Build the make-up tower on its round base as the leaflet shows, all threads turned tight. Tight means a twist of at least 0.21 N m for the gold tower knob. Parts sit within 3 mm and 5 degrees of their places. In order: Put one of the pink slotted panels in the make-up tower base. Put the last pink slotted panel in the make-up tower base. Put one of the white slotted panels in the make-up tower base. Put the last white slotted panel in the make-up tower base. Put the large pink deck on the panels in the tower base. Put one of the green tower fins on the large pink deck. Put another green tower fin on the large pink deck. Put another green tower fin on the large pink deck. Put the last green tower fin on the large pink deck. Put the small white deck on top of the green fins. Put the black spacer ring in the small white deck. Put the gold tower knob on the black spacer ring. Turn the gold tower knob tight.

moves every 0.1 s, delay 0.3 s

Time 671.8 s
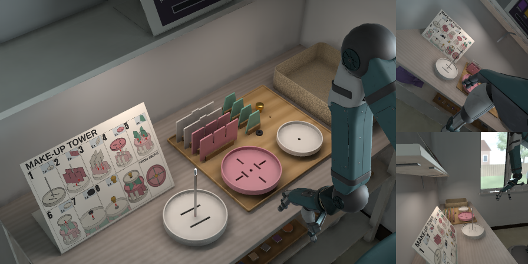C544 R562790469499600500444500583096t515488623i521606624m504606625e575650457

hold
Rt507504501i500503499m500501500
Rt537527501i501509496m500509499
Rt558557487i503525486m500522495
Rt551582467i505530479m500539482
Rt511588453i504528478m500535479
Rt486563463i503516484m500522484
Ri501506493
Rt490510495i500500499m501501499
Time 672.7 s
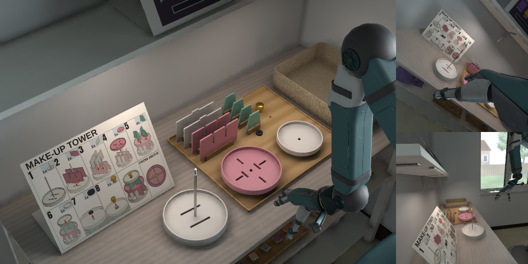C544 R562790469499600500444500583074t574539612i524627613m504630620e575650457

Rt495503499i499481511m501488509
Rt501498502i498459510m501463516
Rt501497503i497448501m500445509
Rt503497502i498462492m500451500
Rt504497501m500469492
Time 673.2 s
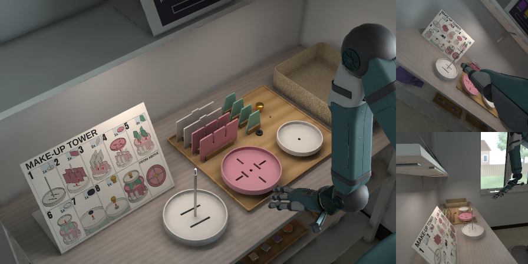C544 R562790469499600500444500583026t561601576i526635606m505648607e575650457

Rt503498500i500494496
Rt502498501m500495497
Ri500496498m500495497
R502496505500501500500t500499501i500487493m500485492
R506489513499504499500i500487493m500486492
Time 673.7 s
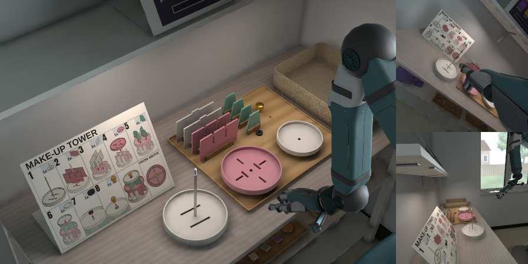C544 R562790469499600500444500583000t564597579i523581606m505585612e575650457

R511480524498506498500i499488492m500487491
R516472533498508498500i500497498m500497498
R520466536498510498500t499501500i500497497m500497497
R524462535499511499500t497501500i500496497m500496496
R527461533500511500500t496502499i500496496m500495496
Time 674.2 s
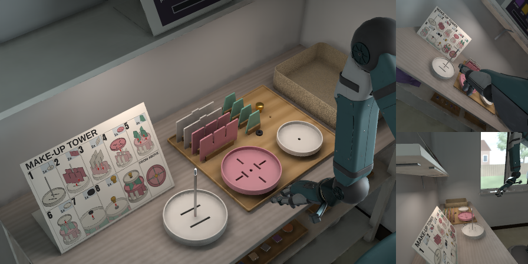C544 R564786474501600498448502585000t564596580i523567597m505569602e580644455

R529460530502510500500i500496496m500495495
R531460528503510500500t503499500i500499499m500499499
R533460525504510501500
R534459523504511501500i500501501
R535459522504511501500
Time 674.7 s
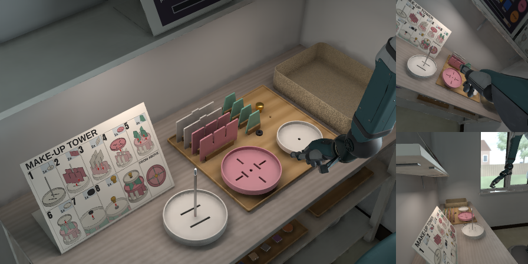C544 R576766491501600497465503594000t561598579i523561592m505563597e598628444

R535459522505510501500
R535459522505510500500
R535459521505509500500
R536459520506509500500
R533462518506509500500
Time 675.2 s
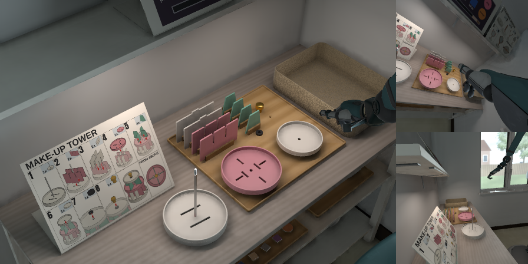C544 R593744504499600504484495599000t565596579i523562592m505563597e610619427

R529467516504508500500
R524474513503506500500
R518481510503504500500
R513487507502503499500
R509491504502502499500
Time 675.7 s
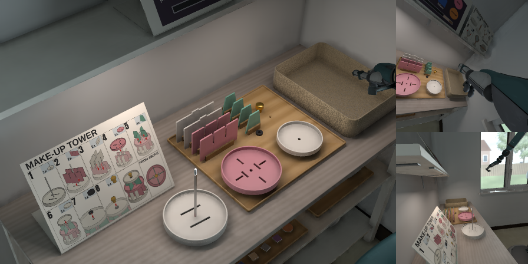C544 R609724514499599514500486599000t565596579i523562592m505563597e614616414

R506495502
hold
hold
Rt501499501
Rt503492505
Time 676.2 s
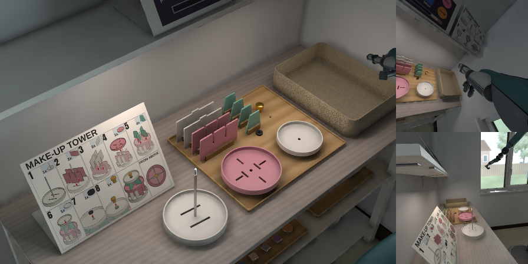C544 R615717518500598518504482598000t565596579i523562592m505563597e615615411

Rt501493504
Rt511486506
Rt525471506
Rt524471505
Rt518471504
Rt510473504
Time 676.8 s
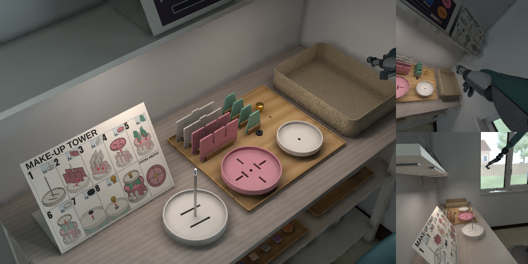C544 R615717518500598518504482598000t568588584i523562592m505563597e615615411

Rt509473502
Rt506473502
Rt502474503
Rt497474505
Rt494474505
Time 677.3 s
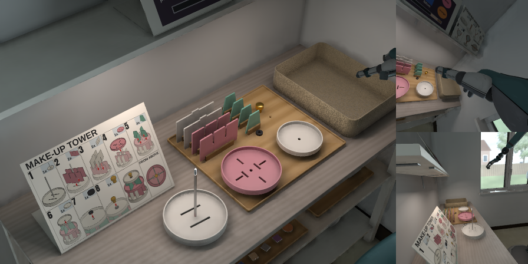C544 R615717518500598518504482598002t596545592i523562592m505563597e615615411

Rt492472503
Rt489477504 B506500505
Rt488484505 B518500513
Rt487491507 B531501523
R496502505499500500500t485495509 B542501531
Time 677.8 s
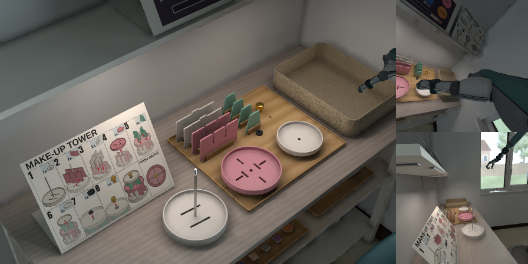C544 R615717518500598518504482598042t593505598i523562592m505563597e615615411

Rt483496509 B551502538
Rt483497508 B558502544
Rt483498507 B563503548
R499500500t481498507 B566503549
Rt480499506 B566503548
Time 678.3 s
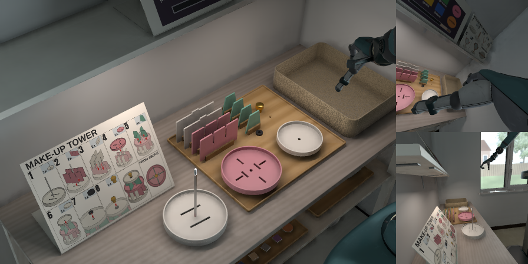C544 R593717531498599517496483598060t571487609i523562592m505563597e603615425

Rt480500505 B563503546
Rt481501504 B557502542
Rt480501502 B549502536
Rt481501501 B540501529
Rt486501500 B528501520
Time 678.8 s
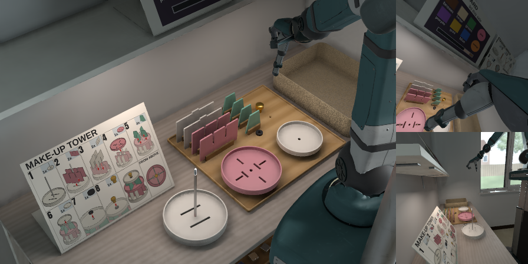C544 R546718550495599516478483596063t542484620i523562592m505563597e575615447

B515500511
R503499498t497500500
hold
hold
hold
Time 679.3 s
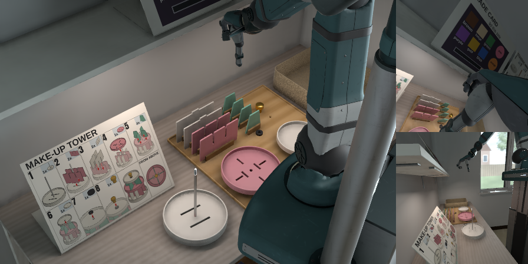C544 R520718557494599516469483594061t516486622i523562592m505563597e559615457

hold
hold
hold
hold
hold
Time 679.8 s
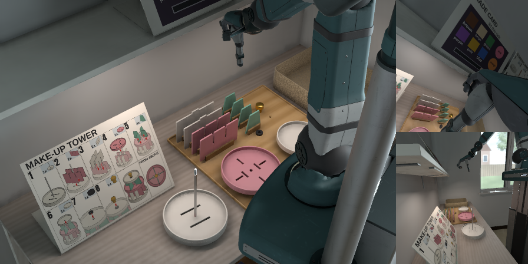C544 R521717556494599516469483594061t515486622i523562592m505563597e559615457

hold
R500502500
R500507500e500507500
R500512500e500513499
R500516500e501518498
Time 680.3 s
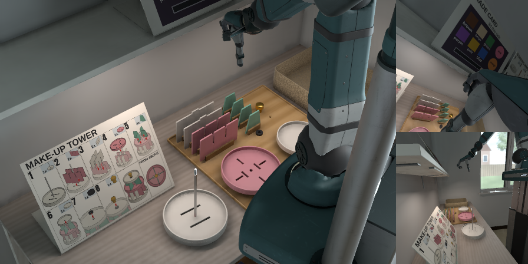C544 R521717556494599516469483594061t515486622i523562592m505563597e559615457

R500520500e500520500
R500525500e499522503
R500526500e499522503
R500524500e499522502
R500522500e500521500
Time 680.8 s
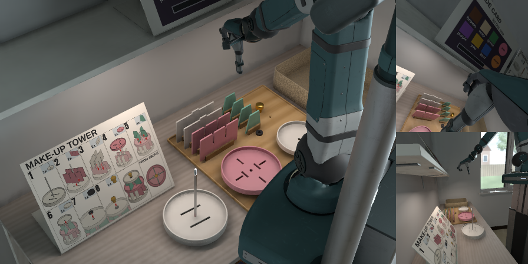C544 R521725556494599516469483594061t515486622i523562592m505563597e559622457

R500521500e500521500
R500521500e500521500
R500520500e500521499
R500521500e500521500
R500520500e500521500
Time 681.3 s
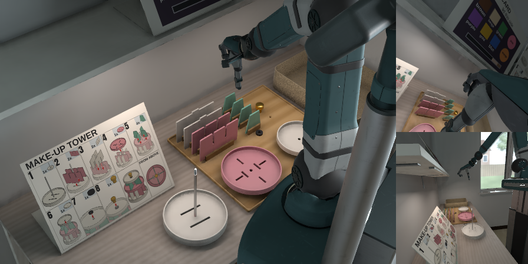C544 R521737556494599516469483594061t515486622i523562592m505563597e558634458

R500519500e500521499
R500520500e500521500
R500521500e500521500
R500521500e500521500
R500521501e500521500
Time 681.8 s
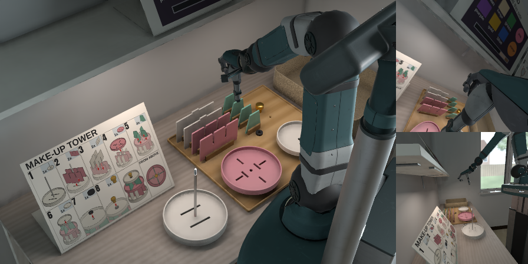C544 R521748556494599516469483594061t515486622i523562592m505563597e558645458

R501521500e500521500
R501521500e500521500
R500520500e500521500
R500521500e500521500
R500521500e500521500
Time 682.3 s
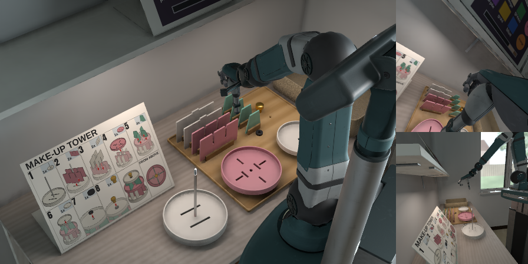C544 R521760556494599516469483594061t515486622i523562592m505563597e558656458

R500520500e500521500
R500519500e500521499
R500519500e501521498
R500516500e501521496
R500511500e501516497
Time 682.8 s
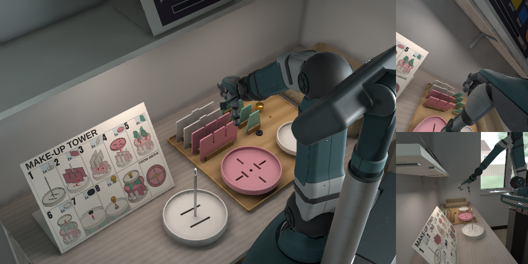C544 R521771556494599516469483594061t515486622i523562592m505563597e558667458

R500506500e500508499
hold
hold
hold
hold
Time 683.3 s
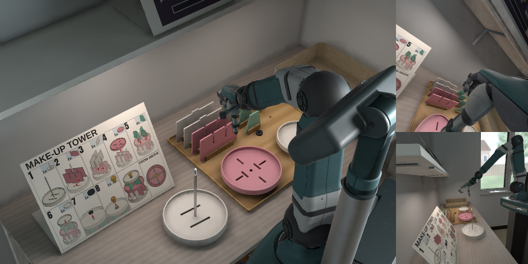C544 R521777556494599516469483594061t515486622i523562592m505563597e559676456

R498505503495507506500
R496509507490515512500
R494513512486523518500
R493516514484528520500
R493517515483530521500
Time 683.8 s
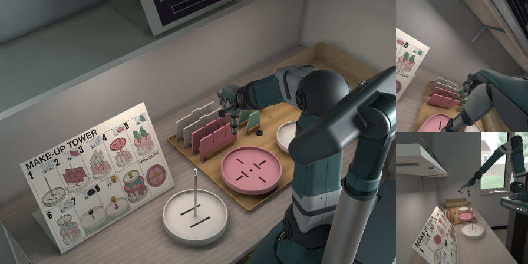C544 R520779556489599512477486596061t515486622i523562592m505563597e558676458

R493517515483531520500
R493517516483532519500
R493517516484533518500
R494517516484534517500
R494517517484535516500
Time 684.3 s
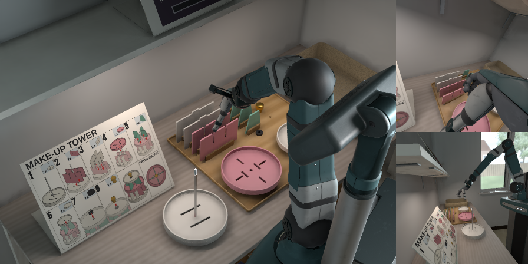C544 R515787563456590497528517594061t515486622i523562592m505563597e554679471

R494518517484535514500
R494519517485536513500
R494519517485537511500
R495519518485537509500
R495520518485537507500
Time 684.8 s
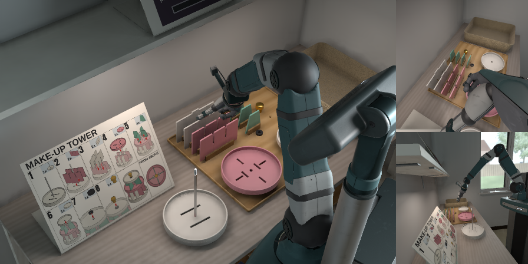C544 R510796572434574508567554552061t515486622i523562592m505563597e549685484

R495521518485538506500
R495523518486539504500
R495526517486538502500
R495529516487535500500
R496531513490530499500
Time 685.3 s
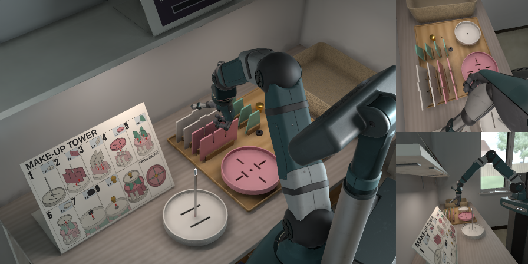C544 R507806583438571534571569484061t515486622i523562592m505563597e543695498

R498529508494519499500
R499523503498508499500
R500516500500502500500
R500510499
R500505500
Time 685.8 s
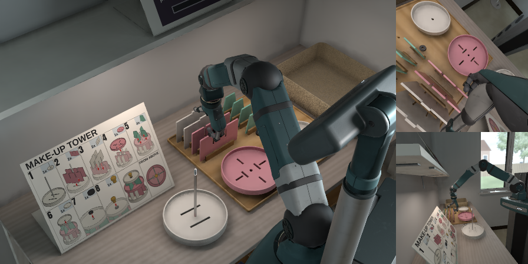C544 R506822590460579547552562441061t515486622i523562592m505563597e536711511

hold
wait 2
Rt499516502
Rt498527504
Rt497532504
Rt499530502
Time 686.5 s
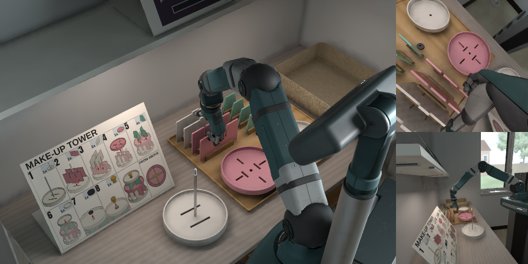C544 R506825590460579547551562441061t515486622i523562592m505563597e535714513

Rt501524500
Rt502517499
hold
Rt500502500
Rt500501500
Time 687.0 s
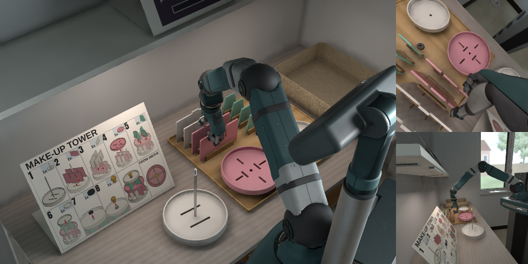C544 R506825590460579547551562441022t513525627i523562592m505563597e535714513

Rt500502500
Rt501503499
Rt501504499
Rt501504499
Rt501505498
Rt501505498
hold
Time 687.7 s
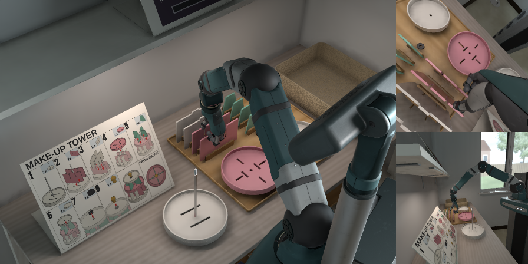C544 R506825590460579547551562441010t515537625i523562592m505563597e535714513

Rt500502499
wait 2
R500507499
R501515497499500500500
R500519498
R500519500
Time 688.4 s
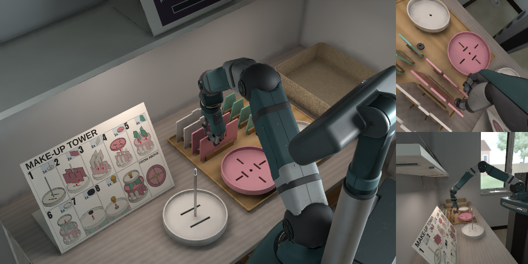C544 R506826590460579547551562441004t516543623i523562592m505563597e535714513

R500518500
R500516500
R500512500
R500508500
R500504500
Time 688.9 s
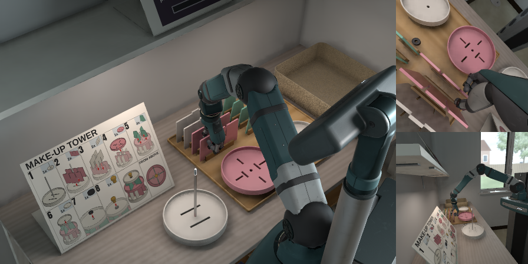C544 R506835589460579547552561440004t516543623i523562592m505563597e534719516

hold
hold
Rt503515493
Rt506528484
Rt507530480
R500500500t506527477m500499501
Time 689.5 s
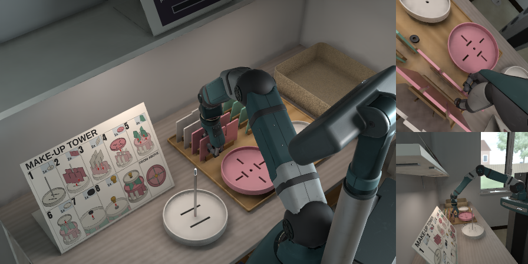C544 R506838589460579547552561440004t516543623i523562592m505563597e534722517

Rt505526476
Rt505525475
Rt506525475
hold
Rt506525475
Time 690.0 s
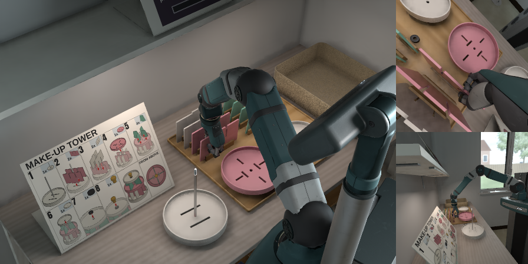C544 R505838589460579547552561440000t518559615i523563591m505566596e534722517

hold
hold
R500499500
R498497502
R498491502
R499485501
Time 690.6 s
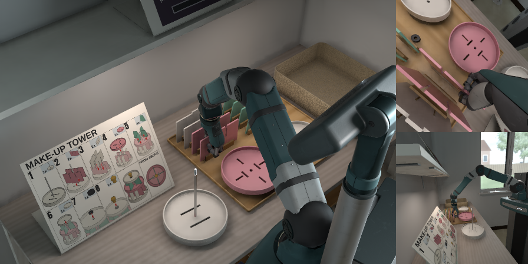C544 R505838589460578547552562441000t518559614i523564591m505566595e534722517

R499479501
R500475500
R500473500
R500475500
R500485500
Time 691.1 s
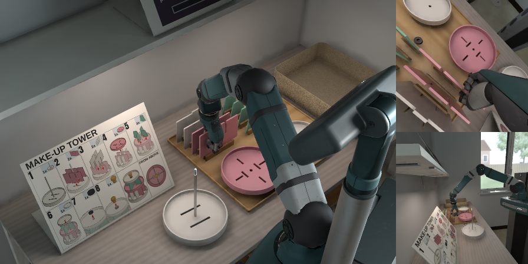C544 R504833590460579547552561440000t518560613i523564590m505567594e534720516

hold
hold
hold
hold
hold
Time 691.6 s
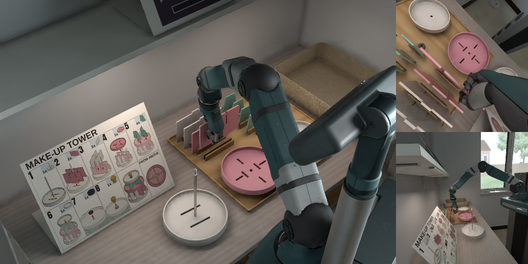C544 R504823590460579547552561440000t518561613i523564590m505567594e535714513

R503499489500492500500
R507499476500484500500
R512498465501476500500
R515498458501471500500
R517498455501469499500
R518498454501468499500
R519498455501468499500
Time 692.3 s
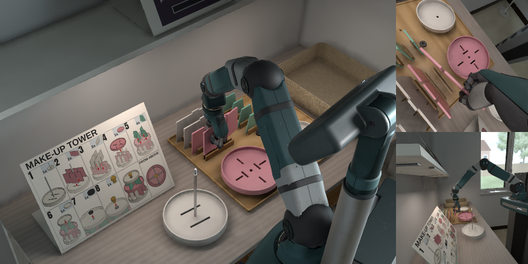C544 R507823581452579538563562453000t518561613i523564590m505567594e537708509

R520499455501467499500
R521499456501467498500
R522499457501467498500
R522498458501466498500
R521498458501464498500
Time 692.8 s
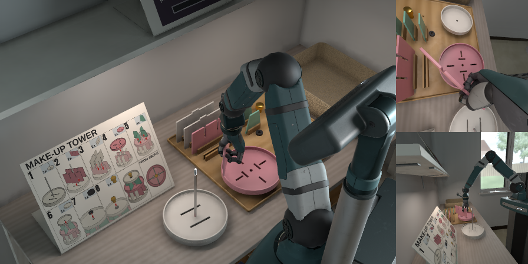C544 R516823556439579507579562497000t518561613i523564590m505567594e544695497

R521499460500464498500
R519499462500464498500
R517498466500464498500
R515498469500464498500
R511499472500464498500
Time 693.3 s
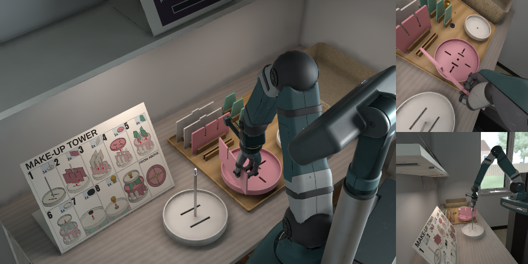C544 R528822533448581472566559546000t518561613i523564590m505567594e550687488

R506499476500464498500
R499499482499463498500
R492499487498464498500
R482500494497464498500
R472501500496464498500
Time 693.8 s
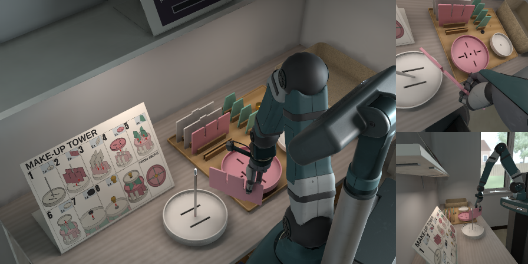C544 R536821516479582447526557578000t518561613i523564590m505567594e553683481

R461504506496466498500
R455506510496468498500
R459511511496475498500
R467515510497483498500
R482518506499491499500
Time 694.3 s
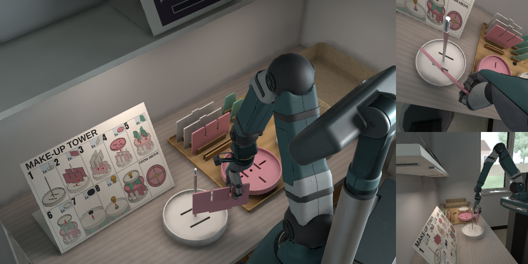C544 R526822513519579442475561575000t518561613i523564590m505567594e545686484

R494518502500497500500
R501514501
R501509501
R500505500
hold
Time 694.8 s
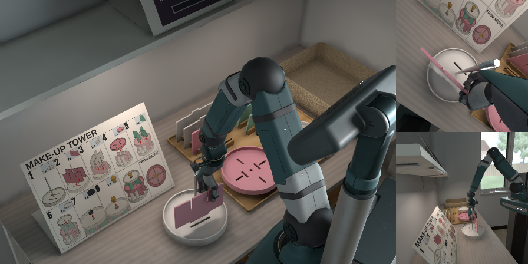C544 R513830516537576446457565562000t518561613i523564590m505567594e533694492

hold
hold
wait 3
R502499502
R503499503
hold
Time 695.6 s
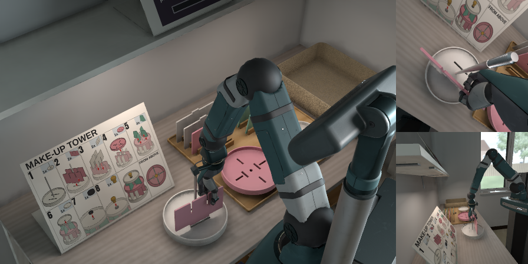C544 R513832517537576446457565563000t518561613i523564590m505567594e532696493

hold
hold
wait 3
R501502500500501500500
R501504500
R501506500
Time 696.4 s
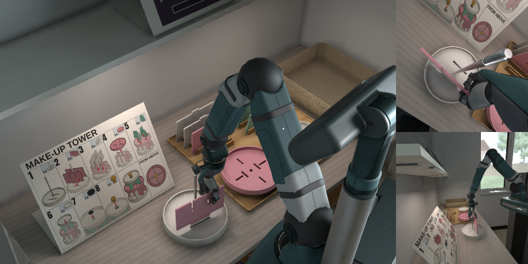C544 R514832517537576446457565563000t518561613i523564590m505567594e533696494

R500506500
R500506500
R500506500
R501506500
R501506500
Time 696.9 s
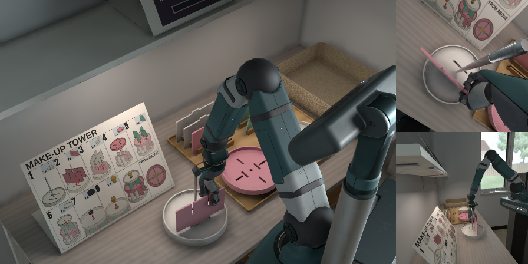C544 R514835517536576446457565563000t518561613i523564590m505567594e532697495

hold
hold
hold
hold
hold
hold
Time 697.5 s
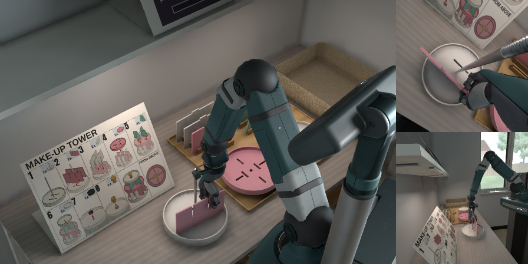C544 R514837517536576446457565563000t518561613i523564590m505567594e531699497

Rt506478511i500499500m500499500
Rt504467514
Rt504464513
Rt503478506
Rt498507498
Rt496518496
Rt495519495
Rt497511497
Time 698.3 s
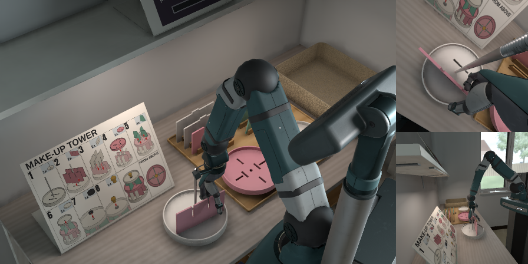C544 R514837517536576446457565563023t523526627i523563590m505566594e531699497

Rt498505498
hold
Rt498498500
Rt500497500
R500499500t500502499
R499493501t501505498
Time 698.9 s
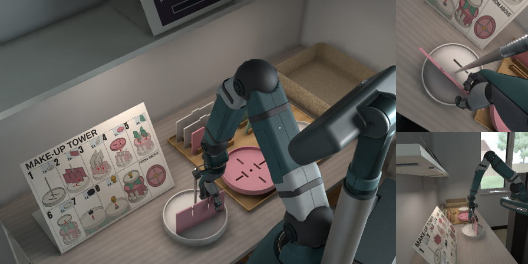C544 R514837517536576446457565563002t517547621i523563590m505566594e531699497

R498485502
R499474502t500502499
R500466501
R500462502500502500500
R499463506500507500500
R497471516501520500500
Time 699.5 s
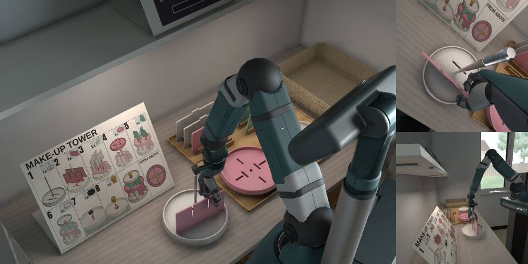C544 R514831518536576446457565563000t518550620i523563590m505566594e533695493

R494480526502533500500
R493488532502540500500t500500501
R493493533502541500500
R493496534503541501500
R493497534503541501500t500499500
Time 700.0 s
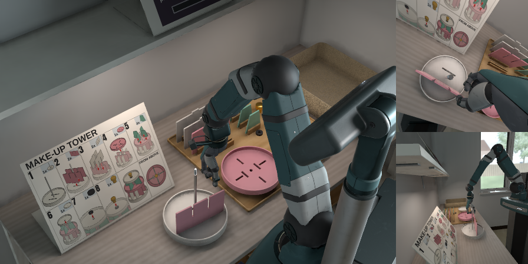C544 R512815524520578440476563574000t517550620i523563590m505566594e540688486

R493498535503541501500t500499500
R493499536502541502500
R493500536502541502500
R494500536502541502500
R494501537502541502500
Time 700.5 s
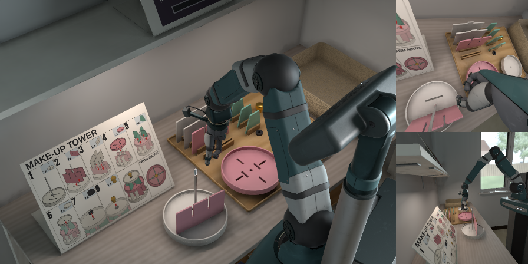C544 R506812542474580446534560572000t517549620i523563590m505566594e541691491

R494501537501541502500
R494502537500541502500
R495502537500541502500
R496503537500541502500
R496504537500541502500
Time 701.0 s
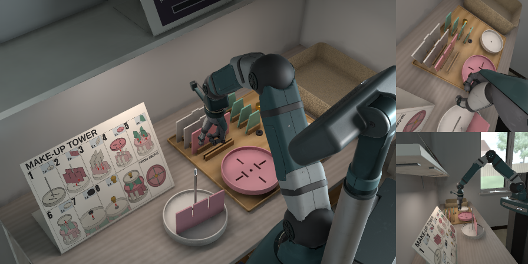C544 R501812563443580481573560532000t517549620i523563590m505566594e539697498

R497505537499541501500
R497507536498541501500
R498512534499539501500
R498516530499534501500
R499518518499522500500
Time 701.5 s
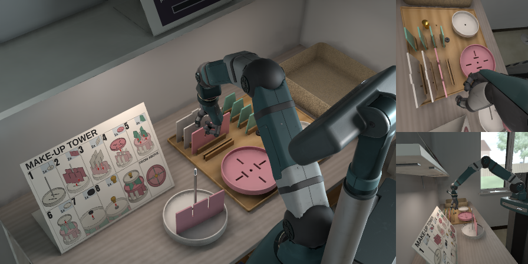C544 R499814584443578525573562473000t517549620i523563590m505566594e536707507

R500519507500509500500
R500515502
R500510500
R500505500500500500500
hold
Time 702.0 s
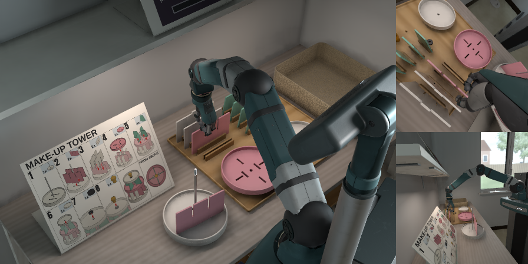C544 R498822598460579547552561440000t517549620i523563590m505566594e532721516

hold
hold
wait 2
R500508499
R500516499
R500521499
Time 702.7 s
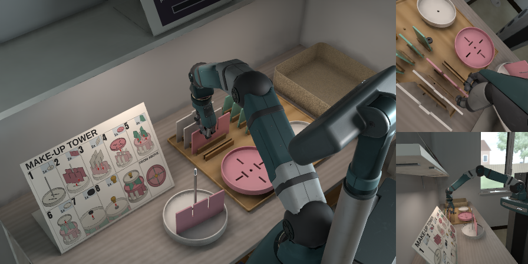C544 R498825598460579547552562440000t517549620i523563590m505566594e532723517

R500521499
R500520500
R500518500
R500514500
R500509499
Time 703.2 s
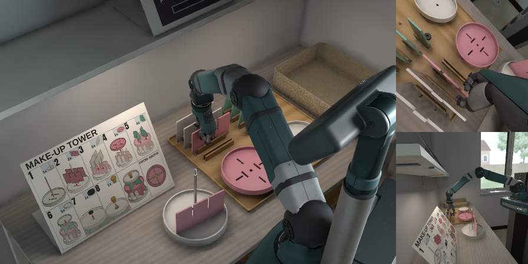C544 R498833597460579547552562440000t517549620i523563590m505566594e531727518

R500504500
hold
hold
hold
Rt505521487
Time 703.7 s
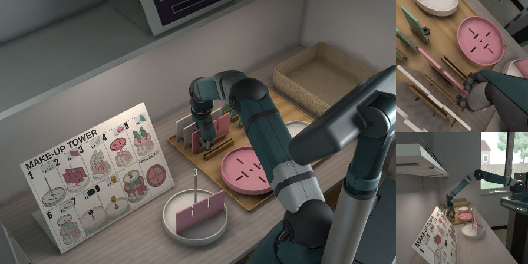C544 R498839597460579547552562440000t517549620i523563590m505566594e531731520

Rt506525483
Rt505523482
Rt505525477
Rt505525475
Rt505524474i500499501
Rt505524474
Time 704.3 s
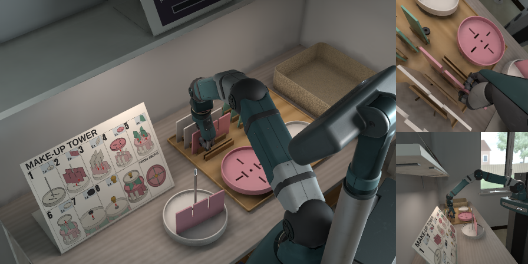C544 R498839598460579547552562441000t519560614i523564589m505567593e531731520

hold
Rt505523474
hold
hold
hold
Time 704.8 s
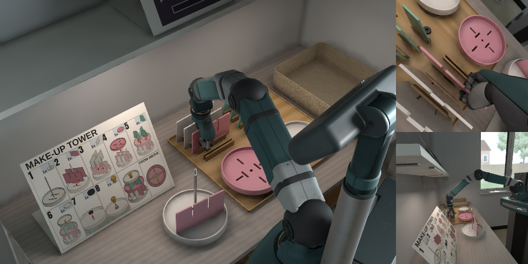C544 R498839598460578548551563441000t519563612i523565588m505568592e531731520

R500499500
R498497502
R498491502
R498484501
R498477501
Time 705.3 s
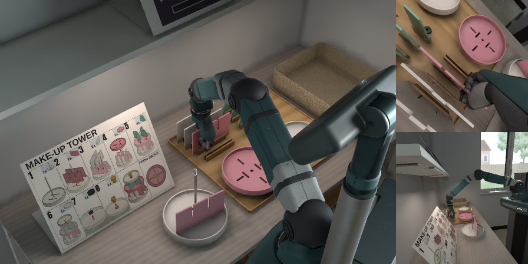C544 R498839598460578548551563441000t518563611i523565588m505568591e531731520

R499473499
R501473499t511520477
R501475500
R500484501
hold
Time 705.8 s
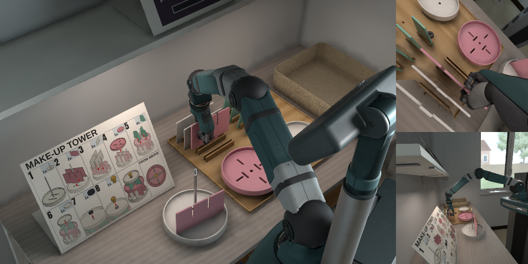C544 R497831599460578547552562441000t517564610i523566587m505568590e531727518

hold
hold
hold
hold
hold
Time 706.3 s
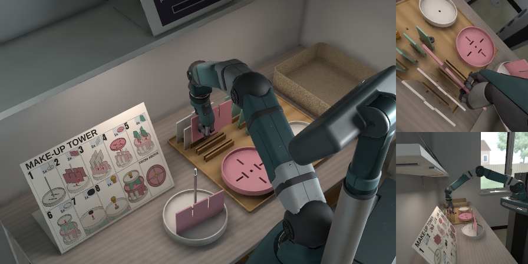C544 R497824599460579547552562440000t521564610i523566587m505568591e532724517

R499499488500491500500
R498499476500480499500
R499497465499471499500
R500498460499466499500
R501498458499464499500
R502497458499464499500
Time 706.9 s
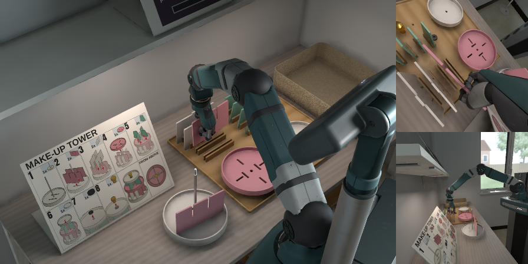C544 R496824592452579539562561451000t521564610i523566587m505568591e532720515

R504497460498464499500
R506497461498463499500
R507497463498463499500
R507497465498463500500
R507498467498463500500
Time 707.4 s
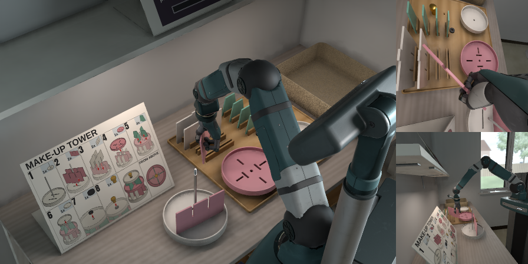C544 R497823569440580501580560499000t521564610i523566587m505568591e534706506

R507498470498463500500
R507497472498464500500
R507497473498464500500
R507498475497463500500
R506498478497463500500
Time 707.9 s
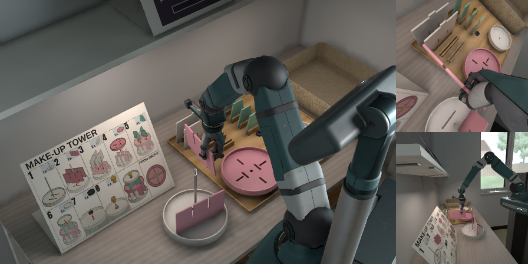C544 R502822550454579461564561547000t521564610i523566587m505568591e536699499

R505499480497463501500
R503499482497464501500
R502500484497464501500
R500501485497463501500
R499503486497463502500
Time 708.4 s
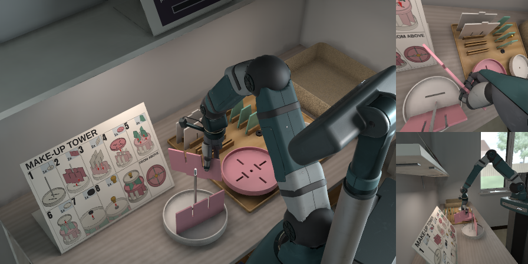C544 R506821537489576437521564574000t521564610i523566587m505568591e537696496

R497506488497464502500
R496512490497468502500
R496518492498473501500
R497520495499484501500
R499519499500494500500
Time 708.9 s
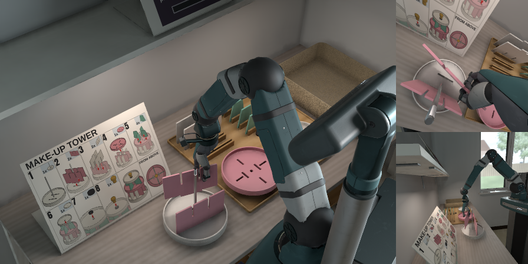C544 R507823529529573439470568567000t521564610i523566587m505568591e534696495

R501514501500499500500
R501509501
R501505500
hold
hold
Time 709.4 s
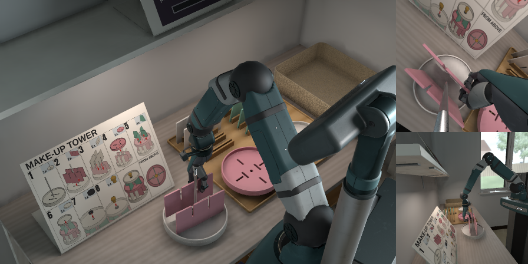C544 R506832528541572444457569558000t521564609i523566587m505568591e529702499

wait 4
R501501501
R502504501
R502506501500499500500
R501506501
R501506501
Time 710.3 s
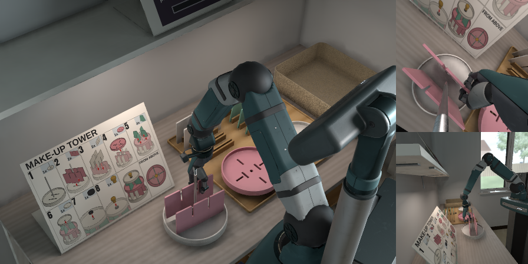C544 R507833528540573444457569558000t521564609i523566587m505568591e528703499

R501507500
R501507500
R501506501
hold
hold
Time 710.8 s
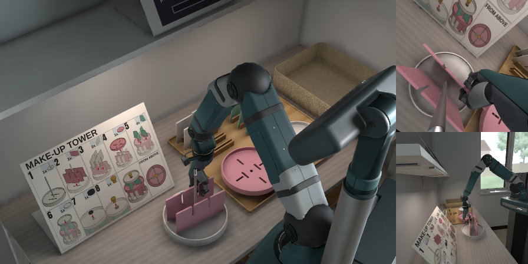C544 R507837528541572444456569558000t521564609i523566587m505568591e528705501

hold
hold
hold
hold
hold
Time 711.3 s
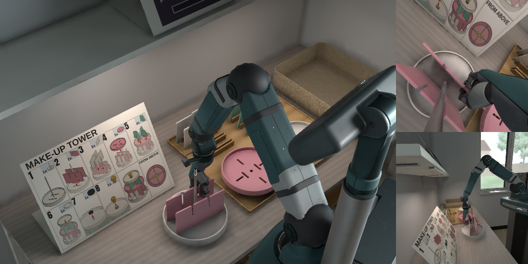C544 R507838528541572444456569558000t522564609i523566587m505568591e527706502

Rt505481512i500499500m500499500
Rt503471515
Rt502466515
Rt501475508
Rt498504499
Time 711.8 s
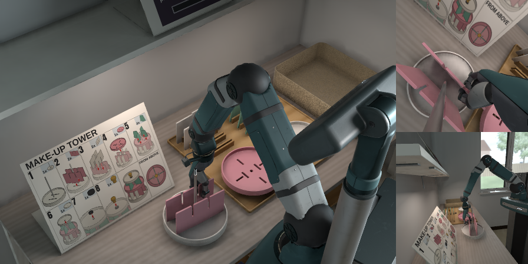C544 R507838528541573444456569558000t524559614i523565587m505568591e527706502

Rt497517495
Rt495520494
Rt496513495
Rt497507497
Rt498503498
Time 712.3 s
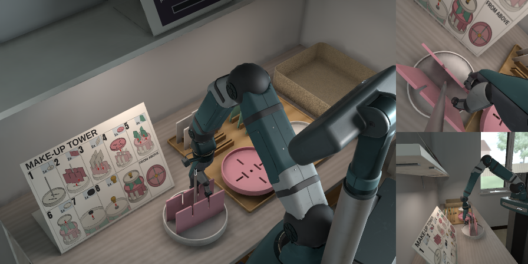C544 R507838528541573444456569558007t522544622i523565587m505567591e527706502

Rt500498500
Rt499494501
R500499500t499492501
R499493501t500502499
R499485502t501508497
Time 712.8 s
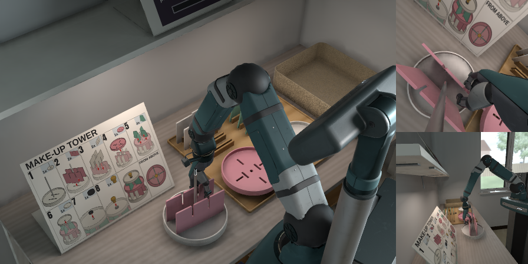C544 R507838528541573444456569558000t519552618i523565586m505567591e527706502

R499474502t501509497
R500466501500501500500t500505499
R500461502500503500500
R499462505500508499500
R496472515502521499500
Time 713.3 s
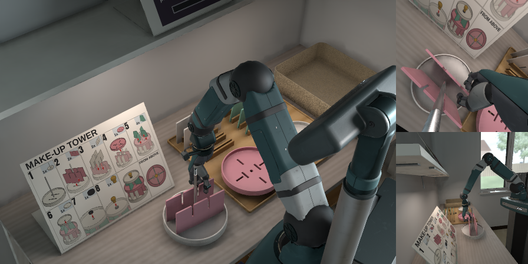C544 R507830529540573445456569558000t519555617i523565586m505567591e529702499

R494483525503533499500
R493491528504536499500t500499501
R494496525503533499500
R496498514502520499500
R499500505501507500500
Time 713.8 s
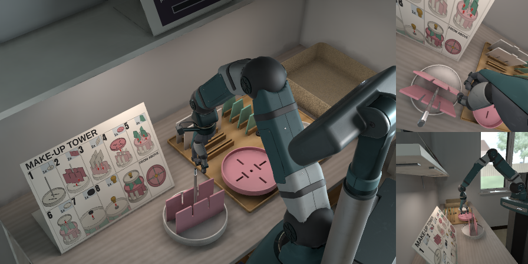C544 R504815536520575437480567572000t519556617i523565586m505567591e535695494

hold
hold
hold
hold
hold
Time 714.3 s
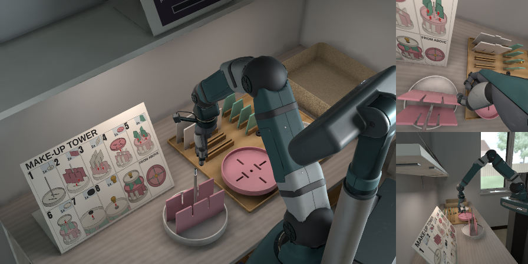C544 R502815541505576435499565576000t518555618i523565586m505567591e535696496

Rt523508496i499497505m500496506
Rt539518486
Rt542530472i499497505m500497505
Rt525535464i500499502
Rt514523473
Rt500513486
Rt498499502
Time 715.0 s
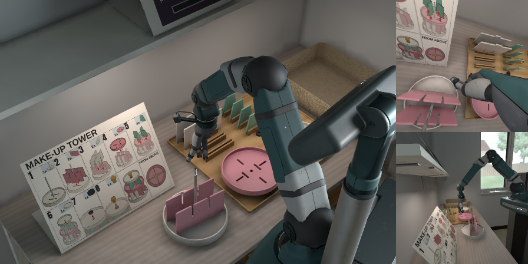C544 R502815541505576435499565576000t562576600i522562592m505563597e535696496

Rt497490510
Rt504489506
Rt523473506
Rt526473502
Rt523470501
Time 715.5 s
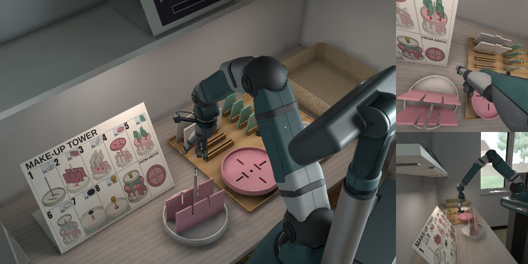C544 R502815541505576435499565576000t565588587i522562593m505563597e535696496

Rt512473503
Rt508474502
Rt506473502
Rt502473503
Rt500473502
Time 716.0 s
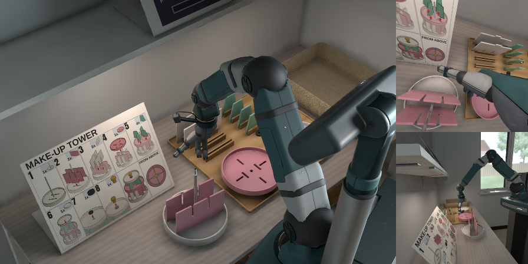C544 R502815541505576435499565576000t595549592i522562593m505563597e535696496

Rt495474504
Rt492475504
R499500501500502500500t490477504
R498500507501510500500t488484506
R497500515502520500500t487490507
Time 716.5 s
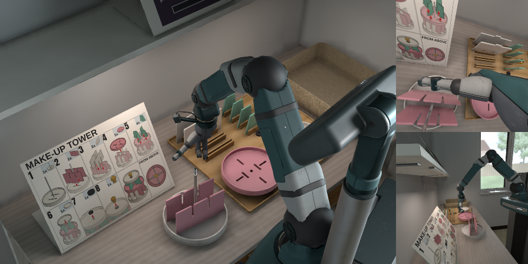C544 R502815541505576435499565576039t595509597i522562593m505563597e535696496

R495499523504530500500t487494508
R494499528504536501500t486496508
R493499530505539501500t486497507
R493500531504540502500t485498507
R493500531504540502500t484498506
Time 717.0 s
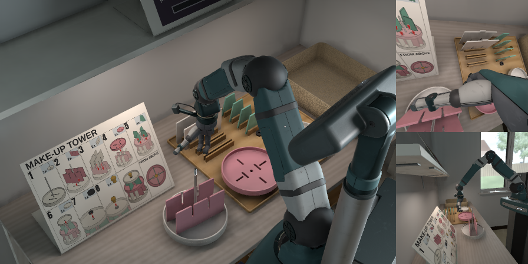C544 R500815549483579440524562575060t576488607i522562593m505563597e536697497

R493499532503539503500t483499506
R494500532503539503500t482499505
R494500532502540503500t480500505
R494500532501540503500t479500504
R495500532500540503500t479501503
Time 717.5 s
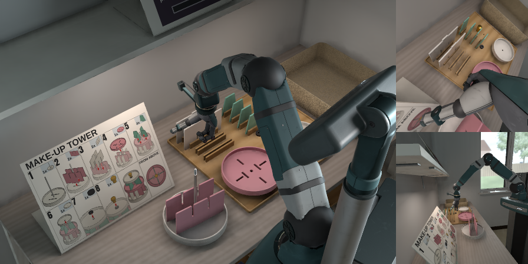C544 R495814567447580471567560544063t551485617i522562593m505563597e536701502

R495502532500540503500t482502501
R495503532499540502500t487502501
R496504532498540502500
R496506531497540501500t497500500
R496512529497536500500
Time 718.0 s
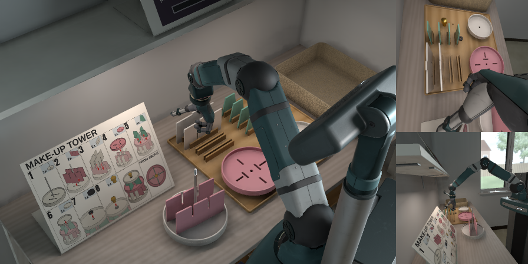C544 R491815585439577516577563489061t520486623i522562593m505563597e533709508

R497517524497531500500
R498520515499519500500
R500519506500508500500
R500515501
R500510500
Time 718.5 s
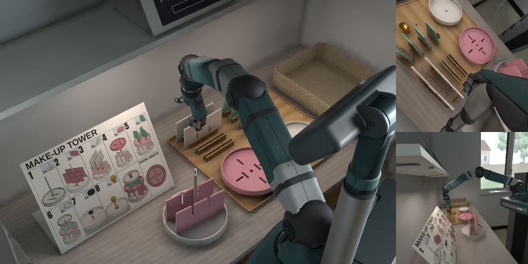C544 R490821601459579545554561442061t516486622i522562593m505563597e529726517

hold
hold
hold
R500500500
Rt499512502
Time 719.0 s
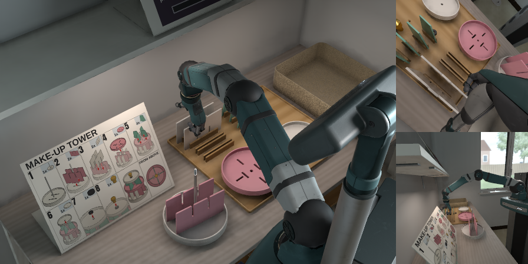C544 R490827602460579547552561441061t516486622i522562593m505563597e528731519

Rt498519503
Rt497529504
Rt498530503
Rt500528501
Rt501520499
Rt501511499
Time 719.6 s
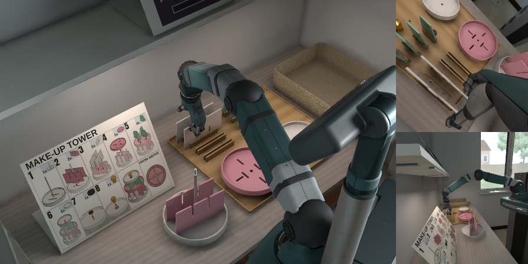C544 R490827602460579547552562441038t513509626i522562593m505563597e528731519

Rt500501500
Rt500501500
Rt501501500
Rt501504499
Rt501505499
Rt501506498
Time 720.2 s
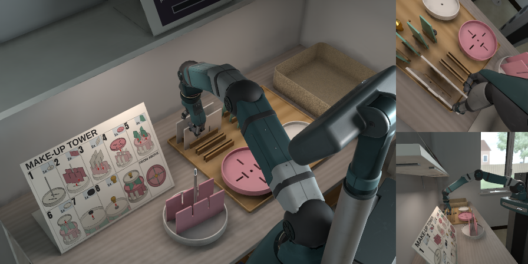C544 R490827602460579547552562441015t513533627i522562593m505563597e528731519

Rt501506498
Rt501505498
Rt501504498
hold
hold
R500508500
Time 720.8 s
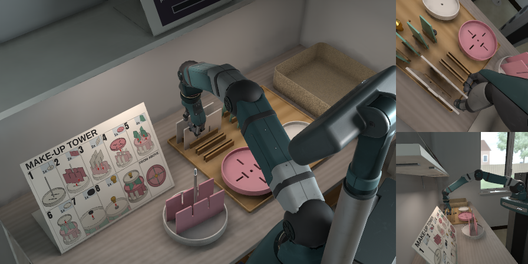C544 R490827602460579547552562441005t516543623i522562593m505563597e528731519

R500516500
R500521500
R500521500
R500520499
R500518500
R500514500
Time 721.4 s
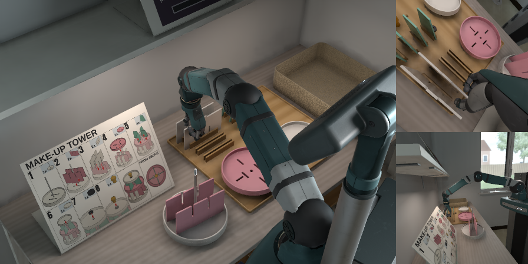C544 R490833602460579547552561441004t516543623i522562593m505563597e527735520

R500509500
R500505500
hold
R500500500t501503498
Rt501502499
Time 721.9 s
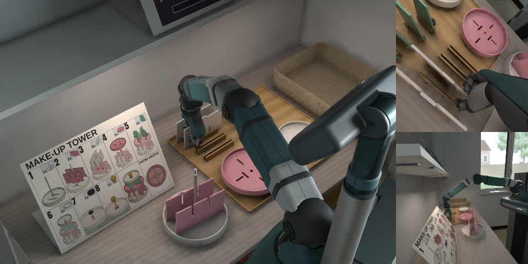C544 R490841602460579547552561441004t516543623i522562593m505563597e527740521

Rt502510496
Rt507525486
Rt506529480
Rt505528477
Rt505526476
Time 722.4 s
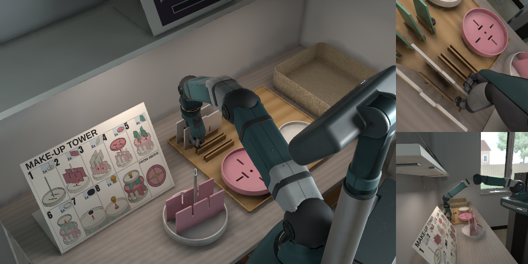C544 R490841602460579547552562441000t517549620i522562593m505564597e527740521

Rt505525475
R501500499500500500500
Rt505525475
hold
hold
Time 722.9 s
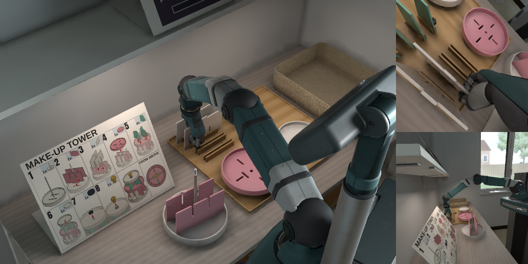C544 R490841602460578547552562441000t519559614i523564591m505566596e527740521

R500499500
R498497502
R498491502
R498485502
R499479501
R500475500
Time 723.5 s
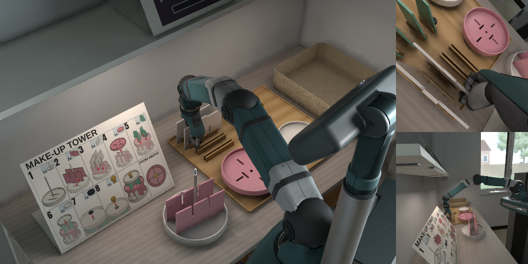C544 R489841603460578547552562441000t519560613i523564591m505567595e526741521

R500473500t511522477
R500475500
R500485500
R500494500t509522478
hold
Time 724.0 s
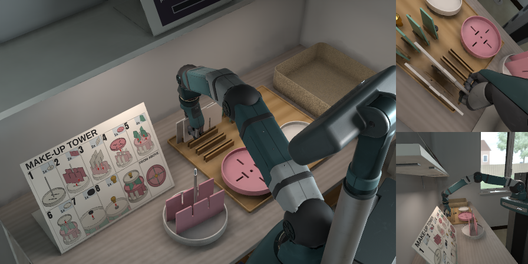C544 R489830603460579547552562441000t519560613i523564590m505567594e527735520

Rt506522479
hold
hold
hold
hold
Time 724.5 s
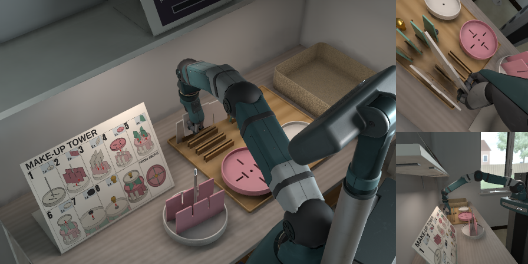C544 R489826603460579547552562441000t525561612i523565590m505566596e527733519

R498495489500496500500
R496489476500491500500
R495482463500488500500
R495478456500485500500
R494477453500484500500
R494477452500483499500
R495478452500483499500
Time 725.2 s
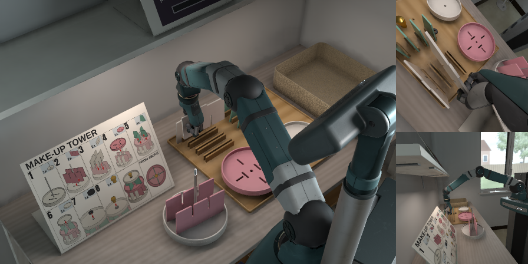C544 R487822594455578543558562447000t525561612i523565590m505566596e527722514

R496478453500482499500
R496477453499482499500
R496477452499481499500
R497478452499481499500
R499479452499480499500
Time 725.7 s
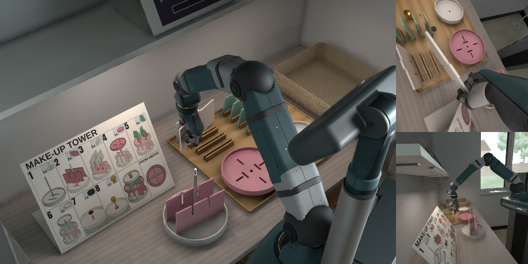C544 R484810569444578528571563468000t525561612i523565590m505566596e530701498

R499479452499479498500
R500480452499478498500
R502482452498477498500
R503484452498476498500
R506489451498474498500
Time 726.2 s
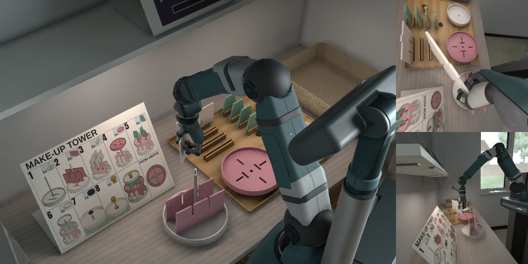C544 R483799543439579507579561494000t525561612i523565590m505566596e536687481

R510495451498472498500
R515506455498471499500
R519517460499471499500
R520528470499474499500
R518533480499479500500
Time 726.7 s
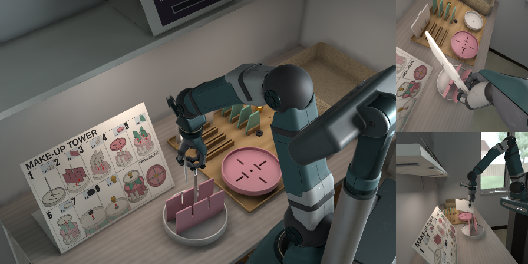C544 R486792515444580478575560528000t525561612i523565590m505566596e544679465

R512531490499488500500
R506525496500495500500
R502517499500498500500
R501511500
R500505500
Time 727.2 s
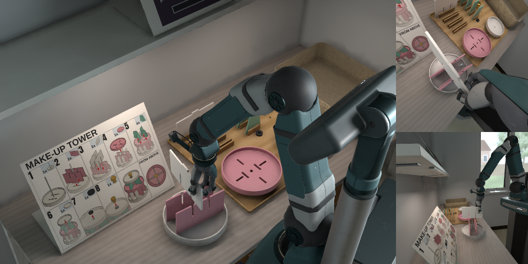C544 R496806500459580456558560555000t525561612i523565590m505566596e544679465

hold
R500500500
hold
hold
hold
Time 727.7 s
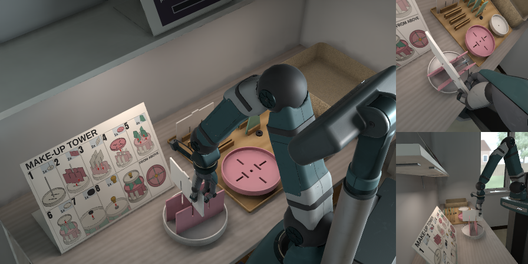C544 R496811500460580455557560556000t525561612i523565590m505566596e541681468

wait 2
R500503500
R500508500
R500511500
R500512500
R501515501
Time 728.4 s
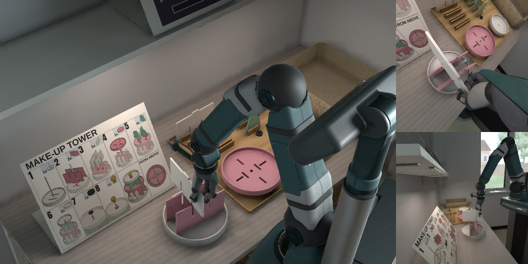C544 R496812500460580455557560556000t525561612i523565590m505566596e540681468

R501517501
R501518501
R501517500
R501514500
R500511500
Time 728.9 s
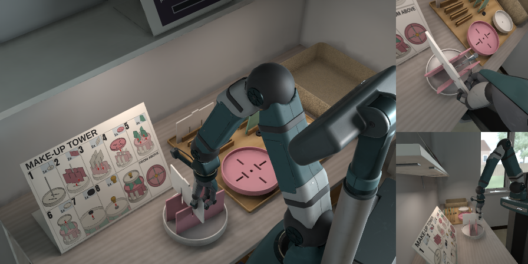C544 R496820501460580455557560556000t525561612i523565590m505566596e535684473

R500509500
R500507500
R500504500
hold
hold
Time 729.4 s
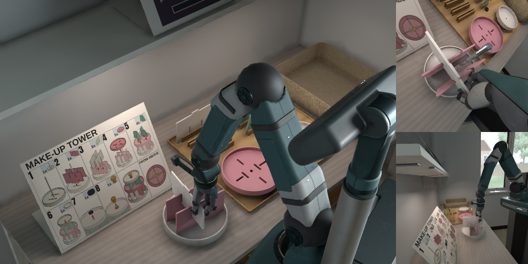C544 R497827501460580455557560556000t525561612i523565590m505566596e531688478

hold
R500504500
R500508500
R500510500
R500510500
R500510500
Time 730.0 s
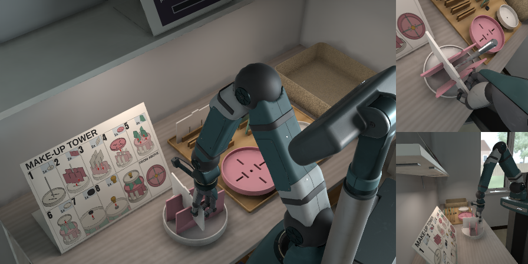C544 R497829501460580455557560556000t525561612i523565590m505566596e530689479

R500509500
R500509500
R499508501
R499507501
R500506501
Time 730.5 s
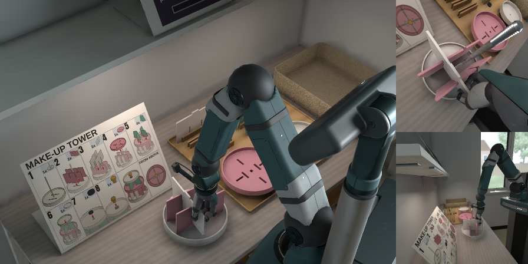C544 R497834500459580455557560556000t525561612i523565589m505566596e527692482

R499504500
R499502500
hold
hold
Rt502481511i500499500m500499500
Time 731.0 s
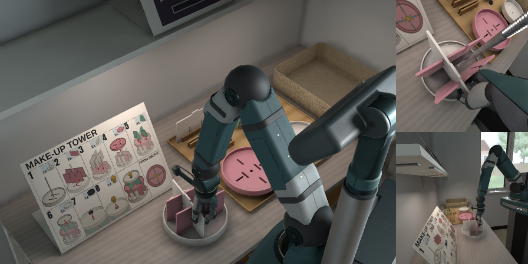C544 R497837500459580456557560556000t525560612i523565589m505565596e525694484

Rt504469513
Rt505465513
Rt501478506m500501500
Rt497504499
Rt496516496
Rt497517495
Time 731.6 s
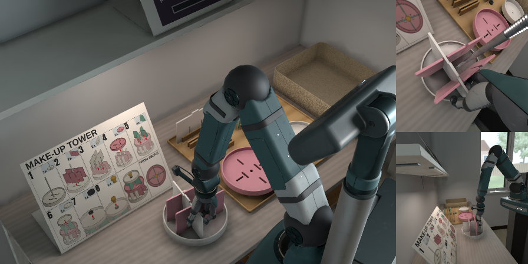C544 R497837501459580456557560556014t529535624i523564590m505565596e524694485

hold
hold
R501492501t500502499
R502483502
R502472502500501500500t498501500
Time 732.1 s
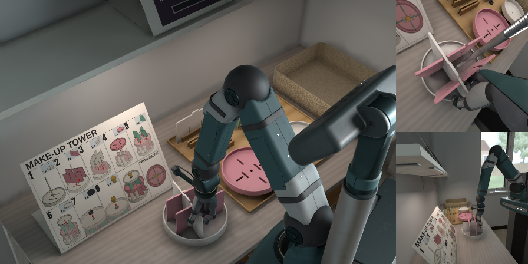C544 R497837501459580455557560556005t525545622i523564589m505566596e524694485

R501464501t495502500
R500459500500501500500t494503499
R500457502501503501500
R501452508503508502500t497502499
R502447515504514504500
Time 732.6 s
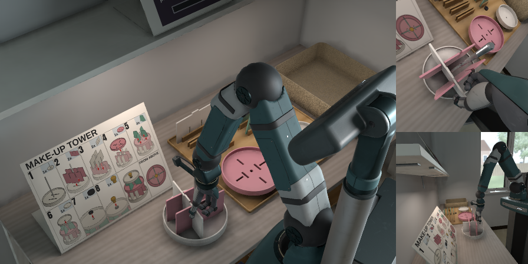C544 R497826501459580456558560555003t523547621i523564589m505566596e532687478

R501449524506520506500
R499455534506525507500
R496469544506528508500
R494482550505528508500
R494494547503525507500
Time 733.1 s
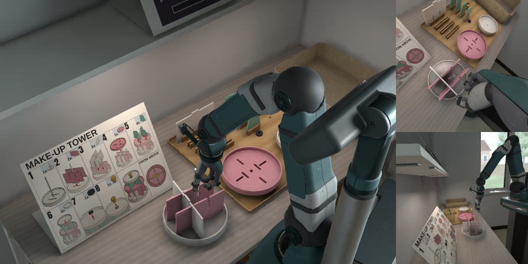C544 R497800508446579471564561547000t518550620i523564589m505566596e549677461

R496501539502520505500t499500501
R498503523501511503500
R500501509501504501500
Rt500499500
Rt500499500
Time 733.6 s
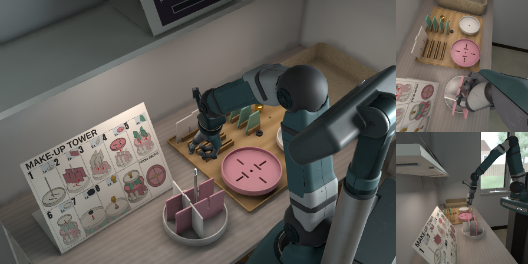C544 R494791532432573505572566519000t518550620i523564589m505566596e549678465

hold
hold
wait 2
Rt524509496i500497503m500498501
Rt541522485
Rt544534470
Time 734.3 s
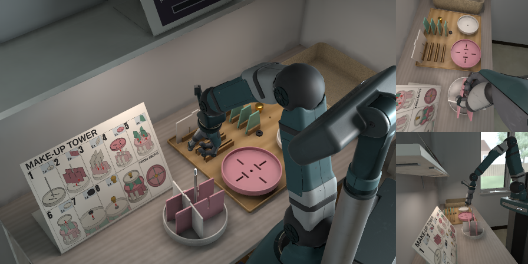C544 R494791534431572508572567517001t517549621i523564589m505566596e548678466

Rt525539462
Rt510527473
Rt501514485
Rt498499502
Rt498492507
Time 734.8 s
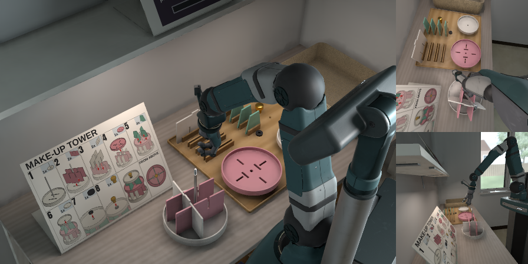C544 R494792534431572508572567517000t567586588i523561592m505564597e548678466

Rt503491505
Rt523474506
Rt526472504
Rt522469504
Rt509472507
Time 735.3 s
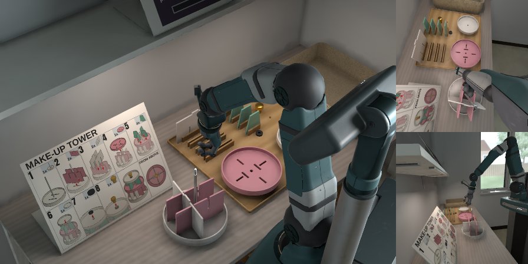C544 R494792534431572508572567518000t567586587i523561592m505564597e548678466

Rt504476507
Rt502478505
Rt498475506
Rt497472505
Rt497472502
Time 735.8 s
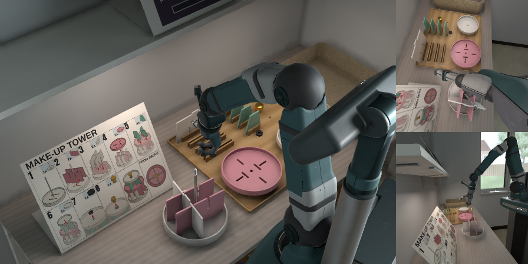C544 R494792534431572508572567518004t593543597i523561592m505564597e548678466

Rt496473500
R500500502500501500500t494474500
R498503512500505501500t493482501
R496507524500510502500t493489503
R493511539500516503500t491495505
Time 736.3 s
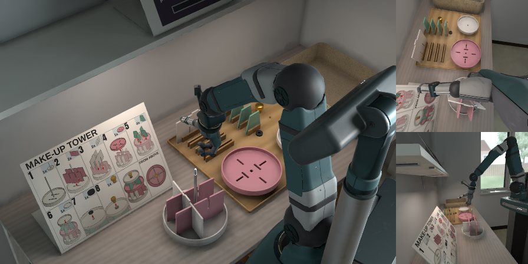C544 R494792534431572508572567517044t589503602i523561592m505564597e548678466

R492514550500520504500t487496507
R492516556499522504500t486497508
R493517557499522504500t484497507
R493517557498522504500t483498507
R493517558497521503500t483499506
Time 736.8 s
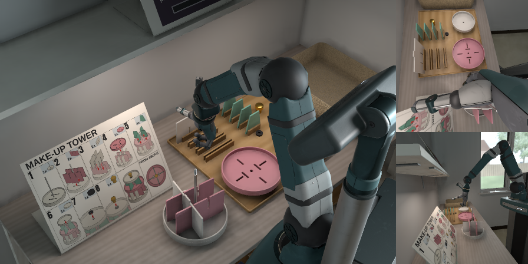C544 R490797553432569525571571499060t573487608i523561592m505564597e543683477

R492518558496520502500t483499506
R492520558495520501500t481499505
R492521557493519500500t480500504
R493523555493518499500t483501503
R494525547493515498500t484501502
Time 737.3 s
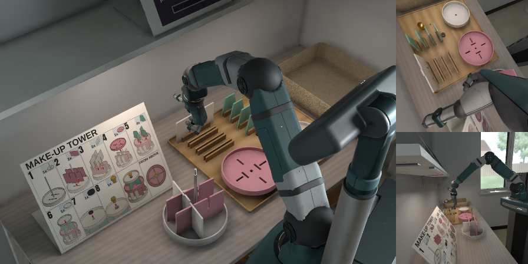C544 R486806584442569544562572468063t547485619i523561592m505564597e533700499

R494526538494511498500t484501501
R496525524497507499500
R498524511499504500500t493501500
R500517504
R500511502
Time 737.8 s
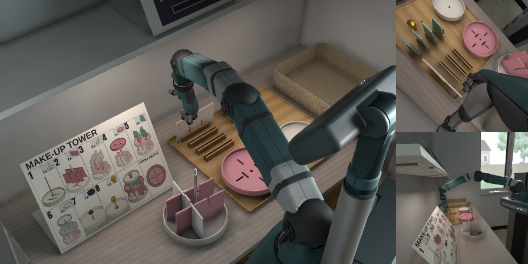C544 R483819608458577548552564443062t520486622i523561592m505564597e526734519

R500506501
hold
hold
hold
hold
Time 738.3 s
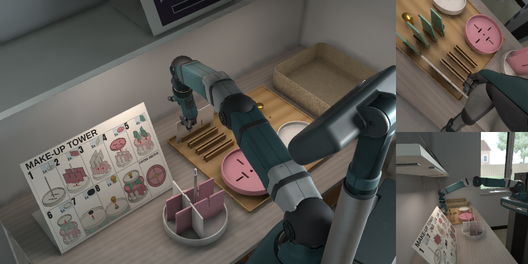C544 R483827610459577549551564442061t515486622i523561592m505564597e525745521

Rt500515502
Rt498523503
Rt498534504
Rt498530503
Rt500526500
Rt501516499
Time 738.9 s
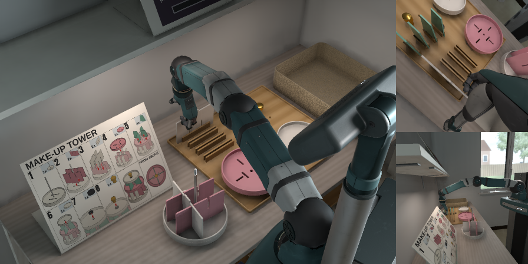C544 R483826610459577549551564442045t514503625i523561592m505564597e525745521

Rt501507499
Rt500501500
Rt500501500
Rt500502500
Rt501504499
Rt501505499
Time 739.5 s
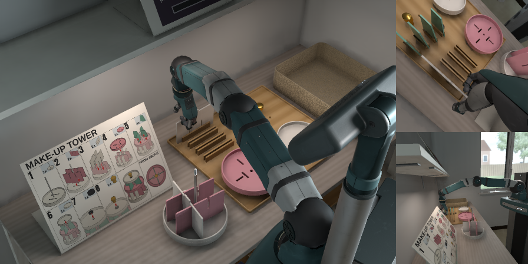C544 R483826610459577549551564442014t514533626i523561592m505564597e525745521

Rt501505499
Rt501505498
Rt501504498
Rt501504498
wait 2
R500508500
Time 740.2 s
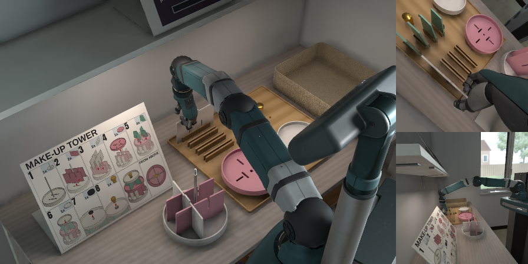C544 R483826610459577549551564442005t516542623i523561592m505564597e525745521

R499516500
R499521500
R500521500
R501520500
R500519500
R500514500
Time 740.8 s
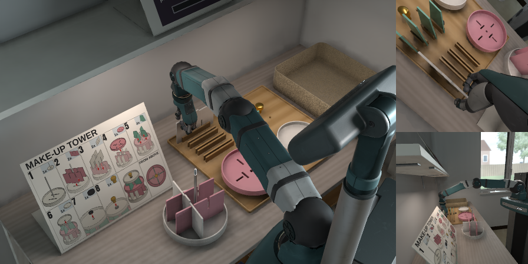C544 R483833610459577549551564442004t516543623i523561592m505564597e525749522

R500509500
R500504500
Rt501502498
Rt501500499
Rt501498499
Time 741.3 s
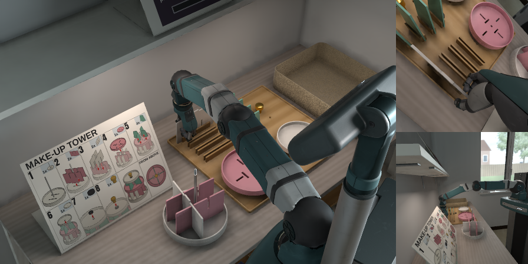C544 R483841610459577549551564442004t516543623i523561592m505564597e524755523

Rt502509496
R500500500t507526486
Rt506529483
Rt505527479
Rt505525477
R500500500500500500500t505525476
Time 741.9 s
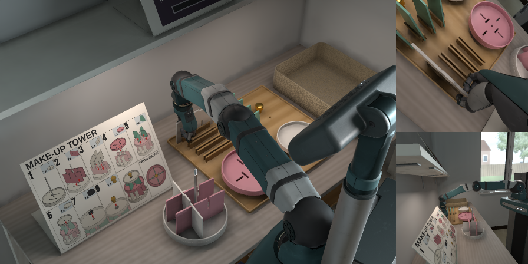C544 R483841610459577549551564442000t520556616i523562592m505565597e524755523

Rt505525475
hold
Rt505524475
hold
hold
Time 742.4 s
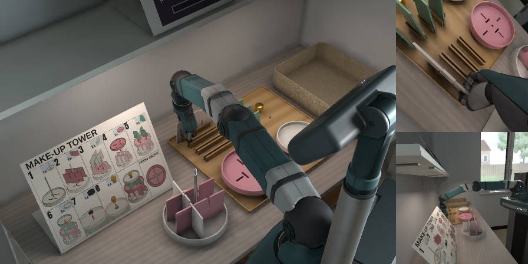C544 R482841610459577549551564443000t519559614i523563591m505567596e524756523

R500499500
R498497502
R498491503
R499485502
R499479501
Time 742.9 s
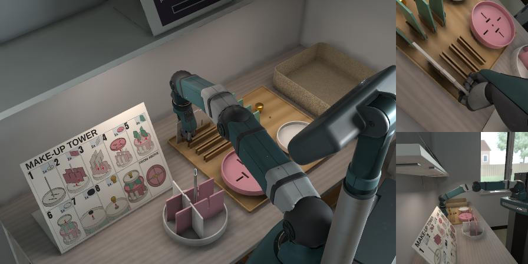C544 R482841610459577549551564443000t519559612i523564591m505567595e524756523

R500475500
R500473500
R500475500
R500485500
R500494500
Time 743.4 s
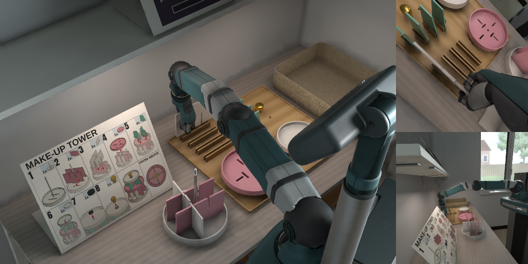C544 R482831611459577549551564442000t519560612i523564590m505567594e524754522

hold
hold
hold
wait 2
R501491491501499500500
R503481481503498501500
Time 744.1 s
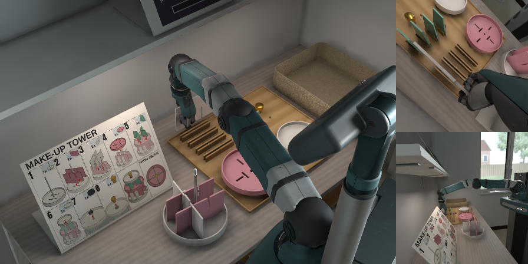C544 R481826611459577549551564442000t519560612i523564590m505567594e524750522

R505468468505498502500
R506462460506498503500
R506458456506498503500
R506459455505498502500
R507459455504497502500
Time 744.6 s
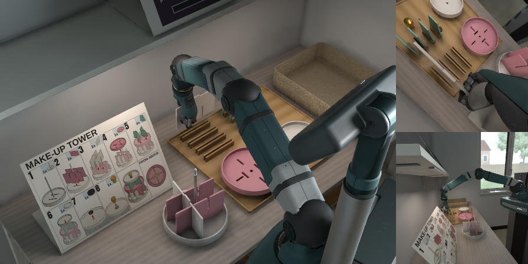C544 R483816602456573552551568447000t519560612i523564590m505567594e526729517

R507459456504497502500
R506458456505497502500
R506459457505496502500
R505463460504496502500
R504468465503497502500
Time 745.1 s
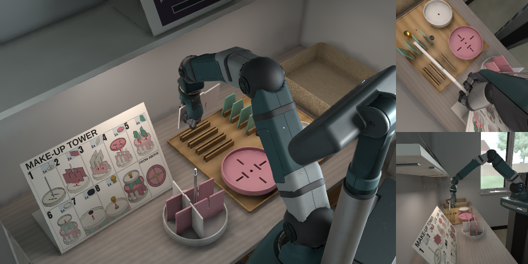C544 R486794579449564557548577457000t519560612i523564590m505567594e534696495

R503475474502498501500
R502481481501498501500
R501488487
R501493492500499500500
R501497497
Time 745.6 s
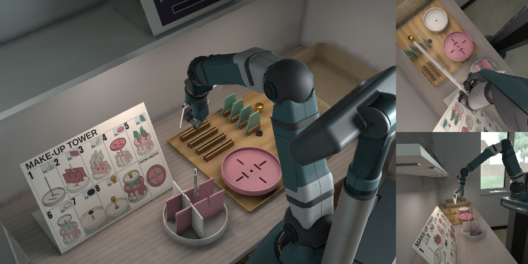C544 R488776561443557559547582466000t519560612i523564590m505567594e544682474

hold
hold
hold
hold
B500500505
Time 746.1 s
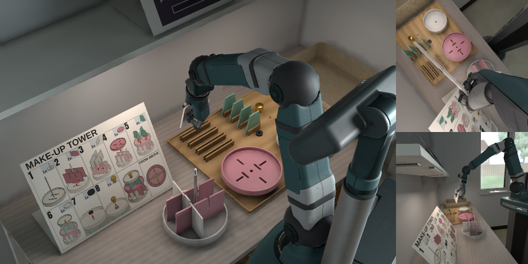C544 R488774558442557558547582467000t519560612i523564590m505567594e547680469

B499500513
B498500524
R500499499 B497500534
B497500543
B496500551
B496500559
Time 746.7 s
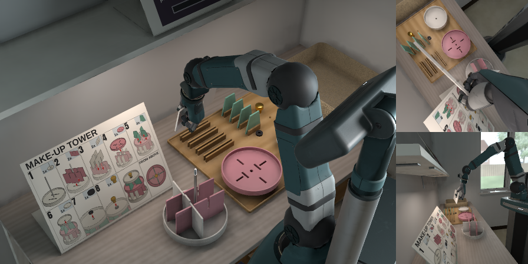C544 R483774554439557556548582469000t519560612i523564590m505567594e546680468

B495500566
R500500500 B495500572
B494500576
B494500580
R501499500 B494499582
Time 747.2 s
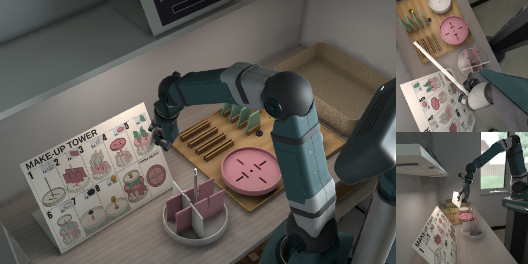C544 R463774531429557542554582480000t519560612i523564590m505567594e542680461

B494499583
B494499582
B494499581
B494499578
B494499574
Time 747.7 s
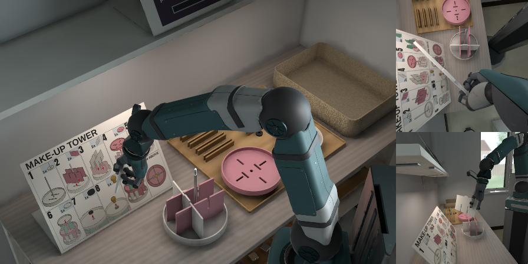C544 R443774492420557519557582496000t519560612i523564590m505567594e540680449

B495500569
B496500564
B496500557
B496500549
B497500540
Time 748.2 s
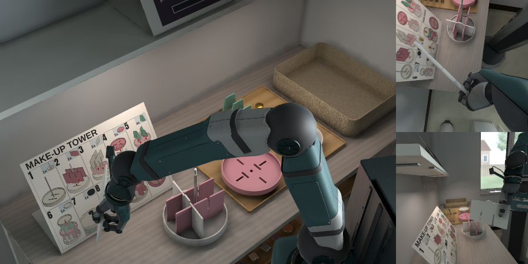C544 R436774453418557496556582512000t519560612i523564590m505567594e541680437

R500500502 B498500530
B499500521
B499500511
B497500503
B489500500
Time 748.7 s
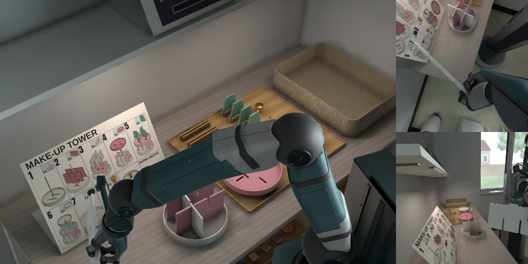C544 R437774431419557484554582521000t519560612i523564590m505567594e543680431

R501499502 B478500499
B467500499
B457500498
B448500499
B441500499
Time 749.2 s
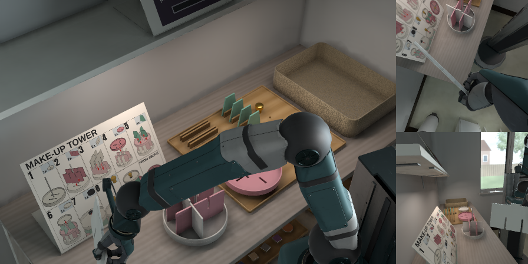C544 R442774431420557483554582522000t519560612i523564590m505567594e547680432

B436500499
B433500499
B431500500
B431500500
B434500500
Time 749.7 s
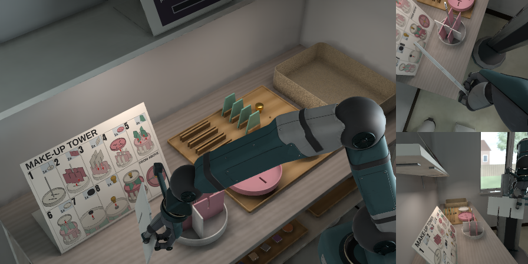C544 R470774443420557483553582521000t519560612i523564590m505567594e573680442

B439500501
B446500501
B453500500
B463500500
B473500500
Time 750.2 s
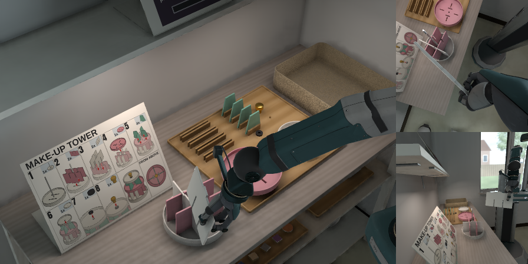C544 R502773456420557483553582521000t519560612i523564590m505567594e606680455

B484500500
B495500499
B503500494
B507500484
B510500473
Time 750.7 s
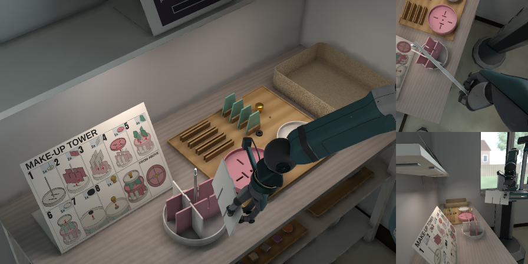C544 R516773462419557483553582521000t519560612i523564590m505567594e622680462

B513500463
B516499454
R499501501 B519499446
R500500502 B522499439
B524499433
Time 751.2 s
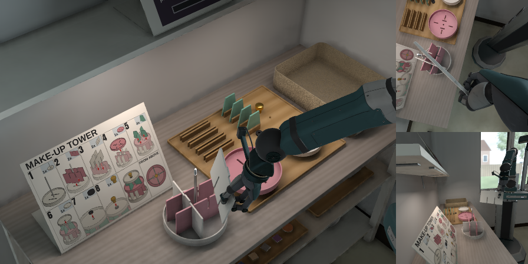C544 R512774473418557490555582516000t519560612i523564590m505567594e618680464

R500500502 B526498426
B527498421
B528498419
B529498419
B529498418
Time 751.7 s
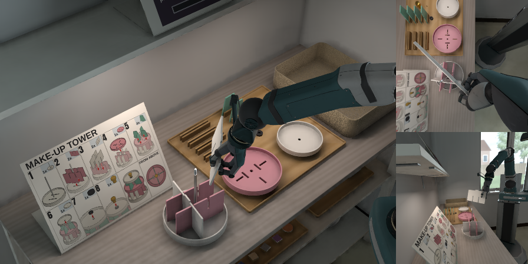C544 R506774508419557511558582503000t519560612i523564590m505567594e607680472

B529498418
B528498420
B527498424
B525498429
B522498436
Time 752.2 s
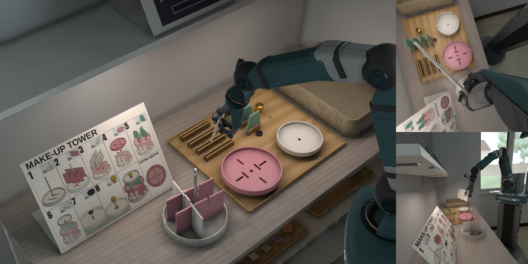C544 R509774549425557534556582485000t519560612i523564590m505567594e596680485

B520498443
B517499452
R501499500 B514499460
B511499469
R501499499 B508499478
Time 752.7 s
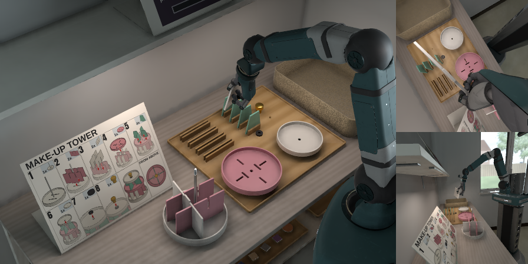C544 R522774581436557551550582472000t519560612i523564590m505567594e590680498

B504499489
hold
hold
hold
hold
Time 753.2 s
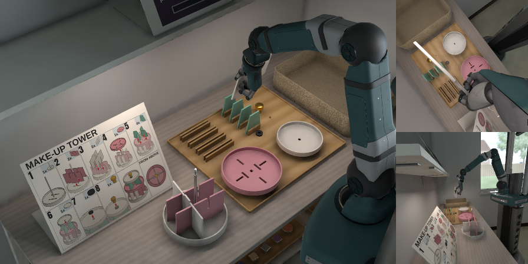C544 R527774591440557556548582468000t519560612i523564590m505567594e588680504

hold
hold
R497503489500496499500 B500500500
R493507477500492498500
R490510466500487497500
R489512459500484496500
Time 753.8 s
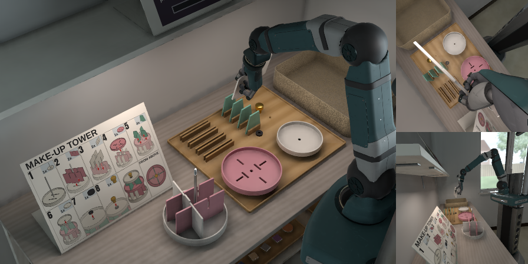C544 R528774591440557557548582468000t519560612i523564590m505567594e588680504

R488514454500482496500
R487514453500481496500
R487514453500480496500
R487515453500480495500
R487515453500480495500
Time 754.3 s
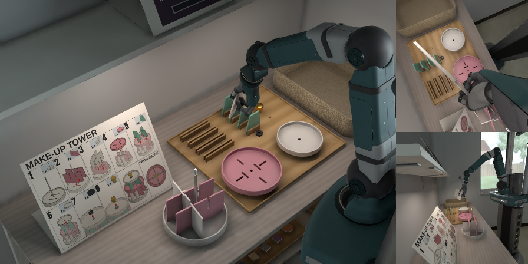C544 R522779572432560541558579481000t519560612i523564590m505567594e590678498

R487514453500479495500
R487515453500478495500
R488516454499478495500
R488516455499478495500
R487516455499478495500
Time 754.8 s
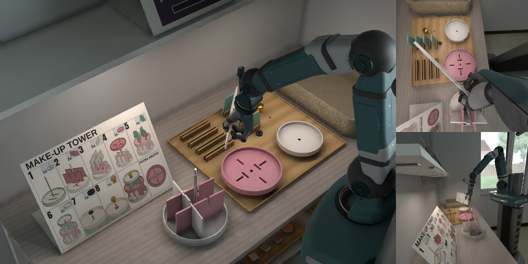C544 R516787547426566515567574504000t519560612i523564590m505567594e590677492

R487518456499477494500
R488519459499478494500
R489521464499480495500
R490523470500483496500
R494523480500489497500
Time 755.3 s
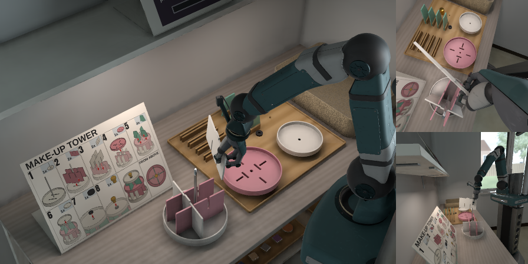C544 R510797523433572485567568531000t519560612i523564590m505567594e585678491

R497521491500495499500
R499515497
R500510500
hold
hold
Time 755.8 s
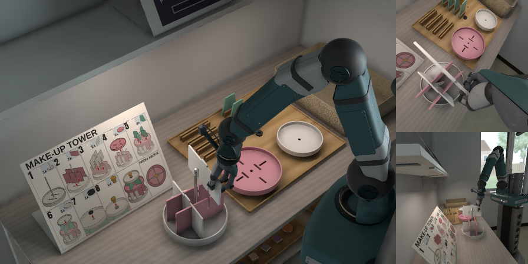C544 R507808509443576469561564546000t519560612i523564590m505567594e574681491

hold
R501500500
hold
hold
hold
hold
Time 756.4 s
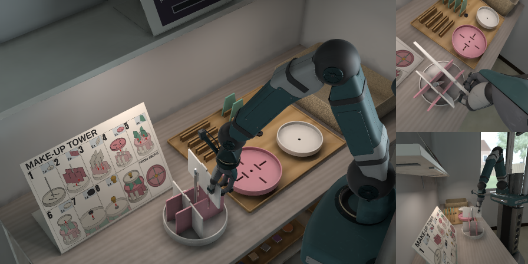C544 R507811509443576469561564546000t519560612i523564590m505567594e572682492

hold
R500502501500499500500
R500505501
R500508501
R500509501
R501511501
R500513501
R501516501
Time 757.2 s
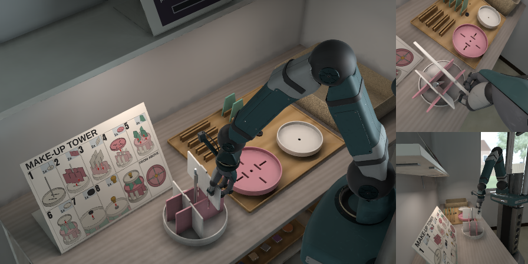C544 R507814509444576468561564547000t519560612i523564590m505567594e570683493

R501517501
R501516501
R501515500
R501512500
R501509501
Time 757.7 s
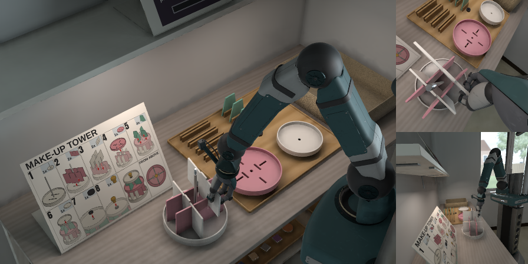C544 R507822509444576468561564547000t519560612i523564590m505567594e564687495

R500507501
R500507501
hold
R500501500
hold
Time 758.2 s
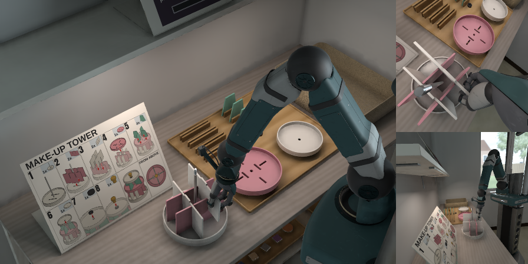C544 R507827509444576468561564547000t519560612i523564590m505567594e559690496

hold
R500504501
R500508501
R500510501
R500509501500500499500
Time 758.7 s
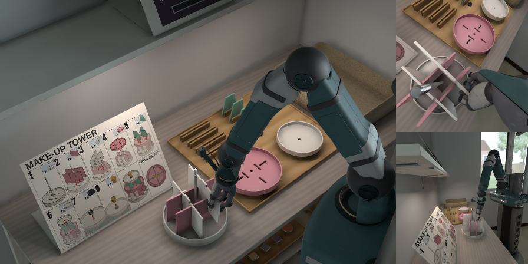C544 R507828509443576469561564547000t519560612i523564590m505567594e558691497

R500508501500500498500
R500509502499500498500
R499510502499500497500
R499509502499500497500
R499509502499500497500
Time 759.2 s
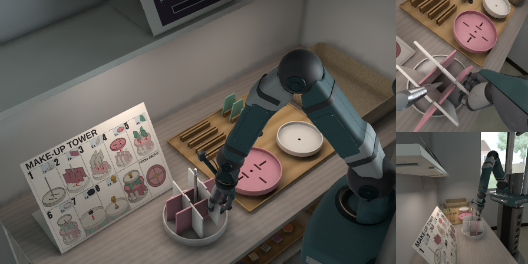C544 R507833509444577468562564546000t519560612i523564590m505567594e555693498

R499508501
R500505501
hold
hold
hold
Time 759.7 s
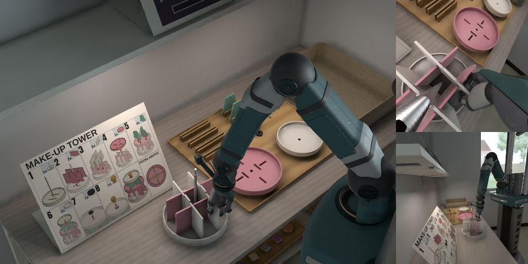C544 R507837510447578467564562546000t519560612i523564590m505567594e551697499

Rt508504497i500499500m500499500
Rt504484510
Rt501479511
Rt499476510
R500500500t499494503
Rt500507498
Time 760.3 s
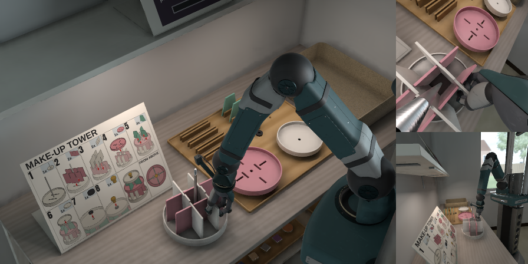C544 R507837510447578467564562546000t523553617i523563590m505566594e551697500

Rt500512496
Rt500509496
hold
Rt500502499
hold
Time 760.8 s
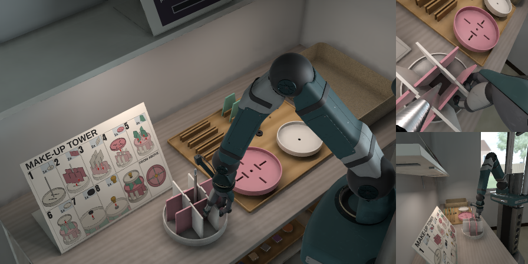C544 R507837510448579467564562546002t522547621i523563590m505566594e551697500

Rt500501500
R500499500
R501492501
R502483501500501499500
R502473501t499500500
R501465501500500500500t497500501
R501461504500497500500t496500501
R501462509501491500500
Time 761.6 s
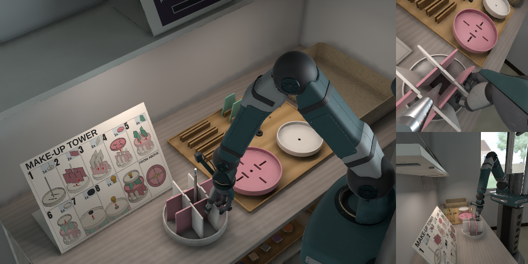C544 R507834510448579467565562545000t522551619i523563590m505566594e553695499

R502473522501480500500
R504486533502470500500
R504497539502464500500
R504503540503461500500
R504507540503460500500
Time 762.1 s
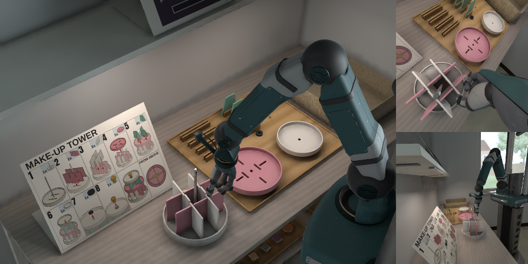C544 R508816515453579461557561554000t518551620i523563590m505566594e567685497

R504509539502460499500
R503512539502459498500
R503514537502458498500
R503514534502460499500
R504512528501466499500
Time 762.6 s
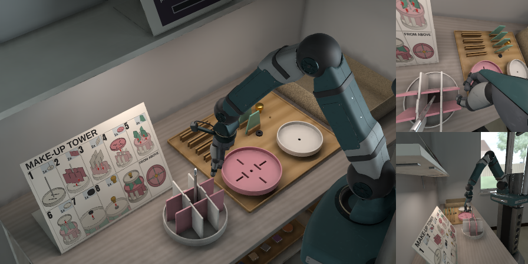C544 R511817535489581443509558581000t518551620i523563590m505566594e565690509

R502508516501480499500
R501503506500493500500
hold
hold
R500500499500500500500
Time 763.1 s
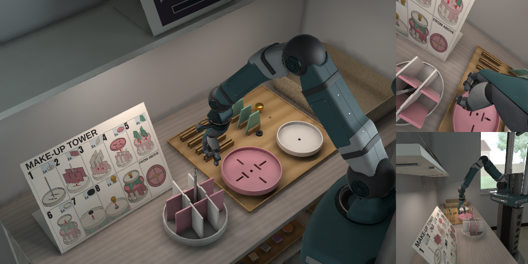C544 R514823550526582449461557572000t518551620i523563590m505566594e560698519

hold
hold
hold
Rt499498501i500500504
Rt498486505i499505519m500502505
Rt497464508i499520533m500514521
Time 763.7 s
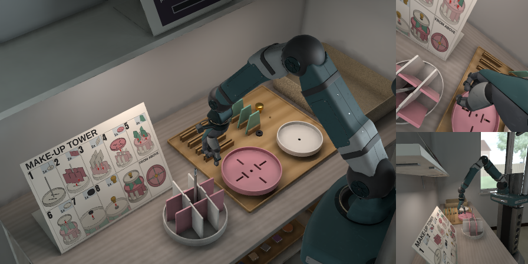C544 R514824550526582449460557572000t518551620i523563590m505566594e560698520

Rt496448503i498538528m499530528
Rt499451498i499534514m499537523
Ri499519502
Ri500506499
Ri500503499m500504500
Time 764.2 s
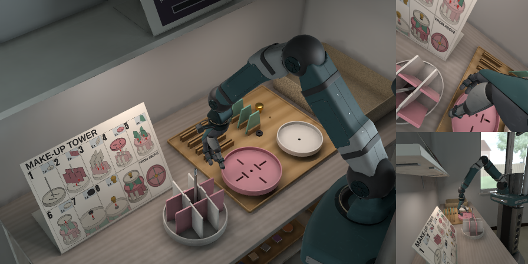C544 R514824550526582449460557572064t514510627i522593625m504587620e560698519

hold
hold
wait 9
R501502508500490500500t500514501i500486501m500490500
R502504516500480499500t500516501i500484501m500488500
R503506522500471498500t500514501i500486501m500488500
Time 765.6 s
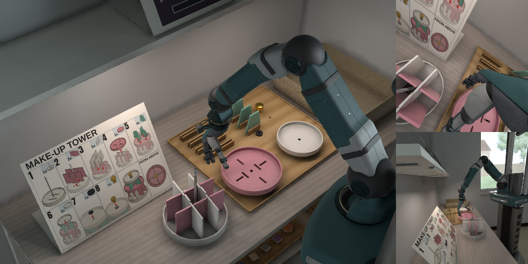C544 R514824550526582449460557572096t515488623i521606624m504606625e560698519

R503508526500465498500t500512500i500488500m500488500
R504511527500462498500t500513500i500488500m500488500
R505515527499463499500t500512500i500489500m500488500
R505521522499469499500t500511500i500488500m500488500
R503526516500477499500t500509500i500488500m500488500
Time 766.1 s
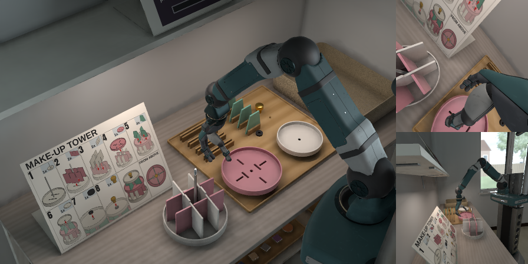C544 R516826559546581463437559551069t515505625i521588626m504592625e558703525

R502525508500488500500t500509500i500488500m500488500
R501521503500496500500t500509500i500494500m500488500
R500514500t500501500m500499500
R500509500t501508498i500493498m500497499
R500504500t500503499i500497499
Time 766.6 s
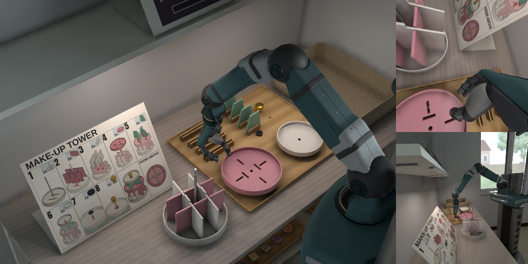C544 R518837570559580488422561516033t515522625i521568626m504573625e554714532

Rt501510498i500494498m500494499
Rt501514496i499492498m500494499
Rt500500501i500501500m500501500
Rt499493502i500506502m500502501
Rt499491503m500502501
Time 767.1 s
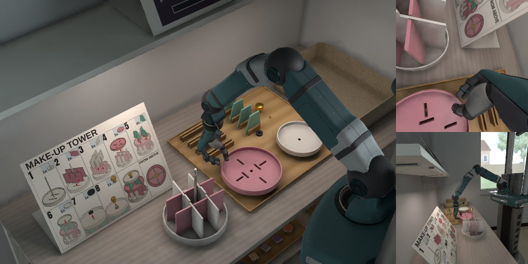C544 R518841571559580488422560515018t516530623i521561624m504566624e553717533

hold
hold
hold
R500506500
R501511500
R501513500
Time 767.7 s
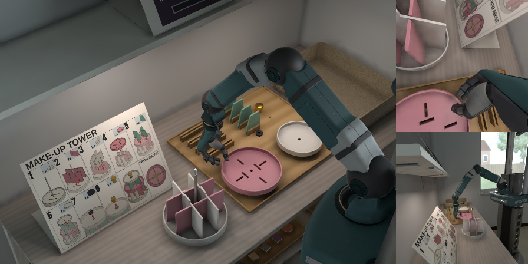C544 R518841571559580488422560515021t515529625i521564625m504565625e553717533

R500511500
R500509500
R500507500
R500504500
hold
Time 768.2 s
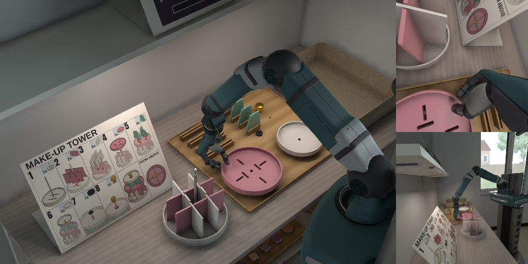C544 R519846570559580488422561515021t515529625i521564625m504565625e552720535

hold
Rt500508500i500495500m500495501
Rt502518495i501495500
Rt503520493i500494499m500494500
Rt503520492i500493498m500493498
Rt503519491i499493499m500492498
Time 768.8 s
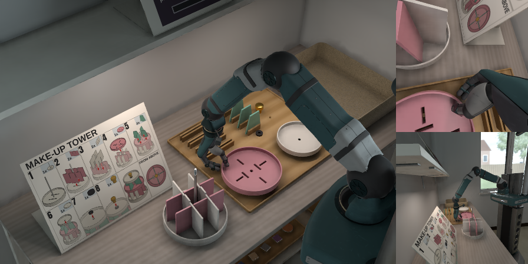C544 R518848570559580488422560515019t515530625i521564626m504564625e551721535

Rt502519491
R500500500500500500500i500493498
hold
Rt501517491i500491497m501494498
Rt500517491i499492498m501495498
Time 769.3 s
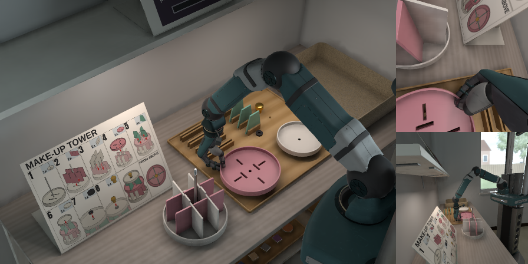C544 R518848571559580488422560515003t517542622i521561626m503560626e551721535

hold
hold
hold
hold
hold
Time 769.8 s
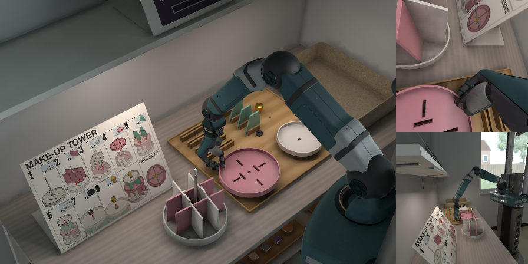C544 R518848571559580489421560516002t517543621i522562626m504560627e551721535

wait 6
R500495500
R500489500
R500484500
R500481499
R500479499
R499478500
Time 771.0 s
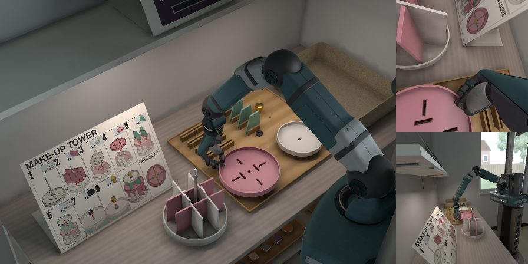C544 R518845571559580489421560516003t517543621i521562627m504560627e552720535

R500485500
R500494500
hold
hold
hold
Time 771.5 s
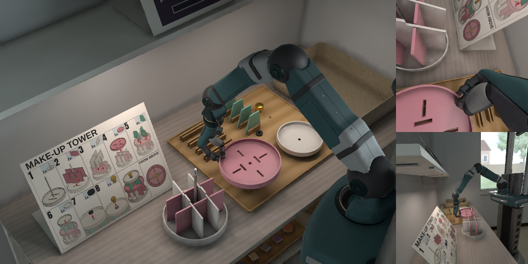C544 R518837570559580489421560516003t517543621i521562627m504560627e554714532

hold
R500499500499500499500
hold
hold
R495488495
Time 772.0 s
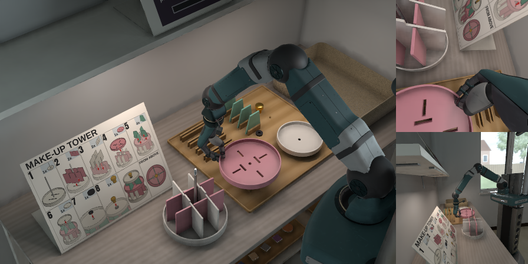C544 R518837570559580489421560516003t517543621i521562627m504560627e554714532

R490476490500500500500
R485464485
R481458482500501500500
R479454481501501500500
R479453480500501500500
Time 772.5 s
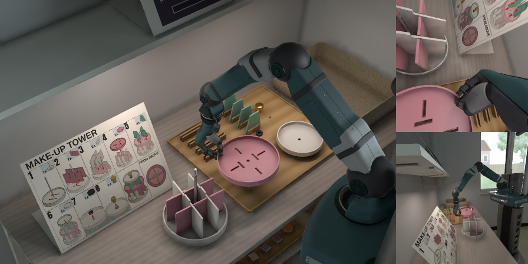C544 R516830568558580489421559516003t517543621i521562627m504560627e555711529

R479454480500501500500
R478455479500501500500
R477456478500501500500
R475458476500501500500
R472462474
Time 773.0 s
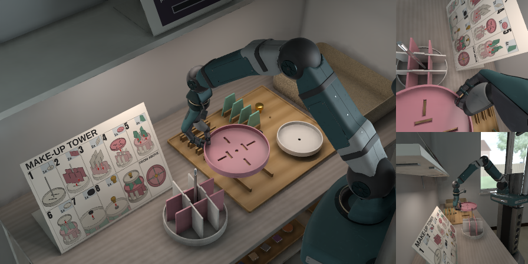C544 R505807557556582490420557518003t517543621i521562627m504560627e558699518

R469467471500500500500
R467473469
R465479467499499499500
R465488467
R468496469499499499500
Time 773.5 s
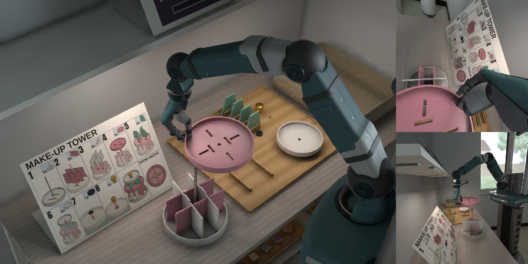C544 R490787543555583490419555519003t517543621i521562627m504560627e558694508

R478507479
R489515489
R496515497
R500510499
R501505499
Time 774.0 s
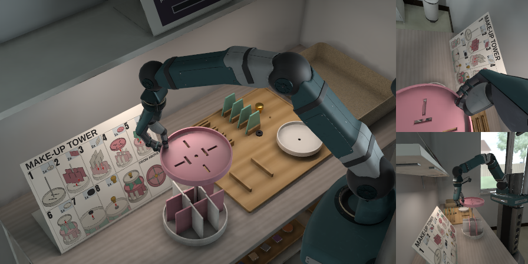C544 R475785529555583490419556517003t517543621i521562627m504560627e550698503

hold
hold
R500499501
hold
hold
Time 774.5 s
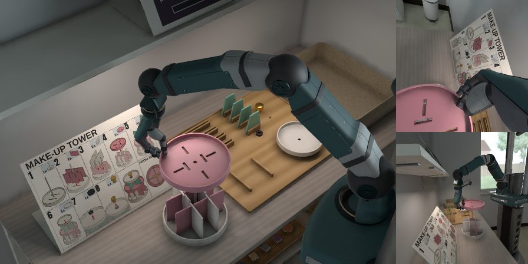C544 R474789528555583490419556517003t517543621i521562627m504560627e548700503

hold
hold
R500503500
R500508500500499499500
R501509500
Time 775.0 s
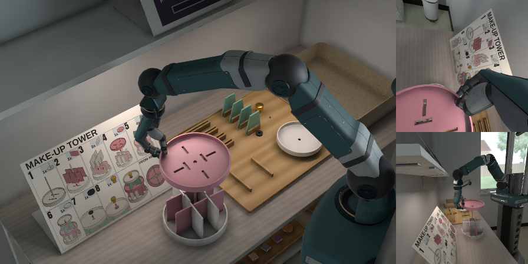C544 R474789529555583490419556517003t517543621i521562627m504560627e548700503

R501507501
hold
R500500500499500498500
hold
hold
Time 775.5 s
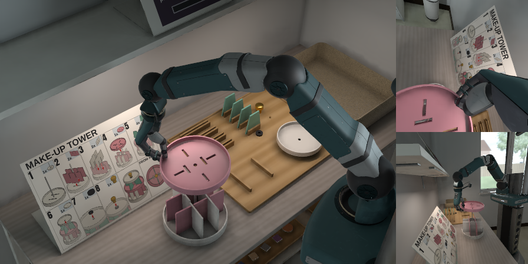C544 R475793529555583490419556516003t517543621i521562627m504560627e547701503

hold
hold
hold
R500502500500500500500
R500504501
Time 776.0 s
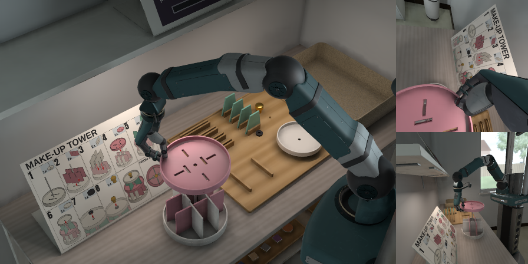C544 R474793529556582490419557516003t517543621i521562627m504560627e547702503

R501505501
R501506500
R500506500
R500507500
R500508500
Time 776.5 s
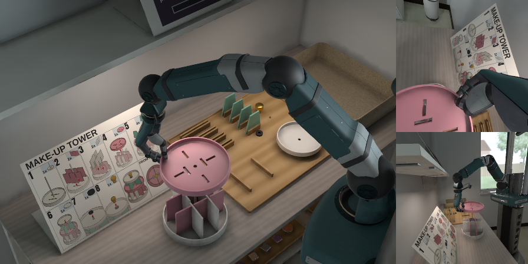C544 R475795529555583490419556516003t517543621i521562627m504560627e547702503

R501510500
R500513500
R500516500
R500520500
R500522500
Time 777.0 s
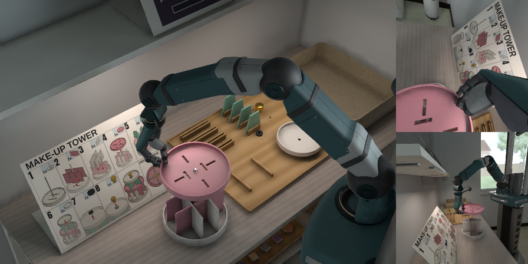C544 R475800529555583490419556516003t517543621i521562627m504560627e546703504

R500524500
R501524500
R501522500
R500520500
R500515500
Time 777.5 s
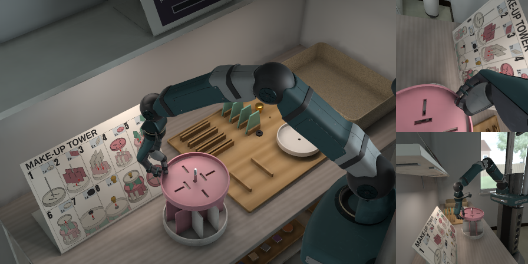C544 R474811529555583490419556516003t517543621i521562627m504560627e542708505

R500510500
hold
hold
R500499500
hold
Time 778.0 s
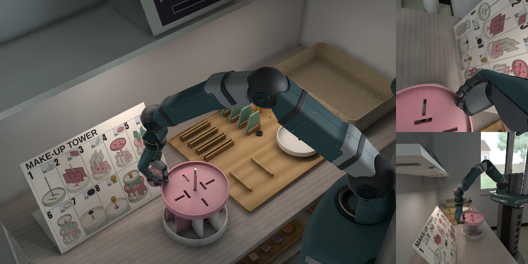C544 R475820529555583490419556516003t517543621i521562627m504560627e539712506

hold
hold
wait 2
R500501500
R500503499499499498500
R500504499
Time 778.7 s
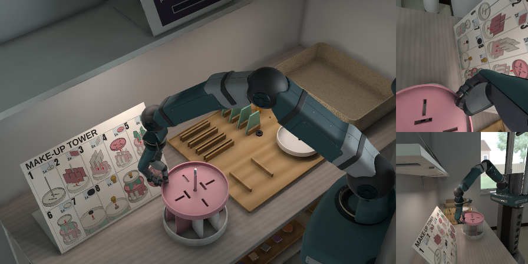C544 R474820529555583490419556516003t517543621i521562627m504560627e539712506

R501504500500500499500
R501504500
R501503500
R500503500
R500504501
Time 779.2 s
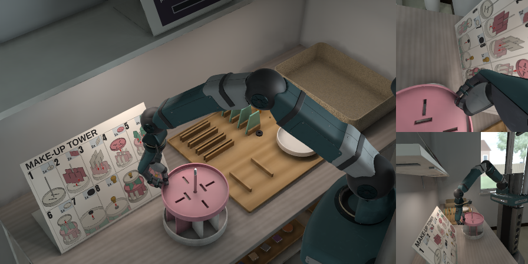C544 R475822529556582490419557516003t517543621i521562627m504560627e538713507

hold
hold
hold
hold
hold
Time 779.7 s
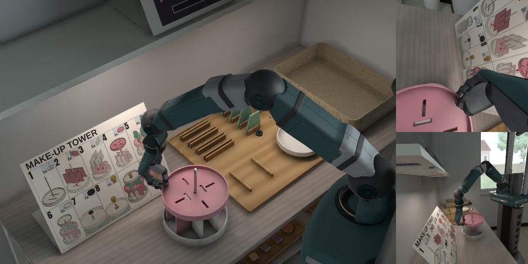C544 R474824529556582490419557516003t516543621i521562627m504560627e538714507

hold
R501501500500500500500t501508496i500496499m500497499
Rt500499500i500499500m500499500
Rt500498500i500502500m500502500
Rt500497500i500505500m500505500
Rt499491501i500509499m500510499
Rt499486502i500507499
Rt499489502i500502499m500504499
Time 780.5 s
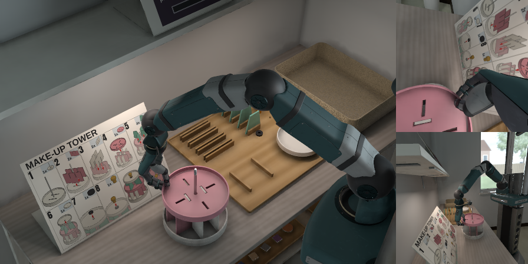C544 R475824529555583490419556516007t516540621i521563627m504561627e538714507

Rt500493502
Ri500498500m500499500
Rt500499501m500499500
Rm500499500
hold
hold
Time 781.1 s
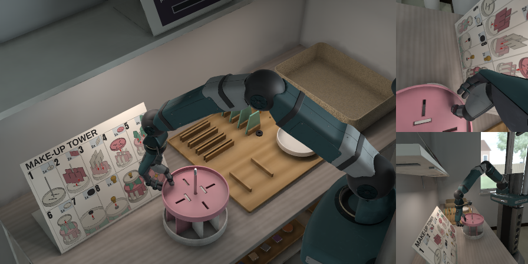C544 R475824529556582490419557516027t515526624i521568626m504569626e538714507

R498495500
R496490501
R496483501
R499477501500501500500
R506473506500508500500
R513475513500517501500
R522483524499528501500
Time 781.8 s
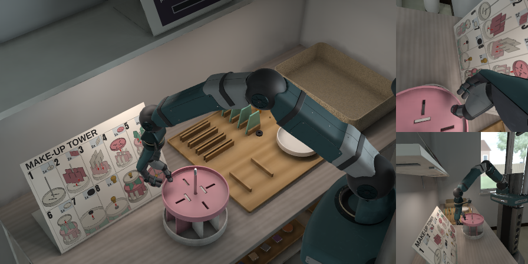C544 R473819529556582490419557516027t515526625i521568626m504568626e538713507

R529491531499538502500
R531497535499543502500
R531500534499543502500
R528502532499540502500
R524502528499535502500
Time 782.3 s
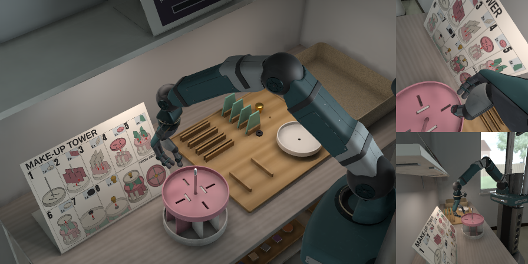C544 R483810539543584466434555551027t515526625i521568626m504568626e547704510

R515501517499521501500
R506501507
hold
hold
hold
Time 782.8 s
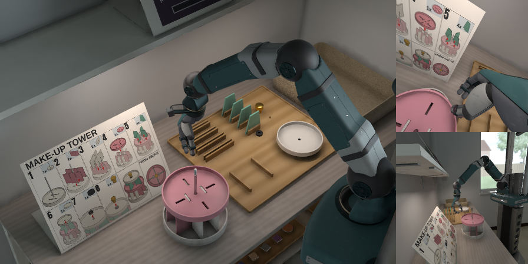C544 R493811551515583447470555578027t515526625i521568626m504568626e556699516

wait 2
Rt504501500i500504500
Rt528514497i501523500m500512503
Rt547534485i503547493m500542502
Rt546552468i505564476m500570487
Rt521559457i504549474m501566476
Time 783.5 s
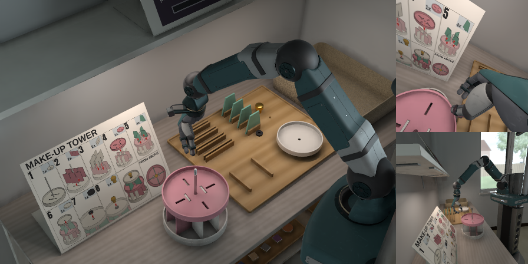C544 R493811552515583447470555578027t516526625i522569626m504568626e556700516

Rt496548462i502525482m501539479
Rm500515489
Rt492510492i500499501m500503498
Rt497501500i499483510m500491506
Rt502497502i497460512m500467513
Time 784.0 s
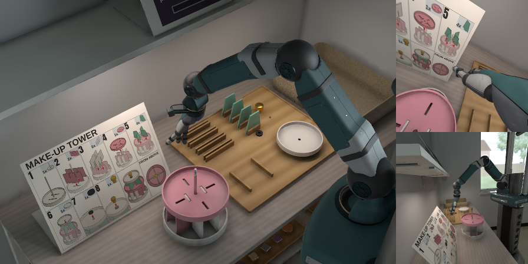C544 R493811552515583447470555578035t568591583i527638602m504645609e556700516

Rt504495504i497451503m500447508
Rt505495504i498461494m500449497
Rt504497501i499481493m500470493
Rt502498501i500493496
Rm500496497
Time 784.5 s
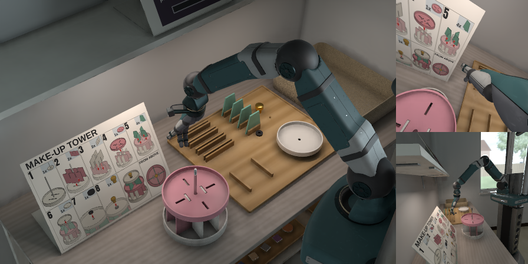C544 R493811551515583447470555578000t561599577i524601613m504616620e556700516

hold
Ri499486492m500484491
hold
Ri500488492m501486492
Ri500498498m501497498
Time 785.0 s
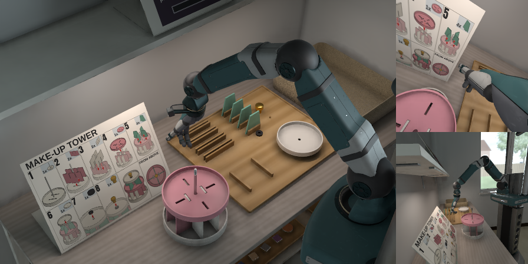C544 R493811551515583447470555578000t564596580i523581605m504584611e556700516

Rt499500500i500497498m500497498
Rt498501500i500497497m500496497
Rt496502499i500496496m500495496
Rt495503499i500495496m500495495
Rt494503499i500496496m500495495
Rt503498501i500499499m500500499
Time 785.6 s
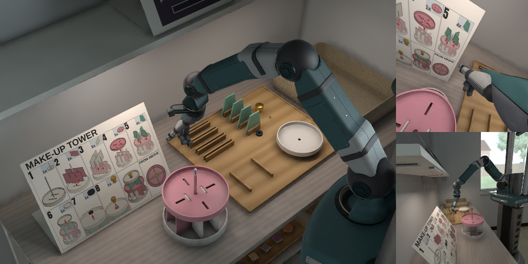C544 R493811551515583447470555578000t564596580i522565596m505567601e556700516

hold
hold
Rt505490505
Rt503492504
Rt510488505
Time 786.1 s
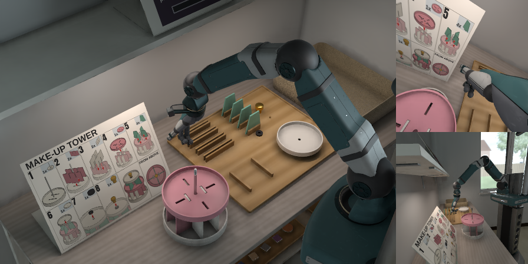C544 R493811551515583447470555578000t562597579i523561592m505563597e556700516

Rt525472506
Rt525471506
Rt522468504
Rt513471503
Rt505473506
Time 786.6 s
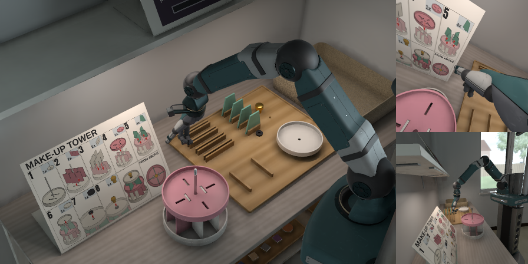C544 R493811551515583447470555578000t575581586i523562592m505563597e556700516

Rt501471506
Rt498470506
Rt496471504
Rt495472502
R501500501500502500500t492474502
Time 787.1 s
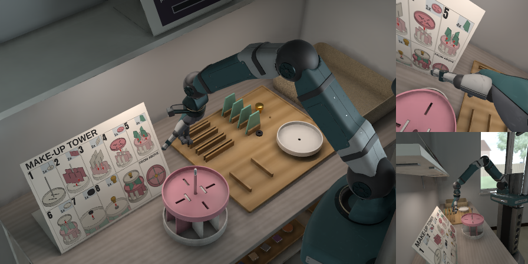C544 R493811551515583447470555578012t596535595i523562592m505563597e556700516

R506501508500511502500t491481503
R513501516501521503500t488488506
R521502524500530504500t487494507
R525503529500536505500t486496508
R527503532500540506500t485497508
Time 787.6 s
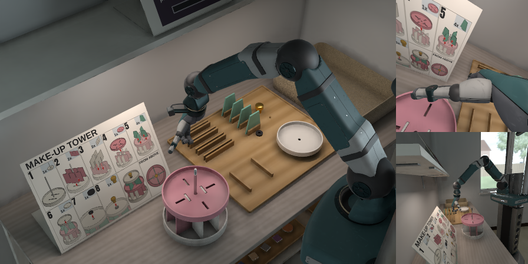C544 R494811553511584446474555580054t587494600i523562592m505563597e557699516

R527502533500540506500t482497508
R528503534499540506500t483498507
R527504534499540506500t483499506
R528504534499540506500t482499505
R528503535498540506500t482500504
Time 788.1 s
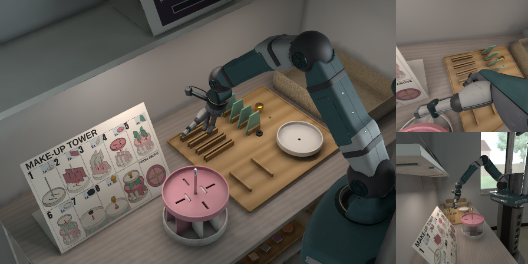C544 R504812568469583453523555581061t565486613i523562592m505563597e565696521

R529503535497540506500t480500504
R529503535497540505500t479501503
R530504535496540505500t479501502
R530505535495540504500
R530506536493540503500t493501500
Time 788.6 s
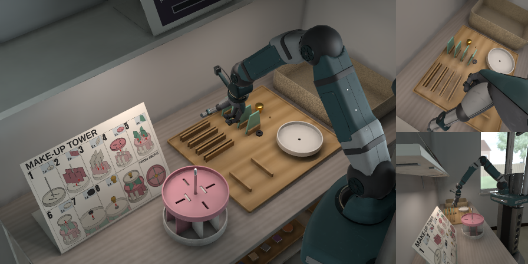C544 R517814587436576487565562544063t536485621i523562592m505563597e571696526

R530507536492540502500
R531509536492539501500
R531511535492538500500
R527515531492534499500
R521518525493528499500
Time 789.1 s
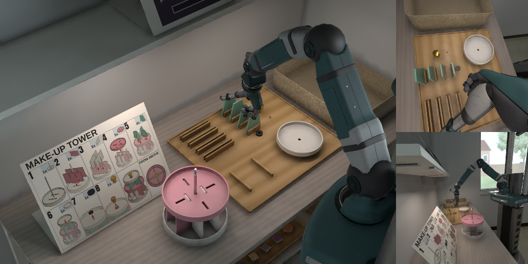C544 R532816607437573527572568484061t516486622i523562592m505563597e575701535

R513520515496517499500
R505520505
R501515500500501500500
R500510500
hold
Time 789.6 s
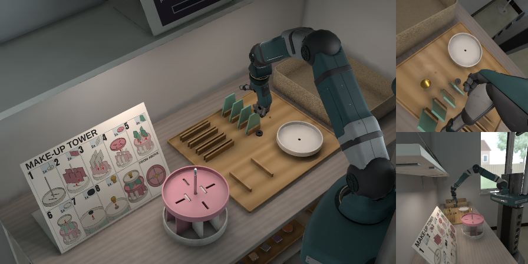C544 R545825623459579546552562441061t515486622i523562592m505563597e577713547

hold
R500500499
hold
Rt500512502
Rt498520503
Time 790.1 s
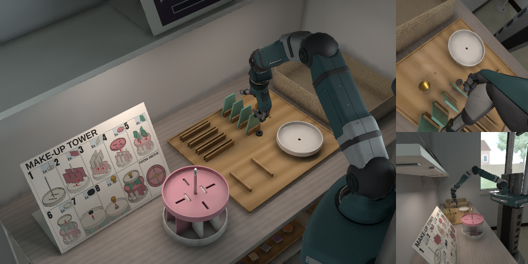C544 R546830623460579547552562441061t515486622i523562592m505563597e576716548

Rt497530504
Rt498530503
Rt500528501
Rt501520499
Rt502513499
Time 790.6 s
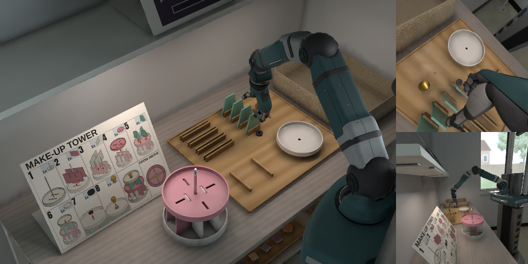C544 R546830623460579547552562441038t513510626i523562592m505563597e576716548

hold
Rt500501500
Rt500498500
Rt500499500
Rt500503499
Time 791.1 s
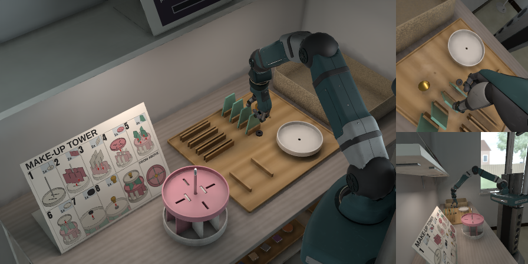C544 R546830623460579547552562441012t514535626i523562592m505563597e576716548

Rt501505499
Rt501505498
Rt501505498
Rt501505498
hold
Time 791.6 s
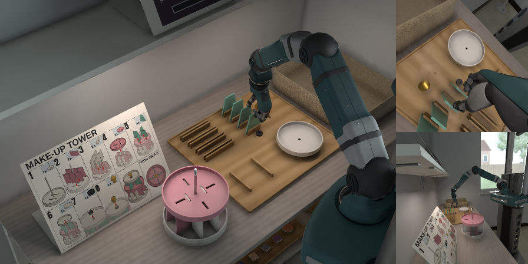C544 R546830623460579547552562441010t515537626i523562592m505563597e576716548

hold
R500507499t500499500
R499515499500501500500
R499520499
R499520500
R500519500
R500518500
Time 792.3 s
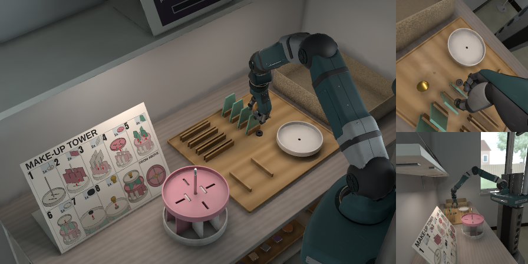C544 R546833622460579547552562440006t516542623i523562592m505563597e576718549

R500514500
R500509500
hold
hold
hold
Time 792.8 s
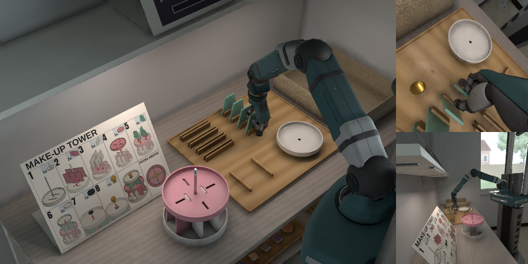C544 R545842622460579547551562440006t516541624i523562592m505563597e574724552

Rt502508497
Rt502509497
Rt502509497
Rt502508496
Rt502508496
Rt502508496
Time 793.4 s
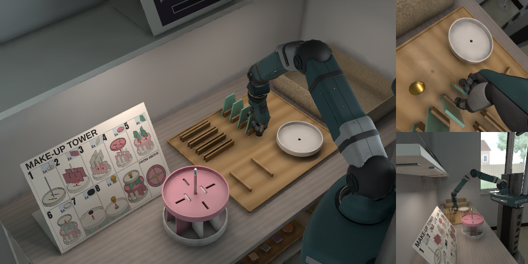C544 R545843622460579547551562440001t517547622i523562592m505564597e574724552

Rt502508496
Rt502508495
R500501500t502508495
hold
hold
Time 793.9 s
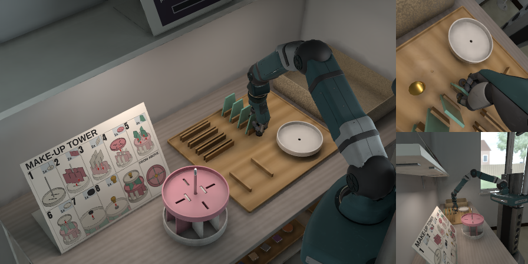C544 R545843622460579547552561440000t519555618i523562592m505565597e574724552

R499495501
R499490502
R499485502
R499482501t504506497m500499500
R499479501
R499480500t504504498
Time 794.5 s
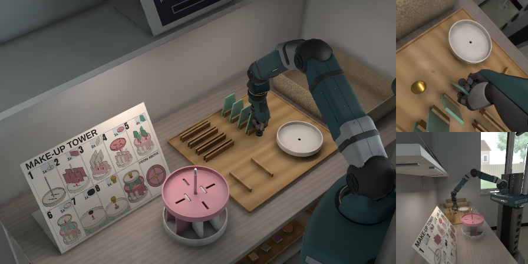C544 R545841623460579547552561440000t519557616i523562592m505565597e574723552

R500487500
R500495500
hold
hold
hold
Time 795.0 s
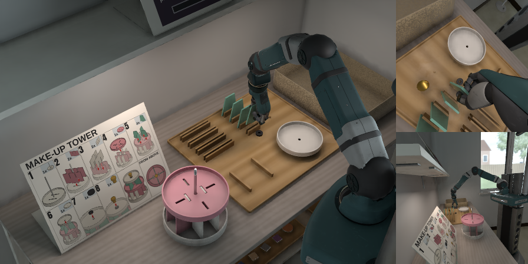C544 R545832623460579547551562440000t522556617i523563592m505565596e575718549

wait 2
R497496488501497500500
R492491476501493500500
R488486464501490500500
R485485457501488500500
R484484453501487500500
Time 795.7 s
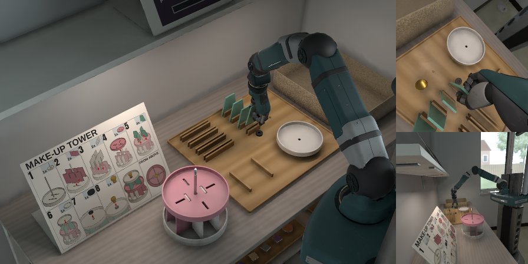C544 R544831620459578546553562442000t523556617i523563592m505565596e575716548

R484483452501487500500
R484483452501486500500
R484483453501485500500
R484483453501484500500
R483483453501484500500
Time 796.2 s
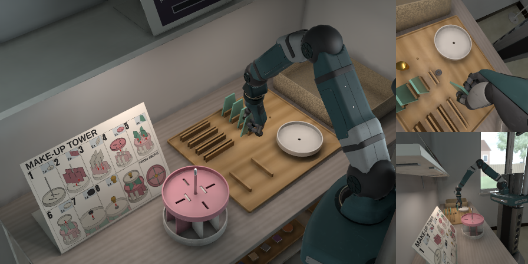C544 R536823596449577538564564457000t523556617i523563592m505565596e574701535

R483484453500484500500
R483484453500483499500
R483485453500482499500
R483485452500482499500
R482485452499481499500
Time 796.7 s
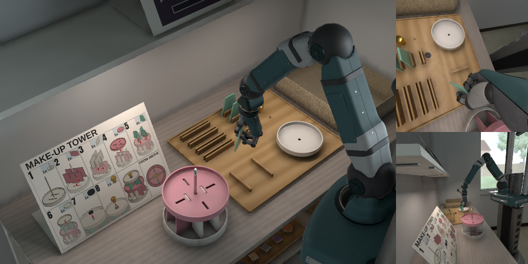C544 R527814570439576523573565478000t523556617i523563592m505565596e574690518

R481486453499480498500
R481487453499480498500
R480488453499479498500
R480489453499478497500
R479490453498478497500
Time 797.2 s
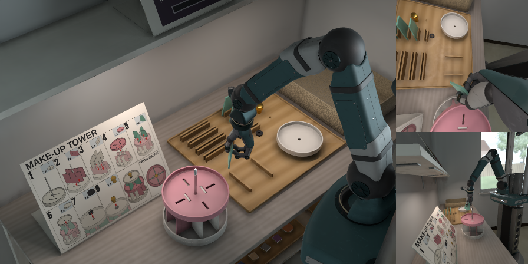C544 R519806545436577501577564504000t523556617i523563592m505565596e577683504

R477493453498477496500
R475496454498477496500
R475503460498479496500
R478510469499483497500
R485515483499490498500
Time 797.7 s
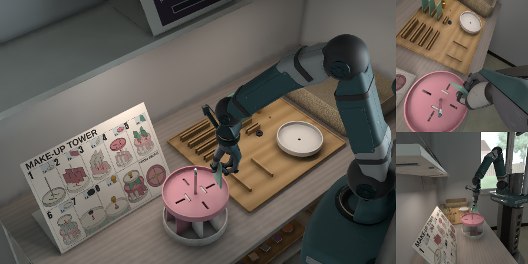C544 R508802519445580475573560532000t523556617i523563592m505565596e577681494

R494517495
R499515501
R501511501
hold
R500502500
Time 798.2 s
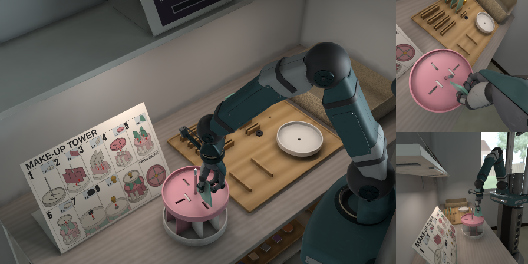C544 R501808507455582464568558546000t523556617i523563592m505565596e567684492

hold
hold
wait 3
R502502500500499500500
R503504500500499501500
R502505500
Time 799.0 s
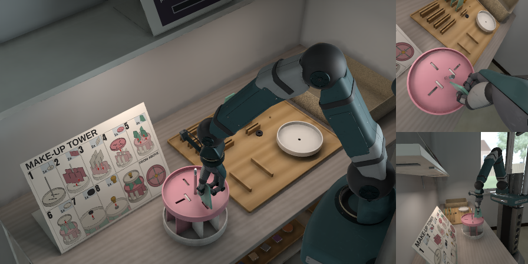C544 R501810507455581464568558546000t523556617i523563592m505565596e565686493

R501505500
R500506500
R500506500
R500506499
R501506499
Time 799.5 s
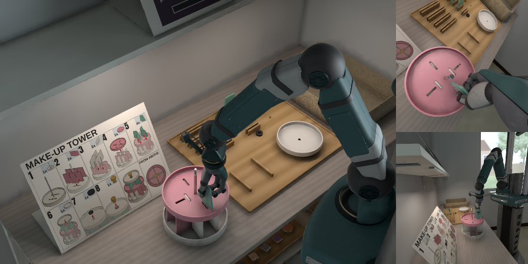C544 R502812507454581464567558546000t523556617i523563592m505565596e565686493

hold
hold
hold
hold
hold
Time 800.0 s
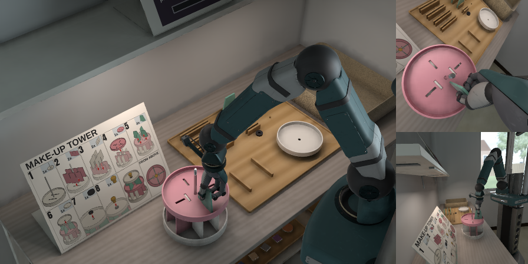C544 R502815507454581464567558546000t523556617i523563592m505565596e563687493

hold
Rt501491504
hold
Rt501491504
Rt500491504
Rt499498501
hold
Rt498501500
Rt499501500
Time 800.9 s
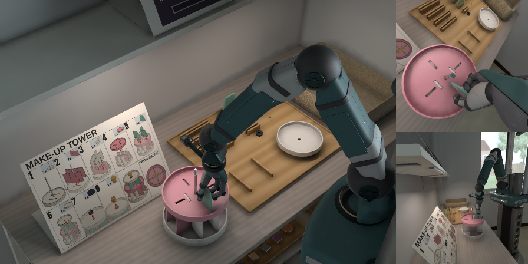C544 R502815507454581464567558546002t524546621i523562592m505565596e563687493

hold
Rt499500500
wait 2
R501493501t496503499
R502484501
R502474501
R501466501500501500500
R501463503500502500500
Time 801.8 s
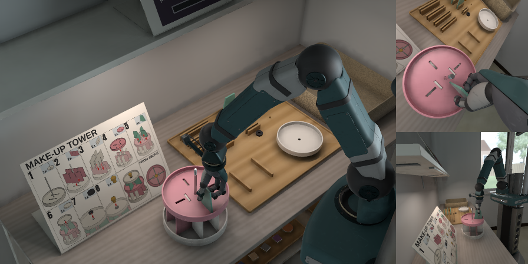C544 R502813507454581464567558546001t519547622i523562592m505564596e564687493

R503465509500504501500
R507477526501512503500
R512490543502520506500
R515500552503523507500
R516504553503524507500
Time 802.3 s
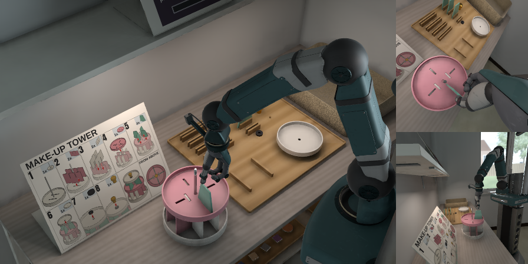C544 R504796510451581467568559543000t518549621i523562592m505564596e575681490

R516507553502524506500
R517509553502523505500
R517510554502522504500
R517511555502522504500
R517511555501521504500
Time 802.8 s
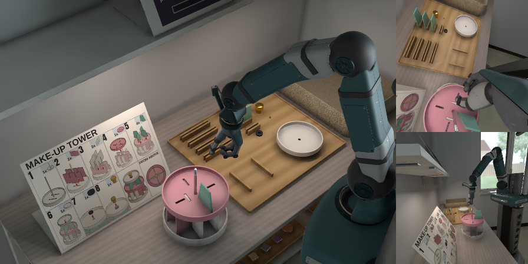C544 R510796538434575495574566516000t518549621i523562592m505564596e580680496

R518512554501521503500
R518513554500520502500
R518514554500519501500
R517514554499518501500
R517514554499517500500
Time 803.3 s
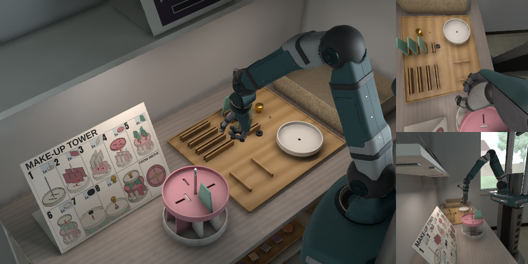C544 R519802567433571522571570489000t518549621i523562592m505564596e578684507

R518515554498516500500
R518516554498516499500
R518516553497515499500
R517517552496514499500
R517518552496514499500
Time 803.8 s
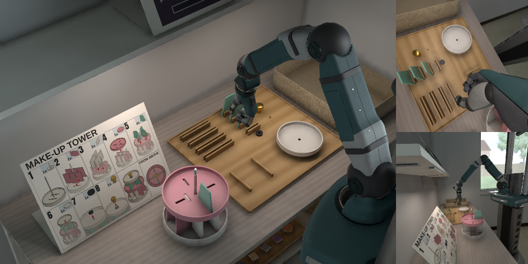C544 R527809595443572539564569466000t518549621i523562592m505564596e575693524

R516520550496513498500
R514521543496511499500
R511522534497508499500
R506522520499505499500
R503521508500502500500
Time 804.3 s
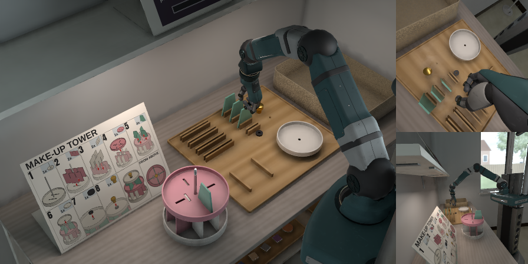C544 R536819623456577546555563446000t518549621i523562592m505564596e574710543

R501515502
R500509500
R499504500
hold
hold
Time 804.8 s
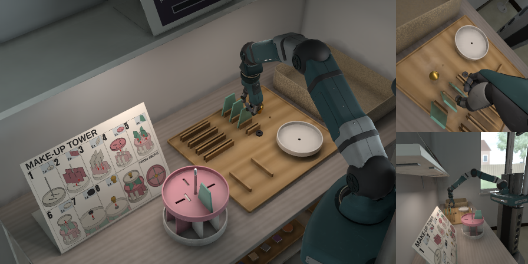C544 R539829630460579547552562441000t518549621i523562592m505564596e573723551

hold
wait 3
R500508500500501500500t500498500
R500516500
R499520500
R499520500t500501500
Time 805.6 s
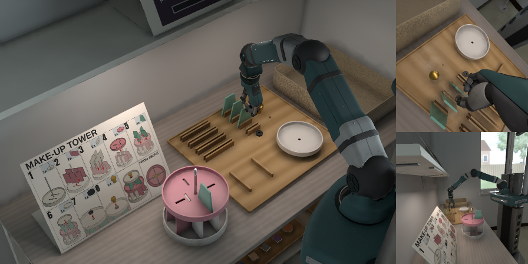C544 R539830630460578547552562441000t518549621i523562592m505564596e573724551

R500520499
R501518499
R501513500t500499500
R500508500t500499500
R500504500
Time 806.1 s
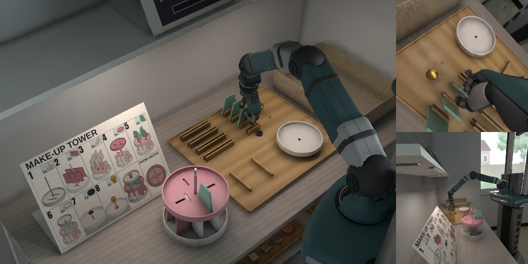C544 R538840630460579547552562441000t517548621i523562592m505564596e572730554

hold
Rt500501500
hold
Rt502507498
Rt502508496
Rt502508496
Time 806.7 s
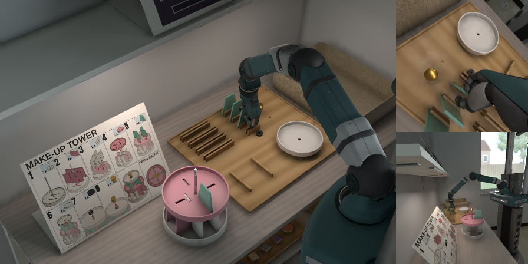C544 R539844630460579547552562441001t517547621i523562592m505564596e571733555

Rt502508496
Rt502508495
Rt502508495
Rt502508495
hold
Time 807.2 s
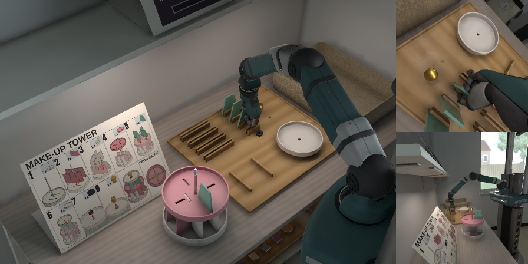C544 R539843630460579547552562441000t520556617i523562592m505565596e571732555

Rt502506497
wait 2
R499495501
R499489501
R499483501500500500500
R499482501
R499480501
R500481500
R500488499t504506497
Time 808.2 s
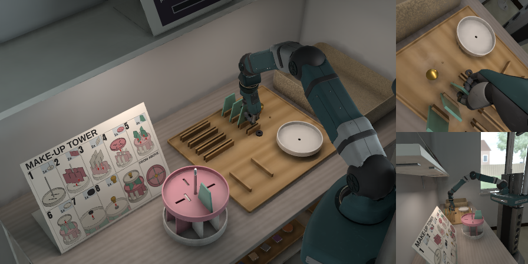C544 R538839630460579547552562441000t520557617i523563592m505566596e572730554

hold
R500500500
Rt503505497
hold
hold
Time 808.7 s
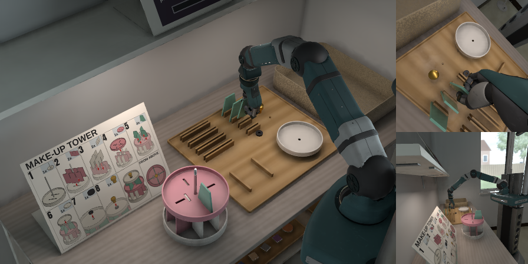C544 R538832630460579547552562441000t522557617i523563592m505565596e572726552

hold
hold
R495496490500497500500
R489492478501492500500
R482486466502488500500
R479484459501485500500
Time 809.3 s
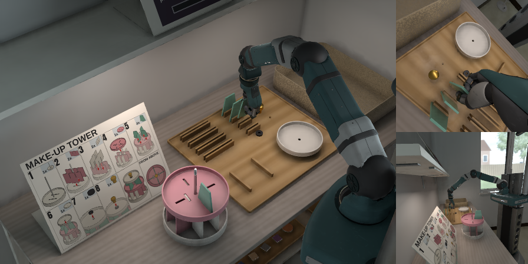C544 R538832630460579547552562441000t523557617i523563592m505565596e572726552

R477484456501484500500
R477484455501483500500
R477484455501483500500
R477484456501483500500
R476484456501482500500
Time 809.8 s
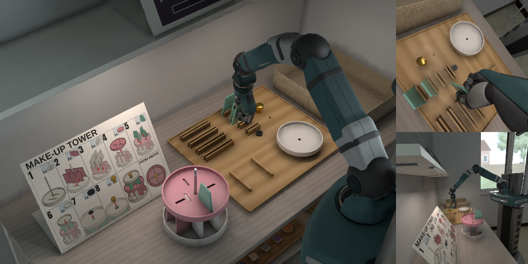C544 R529826613450577539563563455000t523557617i523563592m505565596e569712542

R476484456501481500500
R476484456500481500500
R477484456500481499500
R476484456499480499500
R476485455499480498500
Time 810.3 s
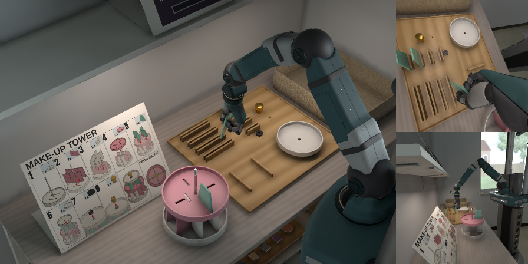C544 R516817588439576523573565478000t523557617i523563592m505565596e567700528

R476485455499480498500
R475485456499479498500
R475486456498478497500
R475487456498478497500
R474489456498477497500
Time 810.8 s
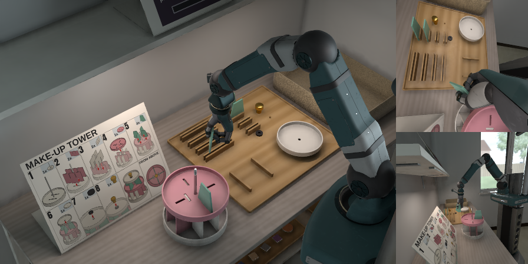C544 R504809564437578500577563505000t523557617i523563592m505565596e566692515

R474491456498477497500
R477498461498479496500
R481506468498483497500
R489514481499490498500
R496517493
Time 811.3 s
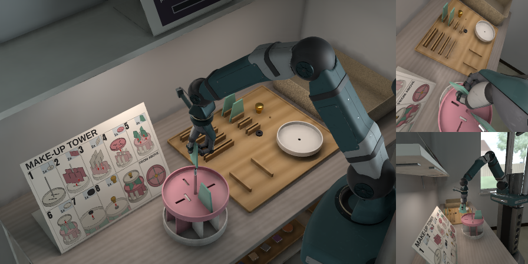C544 R491803539447580473573560535000t523557617i523563592m505565596e562691505

R500515500500499500500
R501510501
R501505501
hold
hold
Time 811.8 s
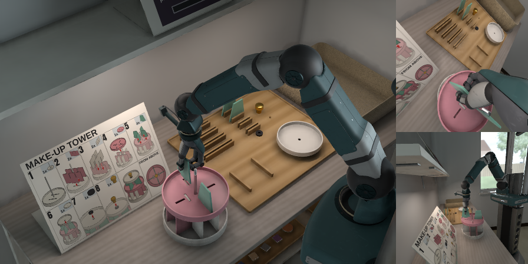C544 R486809529455581463568558545000t523557617i523563592m505565596e556694504

R500500500
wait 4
R502500500500499500500
R503499501500498499500
R503499501500498499500
R501500501500499500500
R500500500
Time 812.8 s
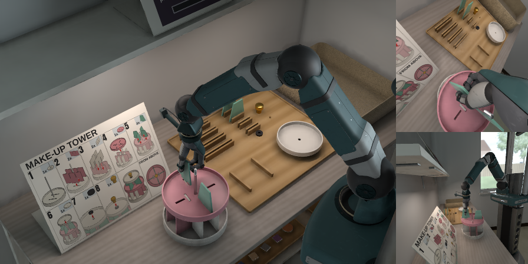C544 R487811529455581463568558545000t523557617i523563592m505565596e555695504

hold
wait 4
R501502500
R501505499500501499500
R501506499
R500506500
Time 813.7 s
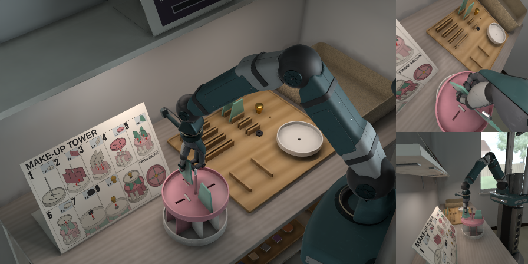C544 R487810530456581462567558546000t523557617i523563592m505565596e555695504

R500506500
R500506500
R501506499
R501506499
R501504499
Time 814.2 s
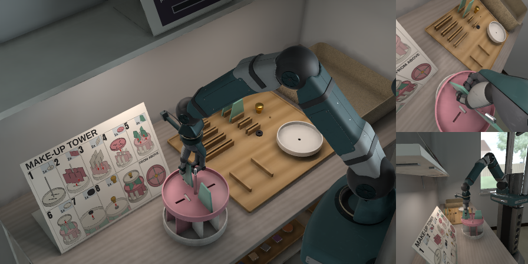C544 R488813529456582462568558546000t523557617i523563592m505565596e554696505

hold
hold
hold
hold
hold
Rt501491504
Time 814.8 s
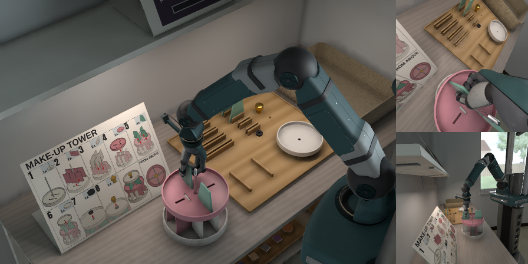C544 R488815529456581462568558546000t524557617i523563591m505565596e553697505

hold
Rt501491504
Rt502491504
Rt497494502i500500499
Rt497499500
Rt496500500
Rt499501500
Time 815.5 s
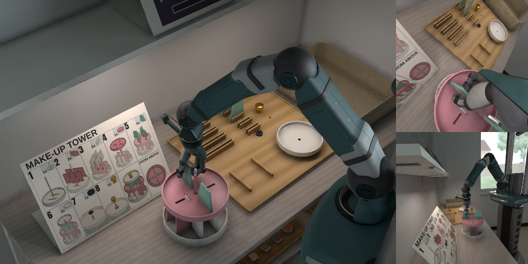C544 R488816529456582462568558546003t526545622i523562592m505565596e553697505

Rt499501500
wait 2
R501492501t495504498
R502484502
R502473501
R501466501
R502463503500502500500t500501500
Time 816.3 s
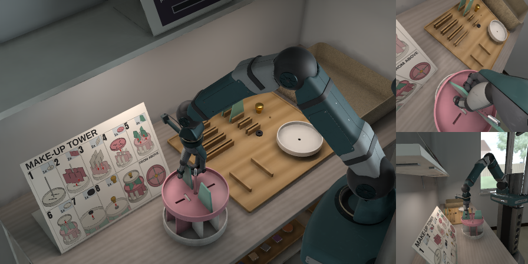C544 R488815529456582462568558546002t521546622i523562591m505564596e554696505

R504466509501505501500
R510477526502513504500
R517490542504521507500
R521500551504525507500
R521505552504525507500
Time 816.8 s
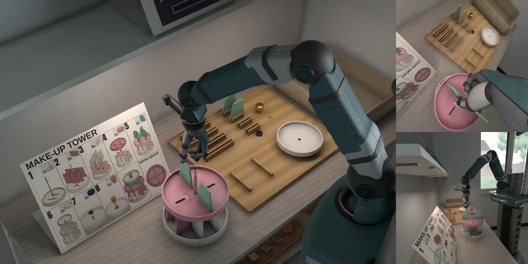C544 R489798531454581464569558544000t517549621i523562591m505564596e562689502

R521509551504525506500
R521510551503524506500
R522511552503523505500
R522512552502523504500
R521512552501522503500
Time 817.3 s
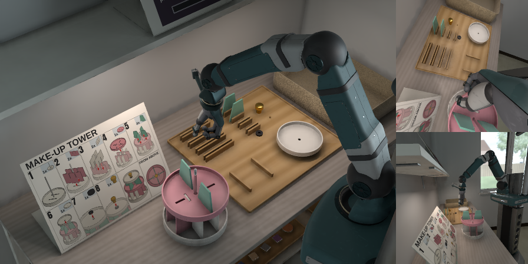C544 R498797557436576493574565517000t517549621i523562591m505564596e569688508

R522513552500521503500
R522514552500520502500
R523514551499520501500
R522515551498519500500
R522516551498518500500
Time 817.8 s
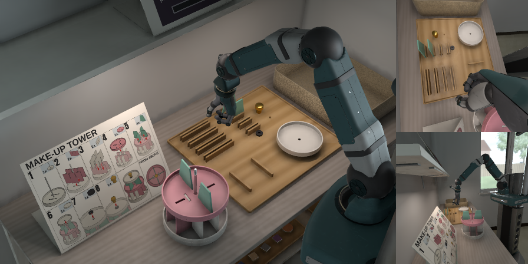C544 R509803585434572522571569489000t517549621i523562591m505564596e570693520

R522517551497517500500
R522517550496517499500
R521519549496516498500
R521521547496515498500
R518522542496513498500
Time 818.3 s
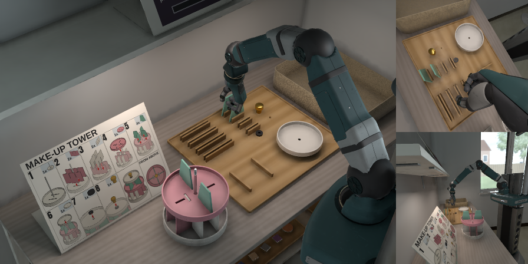C544 R520811613445573540563568463000t517549621i523562591m505564596e569706537

R514522533497511499500
R508522520498506499500
R504521508
R501516502501501500500
R500510500
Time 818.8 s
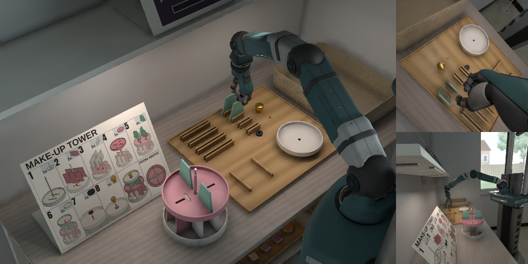C544 R531822636458578546553562442000t517549621i523562591m505564596e570729552

hold
hold
hold
hold
hold
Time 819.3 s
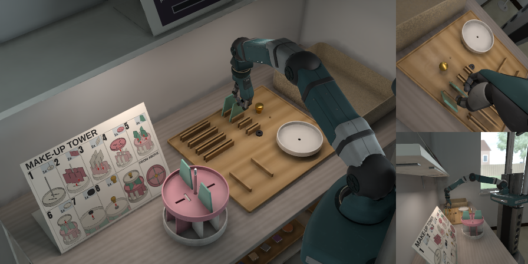C544 R532830638460579547552562441000t517549621i523562591m505564596e570735555

hold
R500500500
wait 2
R499508500t500498500
R499516500499500500500
R499520500t500499500
R500521499500501500500t500501500
R500519499
R500518500500500500500
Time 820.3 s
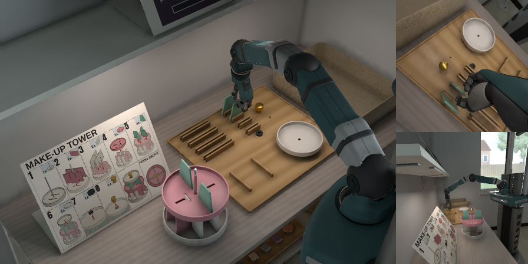C544 R531833638460579547552562441000t517548621i523562591m505564596e569738555

R500514500t500499500
R501509500t500499500
R500504500
R500501500
Rt500501500
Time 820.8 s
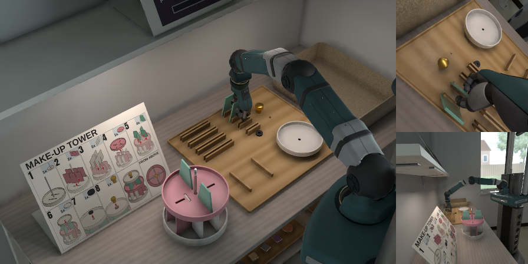C544 R531843638460579547552561440000t517549621i523562591m505564596e569744557

hold
Rt502507498
R500500500t502508496
Rt502508496
Rt502508496
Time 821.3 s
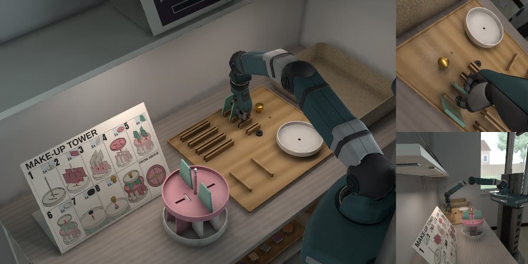C544 R531844638460579547552561440000t517548621i523562591m505565597e569745557

Rt502508495
Rt502508495
Rt502508495m500499500
hold
hold
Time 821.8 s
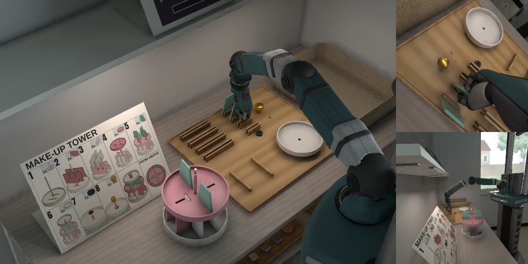C544 R531844638460579547552561440000t519557616i523562591m505566596e569745557

hold
R499495501
R499490502
R499484501
R499481500
R499479500t504506496
R500481500
R500488500
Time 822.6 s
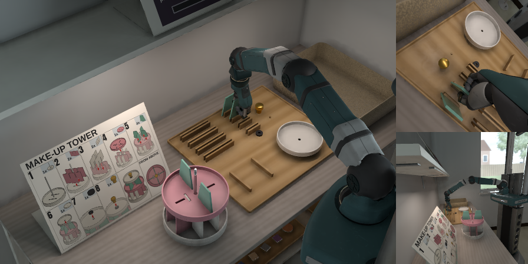C544 R531839639460579547552561440000t519558616i523563591m505566596e569743557

hold
R500499500t503506497
hold
hold
hold
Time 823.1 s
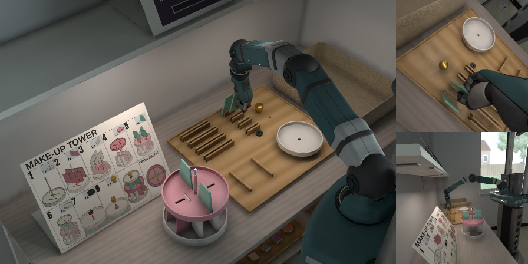C544 R531832639460579547552561440000t521558616i523563590m505566596e569738555

hold
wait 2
R496495491500494500500
R490490481500487500500
R485484470501481500500
R483481463501477500500
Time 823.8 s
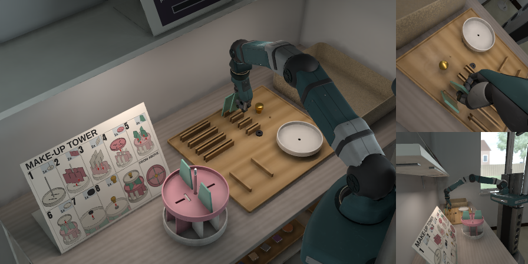C544 R531832639460579547552561440000t523558616i523563590m505566596e569738555

R482479459501474500500
R481479459500474499500
R481479459500473499500
R481480459500473499500
R481480459500473499500
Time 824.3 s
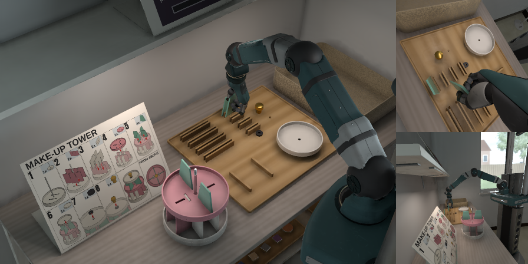C544 R523824622446578532569563463000t523558616i523563590m505566596e567720547

R481479459500473499500
R482479459501472499500
R482480459501472500500
R482480459500471499500
R481480459500471499500
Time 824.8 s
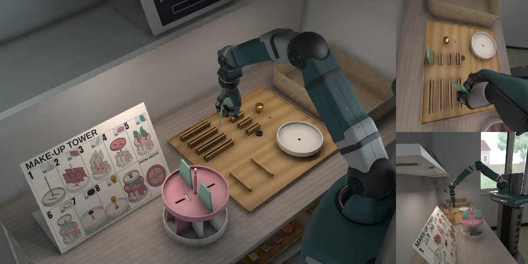C544 R513813599438579503579562501000t523558616i523563590m505566596e566706534

R481480458500471499500
R481480457500470499500
R482481457500469499500
R482481458500469499500
R481481457500469499500
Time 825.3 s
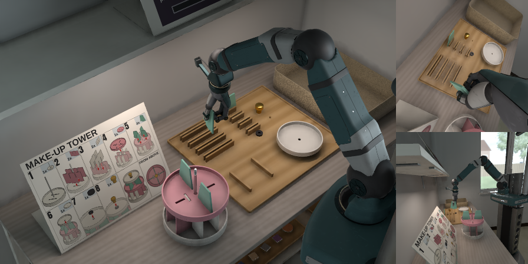C544 R504803576445579473568561541000t523558616i523563590m505566596e566696521

R481482456500468499500
R482484456500468499500
R482486456500467498500
R482490455500466498500
R482494454500465499500
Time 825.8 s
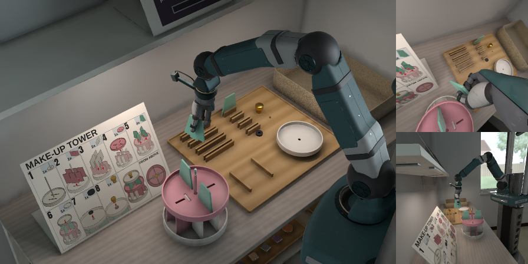C544 R495793552470580448535560572000t523558616i523563590m505566596e566690510

R483500454500465499500
R486508454500465499500
R493520458500466500500
R501529463501470501500
R506533474501478501500
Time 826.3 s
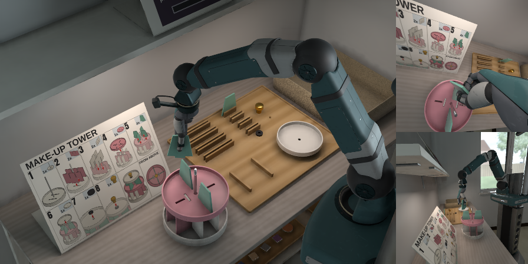C544 R487789527508580441487560579000t523558616i523563590m505566596e562689502

R508533483500486501500
R505528492500493501500
R503522498
R501515501
R500510501
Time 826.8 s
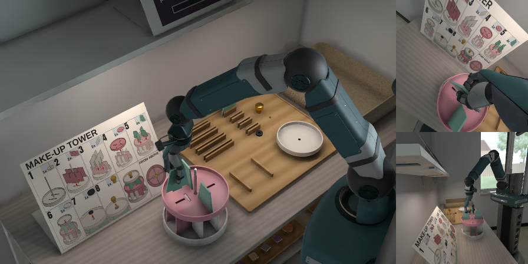C544 R489803511534581452452559565000t523558616i523563590m505566596e556692497

R500504500
R500501500500500500500
hold
hold
hold
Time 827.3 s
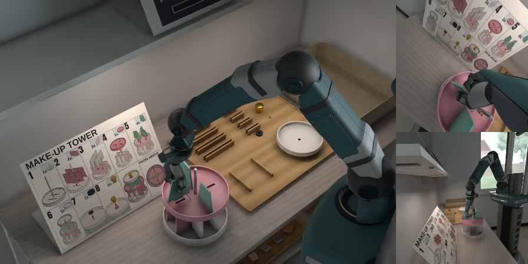C544 R489810510534581453450559564000t523558616i523563590m505566596e553694498

hold
hold
R502500501
R504500502500500501500
R504500502
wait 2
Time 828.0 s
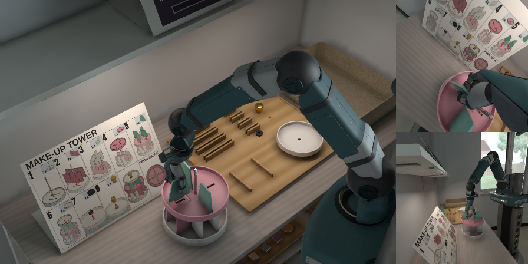C544 R490810511535581453450558564000t523558616i523563590m505566596e553694498

hold
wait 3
R500502501500501500500
R500504501
R500506501500501500500
R500506501
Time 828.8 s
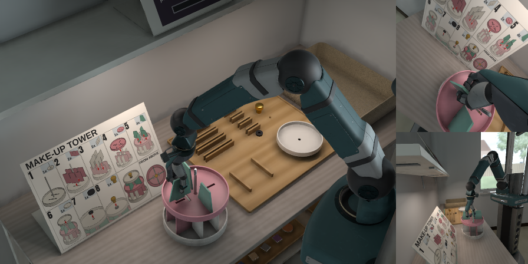C544 R490810511534581453450558564000t523558616i523563590m505566596e554694498

R500507500
R500507500
R499506499
R498504499
R499502499
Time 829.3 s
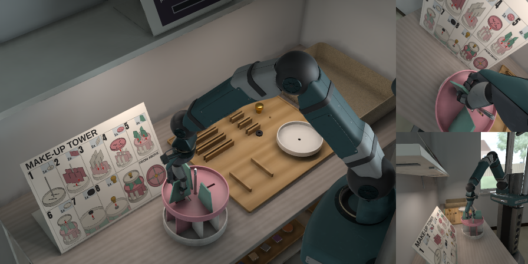C544 R490813511533581452451558565000t523558616i523563590m505566596e553695499

hold
R500501500
hold
hold
hold
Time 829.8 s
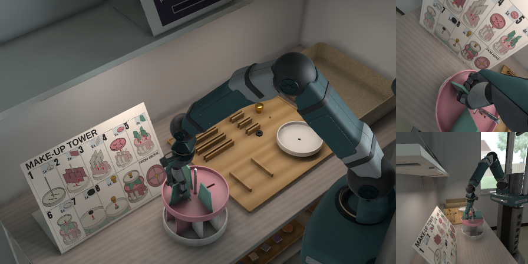C544 R490815511533581452451558565000t523558616i523563590m505565596e552696499

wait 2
Rt501491504
hold
Rt501491504
Rt501491504i500501500
Rt499495502
Rt498499500
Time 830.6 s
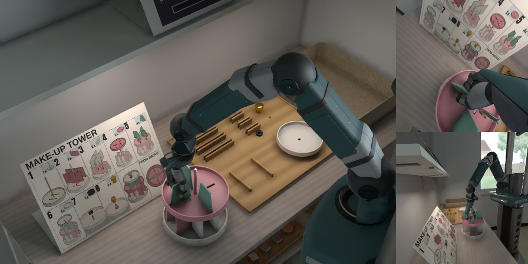C544 R490815511533581452451558565000t524552619i523562591m505565596e552696499

Rt498500500
Rt499501500
Rt500501500
Rt500501500
hold
Rt499500500
R500498500t495502499
R499491501
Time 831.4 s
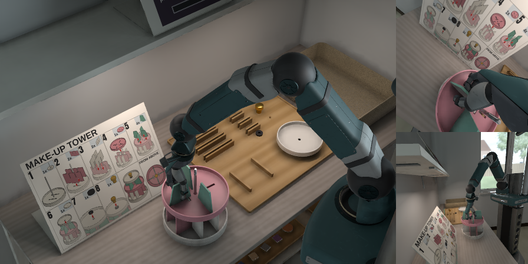C544 R490816511533581452451558565002t522546622i523563591m505565596e551696499

R499483502t496502499
R499472502
R500464502500501500500
R502462507500505500500
R504466515500512501500
R509479533500524503500
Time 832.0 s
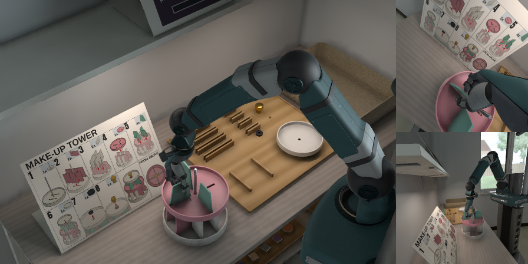C544 R490809512533581452451558565000t517549621i523563591m505565596e555693498

R514492549500535505500
R516502557500541505500
R517506558500542505500
R517508559500541506500
R517509560500541506500
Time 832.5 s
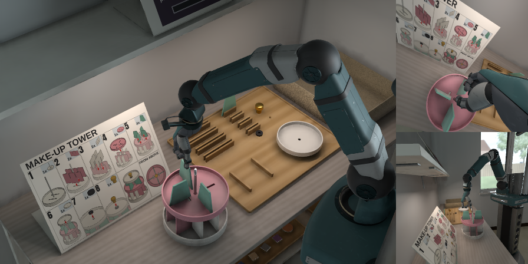C544 R492795524512583445472556578000t517549621i523563591m505565596e565687500

R518511560499541506500
R517512559499540506500
R517512559499539506500
R518512558498538505500
R518512558498537505500
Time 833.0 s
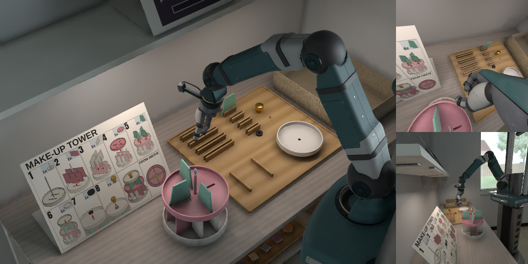C544 R498799555464581454528557577000t517549621i523563591m505565596e569689510

R518512558498537505500
R518513557497537505500
R518513556497536504500
R518514556496535504500
R519514556496535503500
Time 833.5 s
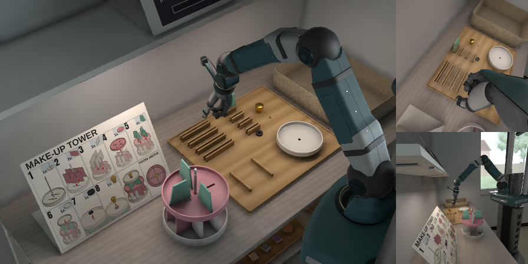C544 R505804586435575487565563541000t517549621i523563591m505565596e569695523

R519515555496534503500
R518515554496534503500
R518516553495533502500
R518518552495532502500
R517520548496529501500
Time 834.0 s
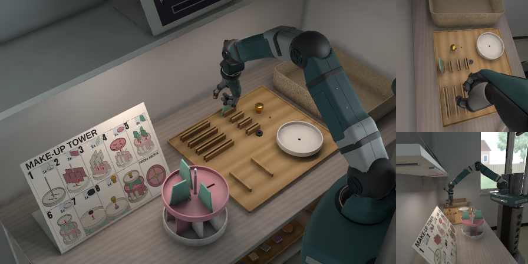C544 R514811617435572525572569490000t517549621i523563591m505565596e568709539

R513521540497524501500
R508521525498515501500
R504521512500508501500
R501516505
R500510502
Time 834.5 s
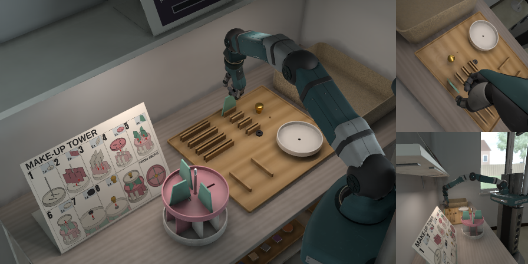C544 R524821643454574549554567449000t517549621i523563591m505565596e568737554

R500505500
hold
hold
hold
hold
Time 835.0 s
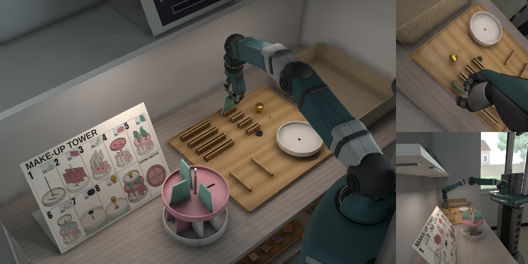C544 R525829647458574552549567445000t517549621i523563591m505565596e568746557

hold
R500500500
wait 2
R500507500499500500500
R500515500
R500520500
R500520500500499500500
R500519500
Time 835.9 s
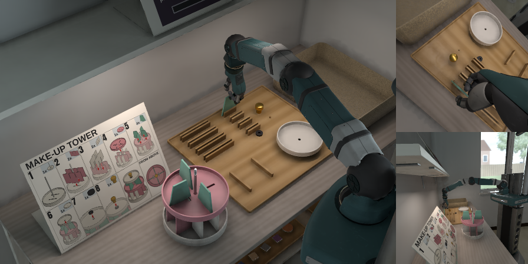C544 R525830647458574552550567445000t517549621i523563591m505565596e567747557

R500518500500500500500
R500514500
R500509500
hold
Rt500499500
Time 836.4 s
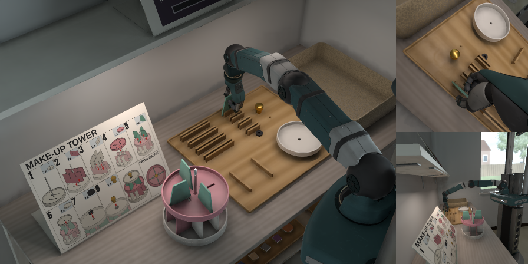C544 R525840647457575551550567445000t517549621i523563591m505565596e567755558

Rt499497501
hold
Rt502506498
Rt502508496
Rt502508496
Rt502508496
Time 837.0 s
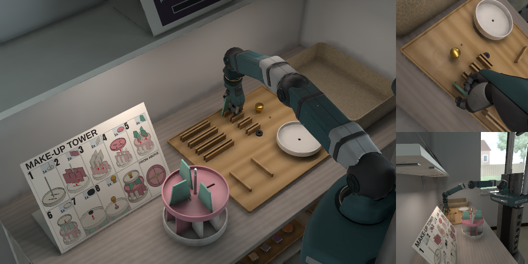C544 R525843647458575551550567445002t516546621i523563591m505565596e567757558

Rt502508496
Rt502508495
Rt502508495
Rt502508495m500499500
Rt502508495
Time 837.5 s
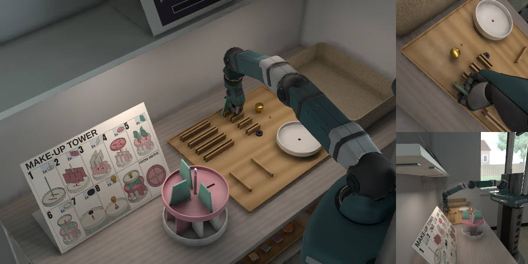C544 R525842647458575551550567445000t519556617i523563591m505566596e567756558

hold
Rt504507496
Rt504505497
hold
R500500500
R499496501
R499490502
R499484502
R499481501
R499480500
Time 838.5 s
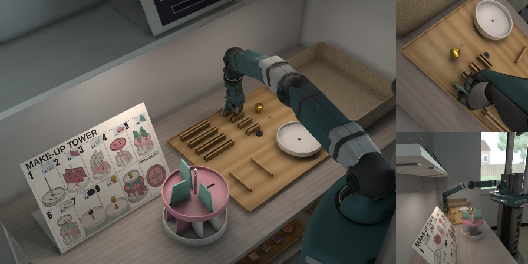C544 R525842647458575551550566445000t521559615i523563591m505567595e567757558

R499480500t504505497
R500488500
R500495500
Rt502504497
hold
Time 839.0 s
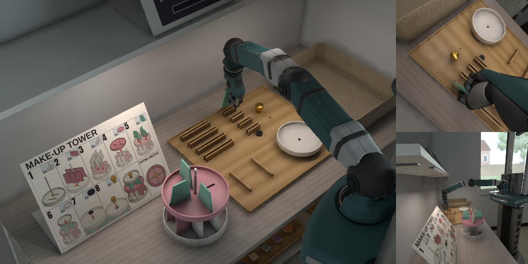C544 R524833647457574551550567445000t522559615i523564590m505566596e567750557

hold
hold
hold
hold
R498496490500493499500
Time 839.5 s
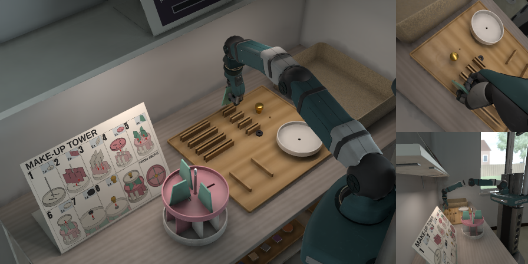C544 R524831647457574551550567445000t525559615i523564590m505566595e567749557

R496493478500484499500
R493488465501476498500
R492487457501471498500
R492486453501469498500
R493486453501468498500
R493486453500468497500
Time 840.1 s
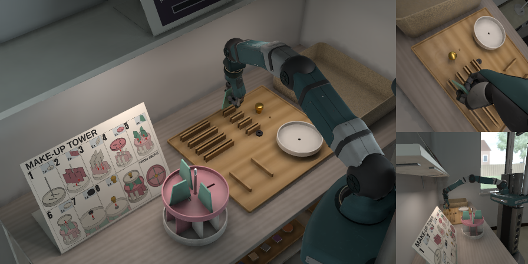C544 R522829639449575542561566457000t525559615i523564590m505566595e567736554

R492487453500468497500
R492487454500468497500
R493487453500467497500
R493486453500467497500
R493486453500466498500
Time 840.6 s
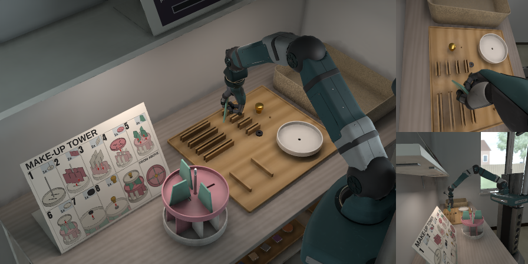C544 R518822613436576510577564499000t525559615i523564590m505566595e567713542

R493487453500466497500
R494487453500466497500
R494486453500465497500
R494486453500464497500
R494486453499464497500
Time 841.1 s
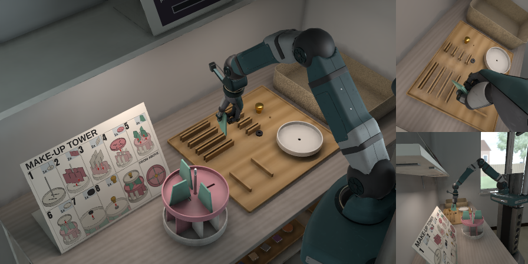C544 R515815586445579473565561545000t525559615i523564590m505566595e568700529

R494487453499464497500
R494487454499464498500
R494488454499463498500
R494489456499463498500
R494490457499464498500
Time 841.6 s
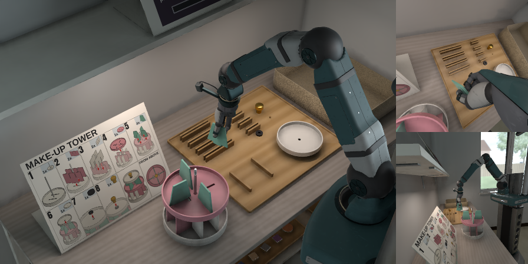C544 R513808560476581446527559576000t525559615i523564590m505566595e569691517

R494491457499464497500
R494493459498464497500
R495501464499468498500
R495508471499473499500
R497514483499484499500
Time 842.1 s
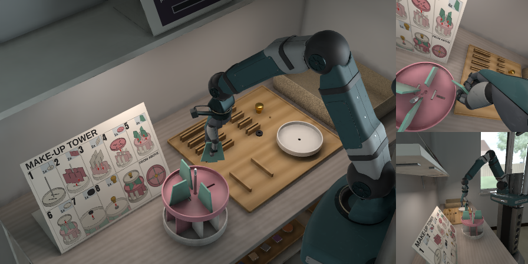C544 R512802536517580443476559577000t525559615i523564590m505566595e570686506

R499517494
R500515500
R500510501
hold
hold
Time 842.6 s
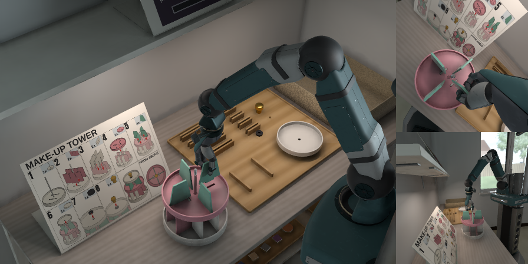C544 R512807524540579453450562561000t525559615i523564590m505566595e565688503

R500500500
hold
hold
hold
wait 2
R502500501
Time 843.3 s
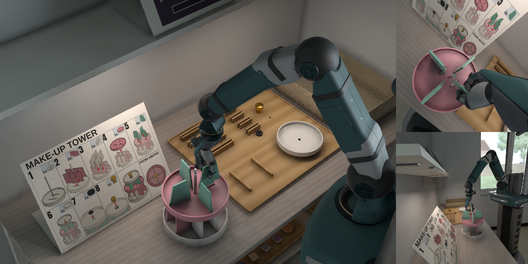C544 R512809524540579453450562561000t525559615i523564590m505566595e564689503

R503500502
hold
hold
hold
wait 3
R500502501
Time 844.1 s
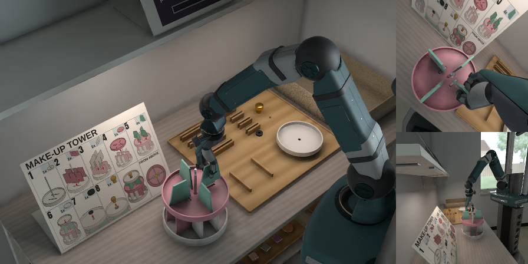C544 R512809525540579453450562561000t525559615i523564590m505566595e564689503

R500504501
R500506501
R500506500
R500506500
R501506500
R501506500
R500506500
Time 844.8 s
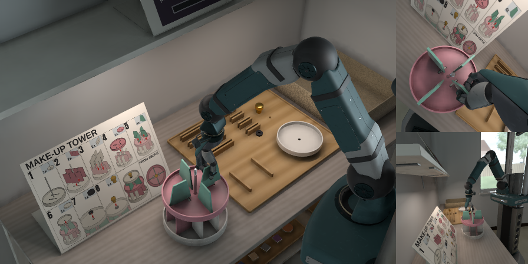C544 R512812525540579453450562561000t525559615i523564590m505566595e563690504

hold
hold
hold
hold
hold
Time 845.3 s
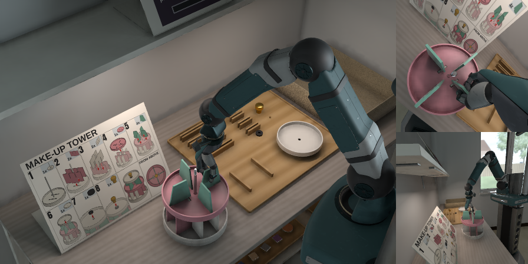C544 R512814525540579453450562561000t525559615i523564590m505566596e562691505

hold
Rt501492504
hold
Rt501492504
Rt499492504
Rt498496502
Rt498500500i500500499
Rt498501500
Rt499501500
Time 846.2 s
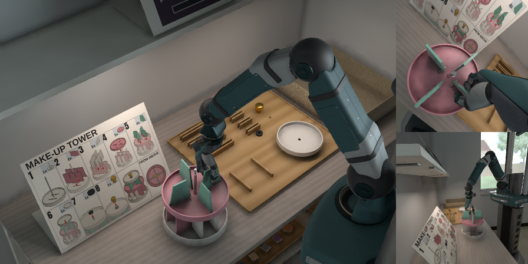C544 R512814525540579453450562561000t526550619i523563591m505565596e562691505

Rt499501500
hold
Rt499500500
hold
R500499501
R500494501
R499487502
R499478502
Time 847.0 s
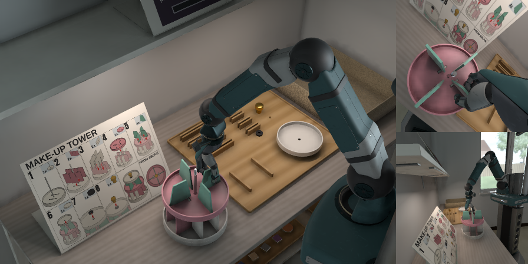C544 R512814525540579453450562561000t523549620i523563590m505565596e562691505

R499470501
R500466500
R503467501500503500500
R514476510501514501500
R526487519501525502500
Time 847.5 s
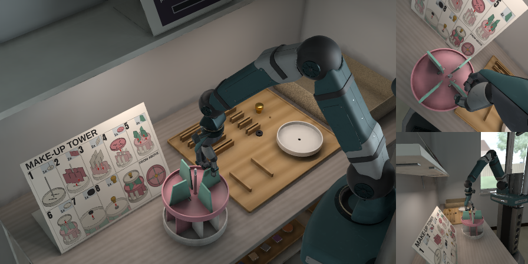C544 R512806526539579453450561561000t522549620i523563590m505565596e566687503

R531497522501530502500
R528504519501527502500
R517505511501517501500
hold
hold
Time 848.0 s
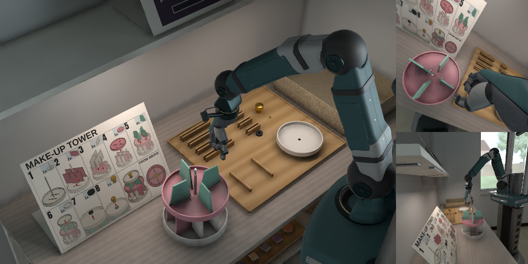C544 R520795532521581445469559575000t522549620i523563590m505565596e578682500

hold
hold
hold
hold
Rt500499501i500501504
Rt498487505i499505519m500503505
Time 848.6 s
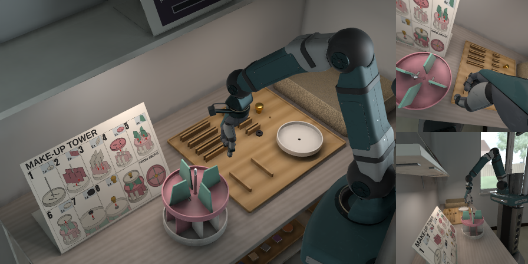C544 R524797535512581443480558579000t522549620i523563590m505565596e580681500

Rt495465508i499520533m500514520
Rt494450504i499537529m499530527
Rt495452498i499533514m499532521
Rm499527509
Ri500507498
hold
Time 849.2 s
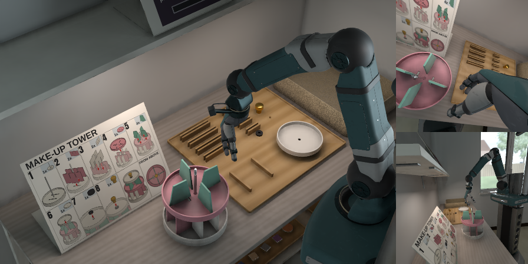C544 R524797535512581443480558579065t517510628i521594626m505586621e580681500

hold
hold
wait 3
R502501501500502500500t500502501i500499501m500498501
R510504507501511501500t500516501i500484501m500487500
R521507514502522503500
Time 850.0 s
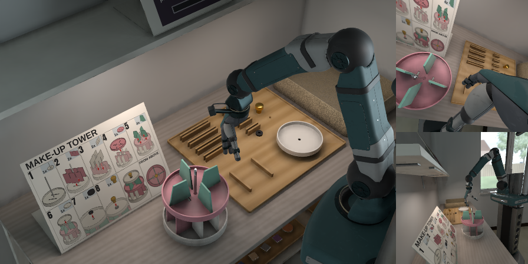C544 R524797535512581443480558579096t515488623i521606624m504606625e580681500

R531511519503532505500t500512501i500488500m500489500
R537514522503539506500t500505500i500490499m500488500
R540515524502542506500t500501499i500488500m500488500
R540515524502543506500t500500498i500488500m500488500
R541516523502543506500t500507499i500488500m500488500
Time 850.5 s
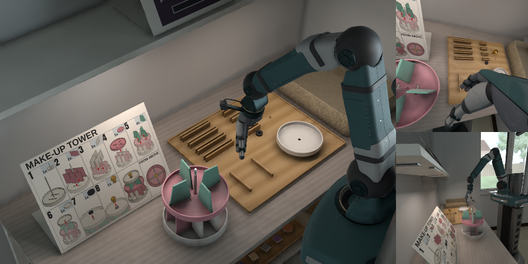C544 R533800541487583445507556583072t515504627i521590625m504592625e585680500

R541516523502543507500t500509499i500488500m500488500
R541516523501543507500t500510500i500489500m500488500
R541517523500543506500t500511500i500495500m500495500
R541518523500542506500t500511500i500496500m500495500
R540518523499543506500t500511500m500496500
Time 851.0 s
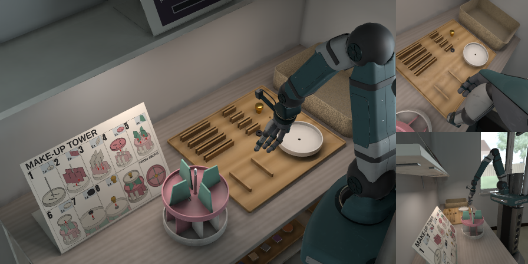C544 R551808554445580476558558557045t515511624i521570625m504573625e591679502

R540518523498543506500t500501500i500499500m500499500
R540518523496543505500t500504499i500496499m500497499
R540519524494543504500t500505500i500499500m500499500
R540520525493543504500t500505500i500501500
R539522526492542503500t500504500i500502500
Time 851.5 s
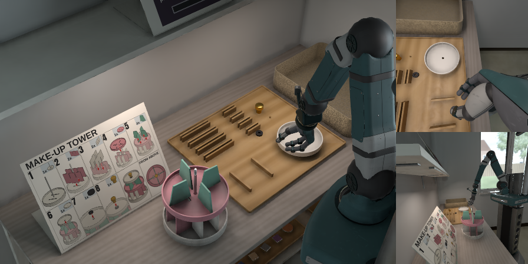C544 R569817567435573523575566501027t515523625i521565625m504566625e594682512

R537524525491541502500i500498500m500499500
R534526523491537501500i500500501m499500500
R528527520492531500500i500501500m499500500
R517526513494519500500i500501500m500501500
R507524505497508500500
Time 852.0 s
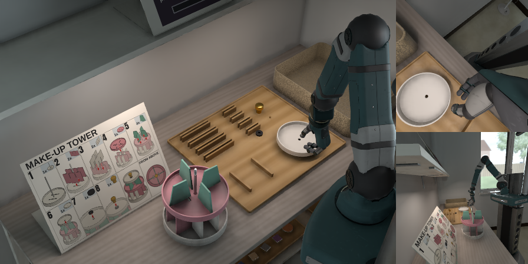C544 R590829581462576553549565441020t515529624i521564625m504564625e597690528

R502517501500503500500
R500510500
R500505500
hold
hold
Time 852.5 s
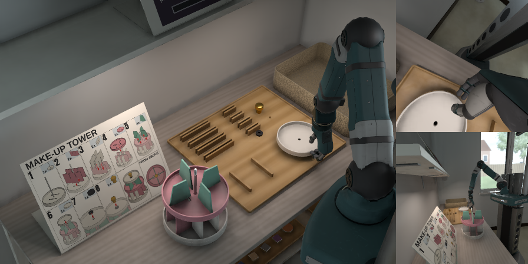C544 R597841586476580555532560427021t515529624i521565625m504565625e600700541

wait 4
R499505499499499500500
R498510499
R498513500
R499512500
R500509499
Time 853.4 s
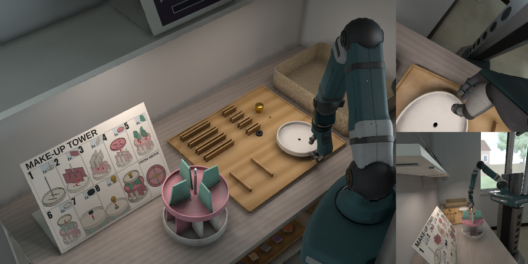C544 R596842586475580555533560427021t515529624i521564625m504565625e599702543

R500506500
R500504500
hold
hold
hold
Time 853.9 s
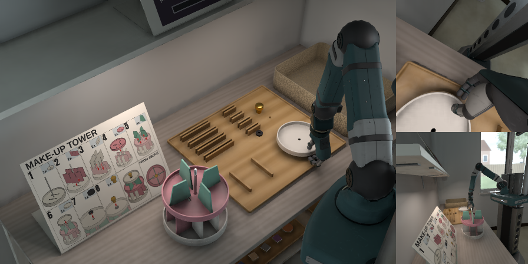C544 R596848586475580555533560427021t515529624i521564625m504565625e599706546

Rt499504500i501497500m500500501
Rt500510497
Rt500510497m500497500
R500500500t501510497i500498500m499497500
Rt502510496i500497500
Rt502510496m500497500
Rt502510496i499497500
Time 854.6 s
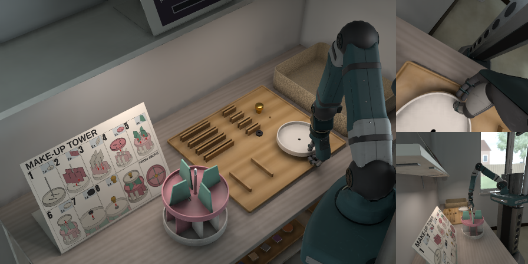C544 R596848586475580554533560427011t515536622i522562625m504562625e599706547

Rt501510496i499496499
hold
hold
Rt501508496
hold
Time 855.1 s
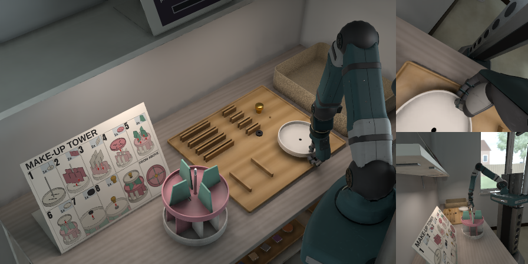C544 R596848586475580554533560427004t516542621i522562626m504561626e599706547

hold
hold
hold
hold
hold
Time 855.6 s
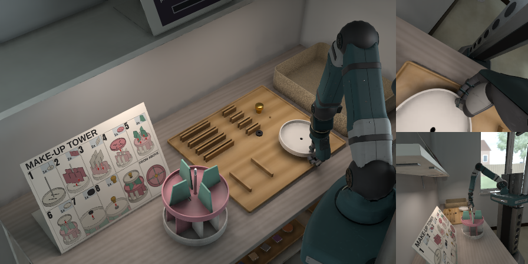C544 R596848586475580554533560427003t516543620i522563626m504560626e599706547

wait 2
R500495500
R500490500
R500485500
R500482500
R500479499
R500479500
R500486500
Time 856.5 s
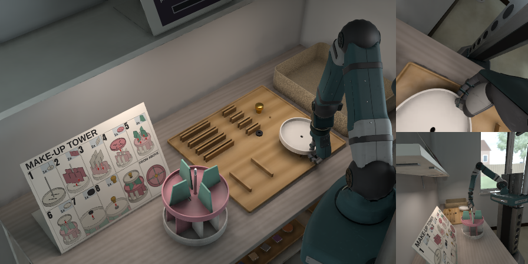C544 R596845586475580554533560427004t517543620i522563626m504560626e599703544

hold
hold
hold
hold
hold
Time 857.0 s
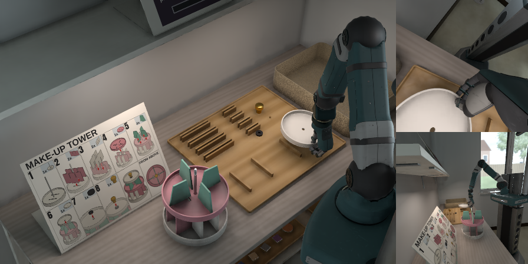C544 R596837586475580554533560427003t517543620i522563626m504560626e599698539

hold
R497494495501493500500
R493488489501485500500
R488482483502478500500
R484480481502473500500
R481478483502470500500
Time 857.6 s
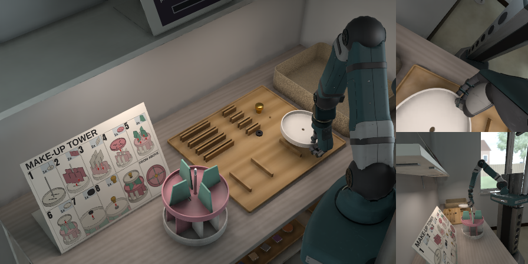C544 R595836585473580553536560428004t517543620i522563626m504560626e599697538

R480478485501469500500
R479477486501468500500
R477477488502467500500
R474477490502467500500
R471477492501466499500
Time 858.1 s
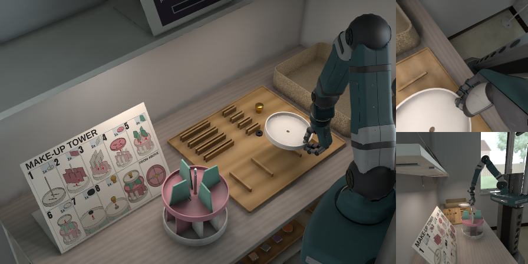C544 R586826576451579537565561455003t517543620i522563626m504560626e597688526

R467477494501465499500
R464477495502464499500
R461477495502463499500
R458477495502463499500
R454477495502463499500
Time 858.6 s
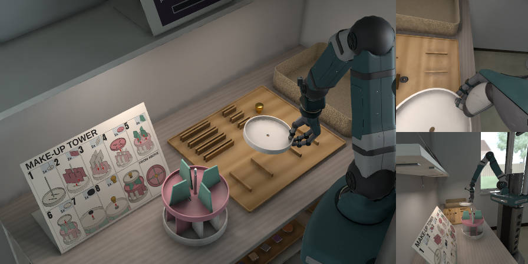C544 R572814569439579503579561502003t517543620i522563626m504560626e595682514

R451477495502463499500
R449478493502463499500
R448480491502464499500
R447481489502465499500
R447482487502466499500
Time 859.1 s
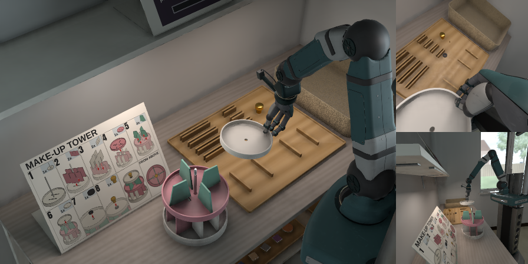C544 R550802565451580467560559554003t517543620i522563626m504560626e590681508

R447482484502467500500
R447483482502468500500
R448485479502468500500
R449486477502469500500
R449487475502470500500
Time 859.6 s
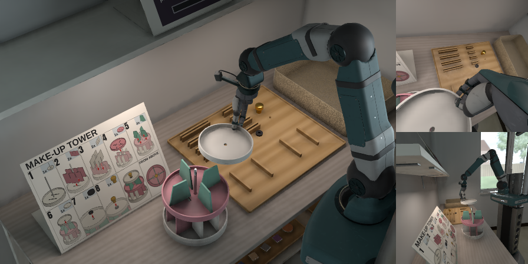C544 R524792558481582447516556581003t517543620i522563626m504560626e582682507

R451488473502470500500
R454491472502472500500
R459496473502475500500
R471505479501483500500
R483512487501490500500
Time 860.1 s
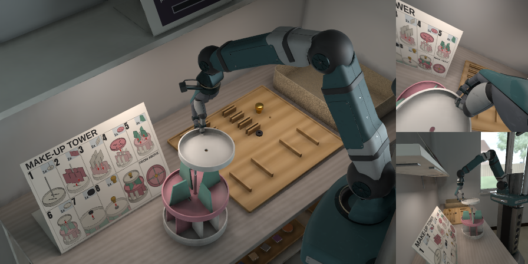C544 R499785546513585448469553579003t517543620i522563626m504560626e570686505

R493513494
R498510499
R500505500
hold
hold
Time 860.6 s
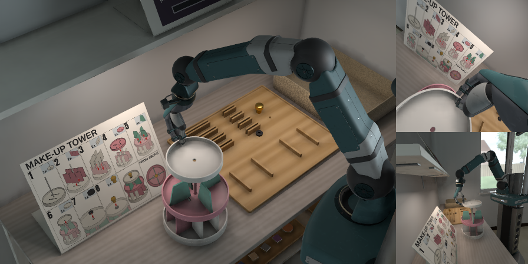C544 R487787537527586456448552568003t517543620i522563626m504560626e562690504

hold
R500500500499500499500
hold
hold
hold
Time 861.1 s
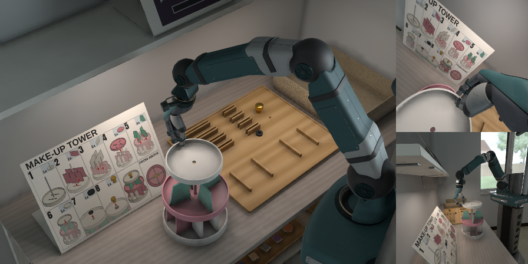C544 R487789537526586456448551568003t517543620i522563626m504560626e562691505

R501503500
R501506500500500500500
R502508501
R502507501
R502506500
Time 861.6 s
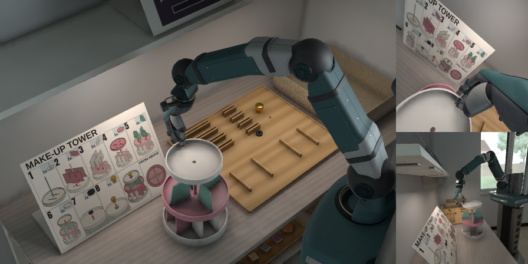C544 R487789537527585455448552568003t517543620i522563626m504560626e561691505

R501505500
hold
hold
hold
hold
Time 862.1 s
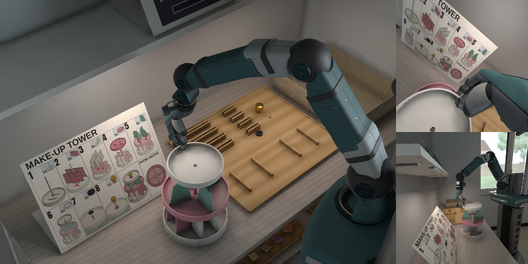C544 R488793537527585455448552568003t517543620i522563626m504560626e560692506

hold
hold
R500502500500501501500
R500505501
R500506501
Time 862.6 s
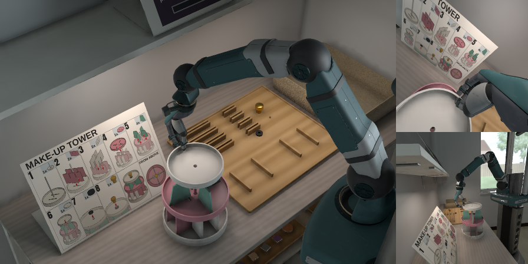C544 R488793538527585455448552568003t517543620i522563626m504560626e560692506

R500507500
R500507500
R501508500
R501510500
R500511500
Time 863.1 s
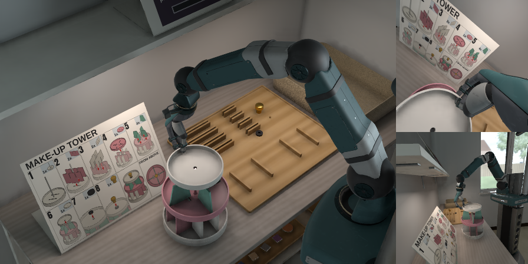C544 R488796538526586456448551569003t517543620i522563626m504560626e560692506

R500510499
R500507499
R500504500
hold
hold
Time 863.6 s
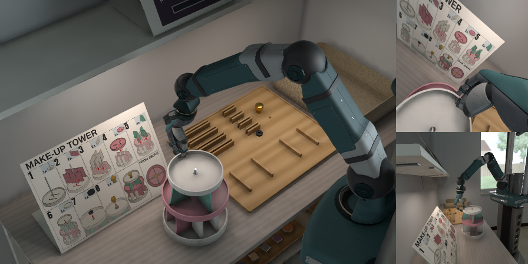C544 R488801538526586456448551569003t517543620i522563626m504560626e558694507

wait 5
R500500500500500500500t501504498i500498499m500499499
Rt500499500i500499500m500499500
Rt500498500i500502500m500502500
Rt500496500i500505500m500505500
Rt499491502i500508500m500509500
Rt499487503i500505499m500507500
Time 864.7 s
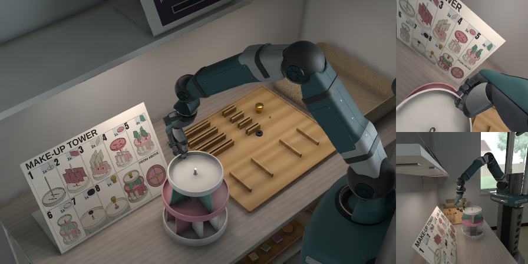C544 R488802538526586456448551569005t517541620i522563626m504560626e558694507

Rt499490503i499502499m500503500
Rt499494502i499499499
Rt500497502
Rt500498501i500499500
hold
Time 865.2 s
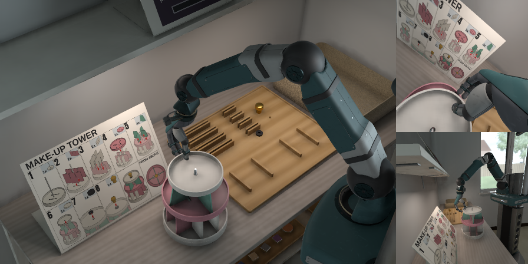C544 R488802538526586456448551569025t516529623i521569625m504568626e557694507

hold
R499497502
R497492503
R498486503
R500480501
R502476502500501500500
R507478506501501501500
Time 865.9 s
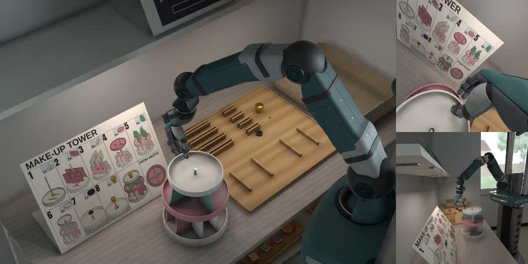C544 R487800539526586456448551569027t515526624i521568625m504568626e558694507

R518489516502502503500
R529502525504503505500
R531509527504503505500
R526511523504503504500
R515508514
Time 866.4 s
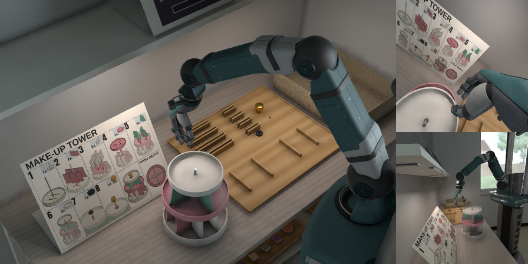C544 R492791543522588457448548571027t515526624i521568625m504568626e564690506

hold
hold
hold
hold
hold
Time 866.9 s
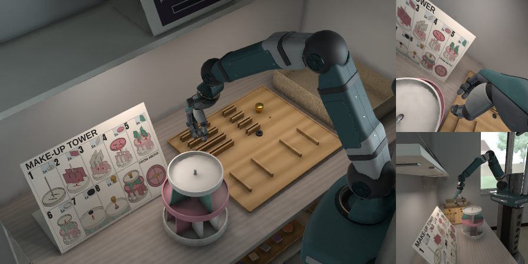C544 R501795551516590460449542575027t515526624i521568625m504568626e569687508

hold
Rt500498501i500502501m500499499
Rt500491502i499511503m501492494
Rt500478502i497524502m501481478
Rt500469499i495530498m502479463
Rt500471497i495526496m502487461
hold
Rm500498489
Rt500497499m500498494
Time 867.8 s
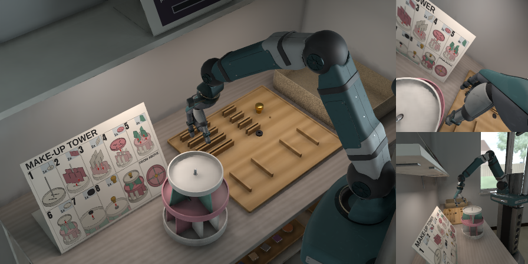C544 R501795551517590460449542575055t515501626i517595627m506546595e569688508

hold
Rm500500497
hold
hold
hold
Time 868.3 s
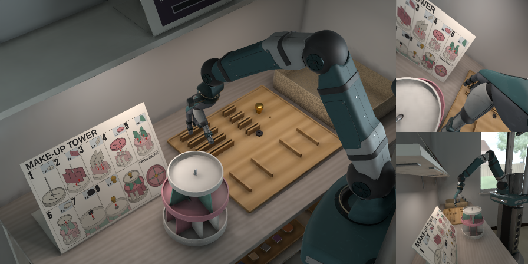C544 R501795551517590460449542575071t515488623i515606623m506543575e569688508

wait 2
R508505508501501501500t500515501i500483500
R518511516503502503500t500516500i500482497
R529517526505504504500t500514498i500485495
R536521532506505504500t500506497
R540524535507505504500t500504498i500499500
R541525537508505504500t500505502i500496501m500500498
R541525538509505504500t500501497i500501500m501500500
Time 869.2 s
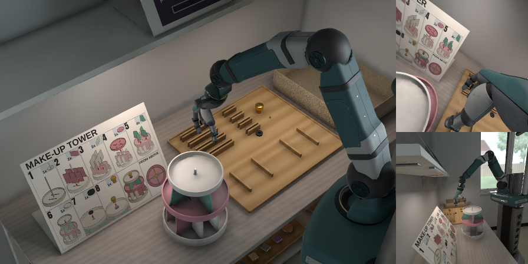C544 R507799558512592463450537578047t515503623i515587621m506544574e572687510

R542525538509505503500t500501502i500498499m500500499
R542526537509505502500t500503501i500496499m500500497
R542526538509505502500t500499498i500501500m500500501
R541526538509505501500t500499496i500503500
R541527537509505501500
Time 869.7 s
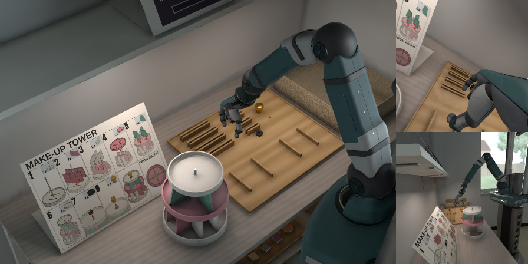C544 R527812577503597476456523587042t515508621i515585620m507544574e577689519

R540529537509505500500
R539531535509504499500
R534532531508504499500t499500500
R527532525506503499500t500500499
R517529515504502499500
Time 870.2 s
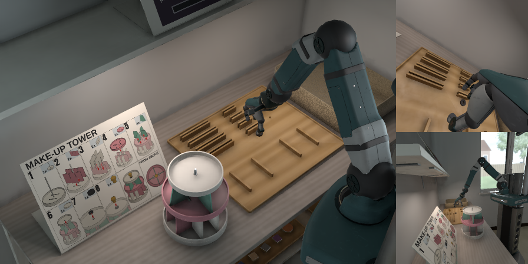C544 R547827596499600491464508593042t515507619i515586620m507544574e581697533

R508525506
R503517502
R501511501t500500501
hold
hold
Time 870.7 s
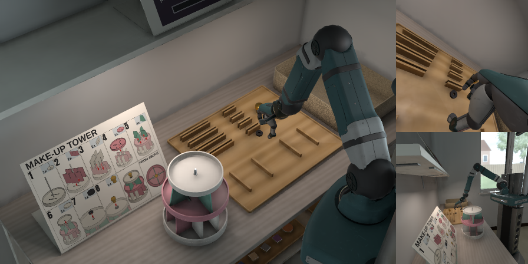C544 R558842607500600499468501595042t515507618i515587620m507544575e583709546

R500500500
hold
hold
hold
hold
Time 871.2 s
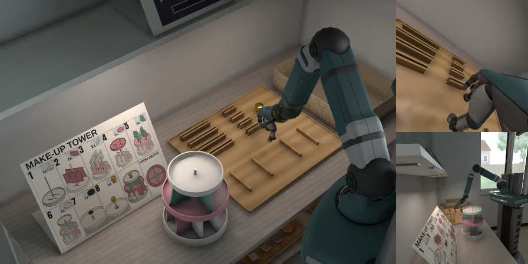C544 R558845607500600500468500595042t515507619i515587620m507544575e582712548

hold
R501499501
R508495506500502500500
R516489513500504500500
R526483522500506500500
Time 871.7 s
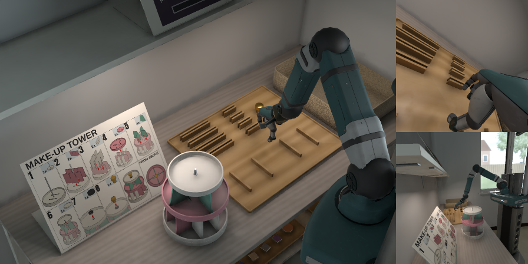C544 R558845607500600500468500595042t515507619i515587620m507544575e582712548

R533482527500508500500
R533493526500508500500
R527505522500506500500
R516515513
R507519505
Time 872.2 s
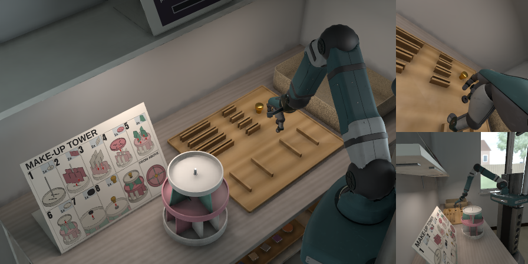C544 R567839616500600500476500597042t515507619i515587620m507544575e588709547

R503516500
R501510500
R501505500
hold
hold
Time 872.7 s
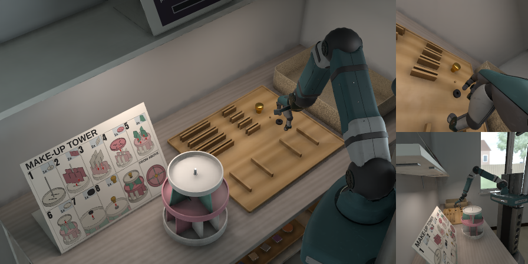C544 R575845622500600499481501598042t515507619i515587620m507544575e591715552

hold
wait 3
R499501508500501500500t500507493i501488488
R498502515t501511487
R497502519t501510488i501490490
R498503518t501507493i500500497
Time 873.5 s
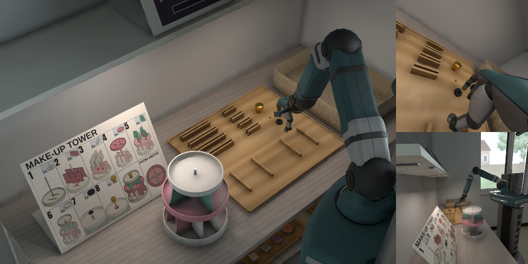C544 R575847622500600500481500598042t515507619i515587620m507544575e591716553

R498507514t500500498i500498499
R499511510t500500499
R499511505t500502500i501495499m500500497
R500508502t500499500i500499500m499500500
R500504500t500502500i500498500m500500499
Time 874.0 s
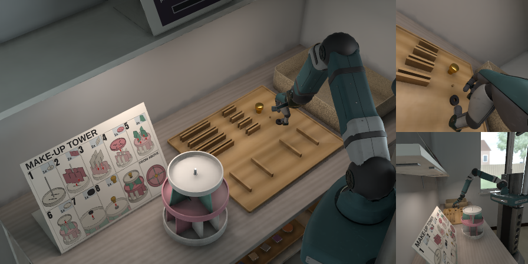C544 R574848630500600499482501598024t516520606i516574608m507544575e591721556

Ri499502500m500500501
Ri500501500
Rm500500501
hold
R500500500
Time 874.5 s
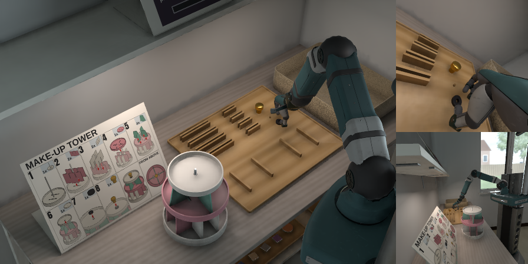C544 R574852631500600500482500598021t516521606i517572607m506544574e591725558

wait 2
R500505500
R500509500
R500511500
R500510499
R500508499501501501500
R500505500
R500504500500500500500
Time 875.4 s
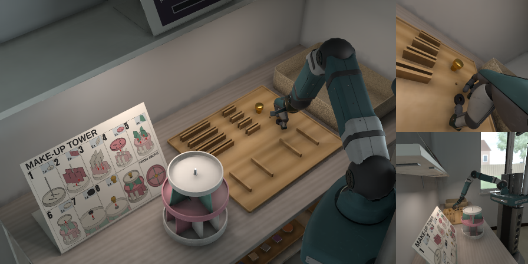C544 R574856631500600499482501598021t516521606i517572607m506544574e591727559

hold
Ri499501501
Rt500499501
Rt501504501i500496502
Ri500496501
hold
Rt501503500i501495500
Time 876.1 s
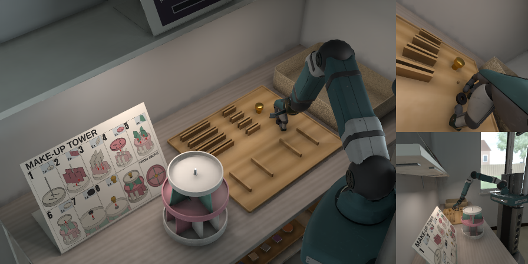C544 R574857631499600500483499598021t516521606i517572607m506544574e591729559

hold
Rt500503500i500496500
Rt500498501i500496501
Ri500496501
Ri500496501
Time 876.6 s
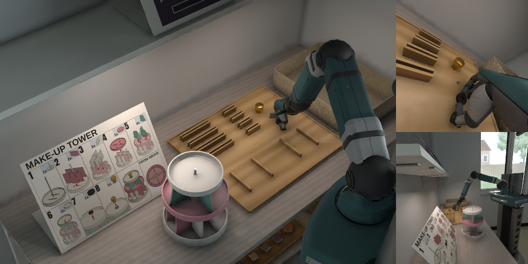C544 R574857631499600500483500598014t517525606i518565607m506544574e591729559

Rt500498500i501496500
Rt500501500i500499500
Rt500503499i500499499m500500498
Rt500504499i500498499m500500497
Rm500500497
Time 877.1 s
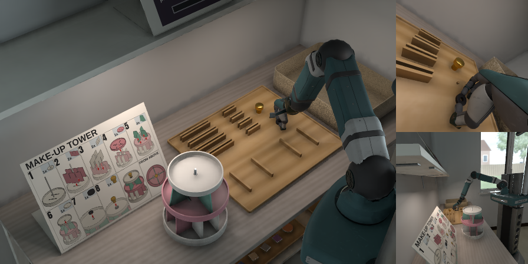C544 R573857632499600501483499598013t517524606i518561607m506544574e591729559

Rm500500497
Rt500502500m500500497
hold
R501503499m500500497
R501499500
R501495500m500500497
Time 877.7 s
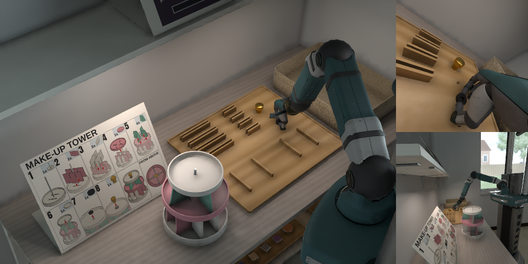C544 R573857631499600501483499598011t517526606i518562607m506544570e591729559

R500491500
R500487499
R500484500i501495498m500501498
R500484500
R500489500
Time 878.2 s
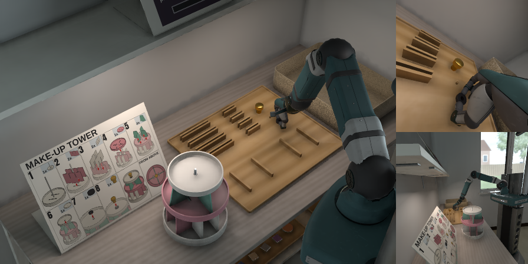C544 R574855631500600500483500598011t517527606i518563608m506544566e591727558

hold
hold
hold
hold
hold
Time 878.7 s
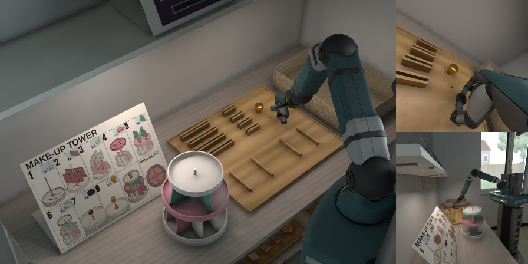C544 R574849631500600500483500598011t517527606i518562608m506545564e591722556

hold
R494494492500499500500
R487488482500497500500
R480483472501495500500
R476480466501494500500
R474478463500493500500
R472477462500493500500
R472477462500492500500
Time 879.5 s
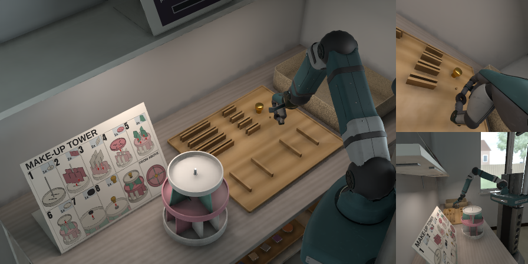C544 R569845625500600501479499598011t517527606i518562608m506545564e589717553

R472477462500492500500
R472477462499492500500
R471477462499492500500
R471478462500491500500
R471478462500491501500
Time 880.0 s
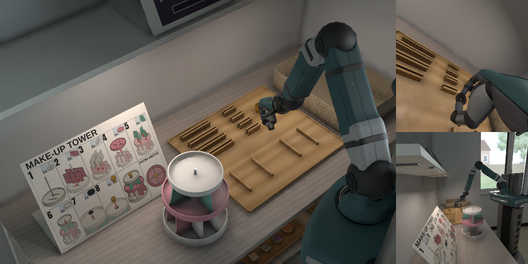C544 R556833605499600502466498594011t517527606i518562608m506545564e583702540

R471477462500491501500
R471477461500490500500
R471478461500489500500
R470478461499489500500
R470478461499489500500
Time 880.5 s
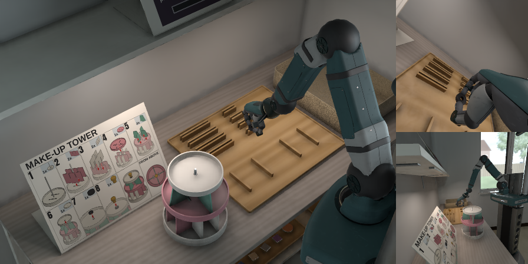C544 R542821585498600503451497587011t517527606i518562608m506545564e580691525

R470478461500489501500
R470479460500489501500
R470479459499488501500
R470479459499488500500
R470480459500488500500
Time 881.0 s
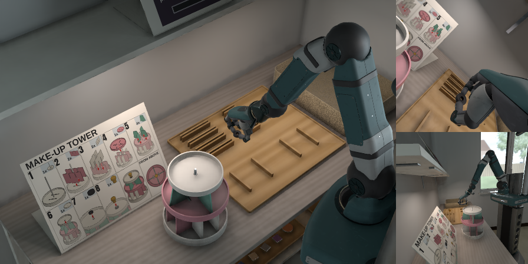C544 R528809565498600503435496576011t517527606i518562608m506545564e581683509

R469481459500488501500
R469482459500487501500
R469483458500487500500
R469486457499487500500
R470490459499488501500
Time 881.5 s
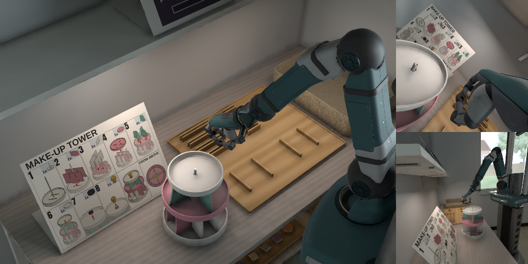C544 R514798545497600503420495560011t517527606i518562608m506545564e585679496

R473496463499490501500
R481505474499493501500
R489512485499496500500
R495513493
R498510497
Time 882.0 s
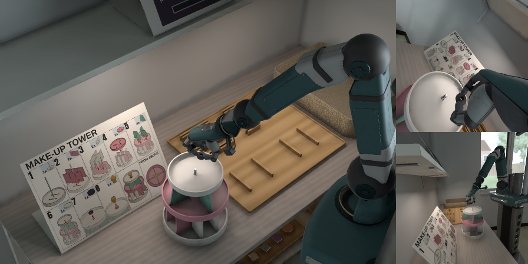C544 R500792525496600503409495541011t517527606i518562608m506545564e585678490

R500505499500500501500
hold
hold
hold
hold
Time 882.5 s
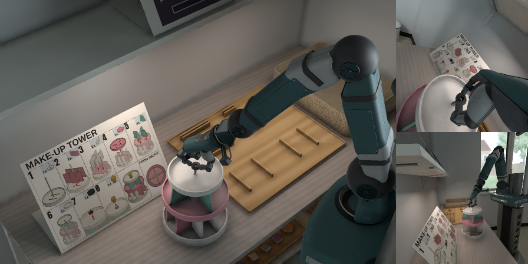C544 R497797521495600502408495538011t517527606i518562608m506545564e581679491

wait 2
R499502500
R499505500
R499506501
R500506501
R500506500
R500507500
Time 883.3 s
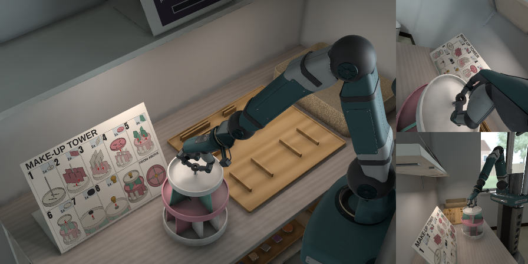C544 R497799521495600502408495538011t517527606i518562608m506545564e580679491

R500509500
R500510500
R500509500
R500508500
hold
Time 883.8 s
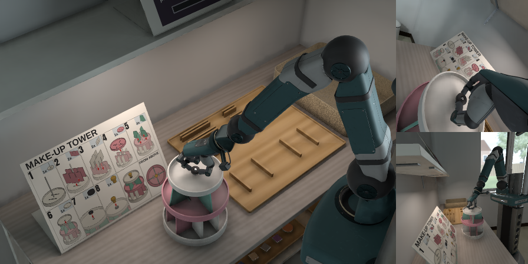C544 R497803522495600502408495538011t517527606i518562608m506545564e576681493

hold
hold
hold
hold
hold
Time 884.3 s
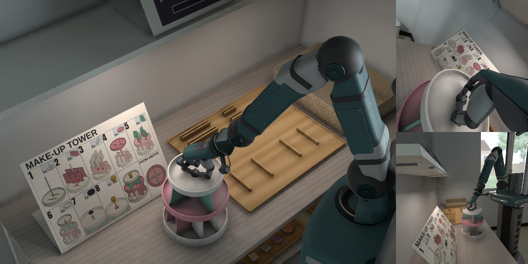C544 R497805521495600502408495538011t517527606i518562608m506545564e574682494

Rt499500500i500498499
Rt501500500i500499500
Rt500498500i500502500
Rt500495501i500504500
Rt499492501i499510500m500499503
Rt499491501m500499505
Rt499493500m500500506
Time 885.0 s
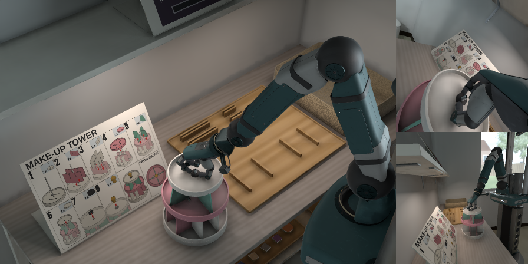C544 R497805521495600502408495538012t517526607i518563608m506545564e574682494

Rt499495499m500500506
Rm500500505
Rt500499499
Rm500500502
Rt501500499
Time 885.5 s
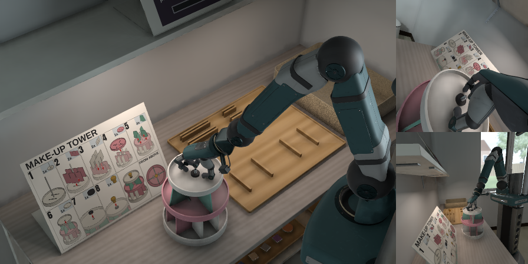C544 R497805521495600502408495538026t516517607i517573608m506544570e574682494

Rt501500499
Rt501500499
Rt501500499
R500495500t501500499
R500487500t501500499
R501479501t501503500
R502475503t500503500
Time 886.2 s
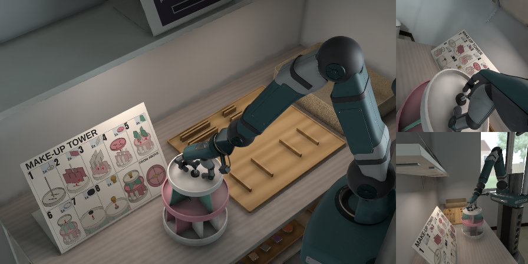C544 R497805521495600502408495538025t517518606i517573608m506544574e574682494

R506478514500504500500t499502500
R514486531500509501500
R521496545500512501500
R525503552501514500500
R526508554501514500500
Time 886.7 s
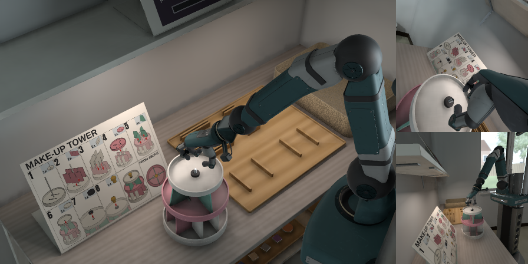C544 R499795525495600502409494542022t517521606i517573608m506544574e582679491

R527511555501514500500
R526512551500513500500
R523512545500511499500
R517509532501507500500
R509505516501504500500
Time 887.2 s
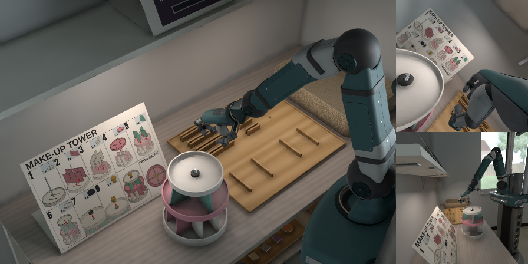C544 R510797551495600504422494563022t517521606i517573608m506544574e583679497

R504501505
R502500502
hold
hold
hold
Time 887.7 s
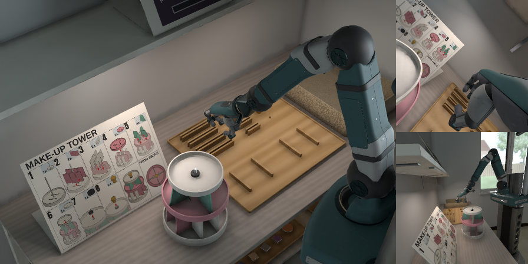C544 R516800562495600504428494569022t517521606i517573608m506544574e581681503

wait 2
Rt500500502i500501502m500500501
Rt501495509i499507510m499501512
Rt501485516i501520516m498509532
Rt499473515i502526513m498537546
Rt499473508i504520506m498559537
Rt499483502i504509501m500552518
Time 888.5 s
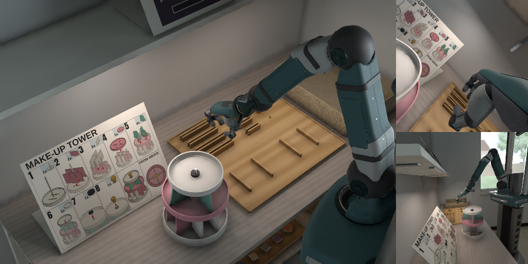C544 R516800562495600504428494569027t517518612i516578615m506543581e582681504

Rt499493499i503505499m500526502
Rt499497499m500511499
hold
hold
hold
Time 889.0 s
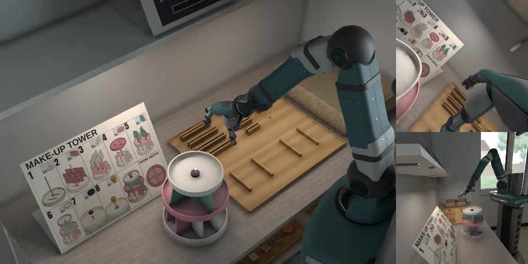C544 R516800562495600504428494569096t516490624i521604625m504602625e582681504

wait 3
R505503510500502500500t499515501i500486501m500489500
R510507521500505499500t499518501i500484501m500487500
R516511534499508499500t500516501i500486500m500487500
R521514543499510499500t500514500i500488500m500487500
R524515549500511500500t500512500i500487500m500488500
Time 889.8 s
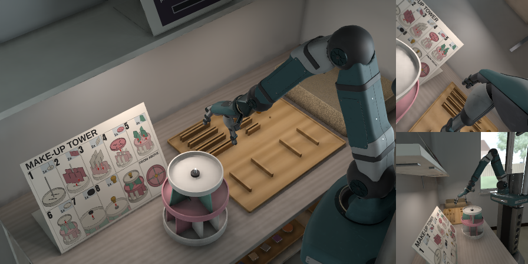C544 R516801563496600505429494570096t516491623i521602625m504604625e581682504

R525516551500511500500t500506500i500494500m500488500
R526517551500511499500t500504500i500495500m500495500
R526517551500510499500t500503500m500495500
R526516551500510499500t500501500i500498500m501500500
R526516551500509499500t500507500i500495500m500497500
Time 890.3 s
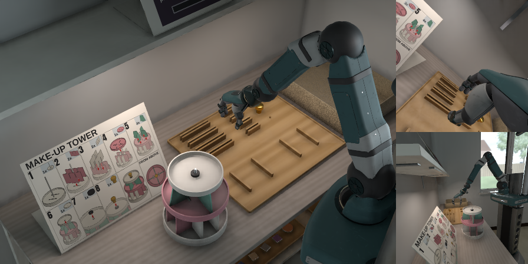C544 R526808585497600503442496582052t515514624i521580625m504583625e579687517

R527517551500509499500t500502500i500498500m500499500
R526518551500508500500t501509499i500494500m500496500
R526519550500508500500t500498500i500502500m500499500
R526520550500508500500
R525521549500507499500
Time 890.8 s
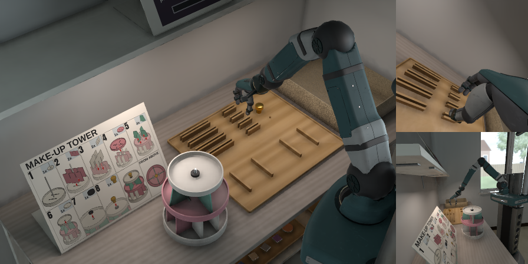C544 R538817611499600502457498590043t515519624i521575625m504578625e580698534

R524523547499506499500
R521524539500505500500
R516525530500504500500
R509524517
R504521507
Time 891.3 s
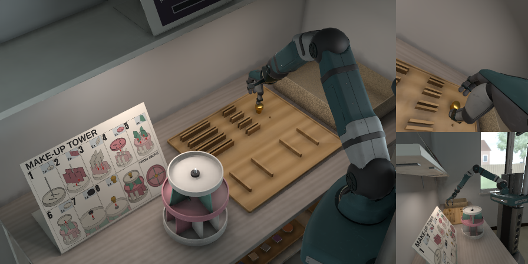C544 R551828637500600500469500595045t515517624i521577625m504577625e583714550

R502515502
R501510500
R501505500
hold
R500500500
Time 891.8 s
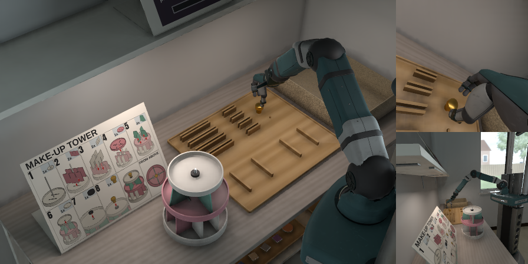C544 R555839645500600499473501596045t515517624i521577625m504577625e584726556

hold
hold
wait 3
R500506499
R500511499
R500513499
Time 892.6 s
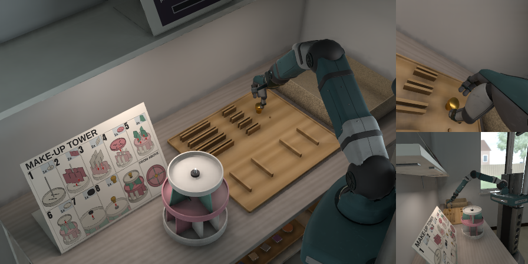C544 R555841645500600500473500596045t515517624i521577625m504577625e584727557

R501511500
R501509500
R500506500
R500504499
hold
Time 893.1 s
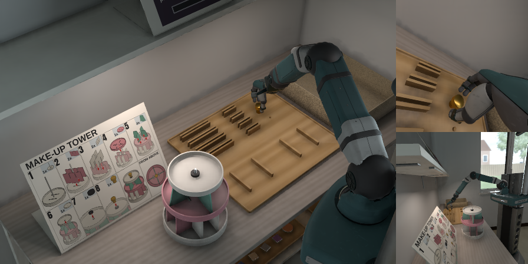C544 R555846645500600500473501596045t515517624i521577625m504577625e583730558

hold
R500500500
Rt500505500i500495500m500496500
hold
Rm500496500
Rt500504500i500496500m500496500
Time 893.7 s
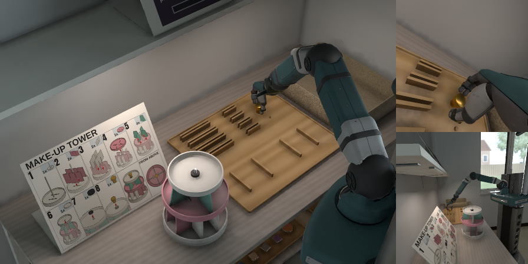C544 R555847645500600500473500596045t515517624i521577625m504577625e583731558

Ri500496500m500496500
Rt500504500i500496500m500496500
Rt500504500i500496500m500496500
Rt500504500i500496500m500496500
Rt500504500i500496500m500496500
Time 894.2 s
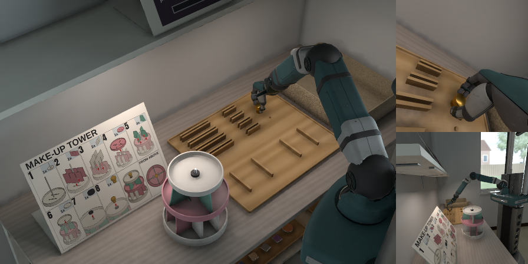C544 R555847645500600500473500596031t515523624i521570625m504571625e583732558

Ri500498500m500499500
Rt501510497i500495498m500498499
Rt501517495i500491497m500496498
Rt501517495i500489497m500495498
Rt501517495i499488497m500493498
hold
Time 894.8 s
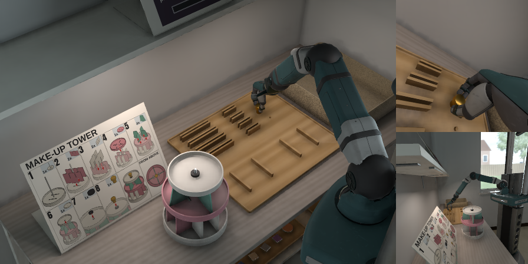C544 R555847645500600500473500596025t515527625i521567625m504568625e583731558

hold
Rt503517495
hold
hold
Rt501517495
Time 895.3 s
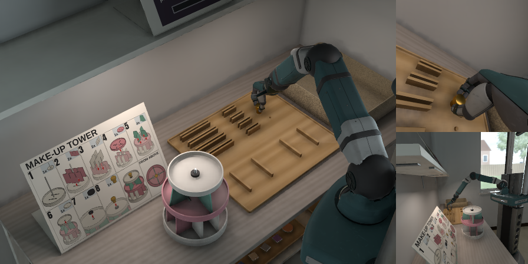C544 R555847645500600500473500596023t515528624i521566625m504567625e583732558

hold
Rt499517495
hold
hold
hold
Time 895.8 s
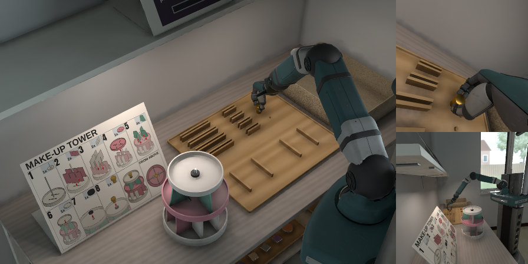C544 R555847645500600500473500596023t516528624i521566625m504567625e583732558

R500496500
R500492500
R500488500
R500487500
R500484501
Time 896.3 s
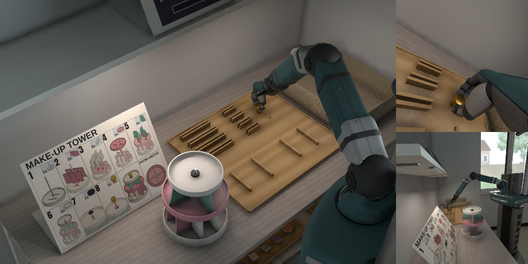C544 R555847645500600500473500596023t515528624i521566625m504567625e583731558

R500483500
R500488500
hold
hold
hold
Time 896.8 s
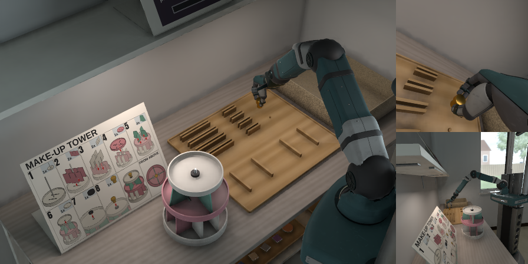C544 R555839645500600500473500596023t515528624i521566625m504567625e584726556

hold
hold
R496495490
R490489479500498500500
R485482468500496500500
R481479462500494500500
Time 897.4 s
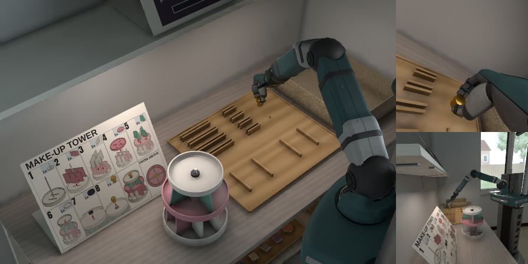C544 R555838644500600500473500596023t515528624i521566625m504567625e584725556

R479479458500493499500
R479479457500493499500
R479478457499493500500
R478477457499493500500
R477478456499493500500
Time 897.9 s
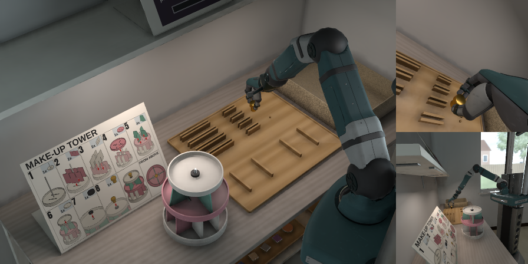C544 R546829626501600501464500593023t515528624i521566625m504567625e581712547

R478478456499492500500
R478478457499492499500
R477478457499491499500
R477479456499491500500
R477479455499491500500
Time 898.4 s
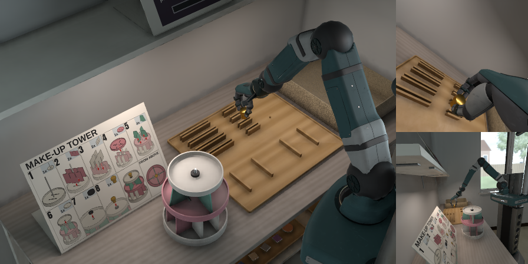C544 R536817603501600501452500588023t514528624i521566625m504567625e579697532

R477478456499490500500
R477478456500490499500
R477478456500490500500
R477479455499490500500
R477479455499489499500
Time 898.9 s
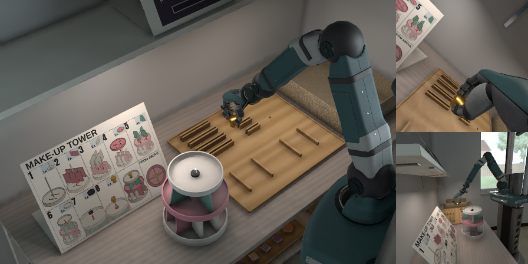C544 R525806581502600501438500579023t514528624i521566625m504567625e579687516

R477479455499488499500
R477479454499488500500
R477480454499488500500
R476481454499488500500
R476482453499487500500
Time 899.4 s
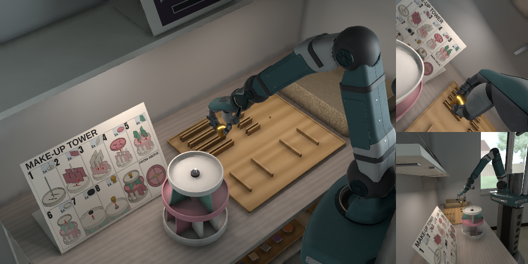C544 R515795558502600501424501565023t514528624i521566625m504567625e584680501

R476482452499487499500
R476484453499487499500
R477488455500488500500
R479493459500489500500
R485503470499492500500
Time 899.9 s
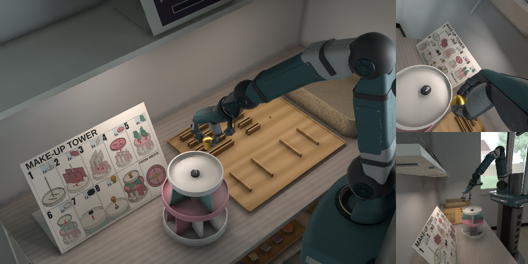C544 R504785535503600502411502546023t514528624i521566625m504567625e589677490

R490512482499496500500
R495514491
R498509496
R500504498
hold
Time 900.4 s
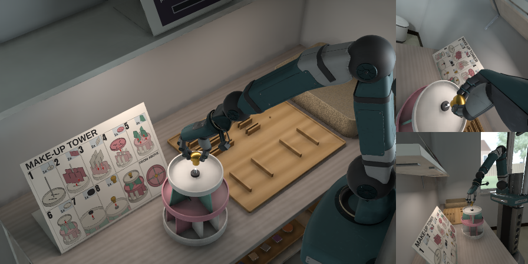C544 R497786520503600502406502533023t514528624i521566625m504567625e588677488

hold
R500500500
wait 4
R500502501500499500500
R500504501
R500506501
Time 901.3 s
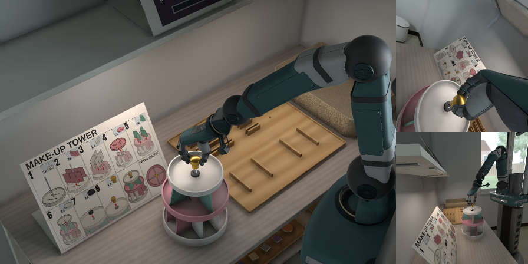C544 R497788520503600502406502533023t514528624i521566625m504567625e586677488

R501506501500500500500
R501506501
R500506500
R500506500
R500505500
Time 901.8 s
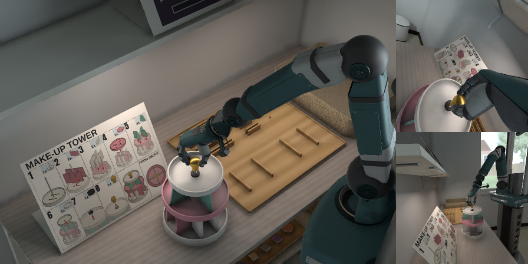C544 R497790520503600502406502533023t514528624i521566625m504567625e585678489

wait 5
Rt502509498i500495499m500497499
Rt500501500i500499500m500499500
Rt500498500i500502500m500502500
Rt500496500i500504500m500505500
Rt500492500i500510500m500510500
Rt500492500m500507500
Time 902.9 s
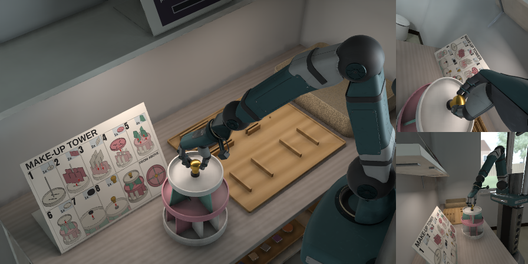C544 R497793520503600502406502533025t514526624i521566625m504567625e583678490

Rt501495500
Rt501499500
hold
hold
hold
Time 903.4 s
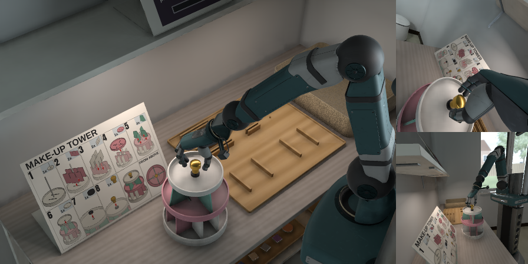C544 R497793520503600502406502533043t515518624i521576625m504576625e583678490

hold
R499501500503491493500
R498502499506481486500
R497503498509470480500
R497503497510461475500
R498502496508456473500
R499502496505453474500
R500501496502451475500
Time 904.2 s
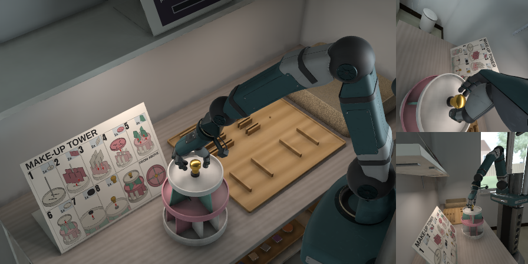C544 R497794520522596517402522502042t515518624i521576625m504576625e579680491

R501501497500450477500
R503501498499448484500
R506501498500446492500
R507500499500445497500
R507499500500445499500
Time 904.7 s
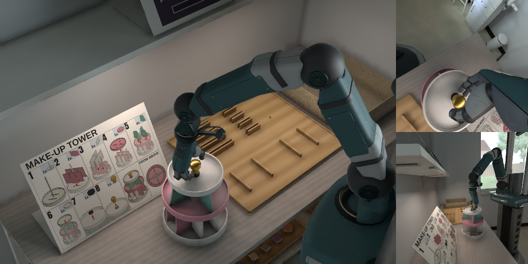C544 R497794520531581551452559435042t515518624i521576625m504576625e565686493

R506500502500445500500
R506500504500445500500
R505500504500450500500
R503500504500458500500
R502500503500468500500
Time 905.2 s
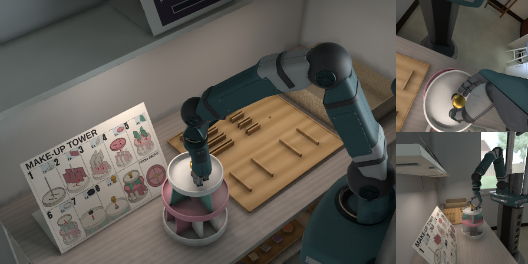C544 R498794520476580555531560427042t515518624i521576625m504576625e568684491

R501499502500477500500
R501500501500488500500
hold
hold
hold
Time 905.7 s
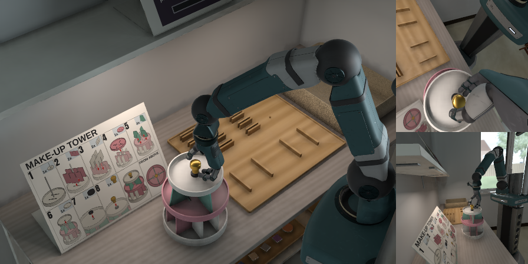C544 R499794521448580531568561459042t515518624i521576625m504576625e572682491

Rt500506500i500495500m501495500
hold
Ri500495500m500495500
Rt500499500i500495500m500495500
Rt500499500i500495500m500495500
Ri500495500m500495500
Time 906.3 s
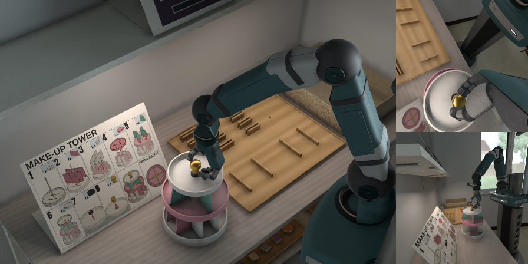C544 R499794521448580531568561459035t515522625i521572625m504572625e572682492

Ri500495500m500495500
Ri500495500m500495500
Ri500495500m500495500
Rt500502500i500499500m500499500
Rt501513498i500494498m500497499
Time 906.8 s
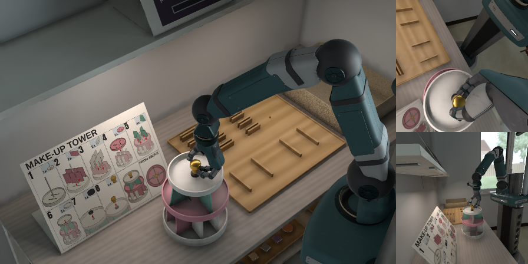C544 R499794521448580531568561459028t515521625i521564625m504564625e572682492

Rt502524494i499488495m500494497
Rt502530490i499482493m500490495
Rt501523493i499486495m501492496
hold
Rt501521494
Rt501525492i499484494m501491496
R500500500500501499500t502529490i499481492m501490495
R500500499500510499500t502531489i499480492m501489495
R499500498500522500500
R498500497500535500500
R496500496500545500500
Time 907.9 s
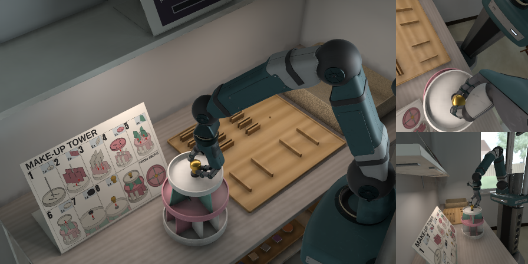C544 R499794521448580531568560459023t516524624i521562625m504563625e572682492

R495500497500552500500
R494500498500554500500
R494500499500554500500
R494500500500554500500
R494500501500554500500
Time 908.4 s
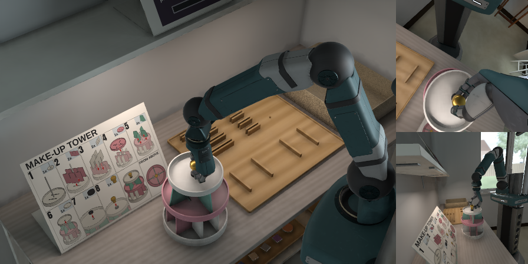C544 R498794520478580556528560425022t515525624i522562625m504563625e568684491

R495500502500555500500
R495500504500555500500
R496500505500554500500
R497501505500554500500t505530490
R499500506500554500500
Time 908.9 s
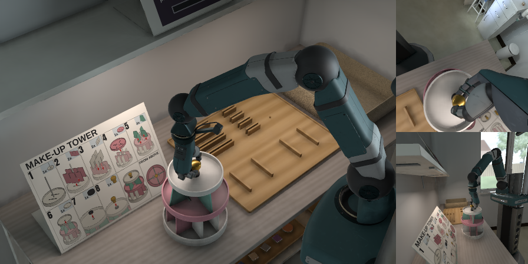C544 R497794520535580549453560436022t514525624i522562625m504563625e562688494

R500500506500554500500
R501501506500554500500
R502500506500555500500
R504500505500555500500
R505501505500555500500
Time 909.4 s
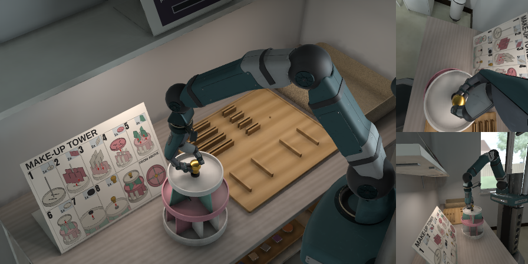C544 R496794521560580497420560504022t515525624i522562625m504563625e560690498

R506501504500554500500
R506500503500554500500
R507500501500554500500
R507501500500554500500
R507501499500554500500
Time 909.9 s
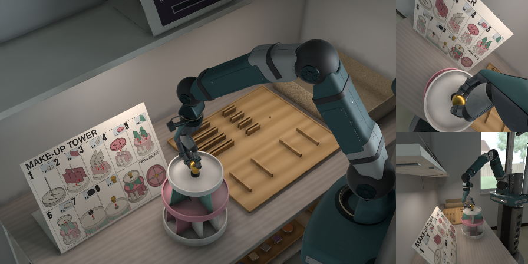C544 R496794522530580448461560569022t515525624i522562625m504563625e564688500

R507501498500555500500
R506501497500555500500
R505500496500554500500
R504501495500553500500
R503501494500552500500
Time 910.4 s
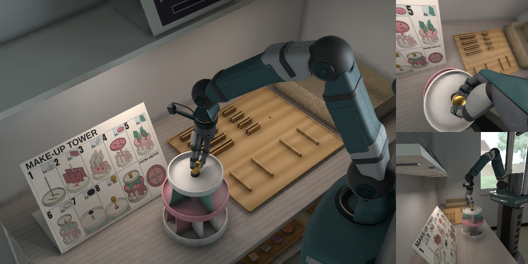C544 R498794522472580446537560571022t515525624i522562625m504563625e570684497

R502501494500548500500
R501500495500539499500
R501500497500529499500
R500500498500516500500t504527491i498482492
Rt503522493i498485494m500491496
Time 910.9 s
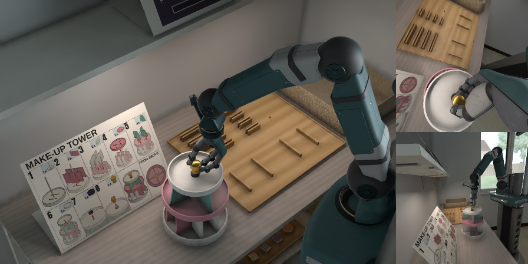C544 R499794522440579491579561512022t516525624i522562625m504563625e574682493

Rt503521494
Ri499485495
Rt502516496i499489496m501494497
Rt501505499i500496499m500498499
Rt500499500i500501500m500501500
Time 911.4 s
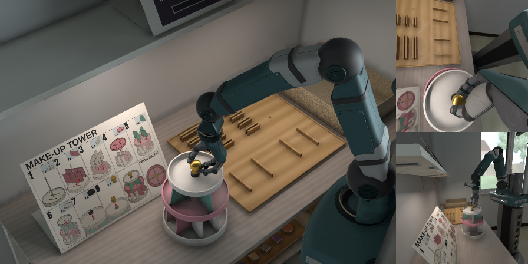C544 R499794521440580508579561490023t516525624i521562625m504563625e574682492

Rt500497500i500503500m500504500
Rt500495500i500505500m500506500
Rt500491500i500513500m500512500
Rt499494500i500511500
Rt499498500i500507500m500506500
Rt499502500i500501500
hold
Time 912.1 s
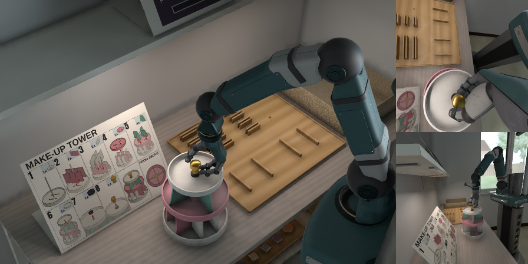C544 R499794521440580508579561490040t516517624i521572626m504572625e574682492

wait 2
R500500502500489500500
R499500504500477500500
R498500505500463500500
R497500506500453500500
R496500506500448500500
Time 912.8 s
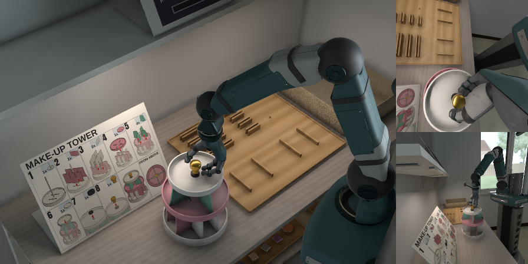C544 R499794521440580501580560499043t515518624i521576626m504576625e574682493

R496500505500446500500
R495499504500445500500
R494500502500444500500
R493500501500444500500
R493500500500444500500
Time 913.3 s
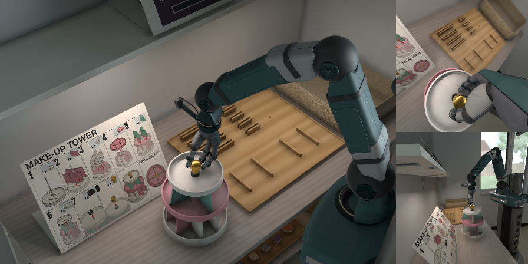C544 R497794522461580454552560561043t515518624i521576626m504576625e572683496

R494500499500445500500
R494500498500445501500
R495500496500445501500
R496500495500445500500
R497500494500445500500
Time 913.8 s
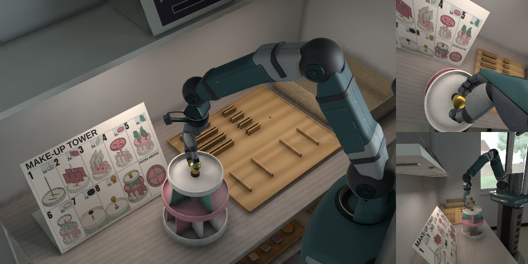C544 R496794522519580442476561576043t515518624i521576626m504576625e565687500

R497500494500445500500
R499499493500444500500
R501500493500444500500
R502500494500445500500
R503500495500445500500
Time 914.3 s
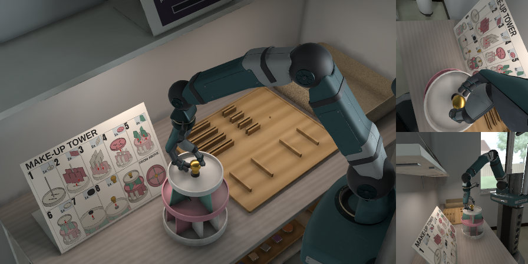C544 R496794521559580485423560519043t515518624i521576626m504576625e560690499

R504500495500445500500
R505500496500445500500
R506499497500445500500
R507500498500445500500
R507500499500445500500
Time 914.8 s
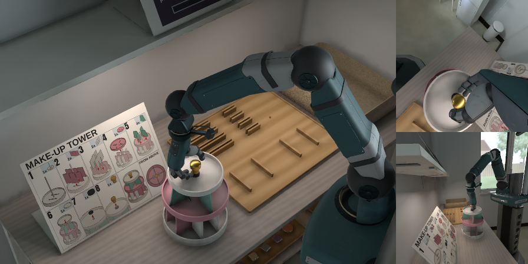C544 R497794520543580542442560445043t515518624i521576626m504576625e560689495

R507500500500445500500
R506500502500445500500
R506500504500446499500
R505500504500450499500
R503500504500458500500
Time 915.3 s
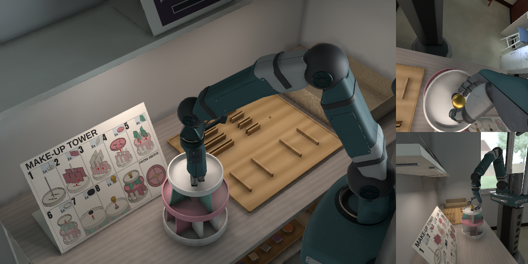C544 R498794520487580559516560422043t515518624i521576626m504576625e566685492

R502500503500468500500
R501500502500478500500
R500499501500488500500
hold
hold
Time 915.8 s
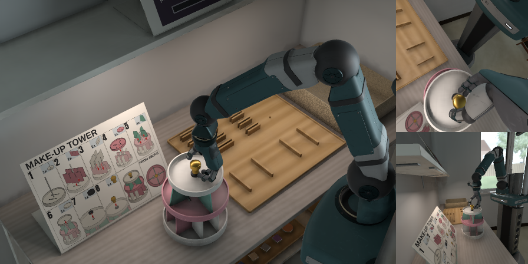C544 R498794521450580534566560455043t515518624i521576626m504576625e571683492

hold
Rt500505500i500495500m500495500
hold
Rt500505500i500494500m500495500
Rt500504500i500494500m500495500
Rt500504500i500494500m500495500
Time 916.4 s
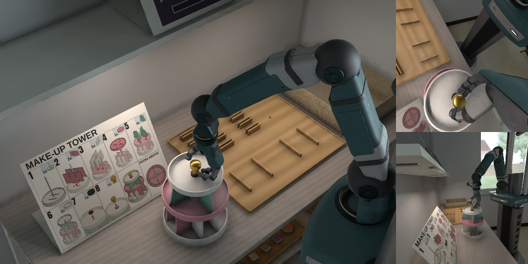C544 R498794521448580531569560459038t515520624i521573626m504573625e572682492

Rt500501500i500494500m500495500
Rt500499500i500494500m500495500
Ri500499500m500495500
Rm500495500
Rt501509498i499493498m500499499
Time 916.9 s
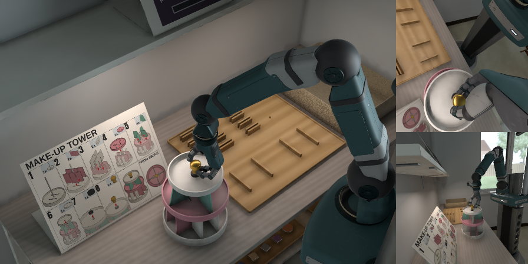C544 R498794521448580531569560459027t515523625i521565626m504565625e572682492

Rt502521495i499485495m501495497
Rt503529491i499480493m501491496
Rt502522494i499483495m501492497
Ri499483494
Rt502523492i499482493m500491496
Rt502527491i499480492m500490496
Rt502530489i498479491m501489495
R500500500500505500500i498478491
R499500499500515500500t503530489
R498500498500529500500
R497500497500541500500
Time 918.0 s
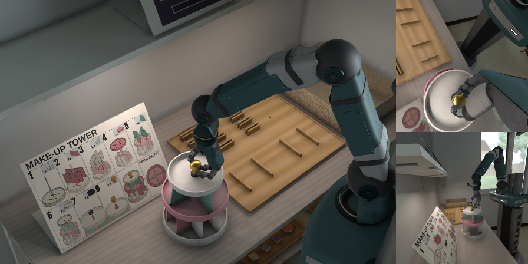C544 R498794521448580531568561459022t515526624i522563626m504564625e572682492

R495500497500549500500
R495500497499554499500
R494500498499555499500
R494501499500555500500
R494501500500554500500t506531489i495479491
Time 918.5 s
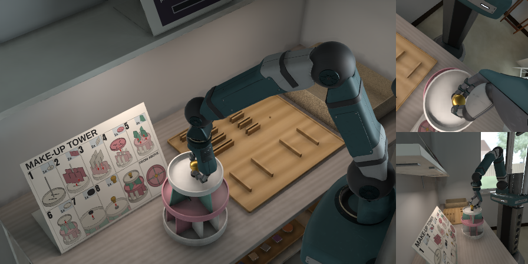C544 R498794520472580554536561429022t514526624i525562626m505565625e569684491

R494500502500554500500
R494501503500554500500
R495500504500555500500
R496500505500555500500
R497501505500554500500
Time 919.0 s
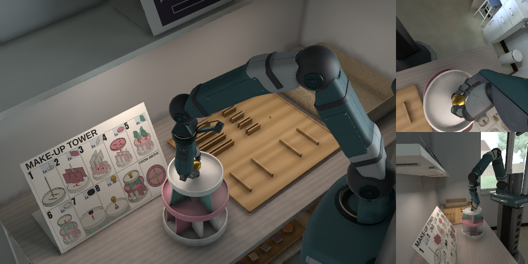C544 R497794520530580552460560431022t515526624i522562626m505564625e562688494

R498500506500554501500
R499500506500554500500
R500500506500554500500
R501500506500554501500
R502500505501555501500
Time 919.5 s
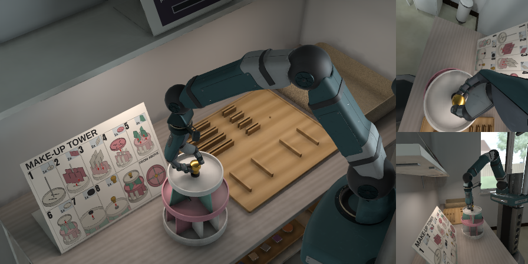C544 R496794521561580503421561496022t515526624i522562626m504564625e559690498

R503500504501555501500
R504500504500554500500
R505500503500554500500
R505500502501554501500
R505500500501554501500
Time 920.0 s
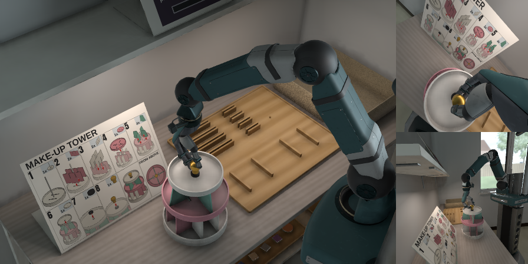C544 R496794522535580451454561565022t515526624i522562626m504564625e563688500

R505500499500554500500t505531488m500490496
R505501498500554500500
R505501497500555500500
R504501496500555500500
R503501495500553500500
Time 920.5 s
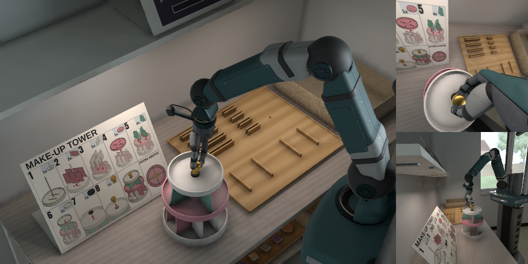C544 R497794522479580444529560574022t515526624i522562626m504564625e569685498

R502501495500550500500
R501501495500543500500
R500501496500534500500
R500500497500522500500
R499500499500510499500
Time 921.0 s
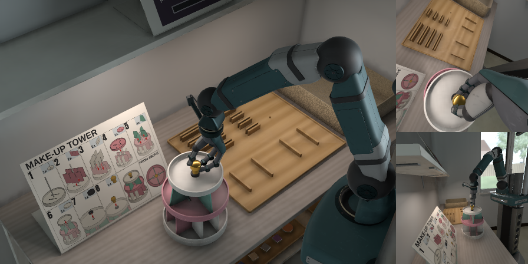C544 R498794522441580487578560518022t515526624i521562626m503564625e573682494

hold
hold
Rt504523493i499483494m501493498
Rt501508498i500494498m500498499
Rt500499500i500501500m500501500
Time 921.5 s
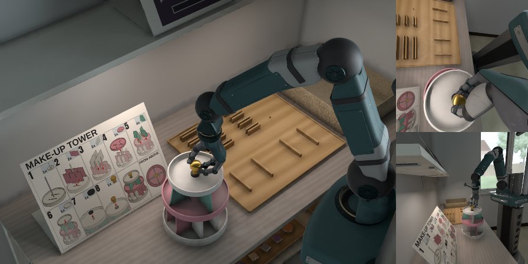C544 R498794521440580508579560490022t515526624i521563626m504564625e573682493

R500501501t500497500i500503500m500503500
R500501500500500500500t500495500i500504500m500505500
Rt500490500i499513499m500512500
R500500500i499511499m500509500
Rt500497500i500507499
Ri500501500m501501500
Rt500502500
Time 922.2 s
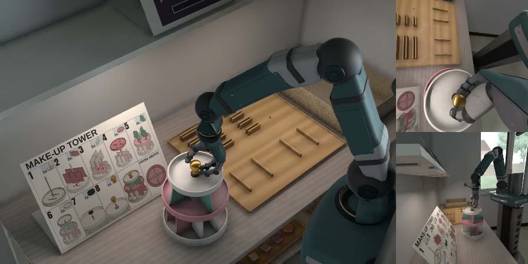C544 R498794521440580508579560490039t515518624i521572626m503573625e573682493

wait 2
R500500501500489500500
R500500503500476500500
R499500505500463500500
R498499505500454500500
R496500505500448500500
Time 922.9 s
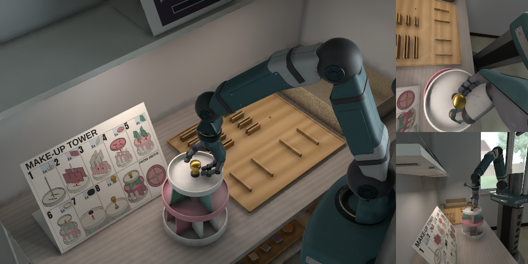C544 R498794521440580504580560495043t515517624i521576625m504576625e573682493

R495500505500445500500
R494500504500445500500
R494500503500445500500
R494500501500444500500
R494500500500444501500
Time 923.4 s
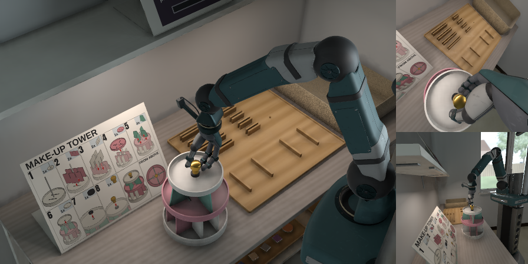C544 R497794522457580458558560556043t515517624i521576625m504576625e571683496

R494500499500445501500
R494500497500445500500
R494500496500445500500
R495499495500445500500
R497500494500445500500
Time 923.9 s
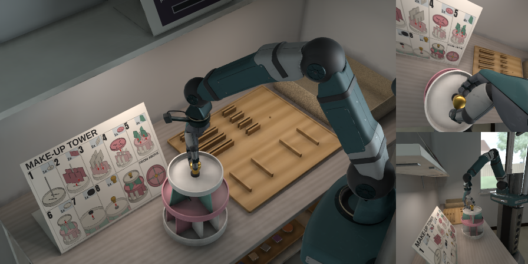C544 R496794522513580441483560578043t515517624i521576625m504576625e565687500

R498500494500445501500
R499500494500445501500
R501500494500445500500
R502500494500444500500
R503500494500444500500
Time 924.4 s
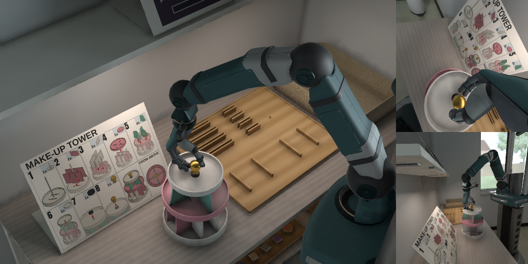C544 R496794521557580479425560527043t515517624i521576625m504576625e560690499

R504500494500445500500
R505500496500445500500
R506499497500445500500
R507499498500445500500
R507500499500445499500
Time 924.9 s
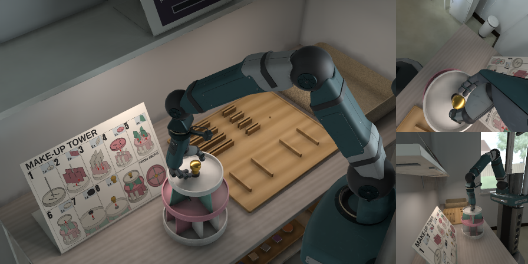C544 R496794520547580537437560451043t515517624i521576625m504576625e560689495

R507500501500445499500
R506500503500445500500
R506500503500446500500
R505500503500451500500
R503500504500457500500
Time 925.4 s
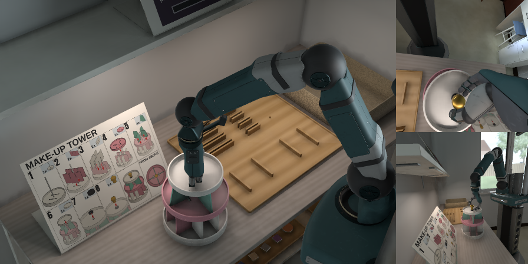C544 R498794520493580560509560421043t515517624i521576625m504576625e566685492

R502500504500467500500
R502500503500478499500
R501499501500489500500
R500500500500496500500
hold
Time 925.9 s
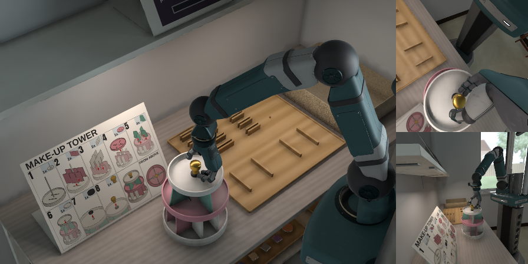C544 R498794521451580536564561453043t515517624i521576625m504576625e571683492

hold
Rt500505500i500495500m500496500
hold
Ri500495500m500496500
Rt500504500i500495500m500496500
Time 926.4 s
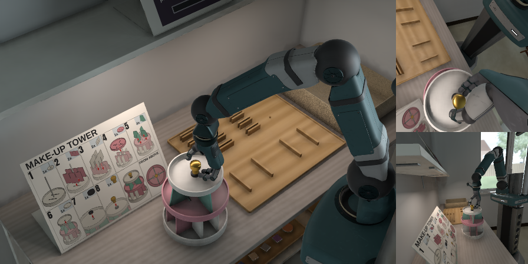C544 R498794521448580530569560460043t515517624i521576625m504576625e572682492

Ri500495500m500496500
Rt500503500i500495500m500496500
Rt500499500i500495500m500496500
Ri500495500m500496500
Ri500500499m500496500
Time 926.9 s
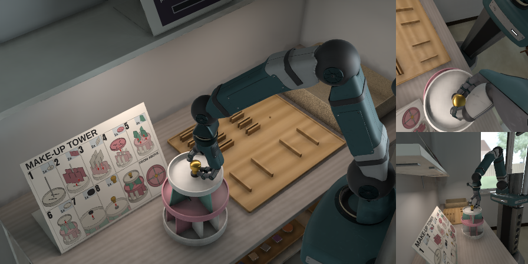C544 R498794521448580530569560460030t515523624i521567625m504569625e572682492

Rt500499500i500501499m500496500
Ri500501500m500495500
Rt501506499i500495499m500499499
Rt502517496i500488497m500496497
Rt503528492i499482494m500492496
Rt502522494i499485495m500493497
Rt502520494m500492497
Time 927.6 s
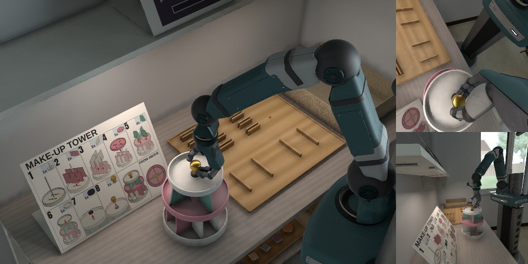C544 R499794521448580530569560460027t515522624i521565625m504564626e572682492

R500500500i499485495
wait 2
R499500499500511500500
R498500498500523500500
R497500496500536500500
R496500496500545500500
R495500496500551500500t502521494i499484495
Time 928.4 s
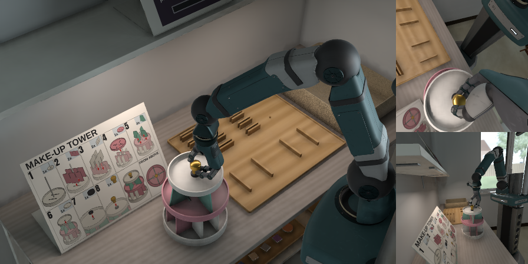C544 R498794521450580533566561456022t515526624i521564625m503564625e572682492

R494500497500554500500t502525492i499482493m501491497
R493500498500554500500t503528490i499480492
R493500499500554500500t503529490i499479492m501490496
R493500501500554500500
R493500502500554500500
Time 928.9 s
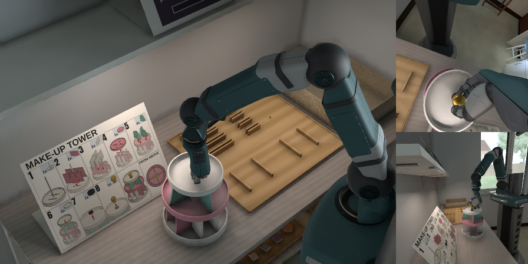C544 R498794520490580559513560421022t515526624i521563625m504563625e566685492

R494500503500554500500
R495500504500555500500
R496500505500555501500
R497500506500554501500t505530489
R498500506500554500500
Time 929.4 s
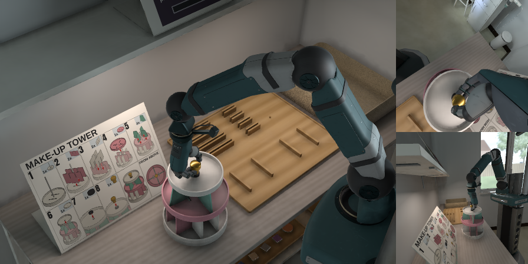C544 R497794520545580541442560446022t514526624i522562625m504563625e560689495

R499500506500554500500
R500500506501554501500
R502500505501555501500
R503500505501555501500
R504500504500554500500
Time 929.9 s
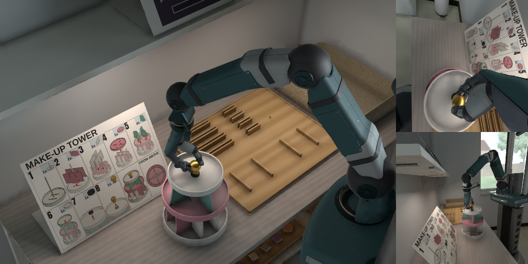C544 R496794521559579485423561520022t514525624i522562625m504563625e559690499

R504500503500554500500
R505500502500554500500
R505500501501554501500
R505500500501554501500
R505500498500555500500
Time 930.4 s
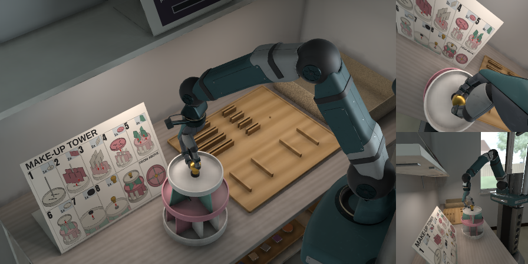C544 R497794522520579443475561575022t514526624i522562625m504563625e564687500

R505500497500555500500
R504500496500554500500t507529489
R503500495500554500500
R502500495500552500500
R501500495500548500500
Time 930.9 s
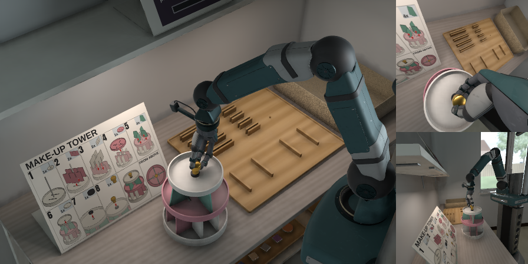C544 R498794522463580453550560562022t514526624i522562625m504563625e571684497

R500501496500539500500
R500500497500528500500
R499500498500515500500i498479491m501490497
R499500500500506500500
hold
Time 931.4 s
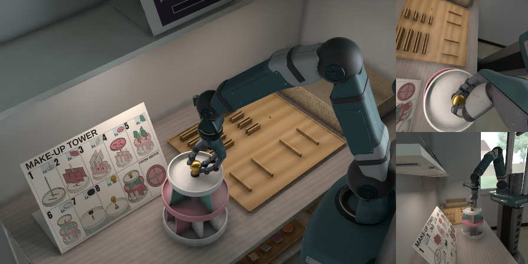C544 R498794521440580499580560501022t515526624i522563625m504564625e573682493

hold
Rt504522493i498483493m500493497
Rt501508498i499494498m500498499
Rt500499500i500501500m500501500
Rt500497500i500503500m500503500
Rt500495500i500504500m500505500
R500501500t500490500i499512500m500512500
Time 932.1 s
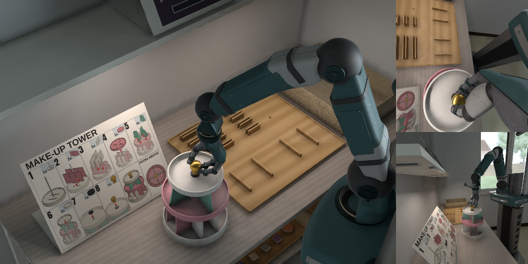C544 R498794521440580508579560490022t515526624i523563625m504564625e573682493

Rt500493501m500510500
Rt500497501i499507500m500506500
Ri499501500m500501500
hold
hold
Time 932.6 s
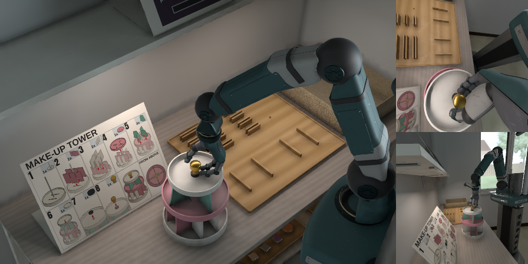C544 R498795521440580508579560490042t515517624i522575626m504575625e573682493

hold
R500499502500489500500
R500499503500476500500
R499500505500463500500
R498500506500453500500
R497500506500448500500
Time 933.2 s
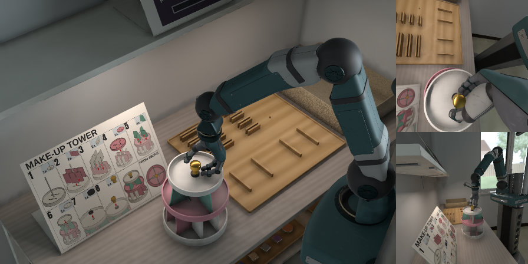C544 R498794522440580501580560499043t515518625i521576626m504576625e573682493

R496500505500446500500
R495499503500445500500
R494500502500444500500
R493500501500444500500
R493500500500445500500
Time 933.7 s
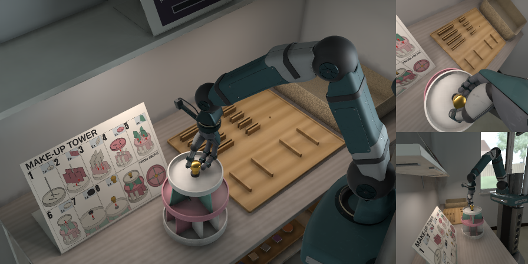C544 R497794522461580454552560561043t515518625i521576626m504576625e572683496

R494500499500445501500
R494500498500445501500
R495500496500445500500
R495500495500445500500
R497500494500445500500
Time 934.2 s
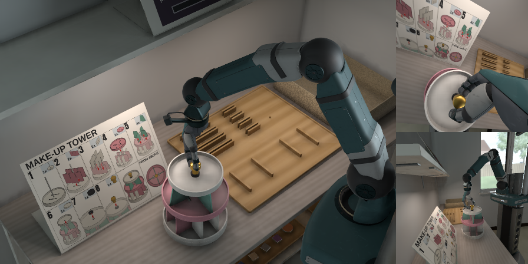C544 R496794522519580443475560576043t515518625i521576626m504576625e565687500

R498499494500445500500
R499500494500445500500
R501500494500445500500
R502500493500444500500
R503500494500444500500
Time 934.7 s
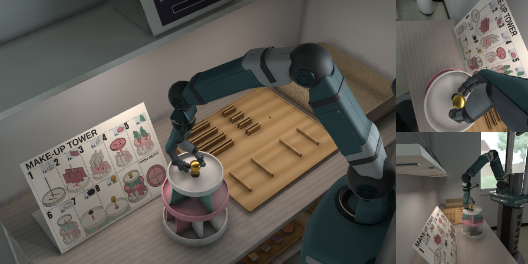C544 R496794521559580485423560519043t515518625i521576626m504576625e560690499

R504500495500445500500
R505500496500445500500
R506499497500445500500
R507499498500445500500
R507500499500445500500
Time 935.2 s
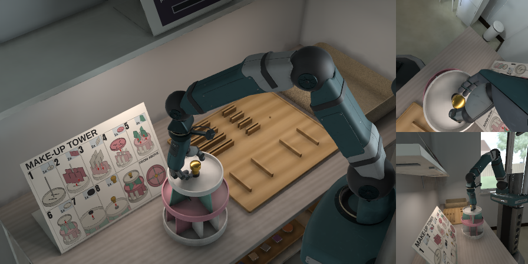C544 R497795520543580542443560444043t515518625i521576626m504576625e560689495

R507500501500445500500
R506500502500445500500
R506500503500446499500
R505500504500451499500
R503500504500457500500
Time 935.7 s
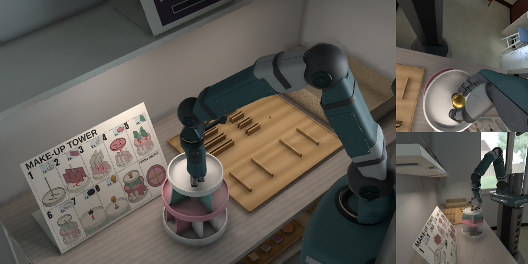C544 R498794520487580559516560422043t515518625i521576626m504576625e566685492

R502500503500467500500
R501500502500478500500
R500500501500489500500
R500500501500496500500
hold
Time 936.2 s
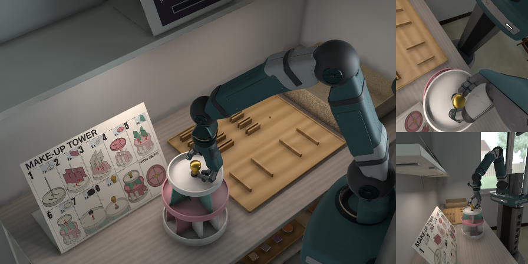C544 R498794521450580534566560455043t515518625i521576626m504576625e571683492

hold
Rt500506500i500494500m500495500
hold
Rt500506500i500494500m500495500
Rt500505500i500493500m500495500
Rt500505500i500494500m500495500
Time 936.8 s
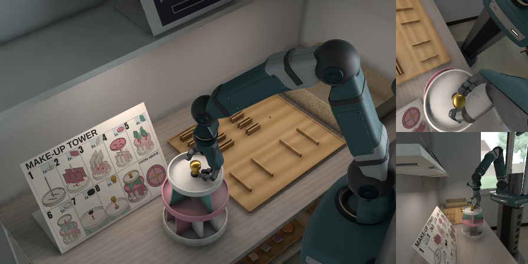C544 R498794521448580530569560460041t515519625i521575626m504575625e572682492

Rt500500499i500493500m500495500
Ri500498500m500495500
Rm500495500
R500500500i500499499m500495500
Rt500507499i500492498m500498499
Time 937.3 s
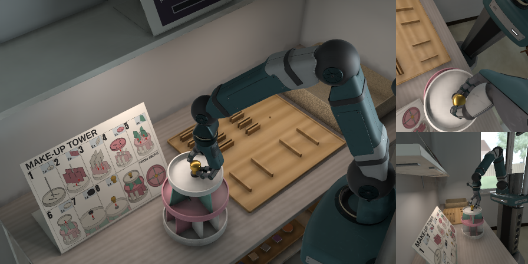C544 R498794521448580531569560460027t515524625i521565626m504566625e572682492

Rt502519496i499485495m500494497
Rt503530491i499478492m501490495
Rt503531489i499477491m501489495
Rt503528490i499478492
Rt503529490m500488495
Rt503530489i496477491m500487495
hold
R499500500500502500500m501488495
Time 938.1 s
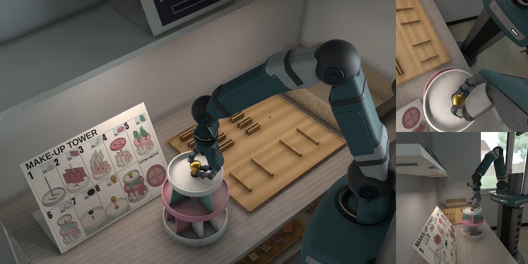C544 R498794521448580531569561460022t515526624i523563626m504565626e572682492

R498500499500510500500
R497500498500521500500
R496500496500535500500
R495500496500546500500
R493500496500552500500
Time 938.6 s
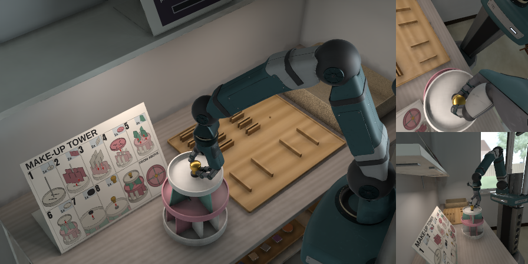C544 R499794521449580534566561456022t515526624i518563626m503564625e572682492

R492500497500555500500
R492500499500555500500
R492500500500555500500t501530489i502475490
R492500501500555500500
R493500503500555501500
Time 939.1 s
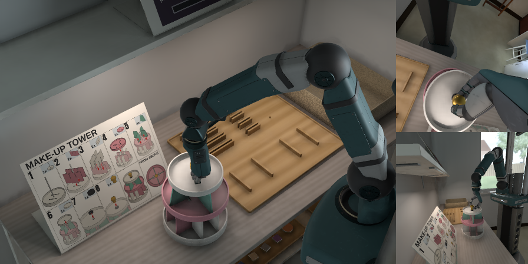C544 R498794520490580559513560421022t516526624i517563626m504564625e566685492

R493500504500555501500
R494500506500555501500
R495500507500554500500
R497500507500554501500
R498500508500555501500t500531489i504475490m501490496
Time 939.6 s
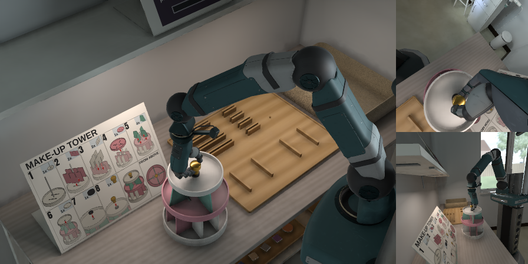C544 R497795520545580541441560446022t515526624i515563626m503563625e560689495

R500500508500555501500
R501500508500554501500
R503500507500554501500
R505500507500554500500
R506500505500554500500
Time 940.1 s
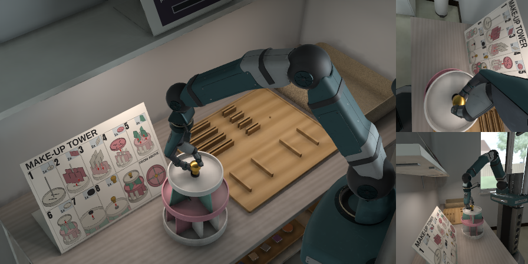C544 R496795521559579485423561520022t514526624i515563626m503563625e559690499

R507500504500555500500
R508500502500554500500
R508500501500554500500
R508500499500554500500
R508500497500555500500
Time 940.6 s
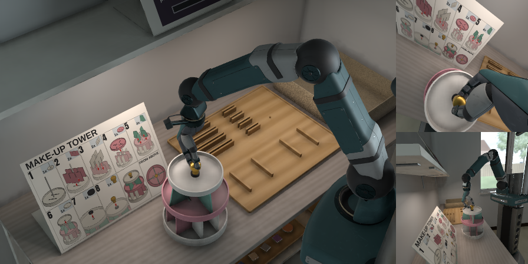C544 R496795522519580443475561576022t513525624i516563626m503564625e564688500

R507500496500554500500
R506500494500554500500
R505500493500554500500
R504500492500552500500
R502500492500548500500
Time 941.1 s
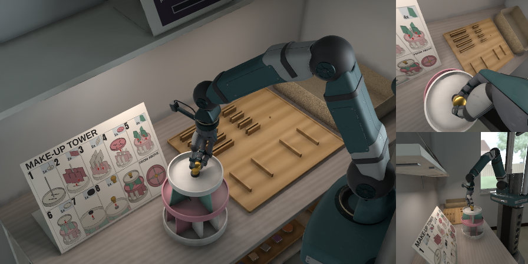C544 R497795523462580453550560562022t512526624i516563626m503564625e571684497

R500500493500538499500
R499500494500528499500
R499500496500515500500
R499500497500505500500t502531488i503474489m501491497
hold
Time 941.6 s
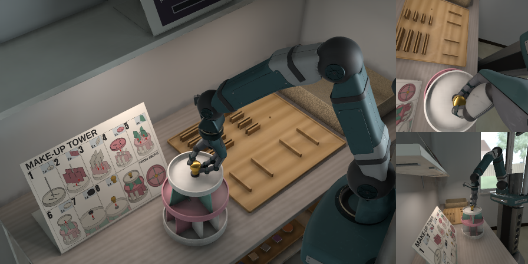C544 R499795522440580499580560501022t512526624i516563626m503564625e573682493

Ri501477490m500490497
Rt501524492i495486494m500492497
Rt501508498i496496498m500497499
Rt501498500i499502500m501501500
Rt500496500i500503500m501503500
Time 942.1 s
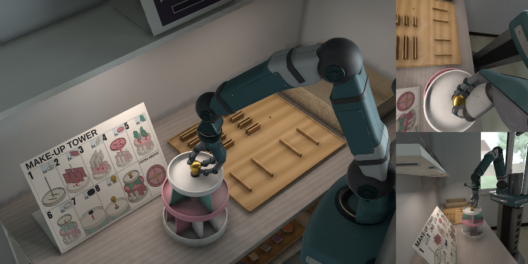C544 R499795522440580508579560490021t512526624i527560626m504565625e573682493

Rt500495500i500504500m500505500
Rt501489500i499515499m500511500
Rt502493500i497514499m500508500
Rt502497501i497508500
Ri498501500
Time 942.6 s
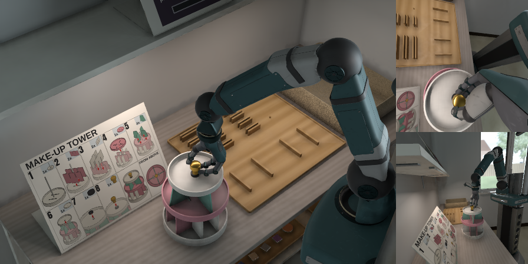C544 R498795521440580508579560490028t513523624i525565626m504568625e573682493

Rt501502500i499498500
hold
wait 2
R499500502500489500500
R499501504500477500500
R499501506500464500500
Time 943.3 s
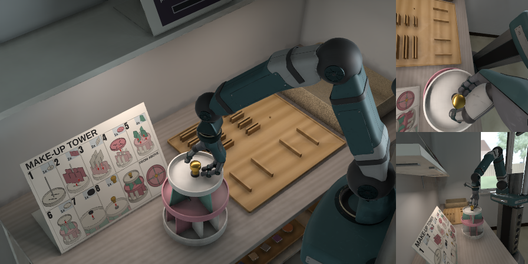C544 R498795521440580507579560490042t515518624i521576625m504576626e573682493

R498500506500453500500
R496500505500447500500
R495500505500445500500
R494500504500445500500
R494500503500445500500
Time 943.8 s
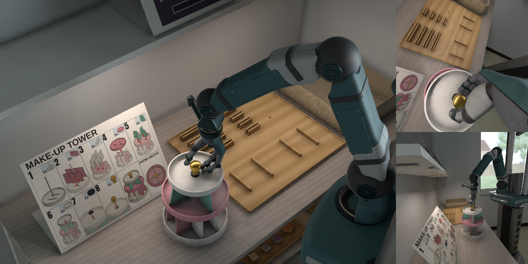C544 R498795522444580478574560529042t515518624i521576625m504576626e572683495

R494500501500445500500
R494500500500445501500
R494500499500444501500
R494499497500444500500
R495500496500445500500
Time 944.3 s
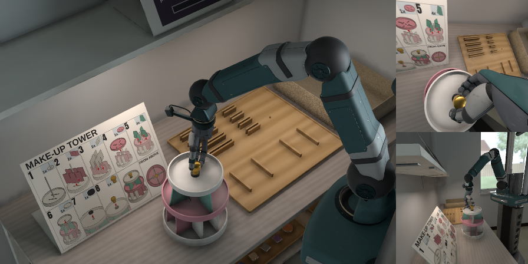C544 R497795522489580441516560578042t515518624i521576625m504576626e568686499

R495500495500445501500
R497500494500445500500
R498499494500445500500
R499500494500445500500
R501500494500444500500
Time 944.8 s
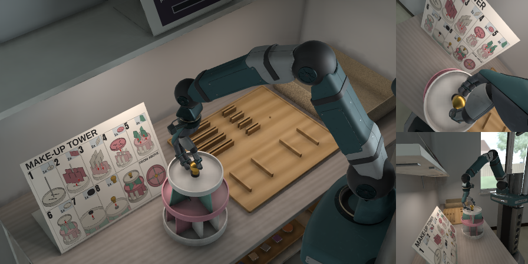C544 R496795522544580459441560554042t515518624i521576625m504576626e561689500

R502500493500444500500
R503500494500445500500
R504500495500445500500
R505500496500445500500
R506499497500445500500
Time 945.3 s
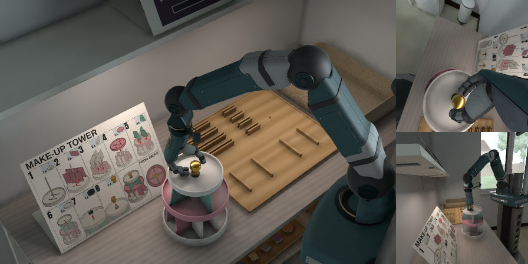C544 R496795520558580516423560479042t515518624i521576625m504576626e559690497

R507499498500445500500
R507500499500445500500
R507500501500446500500
R505500502500451500500
R505500502500457499500
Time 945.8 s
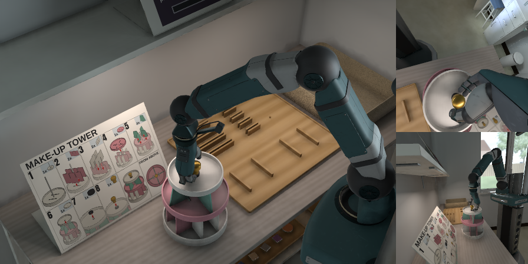C544 R497795520517580558477560424042t515518624i521576625m504576626e563687493

R503500502500467499500
R502500502500478500500
R501500501500489500500
R500500500500496500500
R500500500
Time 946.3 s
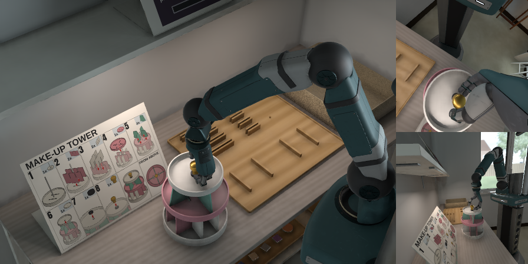C544 R498795520469580552541560432042t515518624i521576625m504576626e568684492

hold
Rt500504500i500495500m500495500
hold
Ri500495500m500494500
Rt500504500i500495500m500494500
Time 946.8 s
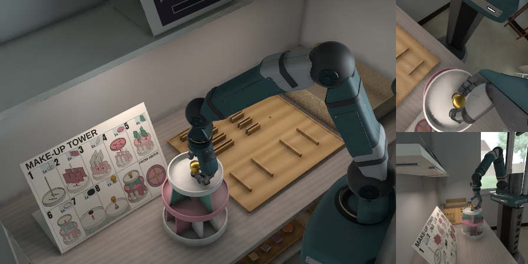C544 R498795521464580548548560436042t515518624i521576625m504576626e569683491

Ri500495500m500494500
Rt500503500i500495500m500494500
Rt500499500i500495500m500494500
Ri500495500m500499499
Rt500501500i500499500m500498499
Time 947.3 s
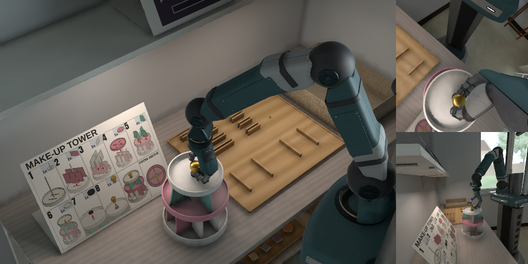C544 R498795521464580548548560436028t515523624i521567625m504566626e569683492

Rt500509498i500496498m500496498
Rt501510498i499495498
Rt501510498i499494498m500495498
Rt501510498m500494498
Rt501511498i500493498
Rt501512498i500492498m501493498
hold
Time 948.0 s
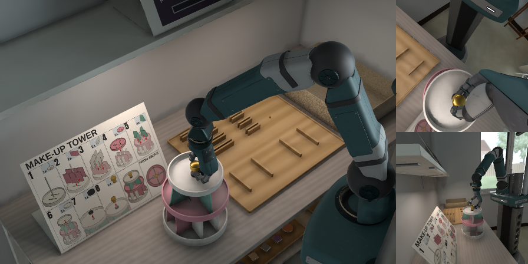C544 R498795520464580548548560436025t515524624i521564625m504565625e569683492

R499502501t501513497i499491498
R500504501t501514496i499491497m500492497
R500504501t500516496i499490497
Rt501518496
Rt501519495
Rt501520495i500490497m501492497
R499503501500502499500t501521494
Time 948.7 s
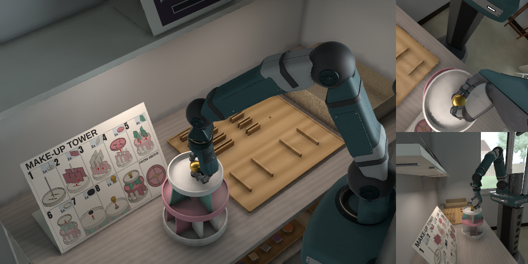C544 R498795520463580548548561436024t515524624i521562625m504564625e569683491

R498503500500510499500t501522494i500489496m501491497
R497503500500519500500t501523494
R496503499500529500500t502524493i499488496
R495503499500536500500
R495504500500539499500t502526492i499487495m500490496
R495504500500540499500
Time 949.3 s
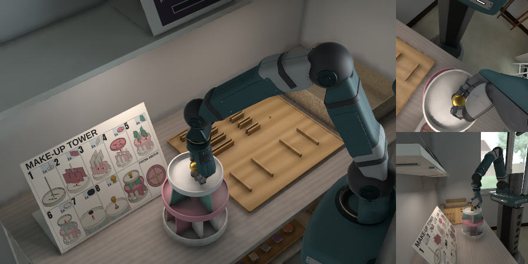C544 R498795520473579554535561428024t515524624i522562625m504564625e568684491

R494504501500540500500t502528491i499486495m500489496
R494503502500539500500t503529490
R495504502500539500500t503530490i499485494m501490496
R495504502500538500500t503530490i498483494
R496504502500533500500t503532489i498483493m501490496
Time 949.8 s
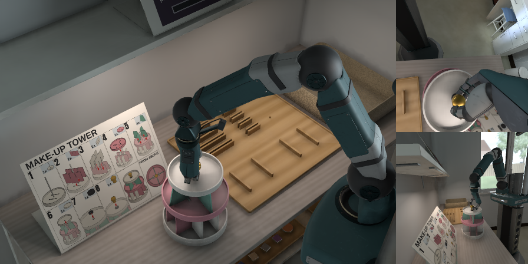C544 R497795520515580558480560423022t515524624i522562625m504562625e563687493

R497504502500526500500
R499504501500515500500t504534487i498482492
hold
R500504500t504536486i499481492m501490495
hold
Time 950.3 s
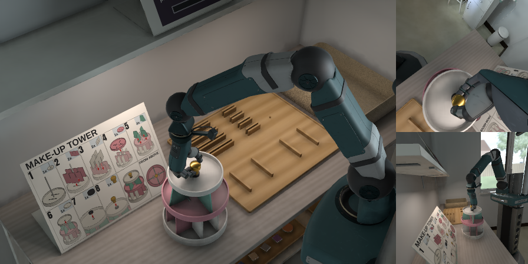C544 R496795520544580541441560446022t515524624i521562625m504561625e560689495

hold
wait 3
R499504500500508500500
R498504501500516500500
R498504502500521500500
R498504502500523500500
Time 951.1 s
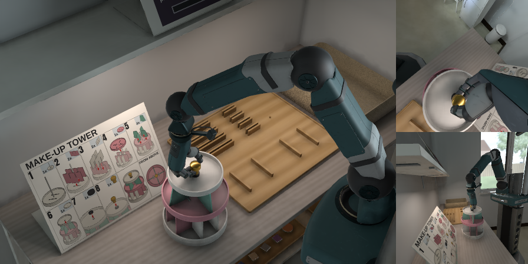C544 R496795520545580540439560448022t515525624i522562625m503562625e560689495

R498504502500523500500
R498504502500520500500
R499504501500513500500
hold
hold
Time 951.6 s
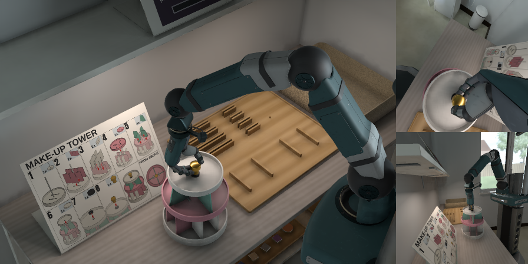C544 R496795521557580520425560474022t514525624i522562625m504562625e559690497

hold
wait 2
R499504501500508500500
R499504502500517500500
R499504502500522500500
R499503503500524500500
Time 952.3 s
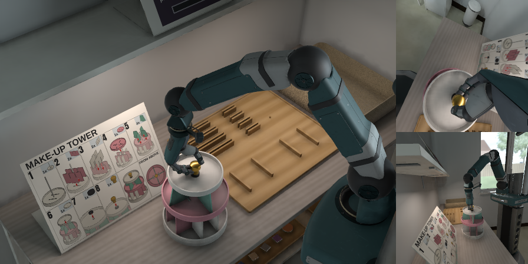C544 R496795521558580515423560480022t514525624i522561625m503562625e559690497

R499503503500523501500
R499504502500520501500
R499503501500513501500t507536486m501488495
hold
hold
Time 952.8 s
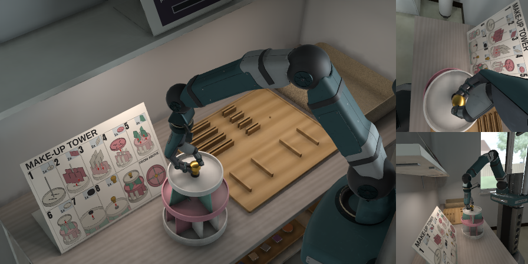C544 R496795521560580492421560511022t513525624i522561625m503562625e559691499

hold
R499504500
hold
Rt509536485
R499503500500501500500
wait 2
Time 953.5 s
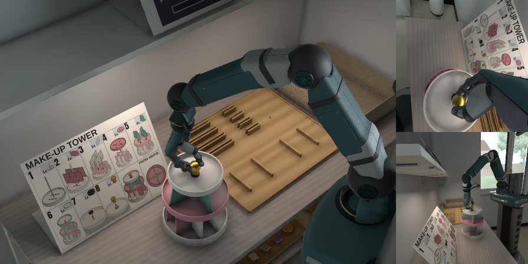C544 R496795521559580487422560517022t513525624i522561625m503562625e559691499

R499503501500508501500
R499503502500517501500
R500503502500522501500
R500503503500524500500
R500503503500524500500
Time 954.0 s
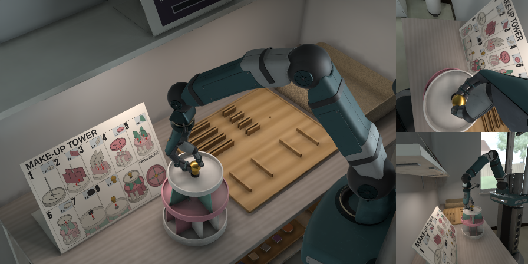C544 R496795521558580483424561522022t514525624i522561625m503562625e559691499

R500503502500521501500
R500503501500513501500
Rt510536486
hold
hold
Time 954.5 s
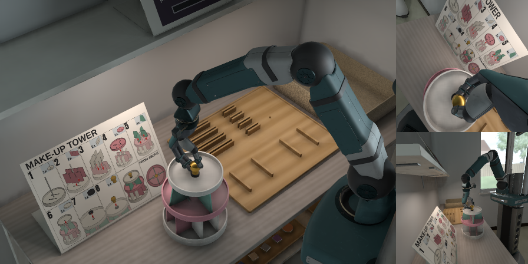C544 R496795522548580463437560549022t513525624i522561625m503562625e561690500

hold
hold
Rt512536485i497481492
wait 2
R500503501500509500500
R500503502500517500500
R501503503500522500500
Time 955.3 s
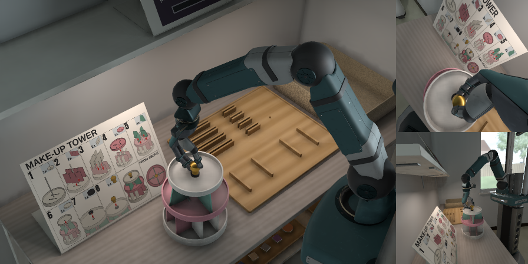C544 R496795522547580462438560550022t513525624i521562625m503562625e561690500

R501503502500524500500
R501503502500524500500
R501503502500521500500
R501503501500513500500
Rt515537485i500482492m501489495
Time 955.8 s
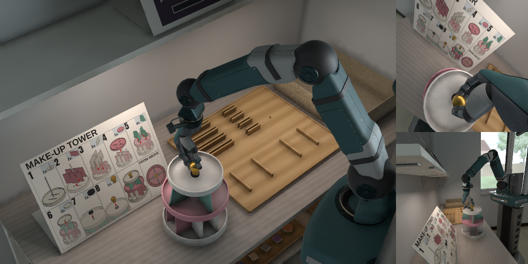C544 R496795522533580450457560567022t512525624i521562625m503562625e562689500

hold
hold
R499503500500502500500
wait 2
R500503500500509500500
R501503501500516500500
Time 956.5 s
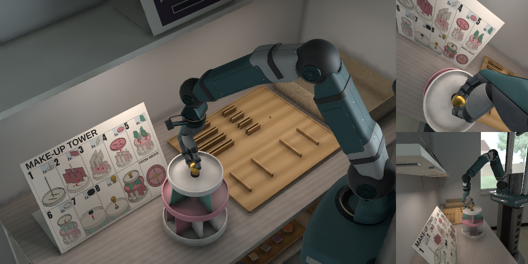C544 R496795522525580445467560572022t512524624i520562625m503562625e564688500

R502503501500521500500t516537484
R502503501500524500500
R502503501500524500500
R501503500500520500500
R500504500500513500500
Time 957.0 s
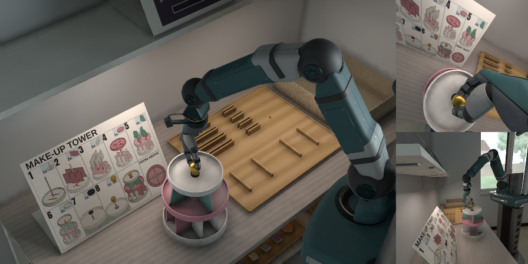C544 R497795522515580442480560577022t512525624i521561625m504562624e565687500

hold
hold
hold
Rt518537484i499481492
hold
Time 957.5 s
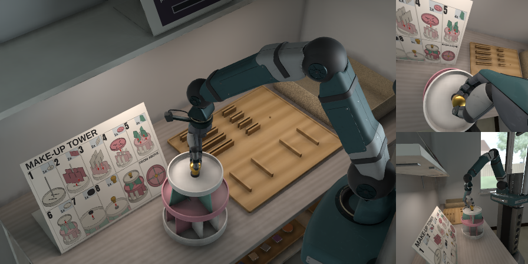C544 R497795522499580440501560580022t511525623i521562625m504562624e567686499

hold
R500504500500510500500
R500504500500516500500
R500503500500513500500
Rt519537484
R499504500
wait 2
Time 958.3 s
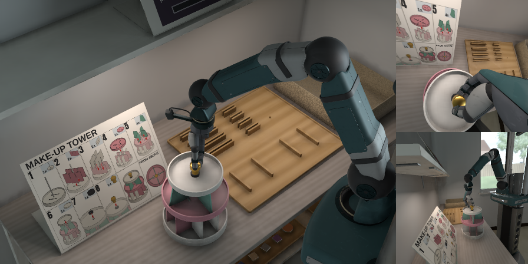C544 R497795522491580441511560579022t513525623i520562625m503563625e568686499

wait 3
R498503500500497499500
R498502500500491499500
R497501500500488499500
R497501500500489500500
R497501500500493500500
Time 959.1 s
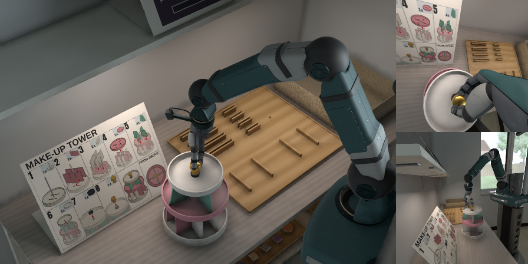C544 R497795522494580440508560580022t515525624i520562625m503563625e568686499

Rt512535485
hold
Rt510534486
Rt508526491i500484494m501491496
Rt503509498i500494499m500497499
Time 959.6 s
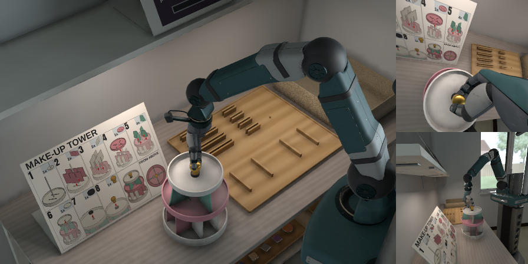C544 R497795522503580440497560580021t519526623i520563625m503562625e566686499

Rt500499500i500501500m500501500
Rt500497500i499503500m500503500
Rt501496500i499505500m500505500
Rt500491500i500512500m500513500
Rt498492500i501510500m501511500
Rt497496501i501506500m501507500
Rt498501501
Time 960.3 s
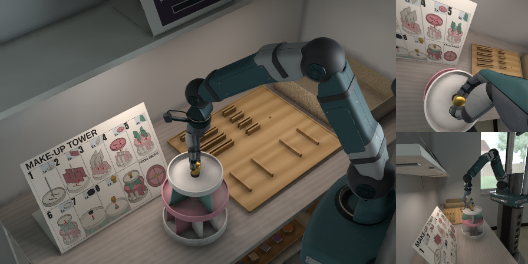C544 R496795522502580440497560580030t518522624i520567625m503567625e566686499

hold
Rt499502500
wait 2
R500499500500493500500
R499499500500487500500
R498500499500482500500
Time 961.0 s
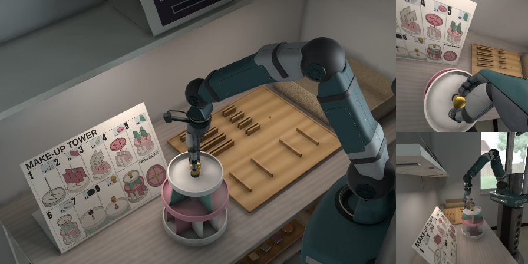C544 R496795522502580440497560580043t515518624i521576625m504576625e566686499

R498500499500480500500
R498499499500482500500
R499499499500487500500
R500500499500493500500
hold
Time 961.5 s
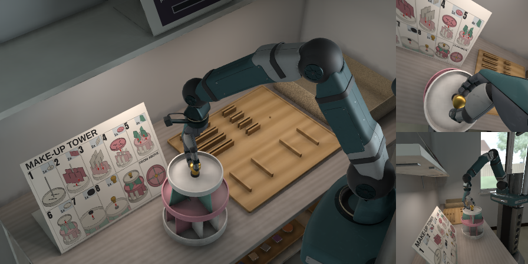C544 R496795522516580442479560577042t515518624i521576625m504576625e565687500

hold
R500500500500500500500t500505500i500495500m500495500
hold
Ri500495500m500495500
Rt500504500i500495500m500495500
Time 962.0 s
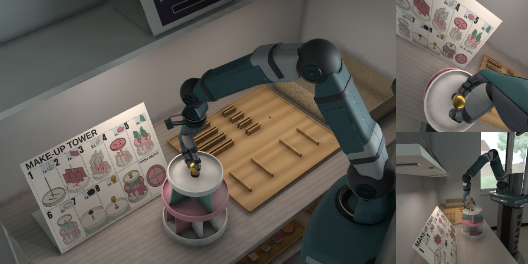C544 R496795522523580444469560574042t515518624i521575625m504576625e564688500

Rt500504500i501495500m500495500
Rt500504500i501495500m500495500
Rt500499500i500495500m500495500
Ri500495500m500495500
Rt500507498i500496499m500498499
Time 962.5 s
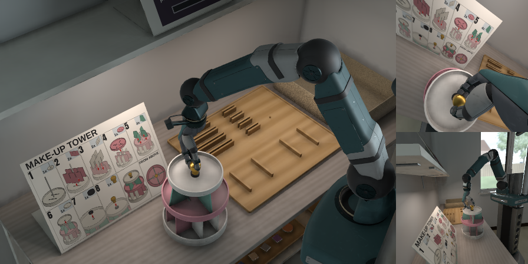C544 R496795522524580444469560574028t515524625i521567625m504567625e564688500

Rt502522494i499488496m500494497
Rt503534488i499481492m500490495
R500499500t504536486i499478490m501488494
Rt503529491i499482493m501489496
Rt502524492i498485494
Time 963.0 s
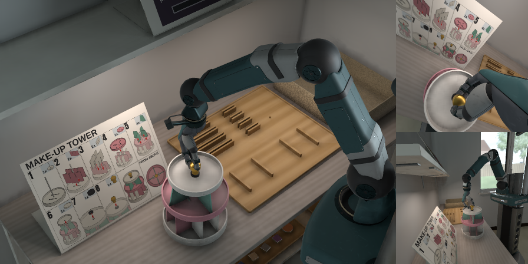C544 R496795522524580444469560574024t515525624i521563625m504566625e564688500

Rt502528490i498483493
Rt503531488i498480492m500487495
Rt502525492i499484494m501489496
Rt502524492
R500502501
R500504500t502526491i498483493
R500504500t503530489i498481492m500488495
Rt503534487i498480492m500487495
Rt504536486i499479491
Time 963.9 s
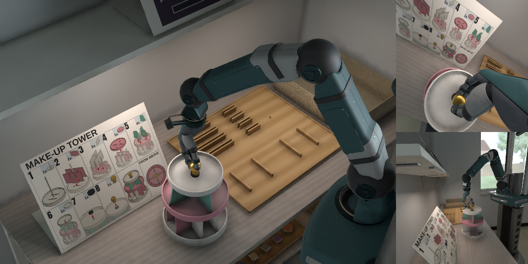C544 R496795522524580444469560573023t516526624i522563625m504565625e564688500

hold
R501504500500501500500
R502504500500507500500
R503503501500515500500
R504503501500521500500
R505504501500523500500
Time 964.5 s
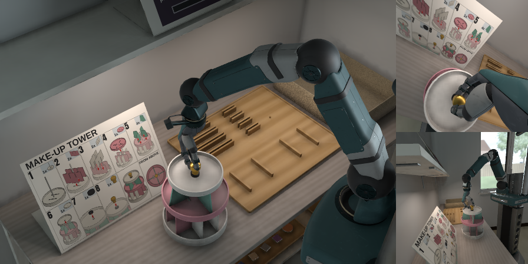C544 R496795522523580444470560574022t515525624i523561625m504565625e564688500

R506504501500522500500
R505503501500520500500t510537485i496482492
R504503501500513500500
hold
Rt514536485i498480491
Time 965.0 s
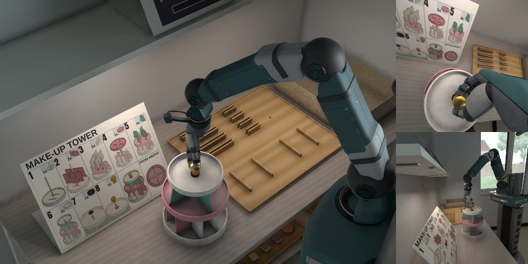C544 R496795522502580440498560580021t510526624i524560625m503564625e566687499

hold
hold
Rt515537485
R503503500
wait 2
R503503500500506500500t516537485m501489496
R504503500500512500500
R504503500500515500500
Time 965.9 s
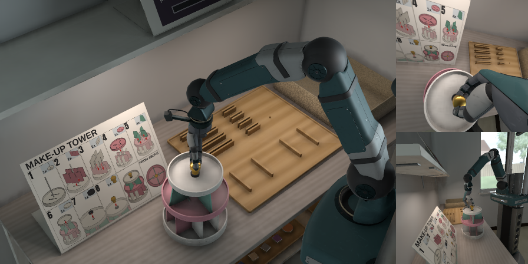C544 R497795522498580440503560580022t510525624i520561625m503564625e567686499

R504503500500514499500
R503503500500510499500t517538484
hold
Rt518538484
hold
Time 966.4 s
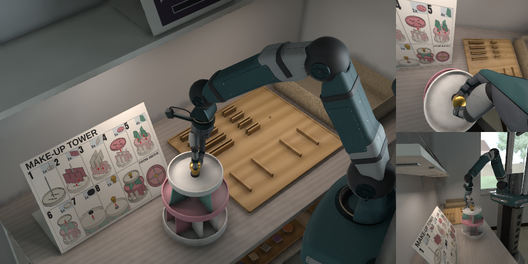C544 R497795523488580441516560578022t509525624i520562625m504564625e568685499

hold
Rt519538484
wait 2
R501503500500496500500
R500502500500491500500t519538484m500490496
R499501500500488499500
R499500500500488499500
R499501500500493500500
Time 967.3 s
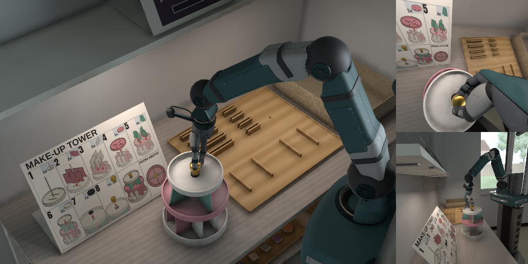C544 R497795522487580441516560578022t512525624i520562625m504563625e568685499

R499501501500498500500
Rt513536484i500476490m501491496
hold
Rt510527490i499482493m500493497
R499501501t503510498i497494498m500498499
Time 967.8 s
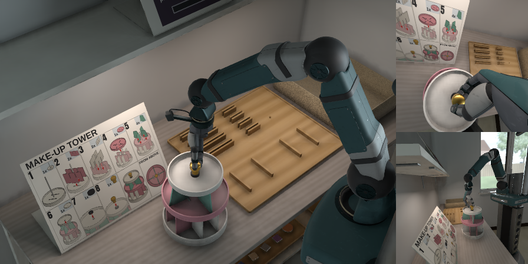C544 R497795522498580440503560580022t517527624i520564625m503563625e568686499

Rt499499500i498501500m500501500
Rt500497500i499503500m500503500
Rt501495500i499505500m500505500
Rt501491500i500512500m500513500
Rt500492500i500509500m500510500
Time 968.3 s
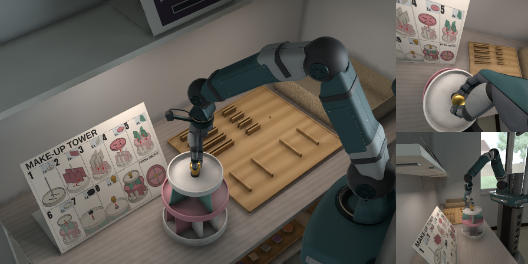C544 R497795522497580440503560580025t515524624i521565625m504564625e568686499

Rt499496500i501505500
Rt499500500
Rt499502500
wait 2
R500490500t500491500i500510500m501510500
R500480500
R500474500
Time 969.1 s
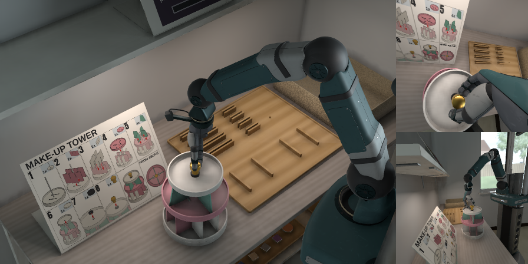C544 R497795522497580440504560580043t515517624i521576625m504576625e567686499

R501472502
R507471511500502501500
R516471522501505502500
R525478534502509503500
R531488544503512504500
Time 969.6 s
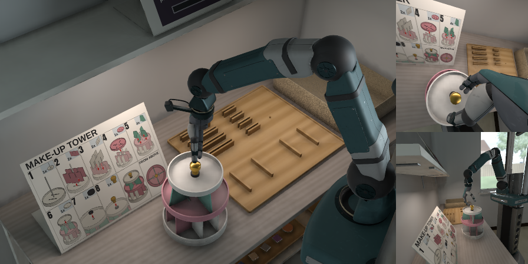C544 R497785523497580440504560580061t515509624i521585626m504585625e572683497

R534496548503514504500
R534499548503515504500
R532500544503514504500
R528501539503513503500
R523502531502511502500
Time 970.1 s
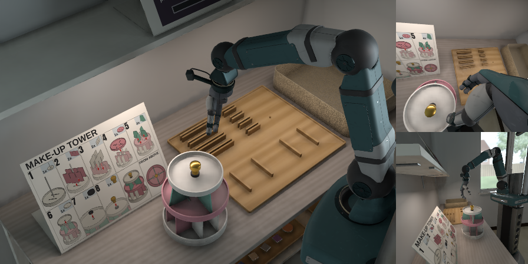C544 R510776541482581445514558580062t515508624i521585626m504586625e583680498

R517502523502508502500
R511502515501505501500
R507501510501503500500
R504500506
R502500502500501500500
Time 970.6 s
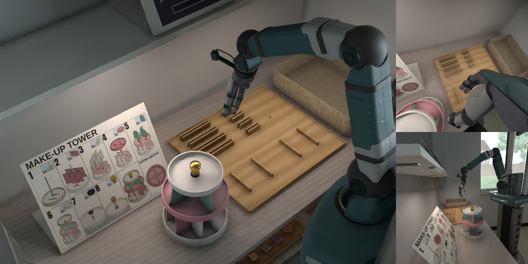C544 R522776560467582454528555578062t515508624i521585626m504586625e588679500

hold
R500500500
hold
hold
hold
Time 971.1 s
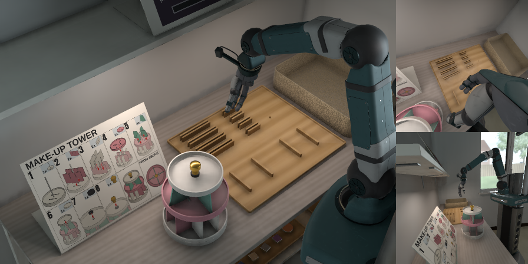C544 R524776562465582455531555578062t515508624i521585625m504586625e588679501

hold
hold
hold
hold
hold
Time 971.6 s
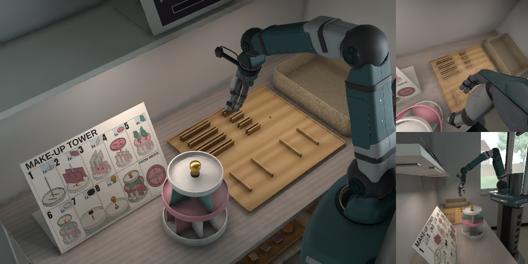C544 R524776563465582455531555578062t515508624i521585626m504586625e588679501

hold
hold
hold
hold
hold
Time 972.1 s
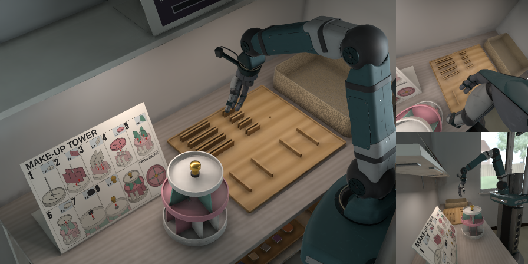C544 R524776563465582455531555578062t515508624i521585626m504586625e588679501

done
